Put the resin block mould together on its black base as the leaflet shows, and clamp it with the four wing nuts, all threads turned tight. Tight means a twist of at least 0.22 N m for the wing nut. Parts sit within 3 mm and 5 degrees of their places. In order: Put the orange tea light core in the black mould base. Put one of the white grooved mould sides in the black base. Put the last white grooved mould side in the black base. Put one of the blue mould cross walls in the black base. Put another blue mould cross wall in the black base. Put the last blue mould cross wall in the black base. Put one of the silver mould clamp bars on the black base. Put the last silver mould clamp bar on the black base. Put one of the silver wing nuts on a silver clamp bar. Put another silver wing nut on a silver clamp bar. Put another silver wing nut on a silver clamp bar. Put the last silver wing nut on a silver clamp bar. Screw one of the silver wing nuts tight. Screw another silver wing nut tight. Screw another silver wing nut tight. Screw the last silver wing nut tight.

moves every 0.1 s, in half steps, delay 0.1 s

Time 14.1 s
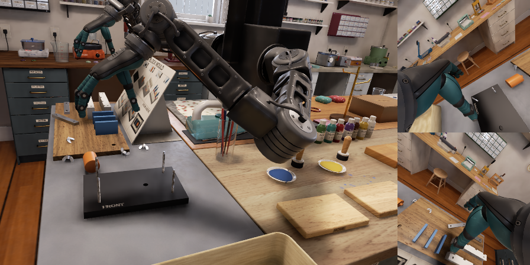C523 R411543511500600500409500459096t515488623i521606624m504606625r487607622e441536603 L453555404500600500591500542096t515512623i521394624m504394625r487393622e548555389

hold
R500496500 L500496500
R500488500e500488500 L500488500e500488500
R500476500e500474500 L500476500e500474500
R500464500e500462500 L500464500e500462500
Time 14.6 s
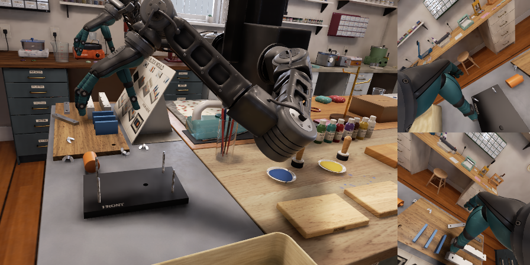C523 R411541511500600500409500459096t515488623i521606624m504606625r487607622e441535602 L453553404500600500591500542096t515512623i521394624m504394625r487393622e548555389

R500454500e498458499 L500454500e497458501
R500446500e499454497 L500446500e494454501
R500450500e499454497 L500452500e497454501
R500454500e500454500 L500454500e500454500
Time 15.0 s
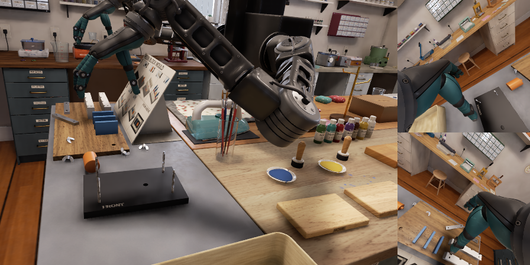C523 R411531511500600500409500459096t515488623i521606624m504606625r487607622e441527602 L453543404500600500591500542096t515512623i521394624m504394625r487393622e548546389

R500458500e500456500 L500456500e500454500
R500456500e500456500 L500456500e500454500
R500456500e500456500 L500458500e500456500
R500456500e500456500 L500456500e500458500
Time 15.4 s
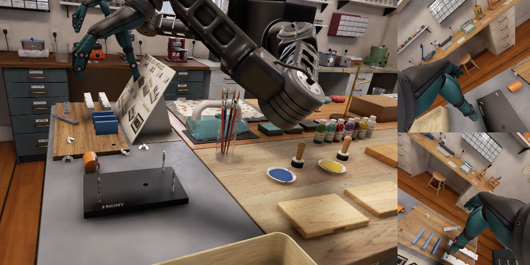C523 R411521511500600500409500459096t515488623i521606624m504606625r487607622e441515602 L453533404500600500591500542096t515512623i521394624m504394625r487393622e548534389

R500456500e500456500 L500456500e500456500
R500456500e500456500 L500456500e500456500
R500458500e500458500 L500458500e500458500
R500460500e500458500 L500458500e500458500
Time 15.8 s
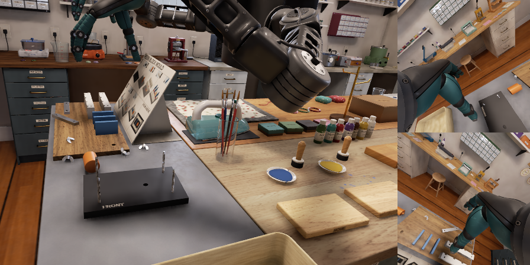C523 R411513511500600500409500459096t515488623i521606624m504606625r487607622e441508602 L453525404500600500591500542096t515512623i521394624m504394625r487393622e548527389

R500458500e500458500 L500458500e500458500
R500458500e500458500 L500458500e500458500
R500460500e500460500 L500460500e500460500
R500464500e502462501 L500464500e503462499
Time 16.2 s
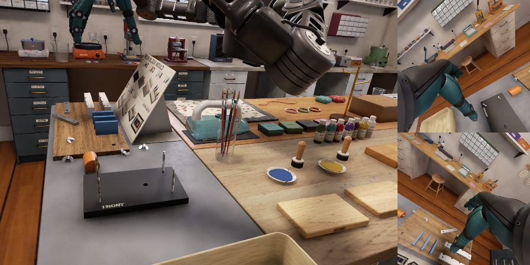C523 R411504511500600500409500459096t515488623i521606624m504606625r487607622e441499602 L453516404500600500591500542096t515512623i521394624m504394625r487393622e548519389

R500472500e502464504 L500472500e506464499
R500484500e502478504 L500484500e506476499
L500496500
hold
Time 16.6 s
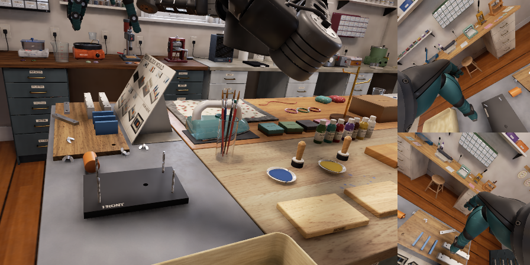C523 R411499511500600500409500459096t515488623i521606624m504606625r487607622e441492603 L453511404500600500591500542096t515512623i521394624m504394625r487393622e548511389

hold
hold
hold
R500500500 B500500503
B500500514
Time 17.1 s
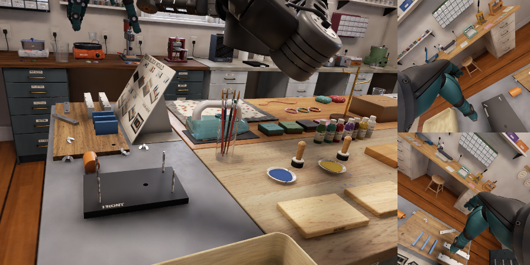C523 R411499511500600500409500459096t515488623i521606624m504606625r487607622e441492603 L453511404500600500591500542096t515512623i521394624m504394625r487393622e549511389

B500500529
B500500544
B500500556
B500500566
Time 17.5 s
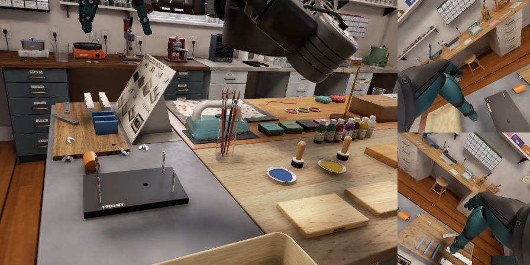C523 R413499501500600500412500452096t515488623i521606624m504606625r487607622e436492594 L462511397500600500587500549096t515512623i521394624m504394625r487393622e559511389

B500500573
B500500576
B500500575
B500500570
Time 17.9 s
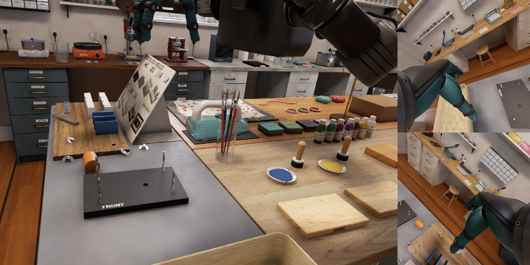C523 R420499472501600500424500435096t515488623i521606624m504606625r487607622e424492568 L490511381500600500576500565096t515512623i521394624m504394625r487393622e586511393

B500500563
B500500553
B500500540
B500500525
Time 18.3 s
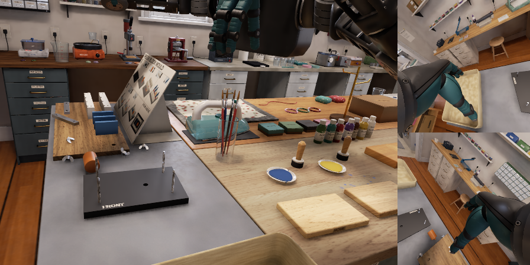C523 R433499448500600500437500422096t515488623i521606624m504606625r487607622e419492544 L518511372500600500562500578096t515512623i521394624m504394625r487393622e610512401

hold
hold
hold
hold
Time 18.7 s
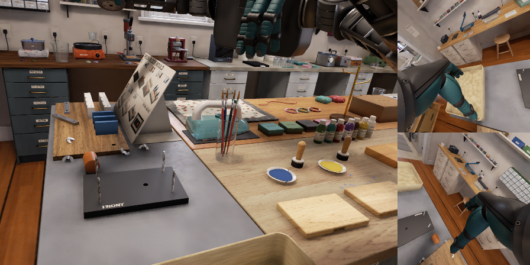C523 R436499443500600500440500420096t515488623i521606624m504606625r487607622e418492538 L525511370500600500559500581096t515512623i521394624m504394625r487393622e616511403

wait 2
Rr500498500
Ri501500500m501500500r500475500
Ri502500500m502500500r501445484
Ri502500500r502441458
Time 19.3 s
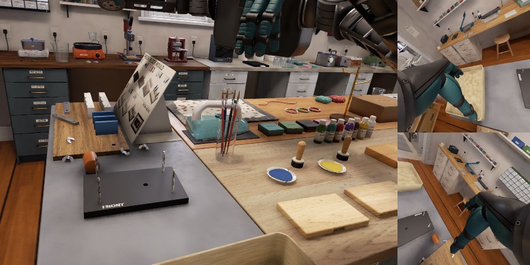C523 R436499443500600500440500420096t515488623i521606624m504606625r487599622e418492538 L525511370500600500559500581096t515512623i521394624m504394625r487393622e616511403

Rr502463446
Rr501490465
Rr501499485
Rr501500496
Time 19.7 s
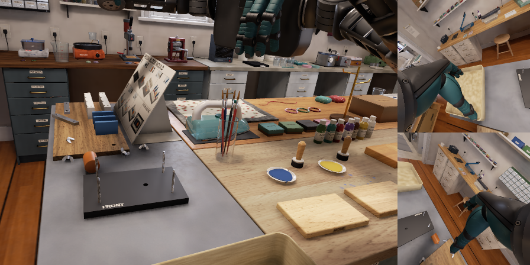C523 R436499443500600500440500420096t515488623i523606624m506606625r489541570e418492538 L525511370500600500559500581096t515512623i521394624m504394625r487393622e616511403

hold
R501508496501502498500
R501524488504504498500
R503548478508510498500
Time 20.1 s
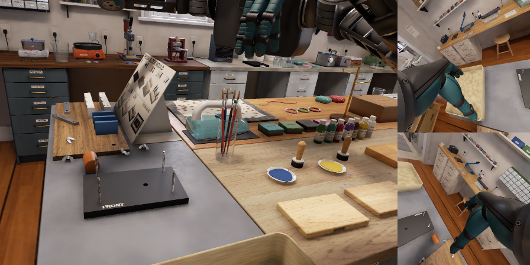C523 R436500443501600500440501420096t515488623i523606624m506606625r490541567e418492538 L525511370500600500559500581096t515512623i521394624m504394625r487393622e616511403

R504574469513514499500e508508467
R505598465516518499500e510510465
R506618463519522501500e514510456
R508636467521526505500e518520449
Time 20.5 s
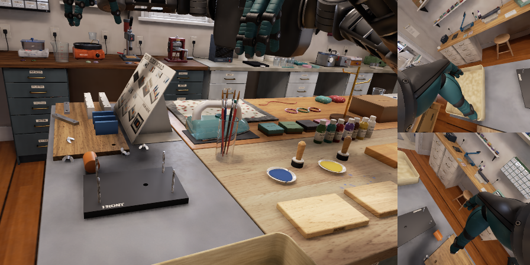C523 R437514438502600509433508426096t515488623i523606624m506606625r490541566e419494532 L525511370500600500559500581096t515512623i521394624m504394625r487393622e615512403

R508648471522526510500e524522441
R506656480522526518500e528522439
R502654490517526524500e530524443
R496648499514524529500e533524442
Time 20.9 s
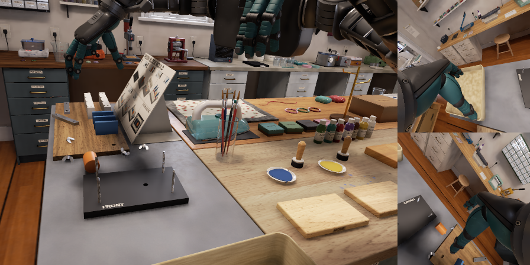C523 R438548432497596526418513444096t515488623i523606624m506606625r490541566e426500517 L525511370500600500559500581096t515512623i521394624m504394625r487393622e616511403

R490636508512520532500e533522450
R485618511509516536500e535520449
R481598514504510537500e534520455
R479582512500506534500e531518463
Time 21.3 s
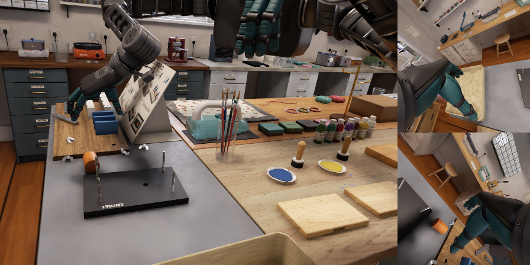C523 R435573434482592535410499456096t515488623i523606624m506606625r490541566e431503508 L525511370500600500559500581096t515512623i521394624m504394625r487393622e615511403

R478562511498504530500e527518472
R481544506499502526500e523512477
R487530505499500519500e517508483
R491516503499498512500
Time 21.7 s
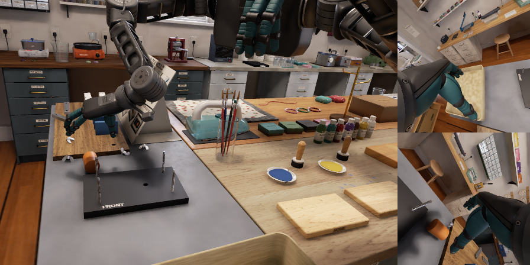C523 R430586436463585536411479459096t515488623i523606624m506606625r490541566e437507502 L525511370500600500559500581096t515512623i521394624m504394625r487393622e616511403

R494506501
hold
hold
R502504501t500503501i500496501m500496500
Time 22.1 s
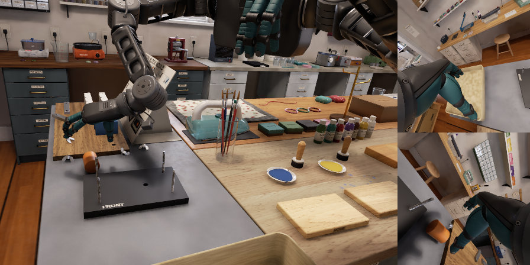C523 R429589436458584536413474458096t515488623i523606624m506606625r490541566e438507501 L525511370500600500559500581096t515512623i521394624m504394625r487393622e616511403

R500512500500502500500t500512501i500485501m500488500
R500532500m500488500
R502546501t500512500i501489500m500488500
R502534501t500511500i501489500m500488500
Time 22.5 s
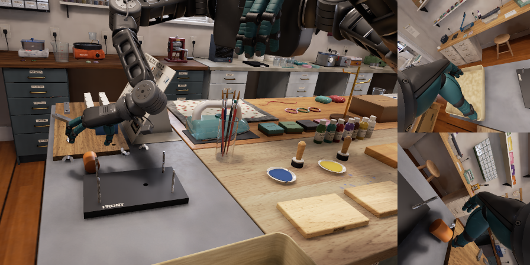C523 R429593436458583536412474459079t515499624i523591625m506595625r490541566e439509500 L525511370500600500559500581096t515512623i521394624m504394625r487393622e616511403

R500512500t500512500i500495500m500488500
Rt500506500i500496500m500495500
Rt500504500i500498500m500497500
R500502500t500506500i500495500m500497500r500500499
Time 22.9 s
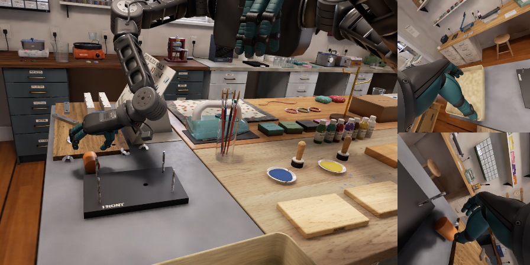C523 R429596436458584536413474459059t515510624i524584626m506583625r490541566e440512500 L525511370500600500559500581096t515512623i521394624m504394625r487393622e616511403

R500506500t500503500i500499500m500498500
R500512500t500511499i499495500m500494499r500500498
R500520500t500498500i500501500m501501500r500499500
R500528500r500500501
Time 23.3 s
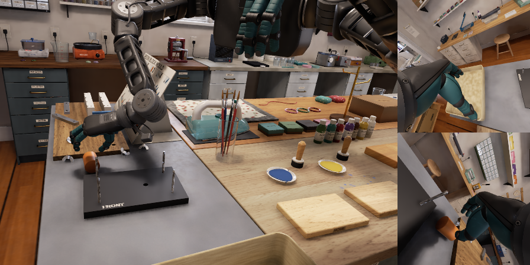C523 R429598436458583536412474459047t515518624i523579626m506579625r490541565e441512499 L525511370500600500559500581096t515512623i521394624m504394625r487393622e616511403

R502536501
R502538501m500501500
R500536500500498500500
R500534500
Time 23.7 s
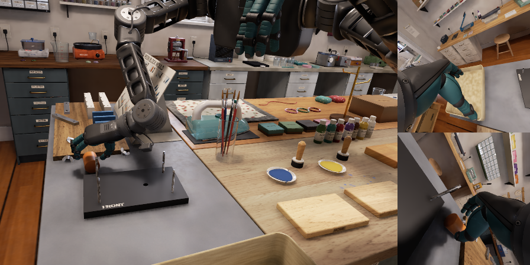C523 R429605437458583536413474459055t515512624i524582626m507582625r490541566e443516498 L525511370500600500559500581096t515512623i521394624m504394625r487393622e616511403

R500524500
R502516501
R500508500
hold
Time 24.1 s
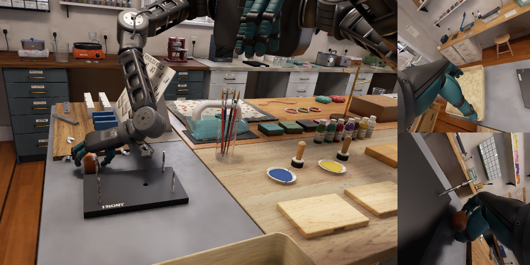C523 R429610437458583536413474458055t515512624i524582626m507582625r490541566e446520498 L525511370500600500559500581096t515512623i521394624m504394625r487393622e616511403

hold
Rt500506500i500494500m500494500
Rt500512500i500488500m500488500
Rt500512500i500488500m500488500
Rt500509499i500496499m500496499r500500499
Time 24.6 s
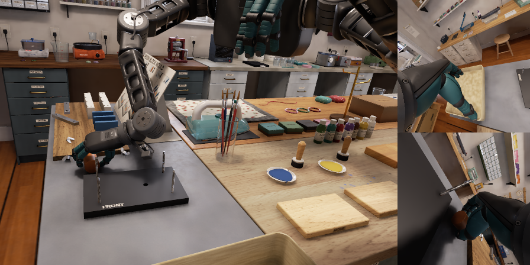C523 R429610437458583536413474458039t515520625i524573626m507574625r490541566e446520498 L525511370500600500559500581096t515512623i521394624m504394625r487393622e616511403

Rt502520495i499493498m499492497r500500497
Rt503533489i498487496m499487494
R500498500t503532489i498484496m499485494r500500497
R500488500t502532489i498482495m500482494r500500497
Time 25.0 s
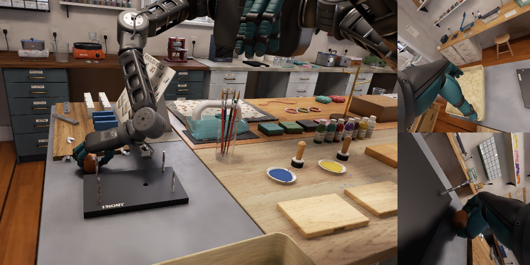C523 R429610437458583536413474458035t516523624i523573625m506573625r490541564e446520498 L525511370500600500559500581096t515512623i521394624m504394625r487393622e616511403

R500474500t502531489
R500458500t502530490i499483496m500484495r500500497
R499448502t502528491i499485497m499485496r500500497
R500452500t501526492i498487497m499487496
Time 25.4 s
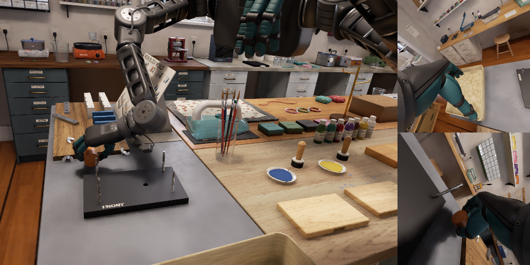C523 R429603437458584535413474458034t515523624i524572625m507572625r490541560e444517499 L525511370500600500559500581096t515512623i521394624m504394625r487393622e616511403

R498464499500500500500t501523493i498488497m499488496r500501497
R500482500t501521494i499489497m500489496
Rt501519495i499490498m500490497
Rr499501499
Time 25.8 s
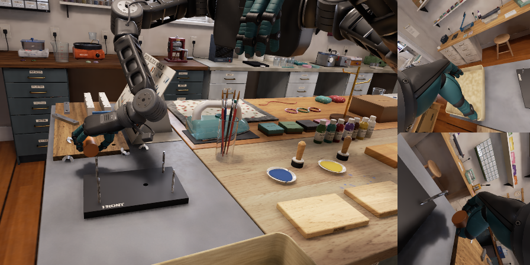C523 R429597437458584535413474458035t515522624i524572625m506572625r490542557e440512499 L525511370500600500559500581096t515512623i521394624m504394625r487393622e616511403

R500500500t501520495
R501496498t501521495i499490498m499489497r499501499
R504484498497498498500t501522494i499489498
R507466497495496497500
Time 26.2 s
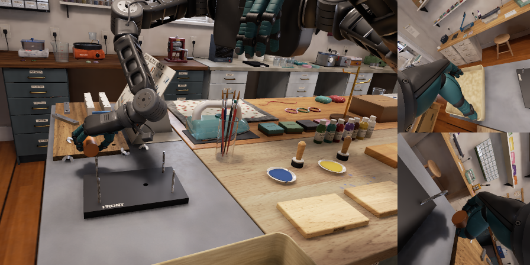C523 R429597437458584535413474458035t515522624i524572625m506572625r489543556e440512499 L525511370500600500559500581096t515512623i521394624m504394625r487393622e616511403

R509440497490494493500
R515418493487490491500
R517404493484488489500e457448541
R520400492483488486500e460448543
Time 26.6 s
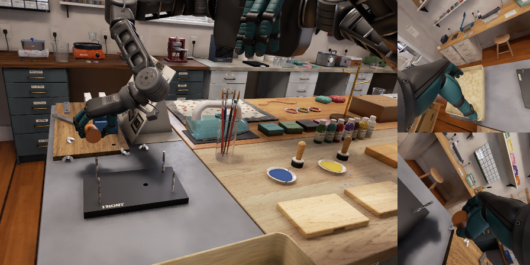C523 R432583435461588526414475455035t515522624i524572625m506572625r489543555e435504503 L525511370500600500559500581096t515512623i521394624m504394625r487393622e616511404

R523402492481486485500
R526408491478484482500
R528422491478482480500
R528440488478482480500
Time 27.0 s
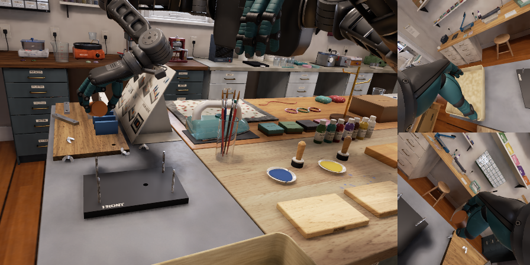C523 R437564433470595508417478450035t515522624i524572625m506572625r489543555e427494513 L525511370500600500559500581096t515512623i521394624m504394625r487393622e616511404

R528462488479480478500
R528480488477480477500
R528492488478480475500
R528500488478482475500
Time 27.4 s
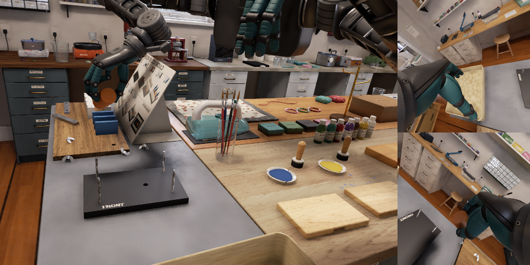C523 R444557429486598489421482441035t515522624i524572625m506572625r489543555e422490523 L525511370500600500559500581096t515512623i521394624m504394625r487393622e616511404

R526500487478482475500
R528500488479480474500
R526500487481480475500
R527502485481480475500
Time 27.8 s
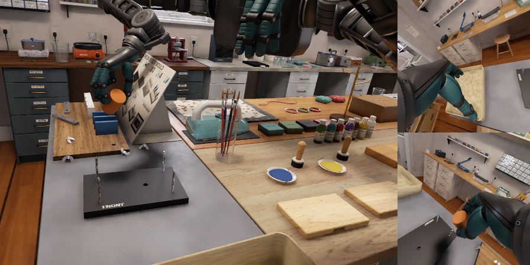C523 R450557426506596474427486433035t515522624i524572625m506572625r489543555e420493531 L525511370500600500559500581096t515512623i521394624m504394625r487393622e616511404

R527502485482482473500
R526502487482482470500
R526506487483480471500
R527512485483480471500
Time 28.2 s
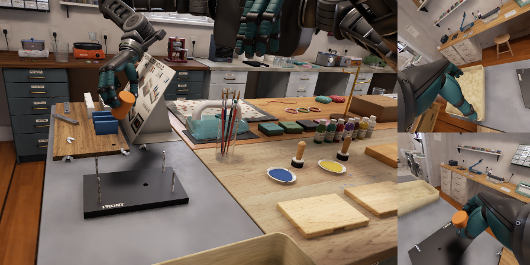C523 R457557422528589464435491425035t515522624i524572625m506572625r489543555e418497537 L525511370500600500559500581096t515512623i521394624m504394625r487393622e616511404

R527528485484482470500
R527546485486482471500
R526566484488482472500
R526580484488482472500
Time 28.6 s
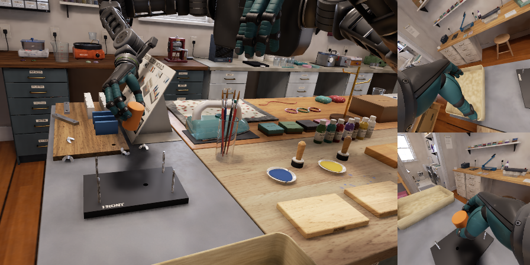C523 R464564419551577461444495417035t515522624i524572625m506572625r489543555e419503539 L525511370500600500559500581096t515512623i521394624m504394625r487393622e616511404

R525594485489482473500e522574486
R524600487490484476500
R518596488492488477500
R514584490494490481500
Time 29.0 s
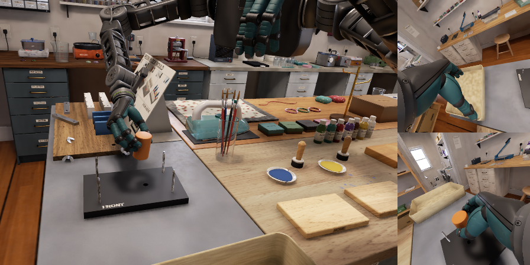C523 R470583416569563463454498411035t514522624i524572625m506572625r489543555e423516535 L525511370500600500559500581096t515512623i521394624m504394625r487393622e616511403

R508566491495494489500
R505548496497496493500
R503530499
R498514499
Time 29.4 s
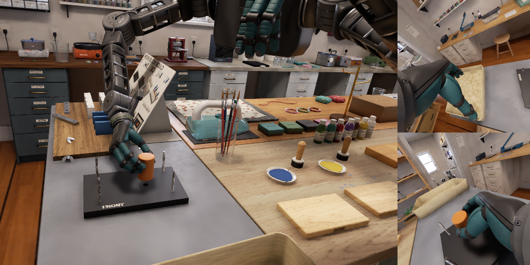C523 R472596415575556465458499409035t514522624i524572625m506572625r489543555e427522528 L525511370500600500559500581096t515512623i521394624m504394625r487393622e615511403

R500506500
hold
hold
hold
hold
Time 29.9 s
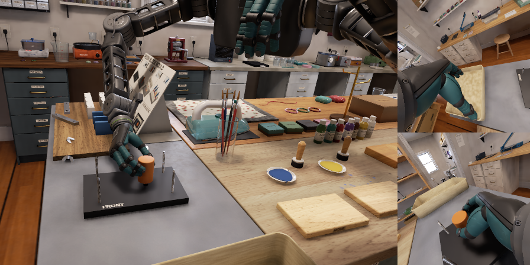C523 R472597415575556465458499409035t514522624i524572625m506572625r489543555e428523528 L525511370500600500559500581096t515512623i521394624m504394625r487393622e616511403

hold
R500502500
R500504500
R500506500
R500506500499500497500
R500506500
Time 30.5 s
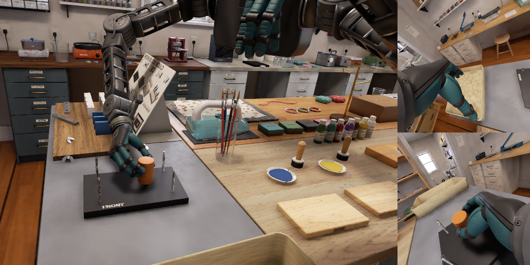C523 R472598415575556465458499409035t514522624i524572625m506572625r489543555e428524528 L525511370500600500559500581096t515512623i521394624m504394625r487393622e616511403

R500506500
R500506500
hold
R498502499
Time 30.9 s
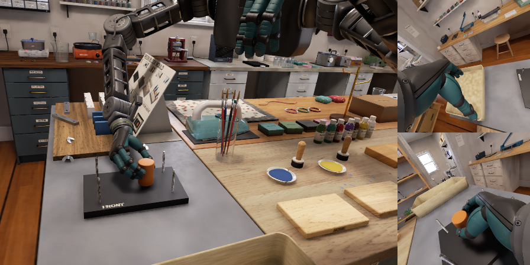C523 R472599415576555465458500409035t514522624i524572625m506572625r489543555e429525527 L525511370500600500559500581096t515512623i521394624m504394625r487393622e616511403

hold
hold
hold
R500502500499500502500
R500506500
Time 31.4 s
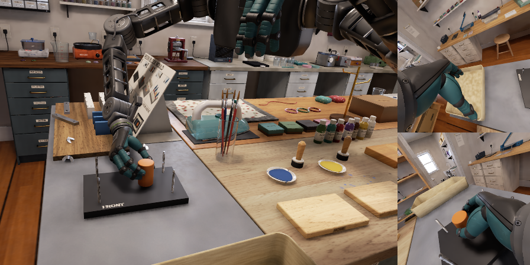C523 R472599415576555465458499409035t515522624i524572625m506572625r489543555e429525527 L525511370500600500559500581096t515512623i521394624m504394625r487393622e616511403

R500508500
R500506500t502521495m501489497
R500504500
hold
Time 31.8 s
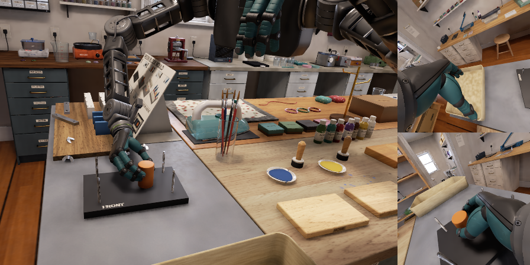C523 R472601415575555464458499409035t515522624i524572625m507572625r489543555e429526527 L525511370500600500559500581096t515512623i521394624m504394625r487393622e616511403

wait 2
Rt501511498i499495499m500495498
Rt500501500i500500501m500500501
Rt500498500i500502500m500502500
Rt500496500i500504500m500504500
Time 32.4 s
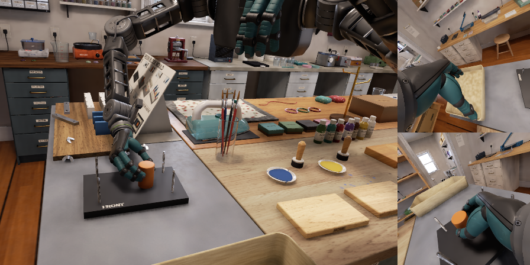C523 R472601415575555464458499409038t515521625i524573626m507573626r489543555e429526527 L525511370500600500559500581096t515512623i521394624m504394625r487393622e616511403

Rt500491499i500509499m500509499r500499503
Rt500492500m499507500r501498506
Rt500496500i500504500m499504500r501497507
Rr500499506
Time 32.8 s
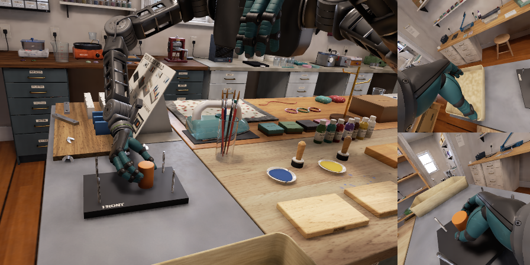C523 R472601415575555464458499409054t515512624i524581625m507581625r490541560e429526527 L525511370500600500559500581096t515512623i521394624m504394625r487393622e616511403

Rr500500504
Rr500500503
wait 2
R500498500
R500492500
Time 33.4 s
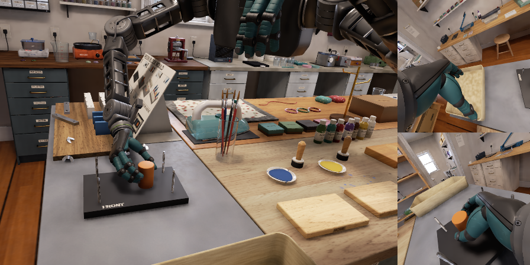C523 R472601415575555464458499409053t515513624i524581626m506581626r490540566e429526527 L525511370500600500559500581096t515512623i521394624m504394625r487393622e616511403

R500478500
R500462500
R498452499
R500446500500498500500
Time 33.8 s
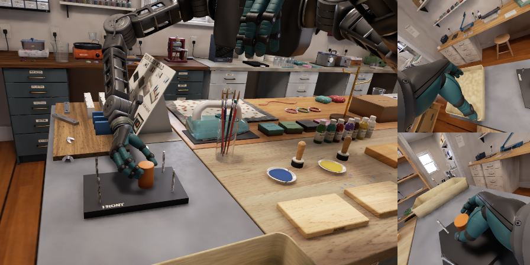C523 R472597415575555464458499409053t515513624i524581626m506581626r490540566e428524528 L525511370500600500559500581096t515512623i521394624m504394625r487393622e616511403

R500452500
R500464500
R502480501
hold
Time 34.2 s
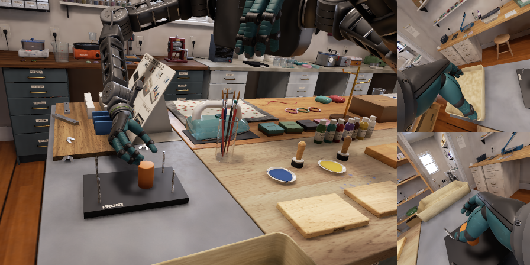C523 R472587415576555465459499409053t515513624i524581626m506581626r490540566e425518529 L525511370500600500559500581096t515512623i521394624m504394625r487393622e616511403

R500498500
hold
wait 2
R500498500
R500496500501502498500
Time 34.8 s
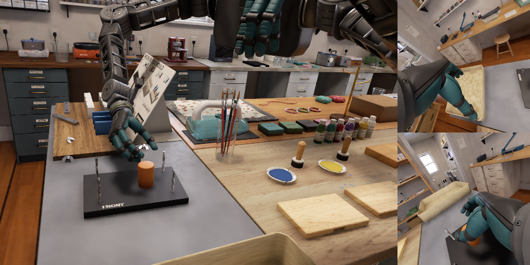C523 R472586415576555465459499409053t515513624i524581626m506581626r490540566e424517529 L525511370500600500559500581096t515512623i521394624m504394625r487393622e616511403

R501494498502504494500
R503494499501504491500
R503492499501504488500
R501488498500506486500
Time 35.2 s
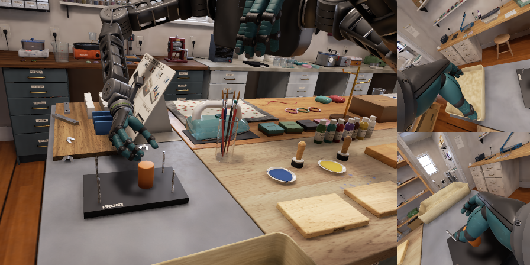C523 R472585415577553464457501410053t515513624i524581626m506581626r490540566e424517530 L525511370500600500559500581096t515512623i521394624m504394625r487393622e616511403

R499484497500508483500e498500506
R501482496501508481500
R499480494500510478500
R498478496500510476500e500504507
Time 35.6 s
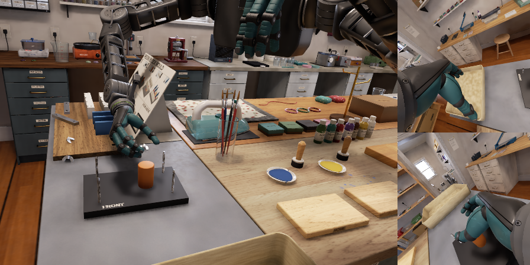C523 R472581414581543460453507412053t515513624i524581626m506581626r490540566e424517531 L525511370500600500559500581096t515512623i521394624m504394625r487393622e616511403

R495478497501512474500e498502506
R492474494501514474500e498500506
R490474493501516471500e499504509
R486472493500518468500e499504509
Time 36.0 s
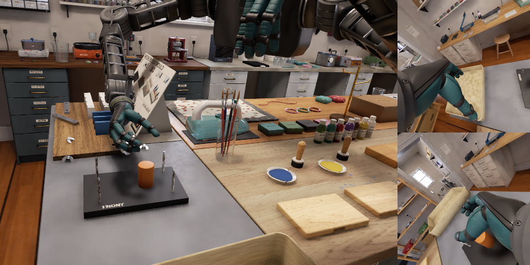C523 R472576413583529453447516417053t515513624i524581626m506581626r490540566e424518532 L525511370500600500559500581096t515512623i521394624m504394625r487393622e616512403

R481472492501520467500e499504509
R479472492502520465500e499504509
R474474492501522464500e499504512
R469476493502524462500e499506512
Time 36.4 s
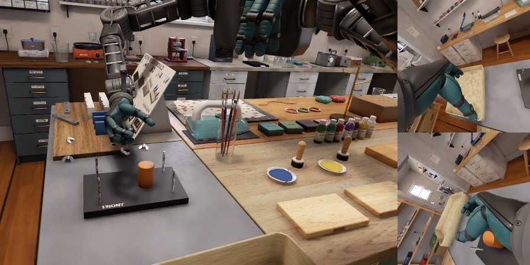C523 R468569411581509442442530424053t515513624i524581626m506581626r490540566e424518534 L525511370500600500559500581096t515512623i521394624m504394625r487393622e616511403

R464476492502526462500e499504512
R460482494505528462500e498504513
R456486496505530462500
R452490499506530460500
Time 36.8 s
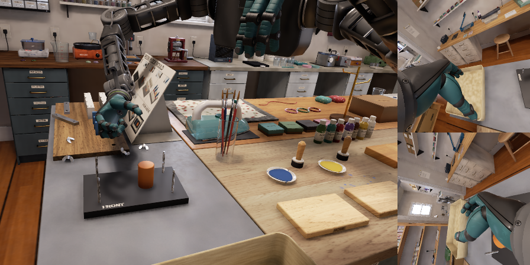C523 R460564409568490428439547436053t515513624i524581626m506581626r490540566e423519537 L525511370500600500559500581096t515512623i521394624m504394625r487393622e616511404

R447494502506532460500e498502513
R446502504509532460500e499504516
R447510510511534459500e500506514
R448516512513534460500e499502516
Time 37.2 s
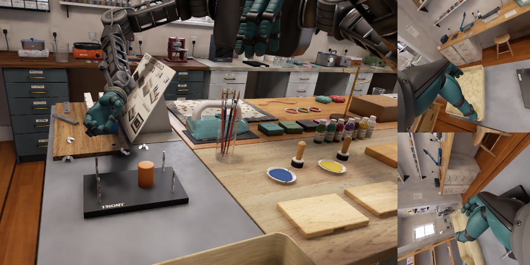C523 R448562409545477414443567452053t515513624i524581626m506581626r490540566e423520540 L525511370500600500559500581096t515512623i521394624m504394625r487393622e616511403

R449524518516534460500e498502513
R452530520516534460500e498502513
R458536525519532459500e498502513
R465540529521532459500e500502514
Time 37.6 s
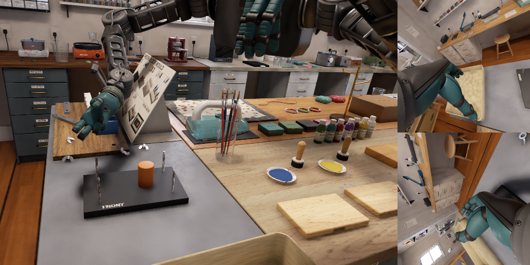C523 R437567412516477404456586473053t515513624i524581626m506581626r490540566e423520543 L525511370500600500559500581096t515512623i521394624m504394625r487393622e616512403

R470544536523530460500e500502514
R478548538523530460500e498500513
R476546542526532459500e498498513
R461538549527536461500e496492517
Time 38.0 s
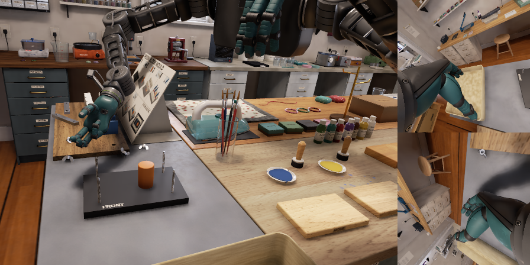C523 R429576419489492401480598494053t515513624i524581626m506581626r490540566e422521546 L525511370500600500559500581096t515512623i521394624m504394625r487393622e616512403

R446530557528544463500e493486517
R436524568531550466500e491482516
R440518575533550467500e492478519
R451514581536548466500e492478519
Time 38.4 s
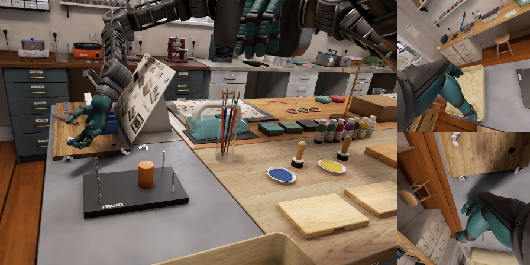C523 R418584431460518410509598516053t515513624i524581626m506581626r490540566e421518550 L525511370500600500559500581096t515512623i521394624m504394625r487393622e615512403

R465510583536546466500
R481506584536542466500
R495498581534538465500
R507492578532532464500
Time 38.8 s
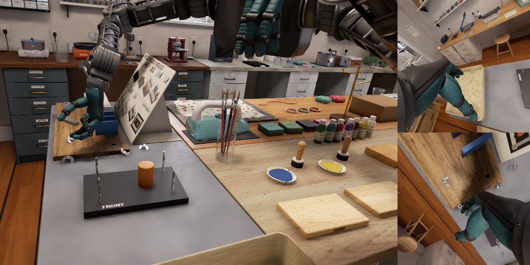C523 R410588450443550434539586531053t515513624i524581626m506581626r490540566e420514554 L525511370500600500559500581096t515512623i521394624m504394625r487393622e615512403

R517488573532528464500
R524482570532524464500
R529474564530520464500
R532468559527518465500
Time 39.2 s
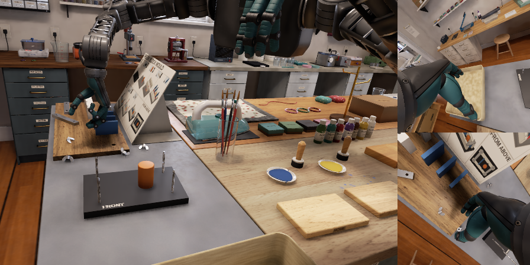C523 R414586467449576461567564538053t515513624i524581626m506581626r490540566e419510558 L525511370500600500559500581096t515512623i521394624m504394625r487393622e615512403

R533466554526514467500e496480512
R535464548523510470500
R531462543521508470500
R531462539519508472500
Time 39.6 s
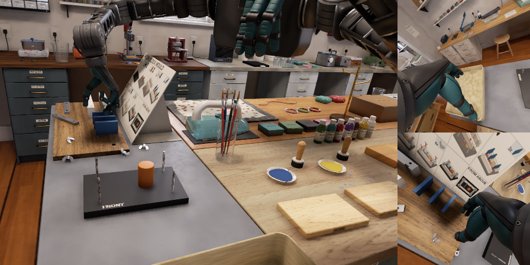C523 R422580479466592480583540539053t515513624i524581626m506581626r490540566e418507561 L525511370500600500559500581096t515512623i521394624m504394625r487393622e615512403

R527462535518506474500
R524462532514502476500
R522464528512502479500
R521468522511502481500
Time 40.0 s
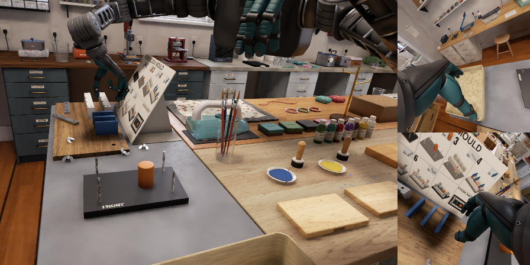C523 R429571488486599493590516540053t515513624i524581626m506581626r490540566e418505564 L525511370500600500559500581096t515512623i521394624m504394625r487393622e615512403

R518472520509500484500
R513476516507500486500
R511480512505500489500
R507486507505500493500
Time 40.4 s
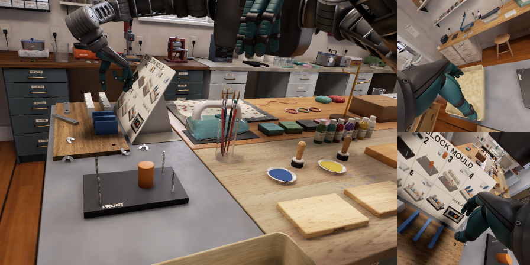C523 R433566491496600498592505540053t515513624i524581626m506581626r490540566e418504566 L525511370500600500559500581096t515512623i521394624m504394625r487393622e615512403

R504490505503500495500
hold
hold
hold
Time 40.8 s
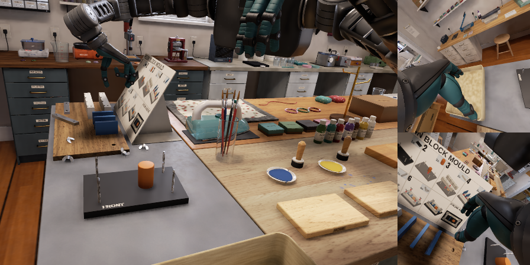C523 R434563493500600501592500540053t515513624i524581626m506581626r490540566e418504566 L525511370500600500559500581096t515512623i521394624m504394625r487393622e615512403

R495506514t500505500i500495500m500495500
R487514530t501509499m500495499
R474524555t500504500m500496500
R463532574t501511499i499494499m500494499r500500499e511480558
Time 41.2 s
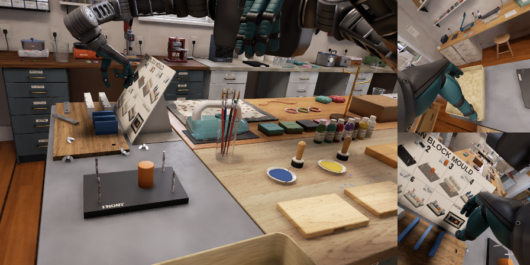C523 R432565497500600501592500540043t515519624i524576626m506577625r490540566e419503568 L525511370500600500559500581096t515512623i521394624m504394625r487393622e615512403

R457538587t500499500i500500499m500499500r500500501
R453540592i500501500
R454542595r500500501
R452540593
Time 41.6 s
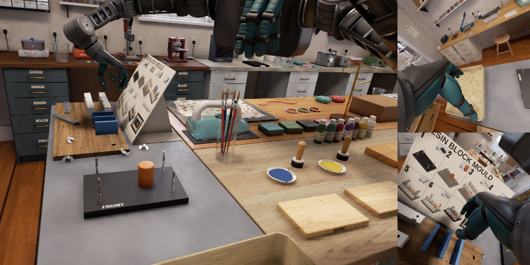C523 R423573515500600501592500540041t515519624i524575625m506575625r490540566e422500581 L525511370500600500559500581096t515512623i521394624m504394625r487393622e616511403

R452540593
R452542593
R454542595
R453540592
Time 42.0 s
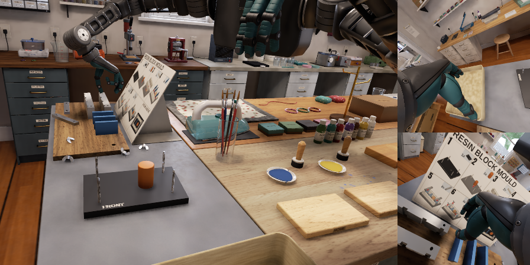C523 R412583537500600501592500540043t515518624i524576625m506575625r490540566e427496593 L525511370500600500559500581096t515512623i521394624m504394625r487393622e616511403

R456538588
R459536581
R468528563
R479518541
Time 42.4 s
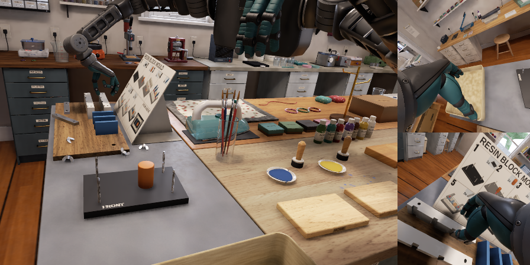C523 R405590553500600501592500540043t515518624i524576625m506575625r490540566e429494596 L525511370500600500559500581096t515512623i521394624m504394625r487393622e616511403

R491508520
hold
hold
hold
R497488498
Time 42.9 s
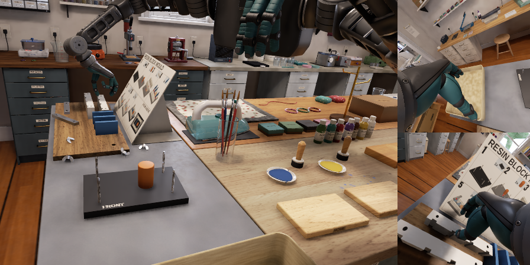C523 R403591557500600501592500540043t515518624i524576625m506575625r490540566e429494597 L525511370500600500559500581096t515512623i521394624m504394625r487393622e616511403

R487480494
R461488483
R436502470
R432510468
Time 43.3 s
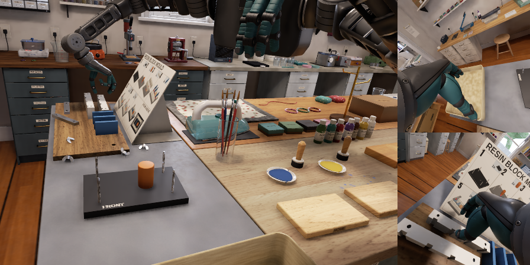C523 R397589555500600501592500540043t515518624i524576625m506575625r490540566e427496593 L525511371500600500559500581096t515512623i521394624m504394625r487393622e616511403

R447514475
R470510487
hold
hold
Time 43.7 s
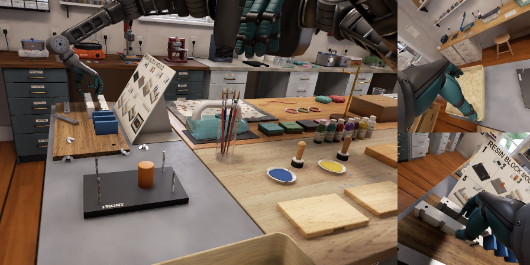C523 R388591550500600501592499540043t515518624i524576625m506575625r490540566e424501587 L525511370500600500559500581096t515512623i521394624m504394625r487393622e616511403

hold
hold
R499506502
R499512502
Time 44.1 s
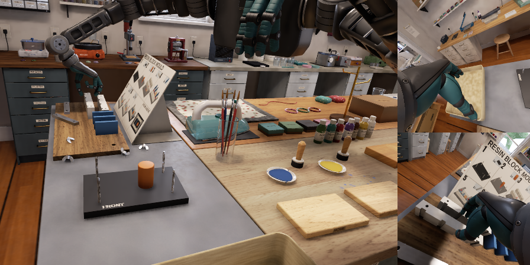C523 R388591550500600501592500540043t515518624i524576625m506575625r490540566e424501587 L525511370500600500559500581096t515512623i521394624m504394625r487393622e616511403

R500522500
R500530500
R500534500
R502532501
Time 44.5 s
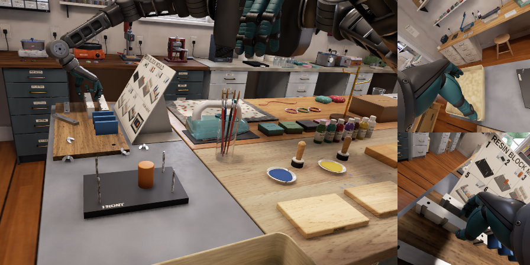C523 R388596550500600501592500540043t515518624i524576625m506575625r490540566e424502585 L525511370500600500559500581096t515512623i521394624m504394625r487393622e616511403

R500526500
R502520501m500502501
R503518502t500506500i500494500m500496501e497500493
Rt500512500i500488500m500490501
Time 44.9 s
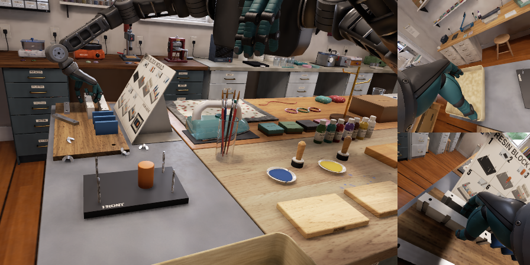C523 R387599550501600501592499539042t515518624i524575625m506575624r490540566e423505583 L524511370500600500559500581096t515512623i521394624m504394625r487393622e616511403

R504516501499498504500i500488500
Rt500508501i500494500m500490501
Rt500499500i500499499m500503501
Rt501513496i499494498m500499499r500500498
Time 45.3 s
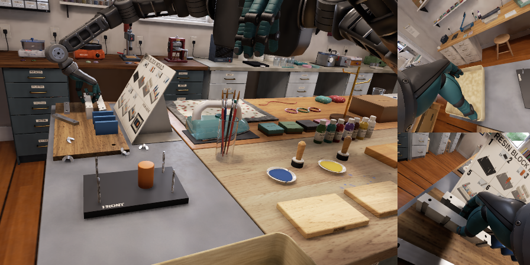C523 R387599550502600501592498540024t515526625i524565626m506564625r490540566e423504583 L524511370500600500559500581096t515512623i521394624m504394625r487393622e616511404

Rt502526490i498487495m500493496r500500497
Rt504534486i497483494m500488495r500500497
Rr500500497
R508506503t504534486i498482494m499488496r500500497
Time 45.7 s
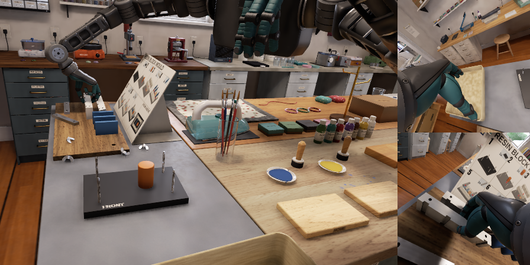C523 R387599550501600501592498540021t515528624i523564625m506564623r490540563e423504582 L524511370500600500559500581096t515512623i521394624m504394625r487393622e616511404

R507496505r500500497
R505476503t503533486m499487495r500500497
R500456500t503531487i497483494r500501497
R496442499t503529488m500487495r500501497
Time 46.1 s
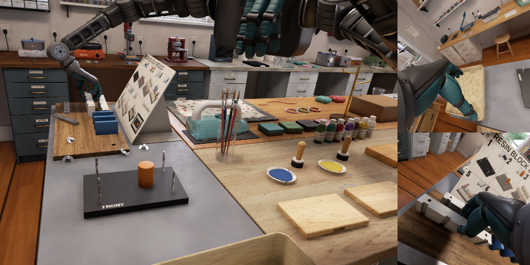C523 R388596551500600501592499540021t515529624i525564625m506565624r490540559e423503584 L525511370500600500559500581096t515512623i521394624m504394625r487393622e616511403

R497442501t503528489i497484494m500488495
R500456500t503527490i498485495m500489496r500501498
R500470500
R500484500t503526490r500501499
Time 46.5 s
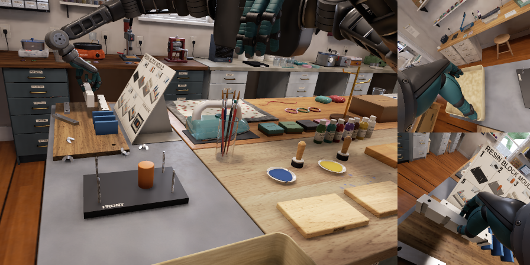C523 R388586551500600501592500540021t515529624i524564625m507565624r490542557e425499589 L525511370500600500559500581096t515512623i521394624m504394625r487393622e616511403

Rt503526491r500502499
hold
Rt503525491i497486495
R501498498m499489496
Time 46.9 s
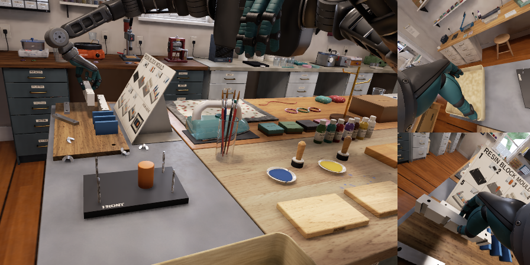C523 R388585551500600501592500540022t515528624i524564625m507565624r490544555e425498589 L525511370500600500559500581096t515512623i521394624m504394625r487393622e616511403

R506494487500504500500t504524492
R515486471500510500500
R525478449500516500500t504525491
R536470430500522500500
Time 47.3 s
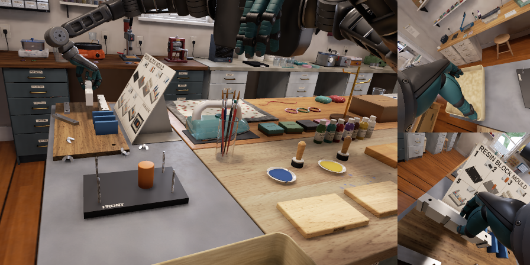C523 R390583547500600501593500536022t516528624i523564625m506564624r490544555e425498589 L525511370500600500559500581096t515512623i521394624m504394625r487393622e616511403

R544466416500526500500
R548466409501528498500
R549472408499530497500
R551476406498530499500
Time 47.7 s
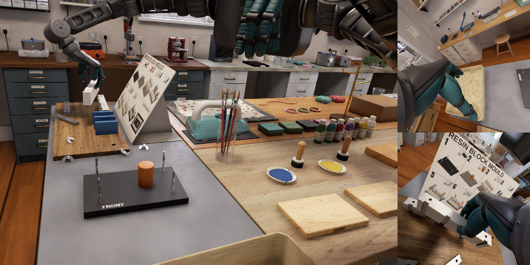C523 R399576529500600501598500518022t516528624i523564625m506564624r490544555e424498587 L525511370500600500559500581096t515512623i521394624m504394625r487393622e616511403

R551482406500530500500
R552486404500530500500e489506470
R552490404498530499500e488506468
R550494403498530499500e490508466
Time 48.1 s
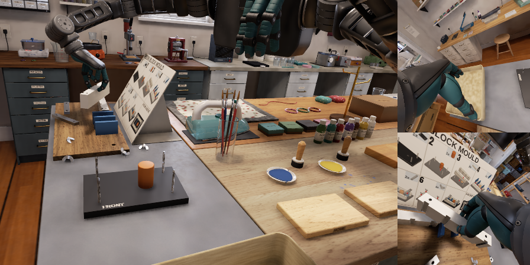C523 R410573509500600501600500496022t516528624i523564625m506564624r490544555e422500582 L525511370500600500559500581096t515512623i521394624m504394625r487393622e616511404

R552498404499530497500t502525491
R552498404498532499500
R552498404500532500500
R552498404500530500500
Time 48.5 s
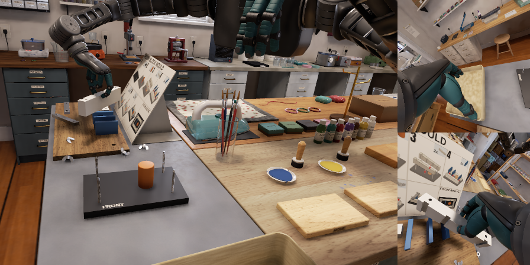C523 R421573489501600501596499473022t516528624i523564625m506564624r490544555e420502574 L525511370500600500559500581096t515512623i521394624m504394625r487393622e615511403

R551498402498530499500
R551498402498530499500
R552500404498530499500e496510446
R552498404497530501500e497506444
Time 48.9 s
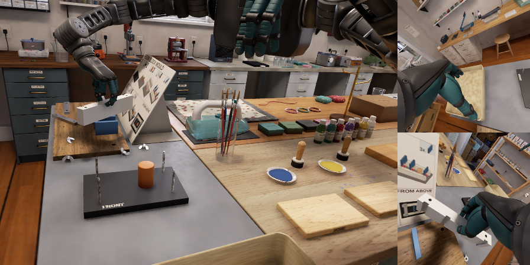C523 R431573468502600501588499453022t515528624i523564625m506564624r490544555e419507563 L525511370500600500559500581096t515512623i521394624m504394625r487393622e615511403

R552498404499532502500e499508441
R552498404500532500500e503512436
R550498403498530499500e506510436
R550500403497530501500e509506428
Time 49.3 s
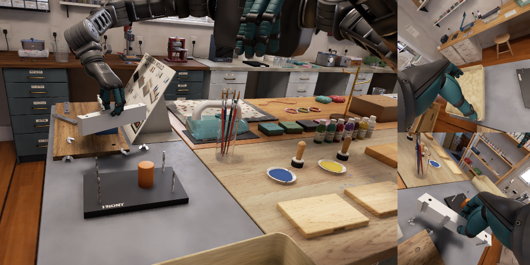C523 R442573448502600500576499435022t515528624i523564625m506564624r490544555e418509550 L525511370500600500559500581096t515512623i521394624m504394625r487393622e615512403

R552504404499530502500e513506426
R552506404498532499500e518506422
R550508403498532499500e521502420
R550508403497530501500
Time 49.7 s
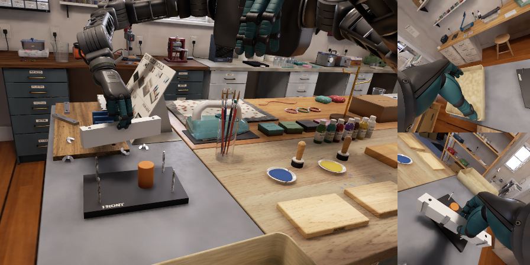C523 R453574428503600499559498420022t515528624i523564625m506564624r490544555e421510535 L525511370500600500559500581096t515512623i521394624m504394625r487393622e615511403

R550510403499530502500
R551512406499530502500
R544514416499526502500
R534516434499522502500
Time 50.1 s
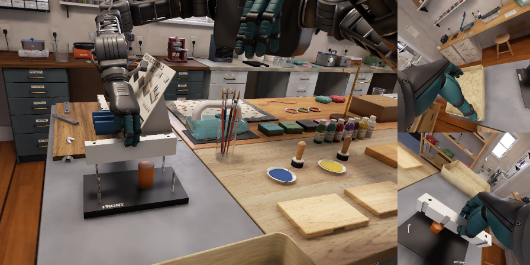C523 R464577408502600499541498409022t515528624i523564625m506564624r490544555e428511517 L525511370500600500559500581096t515512623i521394624m504394625r487393622e615511403

R519514459499514502500
R508510479499508502500
hold
R499500497
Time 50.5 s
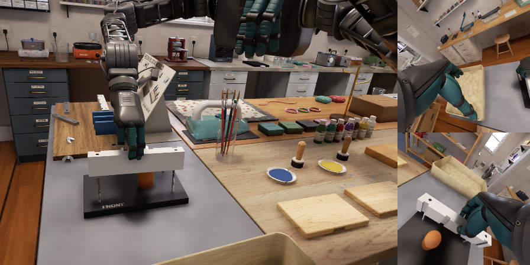C523 R468580400501600498533498405022t515528624i523564625m506564624r490544555e434513508 L525511370500600500559500581096t515512623i521394624m504394625r487393622e615511403

Rt501524492i499487496m499489495
hold
hold
R500500500498498499500
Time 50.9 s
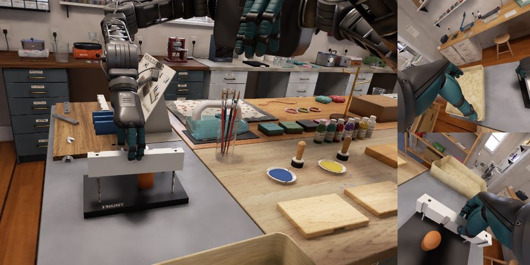C523 R467580400501600498533498405022t515528624i524564625m505564624r490544555e434513508 L525511370500600500559500581096t515512623i521394624m504394625r487393622e616511403

hold
R498500499501496498500
R499500497501494498500
R499500497500494500500
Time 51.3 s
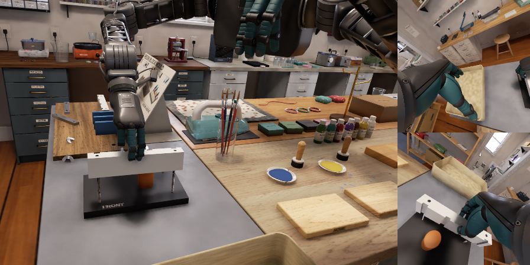C523 R467580400502600498535497406022t515528624i524564625m505564624r490544555e434513508 L525511370500600500559500581096t515512623i521394624m504394625r487393622e616511403

R500502500
R500500500
hold
hold
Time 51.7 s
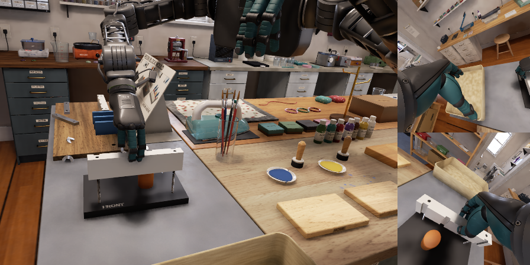C523 R468580400502600498537497407022t514528624i524564625m505564624r490544555e435514507 L525511370500600500559500581096t515512623i521394624m504394625r487393622e616511403

hold
R498500499503500499500
R498500499503502499500
R501500498503504499500t503525491
hold
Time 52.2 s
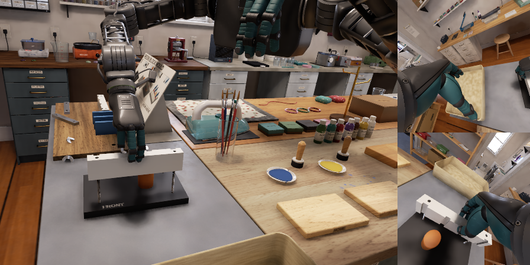C523 R467581400502600499536498407022t514528624i524564625m505564624r490544555e435514507 L525511370500600500559500581096t515512623i521394624m504394625r487393622e616511403

R500502500501502498500
R498504499e501496496
R500506500
R501502498
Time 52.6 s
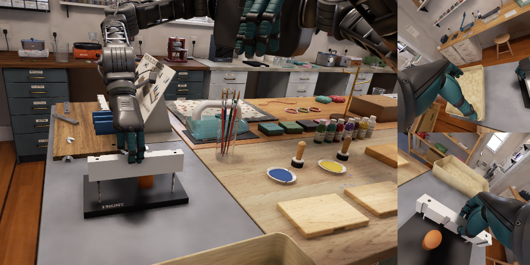C523 R467582400503600500534499406022t515528624i524564625m505564624r490544555e435513507 L525511370500600500559500581096t515512623i521394624m504394625r487393622e616511403

R500502500
hold
R500500500
hold
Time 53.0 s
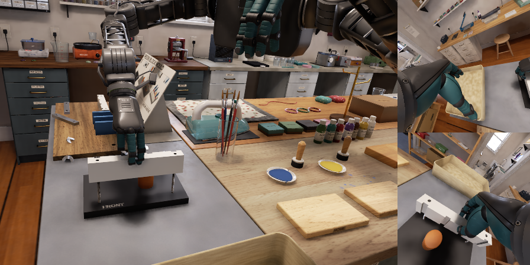C523 R468582400503600500534499406022t515528624i524564625m505564624r490544555e435513506 L525511370500600500559500581096t515512623i521394624m504394625r487393622e615512403

hold
R500500500t503524492
R500502500
R500510500
R501518498
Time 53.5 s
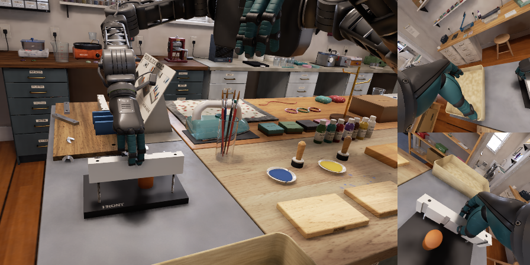C523 R468583400503600500534499406022t515528624i524564625m505564624r490544555e435514506 L525511370500600500559500581096t515512623i521394624m504394625r487393622e615512403

R501524498
R500528500
R500530500
R500532500
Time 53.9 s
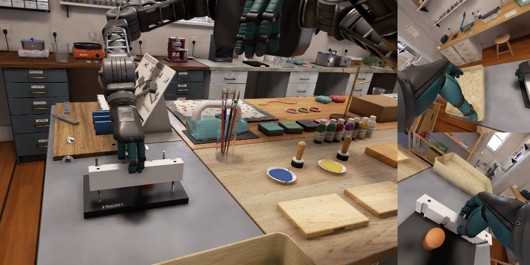C523 R468589400503600500535499406022t515528624i524564625m505564624r490544555e437516506 L525511370500600500559500581096t515512623i521394624m504394625r487393622e615512403

R500532500
R500530500
R499526497
R501522498
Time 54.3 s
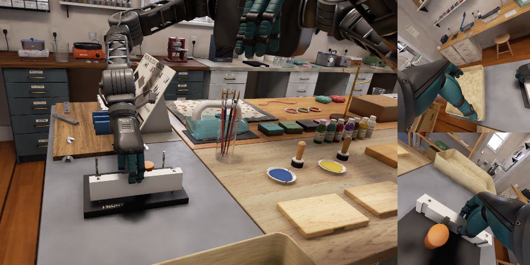C523 R468596400503600500535499406022t515528624i524564625m505564624r490544555e439521505 L525511370500600500559500581096t515512623i521394624m504394625r487393622e615511403

R500514500
R500506500
hold
hold
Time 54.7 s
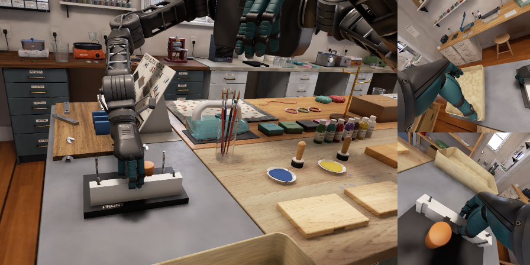C523 R468598399503600500535499406022t515527624i524564625m506564624r490544555e440522505 L525511370500600500559500581096t515512623i521394624m504394625r487393622e615511403

R500500500t503519495i498490497m500492497
Rt501506499i499497499m500497499
Rt500499500i500501500m500501500
Rt500497500i501503500m500503500
Rt500496499i501505500m500505500
Rt500495500i500507500m500508501r500498504
Rt500497500i499505500m500504501r500499505
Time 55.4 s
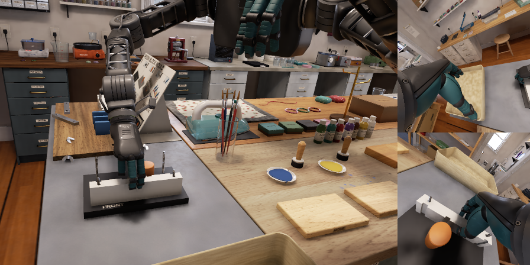C523 R468598400503600500535499406030t515523624i525568625m506568624r490544555e440522505 L525511370500600500559500581096t515512623i521394624m504394625r487393622e616512403

Rt500499500r500499505
Rm501500501r500499506
hold
Rr500499504
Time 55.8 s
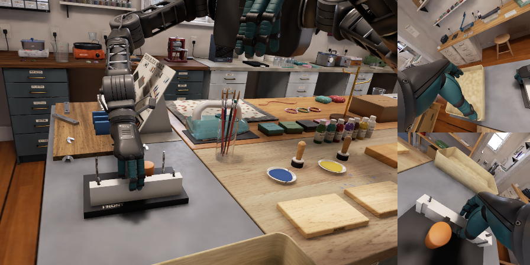C523 R468598400503600500534499406036t515522624i524572625m506572625r490541564e440522505 L525511370500600500559500581096t515512623i521394624m504394625r487393622e616512403

Rr500499502
hold
R500492500
R500480500
R499462502e485474504
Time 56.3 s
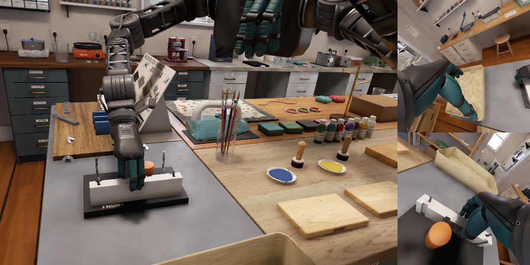C523 R468598400503600500534499406036t515522624i524572625m507572626r490540566e440522505 L525511370500600500559500581096t515512623i521394624m504394625r487393622e616512403

R494452508500502500500t500496500i500504500m500504500
R483456527502508501500
R473468549502514501500
R460484575500520500500
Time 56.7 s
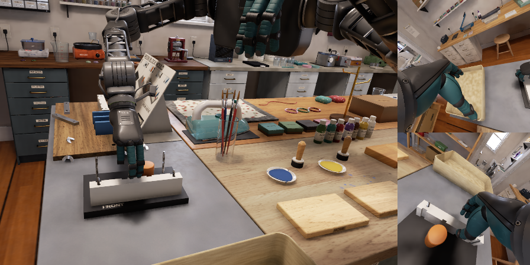C523 R466589402502600500532499405041t515519624i524575625m507575626r490540566e435516508 L525511370500600500559500581096t515512623i521394624m504394625r487393622e616511404

R452494591500526500500
R449502598500528500500
R449504598500528500500e461490595
R446504599500528500500
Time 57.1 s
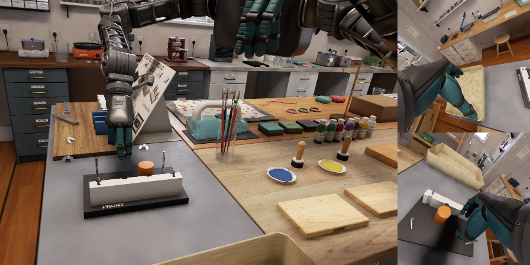C523 R457587419502600499515499401043t515518624i524576625m507576626r490540566e425514526 L525511370500600500559500581096t515512623i521394624m504394625r487393622e616511404

R446504599503528499500
R448504600503528499500
R449504598500526500500
R446504599500526500500
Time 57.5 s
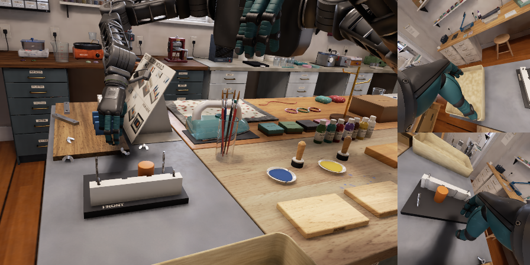C523 R445588443501600499492499400043t515518624i524576625m507576626r490540566e419512553 L525511370500600500559500581096t515512623i521394624m504394625r487393622e616511403

R446504599503528499500
R446504599503528499500
R448504600500528500500
R448504600500528500500
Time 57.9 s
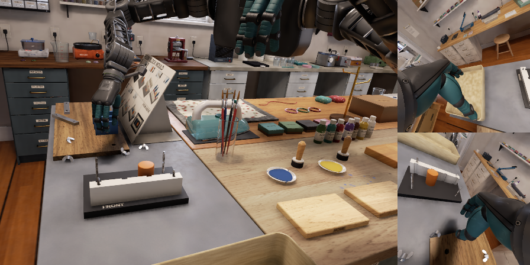C523 R435588461501600499475500403043t515518624i524576625m507576626r490540566e420509568 L525511370500600500559500581096t515512623i521394624m504394625r487393622e616511403

R448504600502528501500
R447504597502528501500
R447504597500528500500
R446504599500528500500
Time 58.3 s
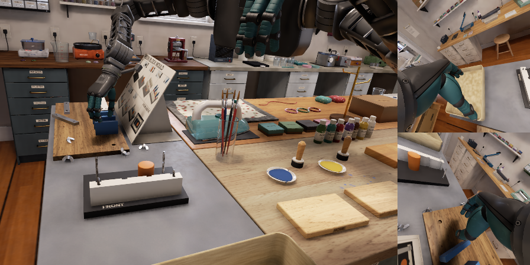C523 R424589482501600499456499410043t515518624i524576625m507576626r490540566e424502586 L525511370500600500559500581096t515512623i521394624m504394625r487393622e616511403

R446502599503528499500
R448502600503528499500
R447504597500526500500
R448506600500528500500e536466550
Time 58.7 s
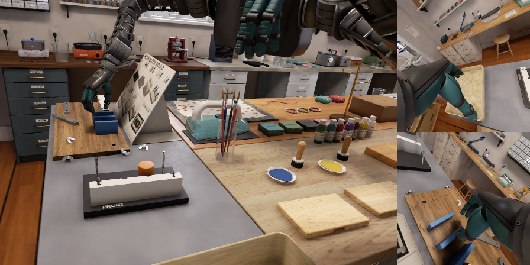C523 R413589503501600500439500421043t515518624i524576625m507576626r490540566e431492599 L525511370500600500559500581096t515512623i521394624m504394625r487393622e616511403

R446504599500528500500
R446502599500528500500
R448504600503528499500
R448504600502528501500
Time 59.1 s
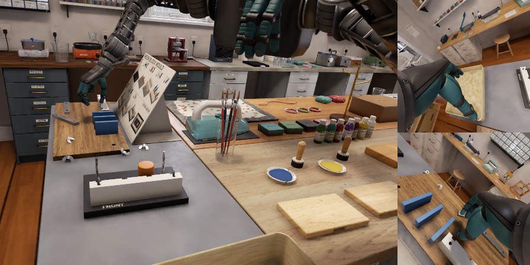C523 R402590524500600499424500435043t515518624i524576625m507576626r490540566e438485609 L525511370500600500559500581096t515512623i521394624m504394625r487393622e615512403

R447504597502528501500
R448502596500526500500
R452502586500524500500e522488518
R464502565500518500500e517496514
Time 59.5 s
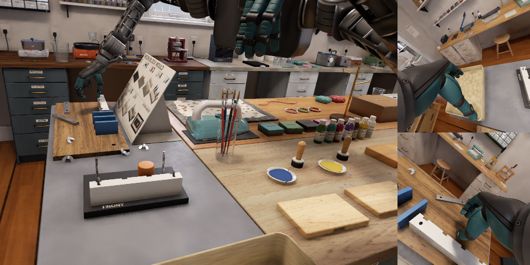C523 R391591545500600500413500451043t515518624i524576625m507576626r490540566e444480614 L525511370500600500559500581096t515512623i521394624m504394625r487393622e615512403

R478502543500512500500
R488502521502506501500
hold
hold
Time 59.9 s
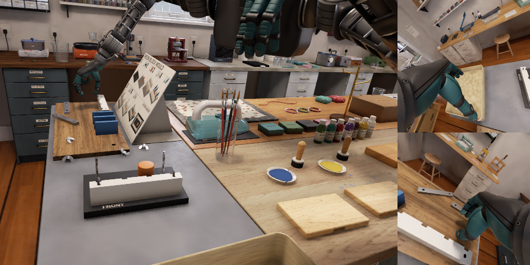C523 R386591555500600500409500460043t515518624i524576625m507576626r490540566e447479616 L525511370500600500559500581096t515512623i521394624m504394625r487393622e616511403

hold
R500482500
R500466500
R502472501
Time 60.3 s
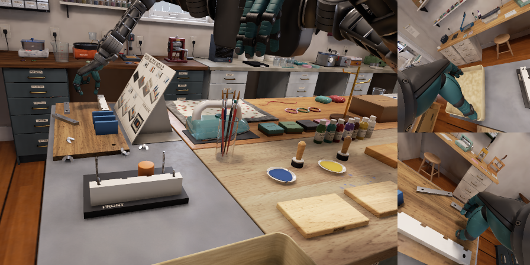C523 R386590555500600500408500460043t515518624i524576625m507576626r490540566e447478616 L525511370500600500559500581096t515512623i521394624m504394625r487393622e616511403

R501490498
hold
hold
B501501500
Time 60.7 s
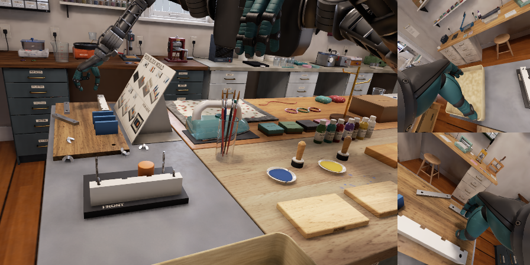C523 R386586555500600500408500460043t515518624i524576625m507576626r490540566e449476617 L525511370500600500559500581096t515512623i521394624m504394625r487393622e616511403

B505508500
B512521500
B519533500
B521537500
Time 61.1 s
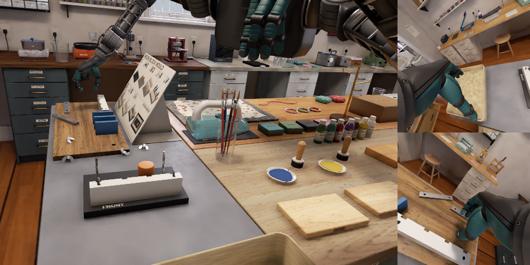C523 R388586550500600500408500460043t515518624i524576625m507576626r490540566e450476613 L527511365500600500559500581096t515512623i521394624m504394625r487393622e617511400

B517530500
B509516500
hold
hold
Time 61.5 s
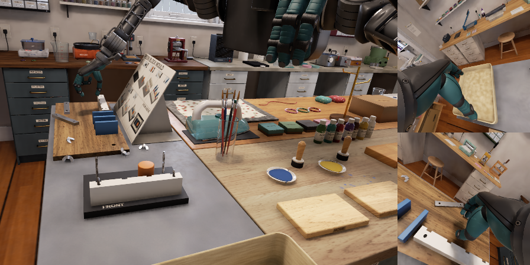C523 R394587537500600500408500460043t515518624i524576625m507576626r490540566e456476600 L532511353500600500559500581096t515512623i521394624m504394625r487393622e623511387

hold
hold
hold
hold
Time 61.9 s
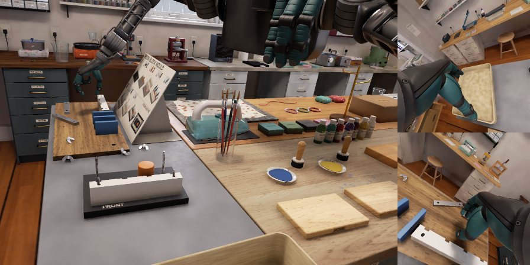C523 R393586539500600500408500460043t515518624i524576625m507576626r490540566e456476600 L532511354500600500559500581096t515512623i521394624m504394625r487393622e623511387

R500500500500494500500
R502500501500488500500
R502500504500478500500
R504502505500470500500
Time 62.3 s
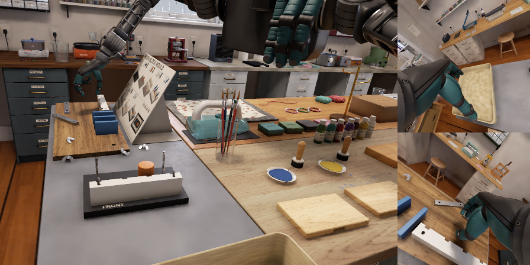C523 R393587539500600500411500454043t515518624i524576625m507576626r490540566e456475600 L532511354500600500559500581096t515512623i521394624m504394625r487393622e623511387

R504502505500464500500
R504502505500460500500
R504502505500460500500
R504502505500460500500
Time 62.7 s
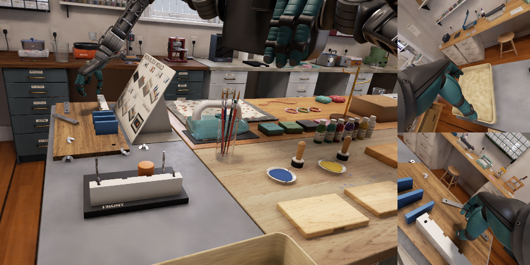C523 R394587540499600500426500432043t515518624i524576625m507576626r490540566e454471597 L532511354500600500559500581096t515512623i521394624m504394625r487393622e623511387

R505502503500460500500
R505502503500460500500
R504502505500460500500
R503502507499460497500
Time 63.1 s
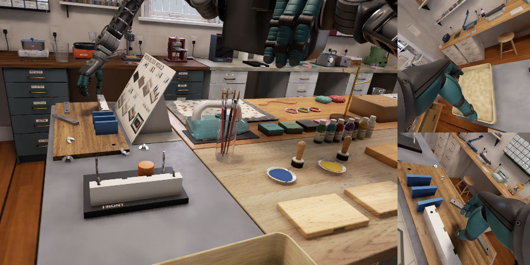C523 R395587541499600500449500414043t515518624i524576625m507576626r490540566e450467592 L532511354500600500559500581096t515512623i521394624m504394625r487393622e623511387

R505502506499460497500
R505504506500460500500
R505504503500460500500
R504502505500462500500
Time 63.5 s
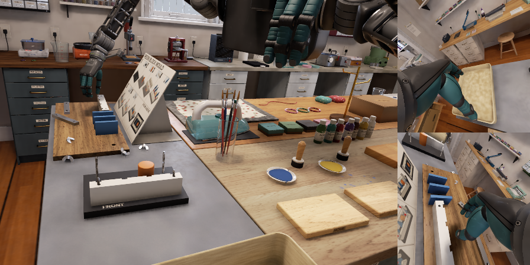C523 R396588542500600500476500403043t515518624i524576625m507576626r490540566e446467588 L532511354500600500559500581096t515512623i521394624m504394625r487393622e623511387

R504500505500462500500
R504502505500460500500
R504502505500460500500
R504502505500460500500
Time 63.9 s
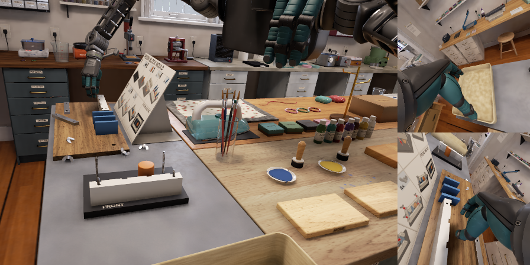C523 R397588543500600500505500400043t515518624i524576625m507576626r490540566e443469586 L532511354500600500559500581096t515512623i521394624m504394625r487393622e623511387

R504502505500460500500
R505502503501460498500
R504502505501460498500
R504502505500462500500
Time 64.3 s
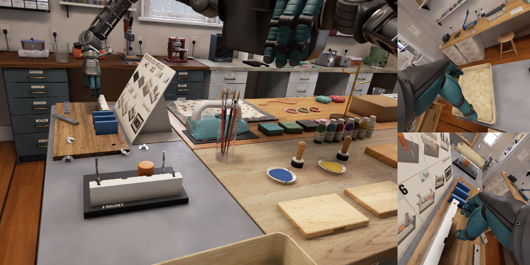C523 R398588544500600500533500406043t515518624i524576625m507576626r490540566e441473584 L532511354500600500559500581096t515512623i521394624m504394625r487393622e623511387

R504502505500462500500
R505502503500460500500
R504502505500460500500
R504502505500460500500
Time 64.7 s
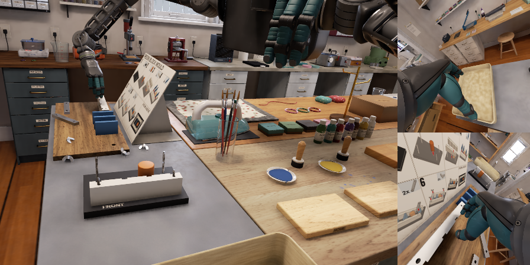C523 R399589545500600500559500419043t515518624i524576625m507576626r490540566e439477583 L532511354500600500559500581096t515512623i521394624m504394625r487393622e623511387

R504502505502460501500
R505502503502460501500
R505502503500460500500
R504502505501460498500
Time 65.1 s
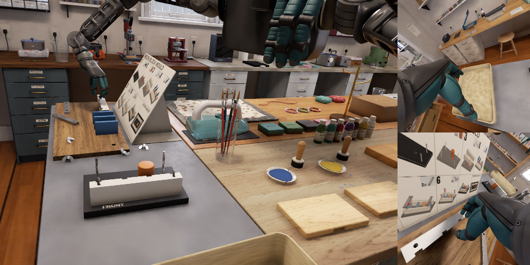C523 R400589546499600501580501440043t515518624i524576625m507576626r490540566e438481582 L532511354500600500559500581096t515512623i521394624m504394625r487393622e623511387

R504502505501460498500
R504502505500460500500
R505502503500462500500
R504502505500462500500
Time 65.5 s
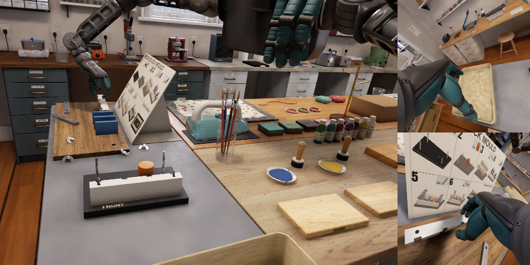C523 R401590547500600500594500465043t515518624i524576625m507576626r490540566e437485582 L532511354500600500559500581096t515512623i521394624m504394625r487393622e623511387

R505502503500460500500
R504502505500460500500
R505502503500460500500
R505502503502460501500
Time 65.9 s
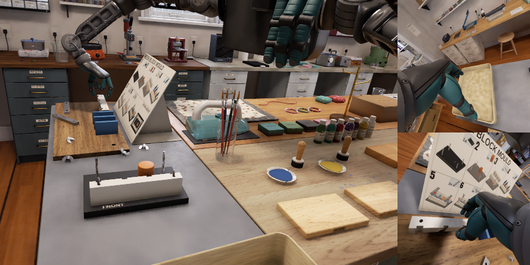C523 R401590548500600500600500493043t515518624i524576625m507576626r490540566e436488581 L532511354500600500559500581096t515512623i521394624m504394625r487393622e623511387

R504502505502460501500
R504502505500462500500
R505502503500462500500
R505502503500466500500
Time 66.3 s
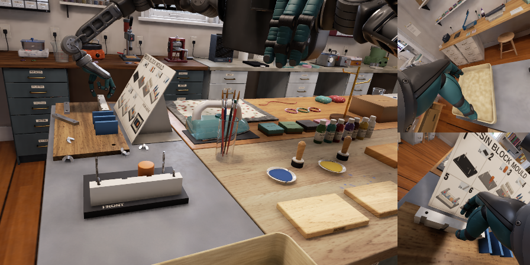C523 R402591549500600500598500522043t515518624i524576625m507576626r490540566e436490581 L532511354500600500559500581096t515512623i521394624m504394625r487393622e623511387

R503502502500474500500
R502500504500482500500
hold
R500500500
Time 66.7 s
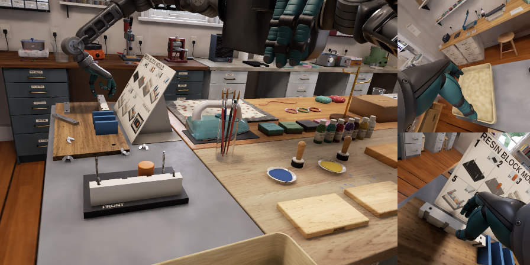C523 R403591550500600500592500539043t515518624i524576625m507576626r490540566e436490581 L532511354500600500559500581096t515512623i521394624m504394625r487393622e623511387

hold
hold
R500506500
R500512500
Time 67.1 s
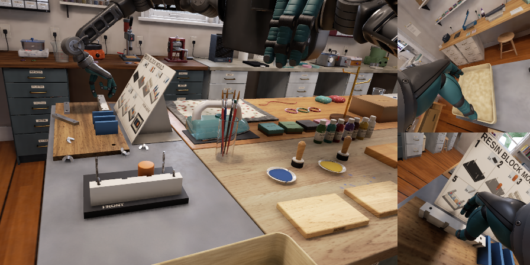C523 R403591549499600500592500538043t515518624i524576625m507576626r490540566e436491581 L532511354500600500559500581096t515512623i521394624m504394625r487393622e623511387

R502522501
R500530500
R500534500
R500532500500498500500
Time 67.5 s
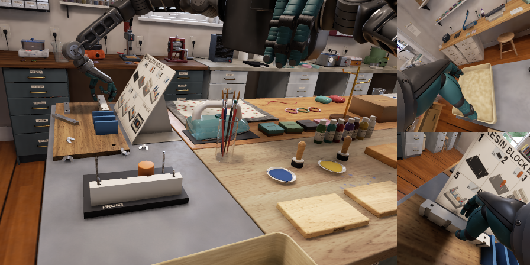C523 R403596550500600500592500538043t515518624i524576625m507576626r490540566e436494580 L532511354500600500559500581096t515512623i521394624m504394625r487393622e623511387

R500524500
R500516500
R500508500
hold
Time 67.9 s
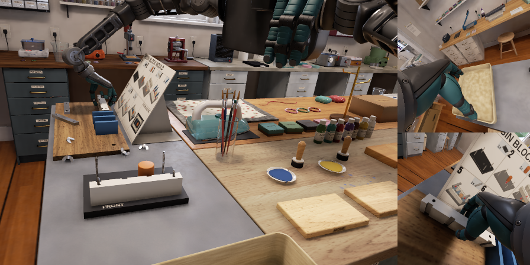C523 R403600550500600500592500539043t515518624i524576625m507576626r490540566e436499579 L532511354500600500559500581096t515512623i521394624m504394625r487393622e623511387

hold
Rt500512500i500488500m500487499
R500500500
Rt500512500i500488500m500489500
Rt500499500m500501500
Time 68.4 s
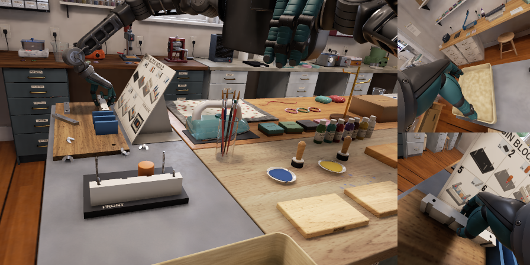C523 R403601550500600500592500539026t515526624i524567625m507566625r490540566e436499579 L532511354500600500559500581096t515512623i521394624m504394625r487393622e623511387

Rt501511497i499494498m499495498r500500499
Rt503524492i498489496m499488495r500500497
R500496500t504533487i498486494m499485493
R500486500i498485495r500500497
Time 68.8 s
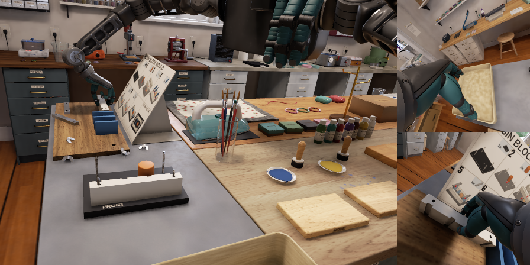C523 R403601550500600500592500539022t515527624i524564625m506565625r490540564e436499579 L532511354500600500559500581096t515512623i521394624m504394625r487393622e623511387

R500470500t504532487i498483494m499484493r500500497
R498456499m499484494
R497444501t503530488i497484495m499485494r500500497
R500442500t503528489i497486495m500486494
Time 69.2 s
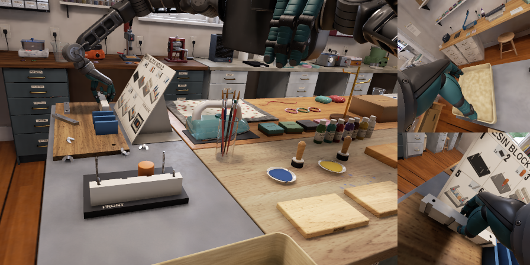C523 R403596550499600500592500539021t515528624i525564625m506564625r490540561e436494580 L532511354500600500559500581096t515512623i521394624m504394625r487393622e623511387

R500450500t503526491i497486496m500487495r500501497
R500464500t502524492i498487496m500488495
R500478500t502523492r500501498
Rt502522493i499488496m499489495r500501499
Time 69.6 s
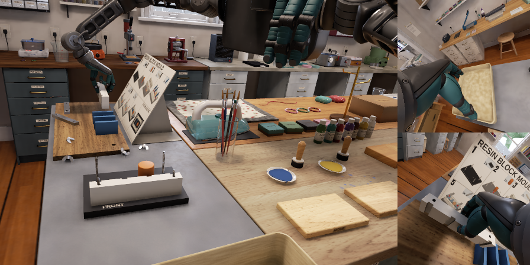C523 R403586549499600500592500539022t515528624i523565626m507565625r490541557e437486581 L532511354500600500559500581096t515512623i521394624m504394625r487393622e623511387

Rt502521494m499489496r500501499
R500498500t502520494i499489497r500501499
Ri498490497m499490496
R503494492500498500500t502520494
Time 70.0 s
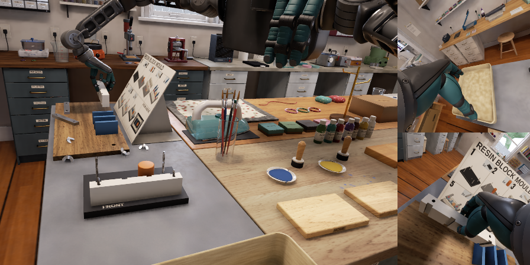C523 R403584550500600500592500539022t515527624i524564625m507564625r490542556e437485581 L532511354500600500559500581096t515512623i521394624m504394625r487393622e623511387

R509490480500494500500t502519494r500501500
R519482459500486500500
R529474437500478500500t502520494
R538468417500472500500t502521493
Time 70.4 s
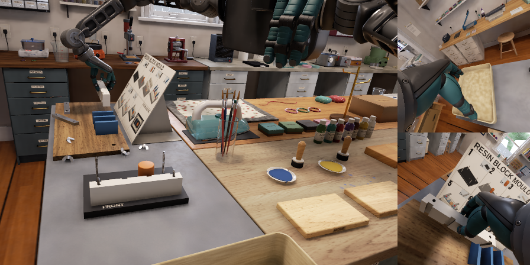C523 R405583545500600500590500543022t515528624i523564626m506564625r490543556e437485581 L532511354500600500559500581096t515512623i521394624m504394625r487393622e623511387

R542468408500468500500
R546472403501466498500
R547478401501466498500
R545486400500466500500e489594453
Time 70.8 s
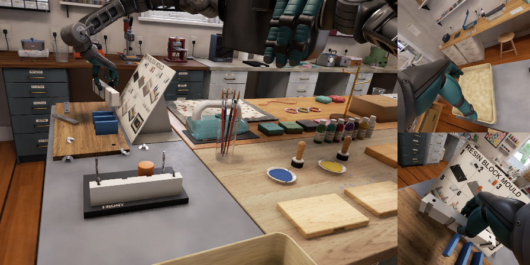C523 R413577527500600501578500562022t515528624i523564626m506564625r490544556e435495579 L532511354500600500559500581096t515512623i521394624m504394625r487393622e623511387

R544492402500466500500e488582440
R543496406500468500500e482552431
R542498412498470499500e478524426
R538498417500472500500e476506422
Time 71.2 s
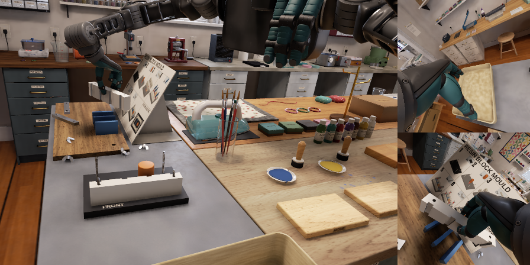C523 R423575506500600501561499579022t515528624i523564626m506564625r490544556e432512567 L532511354500600500559500581096t515512623i521394624m504394625r487393622e623511387

R542498412500470500500e476496412
R546498403498468499500e480498403
R546498398498466499500t501522493i499489497m500489496e485496395
R546498398498464499500e492492389
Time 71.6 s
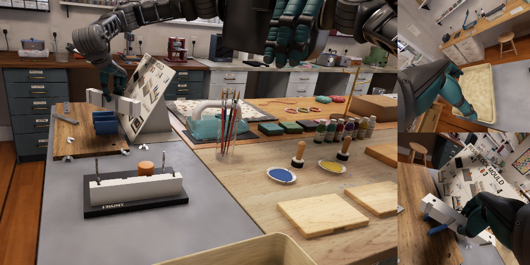C523 R432575488500600501542499591022t515528624i523564626m506564625r490544556e427512549 L532511354500600500559500581096t515512623i521394624m504394625r487393622e623511387

R548498399498464499500e498482384
R548498399500466500500e505474384
R548500399500466500500t502520494e514466378
R548502399498466499500e524460378
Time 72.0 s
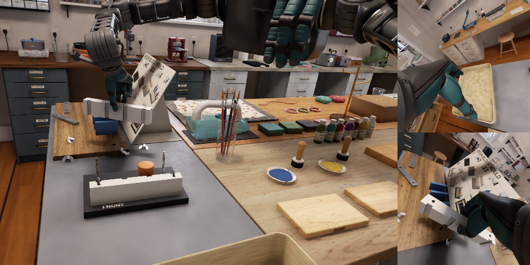C523 R441575466501600501517499598022t514528624i524564626m507565626r490544556e427509525 L532511354500600500559500581096t515512623i521394624m504394625r487393622e623511387

R548504399498464499500e534458380
R548508399500464500500t502519494i498491497m499490496e547454379
R547512401500466500500e559456383
R544512402498466499500e568468391
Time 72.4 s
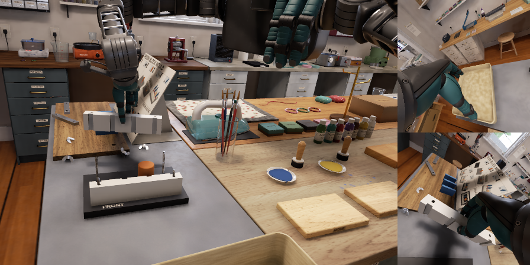C523 R451577445501600501492499600022t514528624i524564626m507565626r490544556e434501499 L532511354500600500559500581096t515512623i521394624m504394625r487393622e623512387

R540514411498470499500e567486415
R535518429499476502500t503520494i499490497
R522514454499484502500
R512512476500490500500
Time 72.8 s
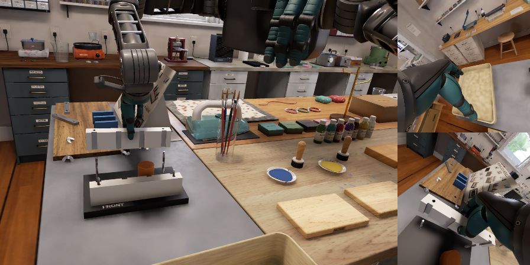C523 R460580427501600502471499596022t514528624i524564626m507565626r490544556e447497480 L532511354500600500559500581096t515512623i521394624m504394625r487393622e623511387

R504504491
hold
R498498499497500501500
hold
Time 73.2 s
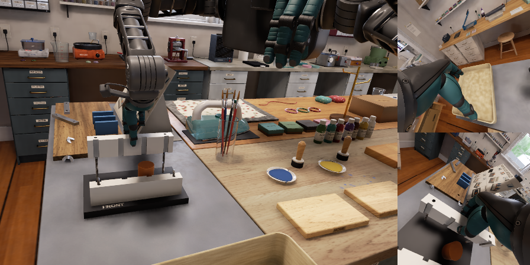C523 R461582423501600502467499594022t515528624i524564626m507564626r490544556e451499477 L532511354500600500559500581096t515512623i521394624m504394625r487393622e623511387

hold
hold
hold
R500498500
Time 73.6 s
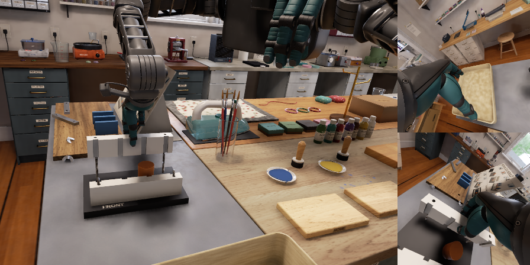C523 R461582423501600501466499594022t515528624i524564626m507564626r490544556e450499477 L532511354500600500559500581096t515512623i521394624m504394625r487393622e623511387

R500500500503500499500
hold
R500502500
R500504500501500498500
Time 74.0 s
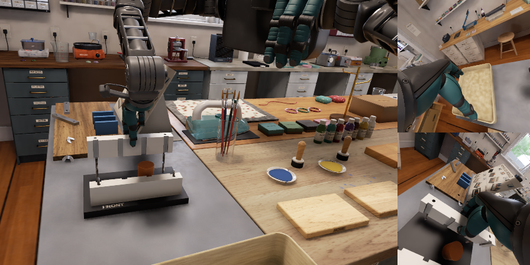C523 R461582423501600502467498594022t515528624i524564626m507564626r490544556e451499477 L532511354500600500559500581096t515512623i521394624m504394625r487393622e623511387

R500504500
R500504500
R500506500
hold
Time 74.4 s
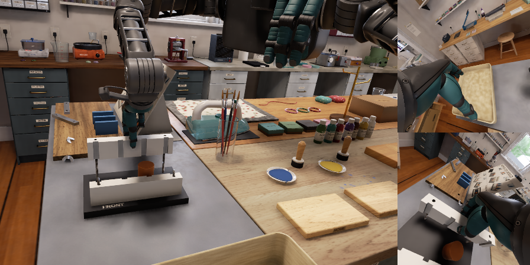C523 R461583424502600503467498594022t515528624i524564626m507564626r490544556e451500477 L532511354500600500559500581096t515512623i521394624m504394625r487393622e623511387

R500502500
R500500500
hold
hold
hold
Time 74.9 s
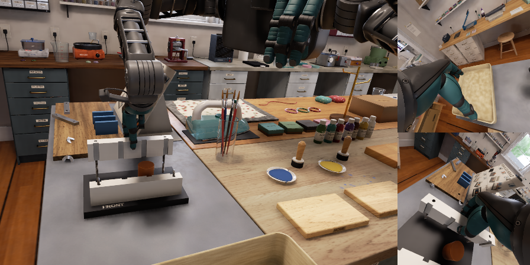C523 R461584424502600503466498594022t515528624i524564626m507564626r490544556e451500477 L532511354500600500559500581096t515512623i521394624m504394625r487393622e623511387

R498500499
R498504499
R500510500
R500518500
R500524500
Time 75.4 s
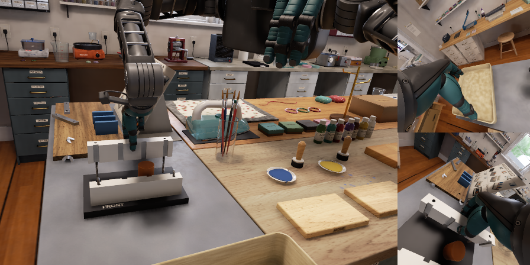C523 R461586424502600503467498594022t515528624i524564626m507564626r490544556e451501477 L532511354500600500559500581096t515512623i521394624m504394625r487393622e623511387

R500528500
R500530500
R500532500
R500530500
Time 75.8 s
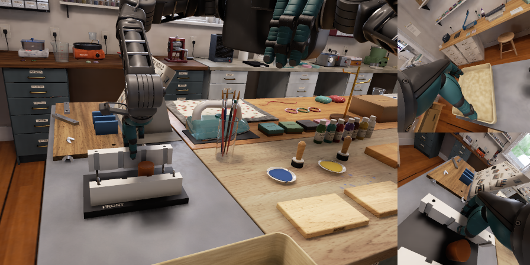C523 R461592424502600503467498594022t515528624i524564626m507564626r490544556e453504476 L532511354500600500559500581096t515512623i521394624m504394625r487393622e623511387

R500530500
R498526499
R498522499
R500514500
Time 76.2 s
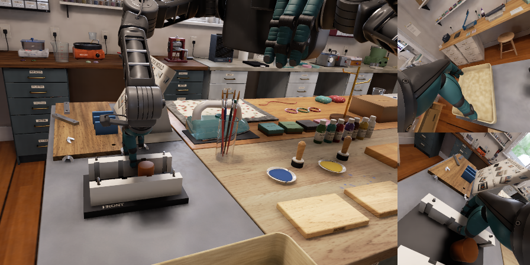C523 R461598424502600503466498594022t515528624i524564626m507564626r490544556e455508475 L532511354500600500559500581096t515512623i521394624m504394625r487393622e623511387

R500508500
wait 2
R500500500t502515496i499492498m499492497
R500500500500502500500t501505499i500497499m500497499
Rt500499500i500501500m500501500
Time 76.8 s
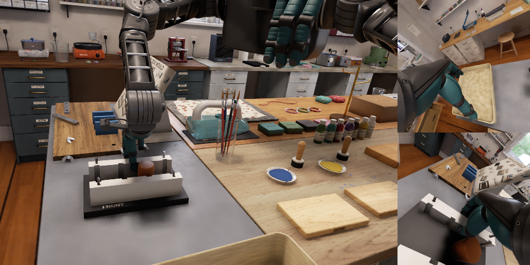C523 R461600424502600503467498594022t515527624i524564626m506565626r490544556e456510475 L532511354500600500559500581096t515512623i521394624m504394625r487393622e623511387

Rt500497500i500503500m500503500
Rt500495500i500505500m500505500
Rt500494500i499507500m500507500r500498504
Rt500497500m500505500r500497506
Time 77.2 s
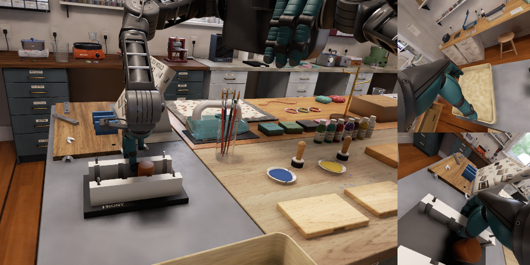C523 R461600424502600503467498594031t514523624i524568626m507569626r490543556e456510475 L532511354500600500559500581096t515512623i521394624m504394625r487393622e623511387

Ri500502500r500497507
Rt501501500r500499506
Rm500499500r500500504
hold
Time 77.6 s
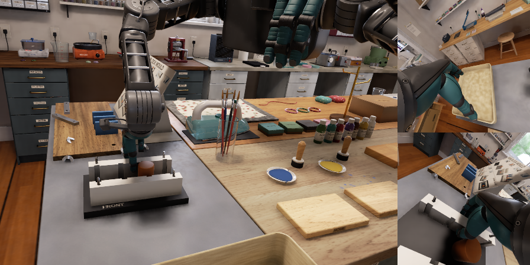C523 R461600424502600503467498594036t515521624i524572626m507573626r490540564e456510475 L532511354500600500559500581096t515512623i521394624m504394625r487393622e623511387

Rr500500501
R500498500
R500490500
R500478500
R500462500
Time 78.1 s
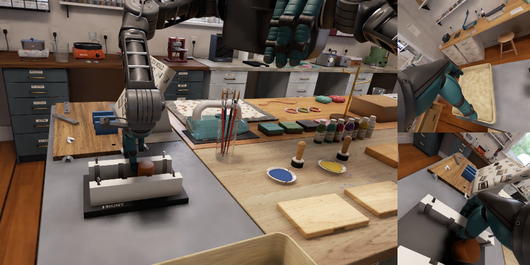C523 R461599424502600503467498594035t515522624i524572626m507572626r490540566e456509475 L532511354500600500559500581096t515512623i521394624m504394625r487393622e623511387

R497450505t500504500i500496500m500496500
R488450521500498500500t500507499i499495499m500496499
R477460540t500503500i500497500
R466478566500498500500t500507499i499496499m500496499
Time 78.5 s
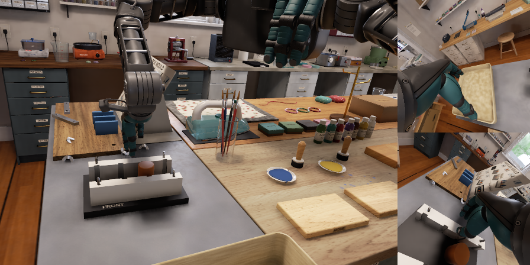C523 R460589426501600502466499594027t515526624i524568625m507568625r490540566e451503478 L532511354500600500559500581096t515512623i521394624m504394625r487393622e623511387

R457494587t500498500i500501500m499500500
R450504599500498500500t500498500i500501500m500501500
R449506601500498500500
R448506600499496502500
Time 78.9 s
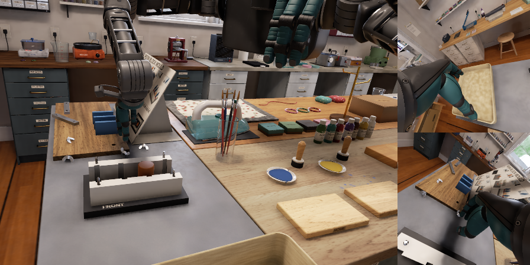C523 R451588445501600501465499594027t515526624i523568625m506568625r490540566e438498492 L532511354500600500559500581096t515512623i521394624m504394625r487393622e623511387

R449506601
R449506601502498501500
R449506601500498500500e468482592
R449506601500496500500
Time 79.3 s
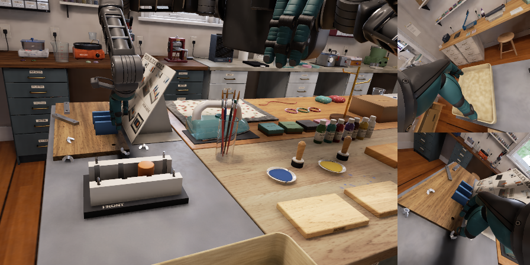C523 R440589466500600501463499593028t515525624i524568625m507568625r490540566e428495511 L532511354500600500559500581096t515512623i521394624m504394625r487393622e623511387

R449506601
R450506597502498501500
R456506588500498500500
R466504566e499506582
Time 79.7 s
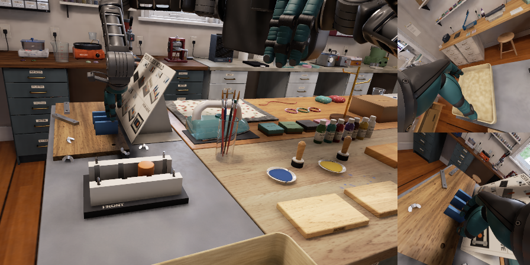C523 R430590487500600501461499592028t515525624i524568625m507568625r490540566e424493532 L532511354500600500559500581096t515512623i521394624m504394625r487393622e623512387

R476502544499498502500e503512556
R490502522
hold
R500500500
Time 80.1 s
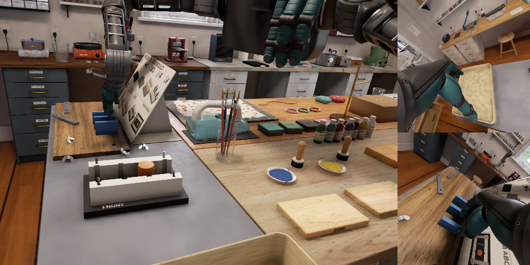C523 R426591495500600500460500592028t515525624i524568625m507568625r490540566e424494544 L532511354500600500559500581096t515512623i521394624m504394625r487393622e623511387

hold
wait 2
R500506500
R500514500
R500522500
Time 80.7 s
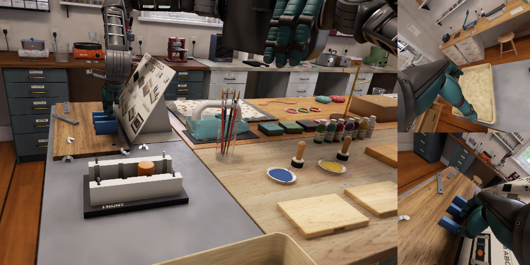C523 R426591495500600500460500592028t515525624i524568625m507568625r490540566e424494544 L532511354500600500559500581096t515512623i521394624m504394625r487393622e623511387

R500528500
R500534500
R500534500
R500526500
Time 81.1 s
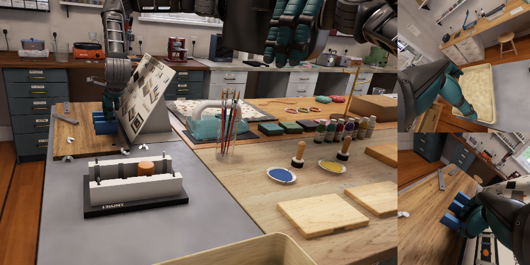C523 R426598495500600500460500592028t515525624i524568625m507568625r490540566e424496542 L532511354500600500559500581096t515512623i521394624m504394625r487393622e623511387

R500516500
R500508500e501510498
Re501506503
hold
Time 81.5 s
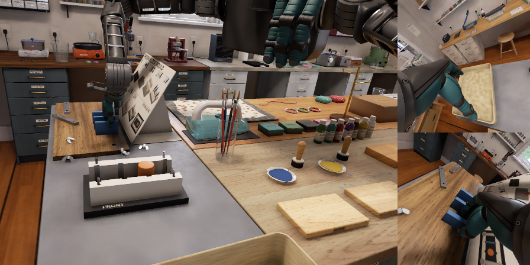C523 R426601495500600500460500592028t515525624i524568625m507568625r490540566e424498540 L532511354500600500559500581096t515512623i521394624m504394625r487393622e623511387

Rt500504500i500495500m500496500
hold
Ri500495500m500496500
Rt500503500i500495500m500496500
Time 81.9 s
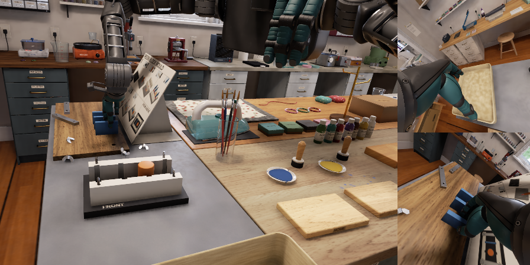C523 R426601495500600500460500592021t515529624i524564625m507565625r490540566e424498540 L532511354500600500559500581096t515512623i521394624m504394625r487393622e623512387

Rt500503500i500495500m500496500
Ri500495500m500496500
Rt500503500i500495500m500496500
Rt500503500i500495500m500496500
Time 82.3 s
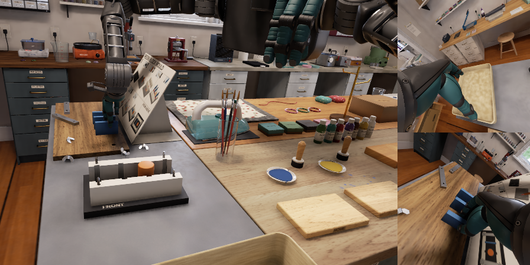C523 R426601495500600500460500592013t515532624i524558626m507560625r490540566e424498540 L532511354500600500559500581096t515512623i521394624m504394625r487393622e623512387

Rt500503500i500498500m500496500
Rt500499500i500500499m500495500
Rt500503499i499496499m500499499
Rt501511497i499493498m499497498r500500498
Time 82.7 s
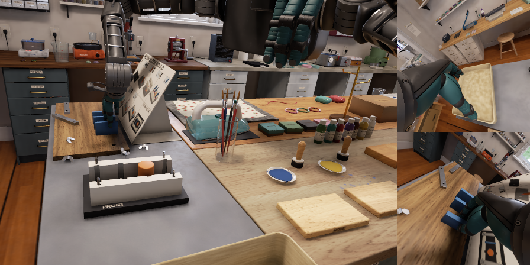C523 R426601495500600500460500592010t515531624i524556625m507556625r490540566e424498540 L532511354500600500559500581096t515512623i521394624m504394625r487393622e623512387

Rt501518494i498491497m499495497r500500497
Rt502518494i498491497m499494497
R500498500m500493497r500500497
R500490500r500500497
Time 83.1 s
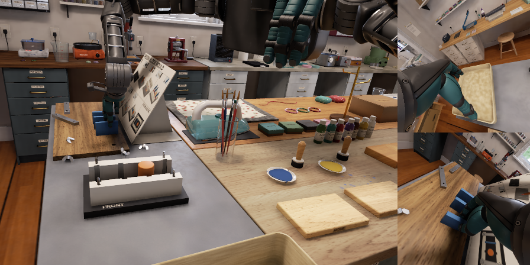C523 R426601495500600500460500592007t515534624i524555626m506557625r490540563e424498540 L532511354500600500559500581096t515512623i521394624m504394625r487393622e623512387

R500480500i498490496
R500464500t502516495r500500497
R500452500
R498446499
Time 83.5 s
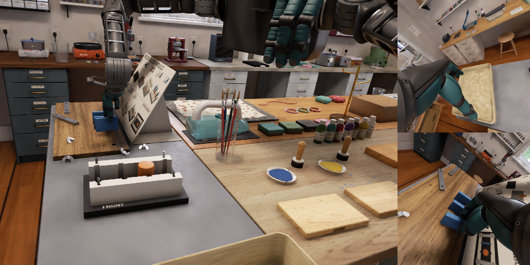C523 R426595495500600500460500592007t515533624i524554626m507557625r490540559e424497542 L532511354500600500559500581096t515512623i521394624m504394625r487393622e623512387

R500448500r500501498
R500458500
R500472500
R500486500t503517495r500501499
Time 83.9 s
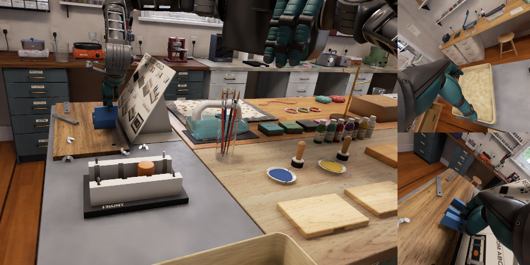C523 R426585495500600500460500592007t515533624i524554626m507556625r490541557e424493547 L532511354500600500559500581096t515512623i521394624m504394625r487393622e623512387

hold
hold
hold
R501488488502506501500
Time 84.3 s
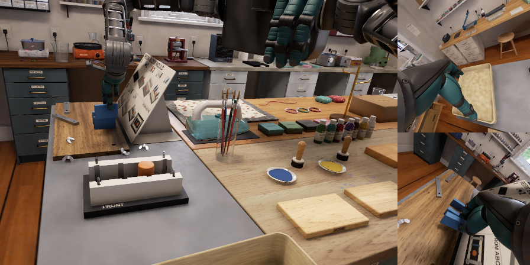C523 R426584495500600500460500592007t515534624i524555626m507557625r490542556e424493548 L532511354500600500559500581096t515512623i521394624m504394625r487393622e623512387

R503474475502514501500
R506452453500522500500
R509438441500528500500
R512434430500534500500
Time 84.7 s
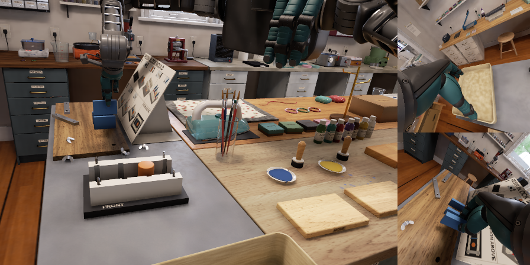C523 R427577488499600500471499596007t515534624i524555626m507557625r490542556e424492544 L532511354500600500559500581096t515512623i521394624m504394625r487393622e623512387

R514440424500538500500
R516452424500540500500e504484427
R520464426502540501500e508476425
R523478428502538501500e512478423
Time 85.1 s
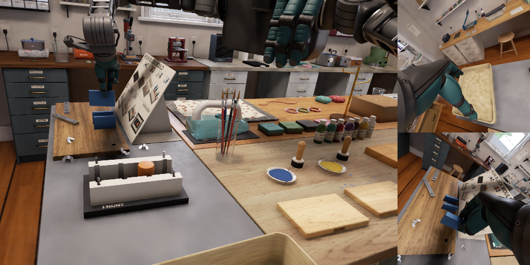C523 R430566473499600501498499600007t515534624i524555626m507557625r490542556e424489531 L532511354500600500559500581096t515512623i521394624m504394625r487393622e623511387

R527490429500538500500e514494427
R532496430500538500500e516504435
R535500432500538500500
R540500435500540500500
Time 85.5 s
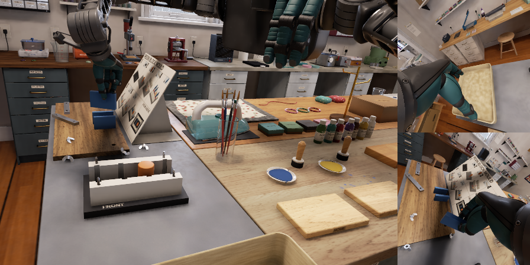C523 R436564458499600502526498597007t515534624i524555626m507557625r490542556e427487515 L532511354500600500559500581096t515512623i521394624m504394625r487393622e623511387

R545500439500540500500
R549500439500538500500
R555500441500538500500
R560500445500538500500
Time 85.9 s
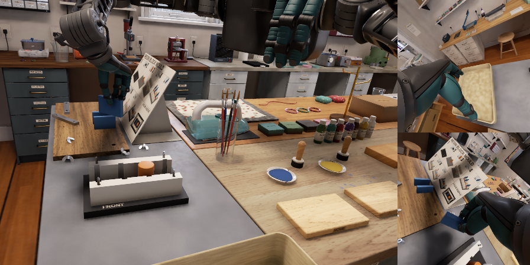C523 R445564445499600503552498585007t515534624i524555626m507557625r490542556e430490504 L532511354500600500559500581096t515512623i521394624m504394625r487393622e623512387

R564502447500540500500
R568506447500540500500
R574512449500538500500
R577522452500538500500t504517494r500501500
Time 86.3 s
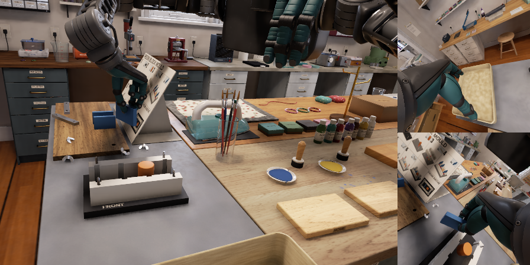C523 R459564433500600504574498567007t515534624i524555626m507557625r490542556e434492497 L532511354500600500559500581096t515512623i521394624m504394625r487393622e623512387

R580532455500538500500
R580542455498538499500
R580552458498538499500
R574558464498534499500
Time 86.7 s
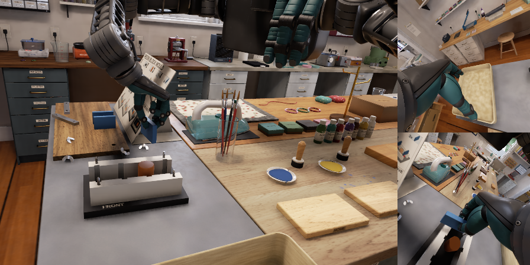C523 R476572424501600504590497544007t516534624i524555626m507557625r490543556e439497490 L532511354500600500559500581096t515512623i521394624m504394625r487393622e623512387

R565558470500528500500
R544550479500518500500
R522540489498510499500
R508526496
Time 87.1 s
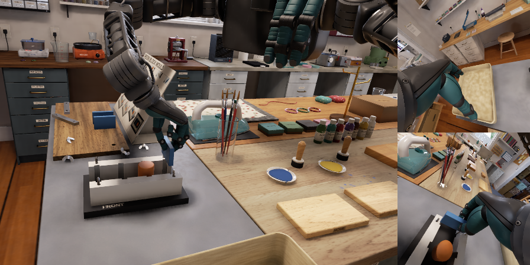C523 R487583418502600505596497528007t516534624i524555626m507557625r490543556e443504486 L532511354500600500559500581096t515512623i521394624m504394625r487393622e623512387

R501516498
R500506500
hold
R500500500500502500500
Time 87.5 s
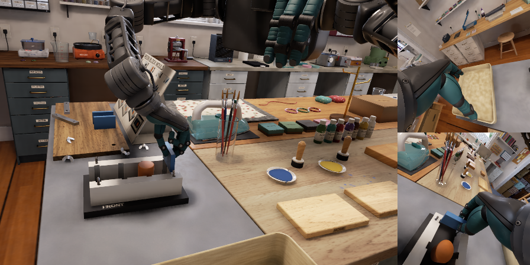C523 R488586418502600504596497527007t516534624i524555626m507557625r490543556e444507485 L532511354500600500559500581096t515512623i521394624m504394625r487393622e623512387

hold
hold
R500500500502498501500
R500500500503496502500
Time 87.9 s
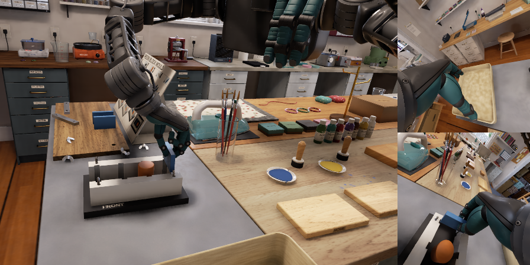C523 R488586417502600504597497526007t516534624i524555626m507557625r490543556e444507485 L532511354500600500559500581096t515512623i521394624m504394625r487393622e623512387

R501502498505496503500
R502502497507496505500
R501504498505496503500
R501506498503496502500t503516495i497489496m499493497
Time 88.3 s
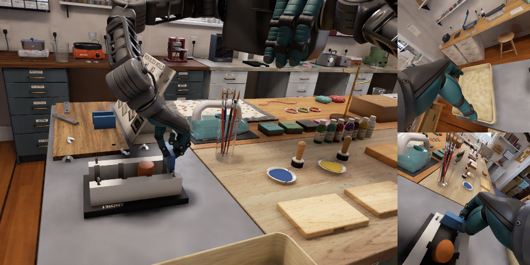C523 R488586417500600508596498529007t516534624i524555626m507557625r490543556e446507483 L532511354500600500559500581096t515512623i521394624m504394625r487393622e623512387

R501506498
R501504498
R501504498498500499500
R500504500496500499500
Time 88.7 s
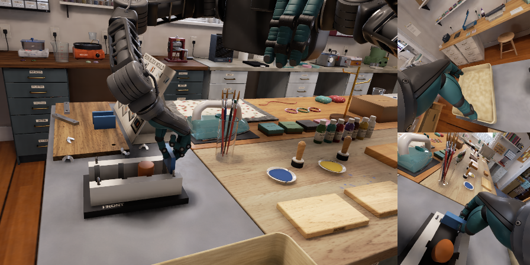C523 R488587417499600509595498530007t516533624i523555626m506556625r490543556e448507481 L532511354500600500559500581096t515512623i521394624m504394625r487393622e623512387

R499504502494500498500
R498502503494502498500
R498504503495502497500
R499502502497500498500
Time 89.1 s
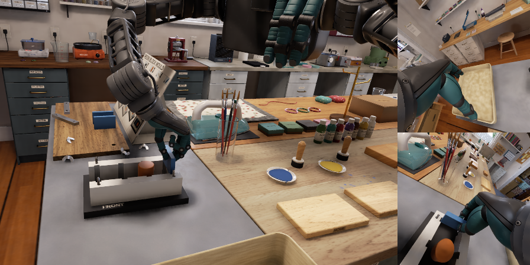C523 R488588417500600505596498529007t516533624i523555626m506556625r490543556e446507483 L532511354500600500559500581096t515512623i521394624m504394625r487393622e623512387

R499502502
hold
hold
R500500500
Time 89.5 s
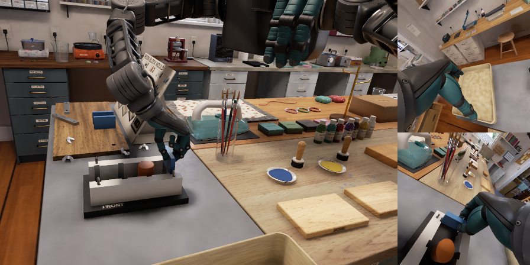C523 R488589418501600504596498530007t516533624i523555626m506556625r490543556e446508484 L532511354500600500559500581096t515512623i521394624m504394625r487393622e623512387

hold
R500502500
R500506500501498503500
R502516501
R502522501501498503500
R502530501
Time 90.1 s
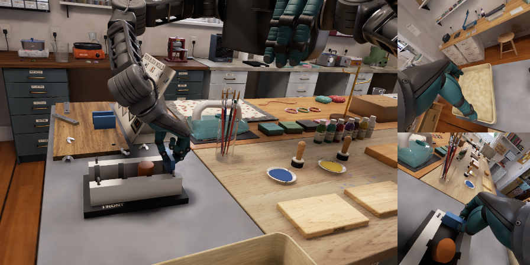C523 R488591418500600504595499530007t516533624i523555626m506556625r490543556e446508484 L532511354500600500559500581096t515512623i521394624m504394625r487393622e623512387

R500534500t502516494i498489495m499495497
R500534500
R500528500
R500518500
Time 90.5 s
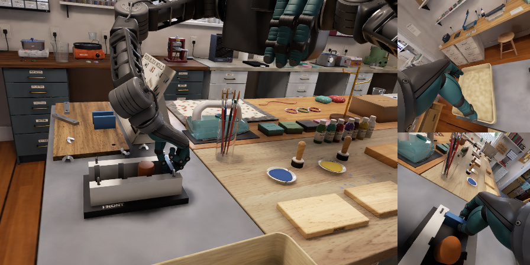C523 R488598418499600504595499531007t515533624i523555625m506556625r490543556e448512483 L532511354500600500559500581096t515512623i521394624m504394625r487393622e623512387

R500512500
hold
hold
hold
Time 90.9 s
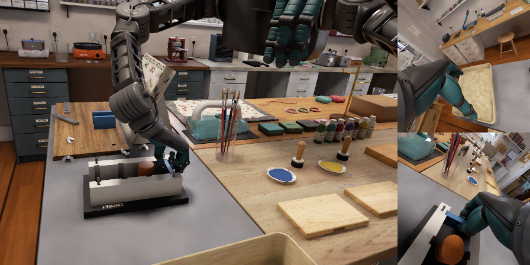C523 R488600418499600504595499531008t515533624i524555625m506556625r490543556e449514482 L532511354500600500559500581096t515512623i521394624m504394625r487393622e623512387

Rt501508498i499495498m500497499
Rt500499500i500499500m500499500
Rt500498500i500502500m500502500
Rt500496500i500504500m500504500
Rt500496500i500504500m500505500
Rt500497500i500505500m500504500
Rt500501500i500505500m500503500r500498504
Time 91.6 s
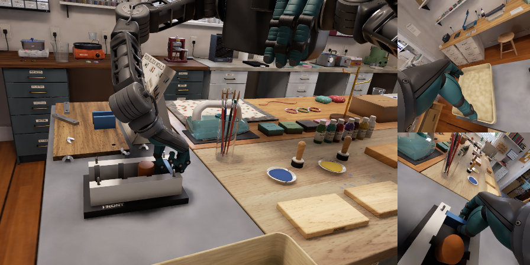C523 R488600418499600504595500531015t515529624i524558626m506560625r490543556e449513482 L532511354500600500559500581096t515512623i521394624m504394625r487393622e623512387

Ri500504500r500499505
Rm500502500r500499505
Rr500499505
Rr500499505
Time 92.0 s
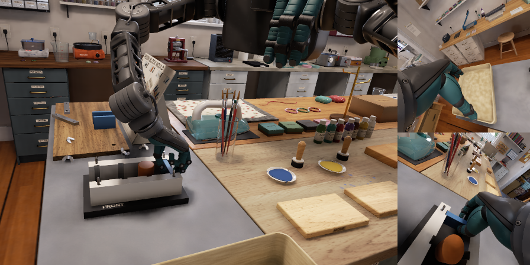C523 R488600418499600504595499531019t515530624i524563626m506563625r490542561e449513482 L532511354500600500559500581096t515512623i521394624m504394625r487393622e623512387

hold
R500496500m500500501
R500486500
R500470500
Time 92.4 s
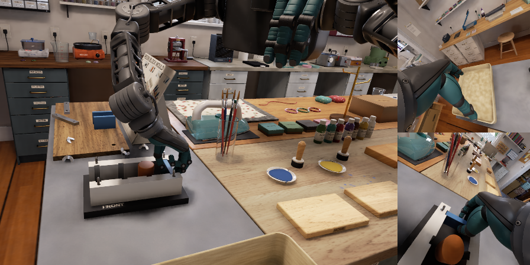C523 R488600418499600504595499531019t515530624i524564626m506564625r490541566e449513482 L532511354500600500559500581096t515512623i521394624m504394625r487393622e623512387

R497452501
R487444508500494500500t500496500i500504500m500504500
R469444517500488500500
R448452530500480500500
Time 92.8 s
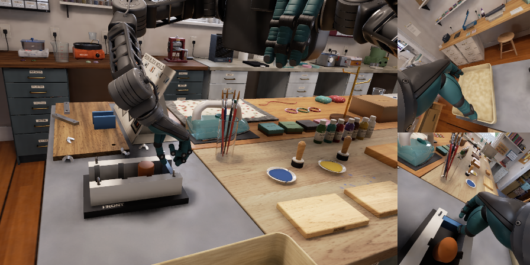C523 R487591418499600504595500532021t515529624i524564626m506565626r490541566e446508484 L532511354500600500559500581096t515512623i521394624m504394625r487393622e623512387

R425460541500470500500
R413468549500464500500
R409474554501462498500
R410480557501462498500
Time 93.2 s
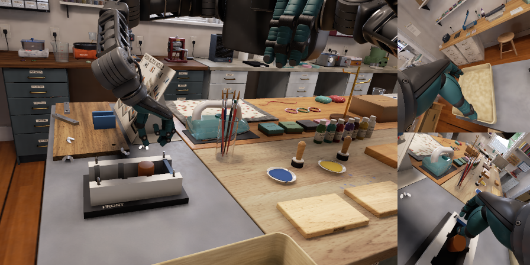C523 R473582426498600503587500550027t515526624i524568626m506568626r490541566e440503490 L532511354500600500559500581096t515512623i521394624m504394625r487393622e623512387

R411486558500460500500
R415492560502460501500e477476537
R419496563502460501500e478478536
R424498564500462500500e477482540
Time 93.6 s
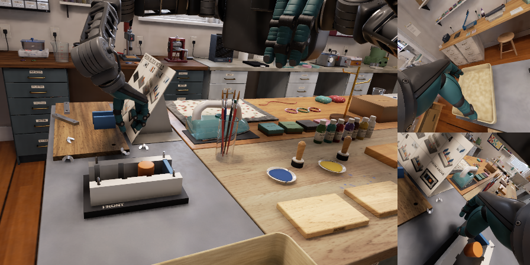C523 R455579438498600502569500572027t515526624i524568626m506568626r490541566e434499498 L532511354500600500559500581096t515512623i521394624m504394625r487393622e623512387

R430500566500462500500
R433500568500460500500
R439500570500460500500
R444500573500462500500
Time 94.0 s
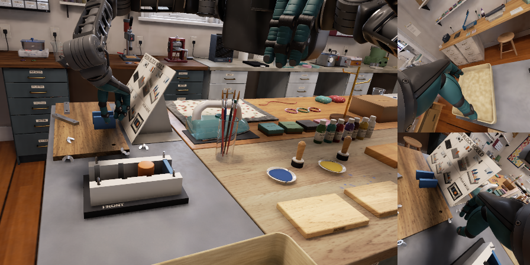C523 R440578452498600501546500589027t515526624i524568626m506568626r490541566e429495508 L532511354500600500559500581096t515512623i521394624m504394625r487393622e623512387

R450500575502462501500
R455500578503460499500
R460502579501460498500
R465504583500462500500
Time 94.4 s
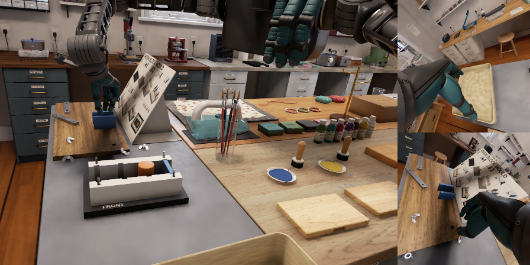C523 R428578470499600501515499599027t515526624i524568626m506568626r490541566e425492525 L532511354500600500559500581096t515512623i521394624m504394625r487393622e623512387

R469510583500462500500e491490576
R473520584500462500500e495494577
R477530586501462498500e499500575
R480536586501462498500e504504578
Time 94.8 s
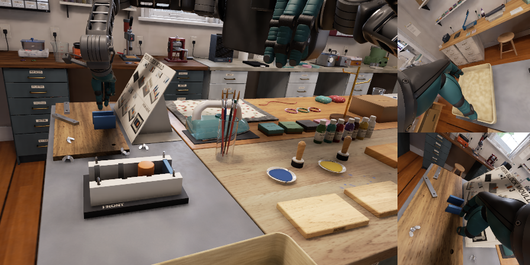C523 R422580485499600500491500600027t515526624i524568626m506568626r490541566e424490537 L532511354500600500559500581096t515512623i521394624m504394625r487393622e623511387

R482540582500464500500e510516577
R485538570500470500500e511520571
R491530552500478500500e511516551
R492518529500486500500
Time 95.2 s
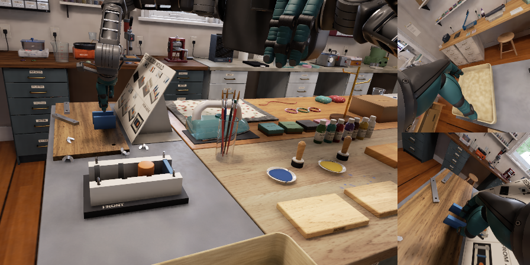C523 R419589504500600500464500593027t515526624i524568626m506568626r490541566e426494556 L532511354500600500559500581096t515512623i521394624m504394625r487393622e623512387

hold
hold
hold
R500506500
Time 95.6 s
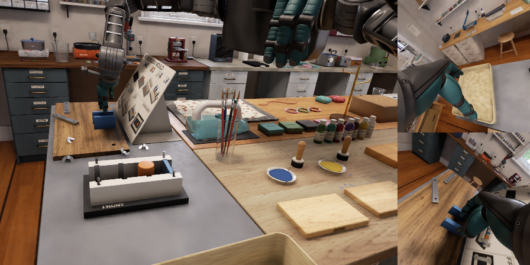C523 R418591506500600500460500592027t515526624i524568626m506568626r490541566e426494557 L532511354500600500559500581096t515512623i521394624m504394625r487393622e623512387

R500512500e501512496
R502522501e501518496
R502530501
R500534500
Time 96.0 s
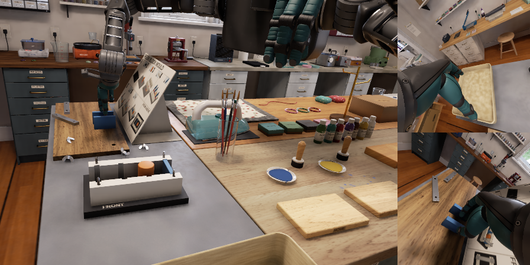C523 R418595506500600500460500592027t515526624i524568626m506568626r490541566e426496556 L532511354500600500559500581096t515512623i521394624m504394625r487393622e623511387

R498532499
R500526500
R500518500
hold
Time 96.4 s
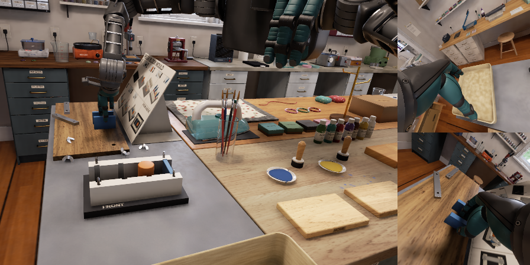C523 R418600506500600500460500592027t515526624i524568626m506568626r490541566e426498553 L532511354500600500559500581096t515512623i521394624m504394625r487393622e623511387

R500502500
hold
Rt500505501i500494500m500494500
Rt500505501
Rt500506500i500494500m500494500
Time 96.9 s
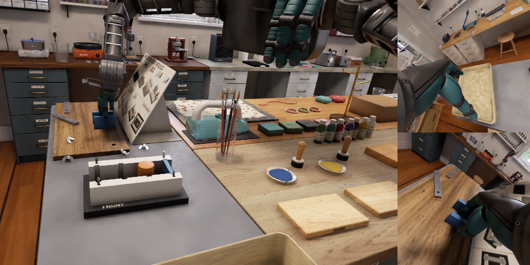C523 R418601506500600500460500592022t515528625i524565626m506565626r490541566e426498553 L532511354500600500559500581096t515512623i521394624m504394625r487393622e623511387

Rt500507499i500494499m500494499
Rt500506500i500494500m500494500
Rt500505500i500494500m500495500
Rt500501500i500499500m500499500
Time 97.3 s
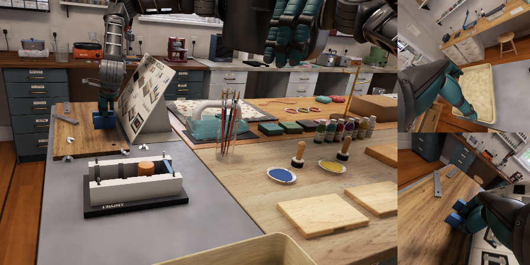C523 R418601506500600500460500592010t515534625i524558626m506558626r490541566e426498553 L532511354500600500559500581096t515512623i521394624m504394625r487393622e623511387

Rt501508497i499497498m500497498r500500499
Rt502515494i498495497m500495496r500500497
Rt502518493i498492497m500493496
R500494500r500500497
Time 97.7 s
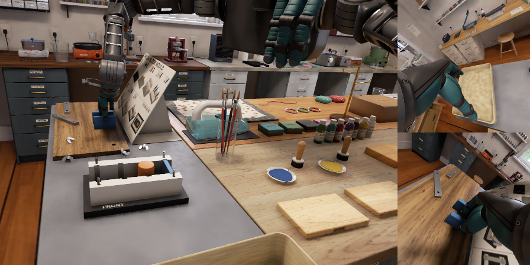C523 R418601506500600500460500592008t515536624i524558625m506558625r490541564e426498553 L532511354500600500559500581096t515512623i521394624m504394625r487393622e623511387

R500486500i499491497m499492497r500500497
R500472500
R500458500r500500497
R500448500
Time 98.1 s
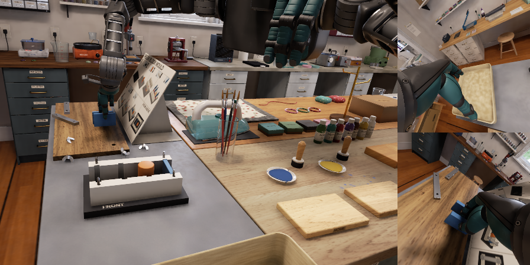C523 R418597506500600500460500592007t515536624i524558625m506558625r490541560e426497555 L532511354500600500559500581096t515512623i521394624m504394625r487393622e623511387

R499444502r500501497
R500452500
R498464499
R500480500r500501498
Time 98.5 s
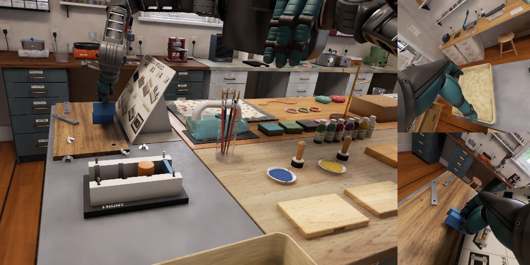C523 R418586506500600500460500592007t515536624i524558625m506558625r490542557e427495560 L532511354500600500559500581096t515512623i521394624m504394625r487393622e623511387

hold
hold
hold
R498490489500496500500
R495478475502492501500
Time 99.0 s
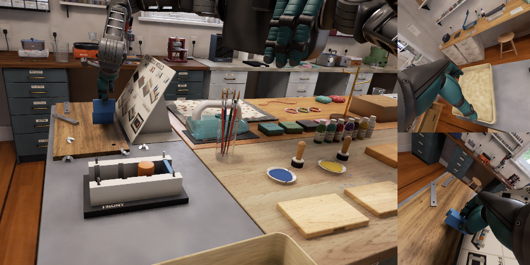C523 R418584506500600500460500592007t515536624i524558625m506558625r490543556e427494561 L532511354500600500559500581096t515512623i521394624m504394625r487393622e623511387

R491460453502484501500
R490448437500478500500
R488442423500474500500
R487442418502470501500e489476446 Le500502500
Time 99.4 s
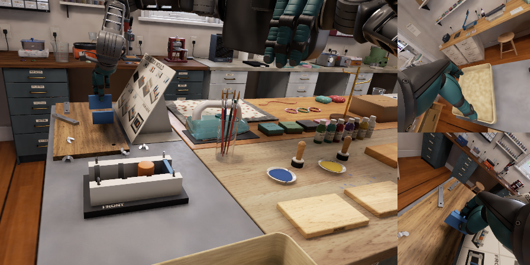C523 R416576496500600501449499586007t515536624i524558625m506558625r490543556e425492554 L532511354500600500559500581096t515512623i521394624m504394625r487393622e623511387

R488448409502468501500e490474437
R489456407500466500500e493478437
R493470405499464502500e496484432
R496482404499464502500
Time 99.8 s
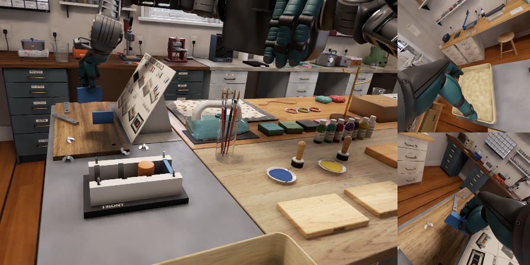C523 R414566479499600501433498574007t515536624i524558625m506558625r490543556e424488544 L532511354500600500559500581096t515512623i521394624m504394625r487393622e623512387

R502494406500464500500
R506496407500462500500
R512500409501462503500t501515495i498490496m500491496
R517500412499462502500
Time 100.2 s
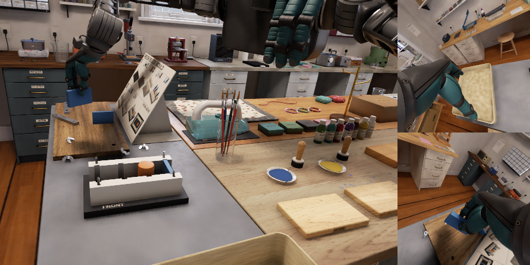C523 R414564459499600501415498553007t515536624i524558625m506558625r490543556e424486530 L532511354500600500559500581096t515512623i521394624m504394625r487393622e623511387

R522500416499464502500
R525500418499464502500
R534500419499462502500
R538500421499462502500
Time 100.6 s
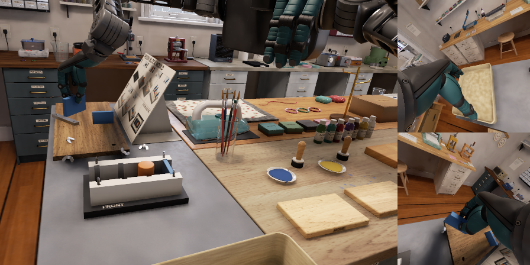C523 R418564441497600501404497529007t515535624i524557625m506558625r490543556e426486517 L532511354500600500559500581096t515512623i521394624m504394625r487393622e623511387

R542506425499464502500
R549512427499464502500
R552524429499462502500e522504447
R555534431500462500500
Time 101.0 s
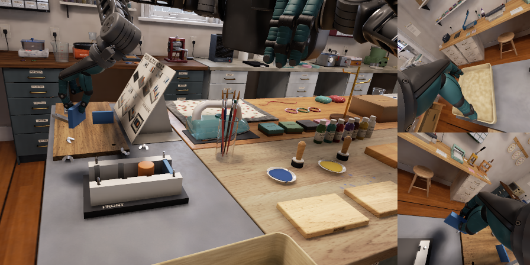C523 R426565425496600500400496503007t515535624i524557625m506558625r490543556e430486506 L532511354500600500559500581096t515512623i521394624m504394625r487393622e623511387

R556546434500464500500
R556554437497466501500
R549558447497470501500
R541554458499476502500
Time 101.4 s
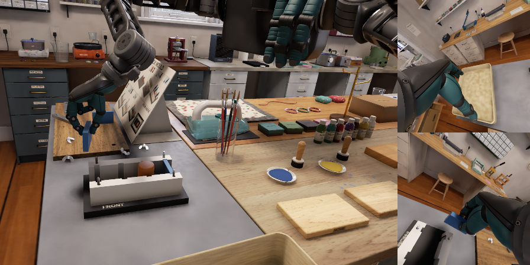C523 R438574411495600499403495476007t515535624i524557625m506558625r490543556e435490495 L532511354500600500559500581096t515512623i521394624m504394625r487393622e623512387

R525546474500486500500
R515536486498492499500
R503524495
R501514498
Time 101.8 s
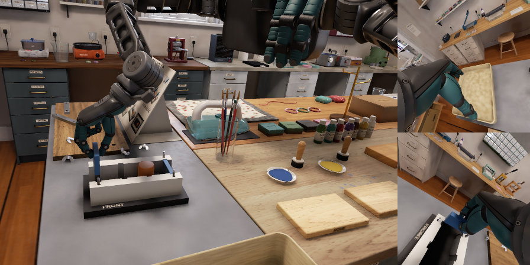C523 R444584404496600498407495465007t515535624i524557625m506558625r490543556e439496490 L532511354500600500559500581096t515512623i521394624m504394625r487393622e623512387

hold
R500502500
hold
hold
hold
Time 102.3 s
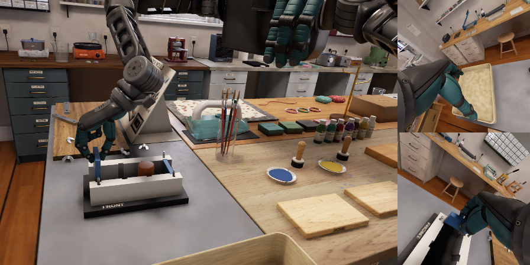C523 R444586404496600498407495464007t515535624i524557625m506558625r490543556e439497489 L532511354500600500559500581096t515512623i521394624m504394625r487393622e623512387

R500500500501502498500
R500502500504502498500
R500502500504502498500
R500502500504502498500
hold
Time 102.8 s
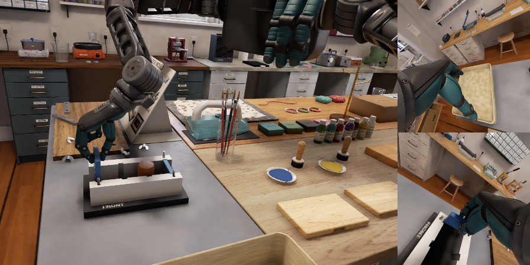C523 R444587404497600500406497465007t515535624i524557625m506558625r490543556e440497489 L532511354500600500559500581096t515512623i521394624m504394625r487393622e623512387

R500500500501502498500
hold
hold
R500498500502500501500
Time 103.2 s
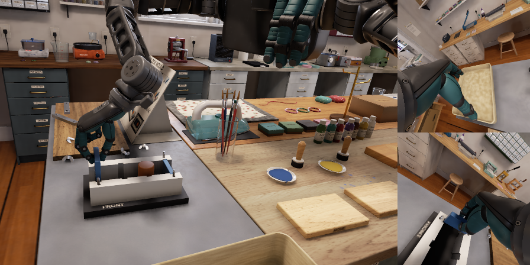C523 R444587404498600501406498466007t515535624i524557625m506558625r490543556e440497489 L532511354500600500559500581096t515512623i521394624m504394625r487393622e623512387

R499498497503500502500
R501500496506500502500
R502500497508500503500
R501502498
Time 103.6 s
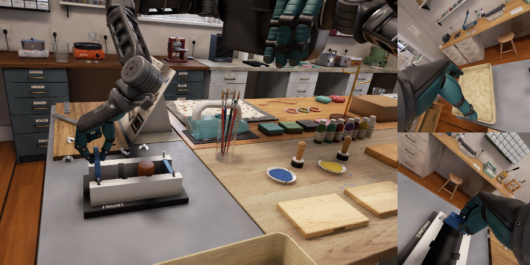C523 R444587404497600504406498466007t515535624i524557625m506558625r490543556e441497487 L532511354500600500559500581096t515512623i521394624m504394625r487393622e623512387

R501504498
R499506497502500501500
R501504496
R501504498498500499500
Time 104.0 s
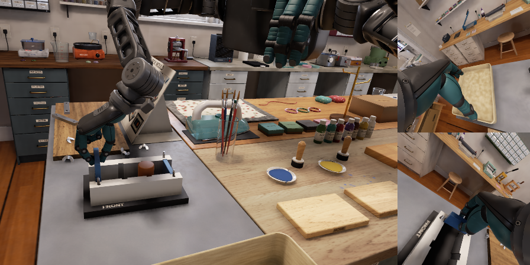C523 R445588403496600506406498466007t515535624i524557625m506558625r490543556e442498486 L532511354500600500559500581096t515512623i521394624m504394625r487393622e623512387

R500504500497500498500t503516494i498492497
R498504503495500497500
R501504503492500497500
R499504504
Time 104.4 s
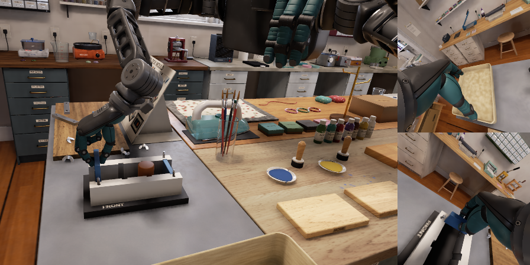C523 R445588403497600503406499466007t515535624i524557625m506558625r490543556e442498486 L532511354500600500559500581096t515512623i521394624m504394625r487393622e623512387

R498504503496500499500
R499502502
hold
hold
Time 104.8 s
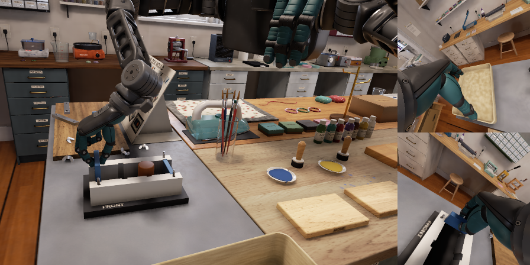C523 R444589404498600500406498467007t515535624i524557625m506558625r490543556e441498488 L532511354500600500559500581096t515512623i521394624m504394625r487393622e623512387

hold
R500502500
R500506500501498498500
R500516500
R499524502
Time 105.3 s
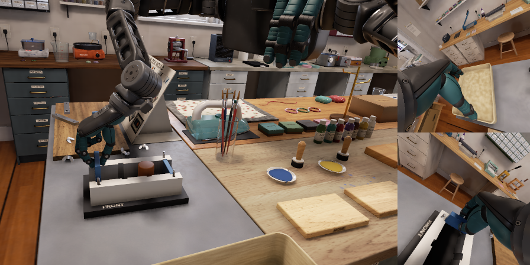C523 R444590404499600501406499466007t515535624i524557625m506557625r490543556e441499488 L532511354500600500559500581096t515512623i521394624m504394625r487393622e623512387

R500530500
R500532500
R500534500
R500530500
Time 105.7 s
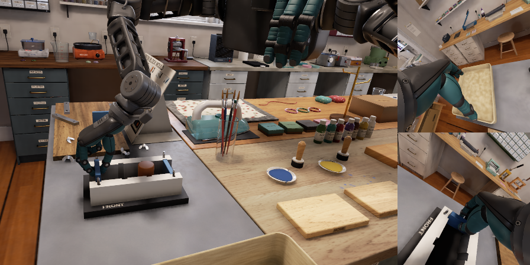C523 R444596404499600501406499466007t515535624i524557625m506557625r490543556e442502487 L532511354500600500559500581096t515512623i521394624m504394625r487393622e623512387

R500520500
R500510500
hold
hold
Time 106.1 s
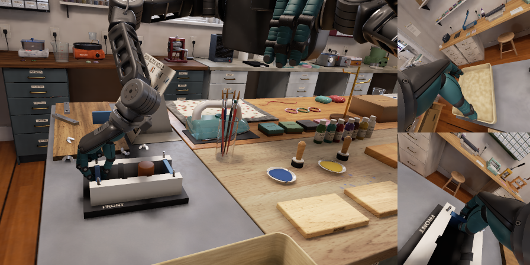C523 R444600404499600501406499466008t515535624i524557625m506558625r490543556e443505486 L532511354500600500559500581096t515512623i521394624m504394625r487393622e623512387

Rt501512496i499494498m500494497
Rt500504499i500498499m500498499
Rt500499500i500501500m500501500
Rt500497500i500503500m500503500
Rt500496500i500505500m500505500
R500502500
Rm500503500r500499503
Rr500499505
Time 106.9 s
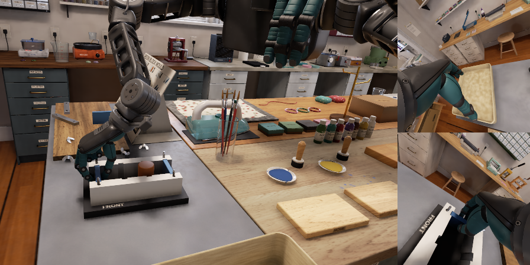C523 R444600404499600501406499466017t515531624i524563625m506563625r490543556e443505486 L532511354500600500559500581096t515512623i521394624m504394625r487393622e623512387

Rm500501500r500499506
Ri499501500r500499506
Rr500499505
hold
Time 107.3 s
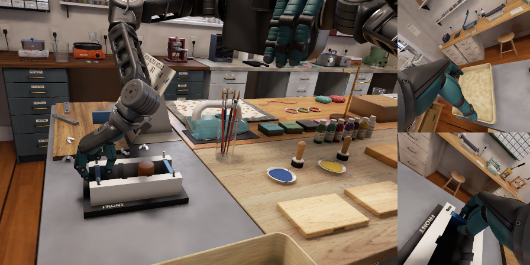C523 R444600404499600501406499466019t515530624i524563625m506564625r490541562e443505486 L532511354500600500559500581096t515512623i521394624m504394625r487393622e623512387

R500498500r500500502
R500490500r500500501
R500478500
R500460500
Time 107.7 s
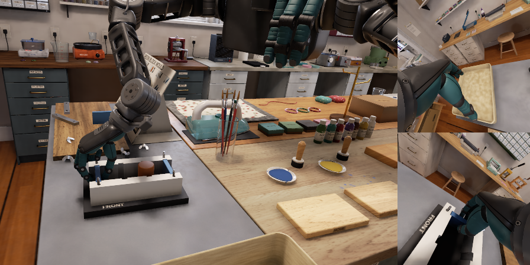C523 R444600404499600501406499466019t515530624i523564625m506564625r490540566e443504487 L532511354500600500559500581096t515512623i521394624m504394625r487393622e623512387

R499448504t500495500i500504500m500504500
R494450520500508500500
R488460542500516500500
R482478568500526500500t500499500
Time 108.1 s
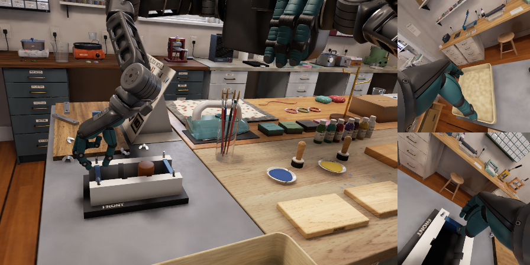C523 R444590406499600500405499468025t515527624i523567625m506567625r490540566e440499489 L532511354500600500559500581096t515512623i521394624m504394625r487393622e623512387

R478492587500532500500
R473502598502536501500
R473504603503538499500
R471504604501540498500
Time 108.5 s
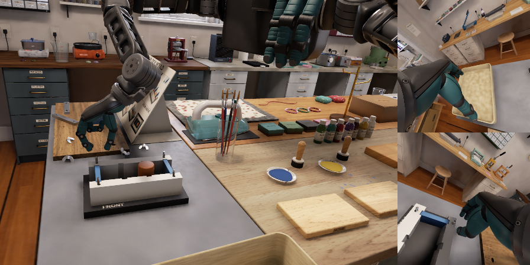C523 R440587422498600500401498488027t515526624i523568625m506568625r490540566e433496499 L532511354500600500559500581096t515512623i521394624m504394625r487393622e623512387

R473504603500540500500
R473504603500540500500
R474506604501540498500
R473504603501540498500
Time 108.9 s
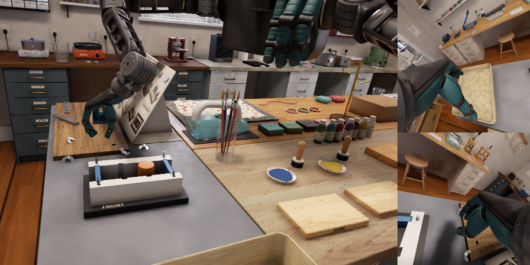C523 R434588444499600500401499517027t515526624i523568625m506568625r490540566e428497512 L532511354500600500559500581096t515512623i521394624m504394625r487393622e623512387

R473504603500538500500e484494572
R473504603500538500500
R473504603502540501500
R473504603503540499500
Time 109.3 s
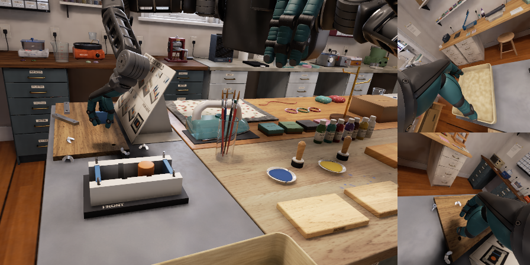C523 R429589466499600500410499544027t515526624i523568625m506568625r490540566e424496528 L532511354500600500559500581096t515512623i521394624m504394625r487393622e623511387

R473504603500538500500
R473504605500538500500
R473504605500540500500
R473504603500540500500
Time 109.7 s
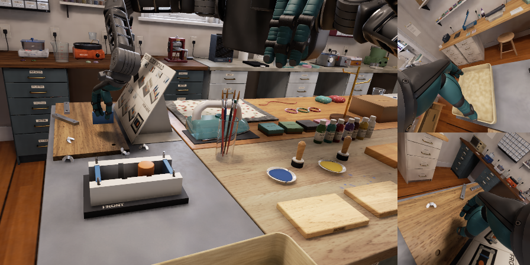C523 R423589488499600500426499567027t515526624i523568625m506568625r490540566e424496546 L532511354500600500559500581096t515512623i521394624m504394625r487393622e623511387

R474504601500538500500
R475504599501538498500
R476504591501534498500
R481502570502526501500
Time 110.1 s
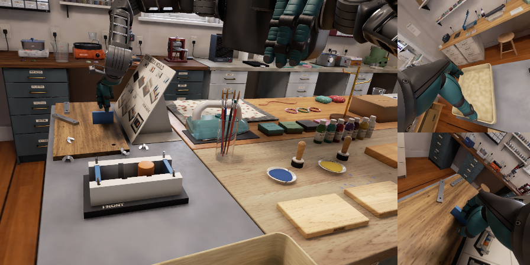C523 R417590512500600500451500587027t515526624i523568625m506568625r490540566e430496567 L532511354500600500559500581096t515512623i521394624m504394625r487393622e623511387

R488502545502518501500
R495500521
R497500505
R500500500500500500500
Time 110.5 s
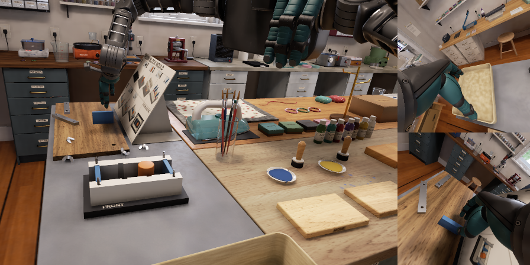C523 R415591520500600501461499592027t515526624i523568625m506568625r490540566e431495572 L532511354500600500559500581096t515512623i521394624m504394625r487393622e623511387

R500500500
hold
R500506500
R498512499
R498522499
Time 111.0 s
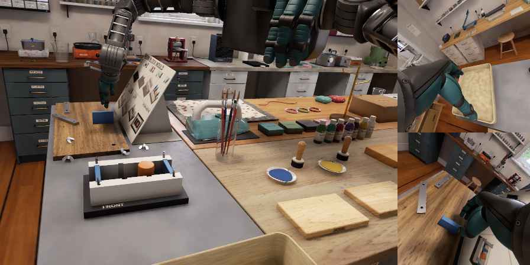C523 R415591520500600501461499592027t515526624i523568625m506568625r490540566e431495572 L532511354500600500559500581096t515512623i521394624m504394625r487393622e623511387

R500530500
R500534500
R500532500
R500526500
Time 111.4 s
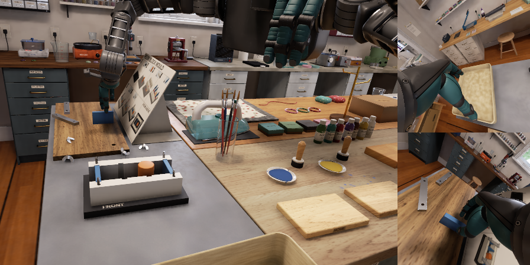C523 R415597520500600501461499592027t515526624i523568625m506568625r490540566e430497569 L532511354500600500559500581096t515512623i521394624m504394625r487393622e623511387

R500518500
hold
hold
hold
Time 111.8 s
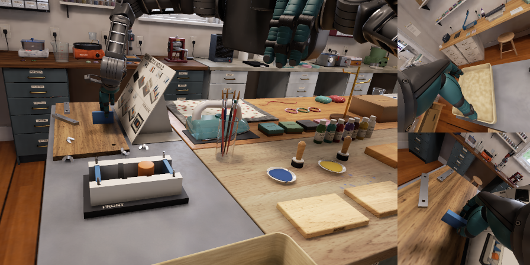C523 R415601520500600501461499592027t515526624i523568625m506568625r490540566e429498566 L532511354500600500559500581096t515512623i521394624m504394625r487393622e623511387

Rt500505500i500496500m500495500
hold
Rt500505500i500496500m500495500
Rt500504500i500496500m500495500
Rt500504500i500496500m500495500
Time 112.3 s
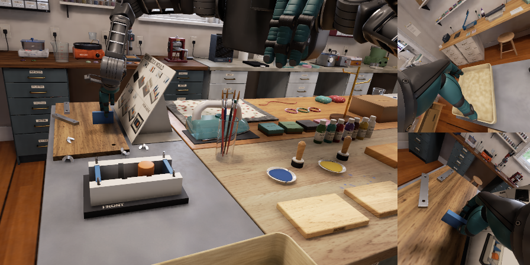C523 R415601520500600501461499592018t515530624i523564625m506563625r490540566e429498567 L532511354500600500559500581096t515512623i521394624m504394625r487393622e623511387

Rt500504500i500496500m500495500
Rt500504500i500496500m500495500
Rt500499500i500496500m500499500
Rt500499500i500496500
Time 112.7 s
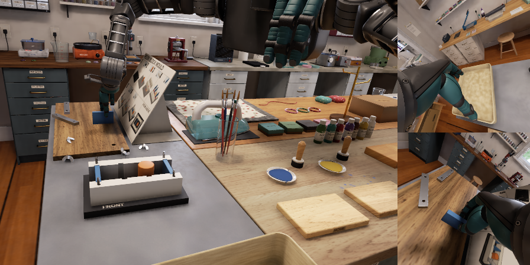C523 R415600520500600501461499592010t515534625i523559625m507558626r490540566e429498567 L532511354500600500559500581096t515512623i521394624m504394625r487393622e623511387

Rt500503499i501500500m500498499
Rt501511497i500498499m500495498r500500499
Rt502517495i499496498m499492497r500500497
Rt502519494i498493497m499490496
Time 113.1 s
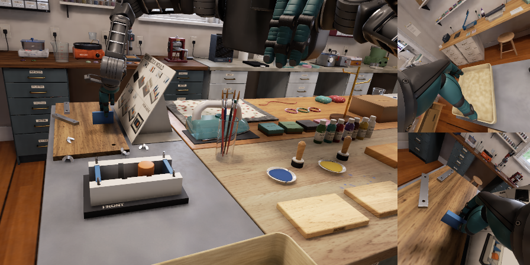C523 R415600520500600501461499592009t515534624i524558625m507557626r490540566e429498567 L532511354500600500559500581096t515512623i521394624m504394625r487393622e623511387

Ri498492497r500500497
R500496500t501517494r500500497
R500486500
R498472499r500500497
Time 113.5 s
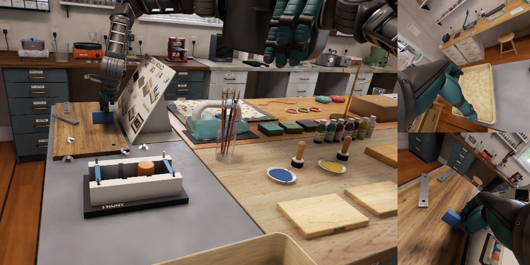C523 R415600520500600501460499592007t515535624i523558625m506557626r490541562e429498567 L532511354500600500559500581096t515512623i521394624m504394625r487393622e623511387

R500458500
R499448502r500501497
R500446500
R500452500
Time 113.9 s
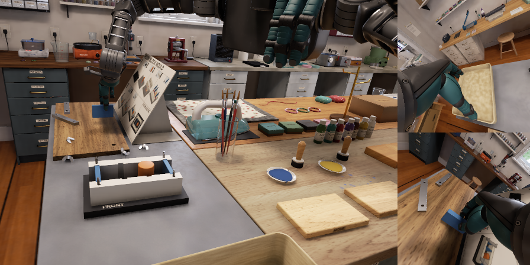C523 R415592520500600501460499592007t515535624i523558625m506557626r490541558e431496571 L532511354500600500559500581096t515512623i521394624m504394625r487393622e623511387

R500464500r500501499
R500480500500500500500
R500492500
Rm499490495r500501499
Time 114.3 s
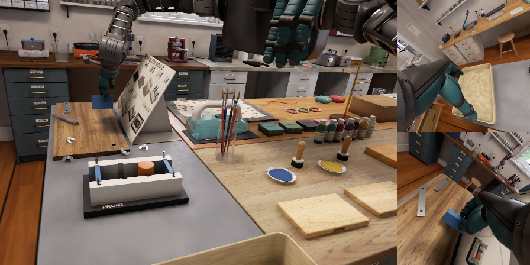C523 R415585520500600500461500592007t515535624i523558625m506557626r490542557e433495575 L532511354500600500559500581096t515512623i521394624m504394625r487393622e623511387

hold
hold
R505494486500494500500
R512488469500488500500
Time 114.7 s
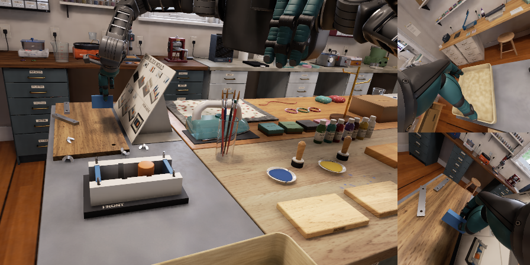C523 R415584520500600500461500592007t515535624i523558625m506557626r490543556e433495575 L532511354500600500559500581096t515512623i521394624m504394625r487393622e623511387

R520480446500478500500
R529474427500470500500
R535472415500464500500
R537474409500462500500
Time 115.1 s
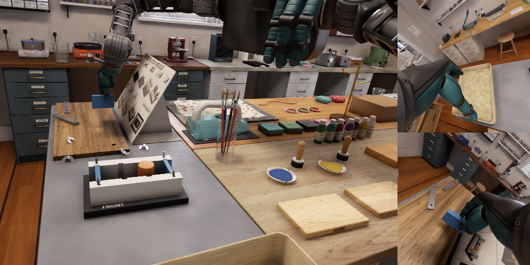C523 R419581510500600501448499585007t515535624i523558625m506557626r490543556e430495569 L532511354500600500559500581096t515512623i521394624m504394625r487393622e623511387

R537482409502462501500
R537488409502462501500e479498417
R538494407500462500500t500516494e483494415
R537496409500460500500e489498417
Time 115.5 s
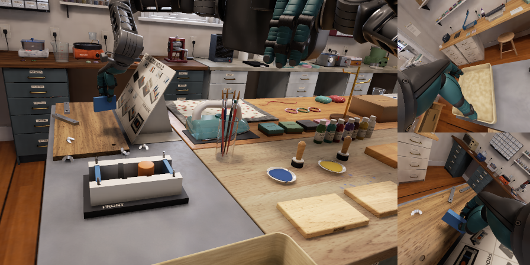C523 R427576488499600501424498565007t515535624i523558625m506557626r490543556e425495549 L532511354500600500559500581096t515512623i521394624m504394625r487393622e623512387

R538500410500460500500e495502416
R538500410500462500500e498500418
R537500409500462500500e502496421
R538500407498462499500
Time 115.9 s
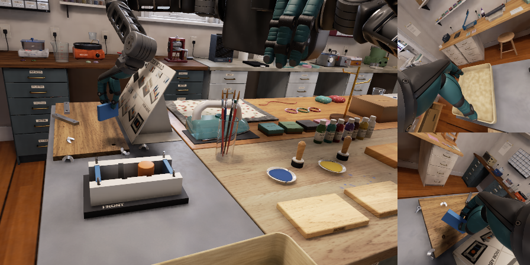C523 R434576471498600502410498544007t515535624i523558625m506557626r490543556e424495536 L532511354500600500559500581096t515512623i521394624m504394625r487393622e623512387

R538500407497462501500
R537498409499460502500
R537500409500460500500
R537502409500462500500
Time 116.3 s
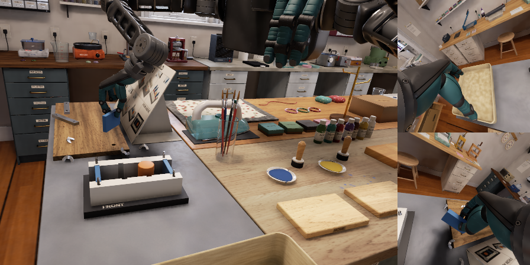C523 R442576449498600501401498514007t515535624i523558625m506557626r490543556e426494516 L532511354500600500559500581096t515512623i521394624m504394625r487393622e623512387

R537504409499462502500
R537508409499460502500
R537512409498460499500
R536516410498462499500
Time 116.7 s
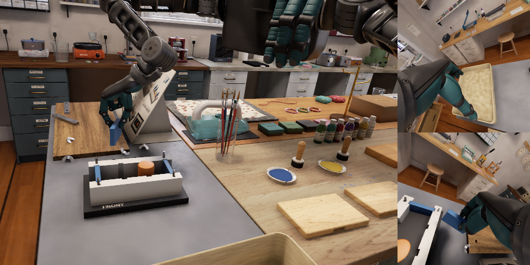C523 R449577432497600501401497489007t515535624i523558625m506557626r490543556e430495505 L532511354500600500559500581096t515512623i521394624m504394625r487393622e623512387

R534518419499466502500
R529522430499470502500
R520526453498480499500
R510526475498490499500
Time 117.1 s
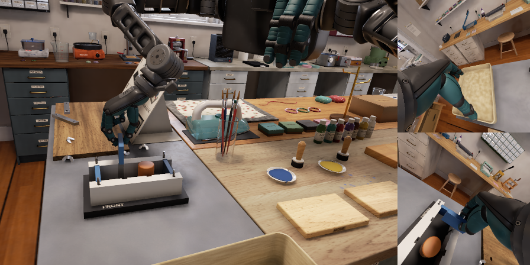C523 R456581415497600500407497465007t515535624i523558625m506557626r490543556e436497494 L532511354500600500559500581096t515512623i521394624m504394625r487393622e623512387

R504520491
R499514497500498500500
hold
R499502502
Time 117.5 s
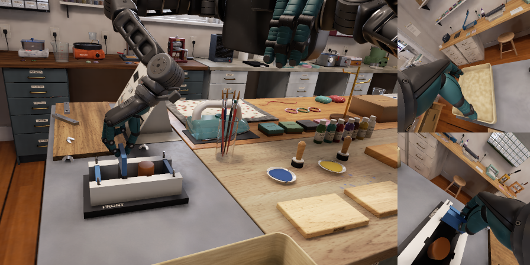C523 R457585412497600500408497460007t515535624i523558625m506557626r490543556e438499492 L532511354500600500559500581096t515512623i521394624m504394625r487393622e623512387

hold
hold
R500500500497500501500
R500502500496500499500
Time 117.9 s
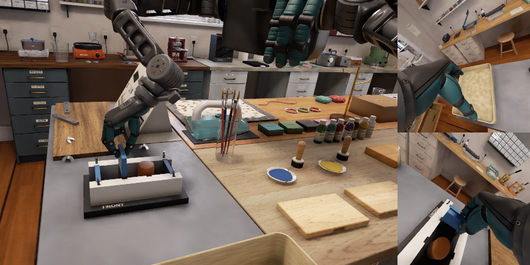C523 R457586412497600499408497460007t515535624i523558625m506557626r490543556e438499492 L532511354500600500559500581096t515512623i521394624m504394625r487393622e623512387

R502502501494500498500
R500502500492500497500
R499504502492500497500
R499506502494500498500
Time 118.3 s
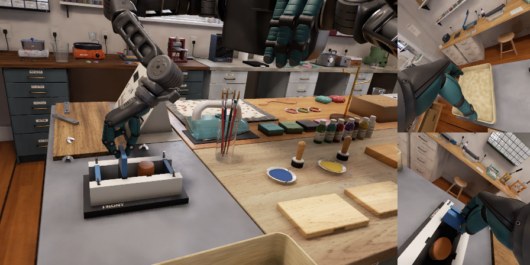C523 R457586412498600495408496460007t515535624i523558625m506557626r490543556e437500493 L532511354500600500559500581096t515512623i521394624m504394625r487393622e623512387

R501506503t499516494
R501506503
R499504502
R499502502
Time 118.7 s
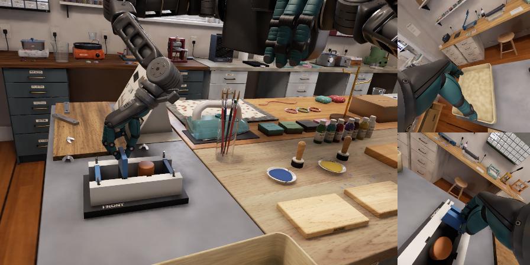C523 R457588412499600493408496460007t514535624i523557625m506557626r490543556e436500495 L532511354500600500559500581096t515512623i521394624m504394625r487393622e623512387

R499502502503500499500
R500502500504500501500
R501504498506500502500
R502504497506500502500
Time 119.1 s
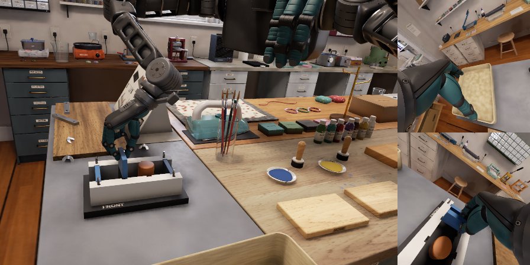C523 R457588412499600495408497460007t514535624i523557625m506557626r490543556e436501494 L532511354500600500559500581096t515512623i521394624m504394625r487393622e623512387

R501504496505500503500
R501502496503500502500
hold
R500500500
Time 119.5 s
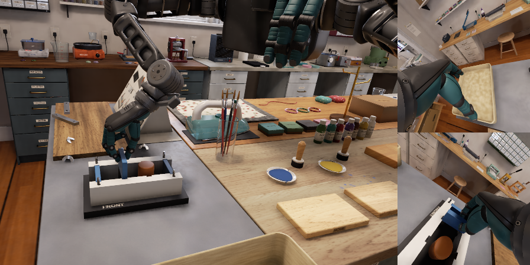C523 R458589412497600498408497460007t514535624i523557625m506557625r490543556e438501492 L532511354500600500559500581096t515512623i521394624m504394625r487393622e623512387

hold
hold
R500502500
R500506500
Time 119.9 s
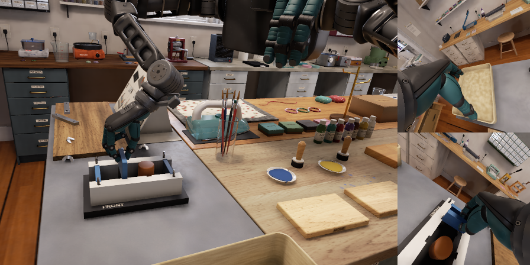C523 R458589412497600498408497460007t514535624i523557625m506557626r490543556e438501492 L532511354500600500559500581096t515512623i521394624m504394625r487393622e623512387

R500516500500502500500
R501524498
R501530498
R500534500
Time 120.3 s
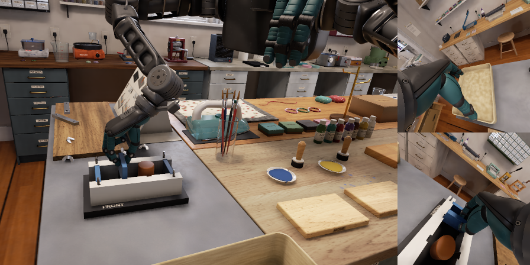C523 R458592412497600498408497461007t514535624i523557625m506557626r490543556e439503491 L532511354500600500559500581096t515512623i521394624m504394625r487393622e623512387

R499534502
R500528500
R501518498t501516495m500490495
R500512500
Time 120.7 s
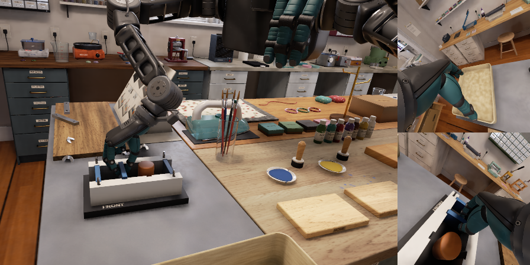C523 R458599412497600498408497461007t514535624i523557625m506557626r490543556e440506490 L532511354500600500559500581096t515512623i521394624m504394625r487393622e623512387

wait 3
Rt500508498i499496499m500495498
Rt499500500i500499500m500499500
Rt500498500i500502500m500502500
Rt500496500i500504500m500504500
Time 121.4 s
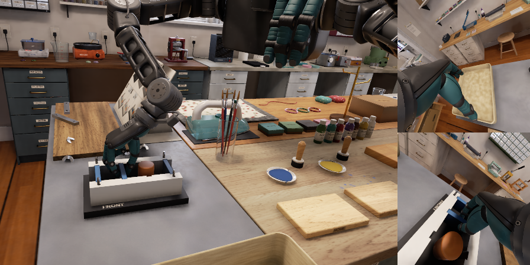C523 R457600412497600498408497461009t515533625i523558625m507557626r490543556e441507490 L532511354500600500559500581096t515512623i521394624m504394625r487393622e623512387

Rt500496500i500506500m500508500r500499502
Rr500498506
Rt500499500m500503500r500497507
Rr500498506
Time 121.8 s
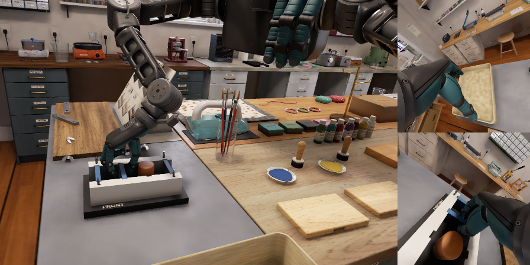C523 R457600412497600498408497461020t515529625i523564625m507565626r490541560e441507490 L532511354500600500559500581096t515512623i521394624m504394625r487393622e623512387

Rr500499504
Rr500500503
hold
hold
R500496500
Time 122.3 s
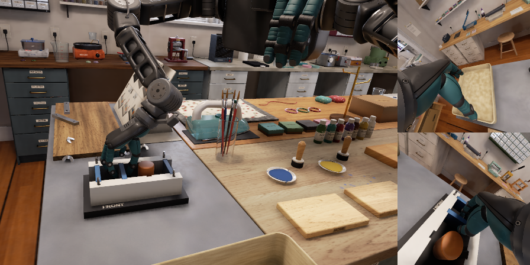C523 R458600412497600498408497461020t515529625i523564625m507564626r490540566e441507490 L532511354500600500559500581096t515512623i521394624m504394625r487393622e623512387

R500486500
R500470500
R500454500
R493448507500506500500t500491500i500509500m499509500
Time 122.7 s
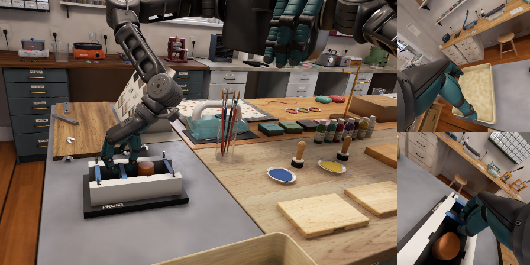C523 R458596412497600498408497461020t515529625i523564625m507564626r490540566e440505491 L532511354500600500559500581096t515512623i521394624m504394625r487393622e623512387

R484454520501514498500
R470470540501526498500
R457488555500538500500
R447502566502546501500
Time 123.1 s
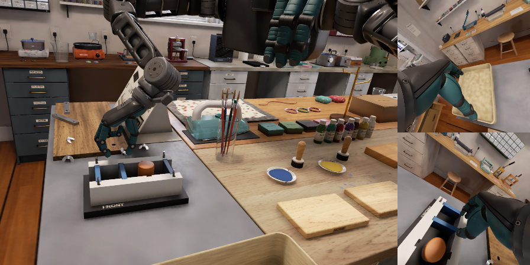C523 R453587417498600498404497474037t514521625i523573625m506573626r490540566e436501494 L532511354500600500559500581096t515512623i521394624m504394625r487393622e623512387

R444508571503550499500
R443508572501550498500
R441508574500550500500
R441510574500552500500
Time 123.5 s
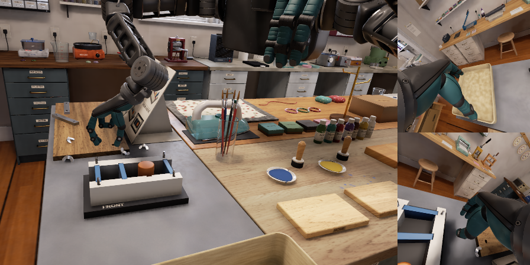C523 R440589434498600499401498513038t514521625i523573625m506573626r490540566e431502505 L532511354500600500559500581096t515512623i521394624m504394625r487393622e623512387

R443510572500552500500
R443508572501550498500
R443508572501550498500
R441508574500550500500
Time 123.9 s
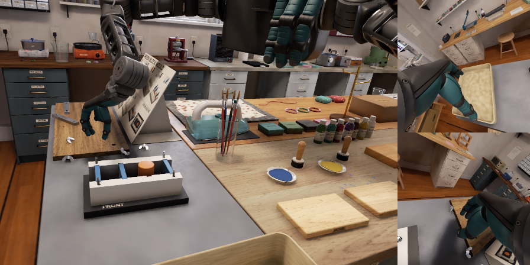C523 R428591450498600500413498549038t514521625i523573625m506573626r490540566e428504515 L532511354500600500559500581096t515512623i521394624m504394625r487393622e623512387

R443508572500550500500
R441508574500550500500e490496542
R443508572501550498500
R443508572501550498500
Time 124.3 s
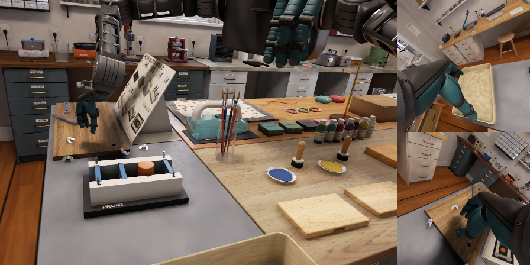C523 R418592463498600500432499574038t514521625i523573625m506573626r490540566e426504523 L532511354500600500559500581096t515512623i521394624m504394625r487393622e623512387

R444510573500550500500
R441508574500550500500
R441508574500550500500
R443508572500552500500
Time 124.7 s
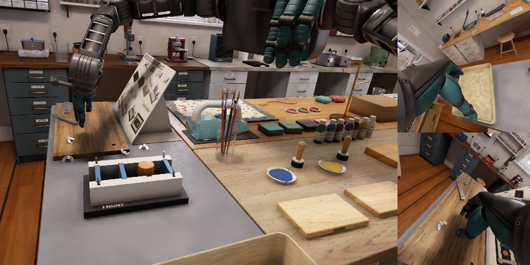C523 R406594479499600501463499593038t514521625i523573625m506573626r490540566e425504532 L532511354500600500559500581096t515512623i521394624m504394625r487393622e623511387

R443508572500550500500
R443508572500550500500
R441508574500550500500
R441508574500550500500
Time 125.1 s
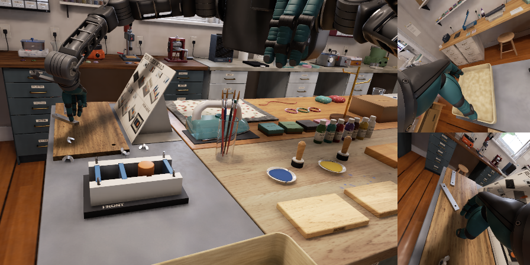C523 R394596494500600501500499600038t514521625i523573625m506573626r490540566e425505539 L532511354500600500559500581096t515512623i521394624m504394625r487393622e623511387

R443508572500550500500
R445508572500548500500
R448508568499546502500
R456506557499540502500
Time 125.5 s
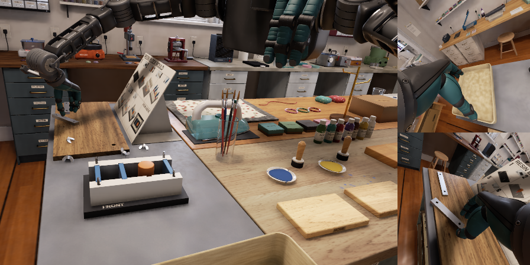C523 R382597510500600501535499594038t514521625i523573625m506573626r490540566e425506543 L532511354500600500559500581096t515512623i521394624m504394625r487393622e623511387

R467504540500528500500
R482502522500516500500
R492500509
hold
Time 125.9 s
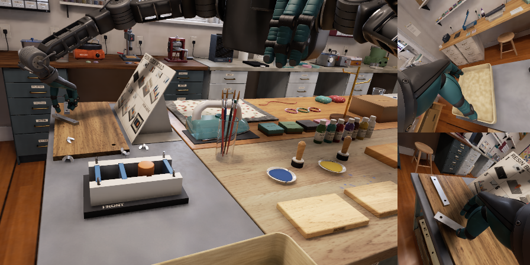C523 R376598517500600500552500586038t514521625i523573625m506573626r490540566e426508543 L532511354500600500559500581096t515512623i521394624m504394625r487393622e623511387

R500500500
R501502498500500500500
hold
R500500500
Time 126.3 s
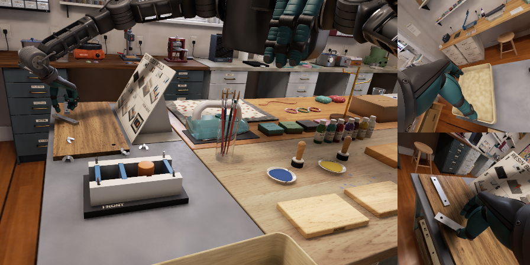C523 R376598517500600500552500586038t514521625i523573625m506573626r490540566e426508543 L532511354500600500559500581096t515512623i521394624m504394625r487393622e623511387

R500502500
R500508500
R500518500
R500526500
R500532500
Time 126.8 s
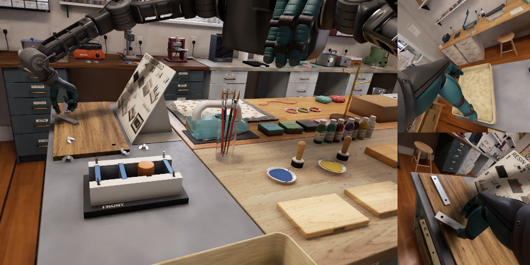C523 R376600517500600500552500586038t514521625i523573625m506573626r490540566e426509542 L532511354500600500559500581096t515512623i521394624m504394625r487393622e623511387

R501534498
R500530500
R500522500
R500512500
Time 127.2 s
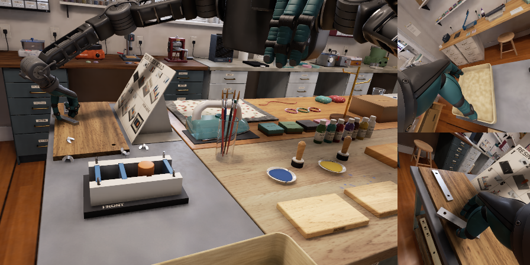C523 R376607517500600500552500586038t514521625i523573625m506573626r490540566e427513538 L532511354500600500559500581096t515512623i521394624m504394625r487393622e623511387

R500504500
hold
Rt501507500i500494500m501494500
Rt501513500i500488500m501488500
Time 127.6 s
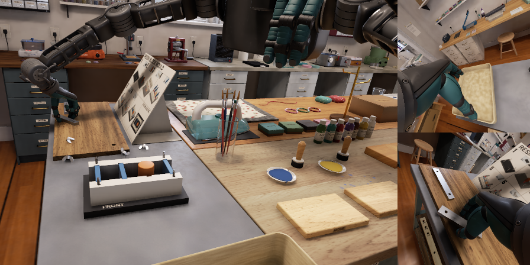C523 R376608517500600500551500586037t514521625i523573625m506573626r490540566e427514537 L532511354500600500559500581096t515512623i521394624m504394625r487393622e623511387

R500502500i500488500m500487500
Rt500506499i500498500m500497499
Rt501512496i499497498m499496497r500501498
Rt502520493i499493497m499493496r500500497
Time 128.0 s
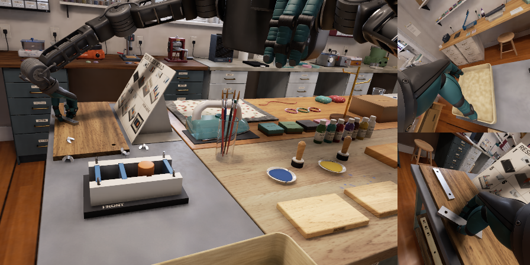C523 R376608517499600500552500586020t515529625i523564626m507564626r490540566e427514537 L532511354500600500559500581096t515512623i521394624m504394625r487393622e623511387

R502500501t502520493i499491497m499491496r500500497
R500488500i499490497m500490496r500500497
R500474500i499489497r500500497
R498458499r500500497
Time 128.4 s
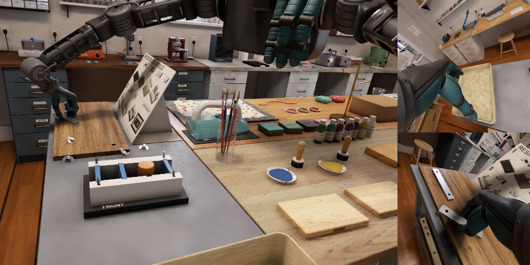C523 R376607517500600500552500586017t515532624i523564625m506564625r490541562e427513537 L532511354500600500559500581096t515512623i521394624m504394625r487393622e623511387

R499448502r500500497
R499452502
R500464500i498490497r500501498
R501480498
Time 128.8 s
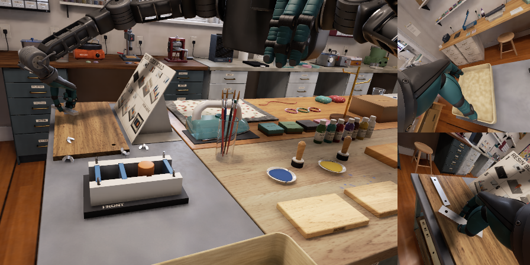C523 R376597517499600500552500586017t515532624i524563625m507564625r490541558e426508543 L532511354500600500559500581096t515512623i521394624m504394625r487393622e623511387

hold
Rr500501499
hold
R501498498
R510492492500502500500r499501499
R523484482500504500500
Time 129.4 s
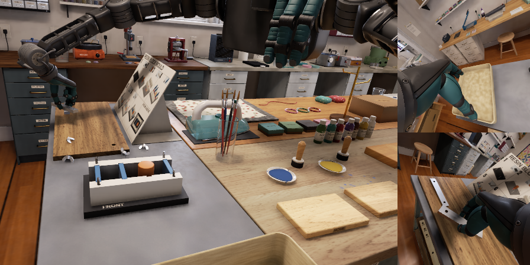C523 R376595517500600500552500586017t515532624i523564625m507563625r490542557e426507544 L532511354500600500559500581096t515512623i521394624m504394625r487393622e623511387

R541472462500508500500e495480507
R558462448500510500500
R569458439500512500500
R576460436501514498500
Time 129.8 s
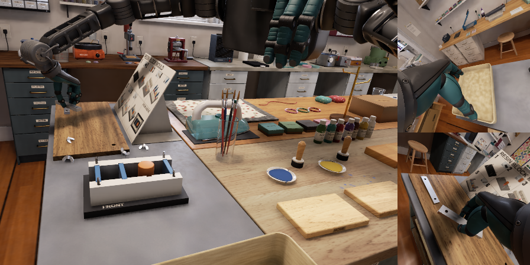C523 R384590510499600500556500583017t515532624i523564625m507563625r489543556e425504546 L532511354500600500559500581096t515512623i521394624m504394625r487393622e623512387

R580466431501514498500
R582472428500514500500
R582482428500514500500
R583490429501514498500
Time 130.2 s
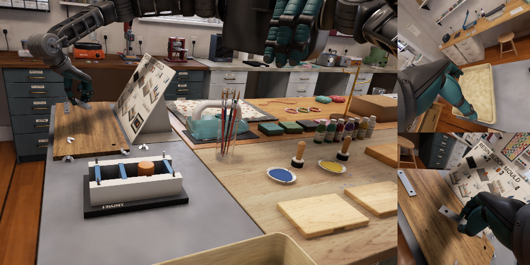C523 R400583496499600501564500577017t515532624i523564625m507563625r489543556e425502545 L532511354500600500559500581096t515512623i521394624m504394625r487393622e623512387

R585496427499514497500
R585498427498514499500
R583500426500514500500e501504457
R583500426501514498500
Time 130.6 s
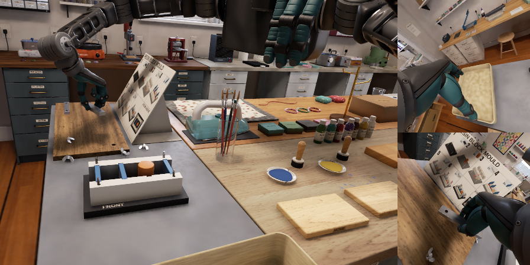C523 R418582480499600501571500570017t515532624i523564625m507563625r489543556e425504539 L532511354500600500559500581096t515512623i521394624m504394625r487393622e623512387

R583498426500516500500
R585500427498516499500
R585500427498514499500
R583500426500514500500
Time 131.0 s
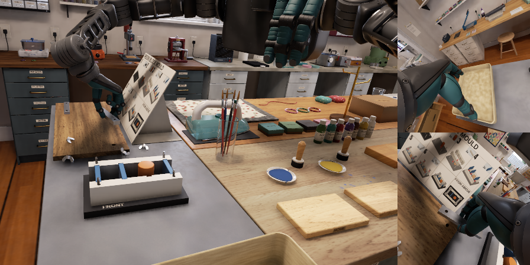C523 R435582465499600502578500562017t515532624i523564625m507563625r489543556e426506528 L532511354500600500559500581096t515512623i521394624m504394625r487393622e623512387

R583500426500514500500
R583500429500514500500
R583502429498514499500t500519494
R585504427499514497500
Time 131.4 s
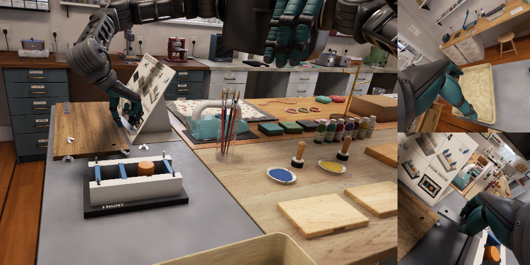C523 R453582449499600502584500554017t515532624i523564625m507563625r489543556e429509516 L532511354500600500559500581096t515512623i521394624m504394625r487393622e623512387

R583508426500514500500
R583512426500514500500
R581514429498516499500
R578516433498514499500
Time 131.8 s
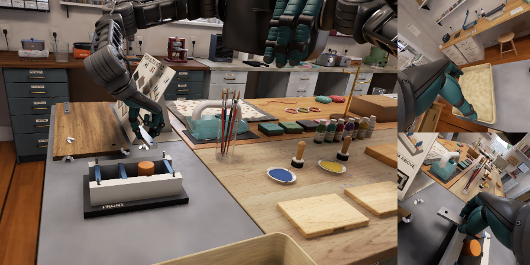C523 R470584434499600503589499545017t514532624i523563625m507564625r489543556e435513502 L532511354500600500559500581096t515512623i521394624m504394625r487393622e623512387

R568516440500512500500e540508445
R555516453500510500500t503519494m499491497
R532514471
R515512489
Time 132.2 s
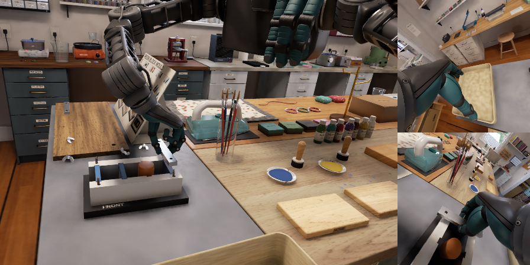C523 R484587421500600503593499537017t514532624i523563625m506564625r489543556e444516490 L532511354500600500559500581096t515512623i521394624m504394625r487393622e623512387

hold
R500502500
hold
R500500500
hold
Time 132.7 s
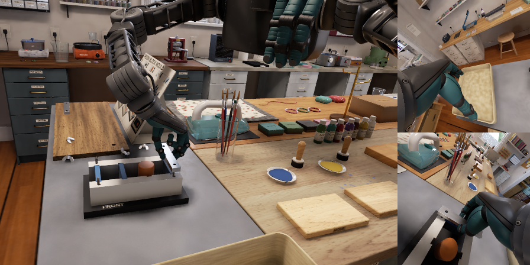C523 R486589420500600503593499536017t515532624i523563625m506563625r489543556e445517488 L532511354500600500559500581096t515512623i521394624m504394625r487393622e623512387

R500500500497502501500
hold
R499502502
R501504503498502499500
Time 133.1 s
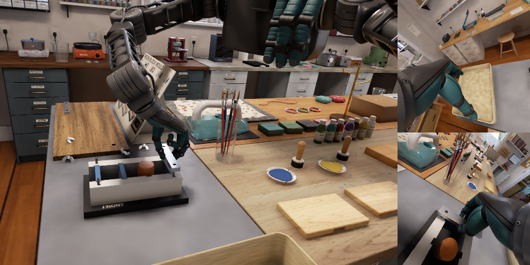C523 R486589420500600501594500535017t515532624i523563625m506563625r489543556e445517489 L532511354500600500559500581096t515512623i521394624m504394625r487393622e623512387

R501506503
R501508503497502501500
R500508500
R500506500
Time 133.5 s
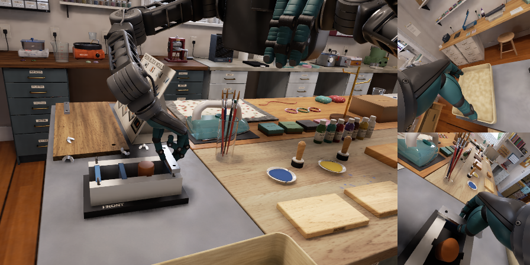C523 R487591420500600500594500534017t515532624i523563625m506563625r489543556e444517490 L532511354500600500559500581096t515512623i521394624m504394625r487393622e623512387

R500504500
R500504500
hold
hold
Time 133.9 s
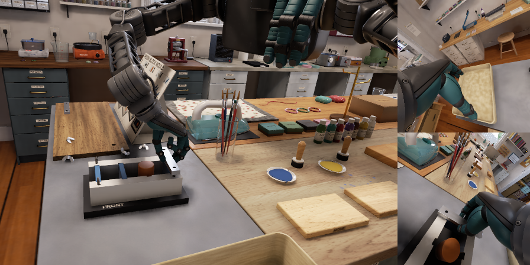C523 R487592420500600500594500534017t515532624i523563625m506563625r489543556e444518490 L532511354500600500559500581096t515512623i521394624m504394625r487393622e623512387

hold
R500502500
R498504499503500499500
R498510499
R501514498
R501514498
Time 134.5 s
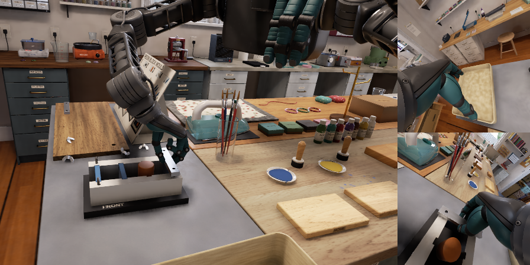C523 R486593420500600501594499534017t515532624i523563625m506563625r489543556e445519490 L532511354500600500559500581096t515512623i521394624m504394625r487393622e623512387

R500508500
hold
R500500500
hold
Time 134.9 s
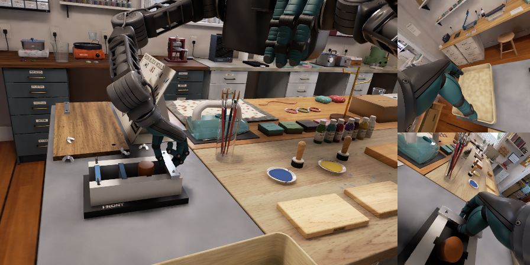C523 R486595420500600501594500534017t515532624i523563625m506563625r489543556e446519489 L532511354500600500559500581096t515512623i521394624m504394625r487393622e623512387

hold
R500500500t502515495i499492497m500493497
Rt501505499i500497499m500498499
Rt500499500i500501500m500501500
Rt500497500i500503500m500503500
Rt500495500i500505500m500505500
Rt500494500i500506500m500505500r500498504
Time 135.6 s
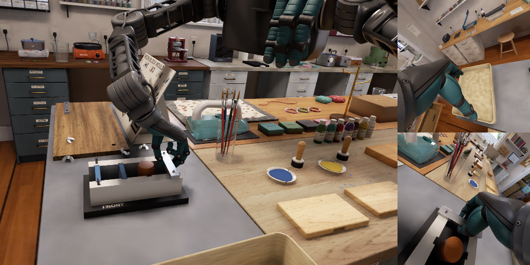C523 R487595420500600501594500534022t515529624i523566625m506566625r489543556e446519489 L532511354500600500559500581096t515512623i521394624m504394625r487393622e623512387

Rt500496500i500503500m500503500r500499505
Rr501499505
Rr501499506
hold
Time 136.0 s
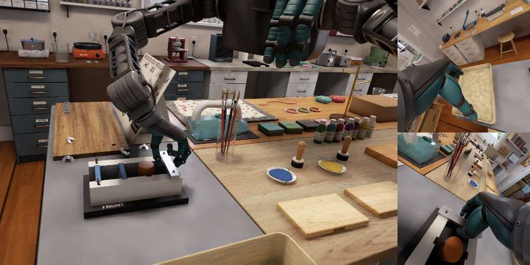C523 R487595420500600501594500534031t514524624i523570625m506570625r490542561e446519489 L532511354500600500559500581096t515512623i521394624m504394625r487393622e623512387

Rr500499504
hold
hold
R500490500
R499480502
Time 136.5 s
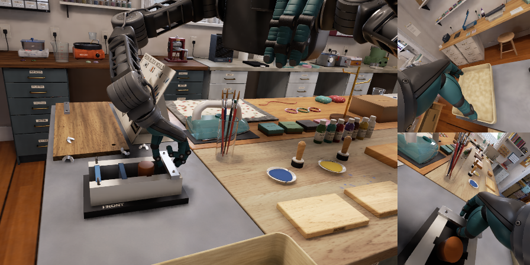C523 R487595420500600501594500534031t514524624i523570625m506570625r490540566e446519489 L532511354500600500559500581096t515512623i521394624m504394625r487393622e623512387

R494464505500496500500
R486458513500492500500t501496500i500504500m500504500
R471464528500480500500
R455480547500466500500
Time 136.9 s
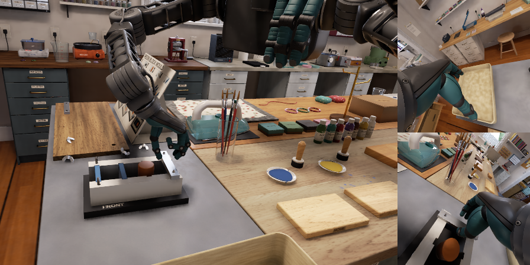C523 R485588421500600501593500537032t515523624i523570625m506570625r490540566e443516491 L532511354500600500559500581096t515512623i521394624m504394625r487393622e623512387

R441494564500456500500t500499500
R433504573502450501500
R428508576502446501500
R426510578502444501500
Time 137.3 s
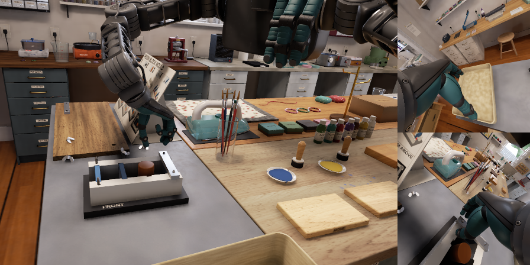C523 R474586433500600500579500562038t515520624i523573625m506573625r490540566e438513497 L532511354500600500559500581096t515512623i521394624m504394625r487393622e623512387

R425508577500444500500
R425508577502444501500
R426508578502446501500
R428510576502446501500
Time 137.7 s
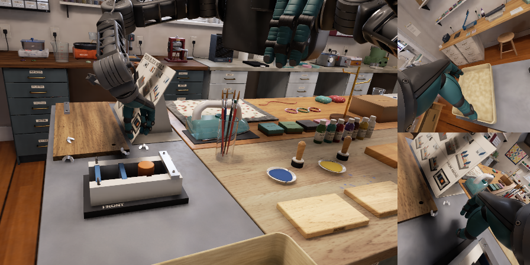C523 R458588449499600500548500588039t515520624i523573625m506574625r490540566e432510506 L532511354500600500559500581096t515512623i521394624m504394625r487393622e623512387

R426508578502446501500
R428508576502446501500
R428508576500446500500e480474564
R428508576500444500500
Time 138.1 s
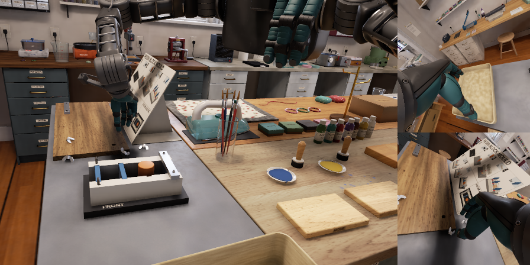C523 R443590466499600500511500599039t515520624i523573625m506574625r490540566e427507519 L532511354500600500559500581096t515512623i521394624m504394625r487393622e623512387

R426508578502444501500
R426510578502446501500
R428508576500446500500
R428508576500446500500
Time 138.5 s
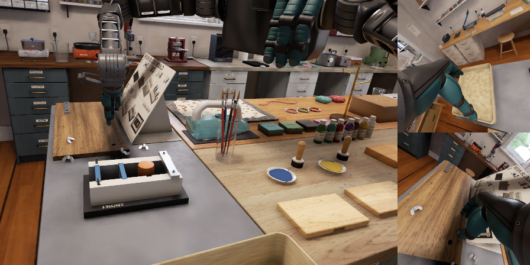C523 R428591482499600500471500596039t515520624i523573625m506574625r490540566e424502535 L532511354500600500559500581096t515512623i521394624m504394625r487393622e623512387

R428508576500446500500
R428508576502446501500
R428508576501446503500
R426508578499446502500
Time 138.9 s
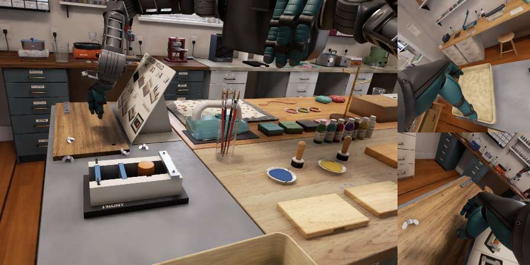C523 R413593498500600500436500577039t515520624i523574625m506574625r490540566e426498555 L532511354500600500559500581096t515512623i521394624m504394625r487393622e623512387

R426508578500444500500
R426508578500444500500
R426508578500446500500
R426508578499446502500
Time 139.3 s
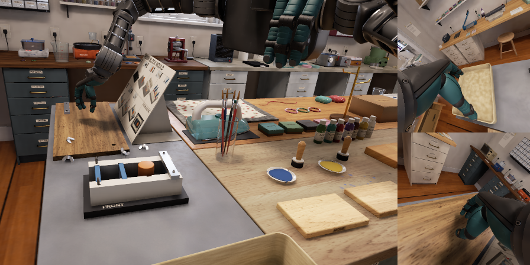C523 R398595514500600500411500546039t515520624i523574625m506574625r490540566e434496577 L532511354500600500559500581096t515512623i521394624m504394625r487393622e623512387

R425508577499446502500e553494568
R425508577498446499500e548498557
R425510577498446499500
R425508577497446501500
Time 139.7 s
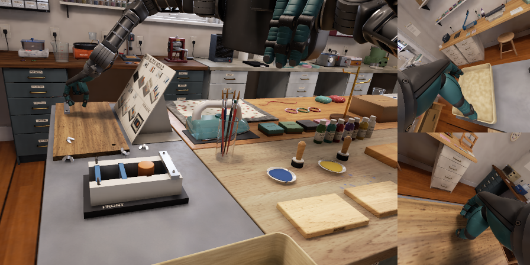C523 R383596531500600501400500508039t515520624i523574625m506574625r490540566e445494592 L532511354500600500559500581096t515512623i521394624m504394625r487393622e623512387

R431508571497450501500
R439504563499456502500
R450502551499464502500
R462502537500474500500
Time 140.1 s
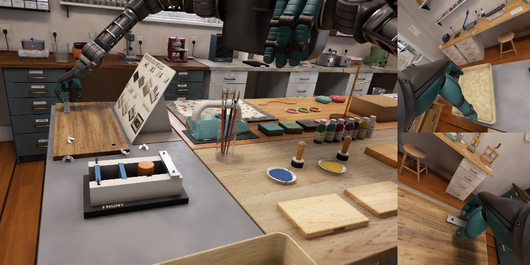C523 R369598546501600500404501473039t515520624i523574625m506574625r490540566e447491594 L532511354500600500559500581096t515512623i521394624m504394625r487393622e623512387

R476500520500484500500
R490500508
hold
hold
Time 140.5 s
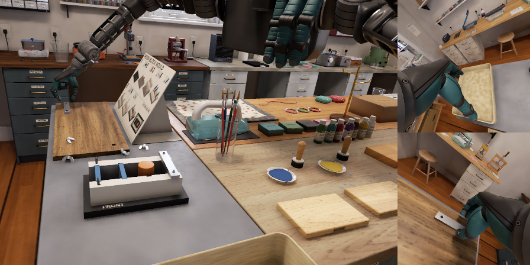C523 R363598551501600500408500460039t515520624i523574625m506574625r490540566e444489591 L532511354500600500559500581096t515512623i521394624m504394625r487393622e623512387

R496502499
R496504499501500503500
R496514499
R497524501
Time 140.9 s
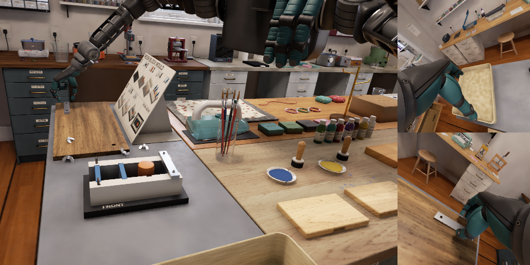C523 R363599551500600500408500460039t515520624i523574625m506574625r490540566e444490591 L532511354500600500559500581096t515512623i521394624m504394625r487393622e623512387

R497532501
R500534500
R500528500
R500518500
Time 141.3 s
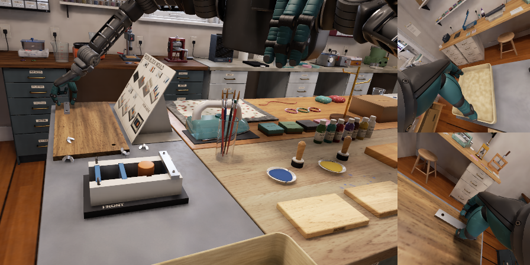C523 R363605551499600500408500460039t515520624i523574625m506574625r490540566e441492588 L532511354500600500559500581096t515512623i521394624m504394625r487393622e623512387

hold
hold
hold
Rt500506500i500495500m500494500
Rt500512500i500489500m500488500
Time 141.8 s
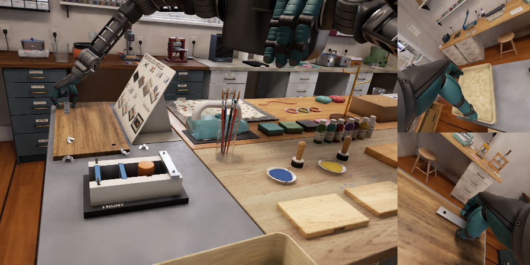C523 R363607551499600500408500460038t515520624i523573625m506573625r490540566e440493587 L532511354500600500559500581096t515512623i521394624m504394625r487393622e623512387

Rt500512500i500489500m500488500
Rt500502500i500497500m500499500
Rt500504498i500500499m500499498r500500499
R500502500t501513496i499497499m500495497r500500497
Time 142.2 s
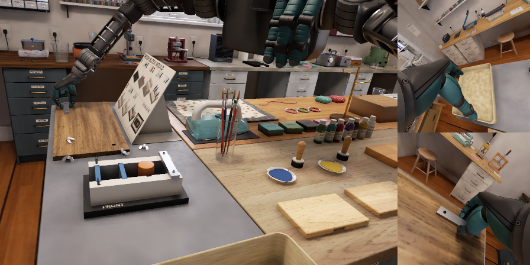C523 R362607551499600500408499460020t515529625i523564625m506564626r490540566e440493587 L532511354500600500559500581096t515512623i521394624m504394625r487393622e623512387

R500500500t502519493i499493497m499491496
R498488499r500500497
R499474502t501517494i499491497m499490496r500500497
R499458502t501516495i499490498
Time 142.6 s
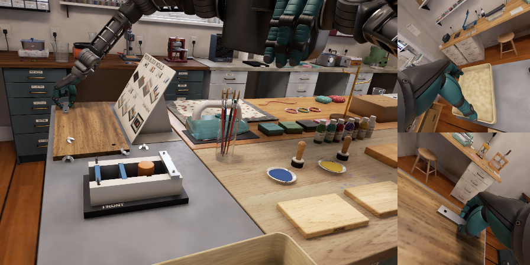C523 R362606551499600500408499460017t516533623i523565624m506564624r490540562e441492588 L532511354500600500559500581096t515512623i521394624m504394625r487393622e623512387

R500448500m500490497r500500497
R501452498t501517495
R503466499t501507498i500497499m500497500r500501497
R501482498t499488505i501503502m501505504r500500507
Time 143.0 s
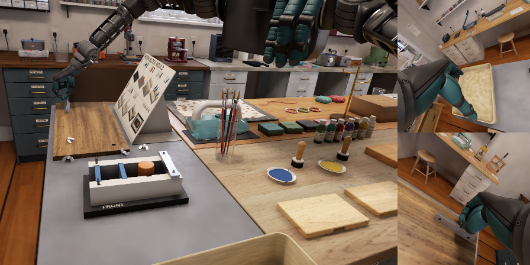C523 R362597551499600500408499460000t516546619i522556623m506555621r490540559e444489591 L532511354500600500559500581096t515512623i521394624m504394625r487393622e623512387

Rt499492503m501503502r500500507
R500500500t499489504i501504502m501505502
Ri501501501m500502501r500500502
R500500500m500501501
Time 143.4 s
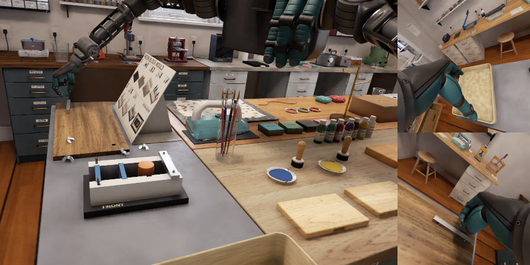C523 R362595551499600500408499460006t515538623i523559625m507558624r490540565e445488592 L532511354500600500559500581096t515512623i521394624m504394625r487393622e623512387

R500488500i500499500
R500476500t500497500i500502500m500502500
R503478502499502502500t500492500i500508500m500508500
R508492503498504506500
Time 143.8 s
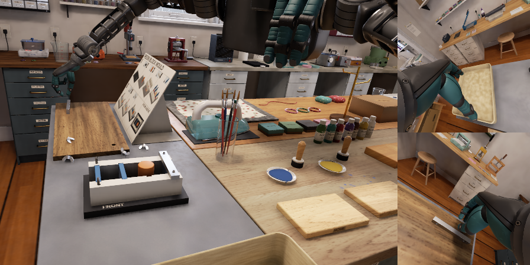C523 R362592551499600500408499460013t515533624i524561625m507561625r490540566e447486594 L532511354500600500559500581096t515512623i521394624m504394625r487393622e623512387

R512514504497506508500
R514536505494508508500
R509534501
R504516498498502503500
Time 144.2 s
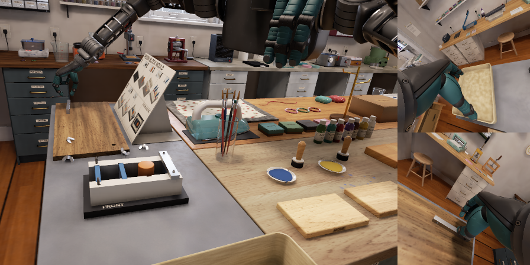C523 R364594552495600498407494464026t515527624i524568626m507567625r490540566e448489596 L532511354500600500559500581096t515512623i521394624m504394625r487393622e623512387

hold
hold
R501504503
R499506502
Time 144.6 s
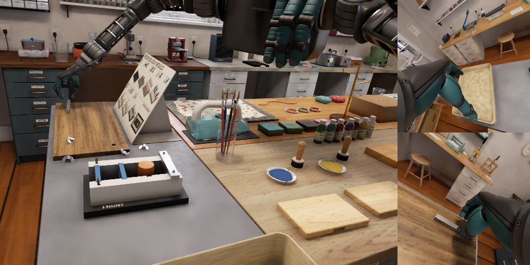C523 R365597552493600497407493465026t515526624i524568626m507567625r490540566e449491596 L532511354500600500559500581096t515512623i521394624m504394625r487393622e623512387

R498512499
R499516497
R501520498
R502520501
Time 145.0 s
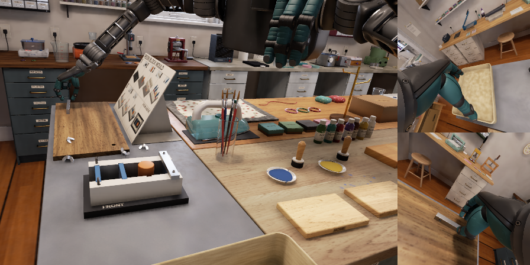C523 R365599551493600497407493465026t515526624i524568626m507567625r490540566e448492595 L532511354500600500559500581096t515512623i521394624m504394625r487393622e623512387

R501520503
R499522502
R500520500
R500518500
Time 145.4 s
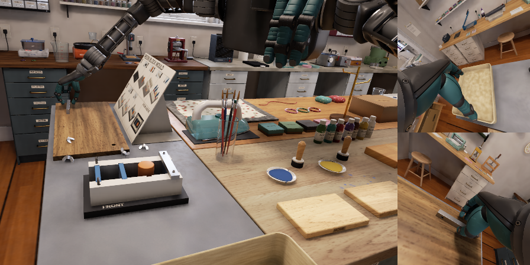C523 R365604552493600497407493465026t515526624i524568626m507567625r490540566e447495594 L532511354500600500559500581096t515512623i521394624m504394625r487393622e623512387

R500514500
R500510500
hold
hold
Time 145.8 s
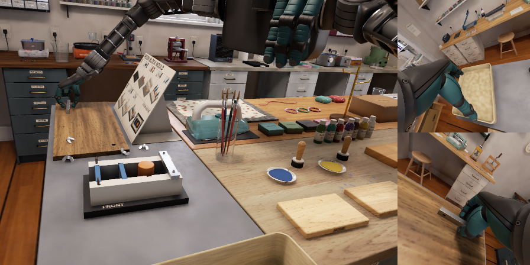C523 R365606552493600497407493465026t515526624i524568626m507567625r490540566e446497593 L532511354500600500559500581096t515512623i521394624m504394625r487393622e623512387

hold
Rt500505500i500494500m500495500
hold
Rt500505500i500494500m500495500
Rt500504500i500494500m500495500
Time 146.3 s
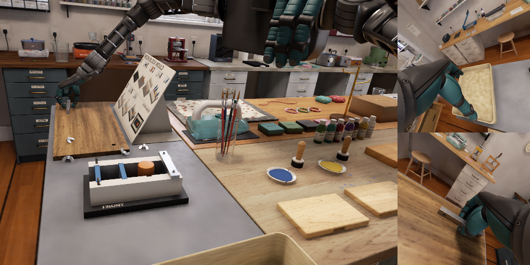C523 R365607552493600497407493465019t515530624i524563626m507564625r490540566e446497593 L532511354500600500559500581096t515512623i521394624m504394625r487393622e623512387

Rt500504500i500494500m500495500
Rt500504500i500494500m500495500
Rt500502500i499498499m500495500
Rt500506498i499495498m500497498
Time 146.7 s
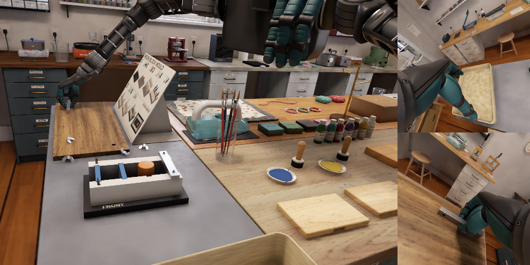C523 R365606552493600497407493465010t515533625i525557626m507558626r490540566e446497593 L532511354500600500559500581096t515512623i521394624m504394625r487393622e623512387

Rt502520492i497489495m499492495r500500498
Rt504532485i497484493m499486492r500500497
R498496499t504535483i496482492m498484492r500500497
R498492499r500500497
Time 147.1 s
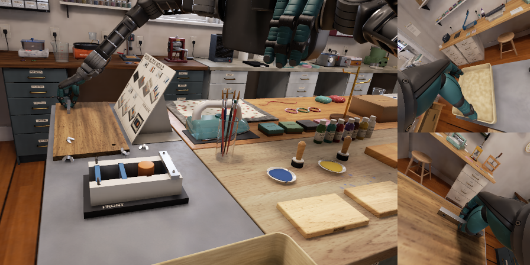C523 R365607552493600497407493465007t515535624i524556625m507557625r490540564e446497593 L532511354500600500559500581096t515512623i521394624m504394625r487393622e623512387

R500488500m499484491r500500497
R502482501i497481492m504486492r500500497
R500476500r500500497
R500472500
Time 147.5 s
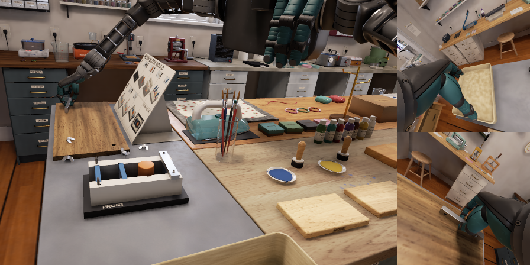C523 R365604552493600497407493465006t515535624i522557625m503555624r490540561e447495594 L532511354500600500559500581096t515512623i521394624m504394625r487393622e623512387

R500476500m497486493r500501497
R500484500
R498490499
Rm501486492r500501499
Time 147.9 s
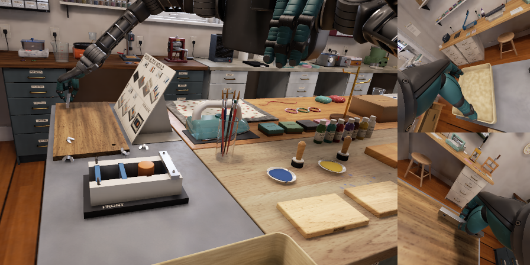C523 R365599552493600497407493465006t515535624i523556626m504556625r490541557e448492595 L532511354500600500559500581096t515512623i521394624m504394625r487393622e623512387

hold
hold
R503498495502502497500t504534483r500501499
R508496489504502491500
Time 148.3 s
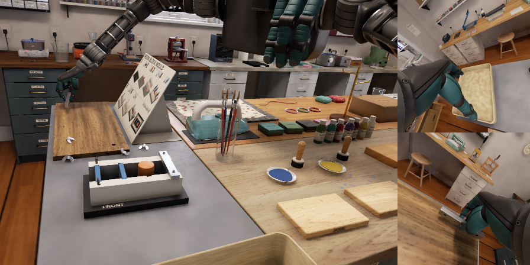C523 R365599552493600497407493465006t514535624i522556626m502556624r490542556e448492595 L532511354500600500559500581096t515512623i521394624m504394625r487393622e623512387

R514496476505504482500
R520496465507508476500
R526498455506510470500
R528498453507510469500
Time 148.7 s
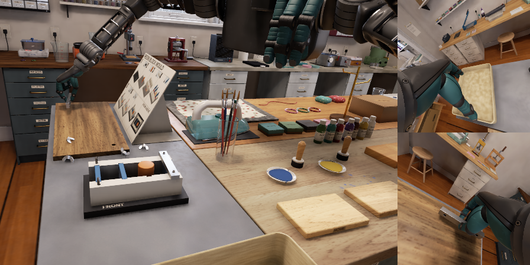C523 R368598547504600501405504468006t514535624i522556626m502556624r490543555e445489592 L532511354500600500559500581096t515512623i521394624m504394625r487393622e623512387

R529498455507508466500
R528498453507508466500
R528500453507510466500
R528502453507510466500t503534483
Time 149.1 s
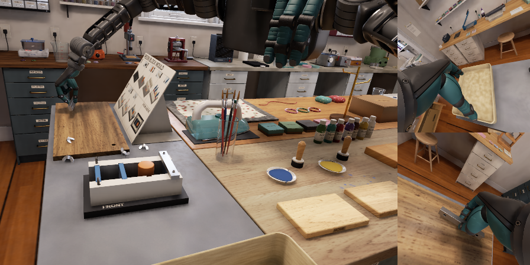C523 R375598538528596505407528476006t514535624i522556626m502556624r490543555e441491587 L532511354500600500559500581096t515512623i521394624m504394625r487393622e623512387

R528504456505510465500
R528510456504510466500
R527518458503510468500
R526524459503508471500
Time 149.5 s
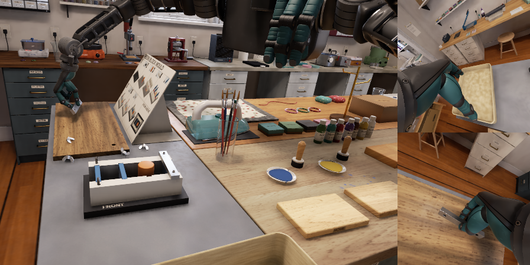C523 R382599529551586505416551484006t513535624i522556626m502556624r490543555e436495579 L532511354500600500559500581096t515512623i521394624m504394625r487393622e623512387

R522528469503506475500
R516526477503504482500
R508520489501502491500
R501514496
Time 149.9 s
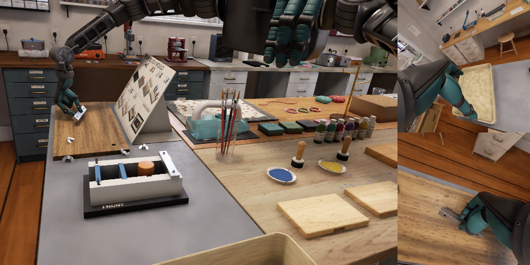C523 R387604521566575503426566488006t513535624i522556626m502556624r490543555e431500571 L532511354500600500559500581096t515512623i521394624m504394625r487393622e623512387

hold
R500502500
Rt503533483m503485492
hold
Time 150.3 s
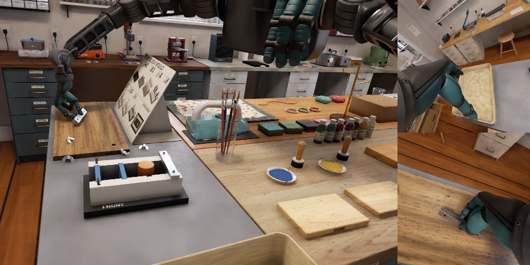C523 R387606521567574503426567489006t513535624i522556626m502556624r490543555e431501569 L532511354500600500559500581096t515512623i521394624m504394625r487393622e623512387

Rm501486492
R500502500500502500500t503533484m496487494
R500504500
R500506500502502501500t505533484m496486493
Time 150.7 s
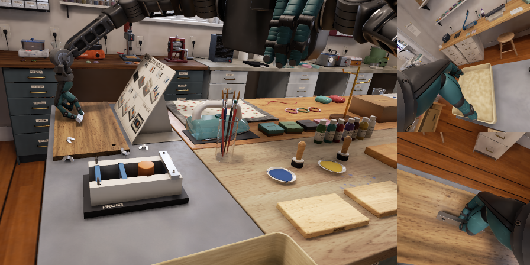C523 R387606521567574503426567489006t512536623i523555625m509557625r490543555e431501569 L532511354500600500559500581096t515512623i521394624m504394625r487393622e623512387

R501508498502504504500m498484492
R503508499
R503508502
Rt507533484m498486493
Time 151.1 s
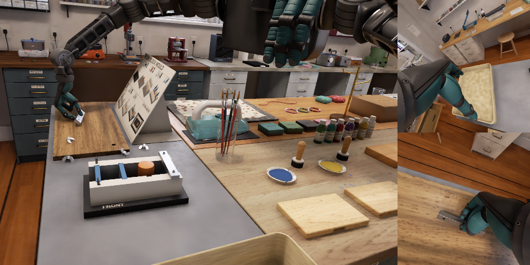C523 R387606521565576502425565492006t511535623i522555625m507556625r490543555e431501569 L532511354500600500559500581096t515512623i521394624m504394625r487393622e623511387

R504508498500500500500t505526490i498487495m498490495
R504506501499500512500t501510497i500496498m500497498
R505504503498500523500t499500500i500501500m501502500
R501502503497502529500t499498499i500504500m501505500
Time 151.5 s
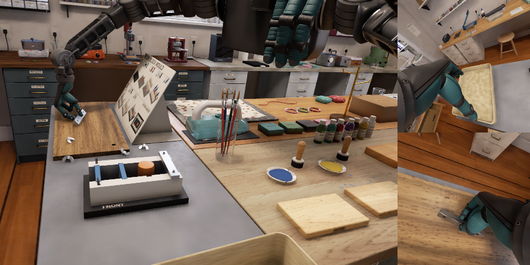C523 R387607520563578502422562492007t513533624i522555625m506555624r490543555e431501570 L532511354500600500559500581096t515512623i521394624m504394625r487393622e623512387

R496498499497502529500t499502499i500501500m501503501
R493498500498502528500t499500499i500502500m501504501
R494498498497500525500t500495500i500508500m500508501r500499502
R494498498497500522500t502493500i500510500m500509500r500499505
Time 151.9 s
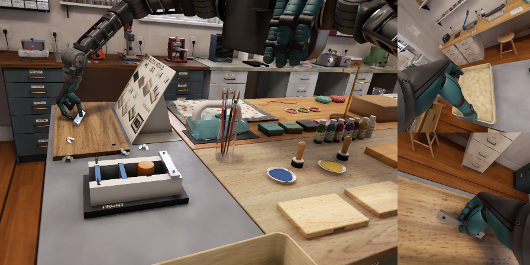C523 R385607521545589500411545492012t512531624i523558625m508559625r490543555e434497576 L532511354500600500559500581096t515512623i521394624m504394625r487393622e623512387

R493498500498500520500t503494500i501511500m499509500r500498507
R493500500498502520500i501510500m499508500r500498506
R493500500497502518500t501497500i501510499m498508500r500499505
R494502501499500516500t501498501i501508500
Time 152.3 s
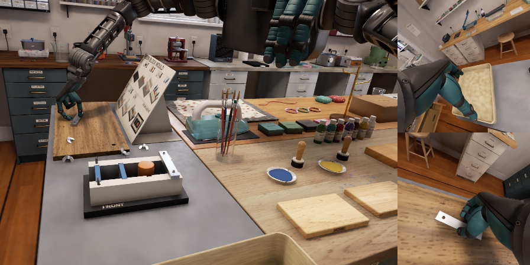C523 R383607520530595499405530491029t514525624i523568625m507569625r490540562e435496579 L532511354500600500559500581096t515512623i521394624m504394625r487393622e623512387

R493502500499500516500t501497500i501508500m499506500r500500502
R493502500499500516500i501504501m500505501
R494498498498500513500t500499500r500500501
R496484499i500500501m500501501
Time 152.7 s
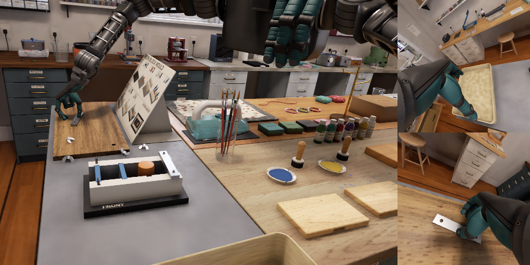C523 R381607520519598498402519491041t515521624i524577625m505576625r490540565e436496580 L532511354500600500559500581096t515512623i521394624m504394625r487393622e623512387

R496470499i500496500m501498500
R494460501i499495500m501496500
R496458502m501496500
R497460501500500500500
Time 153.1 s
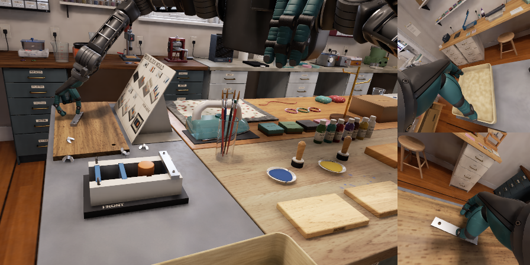C523 R380602520516599497402516491039t515521624i524574625m506575625r490540566e438494583 L532511354500600500559500581096t515512623i521394624m504394625r487393622e623512387

R496462502i500499500
R499476502
hold
hold
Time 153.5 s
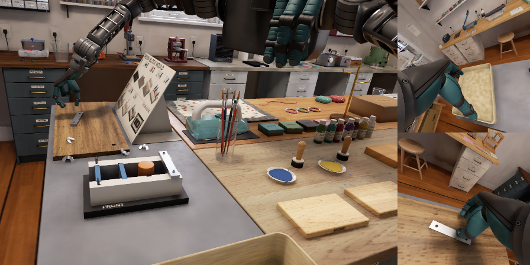C523 R380594521516599497402515491037t515521624i523572625m507573625r490540566e440491586 L532511354500600500559500581096t515512623i521394624m504394625r487393622e623512387

hold
R500490500
R500480500t500499500i500501500m500501500
R504476501499498504500
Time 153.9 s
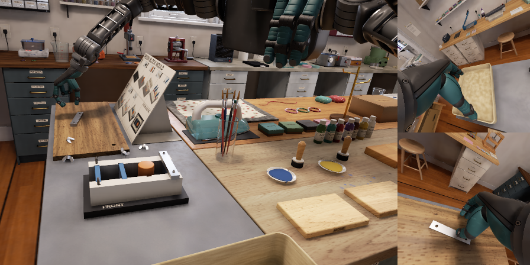C523 R380593521516599497402516491037t515521624i524572625m507573625r490540566e440491586 L532511354500600500559500581096t515512623i521394624m504394625r487393622e623512387

R510482500502496508500
R520510502503494514500
R528536502504490519500
R530544502502490518500
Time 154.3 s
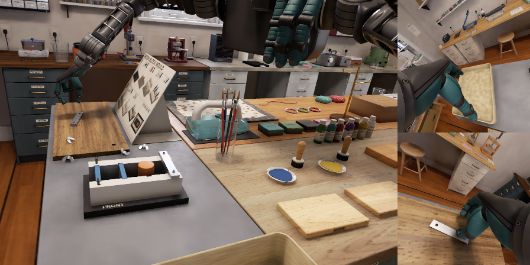C523 R382592521508600499401508488038t515520624i524573625m507574625r490540566e441489588 L532511354500600500559500581096t515512623i521394624m504394625r487393622e623512387

R523534499501492513500
R510518500500496507500
hold
hold
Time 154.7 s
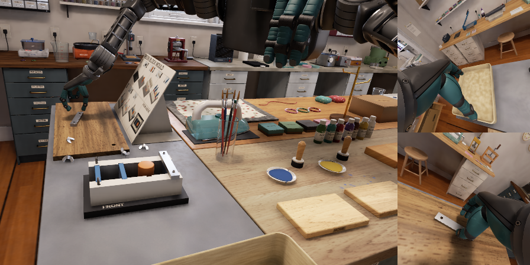C523 R386598521500600500401500483038t515520624i524573625m507574625r490540566e441490587 L532511354500600500559500581096t515512623i521394624m504394625r487393622e623512387

hold
R500506500
R500512500
R500522500
R499528502
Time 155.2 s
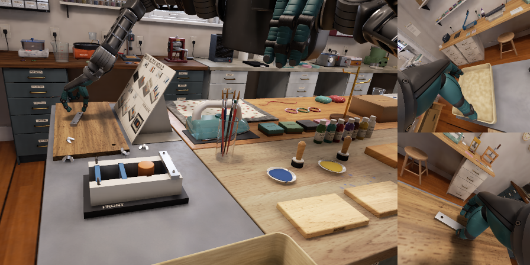C523 R386599521500600500401500483038t515520624i524573625m507574625r490540566e440491587 L532511354500600500559500581096t515512623i521394624m504394625r487393622e623512387

R499534502502500501500
R500532500
R500526500
R500518500
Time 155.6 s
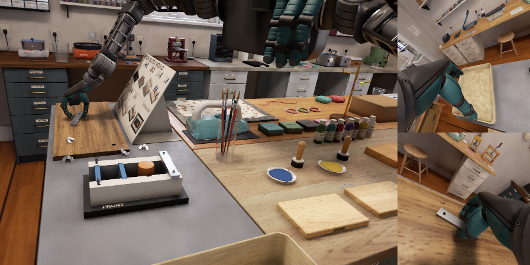C523 R386606521500600501401500483038t515520624i524573625m507574625r490540566e438494584 L532511354500600500559500581096t515512623i521394624m504394625r487393622e623512387

hold
R500502500
Rt500506500i500494500m500494500
Rt500512500i500488500m500488500
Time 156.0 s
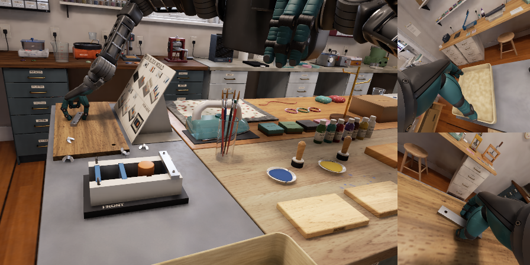C523 R386608521500600501401500483039t515520624i524573625m507573625r490540566e437495582 L532511354500600500559500581096t515512623i521394624m504394625r487393622e623512387

Rt500512500i500488500m500488500
Rt500503500i500499500m500499500
Rt501508498i499497499m499497498r500500499
Rt502516495i499494498m499493497r500500497
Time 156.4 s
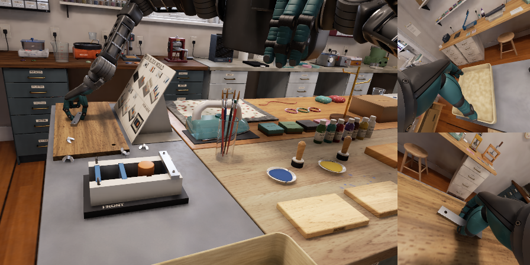C523 R386608521500600501401500483021t515528625i524564626m507564626r490540566e438495583 L532511354500600500559500581096t515512623i521394624m504394625r487393622e623512387

R500500500t502520493i499490497m499490496
R500488500r500500497
R500474500t502519494i499489497m500490496r500500497
R500456500
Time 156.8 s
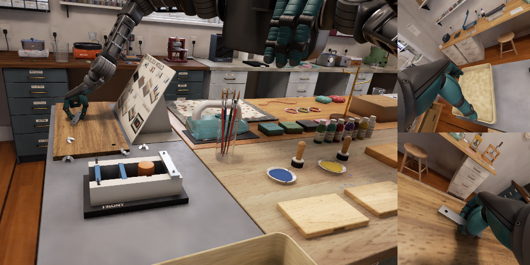C523 R386607521500600501401500483017t515531624i524563625m506563625r490540562e438494583 L532511354500600500559500581096t515512623i521394624m504394625r487393622e623512387

R500446500r500500497
R500452500e519486525 Le500500500
R498466499r500501497
R499482497
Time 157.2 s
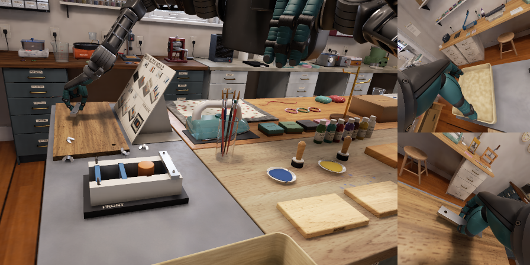C523 R386596521500600501401500483017t515531624i524562625m507563625r490541559e442490588 L532511354500600500559500581096t515512623i521394624m504394625r487393622e623512387

R500494500
Rr500501498
hold
R501498498
R505490489
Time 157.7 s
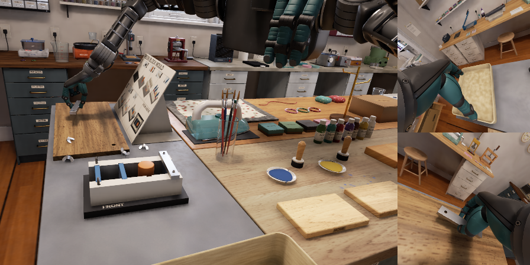C523 R386596521500600501401500483017t515531624i524562625m507563625r490542556e442490589 L532511354500600500559500581096t515512623i521394624m504394625r487393622e623512387

R513482475
R523470453500498500500
R531460434
R539456420500496500500
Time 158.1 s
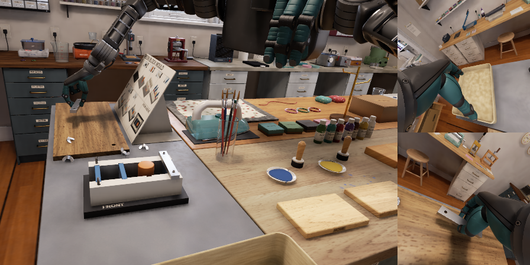C523 R389591514500600500402500483017t515531624i524562625m507563625r490542556e442490588 L532511354500600500559500581096t515512623i521394624m504394625r487393622e623512387

R543460413500496500500
R546466410500496500500
R548474407500496500500
R549484405500496500500
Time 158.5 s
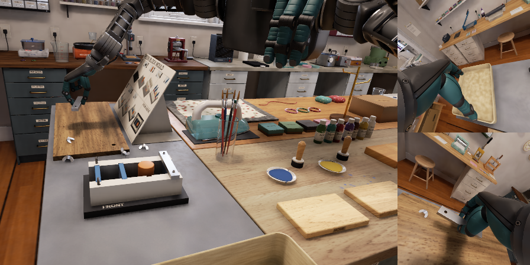C523 R398583496499600500402499480017t515531624i524562625m507563625r490542556e437493583 L532511354500600500559500581096t515512623i521394624m504394625r487393622e623512387

R549492405498496499500
R547496404498496499500
R547498404500496500500e469526415
R548500402500496500500
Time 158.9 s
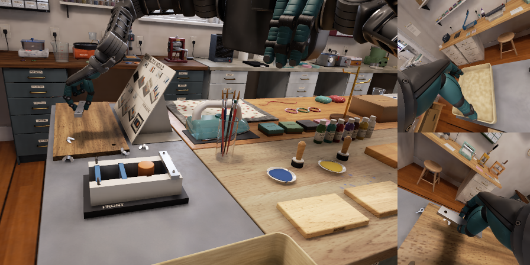C523 R409582473500600500403500477017t515531624i524562625m507563625r490542556e429500565 L532511354500600500559500581096t515512623i521394624m504394625r487393622e623512387

R548498402500494500500
R550500403
R550500403500496500500
R550500403500496500500
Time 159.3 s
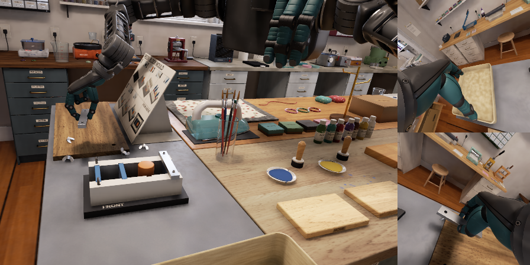C523 R418582456500600500403500474017t515531624i524562625m507563625r490542556e426504550 L532511354500600500559500581096t515512623i521394624m504394625r487393622e623512387

R549500405499496502500
R549502405499496502500
R547504404498494499500
R548508402
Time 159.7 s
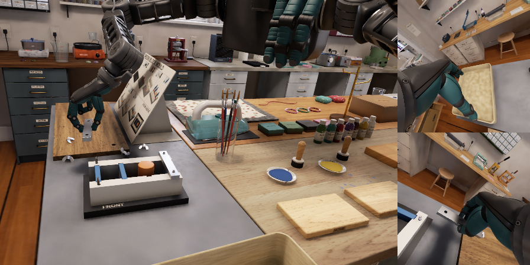C523 R429582435499600500404499472017t515531624i524562625m507563625r490542556e426510530 L532511354500600500559500581096t515512623i521394624m504394625r487393622e623512387

R549510405500496500500
R551514406499496502500
R546516410499496502500
R538518424500496500500
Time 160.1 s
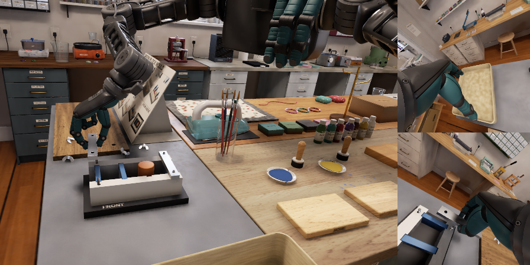C523 R439585415500600500405500469017t515531624i524562625m507563625r490542556e432514510 L532511354500600500559500581096t515512623i521394624m504394625r487393622e623512387

R529518440
R517516465497498501500
R509512484
Ri498489496r500501500
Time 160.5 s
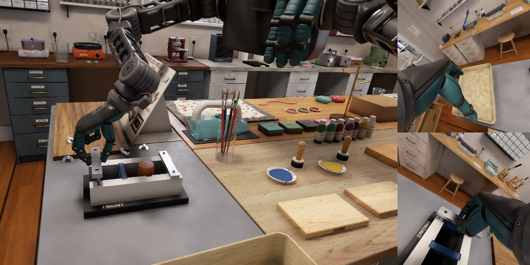C523 R444589404500600499406499467017t515531624i524562625m507563625r490542556e439517497 L532511354500600500559500581096t515512623i521394624m504394625r487393622e623512387

R501500498500500500500
hold
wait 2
R500500500
R500502500
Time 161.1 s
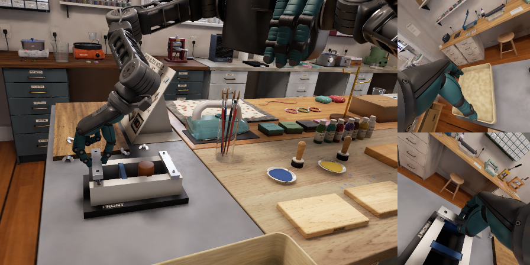C523 R444589404500600499406499467017t515530624i524562625m507562625r490543556e440517497 L532511354500600500559500581096t515512623i521394624m504394625r487393622e623512387

R500504500501500498500
R500506500
R500506500
R502506501502500501500
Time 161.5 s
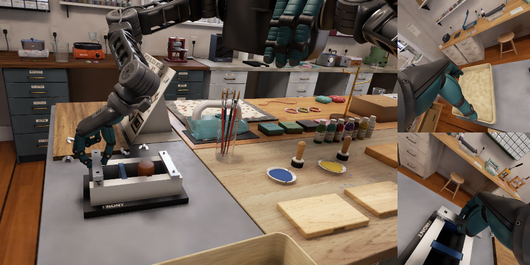C523 R444590404500600500406500467017t515530624i524562625m507562625r490543556e440518497 L532511354500600500559500581096t515512623i521394624m504394625r487393622e623512387

R500506500
R500506500
R500504500
hold
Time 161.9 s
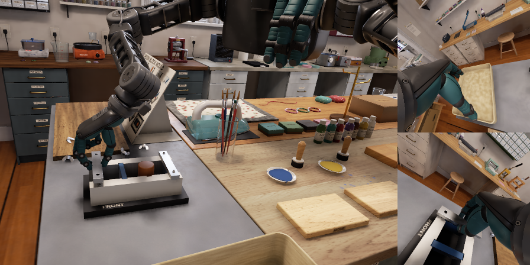C523 R444591404500600501406500467017t515530624i524562625m507562625r490543556e440518496 L532511354500600500559500581096t515512623i521394624m504394625r487393622e623512387

hold
R500502500
R500506500
R500512500498500499500
R500516500
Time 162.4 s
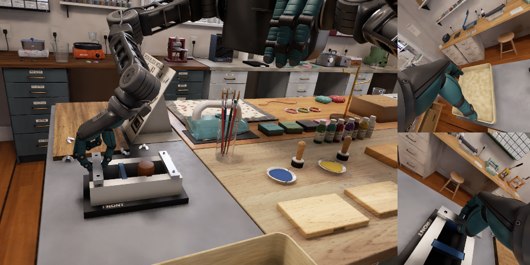C523 R444592404500600501406500467017t515530624i524562625m507562625r490543556e440518496 L532511354500600500559500581096t515512623i521394624m504394625r487393622e623512387

R500514500
R500510500
hold
hold
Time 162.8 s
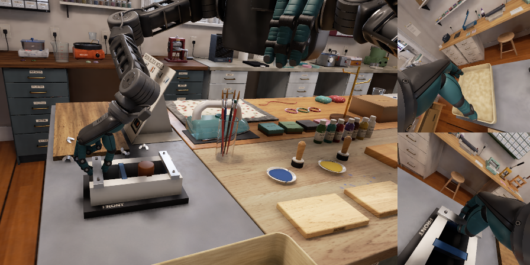C523 R444595404500600500406500467017t515530624i524562625m507562625r490543556e441520496 L532511354500600500559500581096t515512623i521394624m504394625r487393622e623512387

hold
Rt501510497i499495498m500496498
Rt500499500i500499500m500499500
Rt500498500i500502500m500502500
Rt500496500i500504500m500504500
Rt500496500i500506500m500506500r500499502
Rt500496500i500505500r500498506
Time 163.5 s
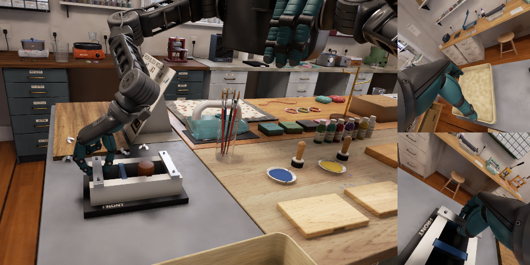C523 R444595404500600500406500467024t515527624i524565625m507565625r490543556e441520496 L532511354500600500559500581096t515512623i521394624m504394625r487393622e623512387

Rt500498500r500497507
Rr500498506
Rr500500504
Rr500500503
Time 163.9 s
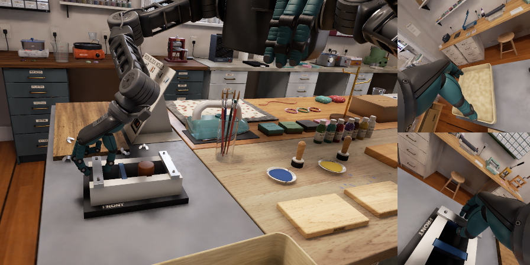C523 R444595404500600500406500467030t515524624i524569625m507569625r490540564e441520496 L532511354500600500559500581096t515512623i521394624m504394625r487393622e623512387

hold
hold
R500496500
R500488500
R500474500
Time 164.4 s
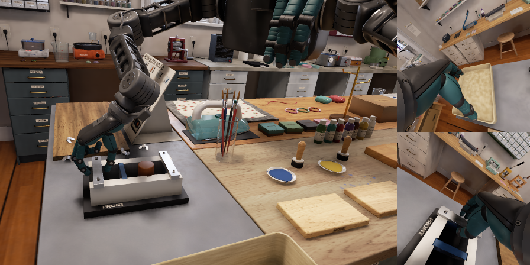C523 R444595404500600500406500467030t515524624i524569625m507569625r490540566e441520496 L532511354500600500559500581096t515512623i521394624m504394625r487393622e623512387

R500460500
R500458500
R498466499
R500478500
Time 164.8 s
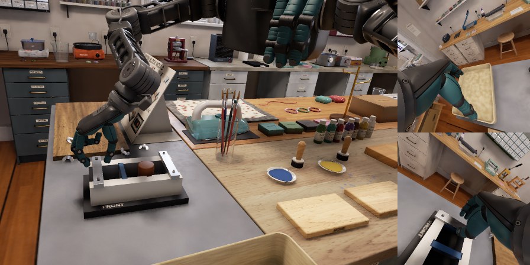C523 R444588404500600500406500467030t515524624i524569625m507569625r490540566e439517497 L532511354500600500559500581096t515512623i521394624m504394625r487393622e623512387

hold
hold
hold
Ri499502501
Rt500492502i498511503m499492496
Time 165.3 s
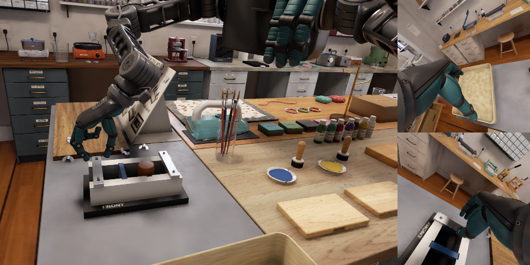C523 R444585404500600500406500467030t515524624i524569625m507569625r490540566e439515497 L532511354500600500559500581096t515512623i521394624m504394625r487393622e623512387

Rt500479502i497523502m498479478
Rt500470500i494528499m499478463
Rt501473497i495525496m502487460
Ri495514496
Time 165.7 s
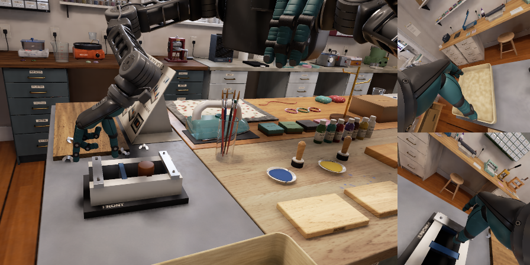C523 R444585404500600500406500467058t515499626i519596627m506546595r490540566e439515497 L532511354500600500559500581096t515512623i521394624m504394625r487393622e623512387

Rt500493498m500497490
Ri498502499m500498494
Rm500499496
hold
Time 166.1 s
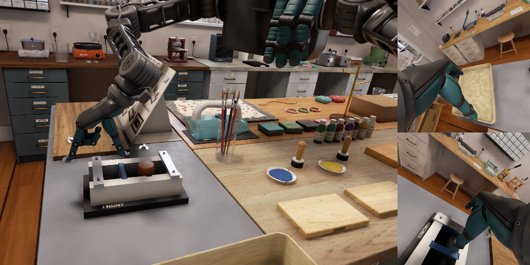C523 R444585404500600500406500467071t515488623i515604624m506543576r490540566e439515497 L532511354500600500559500581096t515512623i521394624m504394625r487393622e623512387

R494502505t500504501i500495501
R486508517
R470518536500498500500t500506501i500495500
R454526556t500507500i500500499
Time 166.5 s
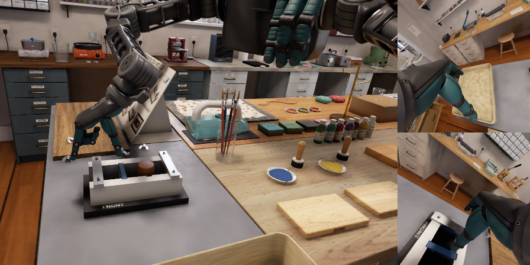C523 R442586406500600500406500467063t515492624i515596627m506544574r490540566e438515498 L532511354500600500559500581096t515512623i521394624m504394625r487393622e623512387

R438532572501498498500t500506500
R432536580501496498500t500505500i500504498
R431538581500496500500t500506500
R432538580500496500500t500506499
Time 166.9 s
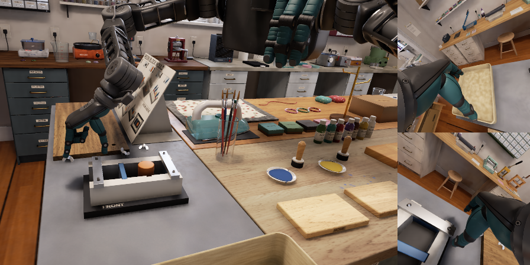C523 R430593421501600500407501464054t515499624i515593627m506544574r490540566e432515512 L532511354500600500559500581096t515512623i521394624m504394625r487393622e623512387

R432538580500496500500t500506497i500509498
R431538581t500506493
R434536581500498500500t500504493
R436534575500496500500
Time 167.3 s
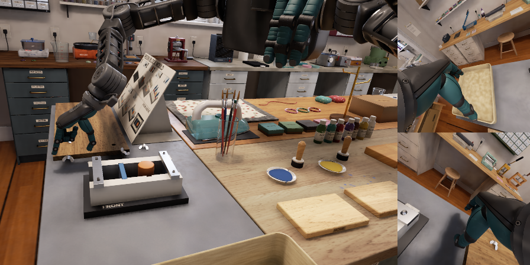C523 R416601438501600500407501462049t515508620i515600626m506544574r490540566e428514529 L532511354500600500559500581096t515512623i521394624m504394625r487393622e623512387

R447528563t500505491
R461522546t501506491
R477512526500498500500t501507492
R492506509t501505496
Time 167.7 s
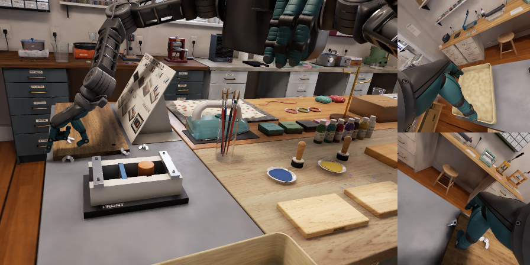C523 R406606450501600500408501461044t516514609i515601625m506544574r490540566e427513540 L532511354500600500559500581096t515512623i521394624m504394625r487393622e623512387

Rt500503498
Rt501507499
Rt500505500
hold
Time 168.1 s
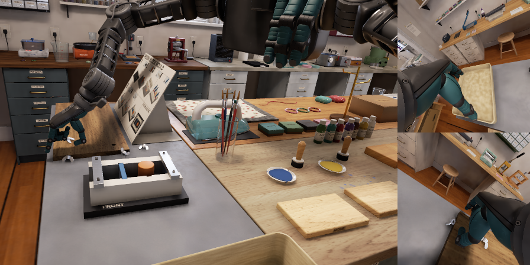C523 R405607451501600500408501460037t517521606i515601625m506544574r490540566e427513541 L532511354500600500559500581096t515512623i521394624m504394625r487393622e623512387

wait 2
Rt500497500
Rt500501499i500491502m500500499r500500499
Rt500500499i500496500m500499500r500500501
Rt500501500
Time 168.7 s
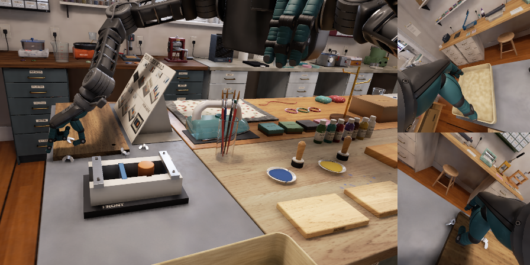C523 R405607451501600500408501460032t517522606i515595627m506544574r490540565e427513541 L532511354500600500559500581096t515512623i521394624m504394625r487393622e623512387

Rr500500501
hold
Rm500501500
hold
Rt500500499i500501500r500500499
Rt500508497i500485501m500500497r500500497
Rt501515495i501470500
Rt502515495i502469498m500500497r500500497
Rt500493503i499517497m500500502r500500502
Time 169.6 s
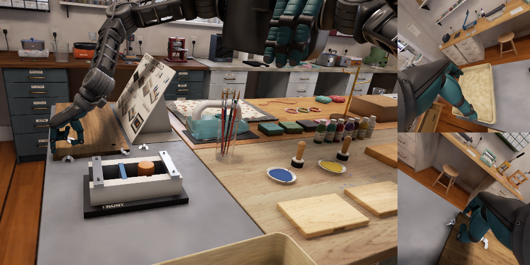C523 R405607451501600500408501460016t517530604i516578629m506544572r490540564e427513541 L532511354500600500559500581096t515512623i521394624m504394625r487393622e623512387

Rt500492504m500500503
Ri499524498
Rt500500501i500504499
Rt500504500i500498499
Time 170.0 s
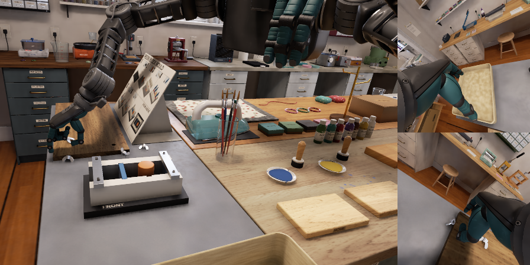C523 R405607451501600500408501460026t517527606i515592626m506544574r490540566e427513541 L532511354500600500559500581096t515512623i521394624m504394625r487393622e623512387

Ri500497497
Ri500496495
Ri500496492
Ri500496492
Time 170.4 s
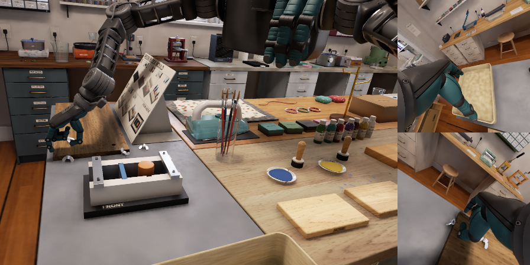C523 R405607451501600500408501460020t517531606i515588623m506544574r490540566e427513541 L532511354500600500559500581096t515512623i521394624m504394625r487393622e623512387

Rt500499500i500496492
Rt500493500i500496492
Rt499491500i500495493
Ri500495495
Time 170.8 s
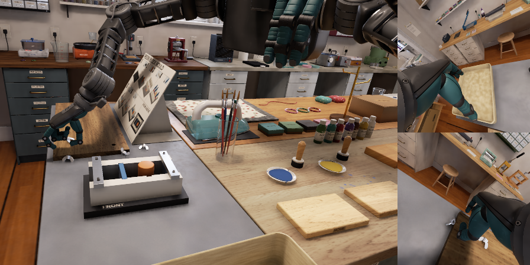C523 R405607451501600500408501460018t517529606i515581612m506544574r490540566e427513541 L532511354500600500559500581096t515512623i521394624m504394625r487393622e623512387

Ri501495498
Rt500498500i501496499
Ri500495500
Ri500495500
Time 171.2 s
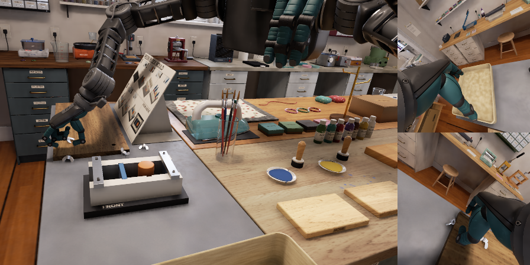C523 R405607451501600500408501460023t516522606i516575607m506544574r490540566e427513541 L532511354500600500559500581096t515512623i521394624m504394625r487393622e623512387

Rt500499500i500495500
R500506500i501495500
R499512502i501495500
R500522500i501495500
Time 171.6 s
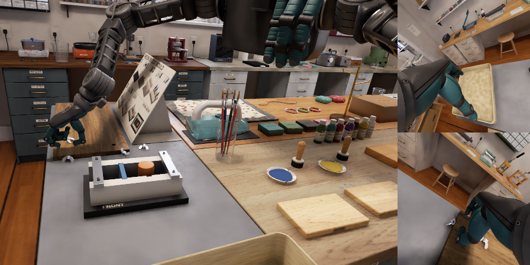C523 R405607451501600500408501460021t517521606i517569607m506544574r490540566e427513540 L532511354500600500559500581096t515512623i521394624m504394625r487393622e623512387

R500528500i500495500
R502524497499500502500i500495500
R505516493i500495500
R505508489i501495500
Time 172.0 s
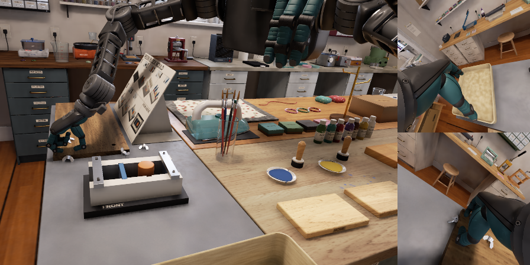C523 R405612451500600500408500460017t516521606i518562608m506544574r490540566e428516538 L532511354500600500559500581096t515512623i521394624m504394625r487393622e623512387

R506504487i501495500
R506502485t501506499i501496498m500500499r500500499
R506504485t501515496i502490494m500500497r500500497
R505506486t501505500i500499500m500500501r500500501
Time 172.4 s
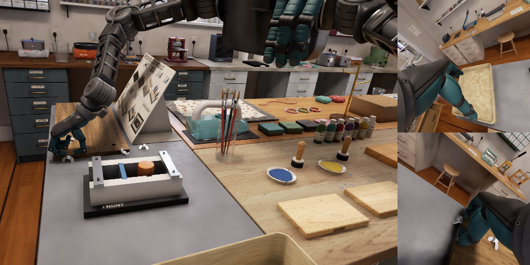C523 R407613448500600500408500460014t517522606i519557607m506544574r490540566e428517536 L532511354500600500559500581096t515512623i521394624m504394625r487393622e623512387

R506508487t500503501m500500501r500500501
R506510487t500501502i499504504m500500502
R506512487
R506514487t501503502
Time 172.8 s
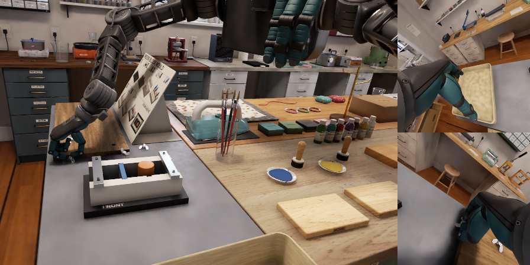C523 R408614446500600500408500460004t516531605i519555607m506544574r490540566e429518534 L532511354500600500559500581096t515512623i521394624m504394625r487393622e623512387

R509514487t501503499i500495498m500500499
R510516485i501494497m500500498r500501498
R511518481m500500497
R515518479r500500498
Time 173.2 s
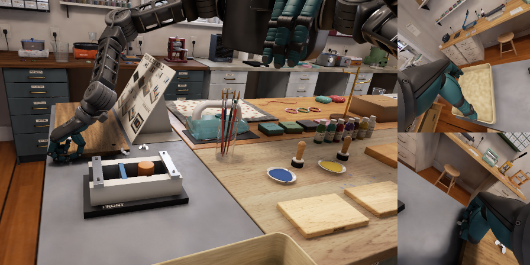C523 R408615444499600500408499461003t515533605i518558608m506544573r490540565e429519532 L532511355500600500559500581096t515512623i521394624m504394625r487393622e623512387

R511510484t501502500m500500498r500500498
R504500488t501503500m500500498
R503496485t501504499i500499499m500500498r500501498
R507498483t500502501i499504502m500500504r500499504
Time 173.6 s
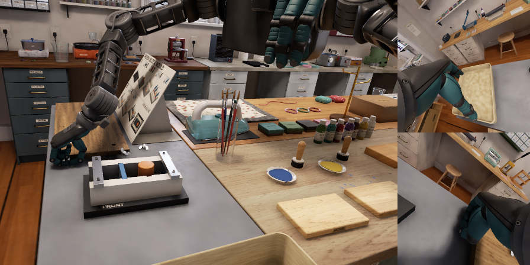C523 R410617440500600500408500460000t518536605i520552606m506544570r490541563e430521528 L532511354500600500559500581096t515512623i521394624m504394625r487393622e623512387

R507500486m500499504r500499504
R507500486
R506500485t500500501m500500501
R506500485
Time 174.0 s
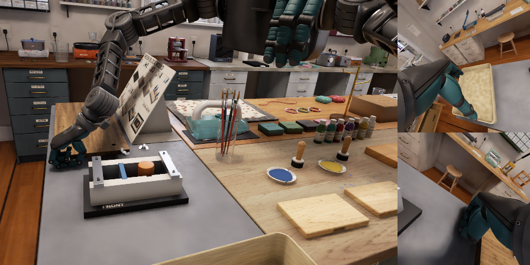C523 R412617437500600500408500460000t518538606i519555607m507543574r490540566e431522525 L532511354500600500559500581096t515512623i521394624m504394625r487393622e623512387

R506500487
R505496493
R501490498
R498476503
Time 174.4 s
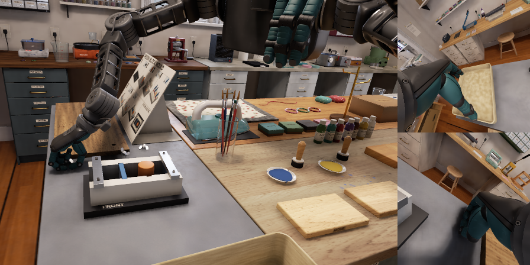C523 R413617434500600500408500460000t518538606i519556608m507543574r490540566e431522523 L532511354500600500559500581096t515512623i521394624m504394625r487393622e623512387

R498464503e489476509
R499462502
R499470502
R502484501
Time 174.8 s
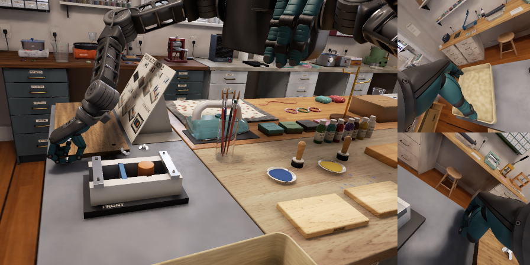C523 R412610435500600500408500460000t518538606i519556608m507543574r490540566e429518525 L532511354500600500559500581096t515512623i521394624m504394625r487393622e623512387

R500492500
hold
hold
R500492500
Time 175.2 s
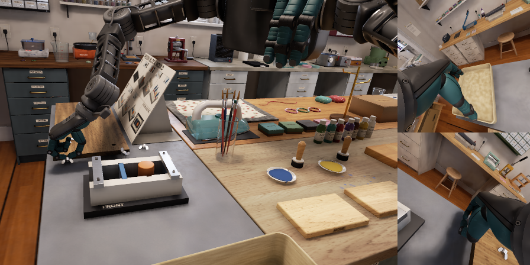C523 R413608435500600500408500460000t518538606i519556608m507543574r490540566e429517526 L532511354500600500559500581096t515512623i521394624m504394625r487393622e623512387

R500478500
R498458499
R500444500
R500434500
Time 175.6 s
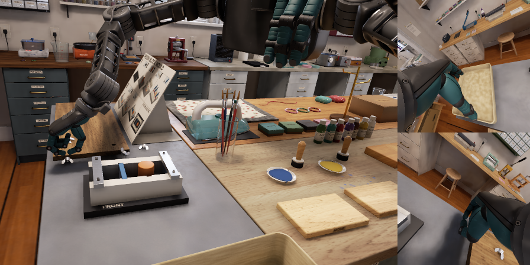C523 R412603435500600500408500460000t518538606i519556608m507543574r490540566e428515527 L532511354500600500559500581096t515512623i521394624m504394625r487393622e623512387

R498436506501502498500t500494500i499507500
R494452520502508497500t499489500i498512500
R487474540505514493500
R481502562504520491500
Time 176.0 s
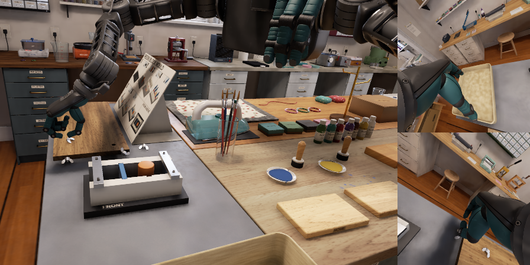C523 R412591436501600500407501462006t518532606i518562608m507543574r490540566e426510531 L532511354500600500559500581096t515512623i521394624m504394625r487393622e623512387

R476524581504526488500t500498500
R473540595503530485500
R472542597504532483500
R472540593503532485500
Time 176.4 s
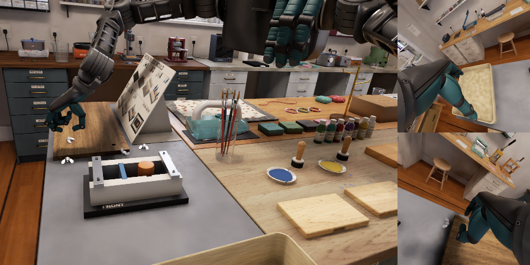C523 R407596455511599502402511482014t517527606i517568608m507543574r490540566e426509544 L532511354500600500559500581096t515512623i521394624m504394625r487393622e623512387

R473536584502528487500
R482528565502520490500
R488520542500514493500
R494510520
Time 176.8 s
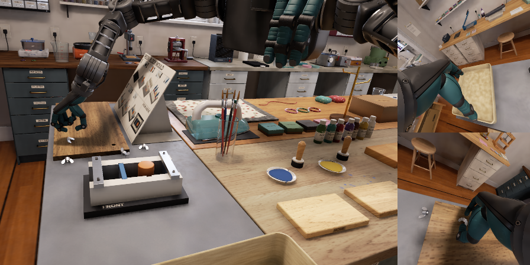C523 R403602470519598501402519499014t517527606i517568608m507543574r490540566e427508551 L532511354500600500559500581096t515512623i521394624m504394625r487393622e623512387

hold
hold
hold
R500506500
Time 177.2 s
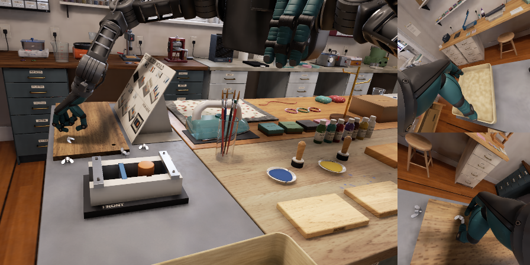C523 R402603472520598500402520502014t517527606i517568608m507543574r490540566e427508553 L532511354500600500559500581096t515512623i521394624m504394625r487393622e623512387

R500512500
R502518501
R500520500501498498500
R500518500
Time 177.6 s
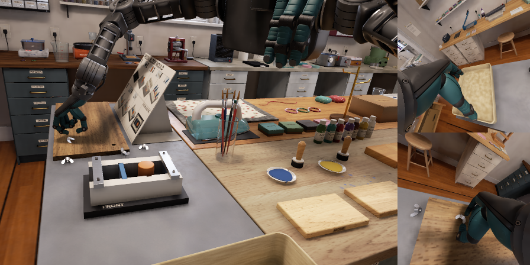C523 R402606472521598500402521502014t517527606i517568608m507543574r490540566e427509552 L532511354500600500559500581096t515512623i521394624m504394625r487393622e623512387

R501512498
R500508500
R500506500
R499504502
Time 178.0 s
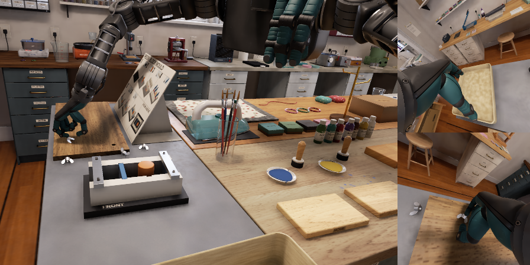C523 R402608472521598500402521501014t517527606i517567607m507543574r490540566e427510551 L532511354500600500559500581096t515512623i521394624m504394625r487393622e623512387

R497504501
R497504501
R497504501500500500500i500501501
R497504501
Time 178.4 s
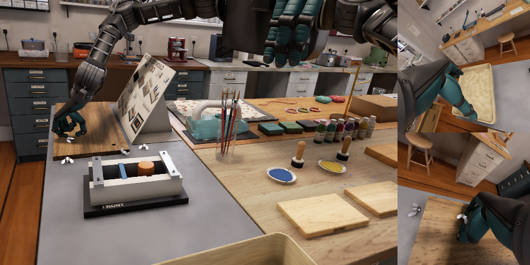C523 R401608472521598500402521501014t517527606i517567607m507543574r490540566e427510551 L532511354500600500559500581096t515512623i521394624m504394625r487393622e623512387

R496504502i500501502
R496504499
R494504501
R494504501
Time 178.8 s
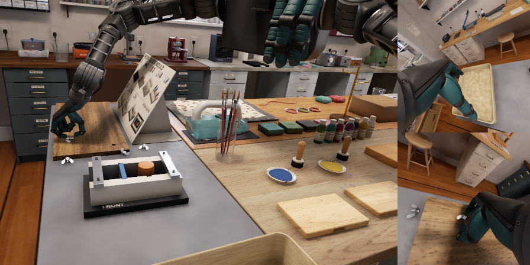C523 R400609472521598500402521501013t517527606i518566607m507543574r490540566e427510550 L532511354500600500559500581096t515512623i521394624m504394625r487393622e623512387

R496504502i499502502
R496504502i499503502
R496506502
R496506502i499503502
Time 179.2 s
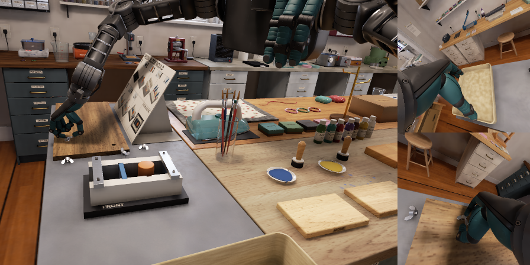C523 R399609472521598500402521501014t517527606i517567607m507543574r490540566e427511550 L532511354500600500559500581096t515512623i521394624m504394625r487393622e623512387

R499506502
R500508500
R496504499i500499499
R491498499
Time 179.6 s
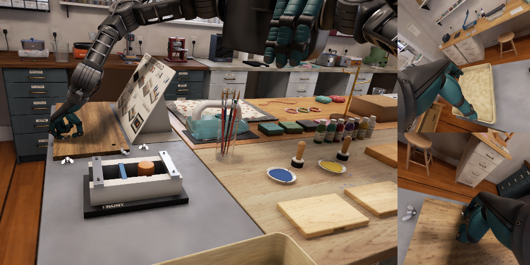C523 R398610472521598500402521501015t517527606i517569609m507543574r490540566e427511550 L532511354500600500559500581096t515512623i521394624m504394625r487393622e623512387

R491496499
R488494499i500499499
R486494500
hold
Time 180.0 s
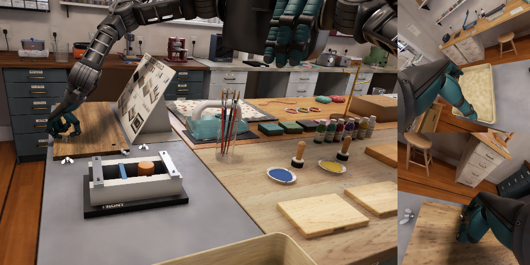C523 R396609472521598500402521501015t517526606i517568608m507543574r490540566e427511549 L532511354500600500559500581096t515512623i521394624m504394625r487393622e623512387

R494498501
hold
R500500500
hold
R502500501499502504500
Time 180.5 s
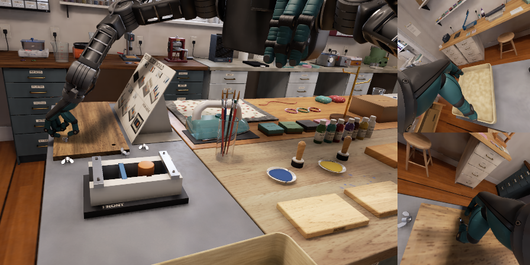C523 R395609472521598500402521501014t517526606i517568608m507543574r490540566e427511549 L532511354500600500559500581096t515512623i521394624m504394625r487393622e623512387

R502502501500506510500
R503504502501510516500
R504504501502512521500
R504506501501510523500
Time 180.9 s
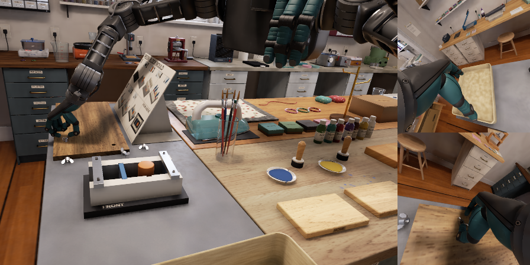C523 R395609473513599500401513506014t517526606i517568608m507543574r490540566e427511549 L532511354500600500559500581096t515512623i521394624m504394625r487393622e623512387

R504508501501510520500
R503512502501508513500
R502514501500504507500e499502487
R499514502e500502490
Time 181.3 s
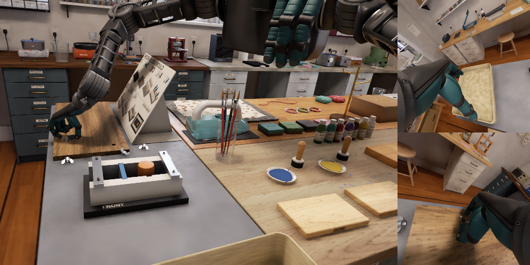C523 R396612473500600500401500512014t517526606i517568608m507543574r490540566e427514546 L532511354500600500559500581096t515512623i521394624m504394625r487393622e623512387

R497508501
R500504500
hold
Rt500505500i500495500
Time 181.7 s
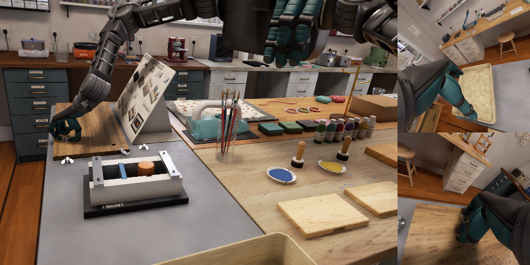C523 R395613473500600500401500513014t517526606i517568608m507543574r490540566e428514546 L532511354500600500559500581096t515512623i521394624m504394625r487393622e623511387

hold
Ri500495500
Ri500495500
Rt500501500i500495500
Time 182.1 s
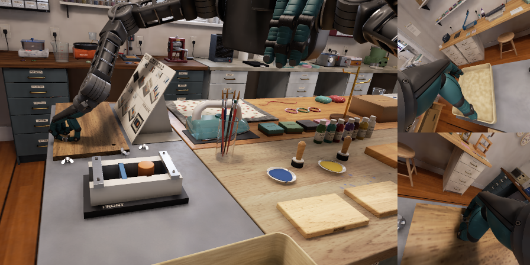C523 R395613473500600500401500513007t517531606i518563608m507543574r490540566e428514546 L532511354500600500559500581096t515512623i521394624m504394625r487393622e623511387

Rt500502500i500495500
Rt500503500i500495500
Ri501495500
Rt501500499i501498499
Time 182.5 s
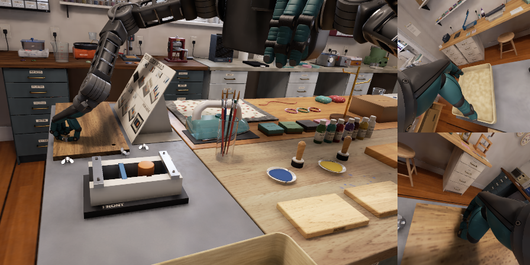C523 R395613473500600500401500512003t517533607i518558609m507543574r490540566e428514546 L532511354500600500559500581096t515512623i521394624m504394625r487393622e623511387

Rt501503498i501497497m500500498r500501498
Rt501506497i501495496m500500497r500500497
R500496500m500500497r500500497
R500490500t500506498i501493497m500500497r500500497
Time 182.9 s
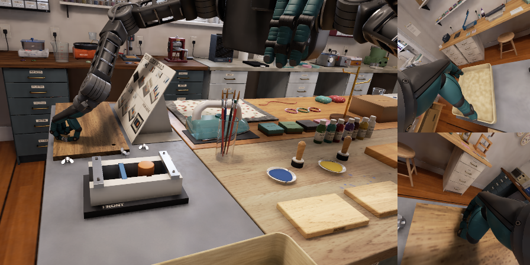C523 R396613473500600500401500512002t518533606i519558608m507543572r490540564e428514546 L532511354500600500559500581096t515512623i521394624m504394625r487393622e623511387

R500480500m500500497r500500497
R500474500m500500497r500500497
R500470500t500506497m500500497r500500497
R500470500
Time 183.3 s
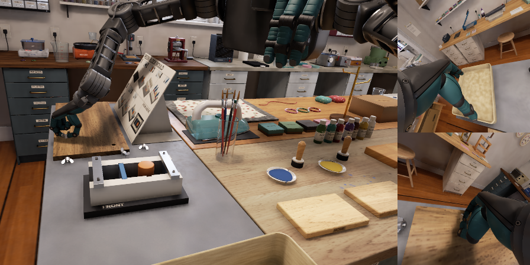C523 R396608473500600500401500513002t518533606i519557609m507543568r490540560e427512547 L532511354500600500559500581096t515512623i521394624m504394625r487393622e623511387

R500476500i501493496m500500497r500501497
R497484501
hold
R501498498m500501498r500501499
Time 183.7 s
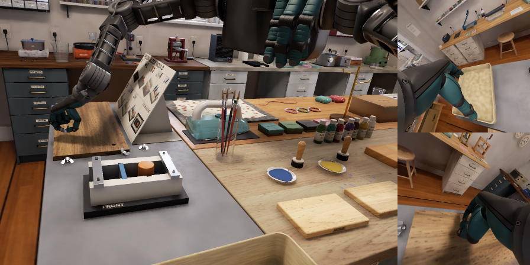C523 R395604473500600500401500513002t518534606i518557609m507543565r490541557e427510549 L532511354500600500559500581096t515512623i521394624m504394625r487393622e623511387

hold
hold
R506490492500496500500
R511476481502492501500
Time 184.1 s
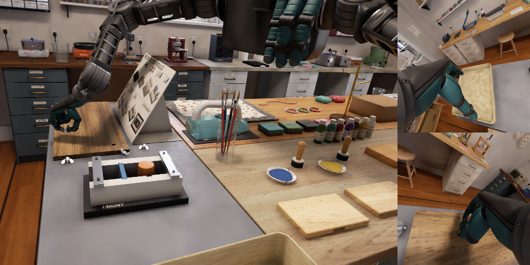C523 R396604473500600500401500512003t518534606i518557609m507544563r490542556e427510549 L532511354500600500559500581096t515512623i521394624m504394625r487393622e623511387

R522456464502486501500
R531444451502480501500
R539440440501476503500
R545442432501472503500
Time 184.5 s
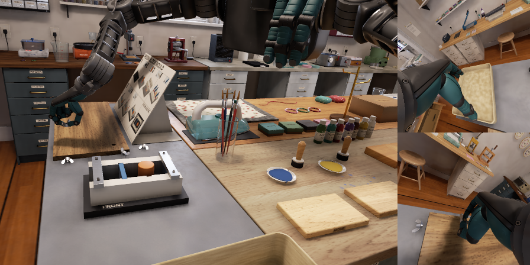C523 R401594465499600501400499501003t518534606i518557609m507544563r490542556e426509548 L532511354500600500559500581096t515512623i521394624m504394625r487393622e623511387

R551454423501468503500
R553468420501466503500
R555482414501466503500
R556492412501464503500e501502440
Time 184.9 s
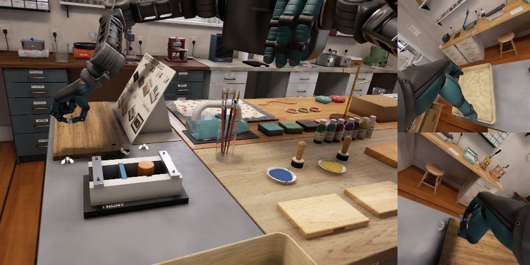C523 R411586448496600501403497478003t518534606i518557609m507544563r490542556e426508541 L532511354500600500559500581096t515512623i521394624m504394625r487393622e623511387

R558498413501464503500
R558500413501464503500
R558502413499464502500
R559500412498462503500
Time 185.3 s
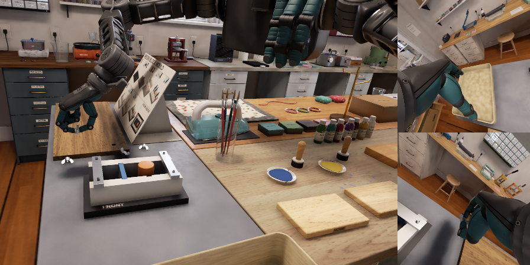C523 R423585430494600501412495453003t518534606i518557608m507544563r490542556e426509528 L532511354500600500559500581096t515512623i521394624m504394625r487393622e623512387

R556502412498462503500
R558504413498464503500
R558510413498464503500
R558516413498464503500
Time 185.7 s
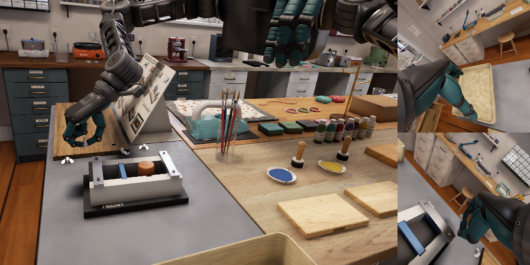C523 R435586411492600498427493432003t518534606i518557608m507544563r490542556e430511515 L532511354500600500559500581096t515512623i521394624m504394625r487393622e623512387

R553520420499466502500
R547522428499470502500
R535522446499478502500t499505497i502492495m500501499r500501500
R524522466497484501500
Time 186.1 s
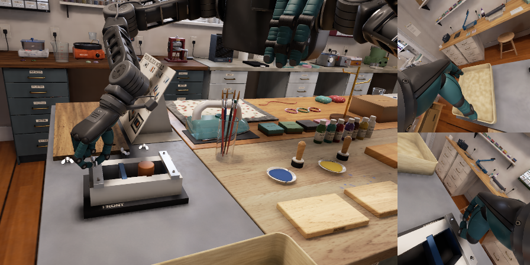C523 R446591394491600495447491416003t518534606i518557608m507545563r490542556e437514499 L532511354500600500559500581096t515512623i521394624m504394625r487393622e623512387

R510520485
R503514495
R498506499
hold
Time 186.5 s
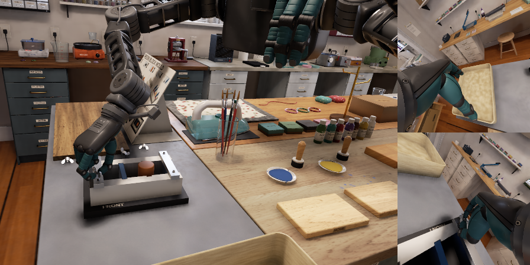C523 R447594392491599494449491414003t518534606i519557609m507545562r490543556e438516498 L532511354500600500559500581096t515512623i521394624m504394625r487393622e623512387

hold
hold
R502500501
hold
R502498504502498501500
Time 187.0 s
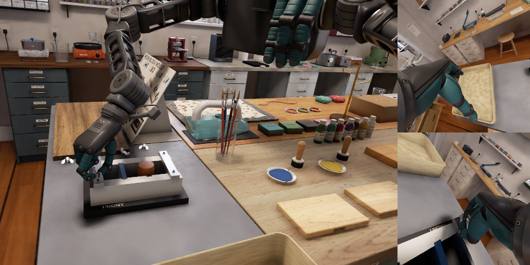C523 R447594392492599494449490414003t518534606i519557609m507545562r490543556e438516498 L532511354500600500559500581096t515512623i521394624m504394625r487393622e623512387

hold
R501498503
hold
hold
R500498500
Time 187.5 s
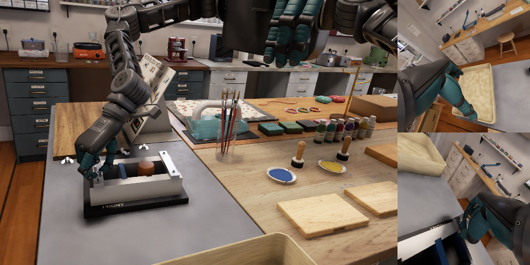C523 R448594392491599495450491414003t518534606i519557609m507545562r490543556e438516498 L532511354500600500559500581096t515512623i521394624m504394625r487393622e623512387

hold
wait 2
R500502500
R500502500501500498500
R500504500
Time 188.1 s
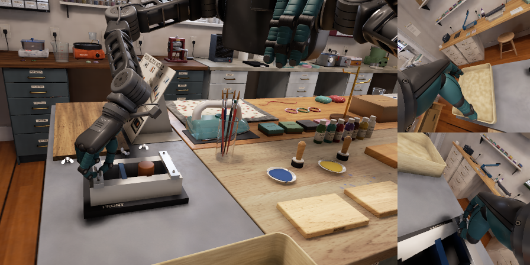C523 R448594392491599495450491414003t518534606i519557609m507545562r490543556e438516498 L532511354500600500559500581096t515512623i521394624m504394625r487393622e623512387

R498504499
R500506500498500499500
R500504500498502499500
R500502500500506500500
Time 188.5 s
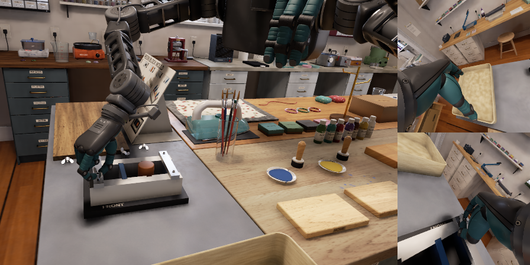C523 R448594392492600495450491414003t518534606i519557608m507545562r490543556e438516498 L532511354500600500559500581096t515512623i521394624m504394625r487393622e623512387

R500502500500516500500
R502502501500528500500
R502500501500538500500
R500500500500544500500
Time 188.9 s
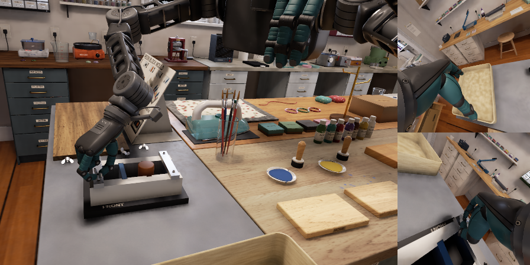C523 R448595393492600495441491420003t517534606i519557608m507545562r490543556e440517497 L532511354500600500559500581096t515512623i521394624m504394625r487393622e623512387

R500502500500546500500
R500502500500546500500
R502502501502544501500
R502502501502544501500t502505498e531492458
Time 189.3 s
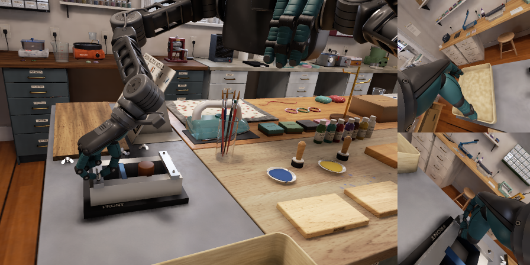C523 R448595393491600498418491443003t516534606i519557608m507545562r490543556e445520491 L532511354500600500559500581096t515512623i521394624m504394625r487393622e623512387

R502502501500544500500
R502500501499544502500
R502502501500536500500
R500502500500524500500
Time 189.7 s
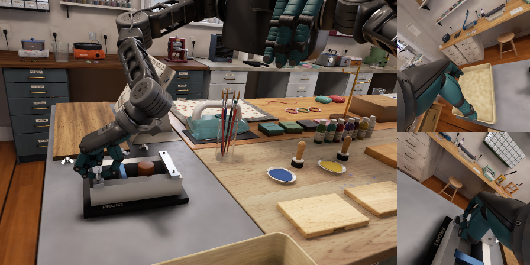C523 R448595393490600501405491471003t517533606i519557608m507545562r490543556e451520483 L532511354500600500559500581096t515512623i521394624m504394625r487393622e623512387

R500500500500512500500
hold
hold
Rt501504498i501494496
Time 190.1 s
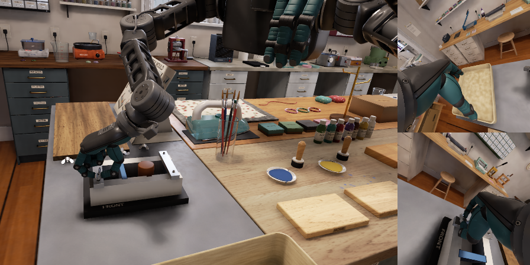C523 R448595393491600502402491483003t517533606i519557608m507545562r490543556e454520481 L532511354500600500559500581096t515512623i521394624m504394625r487393622e623512387

Rt500501500i500498499
Rt500499500i500501500
Rt500496501i500503500
Rt500494501i500505500
Rt500491499i499510499m500499505r500498504
Rt500496500i498508500m500498507r500499505
Rt500499499i498504499m500499508r500499505
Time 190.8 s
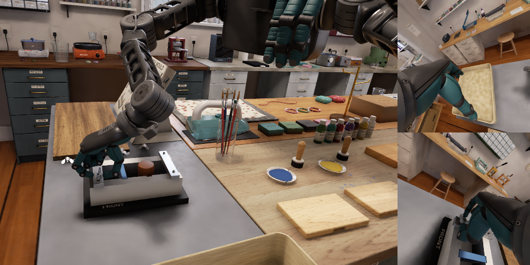C523 R448595393491600502402491482012t517527607i519563608m507545563r490543557e454520481 L532511354500600500559500581096t515512623i521394624m504394625r487393622e623512387

Rm500500506r500499505
Rm500500505r500499505
Rr500499504
hold
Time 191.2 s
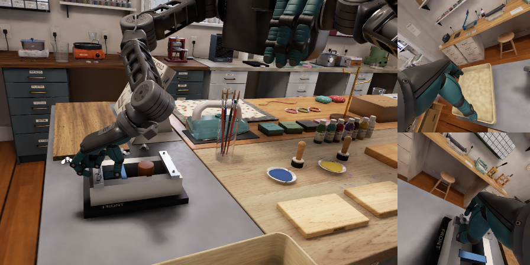C523 R448595393491600502402491482015t517526606i517567607m507544573r490541564e454520481 L532511354500600500559500581096t515512623i521394624m504394625r487393622e623512387

hold
hold
R500496500
R500484500
R499472502t500505500i500495500
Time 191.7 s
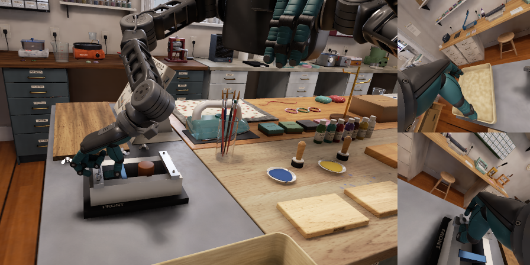C523 R448594393491600502402491482015t517526606i517567607m507543574r490540566e454520481 L532511354500600500559500581096t515512623i521394624m504394625r487393622e623512387

R492466509
R484468520500498500500
R467484540501496498500i500495500
R453504557499492497500t500501500
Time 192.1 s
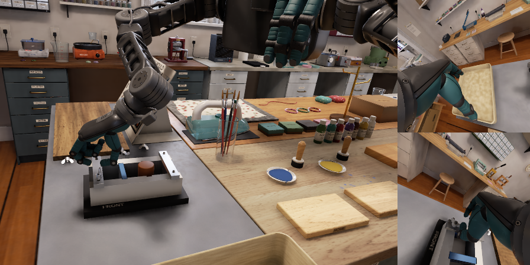C523 R446588396491600502402491481008t517531606i518563607m507543574r490540566e450517483 L532511354500600500559500581096t515512623i521394624m504394625r487393622e623512387

R443522572501490496500t500502500i500495500
R438530579501490496500t500503500i500495500
R436534582501490496500t500504500i500495500
R436534582499490494500t500504500i500495500
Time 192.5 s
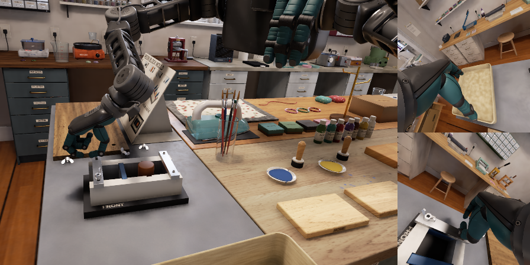C523 R433593413493600501404494474001t517534606i519556608m507543574r490540566e436516502 L532511354500600500559500581096t515512623i521394624m504394625r487393622e623512387

R436534582499490494500t500503500i500495500
R436534582501490496500t500503500i500496500
R437534580501490496500t500503500
R437532580499490494500t500503500
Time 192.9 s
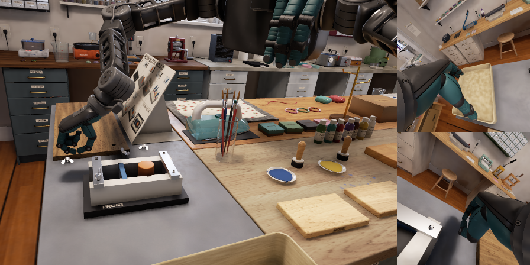C523 R421599428496600501405497468000t517537607i519551608m507543574r490540566e430515516 L532511354500600500559500581096t515512623i521394624m504394625r487393622e623512387

R439530577498492496500t500504500
R444528571499492497500t500505500
R459522552499494497500t501502498i501497498
R472516534501496498500t501502498m500500498r500500498
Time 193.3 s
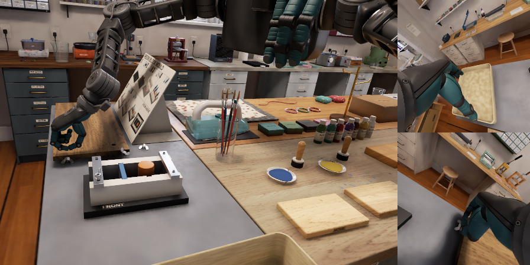C523 R409605444499600500408499462000t517540607i519552609m507543574r490540566e427513532 L532511354500600500559500581096t515512623i521394624m504394625r487393622e623512387

R487508515m500500497r500500497
R495502507500498500500m500500497r500500497
R500500500m500500497r500500497
Rm500500497r500501498
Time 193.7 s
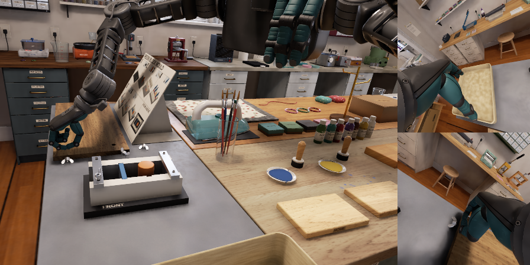C523 R407607447500600500408500460000t518540606i520551608m507544571r490540563e427513536 L532511354500600500559500581096t515512623i521394624m504394625r487393622e623512387

Rr500501498
hold
R500502500t500502499i500498499
R500508500
R500518500
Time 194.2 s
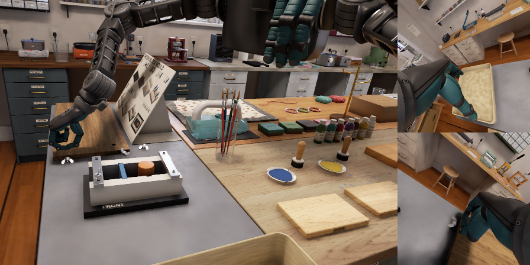C523 R407607447500600500408500460000t517540606i520551608m507544568r490541561e427513536 L532511354500600500559500581096t515512623i521394624m504394625r487393622e623512387

R500526500
R500528500
R500526500t500501499
R501522498
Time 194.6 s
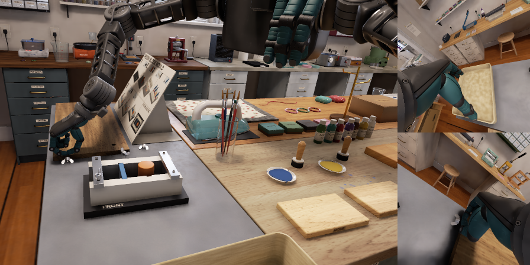C523 R407612447500600500408500460000t517540606i519551608m507544568r490541561e427515534 L532511354500600500559500581096t515512623i521394624m504394625r487393622e623512387

R502514494i500499499
R504510491
R506506487
R507504486
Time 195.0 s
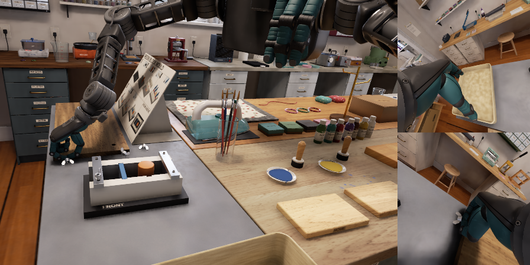C523 R407615446500600500408500460000t517539606i519551608m507544568r490541561e428517532 L532511354500600500559500581096t515512623i521394624m504394625r487393622e623512387

R506502485t501505498i501496498
R506502485t502510495i502491495m500500499r500500499
R507502486t502509495i502492495m500500497r500501498
R509502484i502492495r500501497
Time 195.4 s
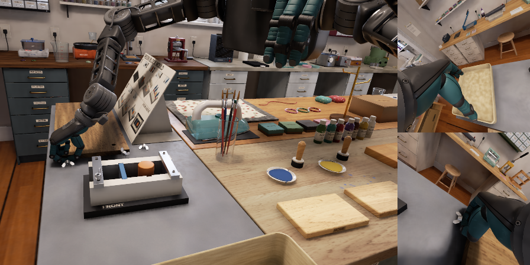C523 R408616443500600500408500460000t517540606i519550607m507544568r490541560e429518530 L532511354500600500559500581096t515512623i521394624m504394625r487393622e623512387

R507502486m500500497
R506500485m500501498r500501498
R506500485t502511494i502490494m500501498r500501498
R506500485t502513492i502489492
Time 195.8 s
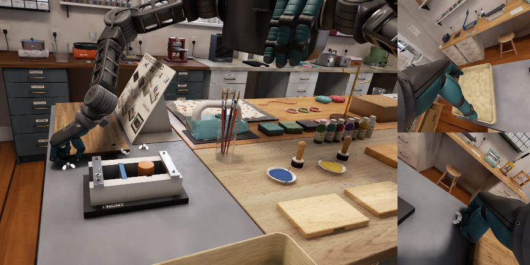C523 R410616439500600500408500460000t517540606i519550607m507544564r490543557e429519527 L532511354500600500559500581096t515512623i521394624m504394625r487393622e623512387

R507500486t502515491i503487491
R507500486t502511494i502491494m500501499
R506500485
R502498490t502513492i502489492
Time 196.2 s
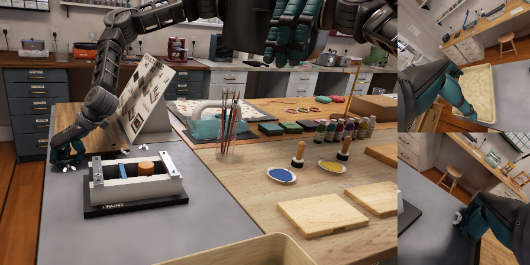C523 R411616436500600500408500460000t517540606i519550607m507545563r490543556e430519524 L532511354500600500559500581096t515512623i521394624m504394625r487393622e623512387

R501494498t502512493i502489493
R501482503t502510494i502491494
R498468503t502512493i502490493
R497460501t502514491i502488491
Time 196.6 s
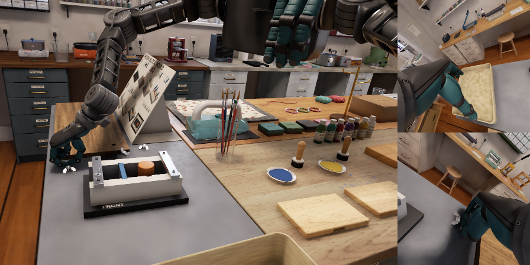C523 R412614436500600500408500460000t517540606i520550607m507546563r490543556e430519524 L532511354500600500559500581096t515512623i521394624m504394625r487393622e623512387

R500464500t503516490i503486490
R502478501t503517488i503485488
R500490500t504519487i504483487
Rt503515490i503486490m500500498r499501498
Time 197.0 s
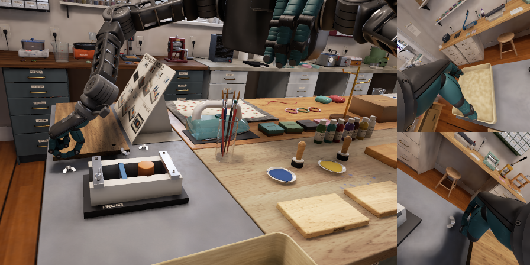C523 R412607436500600500408500460000t517541606i520550607m507546563r490543556e428516526 L532511354500600500559500581096t515512623i521394624m504394625r487393622e623512387

Rt502510494i502491494m500501497
R500500500t501505496i501496497r500501498
R500494500t500500499i500500499
R500484500m500499503r500499501
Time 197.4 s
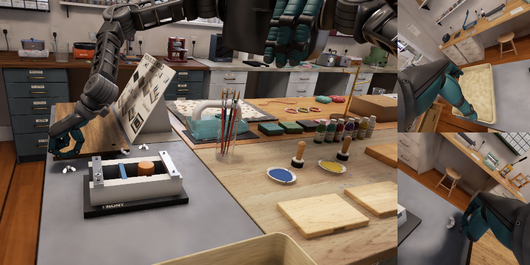C523 R412607436500600500408500460000t517540606i520550607m507547560r490544554e428516526 L532511354500600500559500581096t515512623i521394624m504394625r487393622e623512387

R500468500t500500499i501500500m500498505r500498503
R499450502i501500500m500498506r500498505
R499436502
R500432500500502500500i500499499m499499503r500500503
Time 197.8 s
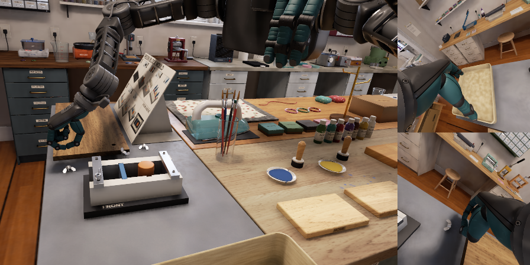C523 R411599436499600500408500460000t517539605i520552607m507544565r490542558e427513528 L532511354500600500559500581096t515512623i521394624m504394625r487393622e623512387

R501442498501508498500t501500500i500500499r500500502
R502460497502514497500t500494501i499507501m500500504r500499503
R502482494502522497500t500490500i499515502m500500506r500499505
R505502493501532496500t500487501i497516501m500500506r500499505
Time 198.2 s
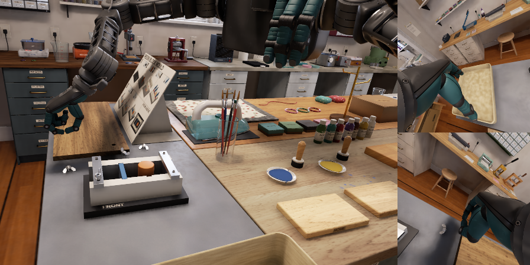C523 R412589436501600501406501467000t517536606i520556608m506544569r490541561e426509530 L532511354500600500559500581096t515512623i521394624m504394625r487393622e623512387

R506516492502536494500i498510500
R505520493502538494500
R505520493501538496500t500499500r500500501
R505520493501538496500
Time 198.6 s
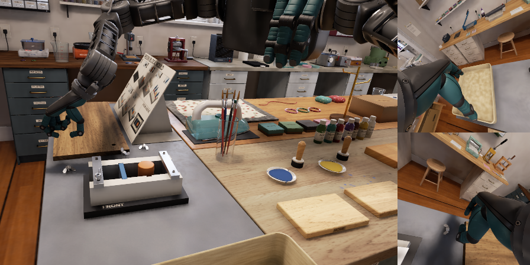C523 R413592434505600500400505496016t517525606i517569608m506544574r490540566e428512521 L532511354500600500559500581096t515512623i521394624m504394625r487393622e623512387

R505520493500538493500t500501500i500499500
R505520493499538494500
R505520493499538494500
R506520495499538494500
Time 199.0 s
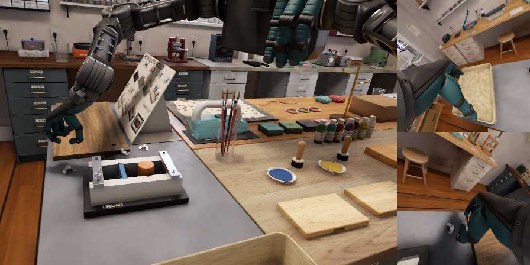C523 R414596433509600498402509520015t517526606i517568608m506544574r490540566e430515516 L532511354500600500559500581096t515512623i521394624m504394625r487393622e623512387

R505520493499538494500
R505520493498538496500
R506520495498538496500
R505520496498538496500
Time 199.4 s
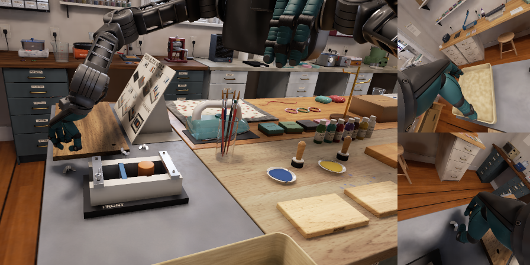C523 R415600431512599494412513546015t517526606i517568608m506544574r490540566e434519509 L532511354500600500559500581096t515512623i521394624m504394625r487393622e623512387

R503520495496538495500
R505520493496538495500
R506518495496538495500
R506518495497536498500
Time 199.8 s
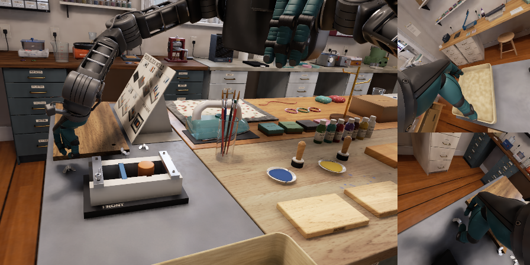C523 R416605430513598487431518570015t517526606i518568608m506544574r490540566e438523503 L532511354500600500559500581096t515512623i521394624m504394625r487393622e623512387

R505516496497530498500
R502512497497520498500
R501506498498512499500
hold
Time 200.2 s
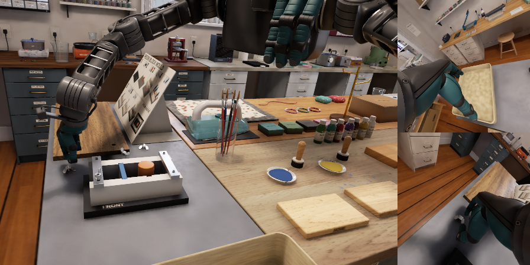C523 R417607429512598483443520580015t517526606i518568608m506544574r490540566e441525501 L532511354500600500559500581096t515512623i521394624m504394625r487393622e623512387

hold
hold
R500506500
R498512499
R500518500
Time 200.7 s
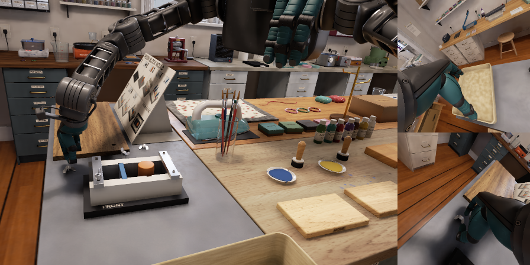C523 R417607429511598483444520581015t517526606i518568608m506544574r490540566e441525500 L532511354500600500559500581096t515512623i521394624m504394625r487393622e623512387

R500520500
R499518502
R499514502
R500508500
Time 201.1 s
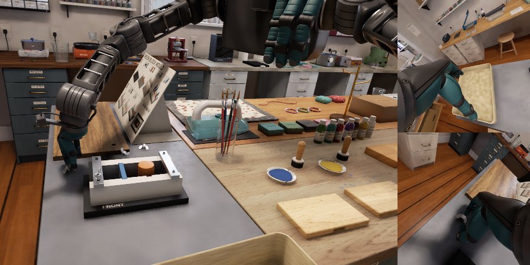C523 R417611429511598483444520581015t517526606i518568608m506544574r490540566e442526499 L532511354500600500559500581096t515512623i521394624m504394625r487393622e623512387

R500506500
hold
R501504503
R499504504i499501501
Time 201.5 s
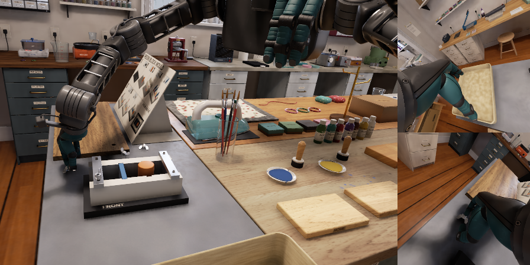C523 R416612429511598483444520581014t517526606i518567607m506544574r490540566e443527499 L532511354500600500559500581096t515512623i521394624m504394625r487393622e623512387

R498506506
R498506506
R499506504
R499504504
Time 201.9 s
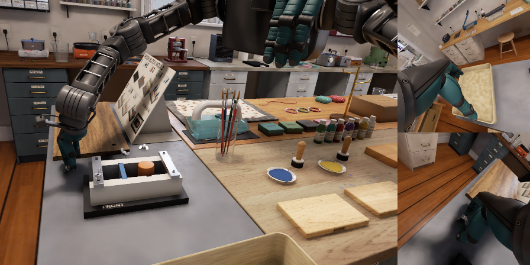C523 R416613430511598483444520581014t517526606i517567607m506544574r490540566e442527500 L532511354500600500559500581096t515512623i521394624m504394625r487393622e623512387

R499504504
R498504506i499502501
R498504506
R498504506
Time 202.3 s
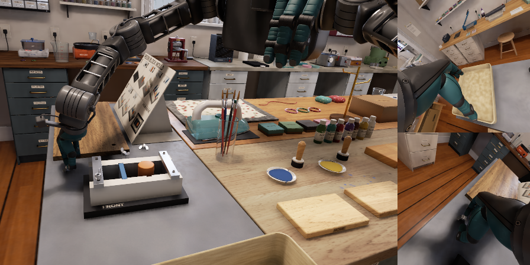C523 R415613431511598483444520580014t517526606i517566607m506544574r490540566e442527500 L532511354500600500559500581096t515512623i521394624m504394625r487393622e623512387

R498506506i499502502
R499506504i499502502
R499506504
R501506503
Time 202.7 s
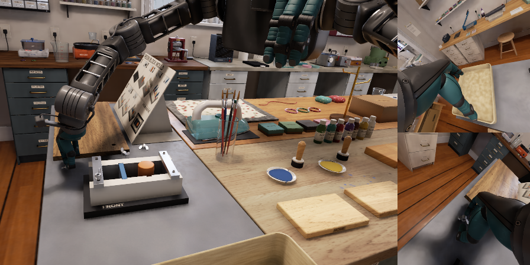C523 R414613432511598484444520581015t517526606i517569608m506544574r490540566e441527501 L532511354500600500559500581096t515512623i521394624m504394625r487393622e623512387

R498504503i500499499
R494498505
R494496508i500498499
R493494510
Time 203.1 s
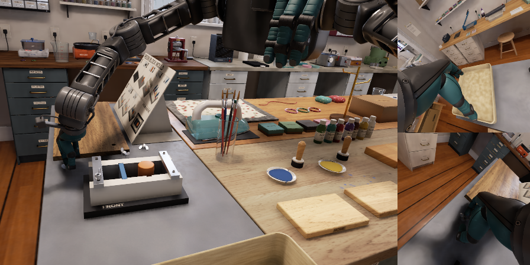C523 R414614433511598483444520581015t517526606i517569608m506544574r490540566e441527502 L532511354500600500559500581096t515512623i521394624m504394625r487393622e623512387

R492494511
hold
R498498503
hold
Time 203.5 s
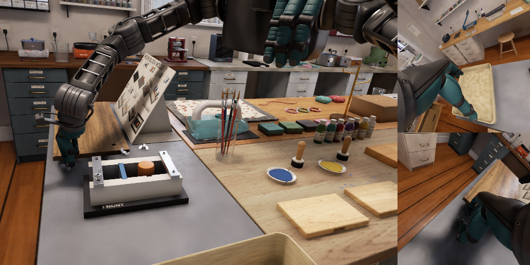C523 R413613435511598483444520581015t517526606i517568608m506544574r490540566e440526504 L532511354500600500559500581096t515512623i521394624m504394625r487393622e623512387

hold
R500500500503502502500
R501500498508502506500
R502502497513500509500
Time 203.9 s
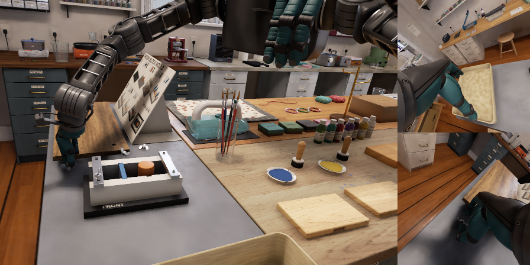C523 R413613435509599486445517582015t517526606i517568608m506544574r490540566e440526503 L532511354500600500559500581096t515512623i521394624m504394625r487393622e623512387

R504506498518498513500
R503508499518500513500
R503510499516500511500
R500512500511500508500
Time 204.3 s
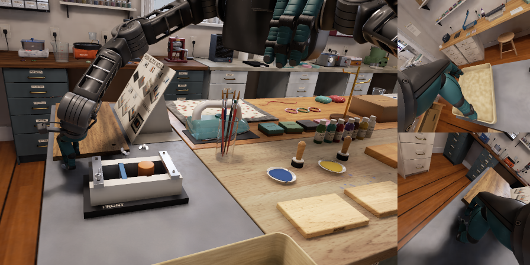C523 R413614435502600496444504582015t517526606i517568608m506544574r490540566e444527497 L532511354500600500559500581096t515512623i521394624m504394625r487393622e623512387

R500514500
R502512501
R502508501
hold
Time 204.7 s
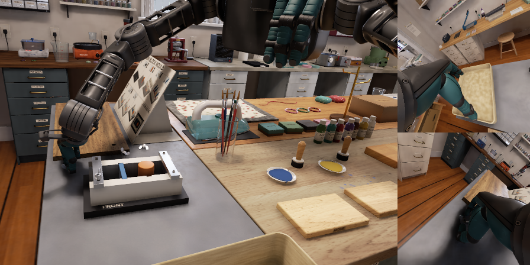C523 R413617436500600500443500582015t517526606i517568608m506544574r490540566e448528493 L532511354500600500559500581096t515512623i521394624m504394625r487393622e623512387

hold
Rt500504500i501495500
hold
Rt500504500i501495500
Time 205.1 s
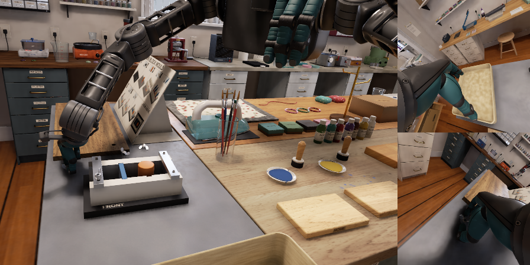C523 R413617436500600500443500582012t517528607i518565608m506543574r490540566e448529493 L532511354500600500559500581096t515512623i521394624m504394625r487393622e623512387

Ri500495500
Rt500502500i500495500
Rt500502500i500495500
Rt500503500i501495500
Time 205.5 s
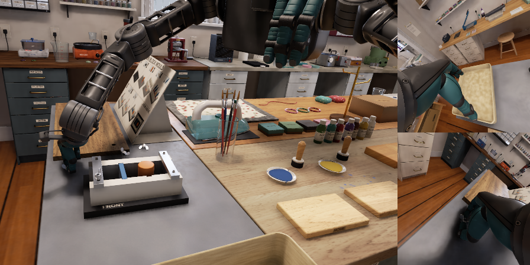C523 R413617435500600500443500582005t517532607i518559608m506543574r490540566e448529493 L532511354500600500559500581096t515512623i521394624m504394625r487393622e623512387

Rt500504500i501494500
Rt500501499i500498499
Rt501503498i501496497m500500498r500500498
Rt501505496i501495495m500500497r500500497
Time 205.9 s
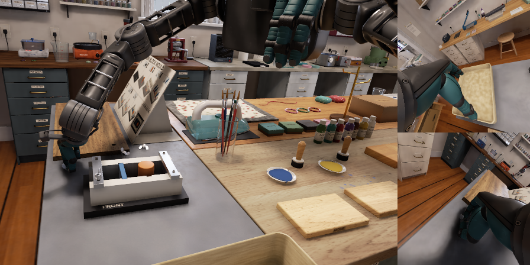C523 R413617436500600500443500582003t517532607i518557609m506543574r490540566e448529493 L532511354500600500559500581096t515512623i521394624m504394625r487393622e623512387

R500496500i501495496m500500497
R500490500t500506497i501492496m500500497r500500497
R498480499m500500497r500500497
R498474499m500500497
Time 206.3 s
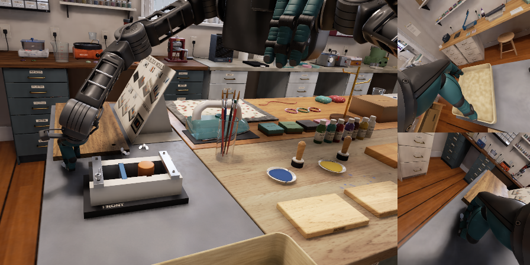C523 R413615435500600500443500582002t518534606i518558608m506544569r490541562e447528494 L532511354500600500559500581096t515512623i521394624m504394625r487393622e623512387

R500470500m500500497r500500497
R500472500
R500478500m500500497r500501497
R499484502
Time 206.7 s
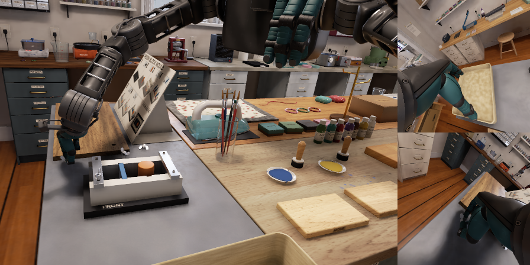C523 R413609435500600500443500582002t518534606i518557609m506544566r490541558e444525496 L532511354500600500559500581096t515512623i521394624m504394625r487393622e623512387

R500492500
Rm500501498r500501498
hold
hold
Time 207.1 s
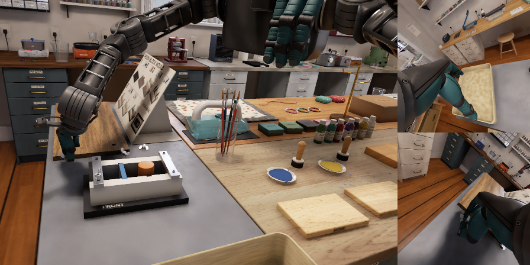C523 R413608435500600500443500582003t518534606i518557609m506544564r490542556e444525496 L532511354500600500559500581096t515512623i521394624m504394625r487393622e623512387

R503486499
R507466500
R514438500502502501500
R520418499
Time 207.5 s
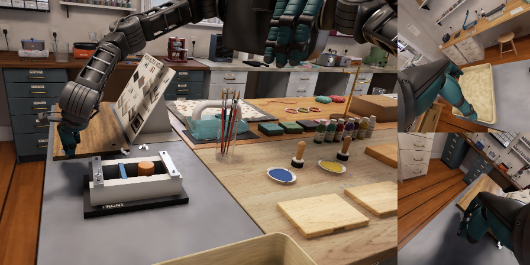C523 R414603435500600500443500582003t518534606i518557609m506545563r490542556e442524497 L532511354500600500559500581096t515512623i521394624m504394625r487393622e623512387

R524404497501504498500
R526398498e473446511
R527396499503504499500e474426502
R530396499e479414495
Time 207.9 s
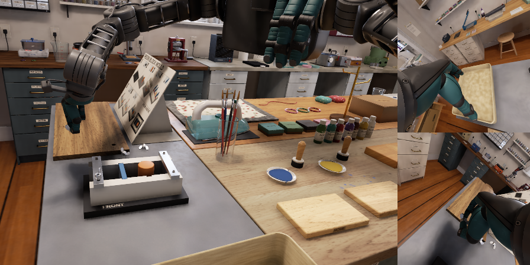C523 R419583435500600500445500584003t518534606i518557609m506545563r490542556e437515500 L532511354500600500559500581096t515512623i521394624m504394625r487393622e623512387

R537398496503504499500e487412491
R544402496503504499500e494412488
R556416497503506499500e502416480
R569434499504508501500e512422476 Le500502500
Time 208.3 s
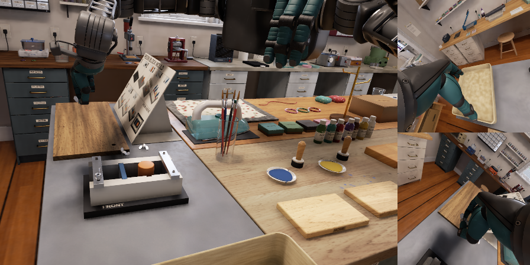C523 R427563434499600502447498585003t518534606i518557609m506545563r490542556e433497499 L532511354500600500559500581096t515512623i521394624m504394625r487393622e623512387

R586458496506510499500e523432463
R598480495506510499500e531440458
R606494495506512499500e541450448
R607502496506512499500e543466449
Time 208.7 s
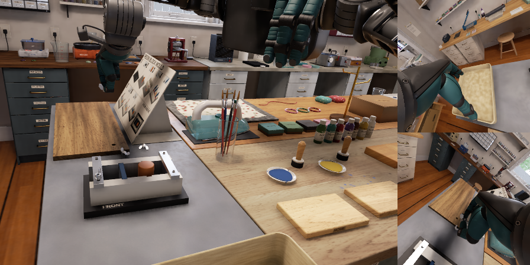C523 R446555434499600504453495588003t518534606i518557609m506545563r490542556e437483492 L532511354500600500559500581096t515512623i521394624m504394625r487393622e623511387

R603514496506512499500e539490454
R596530496504510498500
R582552498504508498500
R567570498503506499500t499505498r500501500
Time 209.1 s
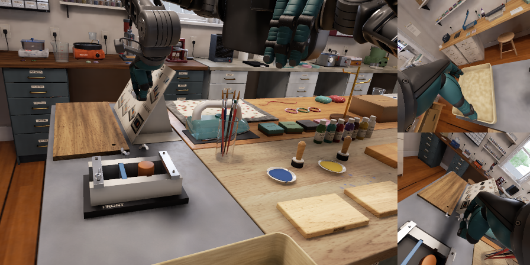C523 R466559433500600508460493591003t518534606i518557609m506545563r490542556e445480483 L532511354500600500559500581096t515512623i521394624m504394625r487393622e623512387

R556588497503506499500
R550596498503506499500
R542596500
R534590500500504500500
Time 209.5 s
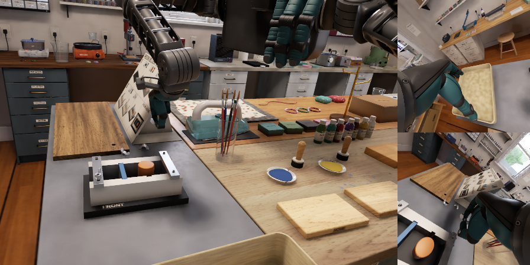C523 R478578433500599510464490593003t518533607i518557609m506545563r490543556e452491475 L532511354500600500559500581096t515512623i521394624m504394625r487393622e623512387

R524574500
R517556500
R510534500
R503518499
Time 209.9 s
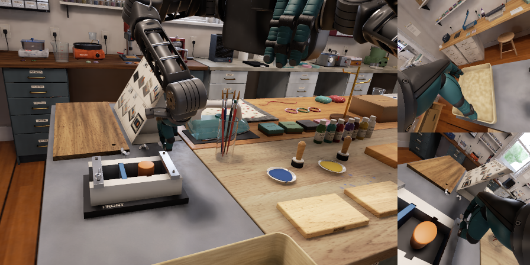C523 R483592433500599511465490593003t518533607i518557609m506545563r490543556e458502472 L532511354500600500559500581096t515512623i521394624m504394625r487393622e623512387

R498508499
R498502499
hold
hold
hold
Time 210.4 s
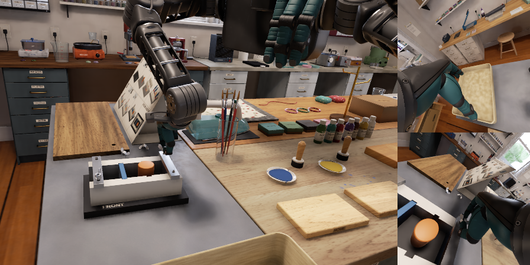C523 R483593432500599510465490593003t518533607i518557609m506545563r490543556e459503471 L532511354500600500559500581096t515512623i521394624m504394625r487393622e623512387

R499500502500502500500
R499502502497502501500
R501502503496502502500
R501504503496502502500
hold
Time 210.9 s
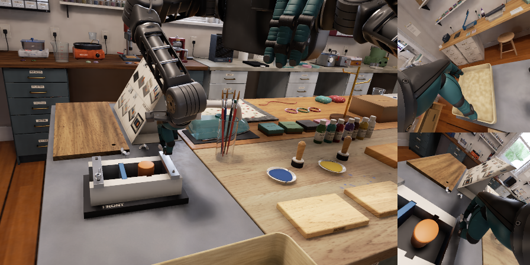C523 R483594433499600509466492594003t518533607i518557609m506545563r490543556e458503472 L532511354500600500559500581096t515512623i521394624m504394625r487393622e623512387

R500506500497502501500
hold
R500504500500506500500
R500502500500518500500
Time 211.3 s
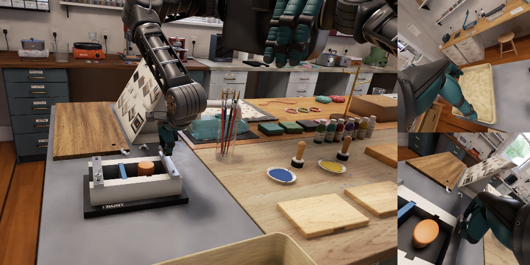C523 R483595433499600507468493594003t518533607i518557609m506545563r490543556e458503472 L532511354500600500559500581096t515512623i521394624m504394625r487393622e623512387

R500502500500530500500
R503502499500538500500
R503502499500542500500
R503502499500544500500
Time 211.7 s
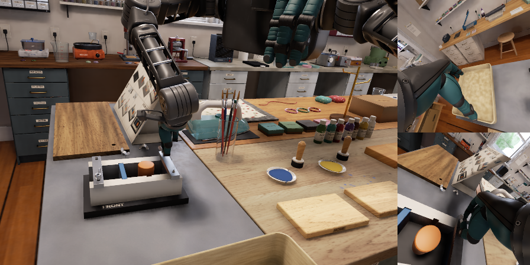C523 R483595433500600507486493599003t517533607i518557609m506545563r490543556e457505473 L532511354500600500559500581096t515512623i521394624m504394625r487393622e623512387

R501502498500546500500
R501502498500546500500
R501502498500546500500
R501502498500544500500
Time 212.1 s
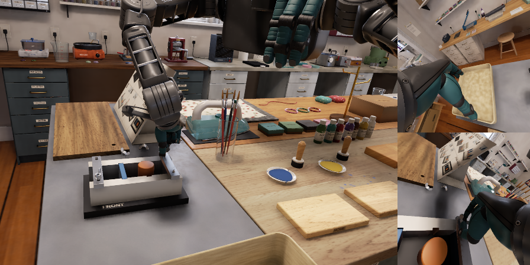C523 R483595432502600507518493598003t517533607i518557609m506545563r490543556e454507476 L532511354500600500559500581096t515512623i521394624m504394625r487393622e623512387

R501502498500542500500
R501502498501536498500e485500514
R503502499501526498500
R503502499500512500500
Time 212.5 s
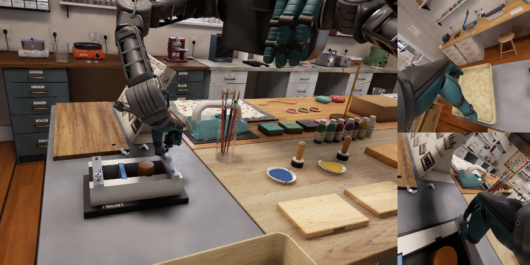C523 R483595432504600506546493588003t517533607i518557609m506545563r490543556e450508480 L532511354500600500559500581096t515512623i521394624m504394625r487393622e623512387

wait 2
Rt501503499i501496498
Rt499500500i500499500
Rt500498500i500502500
R503502499500500500500t500495502i500505500
Rt500491500i499511499m500499503r500499502
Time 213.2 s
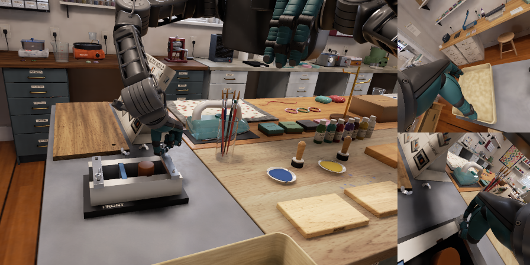C523 R483595432504600506551493586004t517533607i518558609m506545563r490543556e449508480 L532511354500600500559500581096t515512623i521394624m504394625r487393622e623512387

R500500500t500492500m500500506r500499505
Rt500498498i499505499m500500506r500499505
Rt500501499m500500506r500499505
Rm500499505r500499505
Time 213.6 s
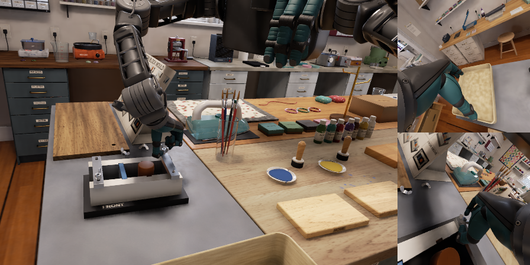C523 R483595432504600506551493586017t517524607i517568608m506544568r490542560e450508480 L532511354500600500559500581096t515512623i521394624m504394625r487393622e623512387

Rr500499504
Rm500500502r500499503
hold
Rm500500501
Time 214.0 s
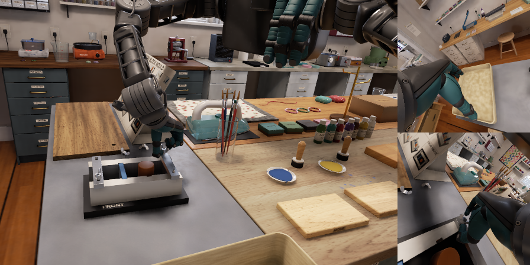C523 R483595432504600506551493586015t517526606i517568608m506544574r490540566e450508480 L532511354500600500559500581096t515512623i521394624m504394625r487393622e623512387

R500498500
R500490500
R500476500
R497468505500502500500t501505500i501495500
R491466516501506503500
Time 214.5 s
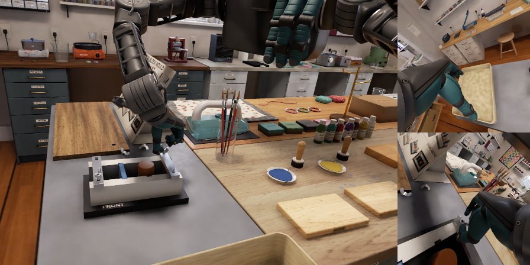C523 R483591432504600506551493586014t517527606i517567608m506543574r490540566e448506481 L532511354500600500559500581096t515512623i521394624m504394625r487393622e623512387

R483480535504512508500i501495500
R474504555506520512500t500502500i500495500
R468526570509526516500i500495500
R463538581510530517500t500502500i500495500
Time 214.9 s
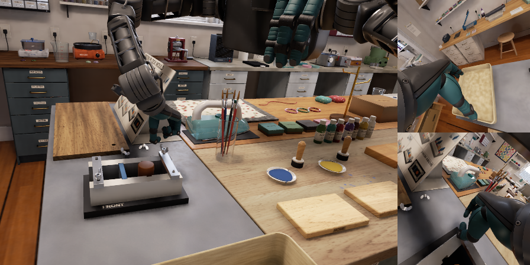C523 R479590441498600508560494579006t518531606i518561608m506543574r490540566e443503486 L532511354500600500559500581096t515512623i521394624m504394625r487393622e623512387

R462544586511532515500t500503500i501495500
R460546586513532516500t500504500i501495500
R461546585513530516500t500504500i501495500
R459546584514530515500t500503500i500495500
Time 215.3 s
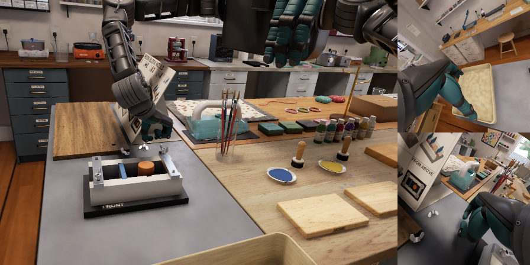C523 R471599459489598518577497563000t518535606i519555608m506543574r490540566e435504499 L532511354500600500559500581096t515512623i521394624m504394625r487393622e623512387

R460544582515530513500t500503500
R462542579515530513500t500503500
R470534564512524511500t500504500
R478524546509518508500t500504500
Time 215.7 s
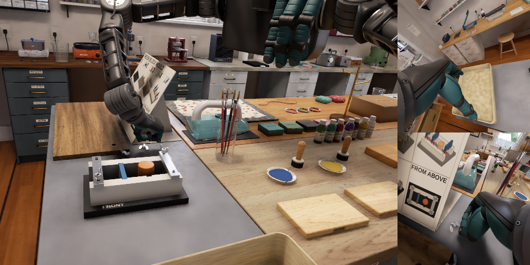C523 R463608476485594531589499545000t518538607i519551608m506543574r490540566e430507510 L532511354500600500559500581096t515512623i521394624m504394625r487393622e623512387

R486514527505510503500t500502499
Rt501502498i501497498m500500499r500500499
Rm500500497r500500497
Rt500502499
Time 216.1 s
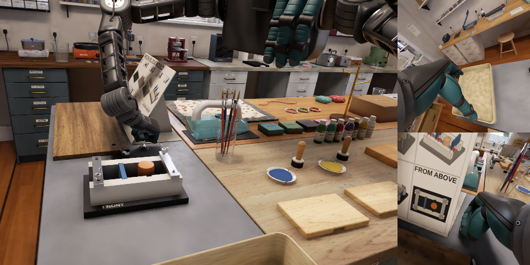C523 R461610481485593535592500539000t518540606i519551608m506543573r490540565e429508514 L532511354500600500559500581096t515512623i521394624m504394625r487393622e623512387

Rt500502499m500500497r500500497
R499504502m500500497r500501498
R498510503r500501498
R498518506
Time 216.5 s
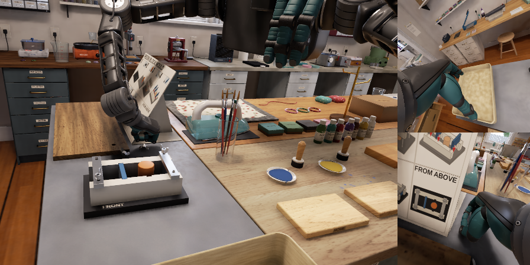C523 R460611481485593535592500540000t518539606i520551608m507543569r490541562e429508514 L532511354500600500559500581096t515512623i521394624m504394625r487393622e623512387

R496524509e503508495
R497524508
R500516500
R504508491
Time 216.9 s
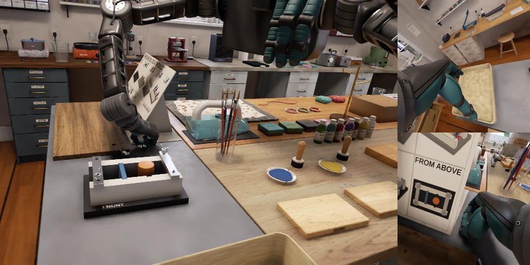C523 R460615483485593535592500540000t518539606i520551608m507543569r490541561e429509513 L532511354500600500559500581096t515512623i521394624m504394625r487393622e623512387

R506502485i500498499
R506500485
R506500485
R507500486
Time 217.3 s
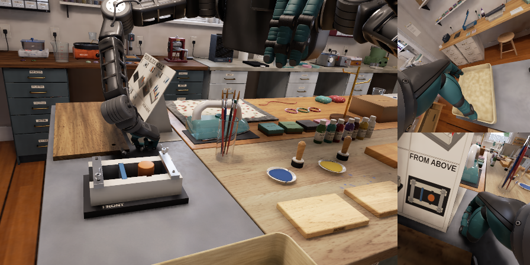C523 R461616480485593535592500540000t518539606i519551608m507543569r490541561e430510511 L532511354500600500559500581096t515512623i521394624m504394625r487393622e623512387

R509500484
R506502485
R506502485
R507500486i500499499
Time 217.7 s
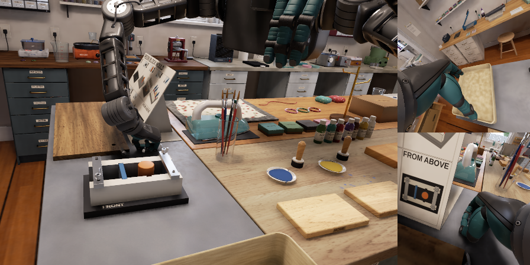C523 R462616477485593535592500540000t518539606i519551608m507543569r490541561e432511509 L532511354500600500559500581096t515512623i521394624m504394625r487393622e623512387

R507500486t500504497i501496497
R506500485t501509494i502491494m500501499r500500499
R506500485t501509495m500500497r500501497
R509500484
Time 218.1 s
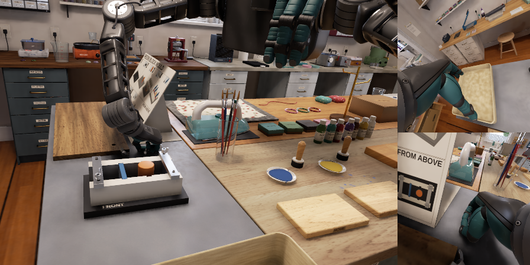C523 R464616474485593535592500540000t518540606i519550607m507544568r490541560e433512506 L532511354500600500559500581096t515512623i521394624m504394625r487393622e623512387

R509500484m500500497r500501497
R506500485m500501497
R506500485r500501498
R506500485m500501498
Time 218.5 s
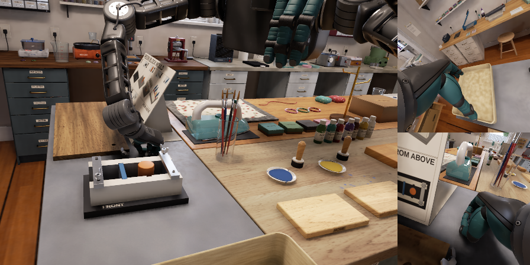C523 R465616470485593535592500540000t517540606i519550607m507544564r490543557e434513504 L532511354500600500559500581096t515512623i521394624m504394625r487393622e623512387

R506500485
R505498489
R503496495
R500484500
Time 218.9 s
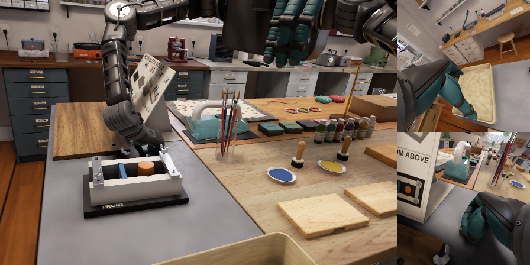C523 R466616468485593535592500540000t517540606i519550607m507545563r490543556e436514502 L532511354500600500559500581096t515512623i521394624m504394625r487393622e623512387

R498468503t502510495
R498460503t502512493i502490493
R499464502502500501500t502514492i503488492
R500476500t502515490i503486490
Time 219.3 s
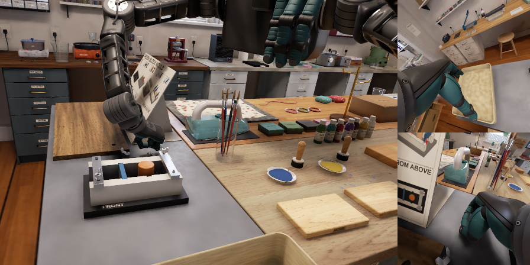C523 R466609468485593534592500540000t518540606i520550607m507545563r490543556e434510503 L532511354500600500559500581096t515512623i521394624m504394625r487393622e623512387

Rt503517489i504485489
Rt503519487i504483487
R500500500t502515490i503487490m500501498r500501498
Rt501510494i502491494m500501497
R500494500t501505497i501496497r500501498
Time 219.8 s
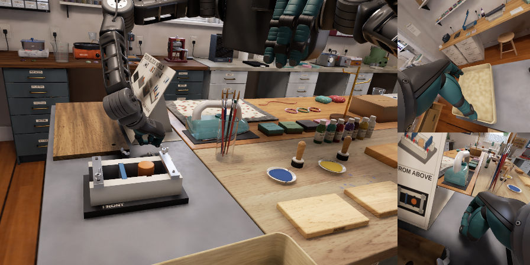C523 R466607468485592535592500540000t517540606i519550607m507545562r490544555e433508504 L532511354500600500559500581096t515512623i521394624m504394625r487393622e623512387

R500484500t500500499i500500499
R500468500m500499503r500499502
R500450500t500500499m500499505r500498504
R499438502m500499506r500498505
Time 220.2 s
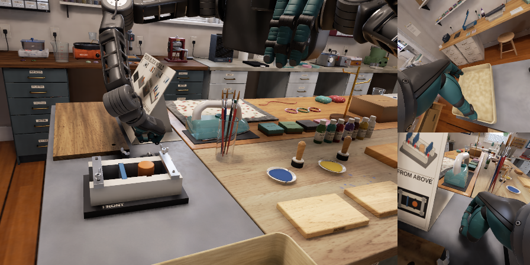C523 R466604468485592535592500540000t517539606i519551607m507546560r490544554e432506505 L532511354500600500559500581096t515512623i521394624m504394625r487393622e623512387

R497436501498500499500i501499500m500499504
R487450501495500497500m500499503r500500502e487468522
R473476501489500495500e487480530
R454510500481500492500r500500501e486496541
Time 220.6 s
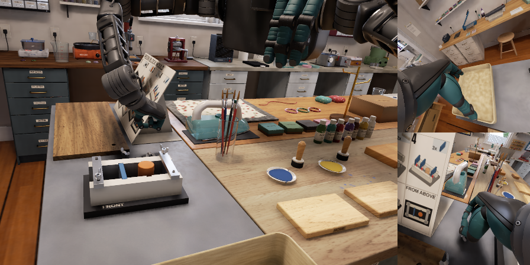C523 R465592468485593533592500540000t517539605i520551607m507544567r490542559e429499509 L532511354500600500559500581096t515512623i521394624m504394625r487393622e623512387

R438542501473500486500m500500501e487514547
R428560501469500486500
R428564501469500486500
R438554501474500489500i500498499
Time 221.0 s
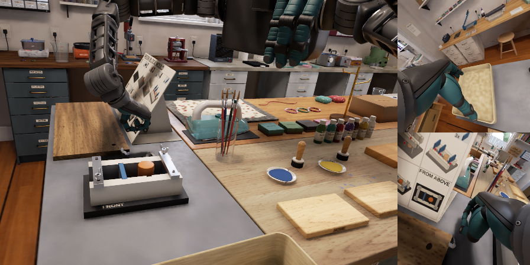C523 R454598468493598516592500540000t517539605i520551607m507544568r490542560e427501518 L532511354500600500559500581096t515512623i521394624m504394625r487393622e623512387

R456540501481500492500t501502499
R474524499486500495500
hold
Rt500502500
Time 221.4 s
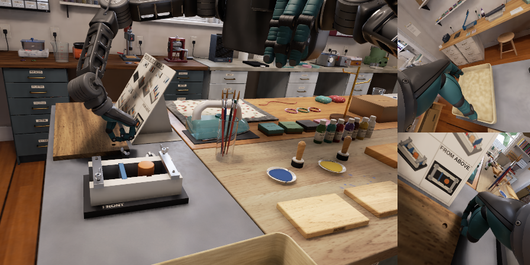C523 R444607467500600501592499540000t518539605i520551607m507544568r490542560e426506523 L532511354500600500559500581096t515512623i521394624m504394625r487393622e623512387

hold
R500500500
R500504500
R500508500
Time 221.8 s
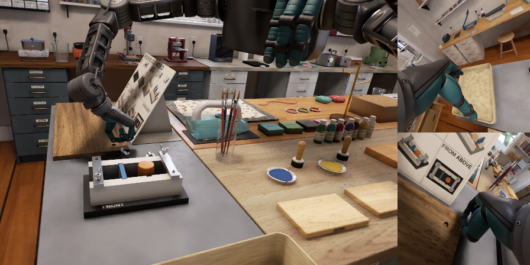C523 R444608467500600501592500540000t517539606i520551607m507544568r490542560e426506524 L532511354500600500559500581096t515512623i521394624m504394625r487393622e623512387

R502514501
R502520501
R501522498
R502516494
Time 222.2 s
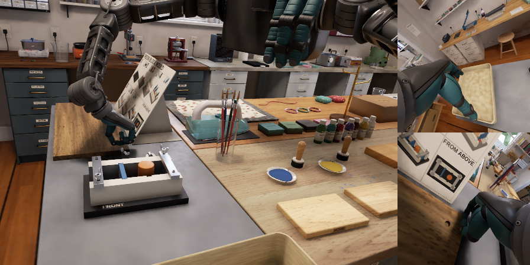C523 R444611468500600501592500540000t517539606i520551607m507544568r490542560e427508523 L532511354500600500559500581096t515512623i521394624m504394625r487393622e623512387

R504508491
R504504491
R505500489
R505500489
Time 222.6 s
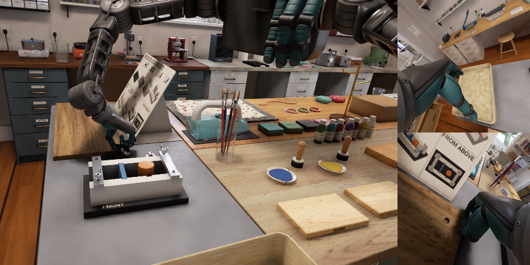C523 R445613466500600501592500540000t517539606i520551607m507544568r490542560e427509521 L532511354500600500559500581096t515512623i521394624m504394625r487393622e623512387

R506500487i500498499
R505500489i500499499
R504500491t500503498i500496498m500500501r500499501
R503502492
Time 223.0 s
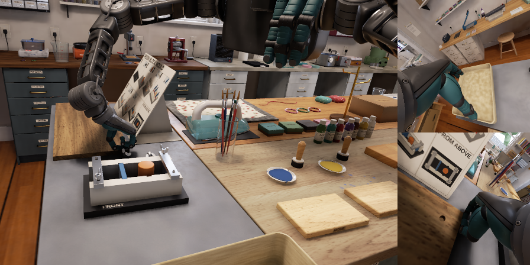C523 R446613463500600501592500540000t517540606i520550607m507544568r490542560e428510519 L532511354500600500559500581096t515512623i521394624m504394625r487393622e623512387

Rt501504498m499500500
Rt501505498i501496498m500500499r500501499
Rt501506497i501495497
Rt501507497
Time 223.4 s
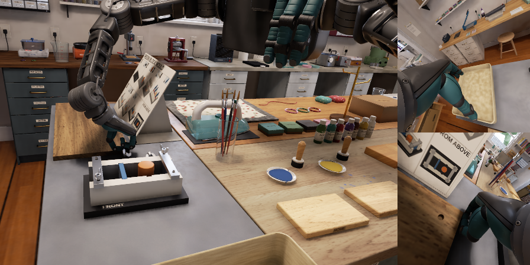C523 R446613463500600501592500540000t517540606i520550607m506544568r490542560e428510518 L532511354500600500559500581096t515512623i521394624m504394625r487393622e623512387

Rt501507496i501494496
R501500498t501508496i501493496
R503502495
R505506493t501504498i500497498m500500497r500501497
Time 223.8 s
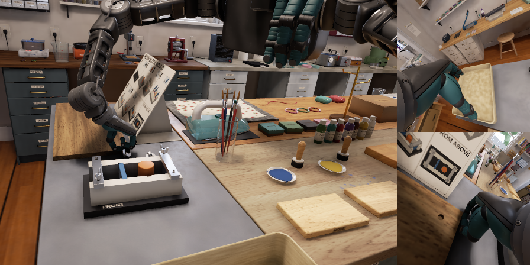C523 R446613462500600501592500540000t517540606i521550607m507544568r490542560e428510518 L532511354500600500559500581096t515512623i521394624m504394625r487393622e623512387

R506510492t501501500i498500500
R507512493t501500499m500501499r500500499
R506512492m500500501r500499502
R506510492i500499499m500500502
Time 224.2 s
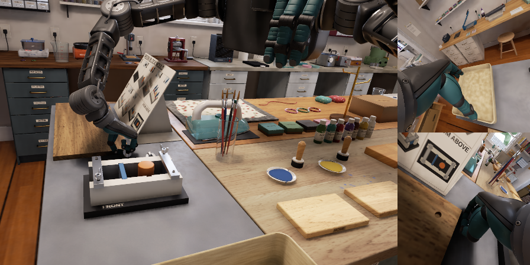C523 R447615461500600501592500540000t517539606i520551608m507544565r490543558e429511516 L532511354500600500559500581096t515512623i521394624m504394625r487393622e623512387

R507508490r500499502
R508506489m500500501
R507504486t501507496i501494496m500500501
R507502483t501509495i501492495m500500499r500501499
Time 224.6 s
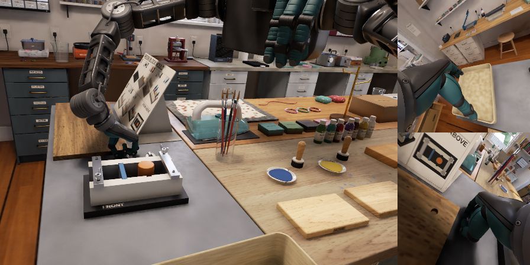C523 R449616459500600501592500540000t517539606i520551607m507544567r490541560e430513514 L532511354500600500559500581096t515512623i521394624m504394625r487393622e623512387

R507500483m500500497r500501498
R507500486r500501497
R507500486t502510495i501491494m500501498
R506500485t502509496i501492495m500501498r500501498
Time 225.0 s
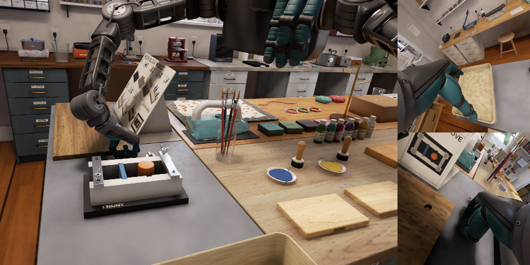C523 R450617455500600501592500540000t516540605i520551607m507544565r490542557e431514511 L532511354500600500559500581096t515512623i521394624m504394625r487393622e623512387

R506500485
R505500489
R503500492
R500494500t503511494i502490493
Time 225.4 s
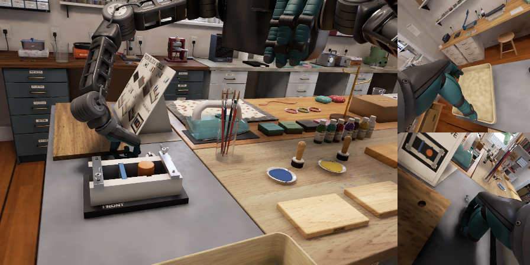C523 R451617453500600501592500540000t516540606i520551608m507545563r490543556e433514508 L532511354500600500559500581096t515512623i521394624m504394625r487393622e623512387

R497488508t503513493i502488492
R494476513t504515491i503486490
R495464511t504516489i503486489
R497460505t504518488i503484488
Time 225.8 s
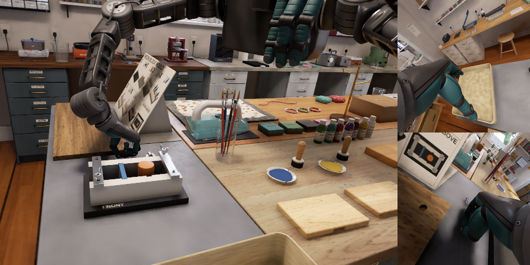C523 R451613454500600500592500540000t516541606i520550607m507545563r490543556e431513510 L532511354500600500559500581096t515512623i521394624m504394625r487393622e623512387

R499464502t504517489m500501499r500500499
R500476500t503512492i502489492m500501497r500501498
R500488500t502507495i501494495
Rt502502498i501498498m500501497r500501498
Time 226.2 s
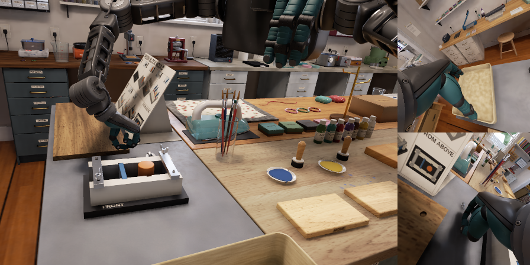C523 R450607454500600500592500540000t516541606i520550607m507546561r490544555e429508513 L532511354500600500559500581096t515512623i521394624m504394625r487393622e623512387

Rt501500499i500501500m500500501r499500500
Rt501499499m500499504r500499502
R500496500m500498506r500498504
R500484500m500498505r500498504
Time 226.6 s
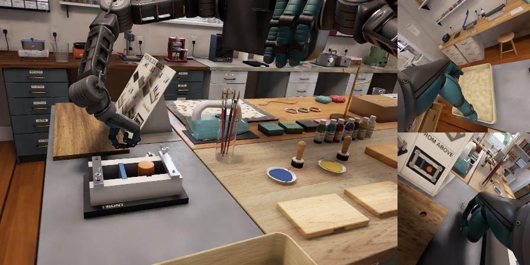C523 R450606454500600501592500540000t517539605i520551607m507545562r490543555e429508513 L532511354500600500559500581096t515512623i521394624m504394625r487393622e623512387

R500468500t501504498i501497498m500499504r500499504
R500450500t502512494i502490493
R500438500t502514492i502488491m500501498r500501499e489462512
R500434500500498500500t501508496i501493495m500500497r500501497
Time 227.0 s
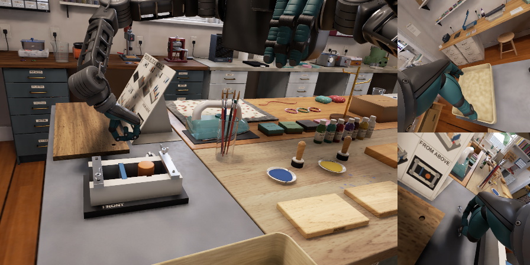C523 R451598454500600500592500540000t517541604i520551607m507544567r490542560e428505515 L532511354500600500559500581096t515512623i521394624m504394625r487393622e623512387

R500444500500492500500t502505497i502496497m500500498r500500498
R501464498500484500500t501496500i501505500m500500502r500499503
R502486497501476498500t500488500i499516502m499499507r500497507
R503502495501468498500t499484502i496519502m499499509r500498508
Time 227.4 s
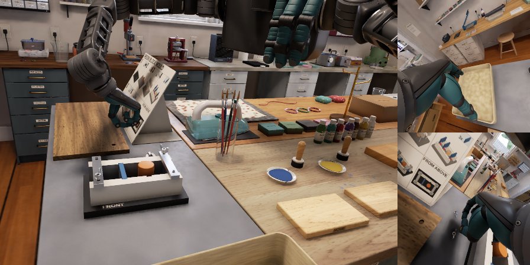C523 R450589454500600500588500547000t518539604i521553606m507544566r490542559e427499517 L532511354500600500559500581096t515512623i521394624m504394625r487393622e623512387

R502514497502464501500t499487503m500500506
R502518497502462501500t500493502i498505500m500501503
R502518497500462500500t500498500
R502518497500462500500m500500501
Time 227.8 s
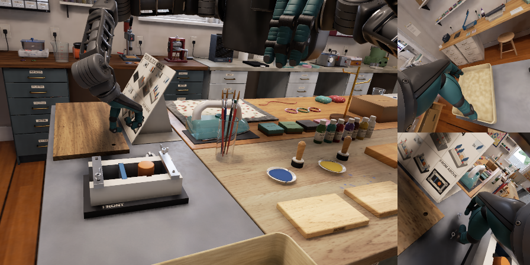C523 R451591453500600501573500568018t517524607i517570608m506544574r490540566e429500510 L532511354500600500559500581096t515512623i521394624m504394625r487393622e623512387

R502520497500462500500t500501500i500499500
R502520497500462500500
R502518497499462502500
R502516497499462502500t500501500i500499500
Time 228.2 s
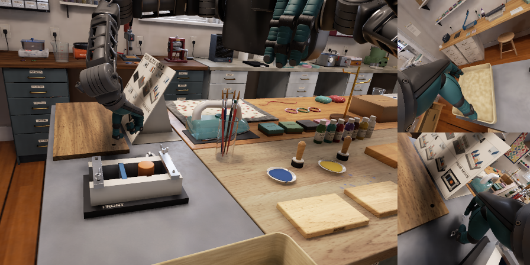C523 R451595453500600501552500585017t517525606i517569608m506544574r490540566e431502504 L532511354500600500559500581096t515512623i521394624m504394625r487393622e623512387

R502518497500462500500
R502518497500462500500
R502518497500462500500
R502518497500462500500
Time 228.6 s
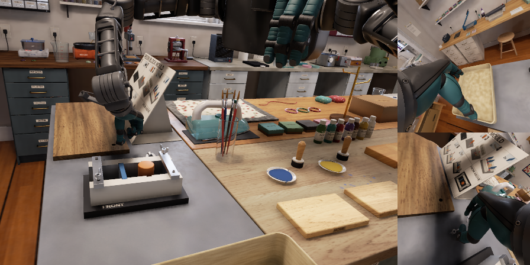C523 R452599452500600500526500596015t517526606i517568608m506544574r490540566e434503499 L532511354500600500559500581096t515512623i521394624m504394625r487393622e623512387

R502520497500462500500
R504518498500462500500e513498478
R504518498500462500500
R502518497499462502500
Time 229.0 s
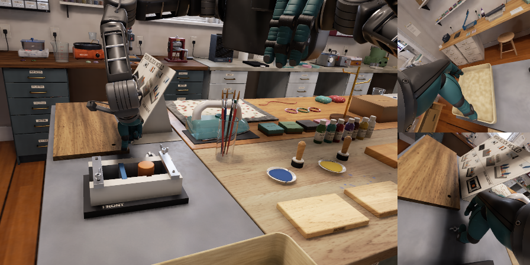C523 R452603452500600500499500600015t517526606i517568608m506544574r490540566e436503495 L532511354500600500559500581096t515512623i521394624m504394625r487393622e623512387

R502518497499462502500
R502518497500462500500
R501516496500464500500
R501516496500466500500
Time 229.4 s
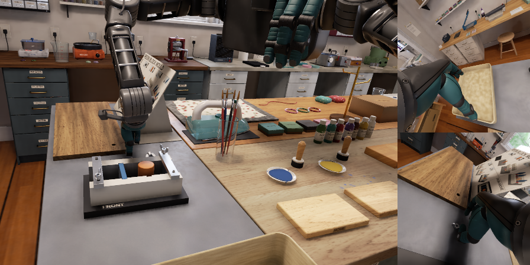C523 R453607451500600500471500596015t517526606i517568608m506544574r490540566e439503492 L532511354500600500559500581096t515512623i521394624m504394625r487393622e623512387

R502514497500470500500
R503510499500478500500
R500506500500488500500
hold
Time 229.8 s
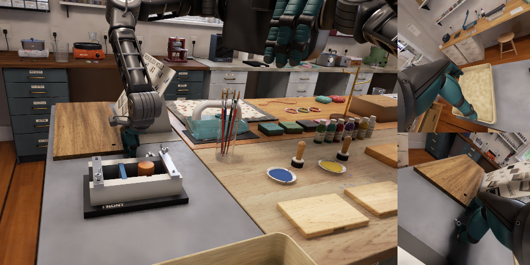C523 R453609450500600500454500589015t517526606i517568608m506544574r490540566e440504490 L532511354500600500559500581096t515512623i521394624m504394625r487393622e623512387

hold
hold
R500504500
R500510500499500502500
R500514500
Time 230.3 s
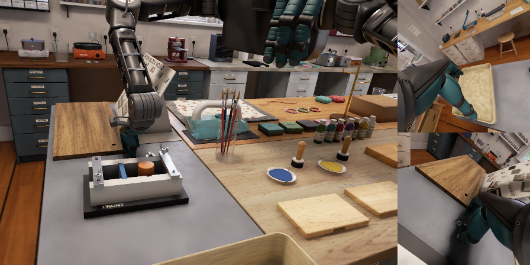C523 R453610450500600500453500588015t517526606i517568608m506544574r490540566e440504490 L532511354500600500559500581096t515512623i521394624m504394625r487393622e623512387

R500518500
R500518500
R500518500e503518502
R500518500e502520504
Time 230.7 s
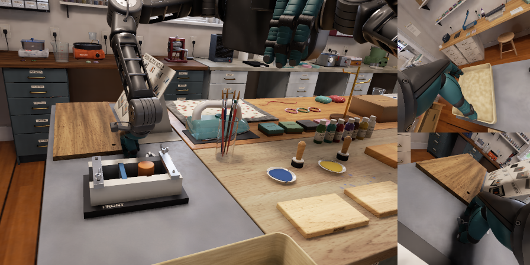C523 R453613450499600500453500588015t517526606i517568608m506544574r490540566e441506489 L532511354500600500559500581096t515512623i521394624m504394625r487393622e623512387

R499516502e501522506
R500512500e501518506
R500508500e502508501
Re502500497
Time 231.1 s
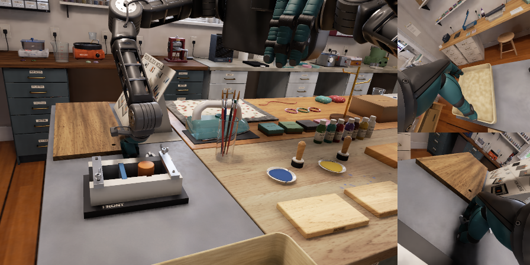C523 R453616450499600500453500588015t517526606i517568608m506544574r490540566e442510490 L532511354500600500559500581096t515512623i521394624m504394625r487393622e623512387

hold
hold
Rt501504500i501494500
hold
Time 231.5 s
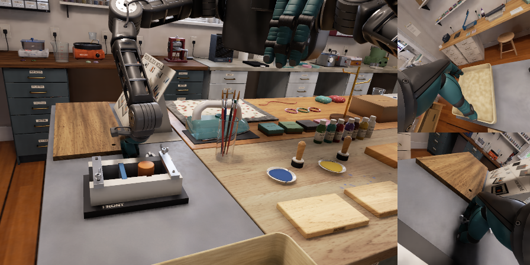C523 R453617450499600500453500588015t517526606i517568608m506544574r490540566e442510490 L532511354500600500559500581096t515512623i521394624m504394625r487393622e623512387

Ri500494500
Rt500502500i500494500
Rt500502500i501494500
Rt500502500i501494500
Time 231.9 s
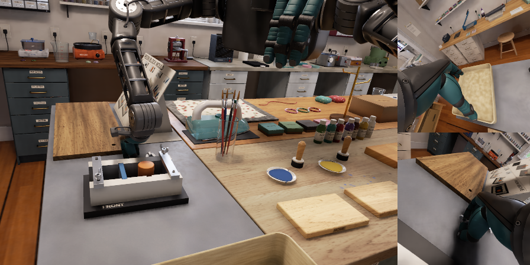C523 R453617450499600500453500588007t518530607i518560609m506544574r490540566e442510490 L532511354500600500559500581096t515512623i521394624m504394625r487393622e623512387

Rt500503500
Rt500500499i500498498
R500502500t500503498i500497497m500500499r500500499
Rt501505497i501494496m500500497r500500497
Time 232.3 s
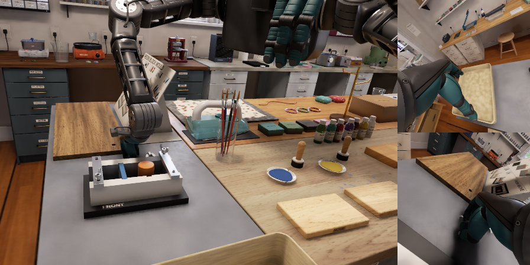C523 R453617450499600500453500588004t517531606i519557608m506543574r490540566e442510490 L532511354500600500559500581096t515512623i521394624m504394625r487393622e623512387

R500500500m500500497
R500496500m500500497r500500497
R500490500t500503498i501494497m500500497r500500497
R500480500t499500499i501496498m500500497
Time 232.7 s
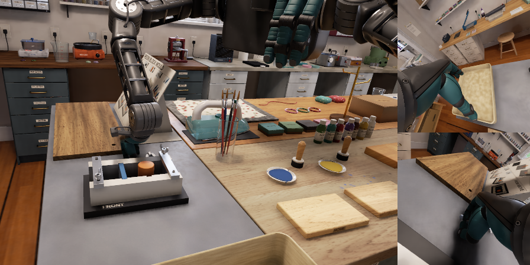C523 R453616450499600500453500588003t519533606i518557608m506544570r490540562e442510490 L532511354500600500559500581096t515512623i521394624m504394625r487393622e623512387

R500474500m500500497r500501497
R500470500m500500497
R500472500r500501499
R500478500i500497498r500501500
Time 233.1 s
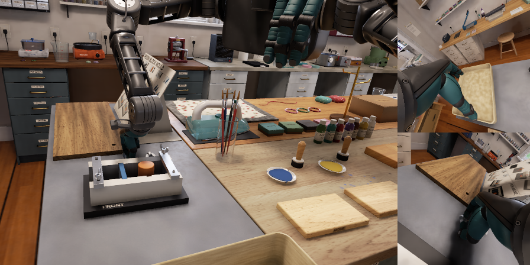C523 R453611450499600499453500588004t518532606i519557608m507544566r490541559e440507491 L532511354500600500559500581096t515512623i521394624m504394625r487393622e623512387

R500486500
R500492500
hold
hold
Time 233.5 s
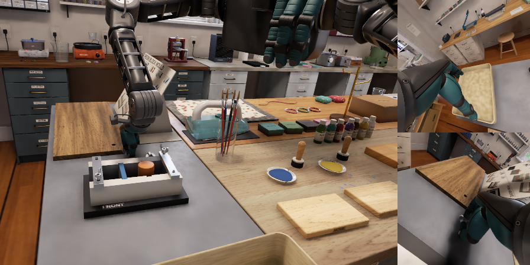C523 R453608450499600500453500588004t518532606i518557608m507544566r490542559e439505491 L532511354500600500559500581096t515512623i521394624m504394625r487393622e623512387

hold
R495486497500496500500
R489468492500492500500
R477442484500488500500
R470422479503484499500
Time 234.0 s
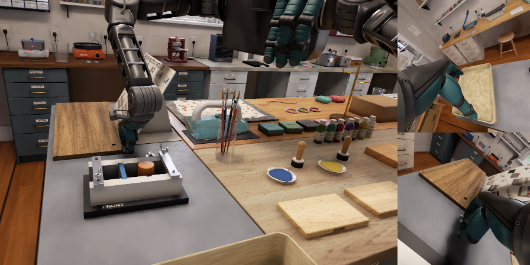C523 R451604449499600500450500586004t518532606i518557608m507544566r490542559e438503492 L532511354500600500559500581096t515512623i521394624m504394625r487393622e623512387

R466406476503480499500
R465400473501478498500
R462398474500478500500
R462400474502478501500
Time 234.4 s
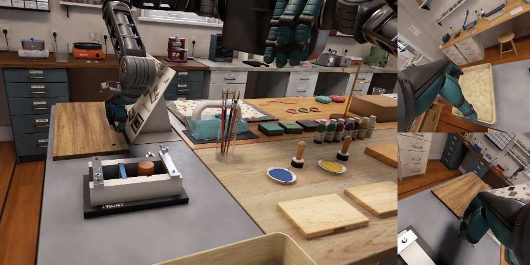C523 R444584444500600500438500578004t518532606i518557608m507544566r490542559e435491495 L532511354500600500559500581096t515512623i521394624m504394625r487393622e623512387

R459404471502474501500
R455406466500470500500
R450410463501468498500
R449416462502466501500
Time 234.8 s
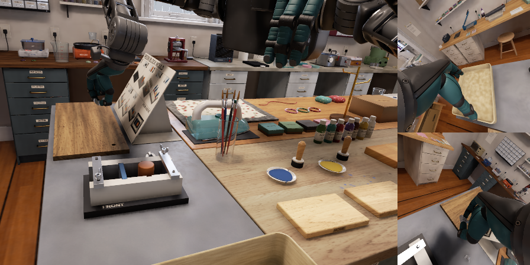C523 R435564438500600501424500565004t518532606i518557608m507544566r490542559e434480499 L532511354500600500559500581096t515512623i521394624m504394625r487393622e623512387

R450432460502464501500
R453450462502462501500
R456470465502462501500
R458486466502462501500
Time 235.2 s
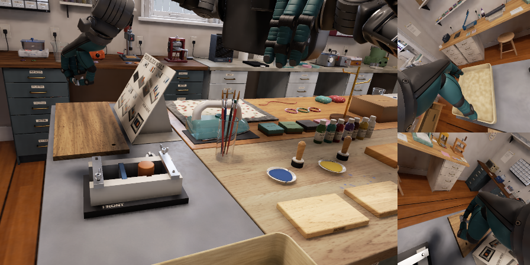C523 R425551430499600502409499542004t518532606i518557608m507544566r490542559e434473502 L532511354500600500559500581096t515512623i521394624m504394625r487393622e623512387

R464498468500462500500
R468500468500462500500m500500501
R473500472500462500500t500502499i501496498m500501500r500500499e498494506
R479500474499460502500t500503499i501495498m500501499r500501498
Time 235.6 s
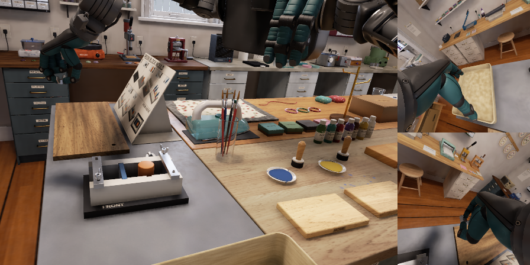C523 R417550423499600503401498516004t518532606i518557608m507544566r490542559e433472503 L532511354500600500559500581096t515512623i521394624m504394625r487393622e623512387

R484500477499460502500t500502499i501496498
R489500480502462501500t500502498i501495497m500500498
R494500481500462500500t500500499i501496498m500500499
R500500483500462500500m500500501r500499501
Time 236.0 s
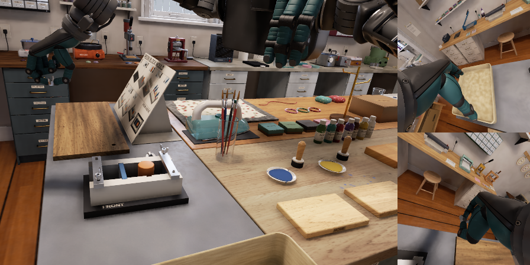C523 R414550418497600504401498488003t518533606i519557608m507545564r490543557e432471506 L532511354500600500559500581096t515512623i521394624m504394625r487393622e623512387

R506500487499462502500
R511500488499462502500i500497498
R516500491500462500500
R519502494500462500500
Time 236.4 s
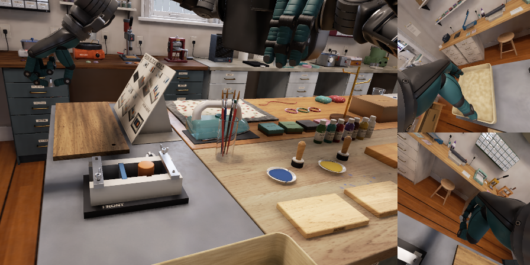C523 R416550415496600502408497461004t518532606i519557608m507545566r490542558e431472510 L532511354500600500559500581096t515512623i521394624m504394625r487393622e623512387

R525508495500462500500
R528520498500462500500m500499501r500500501
R533538498500462500500
R536554501499462502500
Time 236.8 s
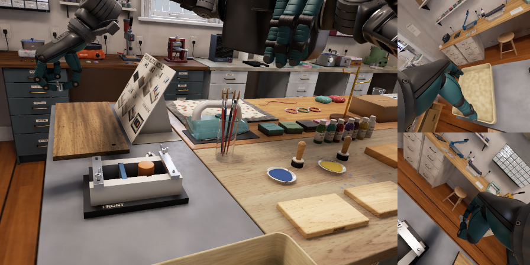C523 R421553414495600502422497437004t518532606i518557608m507544566r490542559e429472514 L532511354500600500559500581096t515512623i521394624m504394625r487393622e623512387

R539566503499462502500e491536506
R541576504500464500500e490546508
R541586504500466500500
R541592504500466500500
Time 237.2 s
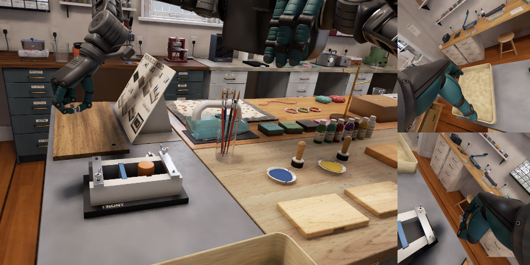C523 R429567415494600500442496419004t518532606i518557608m507544566r490542559e427479515 L532511354500600500559500581096t515512623i521394624m504394625r487393622e623512387

R541594504499466502500
R535592505499470502500
R528578505500478500500t500502499i501496498
R519558501498486499500t500503499m500501499r500500499e501550503
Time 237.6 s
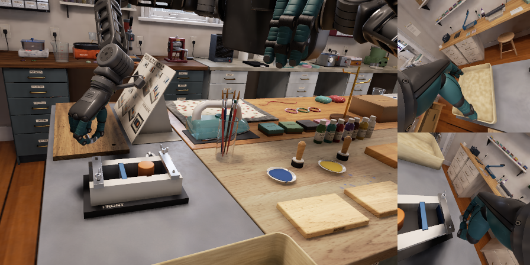C523 R437587416493600499462496408004t518532606i518557608m507544566r490542559e427489513 L532511354500600500559500581096t515512623i521394624m504394625r487393622e623512387

R510536500498492499500t500501499i501497498
R501520503
R500506500m500500501
Rr500500501
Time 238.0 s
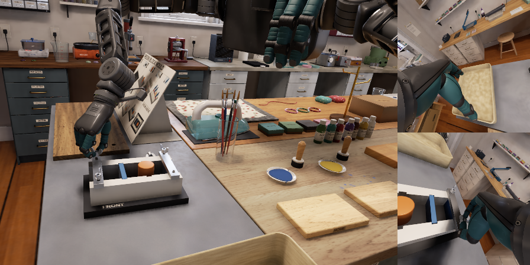C523 R439593416493600498467496406004t518532606i519557608m507545566r490542558e427496513 L532511354500600500559500581096t515512623i521394624m504394625r487393622e623511387

hold
hold
R498500499
R498502499501500503500
R500502500502500504500
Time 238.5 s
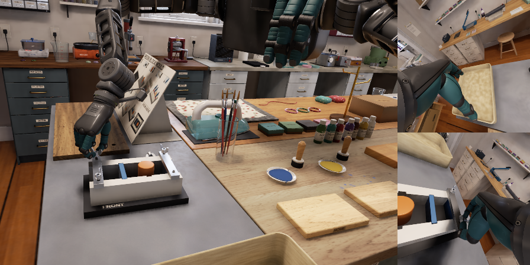C523 R439593416493600498467496406004t518532606i519557608m507544567r490542559e427496513 L532511354500600500559500581096t515512623i521394624m504394625r487393622e623512387

R500504500502502504500
R500504500503502502500
R500506500
R498504499502502501500
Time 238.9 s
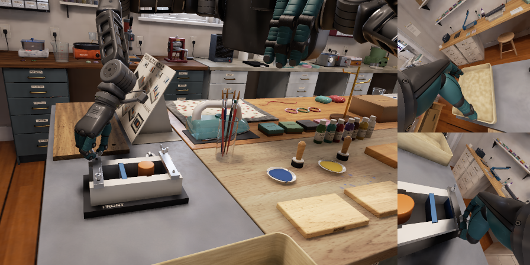C523 R439594416491600500466497406004t518532606i519557608m507544567r490542559e428497512 L532511354500600500559500581096t515512623i521394624m504394625r487393622e623512387

R500504500499506502500
R500502500499518502500
R500500500500528500500
R500500500500538500500
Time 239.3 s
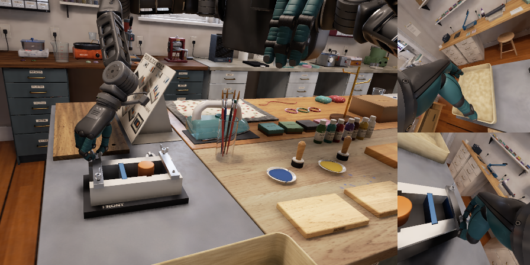C523 R438595416490600501458497409004t518532606i519557608m507544567r490542559e428498511 L532511354500600500559500581096t515512623i521394624m504394625r487393622e623512387

R502500501500542500500i500498499
R502500501500544500500
R502500501500546500500i500497499
R501500503500546500500t501502499r500500499
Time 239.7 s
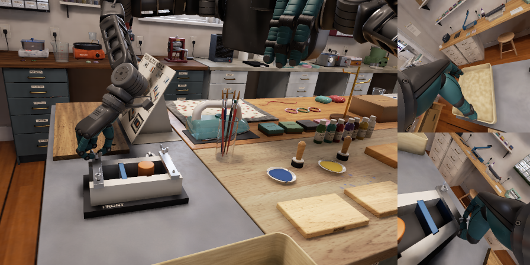C523 R439595416491600503433497426004t517532606i519557607m507544567r490542559e430501507 L532511354500600500559500581096t515512623i521394624m504394625r487393622e623512387

R502500501502544501500t501503499i500496499m500500499
R502502501502544501500i501495498m500500498
R502502501500542500500t501503498r500501498
R499502502500534500500t501504498i501494497m500500498
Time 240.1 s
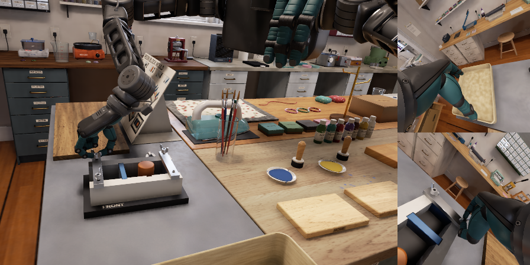C523 R439595417493600506413497451003t517533606i519557608m507544565r490542558e433504502 L532511354500600500559500581096t515512623i521394624m504394625r487393622e623511387

R499502502500524500500t501504497i501493497r500501498
R500502500502514501500m500501498
hold
R500502500500500500500
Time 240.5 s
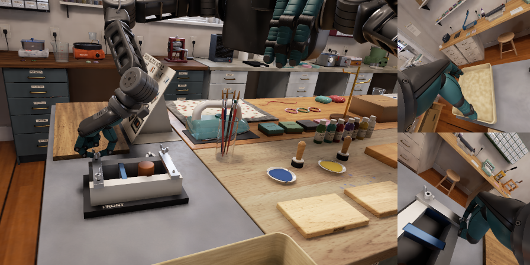C523 R439595417493600507406496466003t518533606i518557608m507545563r490543556e435506498 L532511354500600500559500581096t515512623i521394624m504394625r487393622e623512387

hold
Rt501503498i501495497
Rt500501499i500498499
Rt500499500i500501500
Rt500496501i500503500
Rt500494502i499505500
Rt500492499i499511499m500499505r500498504
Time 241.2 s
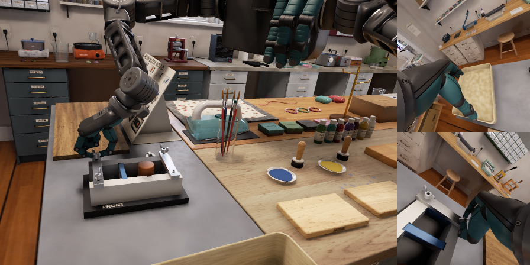C523 R439595417493600507406496465005t517532606i518558608m507545563r490543556e435506498 L532511354500600500559500581096t515512623i521394624m504394625r487393622e623512387

Rt500496500i499508500m500498507r500497506
Rt500499499m500498507r500497507
Rm500500506r500499506
Rm500500505
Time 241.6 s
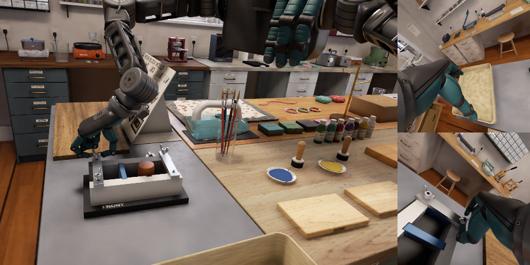C523 R439595417494600507406496465015t517526607i517568608m507543570r490540563e435506498 L532511354500600500559500581096t515512623i521394624m504394625r487393622e623512387

hold
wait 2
R500498500m499501502r500500501
R500494500
R500480500
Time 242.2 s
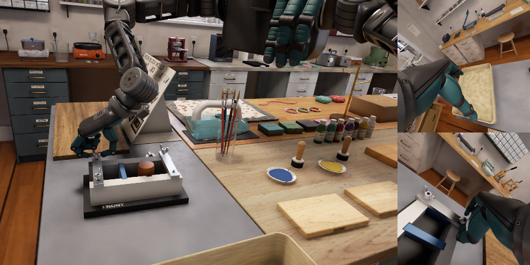C523 R439595417493600507406496465015t517526606i517568608m506544574r490540566e435506498 L532511354500600500559500581096t515512623i521394624m504394625r487393622e623512387

R499468502500502500500m500500499
R503462507500506500500m500500499
R509468516499512497500
R519486525499522494500
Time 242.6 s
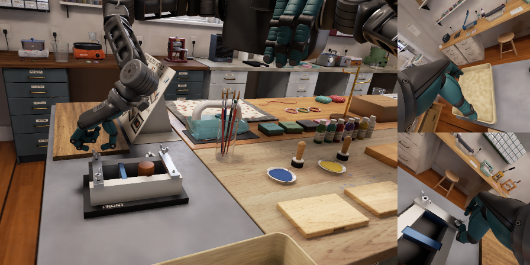C523 R439589418494600507406496467015t517526606i517568608m506544574r490540566e434503499 L532511354500600500559500581096t515512623i521394624m504394625r487393622e623512387

R523504533500530493500
R528518541500536493500
R530520545499538494500
R531522546499538494500
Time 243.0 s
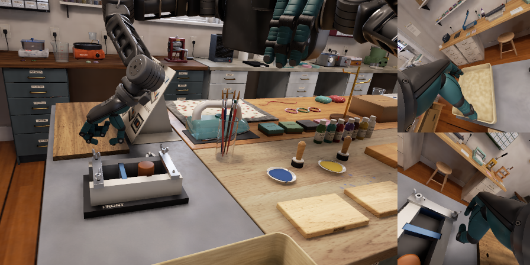C523 R444589424499600507401500486015t517526606i517568608m506544574r490540566e434504500 L532511354500600500559500581096t515512623i521394624m504394625r487393622e623512387

R530522545498538492500
R530524545498538492500
R530522545497538493500
R530522545496538495500
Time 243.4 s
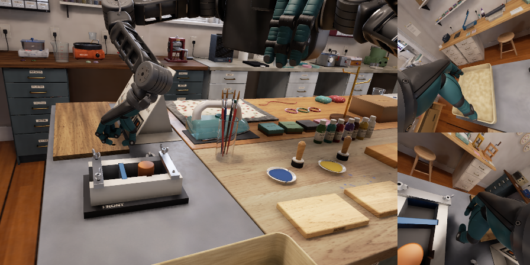C523 R451593434506600504401506514015t517526606i517568608m506544574r490540566e434509502 L532511354500600500559500581096t515512623i521394624m504394625r487393622e623512387

R530522545496538495500
R530522545496538495500
R530524545495536494500
R531522546495536494500
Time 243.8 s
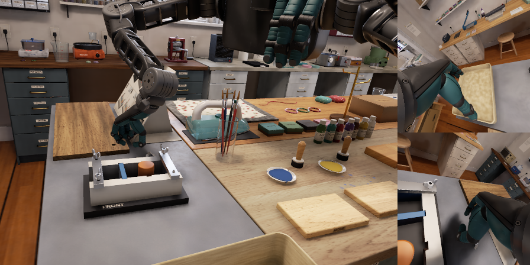C523 R457598443510599499409510540015t517526606i517568608m506544574r490540566e434514506 L532511354500600500559500581096t515512623i521394624m504394625r487393622e623512387

R531522546495538494500
R531522546493538495500
R531522546493538495500
R528522544495536497500
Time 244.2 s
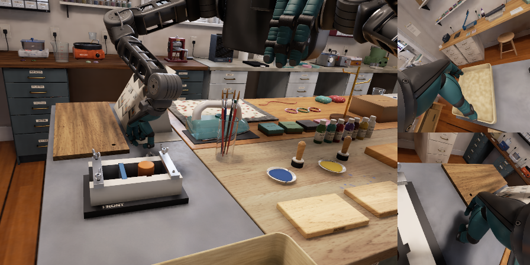C523 R464602452513599491424516563015t517526606i517568608m506544574r490540566e434520511 L532511354500600500559500581096t515512623i521394624m504394625r487393622e623512387

R526520540495532497500
R521514529497524498500
R515510520498518499500
R508506510
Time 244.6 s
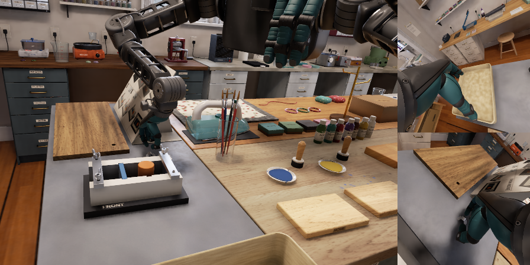C523 R469606460512598484440520578015t517526606i517568608m506544574r490540566e434524517 L532511354500600500559500581096t515512623i521394624m504394625r487393622e623512387

hold
hold
hold
R500506500498502499500
R500512500
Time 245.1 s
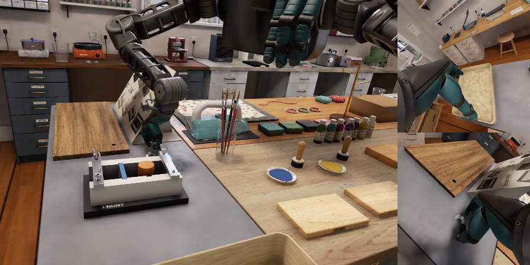C523 R470607461511598484443520580015t517526606i517568608m506544574r490540566e434524517 L532511354500600500559500581096t515512623i521394624m504394625r487393622e623512387

R500518500500502500500
R500520500
R500518500
R500512500
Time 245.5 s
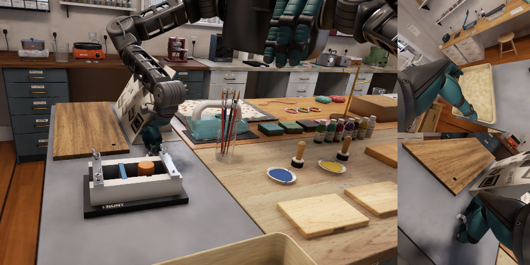C523 R470610461511598483444520581015t517526606i517568608m506544574r490540566e434526517 L532511354500600500559500581096t515512623i521394624m504394625r487393622e623512387

R500508500
R500506500
R499506502
Ri500500501
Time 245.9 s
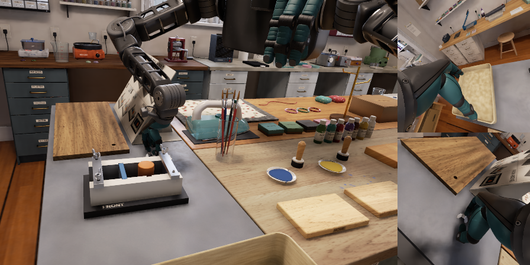C523 R470612461511598483444520581015t517526606i517567607m506544574r490540566e435526517 L532511354500600500559500581096t515512623i521394624m504394625r487393622e623511387

R498504503
R498506503
R497506505
R498506506i499502502
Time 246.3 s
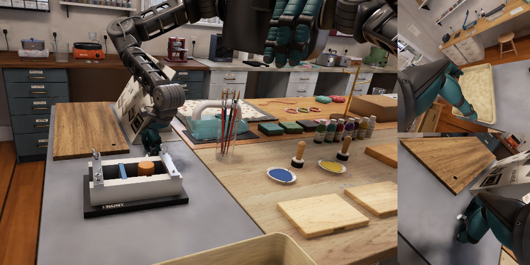C523 R469613462511598483444520581014t517526606i518566607m506544574r490540566e434526518 L532511354500600500559500581096t515512623i521394624m504394625r487393622e623512387

R499504504
R499504504i499502502
R498504503
R497504505i499503502
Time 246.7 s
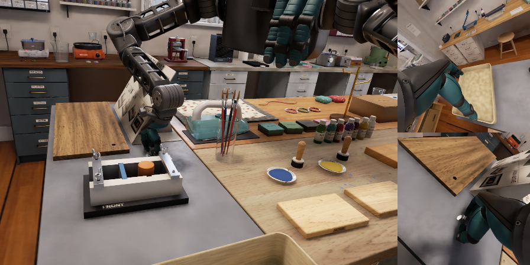C523 R469613463511598483444520581014t517526606i517566607m506544574r490540566e434526519 L532511354500600500559500581096t515512623i521394624m504394625r487393622e623512387

R498504506
R498506506i499504503
R498506506
R499506504
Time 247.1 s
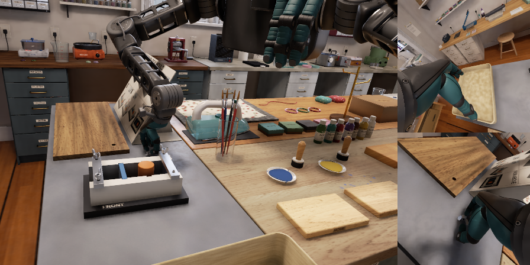C523 R468613464511598483444520581014t517526606i517567607m506544574r490540566e434526520 L532511354500600500559500581096t515512623i521394624m504394625r487393622e623512387

R501508503
R501506503
R495500507i501498498
R494496508
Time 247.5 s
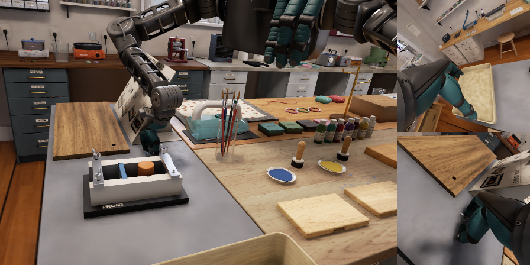C523 R468614465511598483444520581016t517526606i517570610m506544574r490540566e434526520 L532511354500600500559500581096t515512623i521394624m504394625r487393622e623512387

R493494510
R492494511
R493496507
R498498503
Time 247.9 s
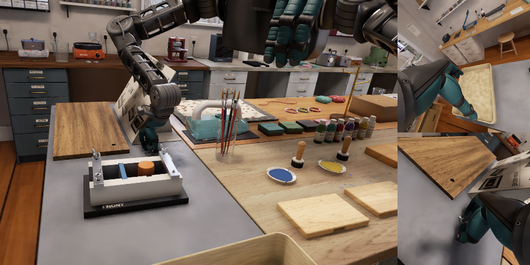C523 R466613467511598483444520581015t517526606i518568608m506544574r490540566e433525523 L532511354500600500559500581096t515512623i521394624m504394625r487393622e623511387

hold
hold
R500502500505500503500e501498484
R501502498511500508500
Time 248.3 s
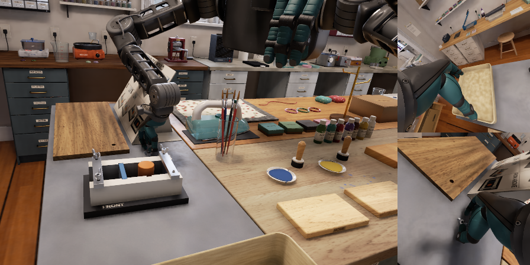C523 R466613467511598483444520581015t517526606i518568608m506544574r490540566e433525523 L532511354500600500559500581096t515512623i521394624m504394625r487393622e623512387

R503504495518500513500
R505508496521502515500
R504512498518500513500
R503514499513500509500
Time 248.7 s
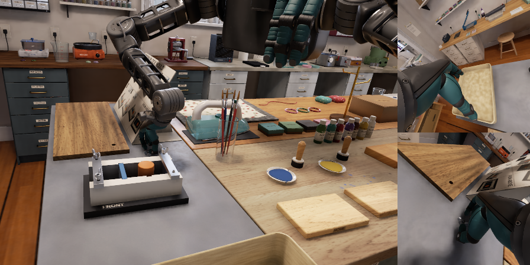C523 R466614467504600494444507582015t517526606i518568608m506544574r490540566e435526515 L532511354500600500559500581096t515512623i521394624m504394625r487393622e623512387

R500514500
R500512500
hold
hold
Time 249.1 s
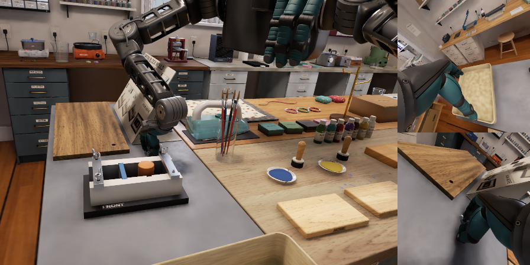C523 R467617467500600500444500583015t517526606i518568608m506544574r490540566e438529511 L532511354500600500559500581096t515512623i521394624m504394625r487393622e623512387

R500502500t500504500i500495500
hold
Ri500495500
Rt500502500i501495500
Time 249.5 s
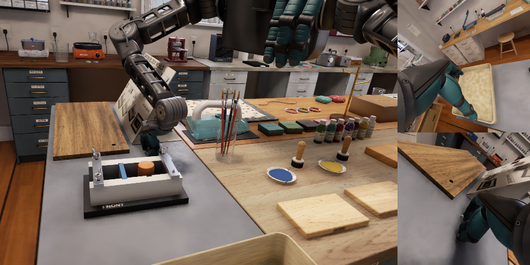C523 R467617467500600500444500583011t517529606i518565608m506544573r490540566e438529511 L532511354500600500559500581096t515512623i521394624m504394625r487393622e623512387

Rt500502500i501495500
Rt500502500i501495500
Rt500503500i500495500
Rt500503500i500495500
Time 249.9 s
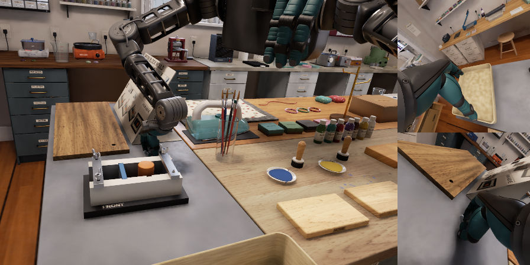C523 R467617467500600500444500583005t517532606i519559608m506544573r490540566e438529511 L532511354500600500559500581096t515512623i521394624m504394625r487393622e623512387

Rt500500499i500499499
Rt501502498i501497497m500500499r500501498
Rt501505497i501495496m500500497r500500497
hold
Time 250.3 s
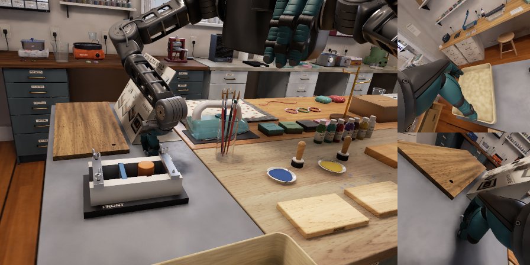C523 R467617467500600500444500583004t517532606i519558608m506544573r490540566e438529511 L532511354500600500559500581096t515512623i521394624m504394625r487393622e623512387

Rt500505498i501493497m500500497r500500497
R500494500m500500497r500500497
R500488500m500500497
R500480500m500500497r500501497
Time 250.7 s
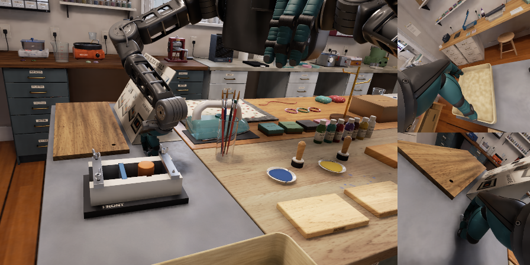C523 R467617467500600500444500583003t518533606i518558608m506544569r490540562e438529511 L532511354500600500559500581096t515512623i521394624m504394625r487393622e623512387

R500474500e492480494
R500472500m500500497r500501497e490472490
R498472499e490474493
R500478500m500501497r500501498e493478493
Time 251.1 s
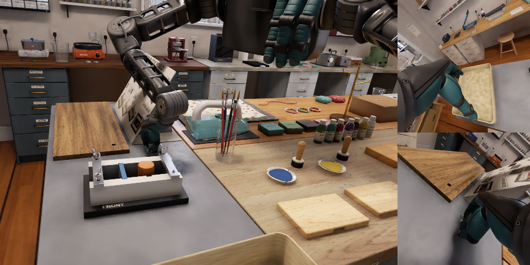C523 R467612467500600500444500583003t518533606i518558608m506544566r490541559e436525511 L532511354500600500559500581096t515512623i521394624m504394625r487393622e623512387

R500484500e495480489
R500492500
Rr500501499
hold
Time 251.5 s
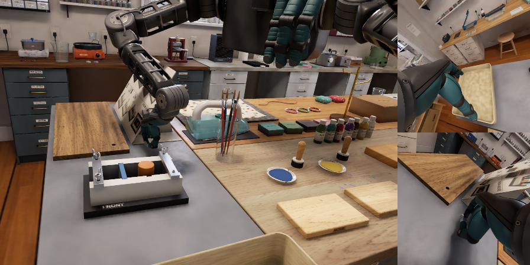C523 R467608467500600500444500583003t518533606i518558608m506545563r490542557e435521509 L532511354500600500559500581096t515512623i521394624m504394625r487393622e623512387

hold
R502490494500494500500
R505478489500488500500e497476483
R508460481500478500500e497452466
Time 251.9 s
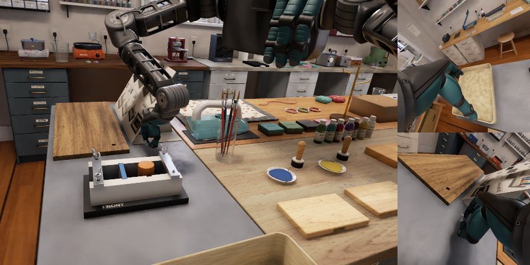C523 R467607467500600500441500581003t518533606i518558608m506545563r490543556e435521509 L532511354500600500559500581096t515512623i521394624m504394625r487393622e623512387

R510446475502470501500e497438459
R512440469502464501500e500442461
R513442468503462499500e501452471
R513448468503462499500e505458472
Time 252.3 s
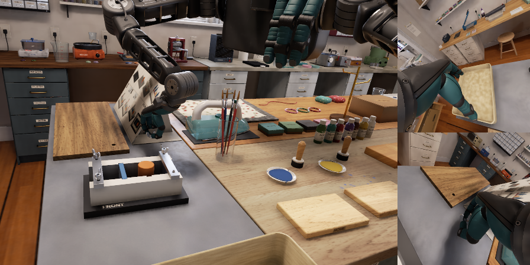C523 R469596461499600500425499566003t518533606i518558608m506545563r490543556e434510502 L532511354500600500559500581096t515512623i521394624m504394625r487393622e623512387

R513456468503462499500e510448465
R513466468503462499500e511450466
R513472468500462500500e511462474
R513480468500462500500
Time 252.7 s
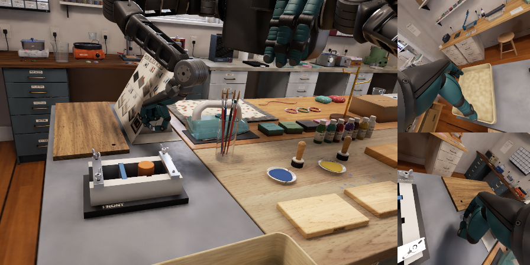C523 R472587454500600502410499543003t518533606i518558608m506545563r490543556e436500495 L532511354500600500559500581096t515512623i521394624m504394625r487393622e623511387

R514488469500462500500
R513494468500462500500
R513498468502460501500
R514500466502460501500
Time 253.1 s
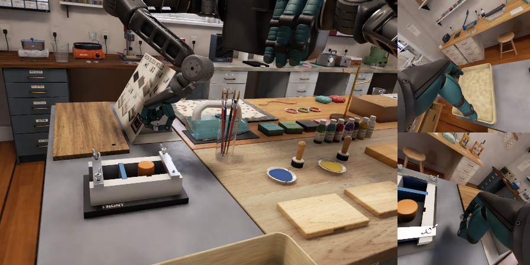C523 R474585448499600502401498516003t518533606i518558608m506545563r490543556e438495491 L532511354500600500559500581096t515512623i521394624m504394625r487393622e623512387

R513500468500462500500
R513500468500462500500e502500497
R513498468500462500500
R514500469500462500500t499505498i502492496
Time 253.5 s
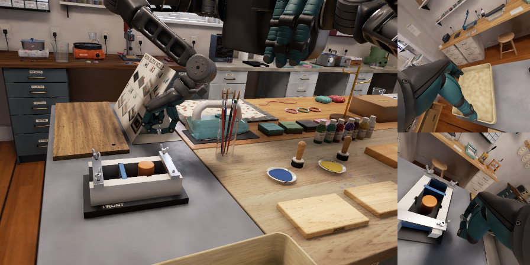C523 R477585441498600503401498488003t518533606i518558608m506545563r490543556e440493489 L532511354500600500559500581096t515512623i521394624m504394625r487393622e623512387

R513500468500462500500
R513500468502462501500
R513500468502462501500
R514500469500462500500
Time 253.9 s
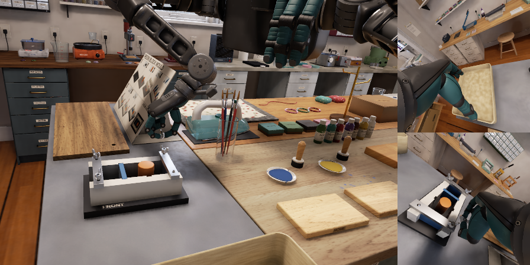C523 R480585434496600503408498461003t517533607i519558609m506545563r490543556e441491487 L532511354500600500559500581096t515512623i521394624m504394625r487393622e623512387

R513498468500462500500
R513500468499460502500
R513500468499460502500
R514500469500462500500
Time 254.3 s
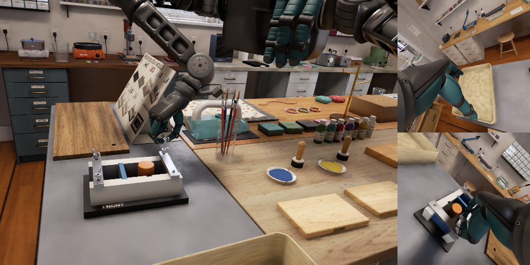C523 R483585427495600502423497437003t517533607i519558609m506545563r490543556e442488486 L532511354500600500559500581096t515512623i521394624m504394625r487393622e623512387

R512502469500462500500
R513506468500462500500
R513508468500462500500
R513510468499462502500
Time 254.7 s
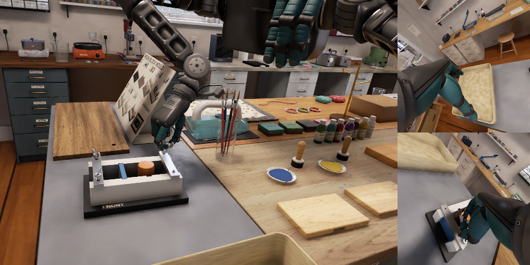C523 R485586420494600501443497418003t517533607i519558609m506545563r490543556e442486485 L532511354500600500559500581096t515512623i521394624m504394625r487393622e623512387

R512510469499462502500
R513510468500462500500
R514510469500462500500
R513512470499462502500e501510498
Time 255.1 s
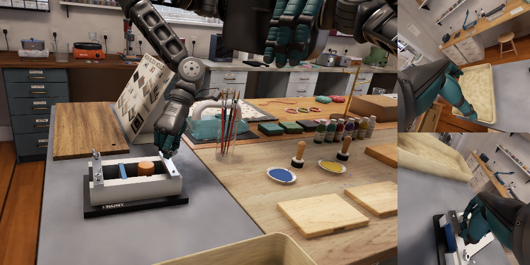C523 R488588413493600499468497405003t517533607i519558609m506545563r490543556e443485484 L532511354500600500559500581096t515512623i521394624m504394625r487393622e623512387

R511514474500466500500e494522505
R508516479498474499500e493530507
R505516486498484499500e494526505
R505516493500492500500e497528505
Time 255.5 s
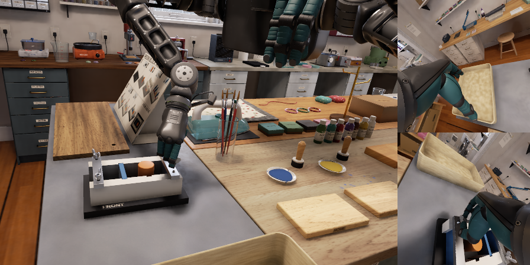C523 R490591408493600497489496401003t517533607i519558609m506545563r490543556e443489485 L532511354500600500559500581096t515512623i521394624m504394625r487393622e623512387

R502512497e497526505
R498508499498500499500
R499504502498500499500
hold
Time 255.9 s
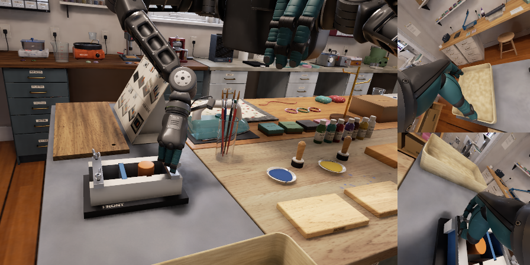C523 R490594408493600497492496400003t517533607i519558609m506545563r490543556e442493486 L532511354500600500559500581096t515512623i521394624m504394625r487393622e623512387

hold
R500500500502500501500
R500502500502500504500
R499502497504500505500t502505497
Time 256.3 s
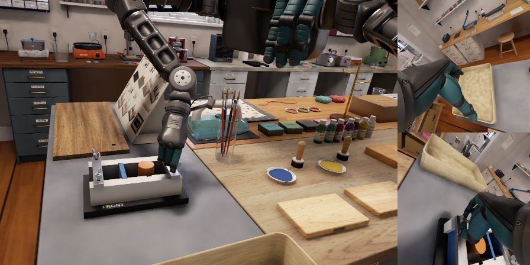C523 R490593408493600497492497400003t517533607i519558609m506545563r490543556e442493486 L532511354500600500559500581096t515512623i521394624m504394625r487393622e623511387

R501502498504500505500
R501502498
R500506500503500502500
R500506500502502501500
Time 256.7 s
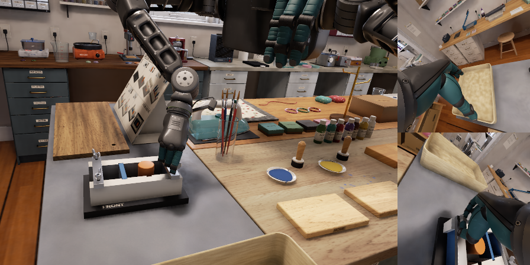C523 R490594407490599499492498400003t518533606i519558609m506545563r490543556e443493484 L532511354500600500559500581096t515512623i521394624m504394625r487393622e623511387

R500504500500506500500
R500502500500516500500
R500502500500528500500
R500502500500538500500
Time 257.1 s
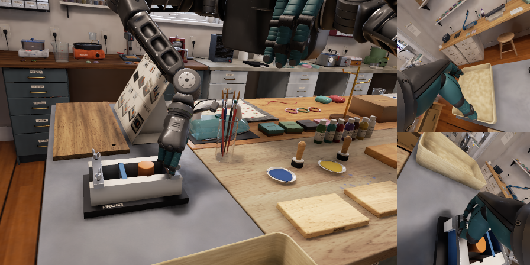C523 R490595407489599501484499401003t518533607i519557608m506545563r490543556e444494483 L532511354500600500559500581096t515512623i521394624m504394625r487393622e623511387

R500502500500544500500
R500502500500546500500
R500502500502546501500
R500502500502546501500
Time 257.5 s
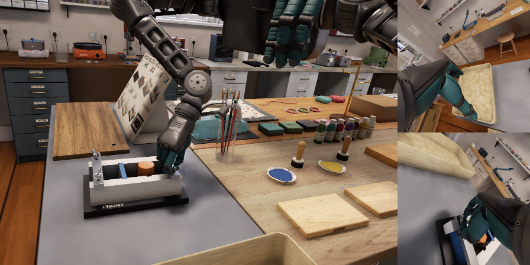C523 R490595408490599504455499411003t518533607i519557608m506545563r490543556e447497480 L532511354500600500559500581096t515512623i521394624m504394625r487393622e623511387

R500502500500546500500
R502502501500546500500
R500502500500544500500
R500502500500536500500
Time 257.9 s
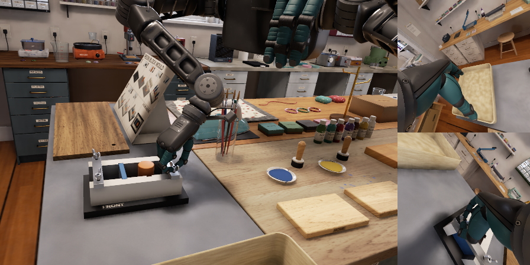C523 R490595408492599507429499430003t517533607i519557608m506545563r490543556e452502476 L532511354500600500559500581096t515512623i521394624m504394625r487393622e623511387

R500502500500526500500
R500502500500514500500
hold
hold
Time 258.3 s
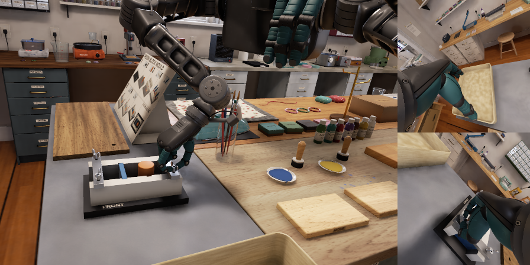C523 R490595408493599508419499442003t517533607i519557608m506545563r490543556e455504474 L532511354500600500559500581096t515512623i521394624m504394625r487393622e623511387

hold
Lt517491502i501493497m500497500
Lt548461497i502480490m500484497r499493498
Lt559431479i504471482m500471491r498479491
Lt537412459i505469476m500463482r496474486
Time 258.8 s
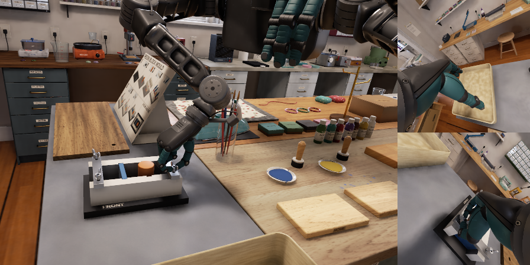C523 R490595408493599508419499442003t517533607i519557608m506545563r490543556e455504474 L532511354500600500559500581093t550491624i522382619m504383624r487389620e623511387

Lt498422456i504481482m500471481r496473481
Lt480452472m500486489
Lt483480489i500499499m501494494r499494495
Lt494497500i496510509m500506505r500502502
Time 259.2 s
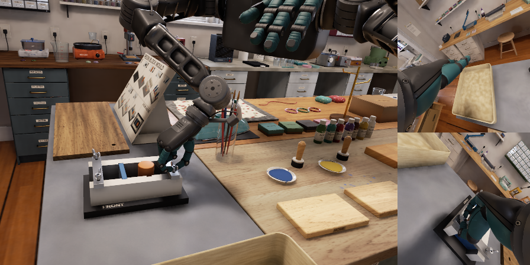C523 R490595408493599508419499442003t517533607i519557608m506545563r490543556e455504474 L532511354500600500559500581033t564402578i527360601m504350605r483358601e623511387

Lt495511508i491538524m499543521r501523515
Lt488526512i491570526m500590506r504573513
Lt477539507i496578513m502594468r506594477
Lt468542495i499551501m503558450r506571450
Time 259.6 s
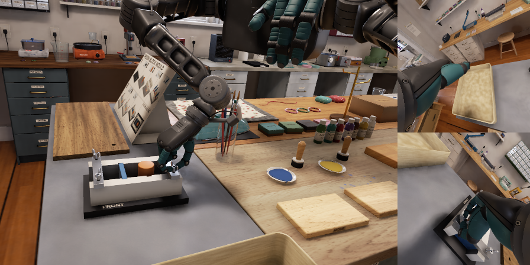C523 R490595408493599508419499442003t517533607i519557608m506545563r490543556e455504474 L532511354500600500559500581000t551417588i517412628m504420621r486411620e623511387

Lt477530492i500522497m502518464r503527454
Lt486517496i500507498
Lt492506497i500503499m500501496r500500494
Rt501504498i500495497 Lt497502498i500503499
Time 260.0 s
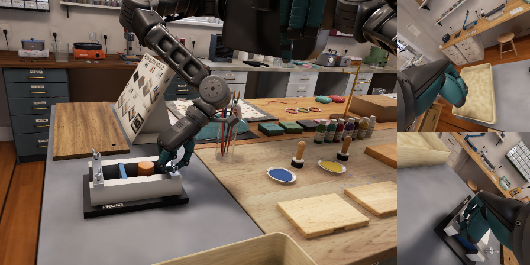C523 R490595408493599508419499442003t517533607i519557608m506545563r490543556e455504474 L532511354500600500559500581000t524454582i517449626m506456575r490460568e623511387

Rt501501499i500498499 Lt498502498i500502500
Rt500499500i500501500
Rt500496501i500503500
Rt500494501i500505500
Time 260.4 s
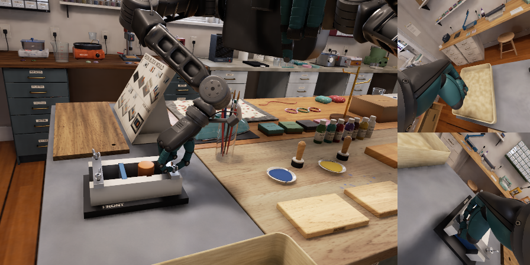C523 R490595408493599508419499442004t518532607i519558608m506545563r490543556e455504474 L532511354500600500559500581000t521456580i517453624m506457574r490460567e623511387

R500500500t499492499i499510499m500499505r500498504
Rt500496500i499508500m500500506r500499505
Rt500499499i499504500m500500506r500499505
Ri499501500m500500506r500499505
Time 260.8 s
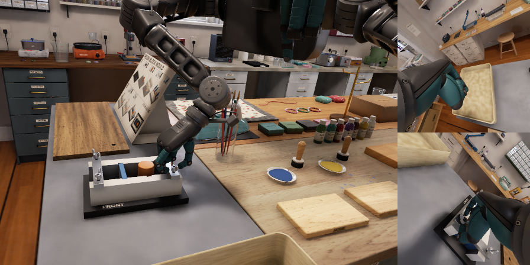C523 R490595408493599508419499442016t517525607i518568608m506544568r490542560e455504474 L532511354500600500559500581000t521456580i517453624m506457574r490460567e623511387

Ri499500500m500499505r500499505
Rm500499504r500499504
hold
Rm500500501
hold
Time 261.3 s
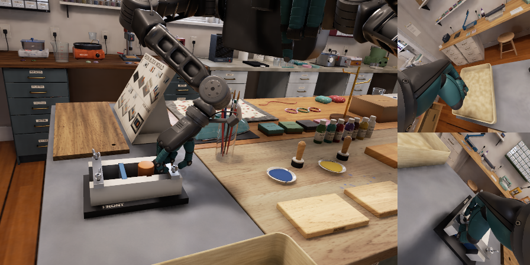C523 R490595408493599508419499442015t517526606i517568608m506543574r490540566e455504474 L532511354500600500559500581000t521456580i517453624m506457574r490460567e623511387

R500498500
R500488500
R500478500
R500466500
R500460500
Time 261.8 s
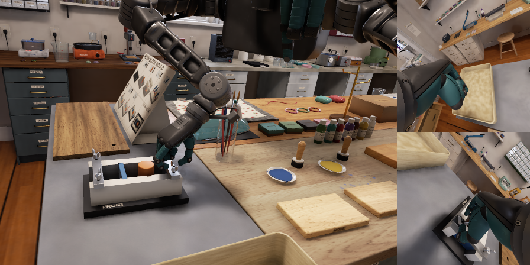C523 R490592408493599508419499442015t517526606i517568608m506543574r490540566e454503475 L532511354500600500559500581000t521456580i517453624m506457574r490460567e623511387

R498464499
R500474500
R502486501
hold
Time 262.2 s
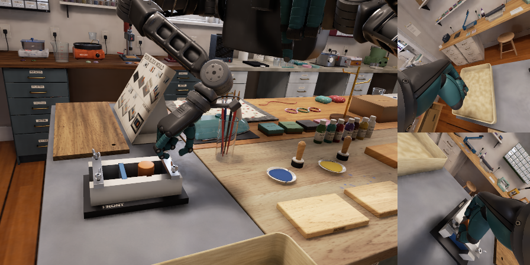C523 R490585408493599508419499442015t517526606i517568608m506543574r490540566e453499475 L532511354500600500559500581000t521456580i517453624m506457574r490460567e623511387

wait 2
Rt500498504i499503506
Rt500488514i497515515
Rt502475518i498529516
Rt501468512i500531508
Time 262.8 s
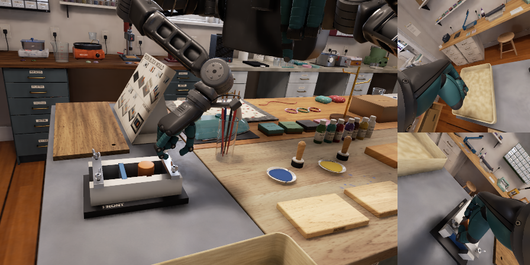C523 R490585408493599508419499442021t518522612i516574616m506543574r490540566e453498475 L532511354500600500559500581000t521456580i517453624m506457574r490460567e623511387

Rt498476503
Rt497488498i501508498
Rt497494498
hold
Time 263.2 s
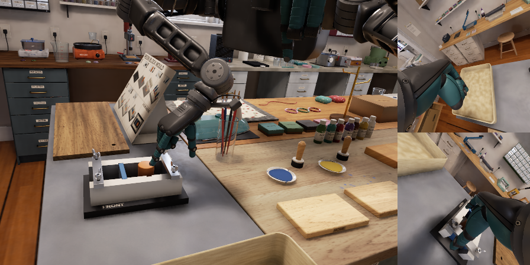C523 R490585408493599508419499442068t517491624i515604624m506543574r490540566e453498475 L532511354500600500559500581000t521456580i517453624m506457574r490460567e623511387

Rt499498500
hold
hold
hold
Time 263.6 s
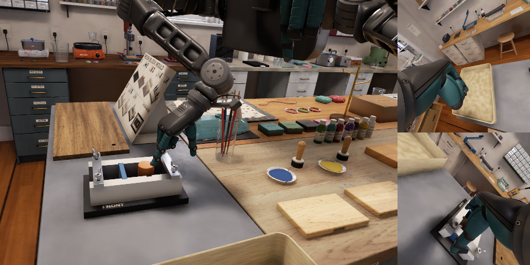C523 R490585408493599508419499442070t515488623i515602625m506543574r490540566e453498475 L532511354500600500559500581000t521456580i517453624m506457574r490460567e623511387

hold
R498500499500502500500t500507501i499493500 L499510504498504499500
R498498499500506500500t500512501i499488500 L499524512496512499500
R498496499500510500500t500515501 L498544520492520497500
R496494499498512499500t500513500i500489500 L498558528488526496500
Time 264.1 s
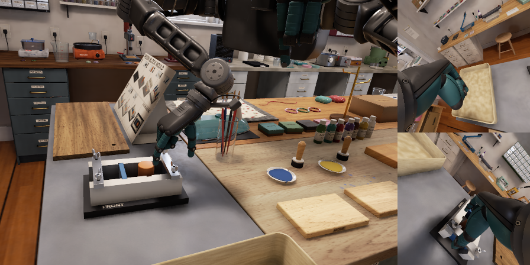C523 R490585408493599508417499444056t515497624i515592625m506543574r490540566e453499475 L532514356500600498563502577000t521456580i517453624m506457574r490460567e624512388

R494492498498516499500t500513500i500487500 L498570530485532497500
R493492500499516497500t500513500i500487500 L503576531485534497500
R494490498499516497500t500512500i500494500 L507578529485534497500
R490488498498516499500t500509499i501492499m500500499r500500499 L508578527484534499500
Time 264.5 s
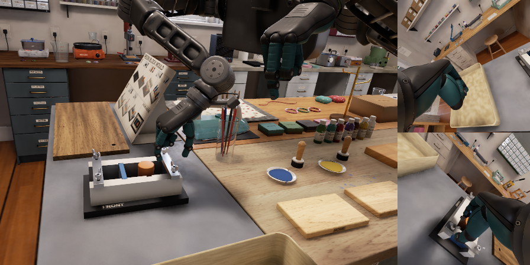C523 R489583408496600508412500453033t515513624i515578625m506543574r490540566e453499475 L532529361501599487579507561000t521456580i517453624m506457574r490460567e633517392

R490488498498518499500t500501500i500497500m500501500r501500500 L511580527483536500500
R491490499500518500500i500499500m500500501 L512580525484536501500
R491490499500516500500t501511498i501488498m500500499r500500499 L511580527484536501500
R491488499498516499500t500502500i500500501m500500501r499500500 L508578527485534504500
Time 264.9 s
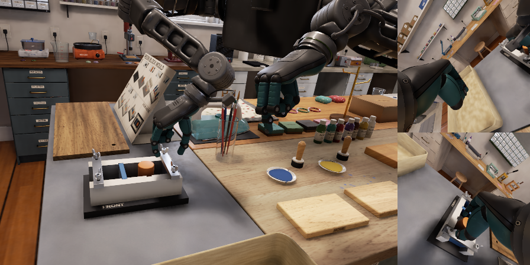C523 R487581408497600508406500465027t515517624i515574625m506544574r491540566e454499475 L534546366497597475592513538000t521456580i517453624m506457574r490460567e645518399

R490488498498516499500t501508499i501493499m500500499r500500499 L506578531485534504500
R491490499498516499500t499495501i499506501m500500501r500500501 L504578532485534504500
R493490500498516499500 L498576535485534507500
R493490500498518499500 L493574539485536507500
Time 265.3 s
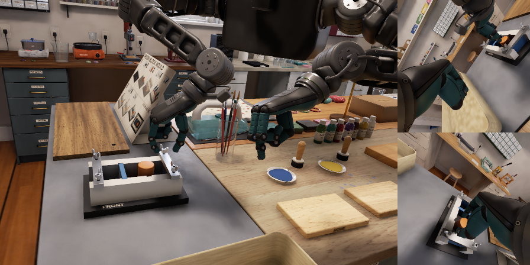C523 R485578407499600506403501476020t515522624i515571625m506543574r490540565e454499474 L535562372487593466598518512000t521456580i517453624m506457574r490460567e653517404

R494492498498518499500i500502500 L485570543487536508500
R497494498498516499500 L477568547486534510500
R497494498498516499500 L468566553488534511500
R498496499498516499500 L459564562488534511500
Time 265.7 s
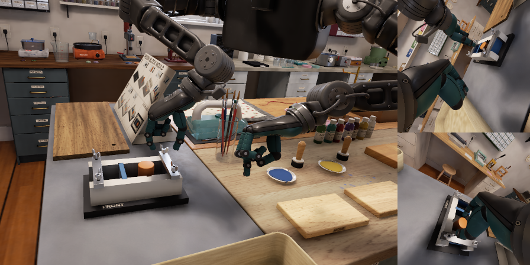C523 R484577407501600505401501488025t515519624i515574625m506543574r490540566e454499474 L530577381472588461596524485000t521456580i517453624m506457574r490460567e655520407

R501498498498516499500 L453558565488534511500
R504500498497516501500 L448554568490532510500
R506502499497516501500 L442548569490530510500
R507504497498516499500 L439544567492528511500
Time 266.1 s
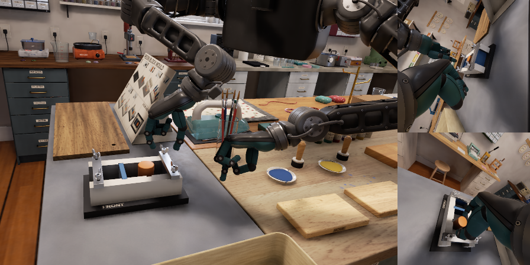C523 R485576406502600503400502500025t515519624i515574625m506543574r490540566e456500473 L519588395457582463587529461000t521456580i517453624m506457574r490460567e649529407

R508504498498518499500 L442538562493526510500
R512506496498518499500 L451530553494522508500
R517510497498516499500 L456524545495518507500
R517514500498516499500 L460522543498516506500
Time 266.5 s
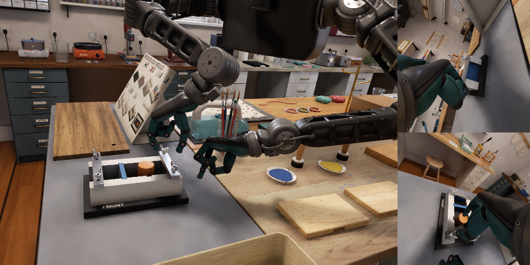C523 R487578406503600502401503512025t515519624i515574625m506543574r490540566e458502471 L508596408445577468577532445000t521456580i517453624m506457574r490460567e638535404

R518514498497516501500 L460518540498514506500
R519514496497516501500 L461518539498514506500
R521516498497516501500 L464518538497514505500
R520514499498514499500 L466514535497512505500
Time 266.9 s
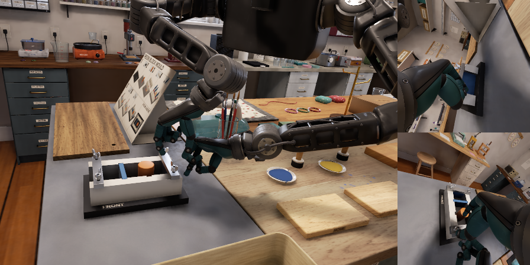C523 R491581406503600500403503524025t515519624i515574625m506543574r490540566e463506469 L499600416438574472569534436000t521456580i517453624m506457574r490460567e628538402

R516510499500510500500 L473512528498510503500
R511508498500508500500 L483508517
L493502507
L498502503502502501500
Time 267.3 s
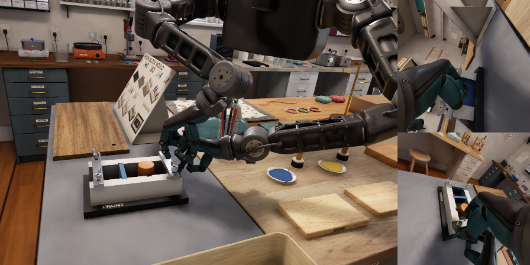C523 R494583405503600499405503531025t515519624i515574625m506543574r490540566e466508468 L494602421436572475565534432000t521456580i517453624m506457574r490460567e621539401

hold
L499500497500500500500
R500500500 L502500501
hold
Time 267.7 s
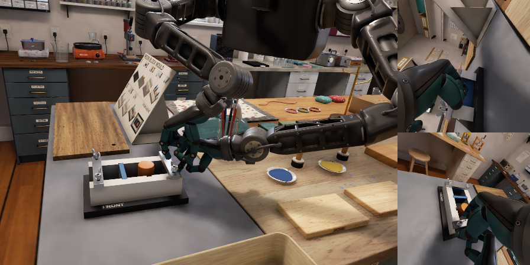C523 R494583405503600499405503531025t515519624i515574625m506543574r490540566e466508468 L494602422435572475564534432000t521456580i517453624m506457574r490460567e620538400

R500502500
R500508500 L498506499
R501516503 L498514499
R501524506 L498522499
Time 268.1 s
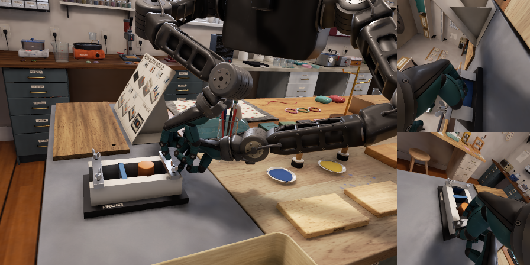C523 R494584405503600499405503531025t515519624i515574625m506543574r490540566e467508468 L494603422435572475564534432000t521456580i517453624m506457574r490460567e620539400

R501528503 L498526499499500502500
R502524501e505522503 L500524500
R502518501e500520507 L500520500
R503510507e498516506 L500514500
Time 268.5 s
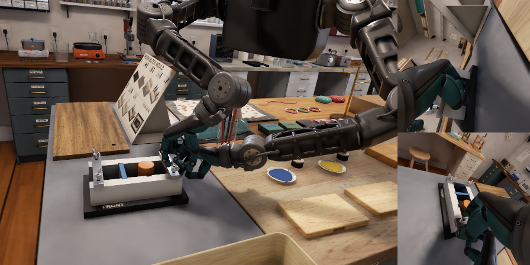C523 R494589406503600499405503531025t515519624i515574625m506543574r490540566e468512468 L494608421435572475564535431000t521456580i517453624m506457574r490460567e619540401

R508502510e498506503 L501514498
R513500514 L501518498
R514500515 L501520498
R515500513 Li500497501
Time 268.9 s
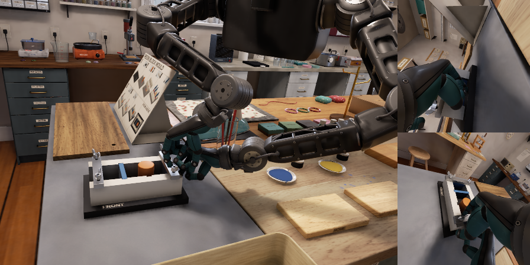C523 R496590407503600499405503531026t515519624i516577626m506543574r490540566e467514469 L493608421434571475563536431000t521456580i517453624m506457574r490460567e618540401

R519502511i499497500
R520502506i499496499
R520500502i499494499e510514500 Li499497501
R517500497i499493499e512520501
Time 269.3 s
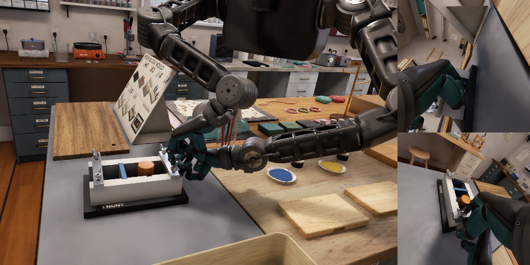C523 R498590409503600499405503531027t515519624i515578626m506543574r490540566e468514469 L493608421434571475563536431000t521456580i517453624m506457574r490460567e618540401

R516500491i500492499e516518499
R513500485i501492499e519514496 Li500497501
R513500482i501491500e522514496
R509500480i502491500
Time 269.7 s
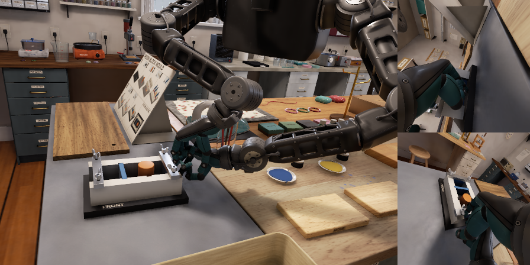C523 R501590407503600499405503531026t515519624i514576625m506543574r490540566e471518468 L494608421434571475563536431000t521456580i517452624m506457574r490460567e619540401

R502500480
R491500482
R487500484
R482500487i501500500
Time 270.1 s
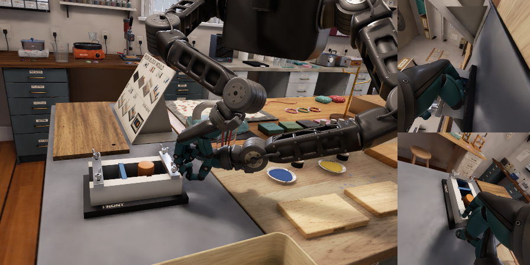C523 R501590403503600499405503531023t515519624i515569625m506543574r490540566e474518467 L494608421434571475563536431000t521456580i517452625m506457574r490460567e619540401

R479500492i501502500
R472502498i500504500
R472502505i499506501
R474502513i499508501
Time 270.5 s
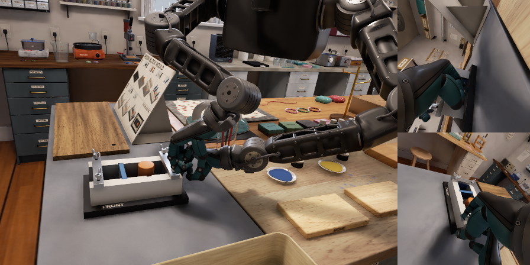C523 R498590401503600499405503531021t515519624i516567624m506543574r490540566e474517467 L494608421434571475563536431000t521456580i517451625m506457574r490460567e619540401

R479502520i499509501 Li500499500
R484502523i499508500
R493500524i499508500e480492508
R500500522i499507500 L497520501
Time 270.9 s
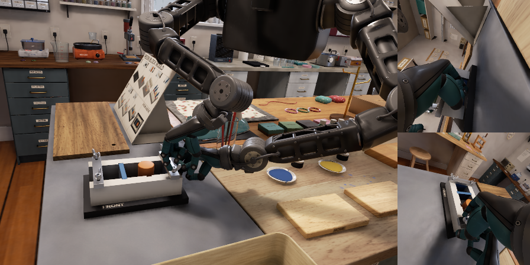C523 R494590405503600499405503531025t515519624i516574625m506543574r490540566e468517469 L494608421434571475563536431000t521456580i517451625m506457574r490460567e618540401

R506500519i499505501 Li500501500
R511502520
R514502519i498502500
R516502516i498500500 Li500499500
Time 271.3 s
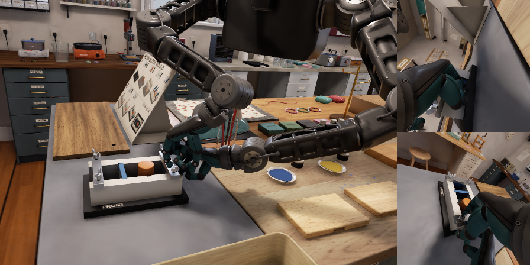C523 R496590407503600499405503531028t515519624i516579626m506543574r490540566e467516470 L493608421434571475563536431000t521456580i517453624m506457574r490460567e618540401

R519502511i498498500
R520502506i499496500 Li500498501
R519502501i500493499e513516499 Li500499500
R516502494i500492499
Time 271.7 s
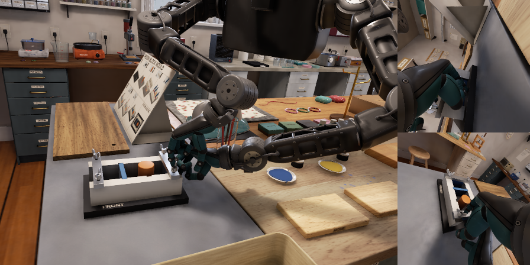C523 R499590409502600499405503531029t515519624i514581626m506543574r490540566e468517470 L493608422434571475563536431000t521456580i517453624m506457574r490460567e618540401

R517500490i500491499 Li500500501
R516500484i501491499 Li500499501
R514500483i502490499
R509500487i502490499 Li500497501
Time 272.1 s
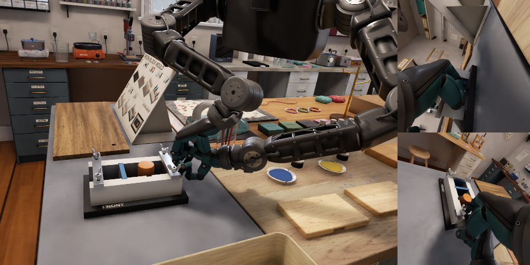C523 R501590407503600500405503531027t514519624i513578625m506543574r490540566e471519469 L493608422434571475563536431000t521456580i517453624m506457574r490460567e618540401

hold
Ri502494500
R501500498
Ri501497500
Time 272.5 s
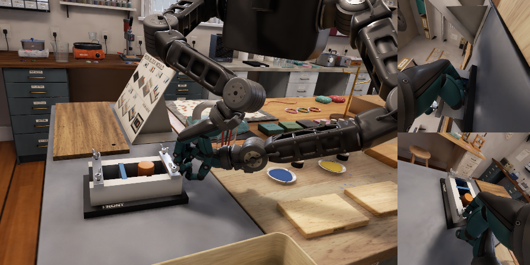C523 R502590406503600499405503531024t514519624i515571625m506543574r490540566e473519468 L494608421434571475563536431000t521456580i517453624m506457574r490460567e618540401

Ri501498500
Ri501500500 Li500497501
R498500492
R496500485i500501500
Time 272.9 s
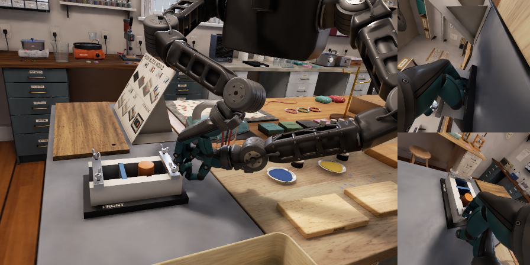C523 R502590405503600499405503531023t515519624i516571625m506543574r490540566e473519468 L494608421434571475563536431000t521456580i517453624m506457574r490460567e618540401

R491500484i500501500
R485500487i500502501
R480500491i500503501
R476502493
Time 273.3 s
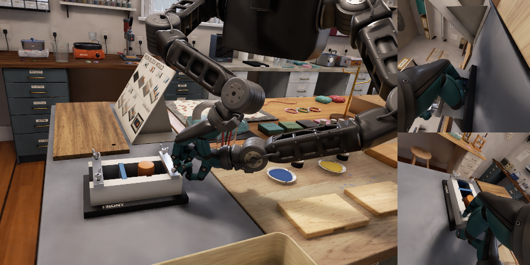C523 R500590402503600499405503531024t515519624i515571625m506543574r490540566e474518467 L494608421434571475563536431000t521456580i517452625m506457574r490460567e619540401

R474502499i500503500
R472502505i500504500
R475502515
R481502521i500505500
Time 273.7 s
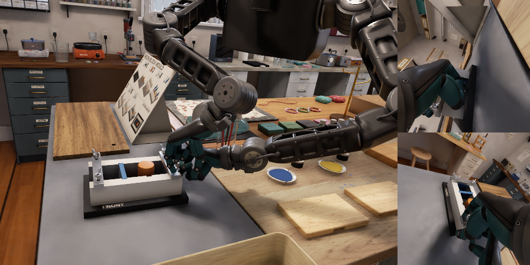C523 R496590402503600499405503531024t515519624i515571625m506543574r490540566e472517468 L494608421434571475563536431000t521456580i517452625m506457574r490460567e619540401

R488500524i500505500
R496500524i499506500
R502500521
R508502520
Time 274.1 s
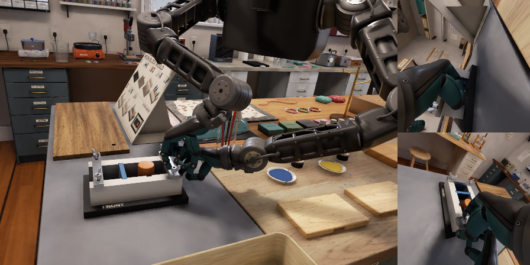C523 R495590406503600499405503531025t515519624i516574625m506543574r490540566e468517470 L494608421434571475563536431000t521456580i517452625m506457574r490460567e619540401

R512502518 Li500498500
R515502517e500498500
R518502513i498499500e506496495
R519502508i498497500 Li500498501
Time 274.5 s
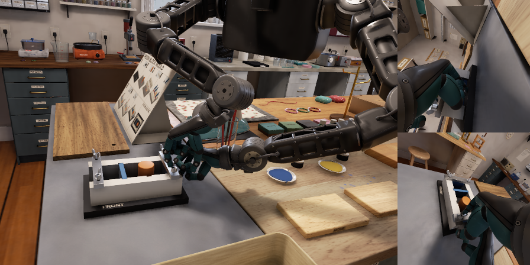C523 R497590409503600499405503531028t515519624i515580625m506543574r490540566e467518470 L493608421434571475563536431000t521456580i517454624m506457574r490460567e618540401

R519502504i499495500
R518500498i500494500e514512497 Li499496501
R517500493i500492500
R515502489i500491500
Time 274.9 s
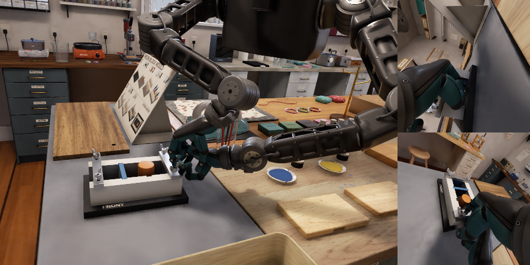C523 R500590408502600499405503531028t514519624i514580626m506543574r490540566e470519469 L493608421434571475563536431000t521456580i517453624m506457574r490460567e618540401

R514502483i501490499 Li499495502
R514500480i502490499
R508500479i502490499
R498500479i502491499
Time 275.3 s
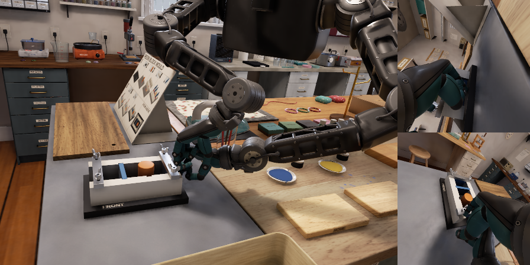C523 R502590405503600500405503532026t514519624i514575625m506543574r490540566e473518468 L494608421434571475563535431000t521456580i517452625m506457574r490460567e619540401

R490500483 Li500498501
R483500486i501498500 Li500497501
R480500491i501501500 Li500498501
R476502496i501503501
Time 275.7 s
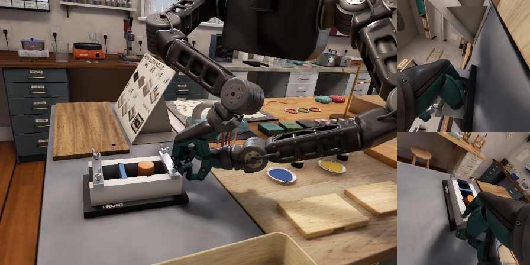C523 R500590402503600499405503531022t515519624i515567624m506543574r490540566e474518467 L494608421434571475563535431000t521456580i517451625m506457574r490460567e619540401

R473502503i500505501
R473502511i500507501
R479502517i499508501 Li500499500
R484502523i499508501 Li500499500
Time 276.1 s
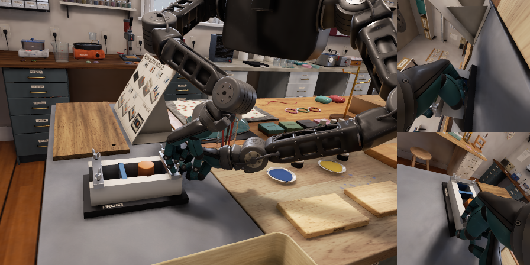C523 R496590402503600499405503531022t515519624i516569625m506543574r490540566e472517468 L494608421434571475563536431000t521456580i517451625m506457574r490460567e619540401

R491500523i499508501 Li501500500
R498500523i499508500 Li500501500
R508500520
R511502520i498505500
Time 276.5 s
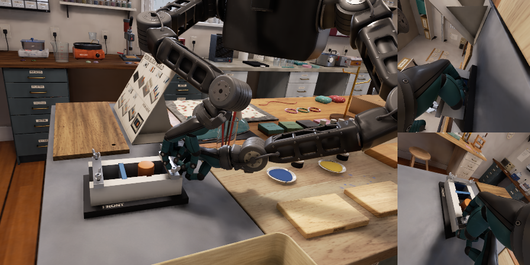C523 R495590406503600499405503531025t515519624i516575625m506543574r490540566e468517470 L494608421434571475563536431000t521456580i517452625m506457574r490460567e618540401

R512502518 Li500499500
R516502516i498501500
R519502511i498498500
R520502506i499496500 Li500497501
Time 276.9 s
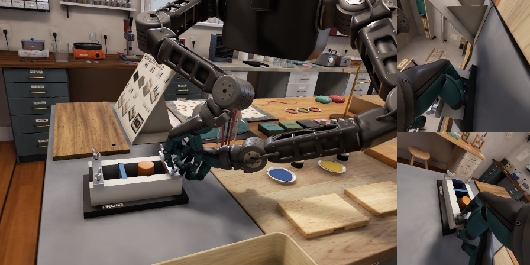C523 R497590409503600499405503531028t515519624i515580626m506543574r490540566e467518470 L493608421434571475563536431000t521456580i517454624m506457574r490460567e618540401

R514502505i499495500
Ri500493499
Ri500492499 Li499496501
Ri501492499
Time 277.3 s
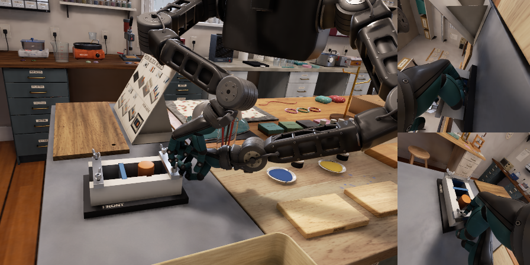C523 R498590409502600499405503531028t514519624i514579625m506543574r490540566e468518470 L493608421434571475563536431000t521456580i517454624m506457574r490460567e618540401

Ri501492500
Ri501492500 Li500497501
hold
Ri501493499
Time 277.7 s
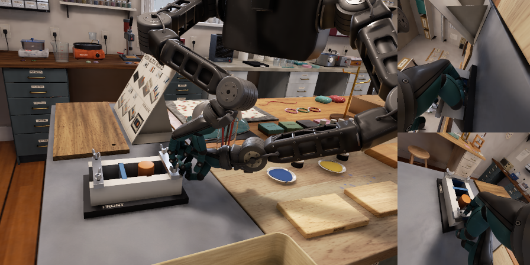C523 R498591409502600499405503531026t514519624i515576626m506543574r490540566e468518470 L493608421434571475563536431000t521456580i517454624m506457574r490460567e618540401

Ri501493499 Li499495502
R506500502
R511500498
R515500493i500493499
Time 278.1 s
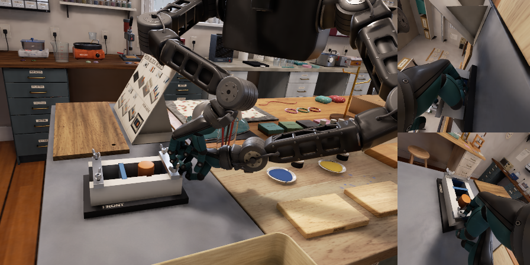C523 R499591409502600499405503531026t514519624i515575626m506543574r490540566e468518470 L494608421434571475563536431000t521456580i517452625m506457574r490460567e619540401

R517500490e518510495
R516500487e519514496
R514500483e521510495
R509498480i501495499
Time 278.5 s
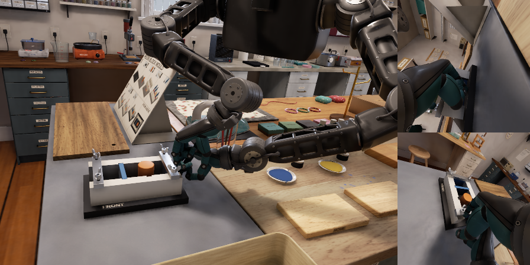C523 R501591407503600499405503531025t515519624i514573625m506543574r490540566e471520469 L494608421434571475563536431000t521456580i517452625m506457574r490460567e619540401

R502498480i502496499
R494500481
R489500485i501499500
R484500489i501501501
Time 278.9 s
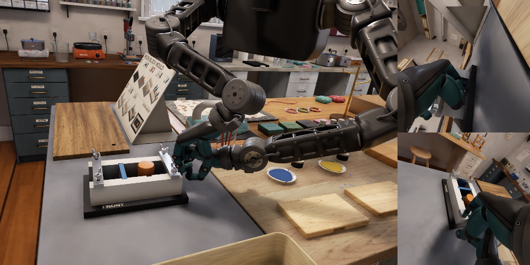C523 R501591403503600499405503531022t515519624i516569624m506543574r490540566e474520467 L494608421434571475563536431000t521456580i517451625m506457574r490460567e619540401

R477502494i500503501
R472502498i500504501
R472502505i500506501
R476502513i499507501
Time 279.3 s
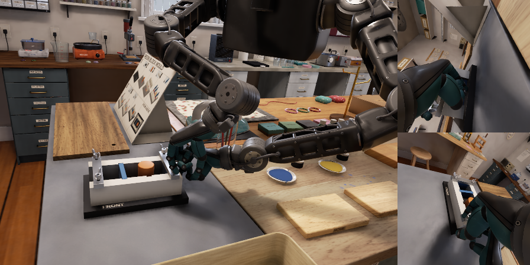C523 R497590401503600499405503531022t515519624i516568625m506543574r490540566e474519468 L494608421434571475563536431000t521456580i517451625m506457574r490460567e619540401

R482502519i499508501 Li500498501
R487502522e476494510
R494502523i499507500 Li500499500
R501502523i499506500 Li500499500
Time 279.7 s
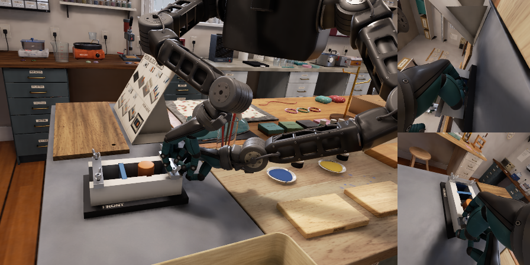C523 R494591405503600499405503531025t515519624i516573626m506543574r490540566e469518469 L494608421434571475563536431000t521456580i517451625m506457574r490460567e619540401

R507500522
R511502520 Li500498501
R515502517i498502500 Li500498501
R518502513e504496498 Li500497501
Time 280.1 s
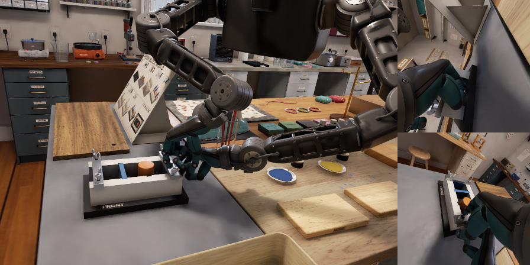C523 R496591408503600499405503531027t515519624i516579626m506543574r490540566e467518471 L493608421434571475563536431000t521456580i517453624m506457574r490460567e618540401

R520502509i498498500e508498496
R519500504i499496500e511506498
R519502501i500494500e513514499 Li500497501
R518502495i500493499e516514499 Li500496501
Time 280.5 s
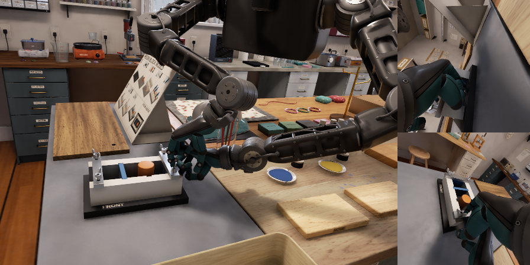C523 R498591409502600499405503531029t514519624i514581626m506543574r490540566e468518470 L493608421434571475563536431000t521456580i517453624m506457574r490460567e618540401

R520502489i501491499e521512495
R517500485i501490499e520502492
R514500480i502490499 Li499495502
R508500479i502490499
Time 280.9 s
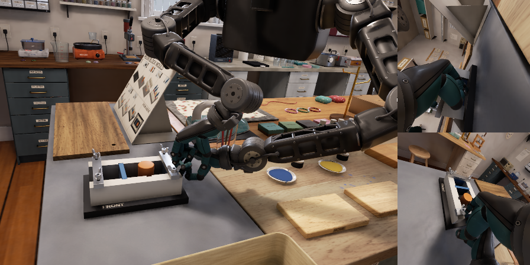C523 R501591407503600500405503531027t514519624i513578625m506543574r490540566e472520469 L493608421434571475563536431000t521456580i517453624m506457574r490460567e618540401

R500498478i502491499
R494498481i502493500
R486500485 Li500498501
R481500489i501500501
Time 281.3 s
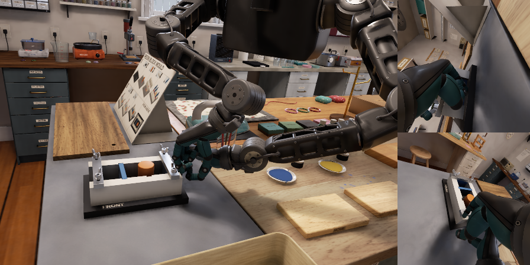C523 R501591403503600499405503531023t514519624i515569624m506543574r490540566e475519467 L494608421434571475563535431000t521456580i517451625m506457574r490460567e619540401

R477502494i501502501
R474502499i500504501
R474502509i500506501
R477502516i499507500
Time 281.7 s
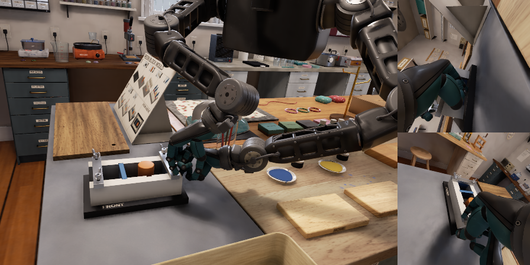C523 R497591401503600499405503531022t515519624i516567625m506543574r490540566e474519468 L494608421434571475563536431000t521456580i517452625m506457574r490460567e618540401

R484502520i499508500
R490502522i499508500
R498502523i499508501e482494509
R502502521 Li500498501
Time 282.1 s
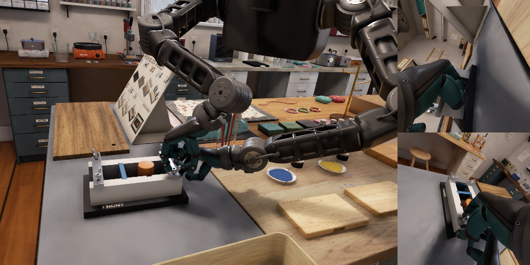C523 R494591405503600499405503531025t515519624i516573625m506543574r490540566e469519470 L494608421434571475563536431000t521456580i517452625m506457574r490460567e618540401

R504500515i498505500
hold
hold
Ri498501500 Li500499500
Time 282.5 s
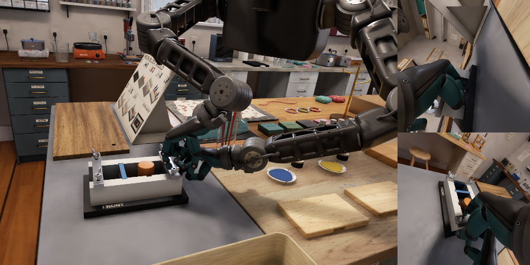C523 R495591407503600499405503531026t515519624i516577625m506543574r490540566e467518470 L494608421434571475563536431000t521456580i517452625m506457574r490460567e618540401

hold
R499496504i498500500
R499488504t501506500i499496500 Li500496501
R499482504500498500500t501512500i500488500
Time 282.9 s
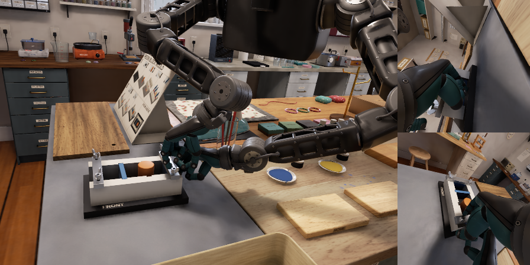C523 R495590407503600499405503531027t515519624i515577625m506543574r490540566e467518470 L494608421434571475563536431000t521456580i517451624m506457574r490460567e618540401

R499478504500494500500t500511500e490476498 Li499495502
R497482505502488501500t500502500e488470496 Li500500501
R495490504502482501500t500508498i501488497m500500499r500500499e487472498 Li500501500
R491496506501480503500t502521493i503479492m500500497r500500497 Li500499500
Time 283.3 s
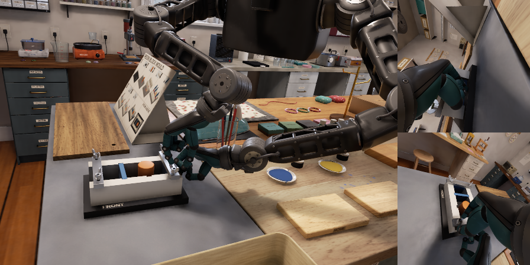C523 R494587407502600499403502525011t515529624i515566626m506543574r490540566e465514470 L494608421434571475563536431000t521456580i517451625m506457574r490460567e618540401

R488496504501478503500t503532487i505472487 Li500501500
R491500503501478503500t500496501i499503502m500500501r500500501 Li500502500
R491500503501480503500t500495502i499504503m500500497r500501498 Li500501500
R491500503502486501500t499490504i498511504m500500502r500500502 Li501500500
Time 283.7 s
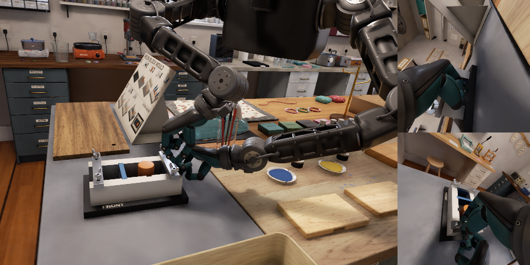C523 R492586408501600500400501509000t516540621i517555623m506543573r490540564e462510471 L493608421434571475563536431000t521456580i517453624m506457574r490460567e618540401

R493498503502490501500t500501500i500501500m500500501r500500501 Li500499500
Rt499495501i499505501r500499503
Rm500500501
Ri499503501r500500501 Li500499500
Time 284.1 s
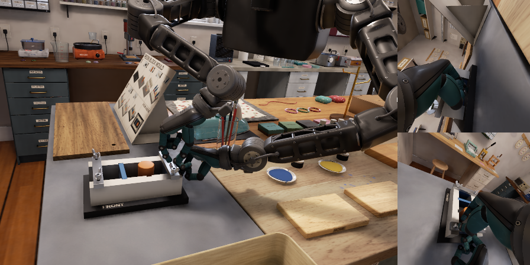C523 R491586408500600500400500503003t515535623i516560625m506543573r490540566e460509472 L493608421434570475563536431000t521456580i517454624m506457574r490460567e618540401

Rt500498501
R500502500
R500510500
R499520502
R501522503
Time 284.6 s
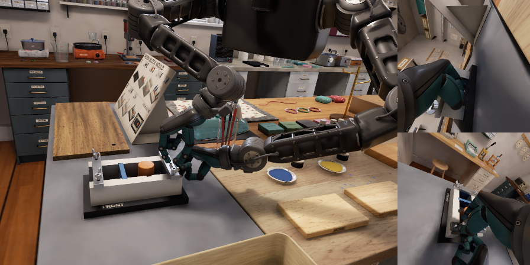C523 R491586408500600500400500503007t515531624i515562625m506543574r490540566e460509472 L493608421434571475563536431000t521456580i517454624m506457574r490460567e618540401

R499520502
R499516502
R499510502500506500500 Li500498501
R500504500498538499500
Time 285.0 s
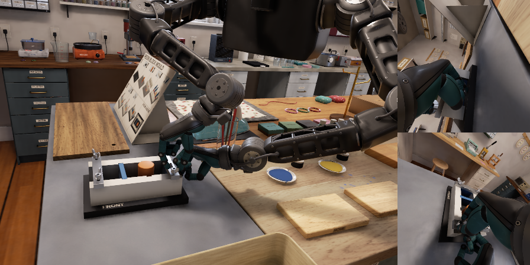C523 R491591408500600500400500503007t515531624i515562625m506543574r490540566e461511472 L493608421434570475563536431000t521456580i517454624m506457574r490460567e618540401

R500500500497574501500 Li500496501
R502502501500590500500
R499500502502592501500t502501500 Li500497501
R499500502502588501500 Li499496501
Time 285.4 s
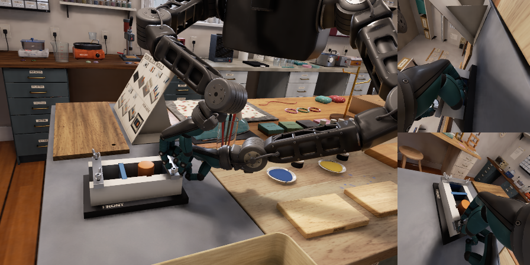C523 R491591408500600499411500545007t513531624i515563625m506543574r490540566e468516469 L493608421434571475563536431000t521456580i517453624m506457574r490460567e618540401

R499500502500584500500t503501500
R499502502500582500500t504501500i500499500
R499500502500578500500 Li499495502
R501500503500574500500t505502500e514494490
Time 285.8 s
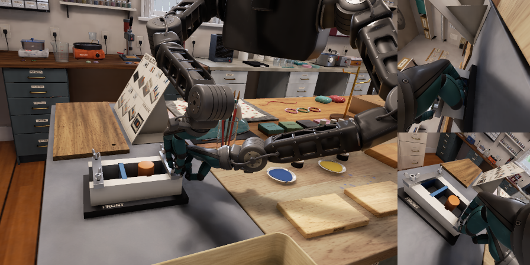C523 R491591408500600500454500589007t513531624i515563625m506543574r490540566e477520467 L493608421434571475563536431000t521456580i517453624m506457574r490460567e618540401

R501500503500572500500 Li500496501
R499500502500570500500i499499500
R499502502500566500500t506502500i499498500e489494502 Li500498500
R499502502500562500500t507503499
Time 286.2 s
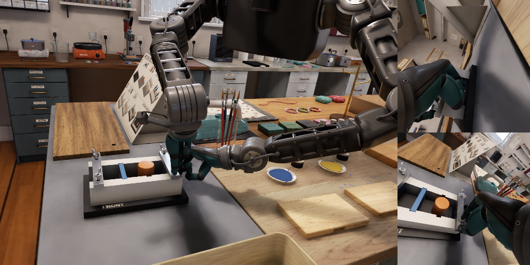C523 R491591408499600500504500600008t512531625i516563626m506543574r490540566e479520466 L494608421434571475563536431000t521456580i517451625m506457574r490460567e619540401

R499500502500560500500t508503499 Li500498501
R501502503500558500500i499498499e464502517 Li500499501
R499502502500556500500t510504499
R499500502498552499500 Li500501500
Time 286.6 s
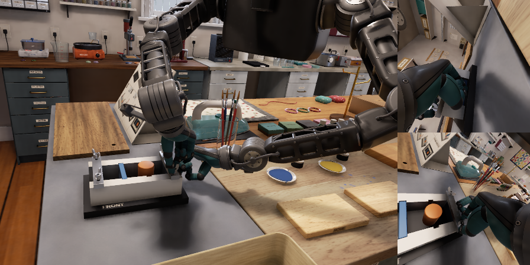C523 R491591408499600501546500589008t511530624i516562626m506543574r490540566e474519468 L493608421434570475563536431000t521456580i517451625m506457574r490460567e618540401

R499500502498546499500t511505499 Li500499500
R499500502500528500500t512506499i498498499
R499500502501512498500t514506499 Li500498501
Rt516507500
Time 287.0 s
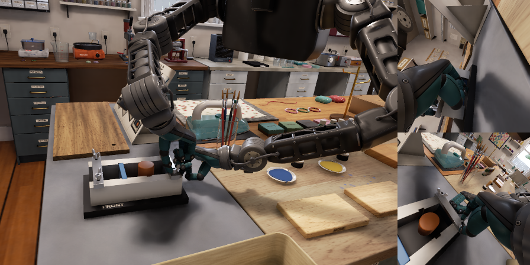C523 R491591409499600501569500572008t509530624i516562625m506543574r490540566e467521472 L493608421434570475563536431000t521456580i517453624m506457574r490460567e618540401

Rt512505500
Rt508508499i500495499m500500499r500500499 Li500497501
R500500500499496502500t507510498i501493498m500500497r500500497
R501500498500486500500t506508499i500494499
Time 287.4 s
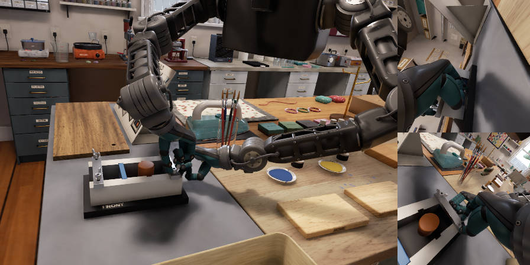C523 R491591409500600501570500572008t509530624i516561625m506544574r490540566e467521472 L493608421434571475563536431000t521456580i517452624m506457574r490460567e618540401

R501498498500470500500t507506499i500496499m500500497r500500497
R501496498500458500500t506504499i500497499m500500497r500500497
R503492499500452500500i500498499r500501498
R500486500500450500500t503503499m500500499r500501500 Li500497501
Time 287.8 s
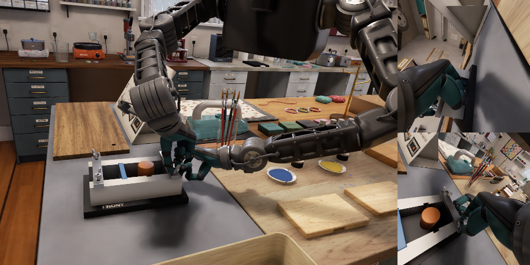C523 R491591408500600500551500586006t513532624i516561625m506544569r490540562e471519469 L493608421434571475563536431000t521456580i517452625m506457574r490460567e618540401

R498476503500454500500t502501500m500500501r500500501
R496472509500462500500t501501500
R486474527499474502500t500497500i499503500m500500502r500500502
R481478545499482502500t500491501i499510501m500500502r500500503e433482529
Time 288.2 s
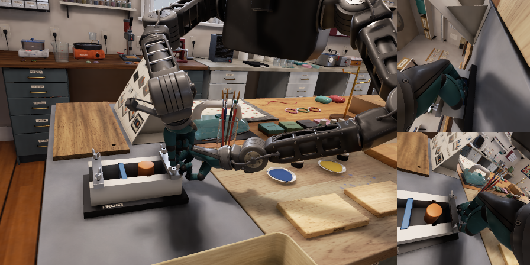C523 R491586409500600500523500597003t515534624i516560625m506544570r490541562e473516467 L494608421434571475563536431000t521456580i517451625m506457574r490460567e619540401

R474486565497490501500t500487501i499514501m500500502r500500503e415476541 Li500499500
R473492571497494501500t500489500m500500502
R477496562t500493500m500500502 Li500499500
R485498543500498500500m500500502
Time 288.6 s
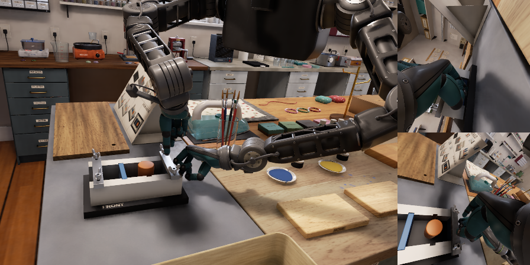C523 R486583422499600497515503599023t515521624i515573626m507544573r490541565e457512475 L493608421433570475563536431000t521456580i517453624m506457574r490460567e618540401

R494500520 Li500498501
R497500508500500500500 Li500498501
Li500496501
hold
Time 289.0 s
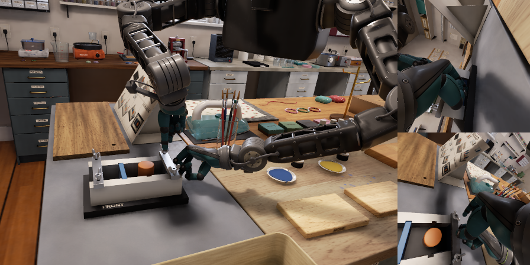C523 R485583425499600497515503599025t515519624i515574626m507544574r490541566e452512479 L493608421434571475563536431000t521456580i517452624m506457574r490460567e618540401

hold
Li500496501
R501506503
R499514502
R499522502 Li499495502
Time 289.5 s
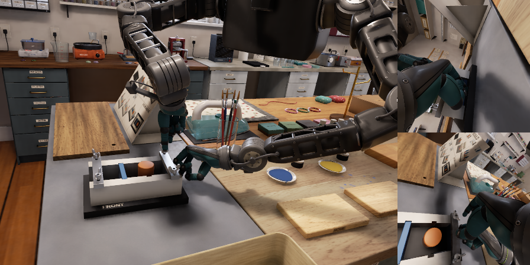C523 R485584425499600497515503599025t515519624i515574626m507544574r490541566e452512479 L493608421434571475563536431000t521456580i517453624m506457574r490460567e618540401

R499526502
R501526503 Li500496501
R498520503
R498512499 Li500496501
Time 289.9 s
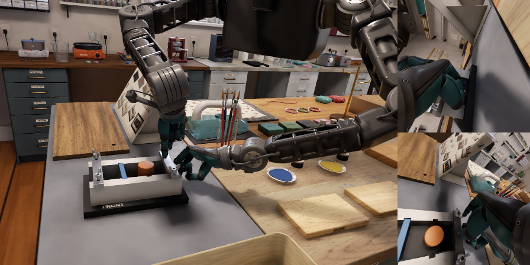C523 R485589425499600497515503599025t515519624i515574626m507544574r490541566e453514479 L494608421434571475563536431000t521456580i517451625m506457574r490460567e618540401

R497506493 Li499494502
R496502488
R494500488 Li499495502
R489498488 Li500499500
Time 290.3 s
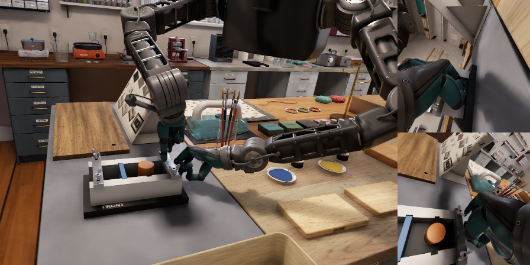C523 R485590424499600497515503599026t515519624i515577626m507544574r490541566e455515478 L494608421434571475564535431000t521456580i517450625m506457574r490460567e618540401

R485498487
R480500486i501495499 Li500498501
R480500491i501494499 Li500496502
R478500497i501493499 Li500497501
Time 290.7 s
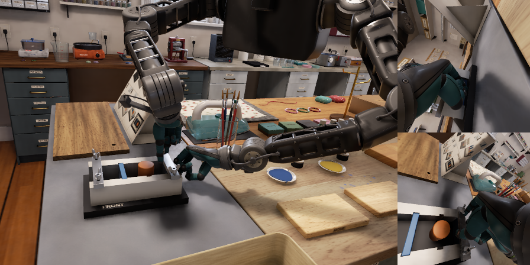C523 R482590421499600497515503599027t515519624i514577625m507544574r490541566e456514477 L494608421434570475563536431000t521456580i517451625m506457574r490460567e618540401

R476500503 Li500501500
R474500509i502495500
R477500516i502497500 Li500501500
R482502522
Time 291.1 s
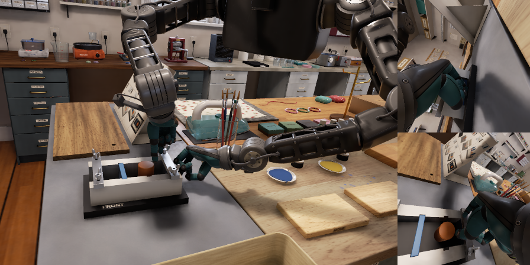C523 R479590421499600497515503599024t515519624i515571625m507544574r490541566e455514477 L494608421434571475563536431000t521456580i517451625m506457574r490460567e618540401

R489502526i500501500 Li500501500
R495502528i500503501
R502502528i500505501
R510502524i500506501
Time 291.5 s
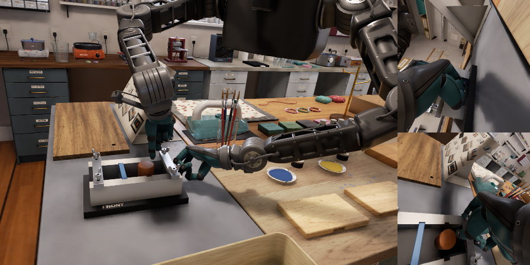C523 R477589426499600497515504599022t515519624i516568625m507544574r490541566e451514481 L493608421434570475563536431000t521456580i517452625m506457574r490460567e618540401

R516502519i500507501
R519502511i499508501
R520502502i499507500
R519502496
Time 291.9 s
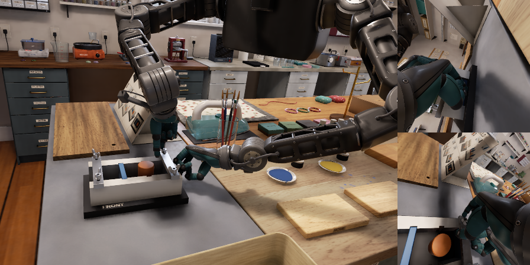C523 R480590429499600497515503599025t515519624i516573626m507544574r490541566e450514482 L493608421433570475563536431000t521456580i517452624m506457574r490460567e618540401

R519502494i498504500
R518500491
R516500487i498501500
R511500484
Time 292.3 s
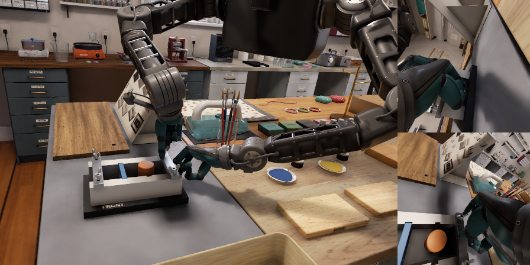C523 R483590427499600497515503599027t515519624i515579626m507544574r490541566e452515481 L493608421433570475563536431000t521456580i517453624m506457574r490460567e618540401

R507500483i499497500
R503498482i499495500
R497498483i500493500
R490498483i500492499
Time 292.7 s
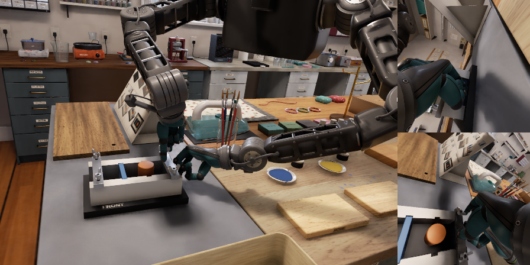C523 R484590424499600497515503599028t515519624i514580626m507544574r490541566e455515478 L493608421434570475563536431000t521456580i517452625m506457574r490460567e618540401

R485498483i501491499
R481498485i501491499
R478498490i502491499
R476498496i502492499
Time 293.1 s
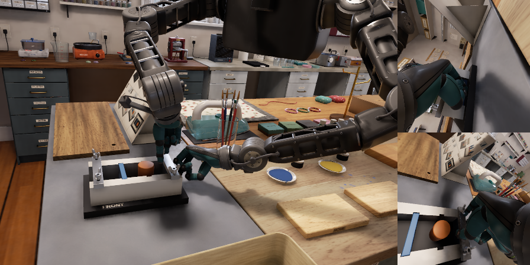C523 R482590421499600497515503599026t515519624i514576625m507544574r490541566e456515477 L493608421434570475563536431000t521456580i517452625m506457574r490460567e618540401

R474500502
R477500508i502496500
R480500515
R485500519i501501501
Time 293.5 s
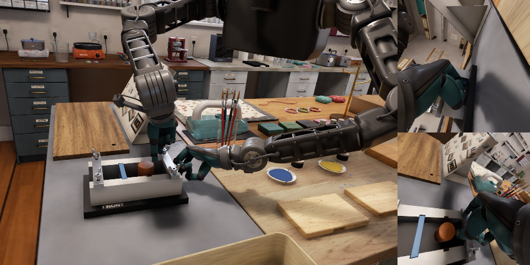C523 R479590422499600497515503599022t515519624i515568624m507544574r490541566e455514477 L493608421434570475563536431000t521456580i517452625m506457574r490460567e618540401

R487502522i500503501
R491502520i500505501
R494502515i500506501
R497502508i500507501
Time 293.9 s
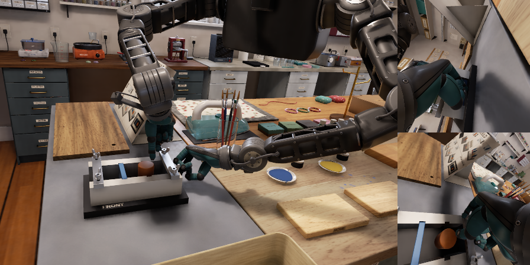C523 R477590425499600497515503599022t515519624i516568625m507544574r490541566e452514480 L493608421433570475563536431000t521456580i517452625m506457574r490460567e618540401

Ri500508501 Li500501499
Ri499507500
Ri499507500
Li500497501
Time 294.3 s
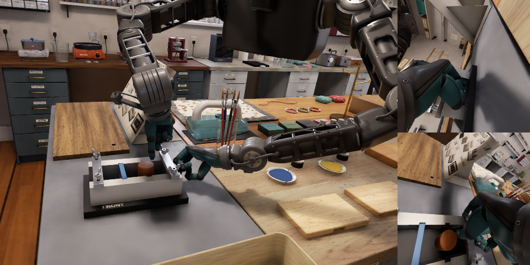C523 R477590425499600497515503599025t515519624i516574625m507544574r490541566e451514481 L493608421433570475563536431000t521456580i517452624m506457574r490460567e618540401

Ri499505500 Li500496501
Li501502499
Li500498501
Li501505498
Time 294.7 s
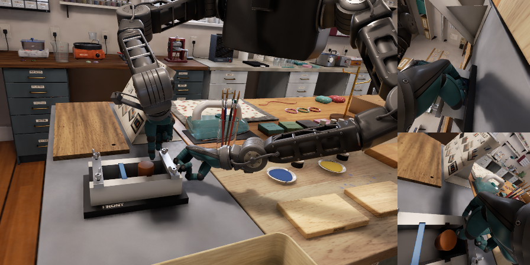C523 R477590425499600497515503599026t515519624i515576625m507544574r490541566e451514481 L493608421433570475563536431000t521456580i517451624m506457574r490460567e618540401

R503500507i499502500 Li501506498
R507500515 Li501507497
R514500519 Li501502499
R519502515i500502500 Li501508497
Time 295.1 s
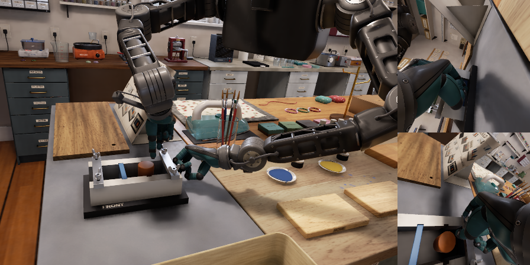C523 R478590427499600497515503599026t515519624i515575625m507544574r490541566e451514481 L493608422433570475563536431000t521456580i517453624m506457574r490460567e618540401

R520502509i500501500 Li501504499
R520502502 Li502509496
R519500496
R518500491 Li502509496
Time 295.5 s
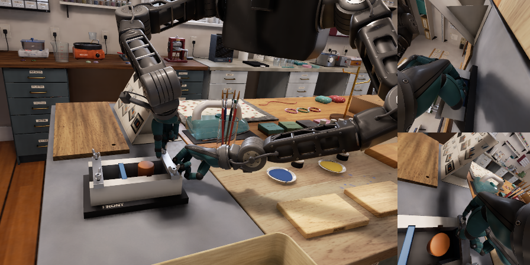C523 R481590428498600497515503599026t515519624i516575625m507544574r490541566e450515482 L493607422433570475563536431000t521456580i518454623m506457574r490460567e618540401

R518502488 Li501508497
R519502486i498500500 Li500508496
R516500484i498497500 Li500510495
R510500482i499496500 Li501509495
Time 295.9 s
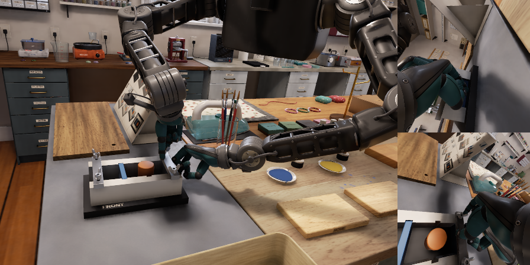C523 R484590426499600497515503599028t515519624i514579626m507544574r490541566e454515479 L492607422433570475563536431000t521456580i518456623m506457574r490460567e618540401

R501500481i500494500 L508522496i502510495
R497500483i500493500 Li502510495
R493500483i500492500
R488500482i501491500
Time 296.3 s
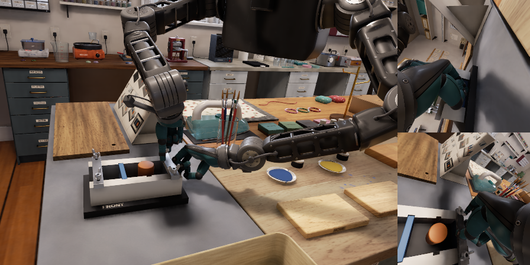C523 R484590423499600497515503599028t515519624i513579626m507544574r490541566e455515478 L492607422433570475563536431000t521456580i518456623m506457574r490460567e618540401

R484500484i502490499
R479498488
R477498494i502492499
R477500501i502494499
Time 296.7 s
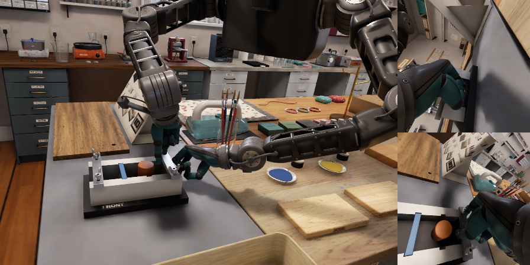C523 R481590421499600497515503599024t515519624i514573625m507543574r490541566e457515476 L492607422433570475563536431000t521456580i518455623m506457574r490460567e618540401

R479500510i502497499
R483500515i501500500
R485502519i501503501
R491502523i500504501
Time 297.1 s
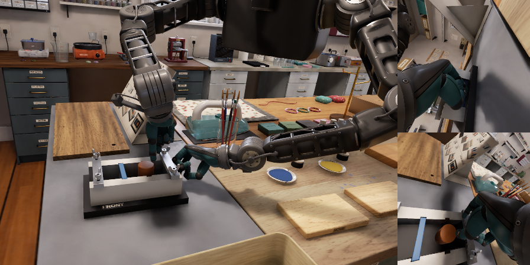C523 R478590423499600497515503599022t515519624i516567624m507544574r490541566e454514478 L492607422433570476563536431000t521456580i518455623m506457574r490460567e618540401

R497502525i500506501
R507502525i499507501
R515502520i499508501
R520502514
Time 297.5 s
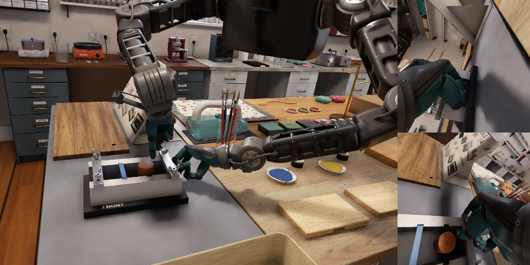C523 R478590427499600497515503599023t515519624i516570625m507544574r490541566e451514481 L492607422433570476563536431000t521456580i518456623m506457574r490460567e618540401

R521502508i499507500
R522502500i499506500
R521502495
R520500492
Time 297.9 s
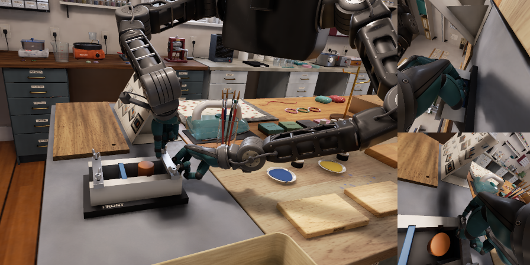C523 R481590428498600497515503599025t515519624i516575625m507544574r490541566e450515482 L492607422433570476563536431000t521456580i518456623m506457574r490460567e618540401

R520500489
R517500485
R514500483i498499500
R508500481i498497500
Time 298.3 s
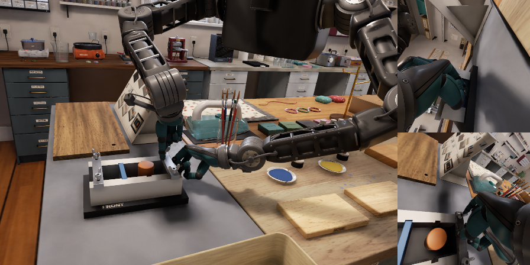C523 R484590426498600497515503599028t515519624i515580626m507544574r490541566e454515479 L492607422433570475563536431000t521456580i518456623m506457574r490460567e618540401

R504500481i499495500
R498500482i500493499
R493500483i500491499
R488500482i501490499
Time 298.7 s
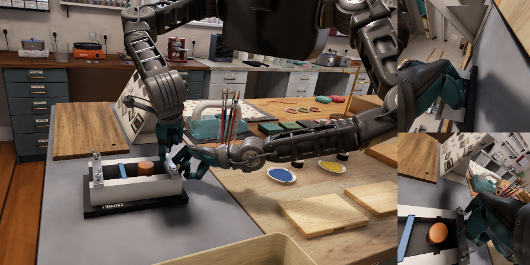C523 R484591423499600497515503599028t515519624i514581625m507544574r490541566e455515477 L492607422433570475563536431000t521456580i518456623m506457574r490460567e618540401

R484498484i501490499
R479498488i502489499
R480498494
Ri502492500
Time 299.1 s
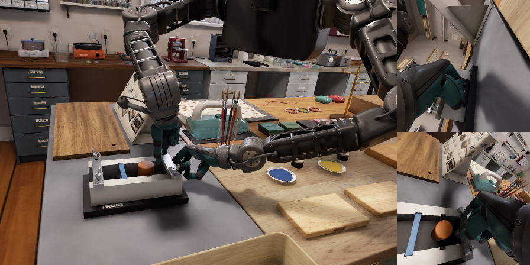C523 R481591421499600497515503599025t515519624i514574625m507544574r490541566e457515476 L492607422433570475563536431000t521456580i518455623m506457574r490460567e618540401

Ri502496500
Ri501499500
Ri501501500
Ri500503501
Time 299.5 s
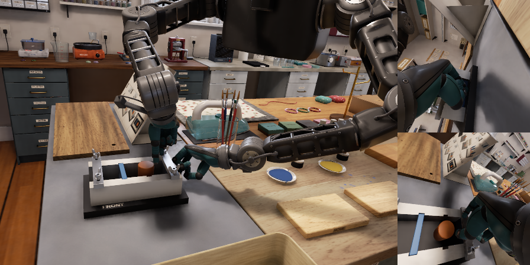C523 R480590421499600497515503599022t515519624i516568625m507544574r490541566e456515476 L492607422433570475563536431000t521456580i518455623m506457574r490460567e618540401

Ri500504501
Ri500504501
Ri500505500
Ri500505500
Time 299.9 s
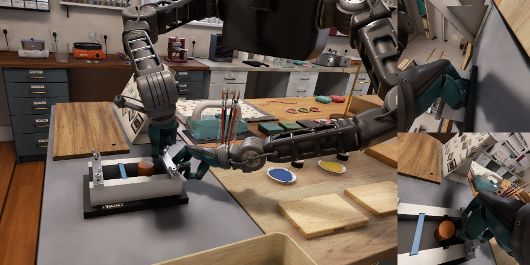C523 R480590421499600497515503599023t515519624i516570625m507544574r490541566e456514476 L492607422433570476563536431000t521456580i518455623m506457574r490460567e618540401

Ri500506500
hold
Ri500506501
hold
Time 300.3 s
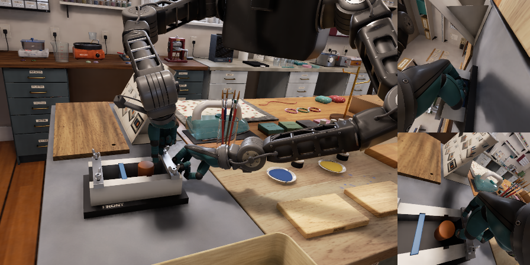C523 R480590420499600497515503599024t515519624i516572625m507544574r490541566e456514476 L492607422433570476563536431000t521456580i518455623m506457574r490460567e618540401

Ri499506501
hold
hold
R495502507
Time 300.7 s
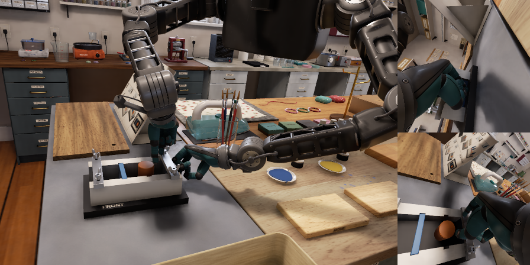C523 R480590420499600497515503599025t515519624i515575626m507544574r490541566e456514476 L492607422433570476563536431000t521456580i518455623m506457574r490460567e618540401

R490502510i500504500
R487502515
R487502518
R490502522i500503500
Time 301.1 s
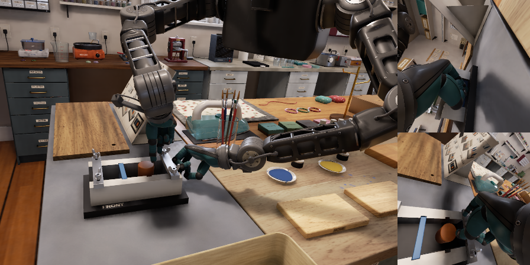C523 R478590422499600497515503599026t515519624i515575626m507544574r490541566e455514478 L492607422433570476563536431000t521456580i518455623m506457574r490460567e618540401

R496504527
R506504526
R513502524
R519500515
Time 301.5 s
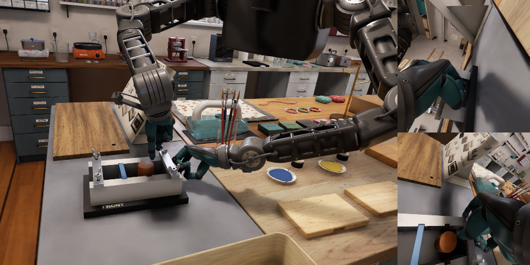C523 R477590427498600497515503599026t515519624i515575626m507544574r490541566e451514481 L492607422433570476563536431000t521456580i518456623m506457574r490460567e618540401

R520502509i500502500
R522502503
R521502498
R522500493i499501499
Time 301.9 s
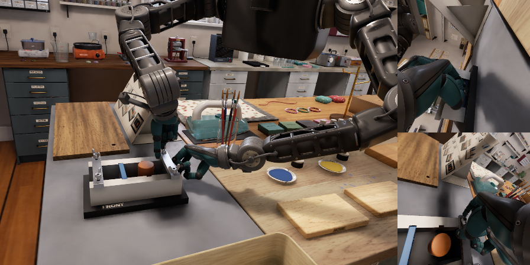C523 R481591428498600497515503599026t515519624i516576626m507544574r490541566e450515482 L492607422433570476563536431000t521456580i518456623m506457574r490460567e618540401

R520500489
R517500485
R516500484
R511500484i498497500
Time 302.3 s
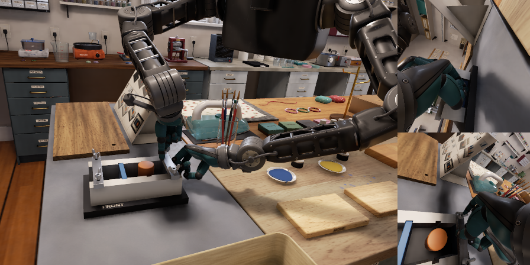C523 R483591426498600497515503599027t515519624i516579625m507544574r490541566e453515480 L492607422433570475563536431000t521456580i518456623m506457574r490460567e618540401

R505500482i499495500
R501500481i499493500
R495500482i500492500
R490500483i501491500
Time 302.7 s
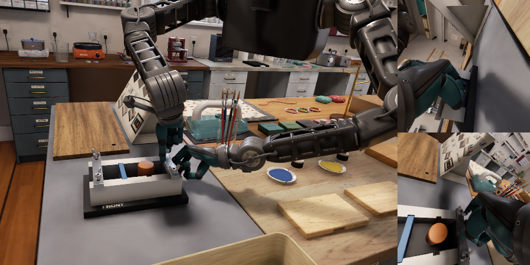C523 R484591424499600497515503599028t515519624i514579625m507544574r490541566e455515478 L492607422433570475563536431000t521456580i518456623m506457574r490460567e618540401

R485500483i501491500
R480500486i502490500
R479500492
R480500501500490500500i502493499
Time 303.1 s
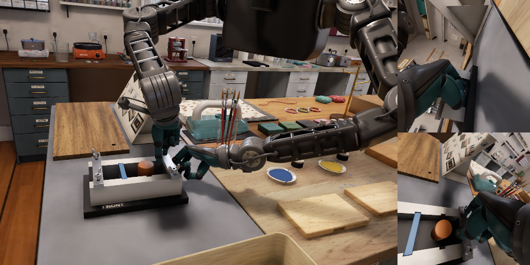C523 R481591421499600497515503599024t515519624i514572626m507543574r490541566e457515476 L492607422433570475563536431000t521456580i518455623m506457574r490460567e618540401

R484500506500482500500i502496499
R486500513500476500500i501499500
R490502518499476502500i501502500
R498502523500474500500i500504501
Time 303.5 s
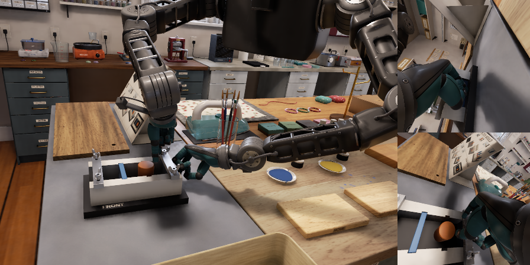C523 R478590422500600497503503600021t515519624i516567625m507544574r490541566e456514477 L492607422433570476563536431000t521456580i518455623m506457574r490460567e618540401

R506502526500474500500i500506501
R513502524500476500500i499508501
R520502521500476500500i499509501
R524502514500476500500i499509500
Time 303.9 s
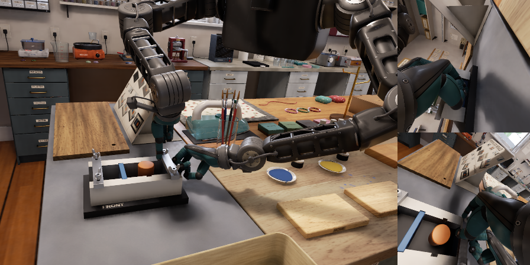C523 R480591427500600497485503599023t515519624i516569625m507544574r490541566e453513479 L492607422433570476563536431000t521456580i518456623m506457574r490460567e618540401

R525502510500476500500i499508500
R527500504501476498500i499505500
R530500502501476498500
R530500499500478500500
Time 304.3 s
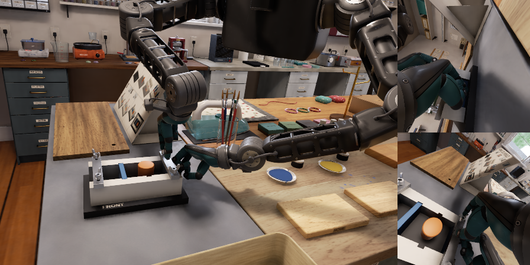C523 R484591428501600497467503594026t515519624i516577625m507544574r490541566e453512478 L492607422433570476563536431000t521456580i518456623m506457574r490460567e618540401

R528502495500478500500
R523500492501476498500i498498500
R520500489501476498500i498496500
R515500486498476499500i499494500
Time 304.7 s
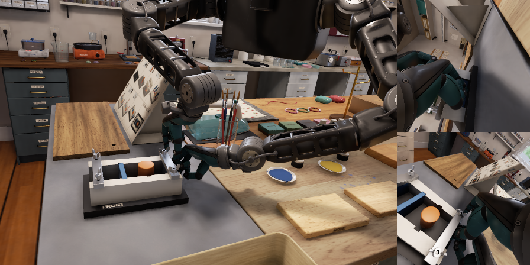C523 R488591427501600498452503588029t515519624i514581626m507544574r490541566e456511476 L492607422433570475563536431000t521456580i518456623m506457574r490460567e618540401

R511500484498478499500i500492500
R506500487498486499500i501490499
Ri502488499
Ri502487499
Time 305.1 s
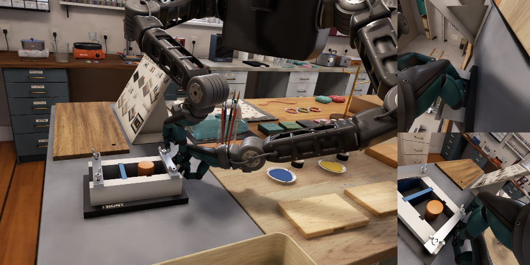C523 R490591426502600498441503581028t515519624i513580625m507544574r490541566e458510474 L492607422433570475563536431000t521456580i518456623m506457574r490460567e618540401

Ri502488499
Ri503489499
Ri503489499
hold
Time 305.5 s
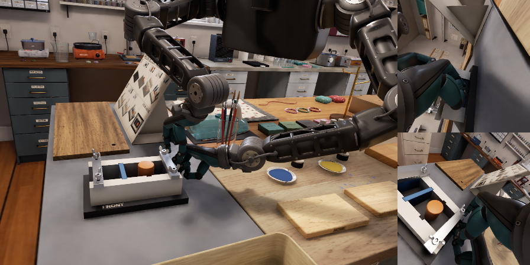C523 R490591426502600498441503581026t515519624i514576625m507544574r490541566e458510474 L492607422433570475563536431000t521456580i518456623m506457574r490460567e618540401

Ri502490499
hold
hold
hold
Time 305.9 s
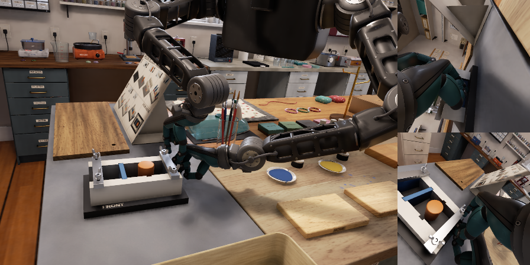C523 R490591426502600498441503581025t515519624i515573625m507544574r490541566e458510474 L492607422433570475563536431000t521456580i518456623m506457574r490460567e618540401

R502492494
R502486494499498502500t500506500i501489499
R499480494499494502500t500512500i501488500
R497478498500490500500t500512500i500495500
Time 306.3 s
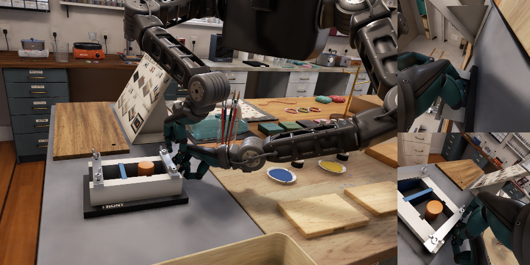C523 R490589425502600497440503580019t515522625i515568625m507544574r490541566e458510474 L492607422433570475563536431000t521456580i518456623m506457574r490460567e618540401

R493484503500482500500t500505500i500497500
R494490505500474500500t500499500
R494496508502468501500t501504498i501493498m500500499
R492498509502464501500t500501500i499500500m499500500
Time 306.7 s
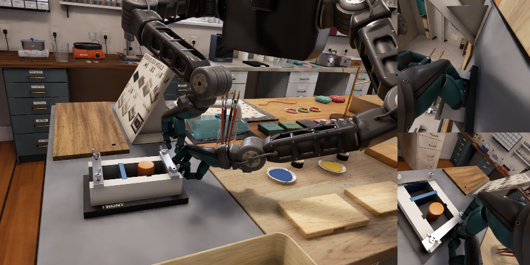C523 R489586426502600498429503570009t515529624i516562625m507544574r490541566e456506474 L492607422433570475563536431000t521456580i518456623m506457574r490460567e618540401

R490500510502464501500t500506499i500496499m500500499
R490500510500464500500t501511497i501492497m500500497r500500497
R492500509499462502500t501515495i502486495
R492500509499462502500t500496501i499505502m500500502r500500501
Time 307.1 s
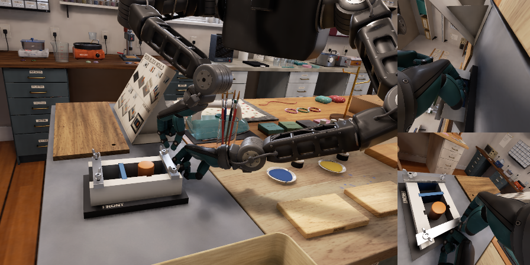C523 R486586428502600499413502549000t516539622i517554623m506544572r490541564e453503476 L492607422433570475563536431000t521456580i518456623m506457574r490460567e618540401

R492500509502464501500m500500502
R492498509502464501500m500500502
R493500510502464501500m500500501
R490500510500464500500
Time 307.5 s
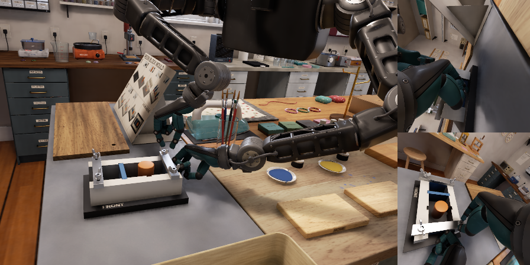C523 R484586430501600499403501524005t515533624i515561625m506544574r490541566e450499478 L492607422433570475563536431000t521456580i518456623m506457574r490460567e618540401

R490500510500466500500i500501500
R493500507499468502500
R497500505501476503500
R498500506502484501500
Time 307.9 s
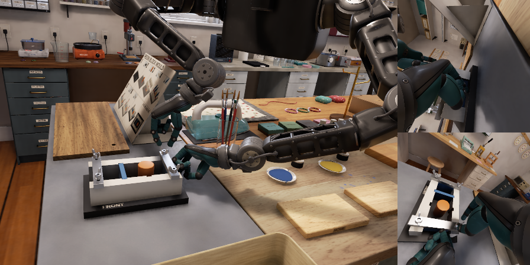C523 R482586431500600499400500500006t515532624i516561625m506544574r490541566e446495481 L492607422433570475563536431000t521456580i518456623m506457574r490460567e618540401

hold
hold
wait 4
R503502499
hold
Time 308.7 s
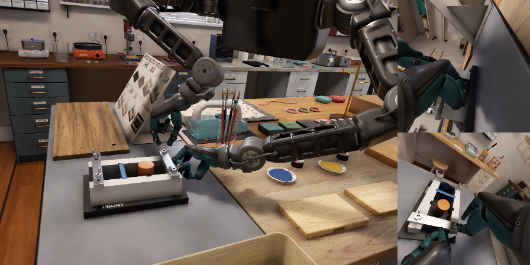C523 R482586432500600500400500495006t515532624i516561625m506544574r490541566e446494481 L492607422433570475563536431000t521456580i518456623m506457574r490460567e618540401

hold
hold
R502510501498502499500
R502518501498504499500
R502522501500504500500
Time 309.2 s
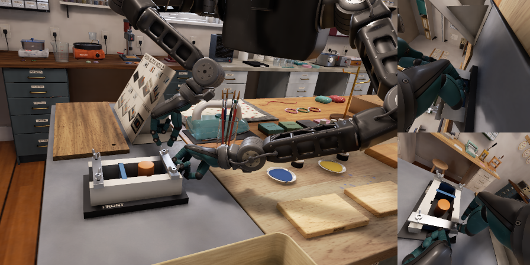C523 R482586432500600500400500496006t515532624i516561625m506544574r490541566e446494481 L492607422433570475563536431000t521456580i518456623m506457574r490460567e618540401

R501520498
R503516499
R502510501500506500500
R502504501500538500500
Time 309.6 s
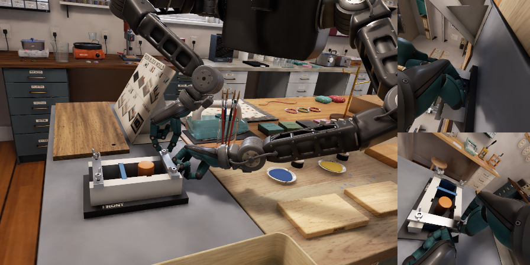C523 R482590432500600500400500498006t515532624i516561625m506544574r490541566e447497481 L492607422433570475563536431000t521456580i518456623m506457574r490460567e618540401

R502502501500572500500
R503500499500590500500
R503500499500590500500
R502500501500588500500
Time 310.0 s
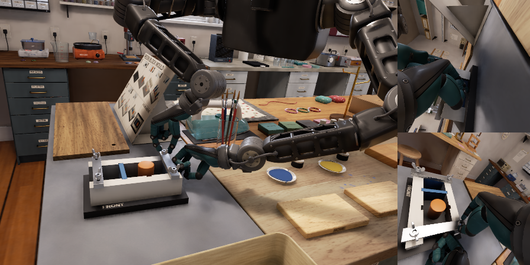C523 R482591432500600500408500539007t513531624i516562626m506544574r490541566e450503479 L492607422433570475563536431000t521456580i518456623m506457574r490460567e618540401

R502500501500584500500
R502502501500580500500t503501501
R502502501500578500500t505502501
R502502501501574498500
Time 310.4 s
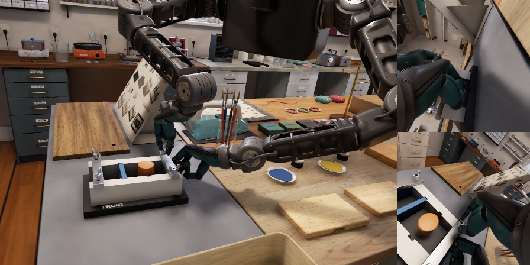C523 R482591432499600500447500585008t512531624i516562626m506544574r490541566e452510479 L492607422433570475563536431000t521456580i518456623m506457574r490460567e618540401

R502502501501572498500t507502500i499499500
R502502501500568500500i498499499e489498509
R502502501500566500500t508503499
R503502499500564500500t509503499
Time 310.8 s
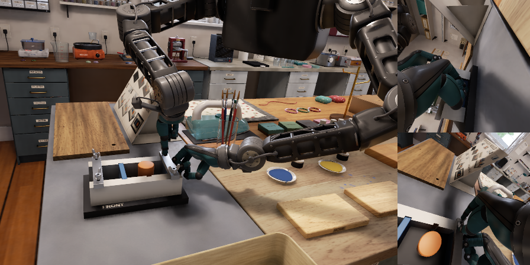C523 R482591432499600500497500600008t511530625i516562626m506544574r490541566e451513481 L492607422433570475563536431000t521456580i518456623m506457574r490460567e618541401

R503502502500560500500t511503499
R502500501498556499500
R502500501499554497500t510504500
R502500501501552498500t507507499i500496499m500500499r500500499
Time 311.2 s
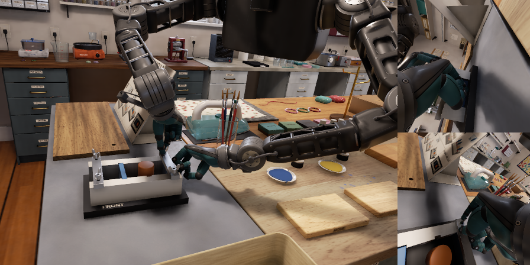C523 R482591432499600500538500592008t510530624i516562625m506544574r490541566e447515485 L492607422433570475563536431000t521456580i518456623m506457574r490460567e618541401

R503500499500546500500t507512498i501492498m500500497r500500497
R503500499498530499500i501491497
Ri500493498m500500497r500500497
Rt511509499i499494499m500500497r500500497
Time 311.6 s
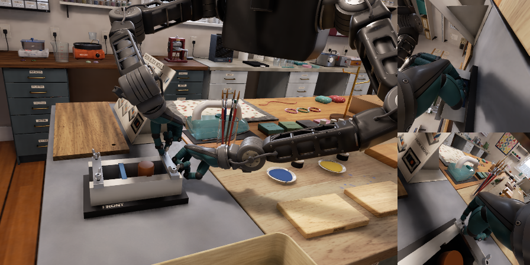C523 R482591433499600501564500577006t504531623i517560625m507544572r490541563e444516490 L492607422433570475563536431000t521456580i518456623m506457574r490460567e618541401

R504500498t512507499i499496499m500500497
R504500498500500500500t512505500i499497499m500500497r500500497
R504500498500492500500t511504500i498498499r500501499
R504500498500482500500m499500500r500501501
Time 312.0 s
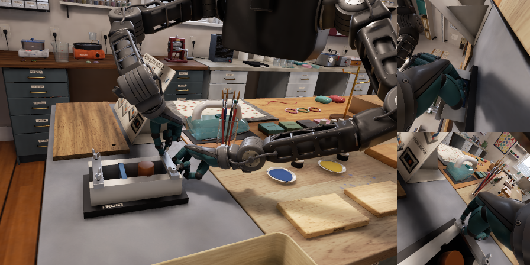C523 R482591433499600501564500577007t504531623i517561625m507544568r490541560e444516490 L492607422433570475563536431000t521456580i518456623m506457574r490460567e618541401

R505498496498468499500t511504501i499499500m500500502r500500502
R505496496498456499500i499499500r500499503
R507490497500448500500t509503500m500500502
R504482498500446500500m500500502
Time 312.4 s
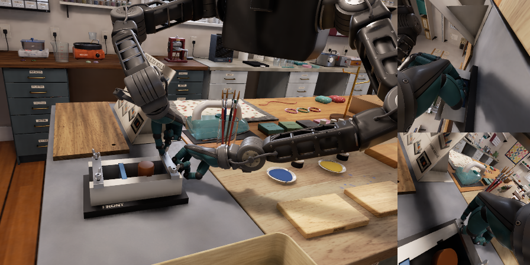C523 R482591432500600500547500589007t509531624i517562626m506544569r490541562e446515487 L492607422433570475563536431000t521456580i518456623m506457574r490460567e618541401

R503472499500454500500m500500502r500500501e509472480
R503468499500464500500r500500501e504468483
R500474500500478500500i500499500m500500501e501474488
R501484503502486501500t500499500i500501500m500500502r500500503e500480493
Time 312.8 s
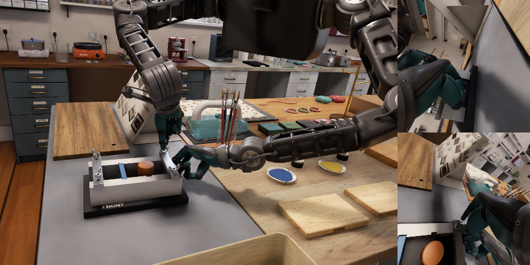C523 R482586432500600500516500599004t515533624i516560625m506544571r490541563e448510482 L492607422433570475563536431000t521456580i518456623m506457574r490460567e618540401

R502490501
R503496499500498500500m500500502
hold
hold
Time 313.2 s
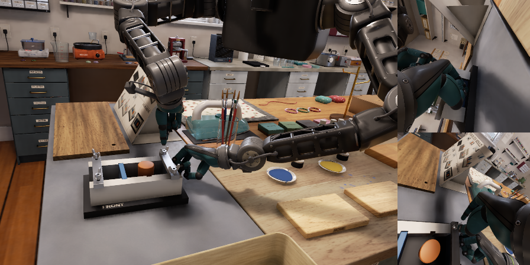C523 R482583432500600500510500600006t515532624i516561625m507544574r490540566e448507481 L492607422433570475563536431000t521456580i518456623m506457574r490460567e618541401

hold
R503502502502502497500
R505504506503504492500
R509504508504506488500
R514504512504508483500
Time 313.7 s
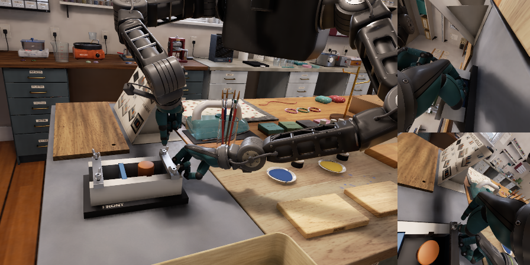C523 R483584433503600501511498599006t515532624i516561625m507544574r490541566e448508482 L492607422433570475563536431000t521456580i518456623m506457574r490460567e618541401

R518504513506510477500e492508511
R521504515508514471500e490508515
R523502516508518467500e487514518
R526500515507520461500e486520524
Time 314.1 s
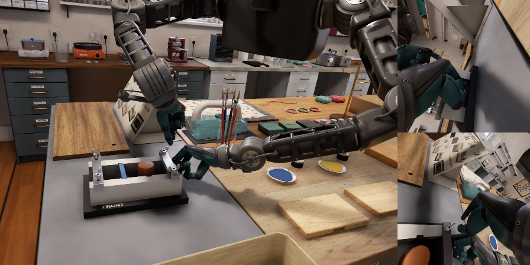C523 R487584435520598505519491598006t515532624i516561625m507544574r490541566e446510484 L492607422433570475563536431000t521456580i518456623m506457574r490460567e618540401

R534498504502526458500e485522529
R544494489498536454500e484520530
R549490478494546452500e481524538
R543480466493552451500e480526542
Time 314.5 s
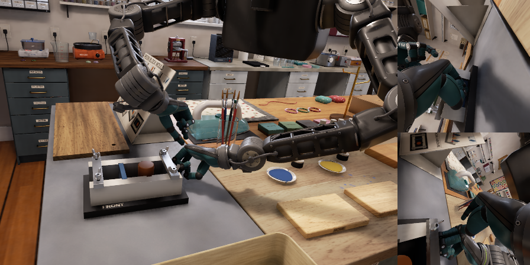C523 R496583435549587497536482592006t515532624i516561625m507544574r490541566e443514490 L492607422433570475563536431000t521456580i518456623m506457574r490460567e618540401

R532472457494558449500e481526545
R518466442494564449500t499497501e481526548
R497462434495570451500e481526552
R471460429499576453500e480524557
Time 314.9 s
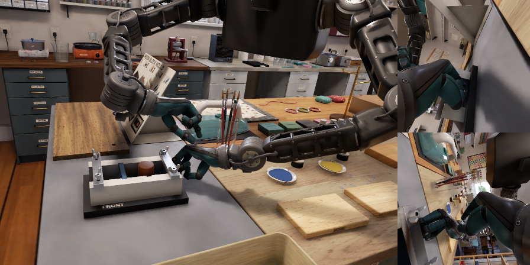C523 R502576423569565467563469571006t515532624i516561625m507544574r490541566e439519499 L492607422433570476563536431000t521456580i518456623m506457574r490460567e618540401

R443462424503580453500e482524561
R416470425506584456500e484522562
R410474426511582464500e487518554
R429474427514572476500e490508539
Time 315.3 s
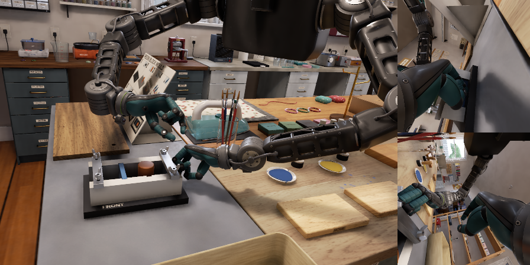C523 R488568406556546432578444527006t515532624i516561625m507544574r490541566e436524510 L492607422433570475563536431000t521456580i518456623m506457574r490460567e618541401

R450472429516562484500
R454474434519558486500
R449478443523558484500
R444482454525558481500
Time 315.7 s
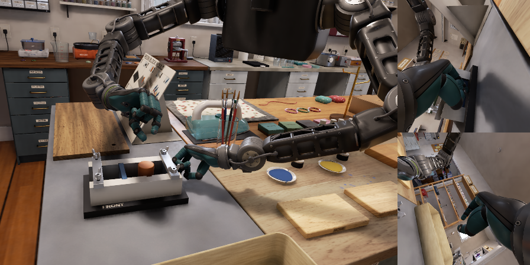C523 R475563392528551419573434484006t515532624i516561625m507544574r490541566e434525516 L492607422433570475563536431000t521456580i518456623m506457574r490460567e618541401

R442486464527556482500
R441494476528554481500
R443498487530552482500
R447504500531550480500
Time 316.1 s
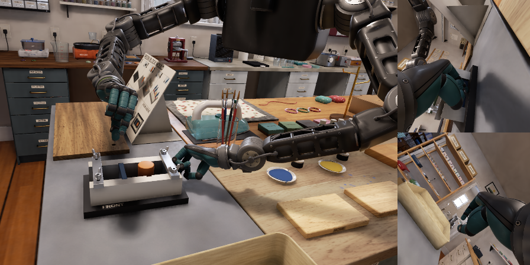C523 R461562385505565424550433446006t515532624i516561625m507544574r490541566e433525519 L492607422433570475563536431000t521456580i518456623m506457574r490460567e618541401

R451506507531546480500
R455512520531544480500e499502516
R457516526531542483500e499504519
R462522537534540482500e499502516
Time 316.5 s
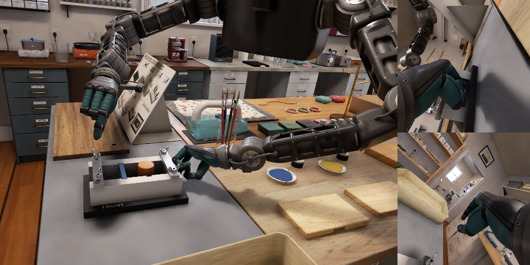C523 R450564388493580441518443420006t515532624i516561625m507544574r490541566e432524523 L492607422433570475563536431000t521456580i518456623m506457574r490460567e618540401

R463522543534538482500e496500517
R470522547533536484500
R477522550530532484500
R483520552529528486500
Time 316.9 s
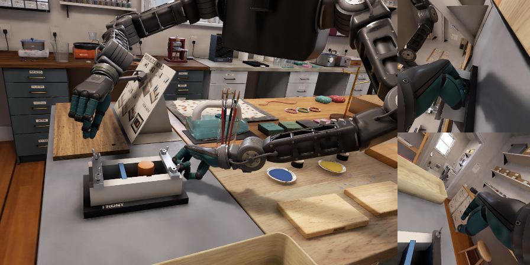C523 R443569398491593464488463408006t515532624i516561625m507544574r490541566e432524526 L492607422433570475563536431000t521456580i518456623m506457574r490460567e618541401

R486518551528526488500e499500512
R493514549527522489500e500504510
R496514548527520489500e499500509
R496510544523518492500e498498506
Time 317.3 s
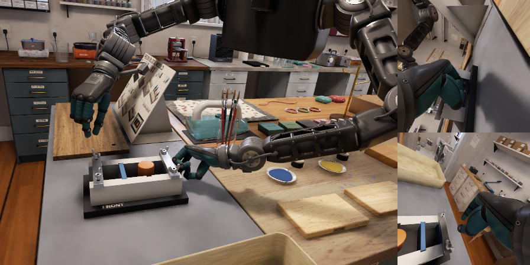C523 R441573410495599484469483406006t515532624i516561625m507544574r490541566e431524529 L492607422433570475563536431000t521456580i518456623m506457574r490460567e618541401

R498508538519514494500e498498506
R500508534516512494500e498498506
R498508530515510493500e498498506
R497508525513508495500e499500504
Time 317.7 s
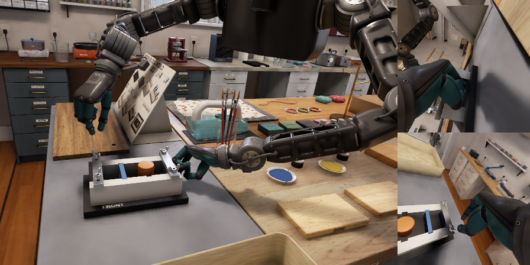C523 R440574418499600498459498409006t515532624i516561625m507544574r490541566e431523531 L492607422433570475563536431000t521456580i518456623m506457574r490460567e618541401

R499506519509506497500
R500504510
hold
hold
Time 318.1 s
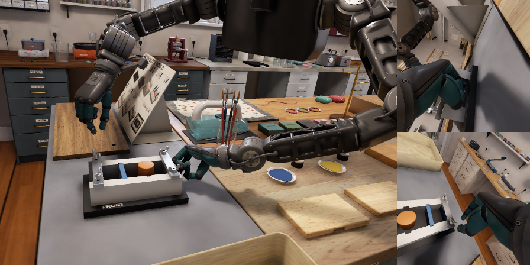C523 R440575422501600503456503410006t515532624i516561625m507544574r490541566e431523532 L492607422433570475563536431000t521456580i518456623m506457574r490460567e618541401

R501530503501500498500t500498500i499503500
R501554503t500488500i499513500
R502546504
hold
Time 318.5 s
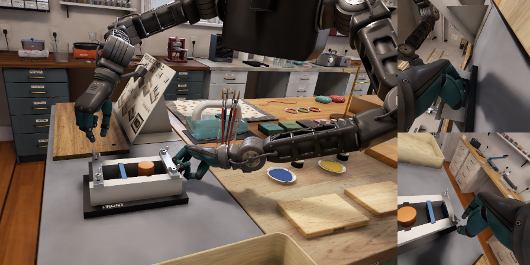C523 R440582422502600504456504410016t515525624i515569625m507544574r490541566e432525532 L492607422433570475563536431000t521456580i518456623m506457574r490460567e618541401

R502502501
R502502501
hold
hold
R500508500
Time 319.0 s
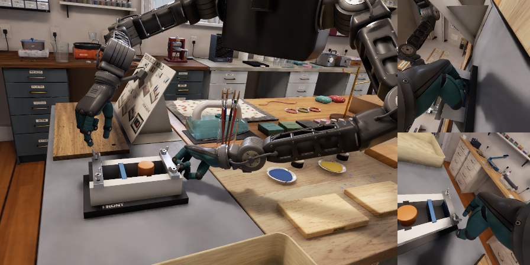C523 R440583422502600503456504410025t515520624i515574625m507544574r490541566e432526532 L492607422433570475563536431000t521456580i518456623m506457574r490460567e618541401

R500518500
R503526499
R503528499
R502524501
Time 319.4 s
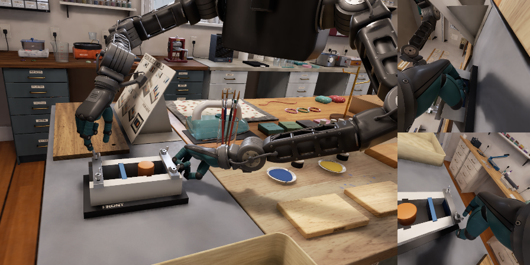C523 R440587422502600503456504410025t515520624i515574625m507544574r490541566e432527532 L492607422433570475563536431000t521456580i518456623m506457574r490460567e618541401

R501518503
R500510507
R503504514
R504502515
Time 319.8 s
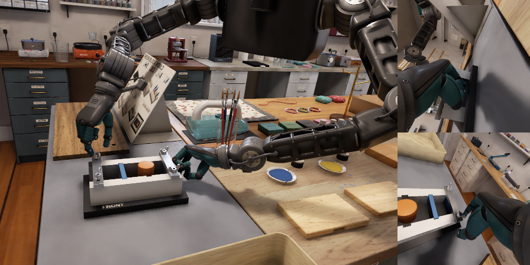C523 R440590423502600503456504410025t515520624i515575625m507544574r490541566e433528532 L492607422433570475563536431000t521456580i518456623m506457574r490460567e618541401

R507502515
R511502515i500496500
R514502515i501494500
R520502514i501492499
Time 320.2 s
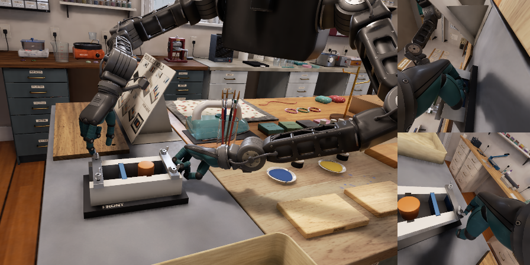C523 R441590425502600503456504410027t515520624i514580626m507544574r490541566e433528534 L492607422433570476563536431000t521456580i518456623m506457574r490460567e618541401

R524502512i501491499
R525502505i501490499
R526502498i502492499
R523502492
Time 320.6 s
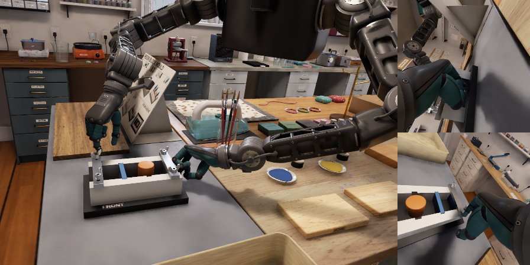C523 R444590427502600503455504411024t515519624i515573625m507544574r490541566e433529536 L492607422433570475563536431000t521456580i518456623m506457574r490460567e618541401

R519502486
R514502480i501499500
R509502477i500502501
R502502477i500504501
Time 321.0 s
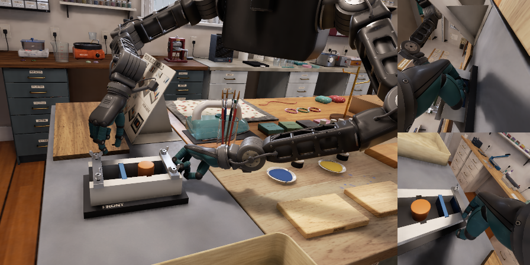C523 R447590423502600503456504410021t515520624i516567624m507544574r490541566e434530532 L492607422433570475563536431000t521456580i518456623m506457574r490460567e618541401

R496502478i499506501
R489502480i499507501
R483502486i499508501e497492486
R480500494i499508501
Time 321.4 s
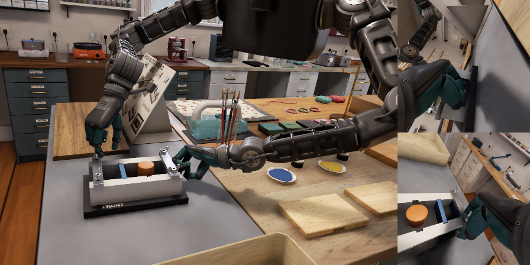C523 R446590420502600503456504410022t515520624i516570625m507544574r490541566e435531529 L492607422433570475563536431000t521456580i518456623m506457574r490460567e618541401

R478500500i499507501
R483500507i499506500
R482500512i499505500
R484502516
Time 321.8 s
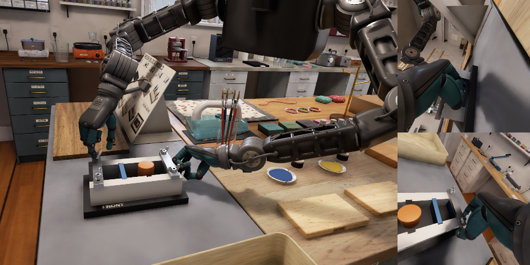C523 R442590420502600503456504410025t515520624i516575626m507544574r490541566e434529529 L492607422433570475563536431000t521456580i518455623m506457574r490460567e618541401

R486502520
R492502521i499500500
R495502521i499498500
R501502520i499495500
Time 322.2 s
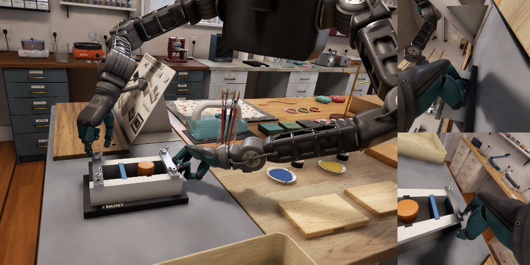C523 R440590423502600503456504410028t515520624i515581626m507544574r490541566e433528532 L492607422433570475563536431000t521456580i518455623m506457574r490460567e618541401

R505502518i499494500
R511502515i500492499
R516502516i500491499
R520504514i501490499
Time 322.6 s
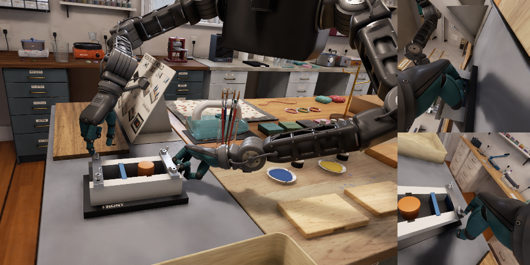C523 R441590425502600503456503410028t515519624i514580626m507544574r490541566e433528534 L492607422433570476563536431000t521456580i518456623m506457574r490460567e618541401

R525504510i501490499
R527502504i502490499
R526502498i502491499
R523502492
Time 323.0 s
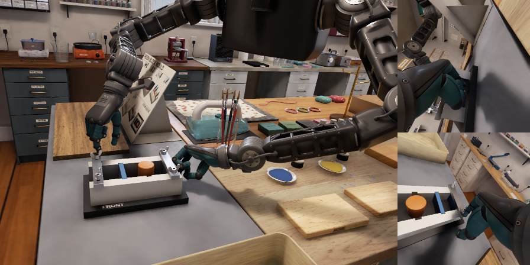C523 R444590426502600503455504411024t515519624i514572625m507543574r490541566e433529535 L492607422433570475563536431000t521456580i518456623m506457574r490460567e618541401

R520502485
R514502480i501500500
R510502478i501503501
Ri501505501
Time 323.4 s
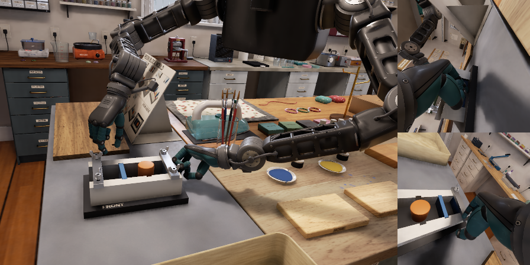C523 R447590423502600503456504411021t515520624i516567624m507543574r490541566e434530532 L492607422433570475563536431000t521456580i518456623m506457574r490460567e618541401

R506502495i500506501
Ri500507501
Ri499507501
Ri499507501
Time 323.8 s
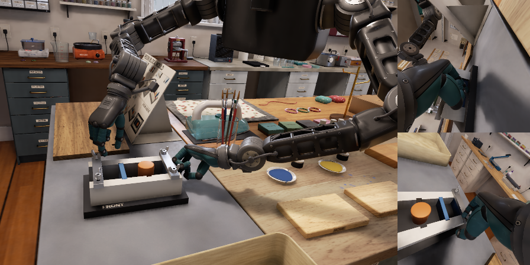C523 R448590422502600503456504410023t515520624i516570625m507544574r490541566e434530531 L492607422433570475563536431000t521456580i518456623m506457574r490460567e618541401

Ri499507501
hold
Ri499505500
hold
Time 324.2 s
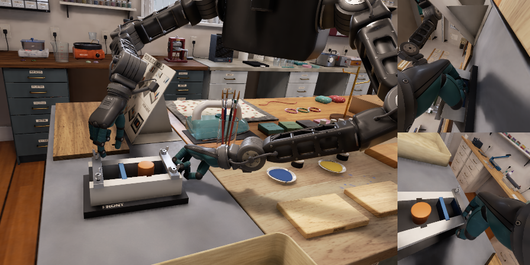C523 R448590422502600503456504410025t515520624i515574626m507544574r490541566e434531531 L492607422433570475563536431000t521456580i518456623m506457574r490460567e618541401

hold
hold
hold
R497502491
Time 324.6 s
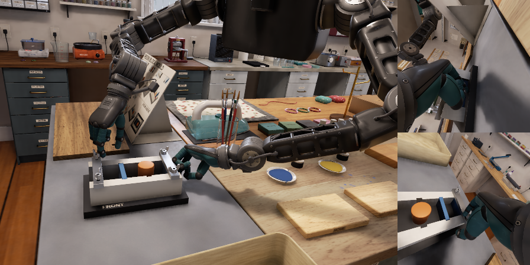C523 R448590422502600503456504410025t515520624i515575626m507544574r490541566e434531531 L492607422433570475563536431000t521456580i518456623m506457574r490460567e618541401

R490502483
R484500481
R479500488i500503500
R479500495
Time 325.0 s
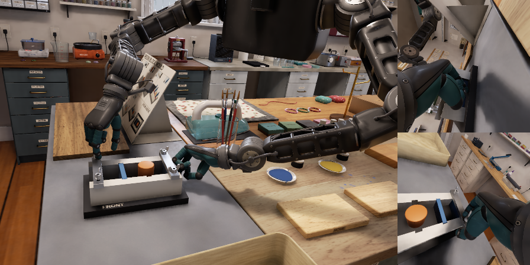C523 R445590419502600503456504410025t515520624i515575626m507544574r490541566e435531529 L492607422433570475563536431000t521456580i518456623m506457574r490460567e618541401

R481500504i499502500
R483500510i499502500
R484502513
R487502515i499501500
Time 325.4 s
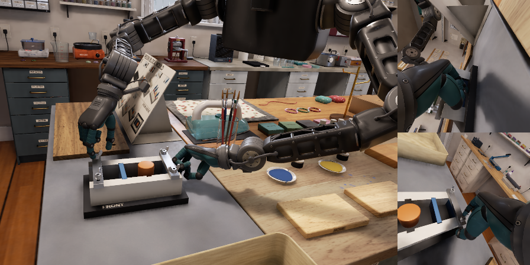C523 R442590420502600503456504410026t515519624i515576626m507544574r490541566e434530529 L492607422433570475563536431000t521456580i518456623m506457574r490460567e618541401

R489500519i499500500
R494500523i499498500
R500502522
R504504519i499495499
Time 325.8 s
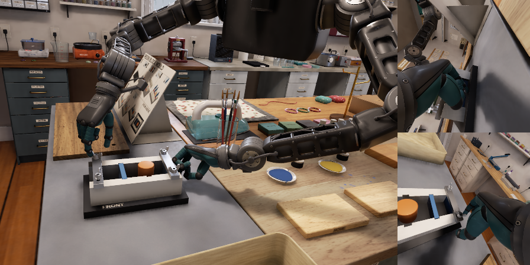C523 R440590423502600503456504410027t515519624i515580626m507544574r490541566e433529532 L492607422433570475563536431000t521456580i518456623m506457574r490460567e618541401

R509504518i499493499e496492509
R516504516i500492499
R518502513i501492499
R524504512i501491499
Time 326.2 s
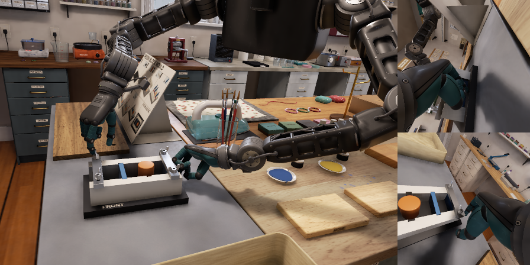C523 R441590426502600503456503410027t515519624i513578625m507544574r490541566e433528535 L492607422433570475563536431000t521456580i518456623m506457574r490460567e618540401

R526502508i502491499
R526504501
R526502494i502494500
R522502489
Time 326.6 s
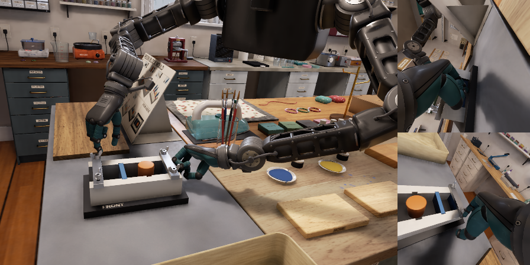C523 R444590426502600503455504411024t515519624i514572624m507543574r490541566e433529535 L492607422433570475563536431000t521456580i518456623m506457574r490460567e618540401

R519502484i501498500
R514504480i501501501
R509504477i500503501
R502504477i500505501
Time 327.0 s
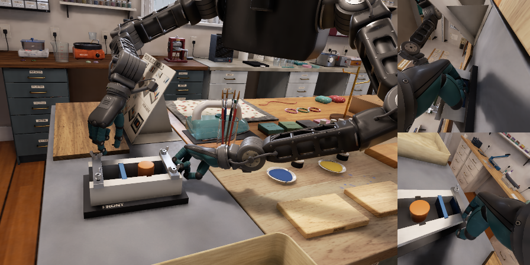C523 R447590423502600503455504411021t515520624i516567625m507543574r490541566e434530532 L492607422433570475563536431000t521456580i518456623m506457574r490460567e618540401

R495502479i500507501
R486502485i500508501
R482502490i500508501
R480502498i499508500
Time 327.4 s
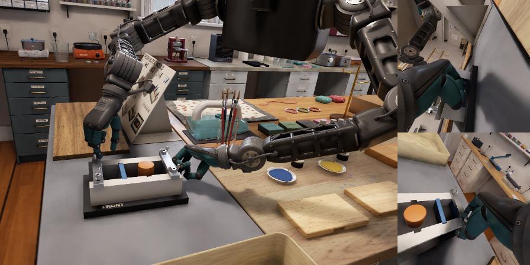C523 R445590419502600503456504410023t515520624i516570625m507544574r490541566e435530529 L492607422433570475563536431000t521456580i518456623m506457574r490460567e618541401

R482500505i499507500
R483500510
R485500514i498505500
R486500517i498503500
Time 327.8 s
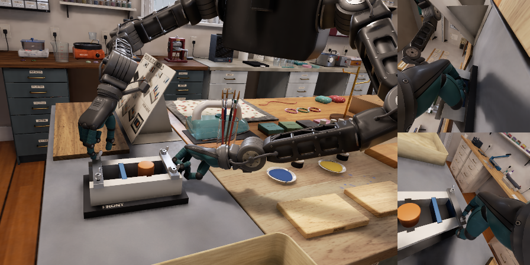C523 R442590420502600503456504410026t515520624i516576626m507544574r490541566e434530529 L492607422433570475563536431000t521456580i518455623m506457574r490460567e618541401

R489502519i498501500
R495502521i498498500
R501502520i499496499
R504502519i499494499
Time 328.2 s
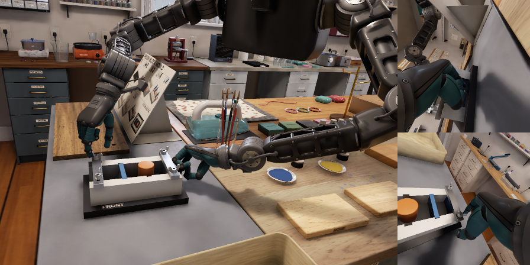C523 R440590423502600503456504410028t515519624i514581626m507544574r490541566e433529533 L492607422433570475563536431000t521456580i518455623m506457574r490460567e618541401

R510502517i500493499
R517502514i500492500
R521502512i501491500
R525502510i502490500
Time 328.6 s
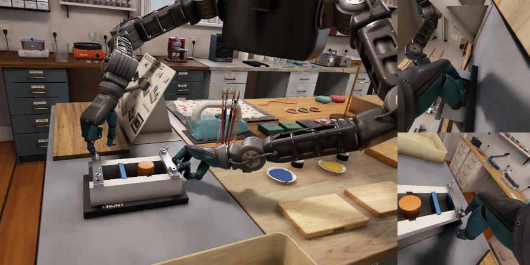C523 R441590426502600503456504410027t515519624i513580625m507544574r490541566e433529535 L492607422433570475563536431000t521456580i518456623m506457574r490460567e618540401

R526504508i502490499
Ri502491499
R513502502
hold
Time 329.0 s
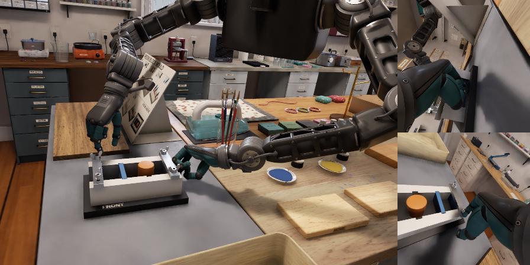C523 R444590427502600503455504411023t515519624i514571625m507543574r490541566e433529535 L492607422433570475563536431000t521456580i518456623m506457574r490460567e618540401

Ri501498500
Ri501499500
Ri501500500
Ri501501500
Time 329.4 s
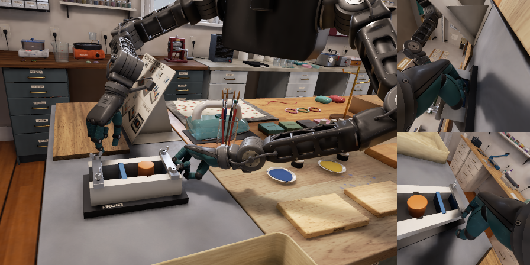C523 R445590427502600503455504411023t515520624i515571625m507543574r490541566e433529535 L492607422433570475563536431000t521456580i518456623m506457574r490460567e618541401

hold
Ri501501500
Ri501502501
hold
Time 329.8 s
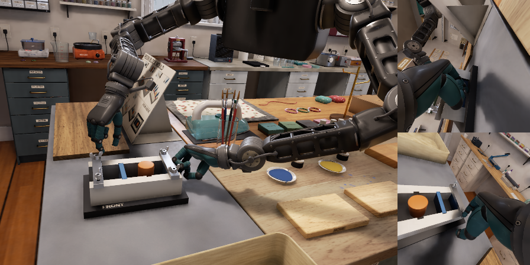C523 R445590427502600503456504410023t515520624i516572625m507544574r490541566e433529535 L492607422433570475563536431000t521456580i518456623m506457574r490460567e618541401

Ri500502501
Ri500502500
hold
R507502497i500502500
R513502492
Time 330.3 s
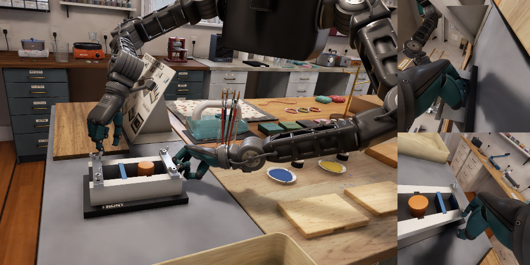C523 R445590427502600503456504410024t515520624i515573625m507544574r490541566e433529535 L492607422433570475563536431000t521456580i518456623m506457574r490460567e618541401

R515502486i500503500
R514502483
R510502478
R505502475e501498474
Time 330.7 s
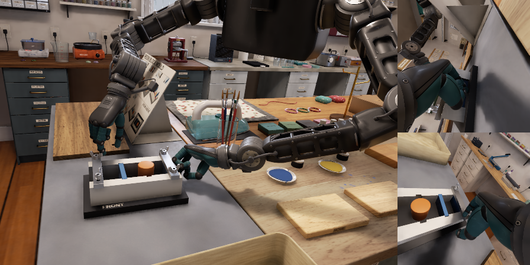C523 R447590424502600503456504410024t515520624i515573625m507544574r490541566e434530533 L492607422433570475563536431000t521456580i518456623m506457574r490460567e618540401

R497502476
R489502478i500504501
R480502486500494500500
R476500493500484500500i499504500
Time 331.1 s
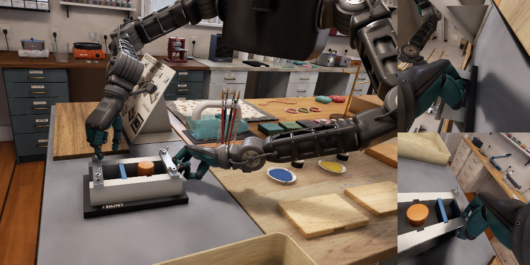C523 R446591419502600503456504410024t515520624i516574626m507544574r490541566e435530529 L492607422433570475563536431000t521456580i518456623m506457574r490460567e618541401

R473500503500478500500i499503500
R474500509500476500500
R476500513500476500500
R477500516500476500500
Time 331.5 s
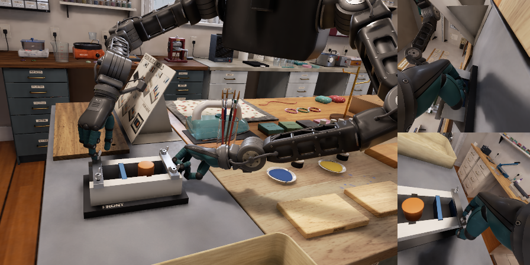C523 R441591420502600504471504404025t515520624i516576626m507544574r490541566e433528530 L492607422433570475563536431000t521456580i518455623m506457574r490460567e618541401

R479500520502478501500
R481502521502478501500i499499499
R486502520500476500500i499497499
R491502520500476500500i499495499
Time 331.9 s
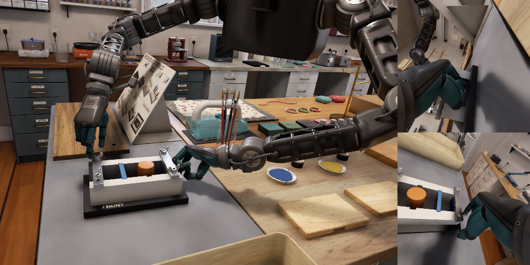C523 R438591423501600504488504401028t515520624i515580626m507544574r490541566e431525533 L492607422433570475563536431000t521456580i518455623m506457574r490460567e618541401

R498502520500476500500i499493500
R504502522500476500500i500491500
R508504520503476499500i501490499
R513504516503476499500i502488499
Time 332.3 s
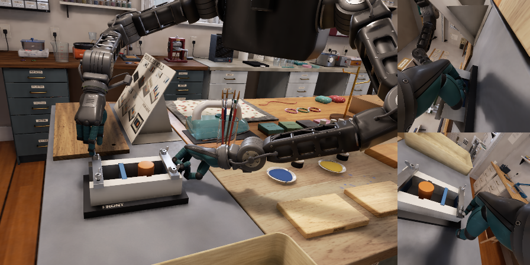C523 R437590427500600504507504400027t515519624i513579625m507544574r490541566e430522537 L492607422433570475563536431000t521456580i518456623m506457574r490460567e618540401

R516504509501476498500i502489499
R519502504501474498500
R519504496501474498500
R518502488500474500500i501499500
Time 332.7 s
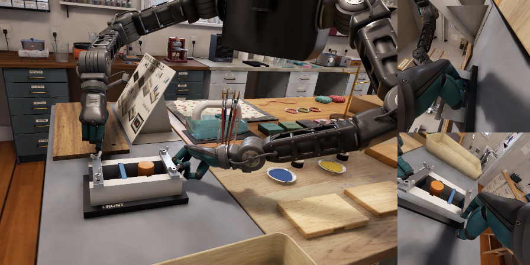C523 R439590427499600504522504403022t515519624i515568624m507543574r490541566e430522536 L492607422433570475563536431000t521456580i518456623m506457574r490460567e618540401

R514502483500476500500i501502501
R509502477500476500500i501504501
R501502474501476498500i500506501
R493502475501476498500i500508501
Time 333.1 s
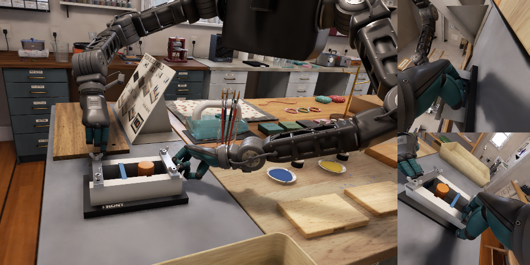C523 R441591423499600504539504408021t515520624i516567625m507543574r490541566e431523531 L492607422433570475563536431000t521456580i518456623m506457574r490460567e618541401

R486502478500476500500i499509501
R481502485500476500500i499509501
R476500488500476500500i499506500
R474500492499476502500i498506500
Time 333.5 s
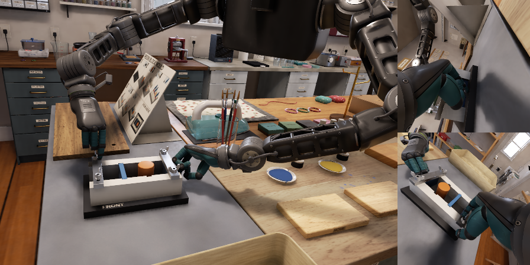C523 R438591420499600504557504418025t515520624i516575626m507544574r490541566e433525523 L492607422433570475563536431000t521456580i518456623m506457574r490460567e618541401

R473500493499476502500
R474500499500478500500i498501500e503492475
R476500503500478500500i499498500
R478500507500478500500i499496500
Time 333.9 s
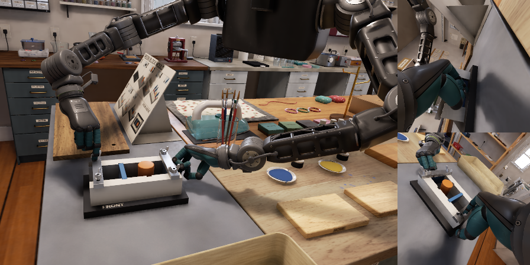C523 R434591419499600503569503427028t515520624i515581626m507544574r490541566e434525518 L492607422433570475563536431000t521456580i518456623m506457574r490460567e618541401

R483500510502476501500i499494500
R485502514502476501500i500492500
R489502516502478501500i501490499
R494502520502478501500i502488499
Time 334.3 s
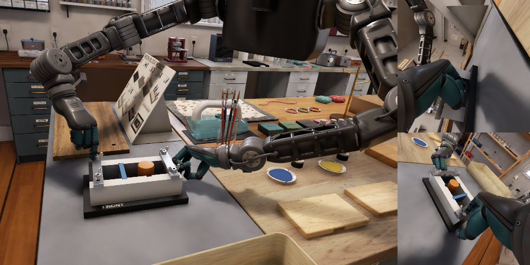C523 R431591420498600503580503440029t515519624i513582626m507544574r490541566e434524514 L492607422433570475563536431000t521456580i518456623m506457574r490460567e618541401

R496502519502482501500i502487499
Ri502489499
R500504510i502491499
hold
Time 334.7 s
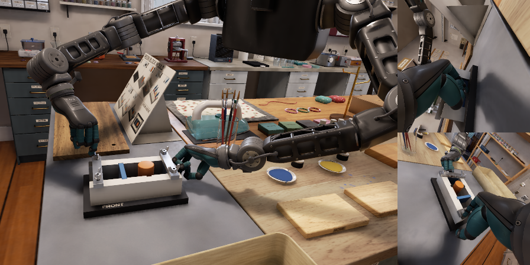C523 R431591422498600502585503448024t515519624i514572625m507543574r490541566e435524513 L492607422433570475563536431000t521456580i518456623m506457574r490460567e618541401

Ri502497500
R501500506i502499500
R501494506t500501500i501497500
R502486504500496500500t500512500i500491500
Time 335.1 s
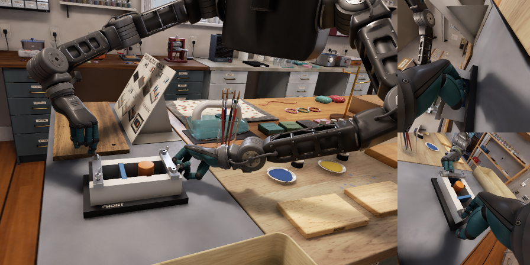C523 R430590422497600503585504448022t515520624i516569625m507543574r490541566e435524513 L492607422433570475563536431000t521456580i518456623m506457574r490460567e618540401

R507480500500492500500t500507500i499497501
R513482495501486498500t501511498i501493498m500500499r500500499
R520488489499478497500t502522493i503480493m500500497r500500497
R525496485499474497500t500502501i500499501m500500501r500499500
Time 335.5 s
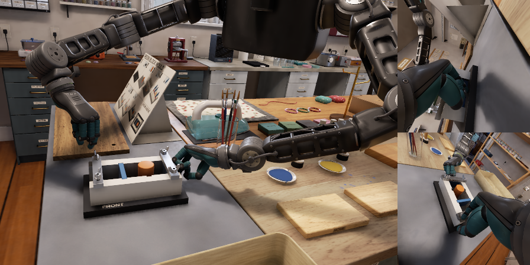C523 R432587422498600503589503455007t516531623i516561624m507543573r490541566e434523512 L492607422433570475563536431000t521456580i518456623m506457574r490460567e618540401

R527498485499472497500t499497502r500500501
R527500485499472497500t499495502i499506502m499500500r500501500
R526500487499472497500t499497501i499503501m499500500r500500501
R522500489499476497500t500499500
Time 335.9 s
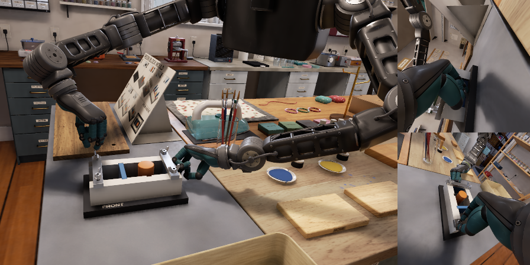C523 R437586418500600501596500474003t515533624i516559625m506544574r490541565e438522505 L492607422433570475563536431000t521456580i518456623m506457574r490460567e618541401

R516500491500484500500m500500501
R508500496500490500500i500501500
hold
hold
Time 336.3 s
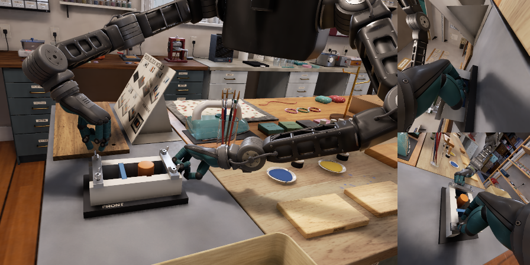C523 R440586417500600501599500485006t515532624i515562626m506544574r490540566e440522499 L492607422433570475563536431000t521456580i518456623m506457574r490460567e618541401

hold
R504510501500510500500
R504520501500518500500
R503524502500514500500
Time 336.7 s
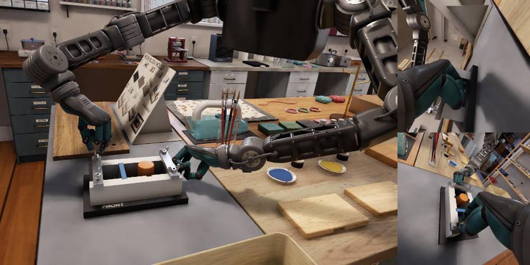C523 R440587417500600501598500480006t515532624i516562626m506544574r490540566e440522500 L492607422433570475563536431000t521456580i518456623m506457574r490460567e618540401

R502520501500506500500e498500503
R500516500e501498498
R499510502500506500500
R502506501500540500500
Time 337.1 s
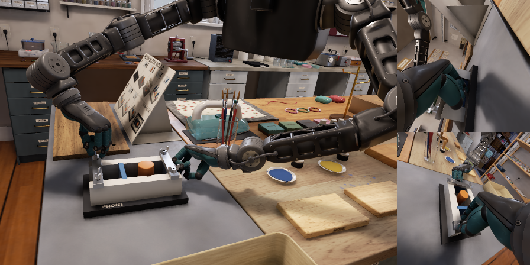C523 R440591417500600501597500475006t515532624i516562626m506544574r490540566e440523501 L492607422433570475563536431000t521456580i518456623m506457574r490460567e618541401

R502502501500576500500
R501502503500592500500
R503500502500592500500e470498586
R502500501500586500500
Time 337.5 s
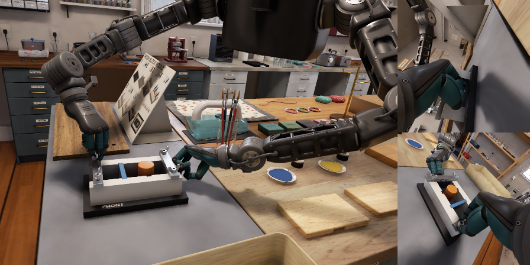C523 R440591416500600502572501431006t513532624i516562626m506544574r490540566e436526514 L492607422433570475563536431000t521456580i518456623m506457574r490460567e618540401

R502500501498582499500t503500501
R504502501498578499500t504500501e492500546
R504500501499576502500e508526537
R504502501500574500500t506501500i499499499e518540527
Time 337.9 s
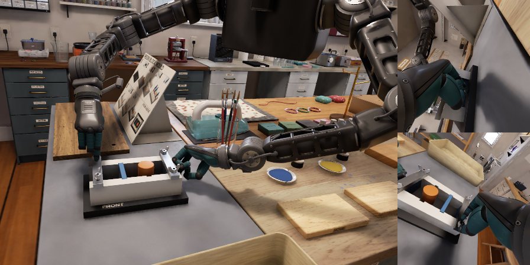C523 R440591416500600501523501403007t512531625i516562626m506544574r490540566e432525526 L492607422433570475563536431000t521456580i518456623m506457574r490460567e618541401

R502502501500574500500
R502502501500572500500t508501500
R503500499499570502500t509501500
R503500499499566502500i499498500
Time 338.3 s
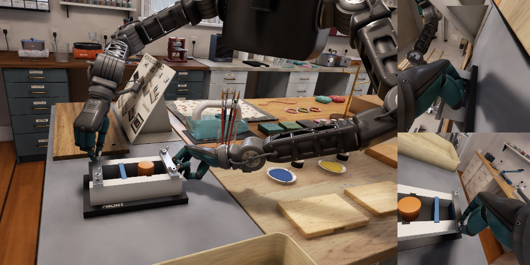C523 R440591416501600501472501404007t511531624i516563625m506544574r490540566e435531529 L492607422433570475563536431000t521456580i518456623m506457574r490460567e618540401

R503500499500564500500t511502500
R503500499502560501500
R503502499502558501500t513502500i499498499
R503502499502554501500t514503500
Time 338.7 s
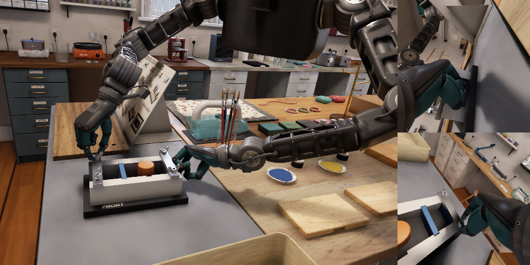C523 R440591416500600500434500425008t510531624i516562626m506544574r490540566e440538526 L492607422433570475563536431000t521456580i518456623m506457574r490460567e618540401

R504502501502550501500t515503499i498498499e520516465
R504500501502536501500t517504500
Rt519504500
R504500501501508498500t519505500
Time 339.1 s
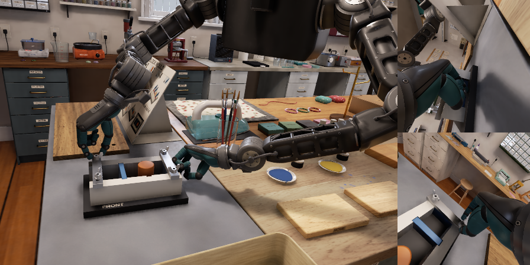C523 R440591416500600500416500446008t509530624i516562625m506544574r490540566e443541520 L492607422433570475563536431000t521456580i518456623m506457574r490460567e618541401

Rt521505499
Rt521505498
R503500502502496501500t522506498
R503500502502488501500t523506498i498497500
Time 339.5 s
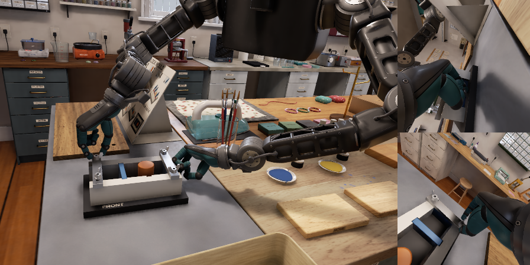C523 R440591416500600500416500446008t510530624i516562625m506544574r490540566e444541520 L492607422433570475563536431000t521456580i518456623m506457574r490460567e618541401

R503498502500472500500t523506498
R502496501500458500500t523507497
R503492502501450498500t522507497i498497499
R504484501501450498500t520507497
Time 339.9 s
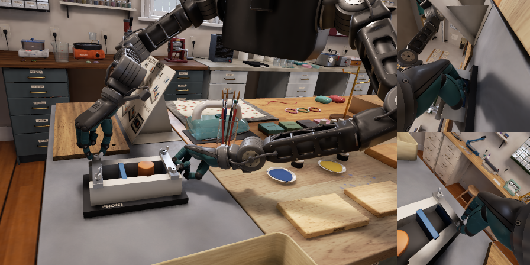C523 R440591417500600501431500427008t516531624i515562626m506544574r490540566e441539524 L492607422433570475563536431000t521456580i518456623m506457574r490460567e618541401

R507472493498454499500t517507497i499496498
R512464486498462499500t513505497i498497498
R522466469501466498500t506494498i498510498
R534480455504468498500t490485502i499514500e499484456
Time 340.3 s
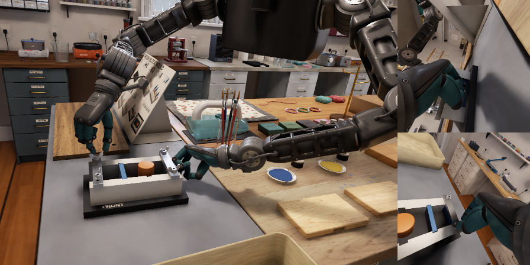C523 R441586415500600501458501409002t533536622i516560625m506544574r490540566e437534527 L492607422433570475563536431000t521456580i518456623m506457574r490460567e618541401

R548488438504470498500t486485503
R553494430503472499500t486492502
R549498439503476499500t490497500
R535498456501482498500
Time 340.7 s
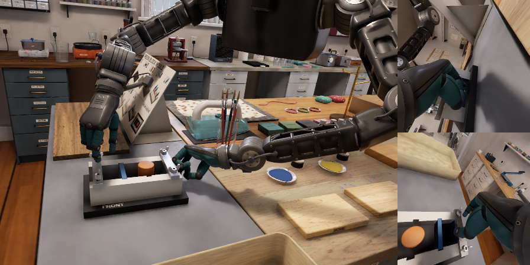C523 R451583402501600503478503402024t519520625i515573625m506544574r490540566e439532515 L492607422433570475563536431000t521456580i518456623m506457574r490460567e618540401

R519500476501490498500
hold
hold
hold
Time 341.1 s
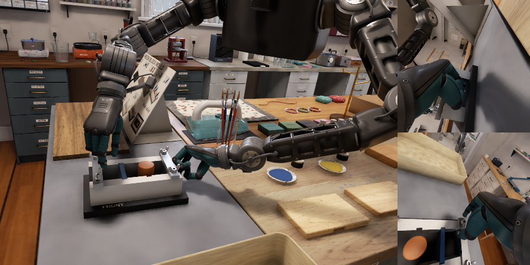C523 R454583397501600504485504401025t515519624i515574625m506544574r490540566e441532509 L492607422433570475563536431000t521456580i518456623m506457574r490460567e618540401

R502508501
R503518502
R503526502
R502528501
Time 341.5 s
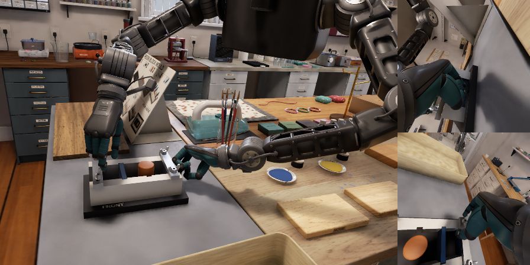C523 R454585398501600504484504401025t515519624i515574625m506544574r490540566e442533509 L492607422433570475563536431000t521456580i518456623m506457574r490460567e618540401

R502524501
R500518500
R493510495
R487504491
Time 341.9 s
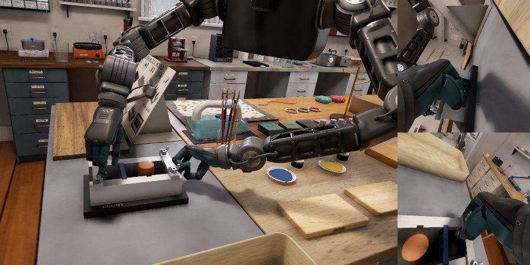C523 R454590397501600504484504401025t515519624i515574625m506544574r490540566e443535509 L492607422433570475563536431000t521456580i518456623m506457574r490460567e618540401

R484500491
R483500496
R482500502
R480500508i500502501
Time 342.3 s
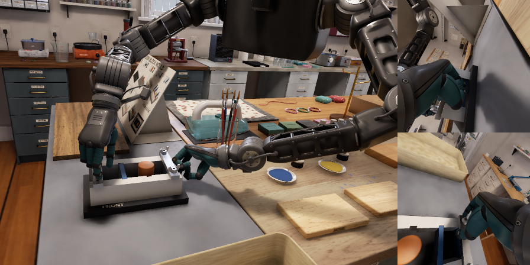C523 R451590396501600504485504401024t515519624i515573625m506544574r490540566e443534508 L492607422433570475563536431000t521456580i518456623m506457574r490460567e618540401

R479500512
R480502515
R482502519i498499500
R486502520
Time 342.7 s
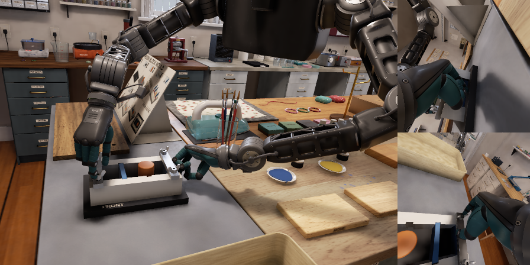C523 R448590397501600504485504401027t515519624i516578626m506544574r490540566e442534509 L492607422433570475563536431000t521456580i518456623m506457574r490460567e618540401

R494504520i498495499
R498504520i499494499
R505504521i500493499
R509502518i501492499e493496514
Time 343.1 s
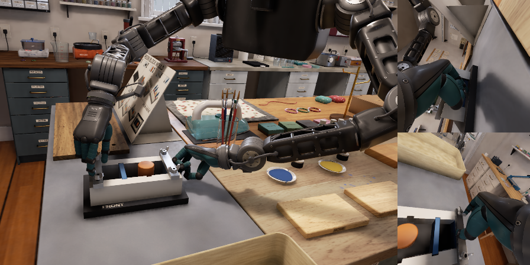C523 R447590401501600504485504401027t515519624i514579626m506544574r490540566e441534513 L492607422433570475563536431000t521456580i518456623m506457574r490460567e618540401

R517502517i501491499
R520502516i501491499
R525504510i501491499
R525502503
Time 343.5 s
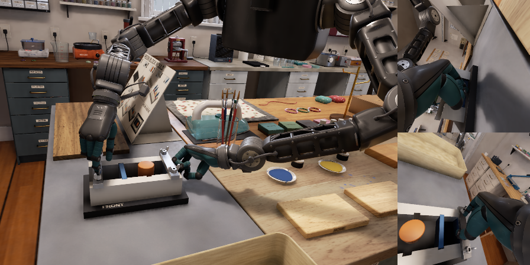C523 R449590404501600504484504401025t515519624i514574625m506543574r490540566e440534515 L492607422433570475563536431000t521456580i518457623m506457574r490460567e618540401

R523502494i502495500
R523502492
R519502486i501499500
R515502481i500502500
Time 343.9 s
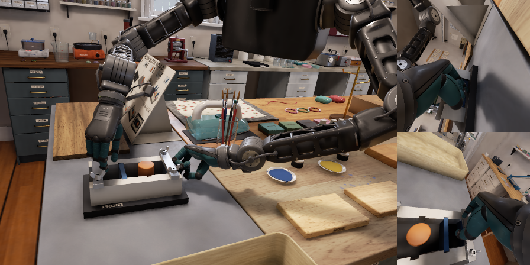C523 R453590402501600504484504401022t515519624i516567625m506543574r490540566e441534514 L492607422433570475563536431000t521456580i518456623m506457574r490460567e618540401

R510502478i500504501
R504502476i500506501
R493502478i500507501
R485502483i499508501
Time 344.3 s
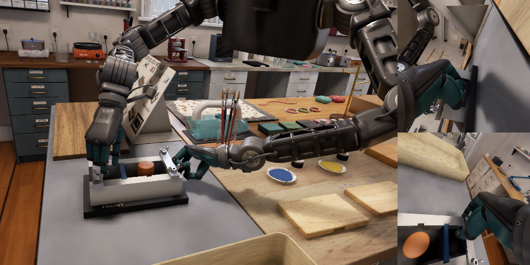C523 R454590398501600504484504401022t515519624i516568625m506543574r490540566e442535510 L492607422433570475563536431000t521456580i518456623m506457574r490460567e618540401

R482502490i499508501
R482502497i499508501
R482500502i499506500
R481500506
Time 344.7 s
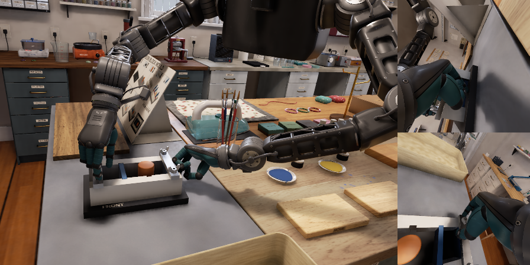C523 R451590396501600504485504401025t515519624i516574626m506544574r490540566e443534508 L492607422433570475563536431000t521456580i518456623m506457574r490460567e618540401

R480500511i498504500
R483500515i498502500
R486500517i498500500
R492502519i499497499
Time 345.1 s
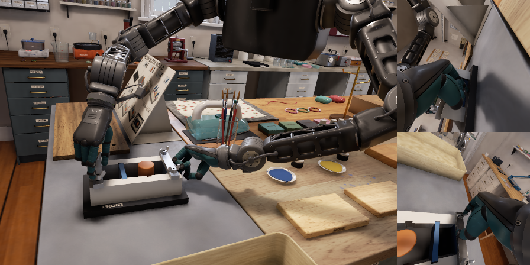C523 R448590398501600504485504401028t515519624i515580626m506544574r490540566e442534510 L492607422433570475563536431000t521456580i518456623m506457574r490460567e618540401

R496502519i499495499
R499502519i499493499
R505502518i500492500
R510502517i501491500
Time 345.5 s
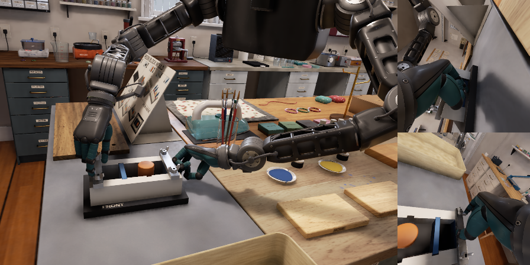C523 R447590401501600504485504401028t515519624i513581625m506544574r490540566e441534513 L492607422433570475563536431000t521456580i518456623m506457574r490460567e618540401

R510502514i501490500
R506504509i502489499
R504504505500500500500i502489499
hold
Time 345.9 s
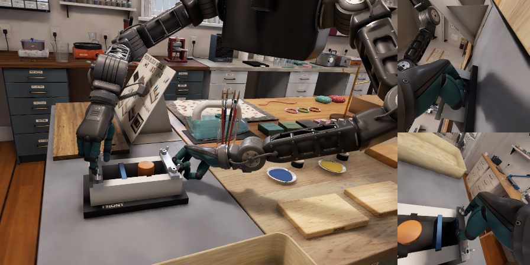C523 R448590402501600504484504401025t515519624i514574625m506543574r490540566e440534514 L492607422433570475563536431000t521456580i518456623m506457574r490460567e618540401

Ri501493499
hold
hold
Ri501497500
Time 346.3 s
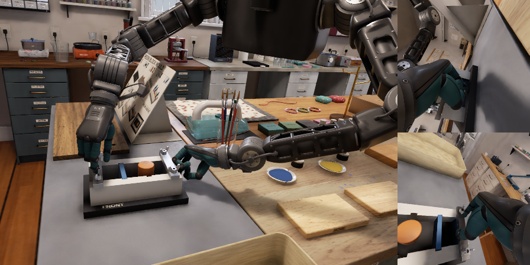C523 R448590402501600504484504401024t515519624i515572625m506543574r490540566e440534515 L492607422433570475563536431000t521456580i518456623m506457574r490460567e618540401

R508500503
R513500506i501498500
R519502511
R521502508i500498500
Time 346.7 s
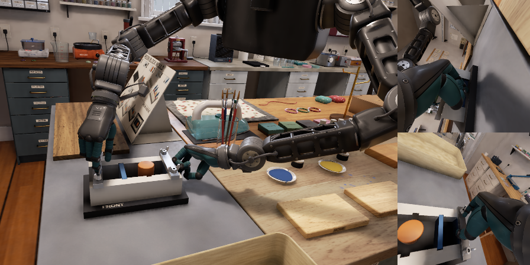C523 R449590403501600504484504401024t515519624i515572625m506543574r490540566e440534515 L492607422433570475563536431000t521456580i518456623m506457574r490460567e618540401

R523502502i500499500
R523502494
R524504490i501500500
R520504485i501501500e504498481
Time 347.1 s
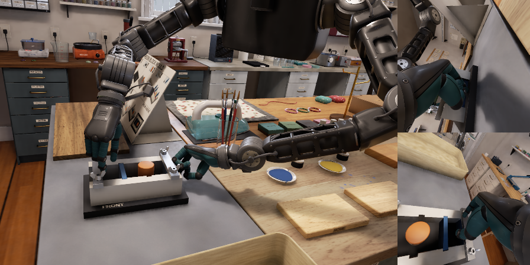C523 R452590403501600504484504401023t515519624i515571625m506543574r490540566e441535515 L492607422433570475563536431000t521456580i518457623m506457574r490460567e618540401

R515504481i501502500
R508502479i500503500
R502502477i500505500
R492502477i500506501
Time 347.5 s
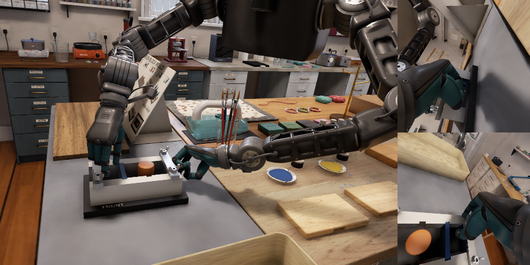C523 R454590399501600504484504401023t515519624i516570625m506543574r490540566e442535511 L492607422433570475563536431000t521456580i518456623m506457574r490460567e618541401

R485500483i499506501
R482500490i499506501
R481500496
R482500502i499504500
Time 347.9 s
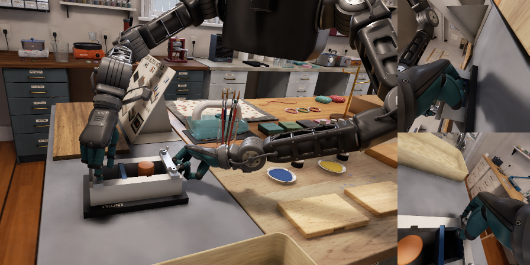C523 R451590396501600504485504401025t515519624i516574626m506544574r490540566e443534508 L492607422433570475563536431000t521456580i518456623m506457574r490460567e618541401

R480500508i498504500
R482500512
R484502516i498502500
R487502518
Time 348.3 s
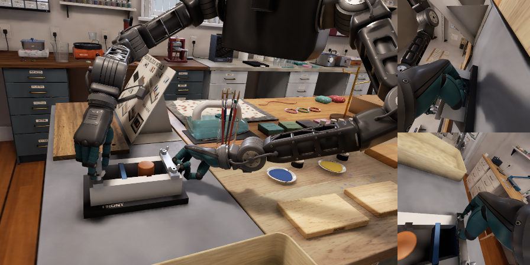C523 R448590397501600504485504401027t515519624i515578626m506544574r490540566e442534509 L492607422433570475563536431000t521456580i518456623m506457574r490460567e618541401

R491502520i499497500
R496502519
R502504518i500494499
R507504517i500492499
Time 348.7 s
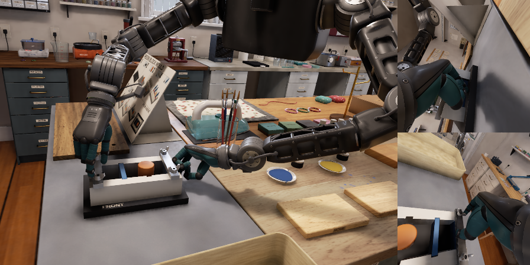C523 R447590400501600503485503401028t515519624i514581626m506544574r490540566e440534512 L492607422433570475563536431000t521456580i518456623m506457574r490460567e618541401

R512504518i500491499
R516504519i501490499
R522504518i501489499
R526504511i502489499
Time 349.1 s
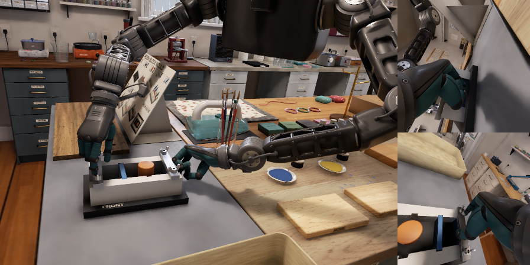C523 R448590403500600503484503401027t515519624i513578625m506543574r490540566e440534515 L492607422433570475563536431000t521456580i518456623m506457574r490460567e618541401

R527504504i502491499
R525502495
R524504490
R520504485i501500501
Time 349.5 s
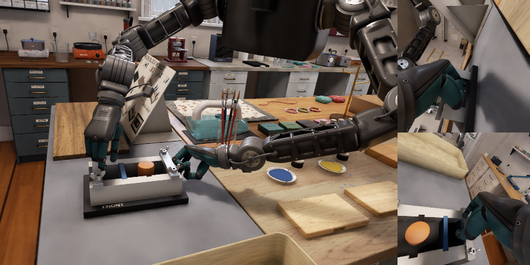C523 R452590403501600504484504401022t515519624i515568624m506543574r490540566e440535515 L492607422433570475563536431000t521456580i518457623m506457574r490460567e618541401

R515504481i501502501
R510504478i500504501
R503502478i500506501
R495502479i500507501
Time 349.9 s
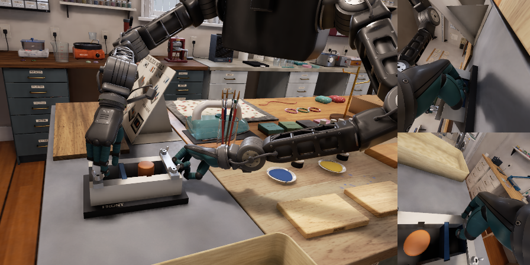C523 R454590399501600504484504401021t515519624i516567625m506543574r490540566e442535511 L492607422433570475563536431000t521456580i518456623m506457574r490460567e618541401

R487502484i499508501
R484502491i499508501
R482502497i499508501
R481502504i499506500
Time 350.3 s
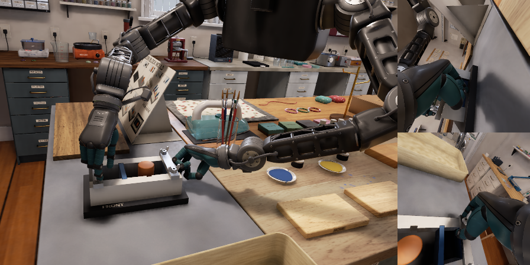C523 R451591396501600504485504401024t515519624i516572626m506544574r490540566e443535508 L492607422433570475563536431000t521456580i518456623m506457574r490460567e618541401

R480500508i498506500
R482500512
R485502514
R489502512i498499500
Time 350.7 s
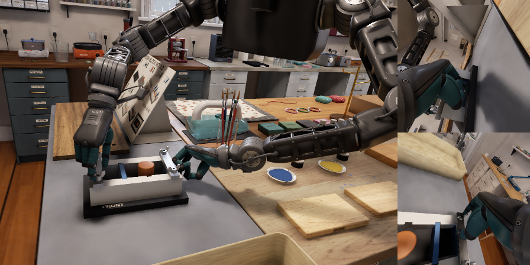C523 R448590397501600504485504401027t515519624i515579626m506544574r490540566e442534509 L492607422433570475563536431000t521456580i518456623m506457574r490460567e618541401

Ri499497500
Ri499495500
Ri500494499
Ri500494499
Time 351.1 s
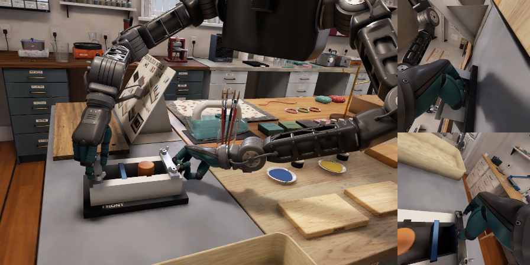C523 R447590398501600504485504401028t515519624i514579626m506544574r490540566e442534510 L492607422433570475563536431000t521456580i518456623m506457574r490460567e618541401

Ri500493499
hold
Ri500493499
hold
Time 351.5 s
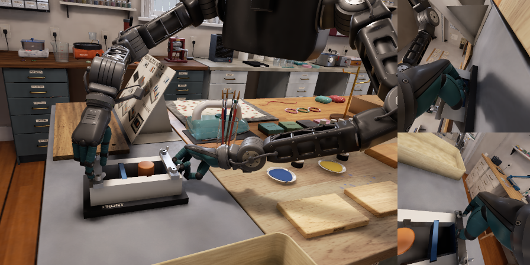C523 R447591398501600504484504401027t515519624i514577625m506544574r490540566e442534510 L492607422433570475563536431000t521456580i518456623m506457574r490460567e618541401

Ri501493499
Ri501493500
Ri501493500
Ri501493499
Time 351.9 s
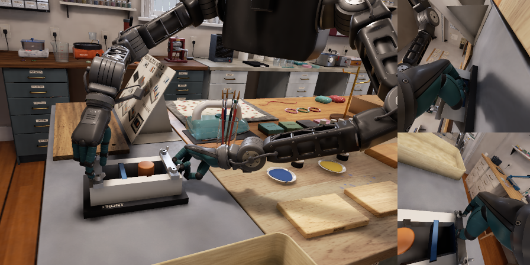C523 R447591398501600504484504401026t515519624i515576625m506543574r490540566e442534510 L492607422433570475563536431000t521456580i518456623m506457574r490460567e618541401

Ri501493499
hold
hold
hold
R502502511i500493499
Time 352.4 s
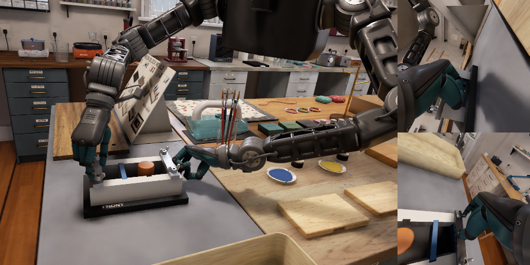C523 R447591398501600504484504401025t515519624i515574625m506543574r490540566e442534510 L492607422433570475563536431000t521456580i518456623m506457574r490460567e618541401

R500502517e491494513
R501502520
R505502518
R512504518
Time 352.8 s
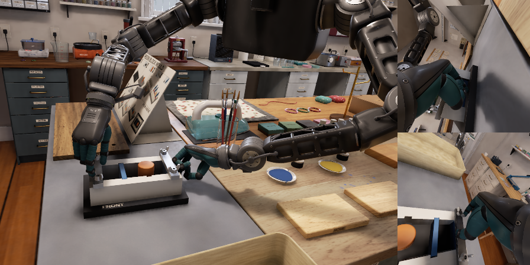C523 R446590400501600504484504401025t515519624i515574625m506543574r490540566e440533512 L492607422433570475563536431000t521456580i518456623m506457574r490460567e618541401

R516504519
R519502518
R524502514i501495500
R524502507
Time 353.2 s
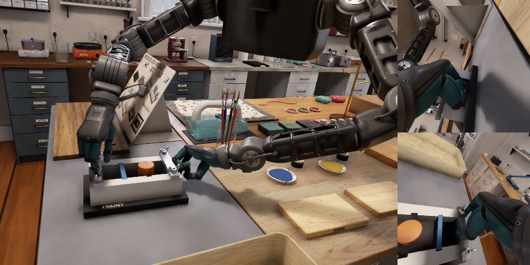C523 R448590403501600504484504401024t515519624i515572625m506543574r490540566e440534515 L492607422433570475563536431000t521456580i518456623m506457574r490460567e618541401

R524504500i501498500
R523504494
R524504490i501500500
R520504485i500502500
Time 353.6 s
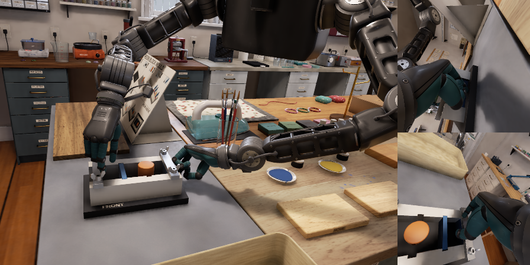C523 R452590403501600504484504401022t515519624i515569625m506543574r490540566e440535515 L492607422433570475563536431000t521456580i518457623m506457574r490460567e618541401

R516502480i500503500
R509502477i500505500
R500502478i500506501
R492502480i500507501
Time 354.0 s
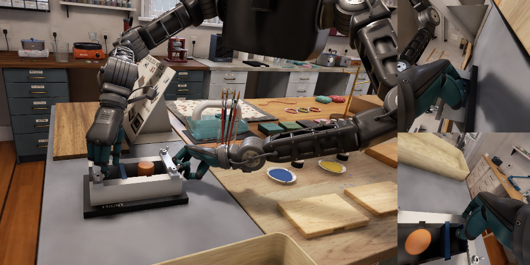C523 R454591399501600504484504401022t515519624i516569624m506543574r490540566e442535511 L492607422433570475563536431000t521456580i518456623m506457574r490460567e618541401

R486502485i499508501
R481502492
R481502499i499506501
R482500505
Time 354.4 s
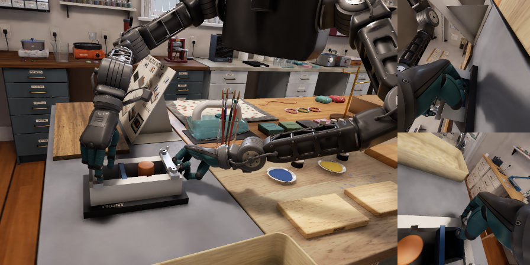C523 R451591396501600504485504401025t515519624i516574625m506544574r490540566e443535508 L492607422433570475563536431000t521456580i518456623m506457574r490460567e618541401

R482500509i499504500
R484500513i498503500
R484502516i498501499
R487502518
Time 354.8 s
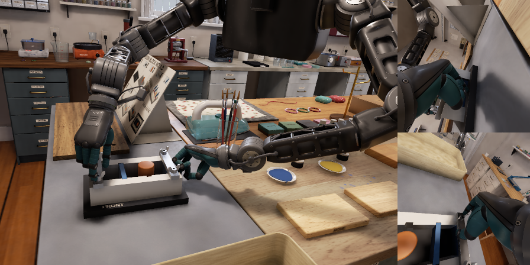C523 R448591397501600504485504401027t515519624i516579626m506544574r490540566e442534509 L492607422433570475563536431000t521456580i518456623m506457574r490460567e618541401

R492502519502500501500i499496499
R495502518500492500500i499494500
R496502519500482500500i500493500
R502502521500476500500i500492500
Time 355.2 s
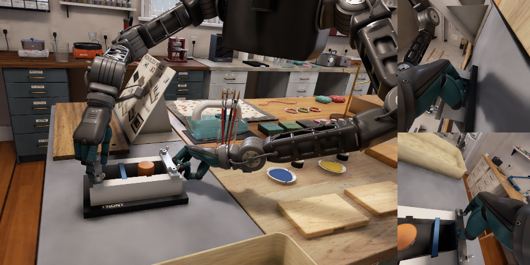C523 R447591400501600504487504401028t515519624i514581625m506544574r490540566e441534512 L492607422433570475563536431000t521456580i518456623m506457574r490460567e618541401

R508502520503476499500i501491499
R512504518503476499500i501489499
R515504513501476498500i502489499
R517504507500474500500i502490499
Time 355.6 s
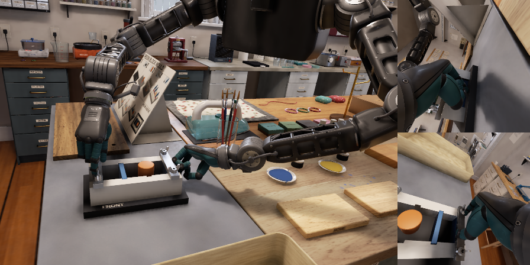C523 R447591403500600504503504400027t515519624i513578625m506543574r490540566e439533515 L492607422433570475563536431000t521456580i518456623m506457574r490460567e618541401

R519504501500474500500i502492500e498492492
R520504492501474498500i501496500
R517502485501474498500i501500500
R514502480501476498500i500503500
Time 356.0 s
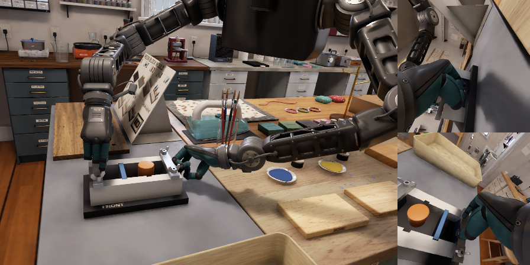C523 R449591403499600504521504402021t515519624i515567625m506543574r490540566e439531513 L492607422433570475563536431000t521456580i518457623m506457574r490460567e618540401

R506502477500476500500i500505501
R498502474500476500500i500507501
R490502476500476500500i500509501
R485502483500476500500i499510501
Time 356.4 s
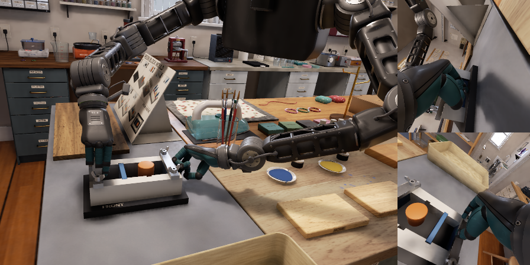C523 R450591398499600504538504407021t515519624i516567624m506543574r490540566e441531507 L492607422433570475563536431000t521456580i518457623m506457574r490460567e618540401

R482500487500476500500i499509501
R486500493i498507501
R492500497500496500500
hold
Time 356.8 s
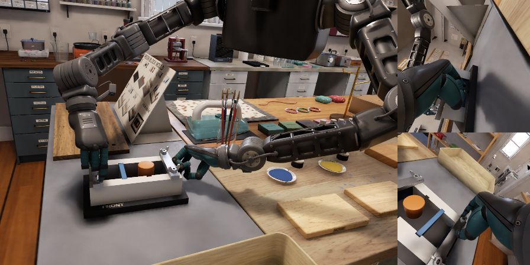C523 R447591396499600504552504414025t515519624i516575626m506544574r490540566e444530501 L492607422433570475563536431000t521456580i518456623m506457574r490460567e618540401

hold
R496494499i498501500
R496486499499500502500t500506500i499494500
R497480498499496502500t500512500i500487499
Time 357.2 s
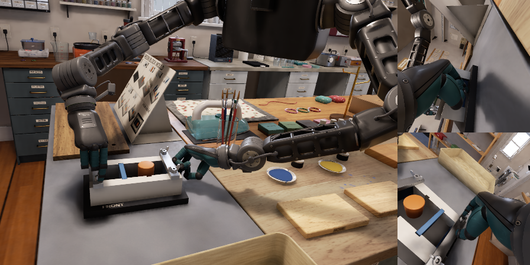C523 R447591396499600504552504415026t515519624i515577626m506544574r490540566e444530501 L492607422433570475563536431000t521456580i518456623m506457574r490460567e618540401

R498476496498490499500i500485499
R499480494498482499500t500503499i500492498r500500499
R502488494498476499500t501513496i502482495m500500498r500500498
R505496493498470499500t502525491i504473490m500500497r500500497
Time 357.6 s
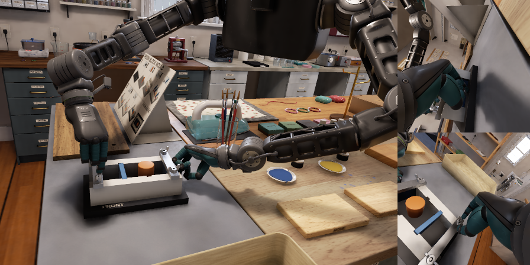C523 R447587395499600503560503420010t515530624i516564625m506544574r490540566e444528499 L492607422433570475563536431000t521456580i518456623m506457574r490460567e618540401

R507498493498468499500t504531487i506470486m500500497r500500497
R507498493498468499500t499492503i498508503m500500502r500500502
R509500494499470497500t500492503i499508503m501500500r500501500
R508502496499476497500t499490503i498511504m500500502r500500502
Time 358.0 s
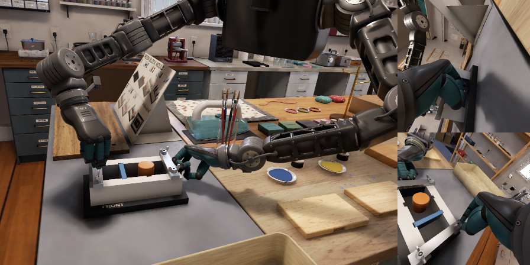C523 R449586393500600501577501436000t515539622i517553622m506543573r490540565e448526492 L492607422433570475563536431000t521456580i518456623m506457574r490460567e618540401

R504500498500484500500m500500501r500500501
R503500499
R502500501500498500500
hold
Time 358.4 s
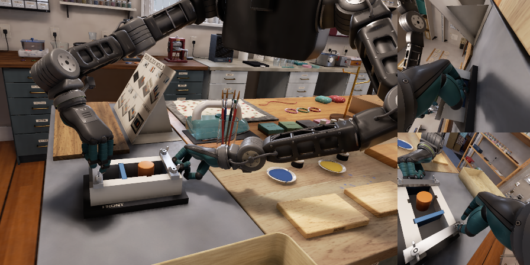C523 R449586392500600501583500444007t515531624i515562625m506544574r490540566e451525487 L492607422433570475563536431000t521456580i518456623m506457574r490460567e618540401

hold
R502512501500504500500
R500520500500506500500
R502524501
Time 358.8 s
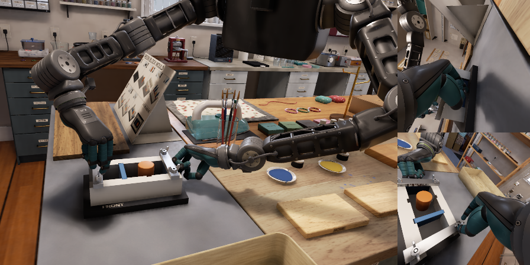C523 R449587393500600501582500443007t515531624i515562625m506544574r490540566e451525487 L492607422433570475563536431000t521456580i518456623m506457574r490460567e618540401

R502520501
R502516501
R503510499500506500500
R503506499500538500500e471514541
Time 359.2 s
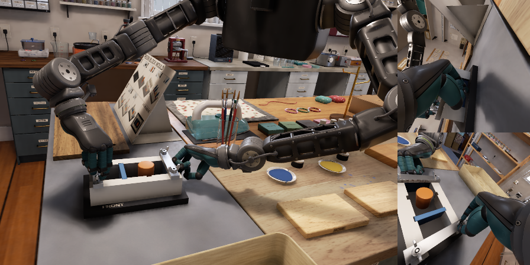C523 R449591393500600501581500442007t515531624i515562625m506544574r490540566e452526487 L492607422433570475563536431000t521456580i518456623m506457574r490460567e618540401

R500504500502572501500
R499502504500586500500t500501500
R503500502498584499500e472522565
R502500501498580499500
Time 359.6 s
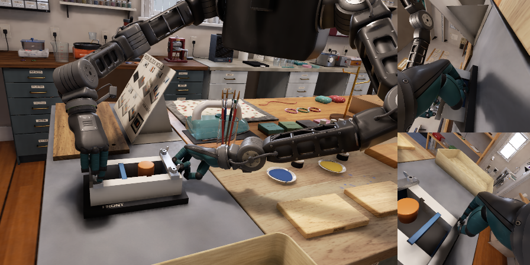C523 R449591392500600501545501411008t513531624i515563626m506544574r490540566e445530498 L492607422433570475563536431000t521456580i518456623m506457574r490460567e618540401

R502502501500578500500t502501501
R502502501500578500500t503501501
R502502501500580500500i500499500
R502502501500582500500t505502500
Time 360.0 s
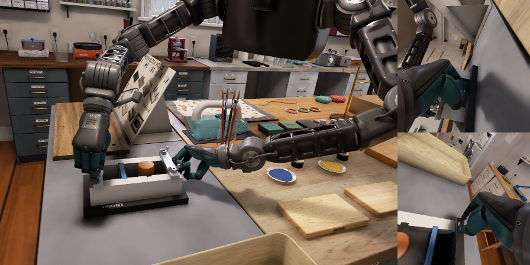C523 R449591392500600501490501400008t512531625i516563626m506544574r490540566e443533506 L492607422433570475563536431000t521456580i518456623m506457574r490460567e618540401

R502502501499580502500i499498500
R502502501499578502500t506502499i499498499
R500502500500574500500i499497499
R500502500500572500500t507503500
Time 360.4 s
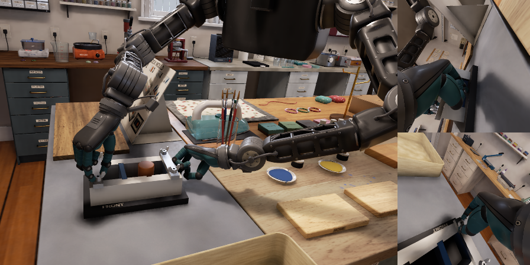C523 R449591392500600500439500421008t512531624i516563626m506544574r490540566e448538503 L492607422433570475563536431000t521456580i518456623m506457574r490460567e618540401

R502502501502568501500t508503500
R502502501502564501500t509504499
R502502501500560500500t510505499i499497499e538498453
R502502501500558500500t512505499
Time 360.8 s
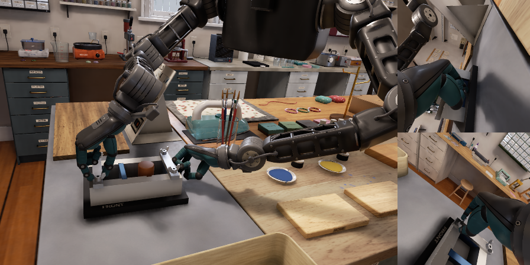C523 R449591392500600500408500461008t510530624i516562626m506544574r490540566e458540493 L492607422433570475563536431000t521456580i518456623m506457574r490460567e618540401

R502502501502554501500t513505499
R502500501502548501500t514506499
R502500501500530500500t515507499
Rt516507499
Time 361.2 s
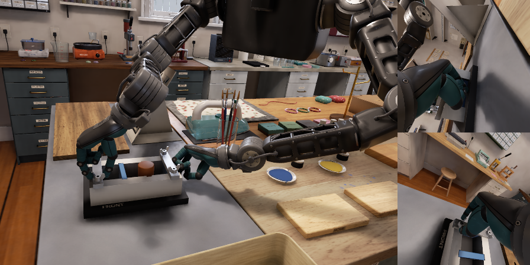C523 R449591392500600500400500490008t509530624i516562625m506544574r490540566e464539487 L492607422433570475563536431000t521456580i518456623m506457574r490460567e618540401

Rt518507499i498497499
Rt519508499
Rt520508499
R502500501500494500500t520509498
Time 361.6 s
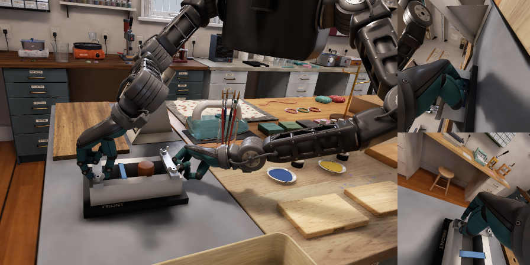C523 R449591392500600500400500491008t510530624i516562625m506544574r490540566e465539486 L492607422433570475563536431000t521456580i518456623m506457574r490460567e618540401

R503500502500484500500t521509498
R503498502500470500500t521510497
R502496501502460501500t520510497
R502492501500452500500i499496499e459496535
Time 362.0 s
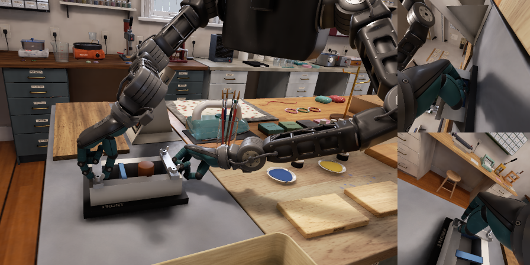C523 R449591393500600500403500474008t515531625i515563626m506544574r490540566e462540489 L492607422433570475563536431000t521456580i518456623m506457574r490460567e618540401

R501484498500452500500t517510496
R501470498498458499500t514509496i499495498 L509518497
R499454497498468499500t511502497i498502499 L511510498
R491442499498478499500t508488498i497516499 L513498499
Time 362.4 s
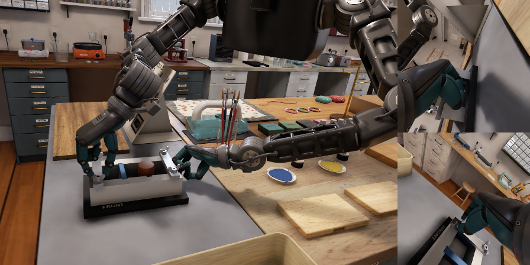C523 R449588393500600500417500444004t526533624i515561625m506544574r490540566e454539497 L492607422433570475563536431000t521456580i518456623m506457574r490460567e618540401

R484442506501486498500t493475501i498524500 L516486499
R478436511t486478502i500519500 L518472498
R470428511500498500500t486487501 L519462496i499495503
R468428512 L529462493i498491505
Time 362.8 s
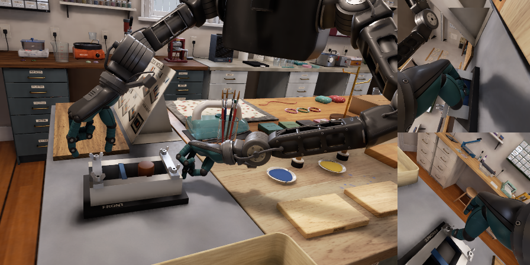C523 R445574394500600500422500437037t521513624i514584625m506544574r490540566e449535499 L496603421435571475564535432000t521456580i519464619m506457574r490460567e621539401

R472438512 L536462491i498492504
R479454510i500499500e482476502 L537464489i499496502
R485470504 L532468488i500498501
R493488503 L525476493i500498501
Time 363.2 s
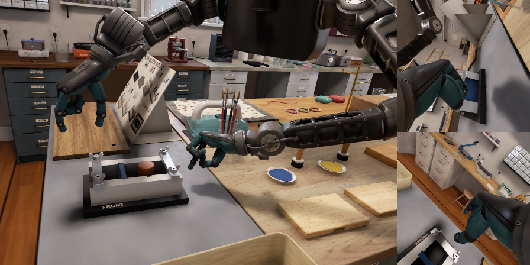C523 R440562396500600500422500437040t516509624i515585625m506544574r490540566e444531501 L503596419435571475564534432000t521456580i518454624m506457574r490460567e629533399

L517484497
R500500500
hold
R500500500
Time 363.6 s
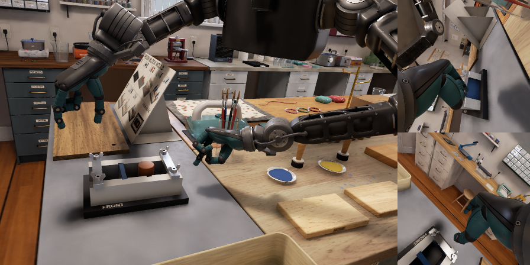C523 R439561396500600500422500437040t516509624i515584625m506544574r490540566e443530501 L506593419435572475564535432000t521456580i518453624m506457574r490460567e633529398

L500500500
hold
hold
hold
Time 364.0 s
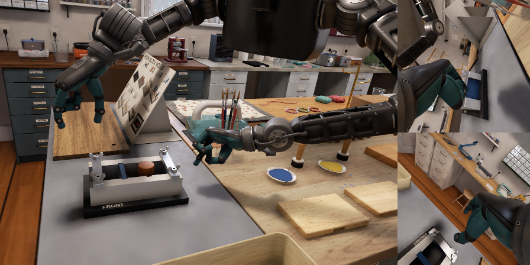C523 R439561396500600500422500437040t515509624i515584625m506544574r490540566e443530501 L506593419435572475564535432000t521456580i518453624m506457574r490460567e633529398

hold
hold
hold
hold
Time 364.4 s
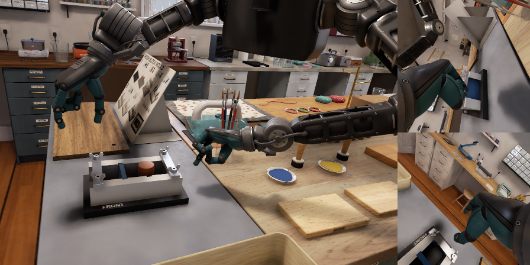C523 R439561396500600500422500437040t515509624i515584625m506544574r490540566e443530501 L506593419435572475564535432000t521456580i518453624m506457574r490460567e633529398

hold
hold
hold
hold
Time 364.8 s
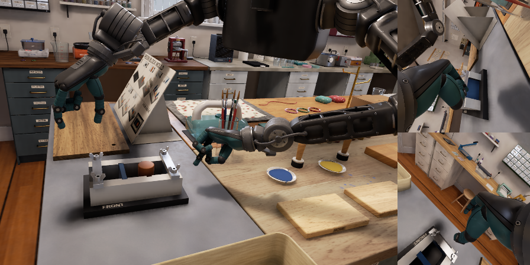C523 R439561396500600500422500437040t516509624i515584625m506544574r490540566e443530501 L506593419435572475564535432000t521456580i518453624m506457574r490460567e633529398

done
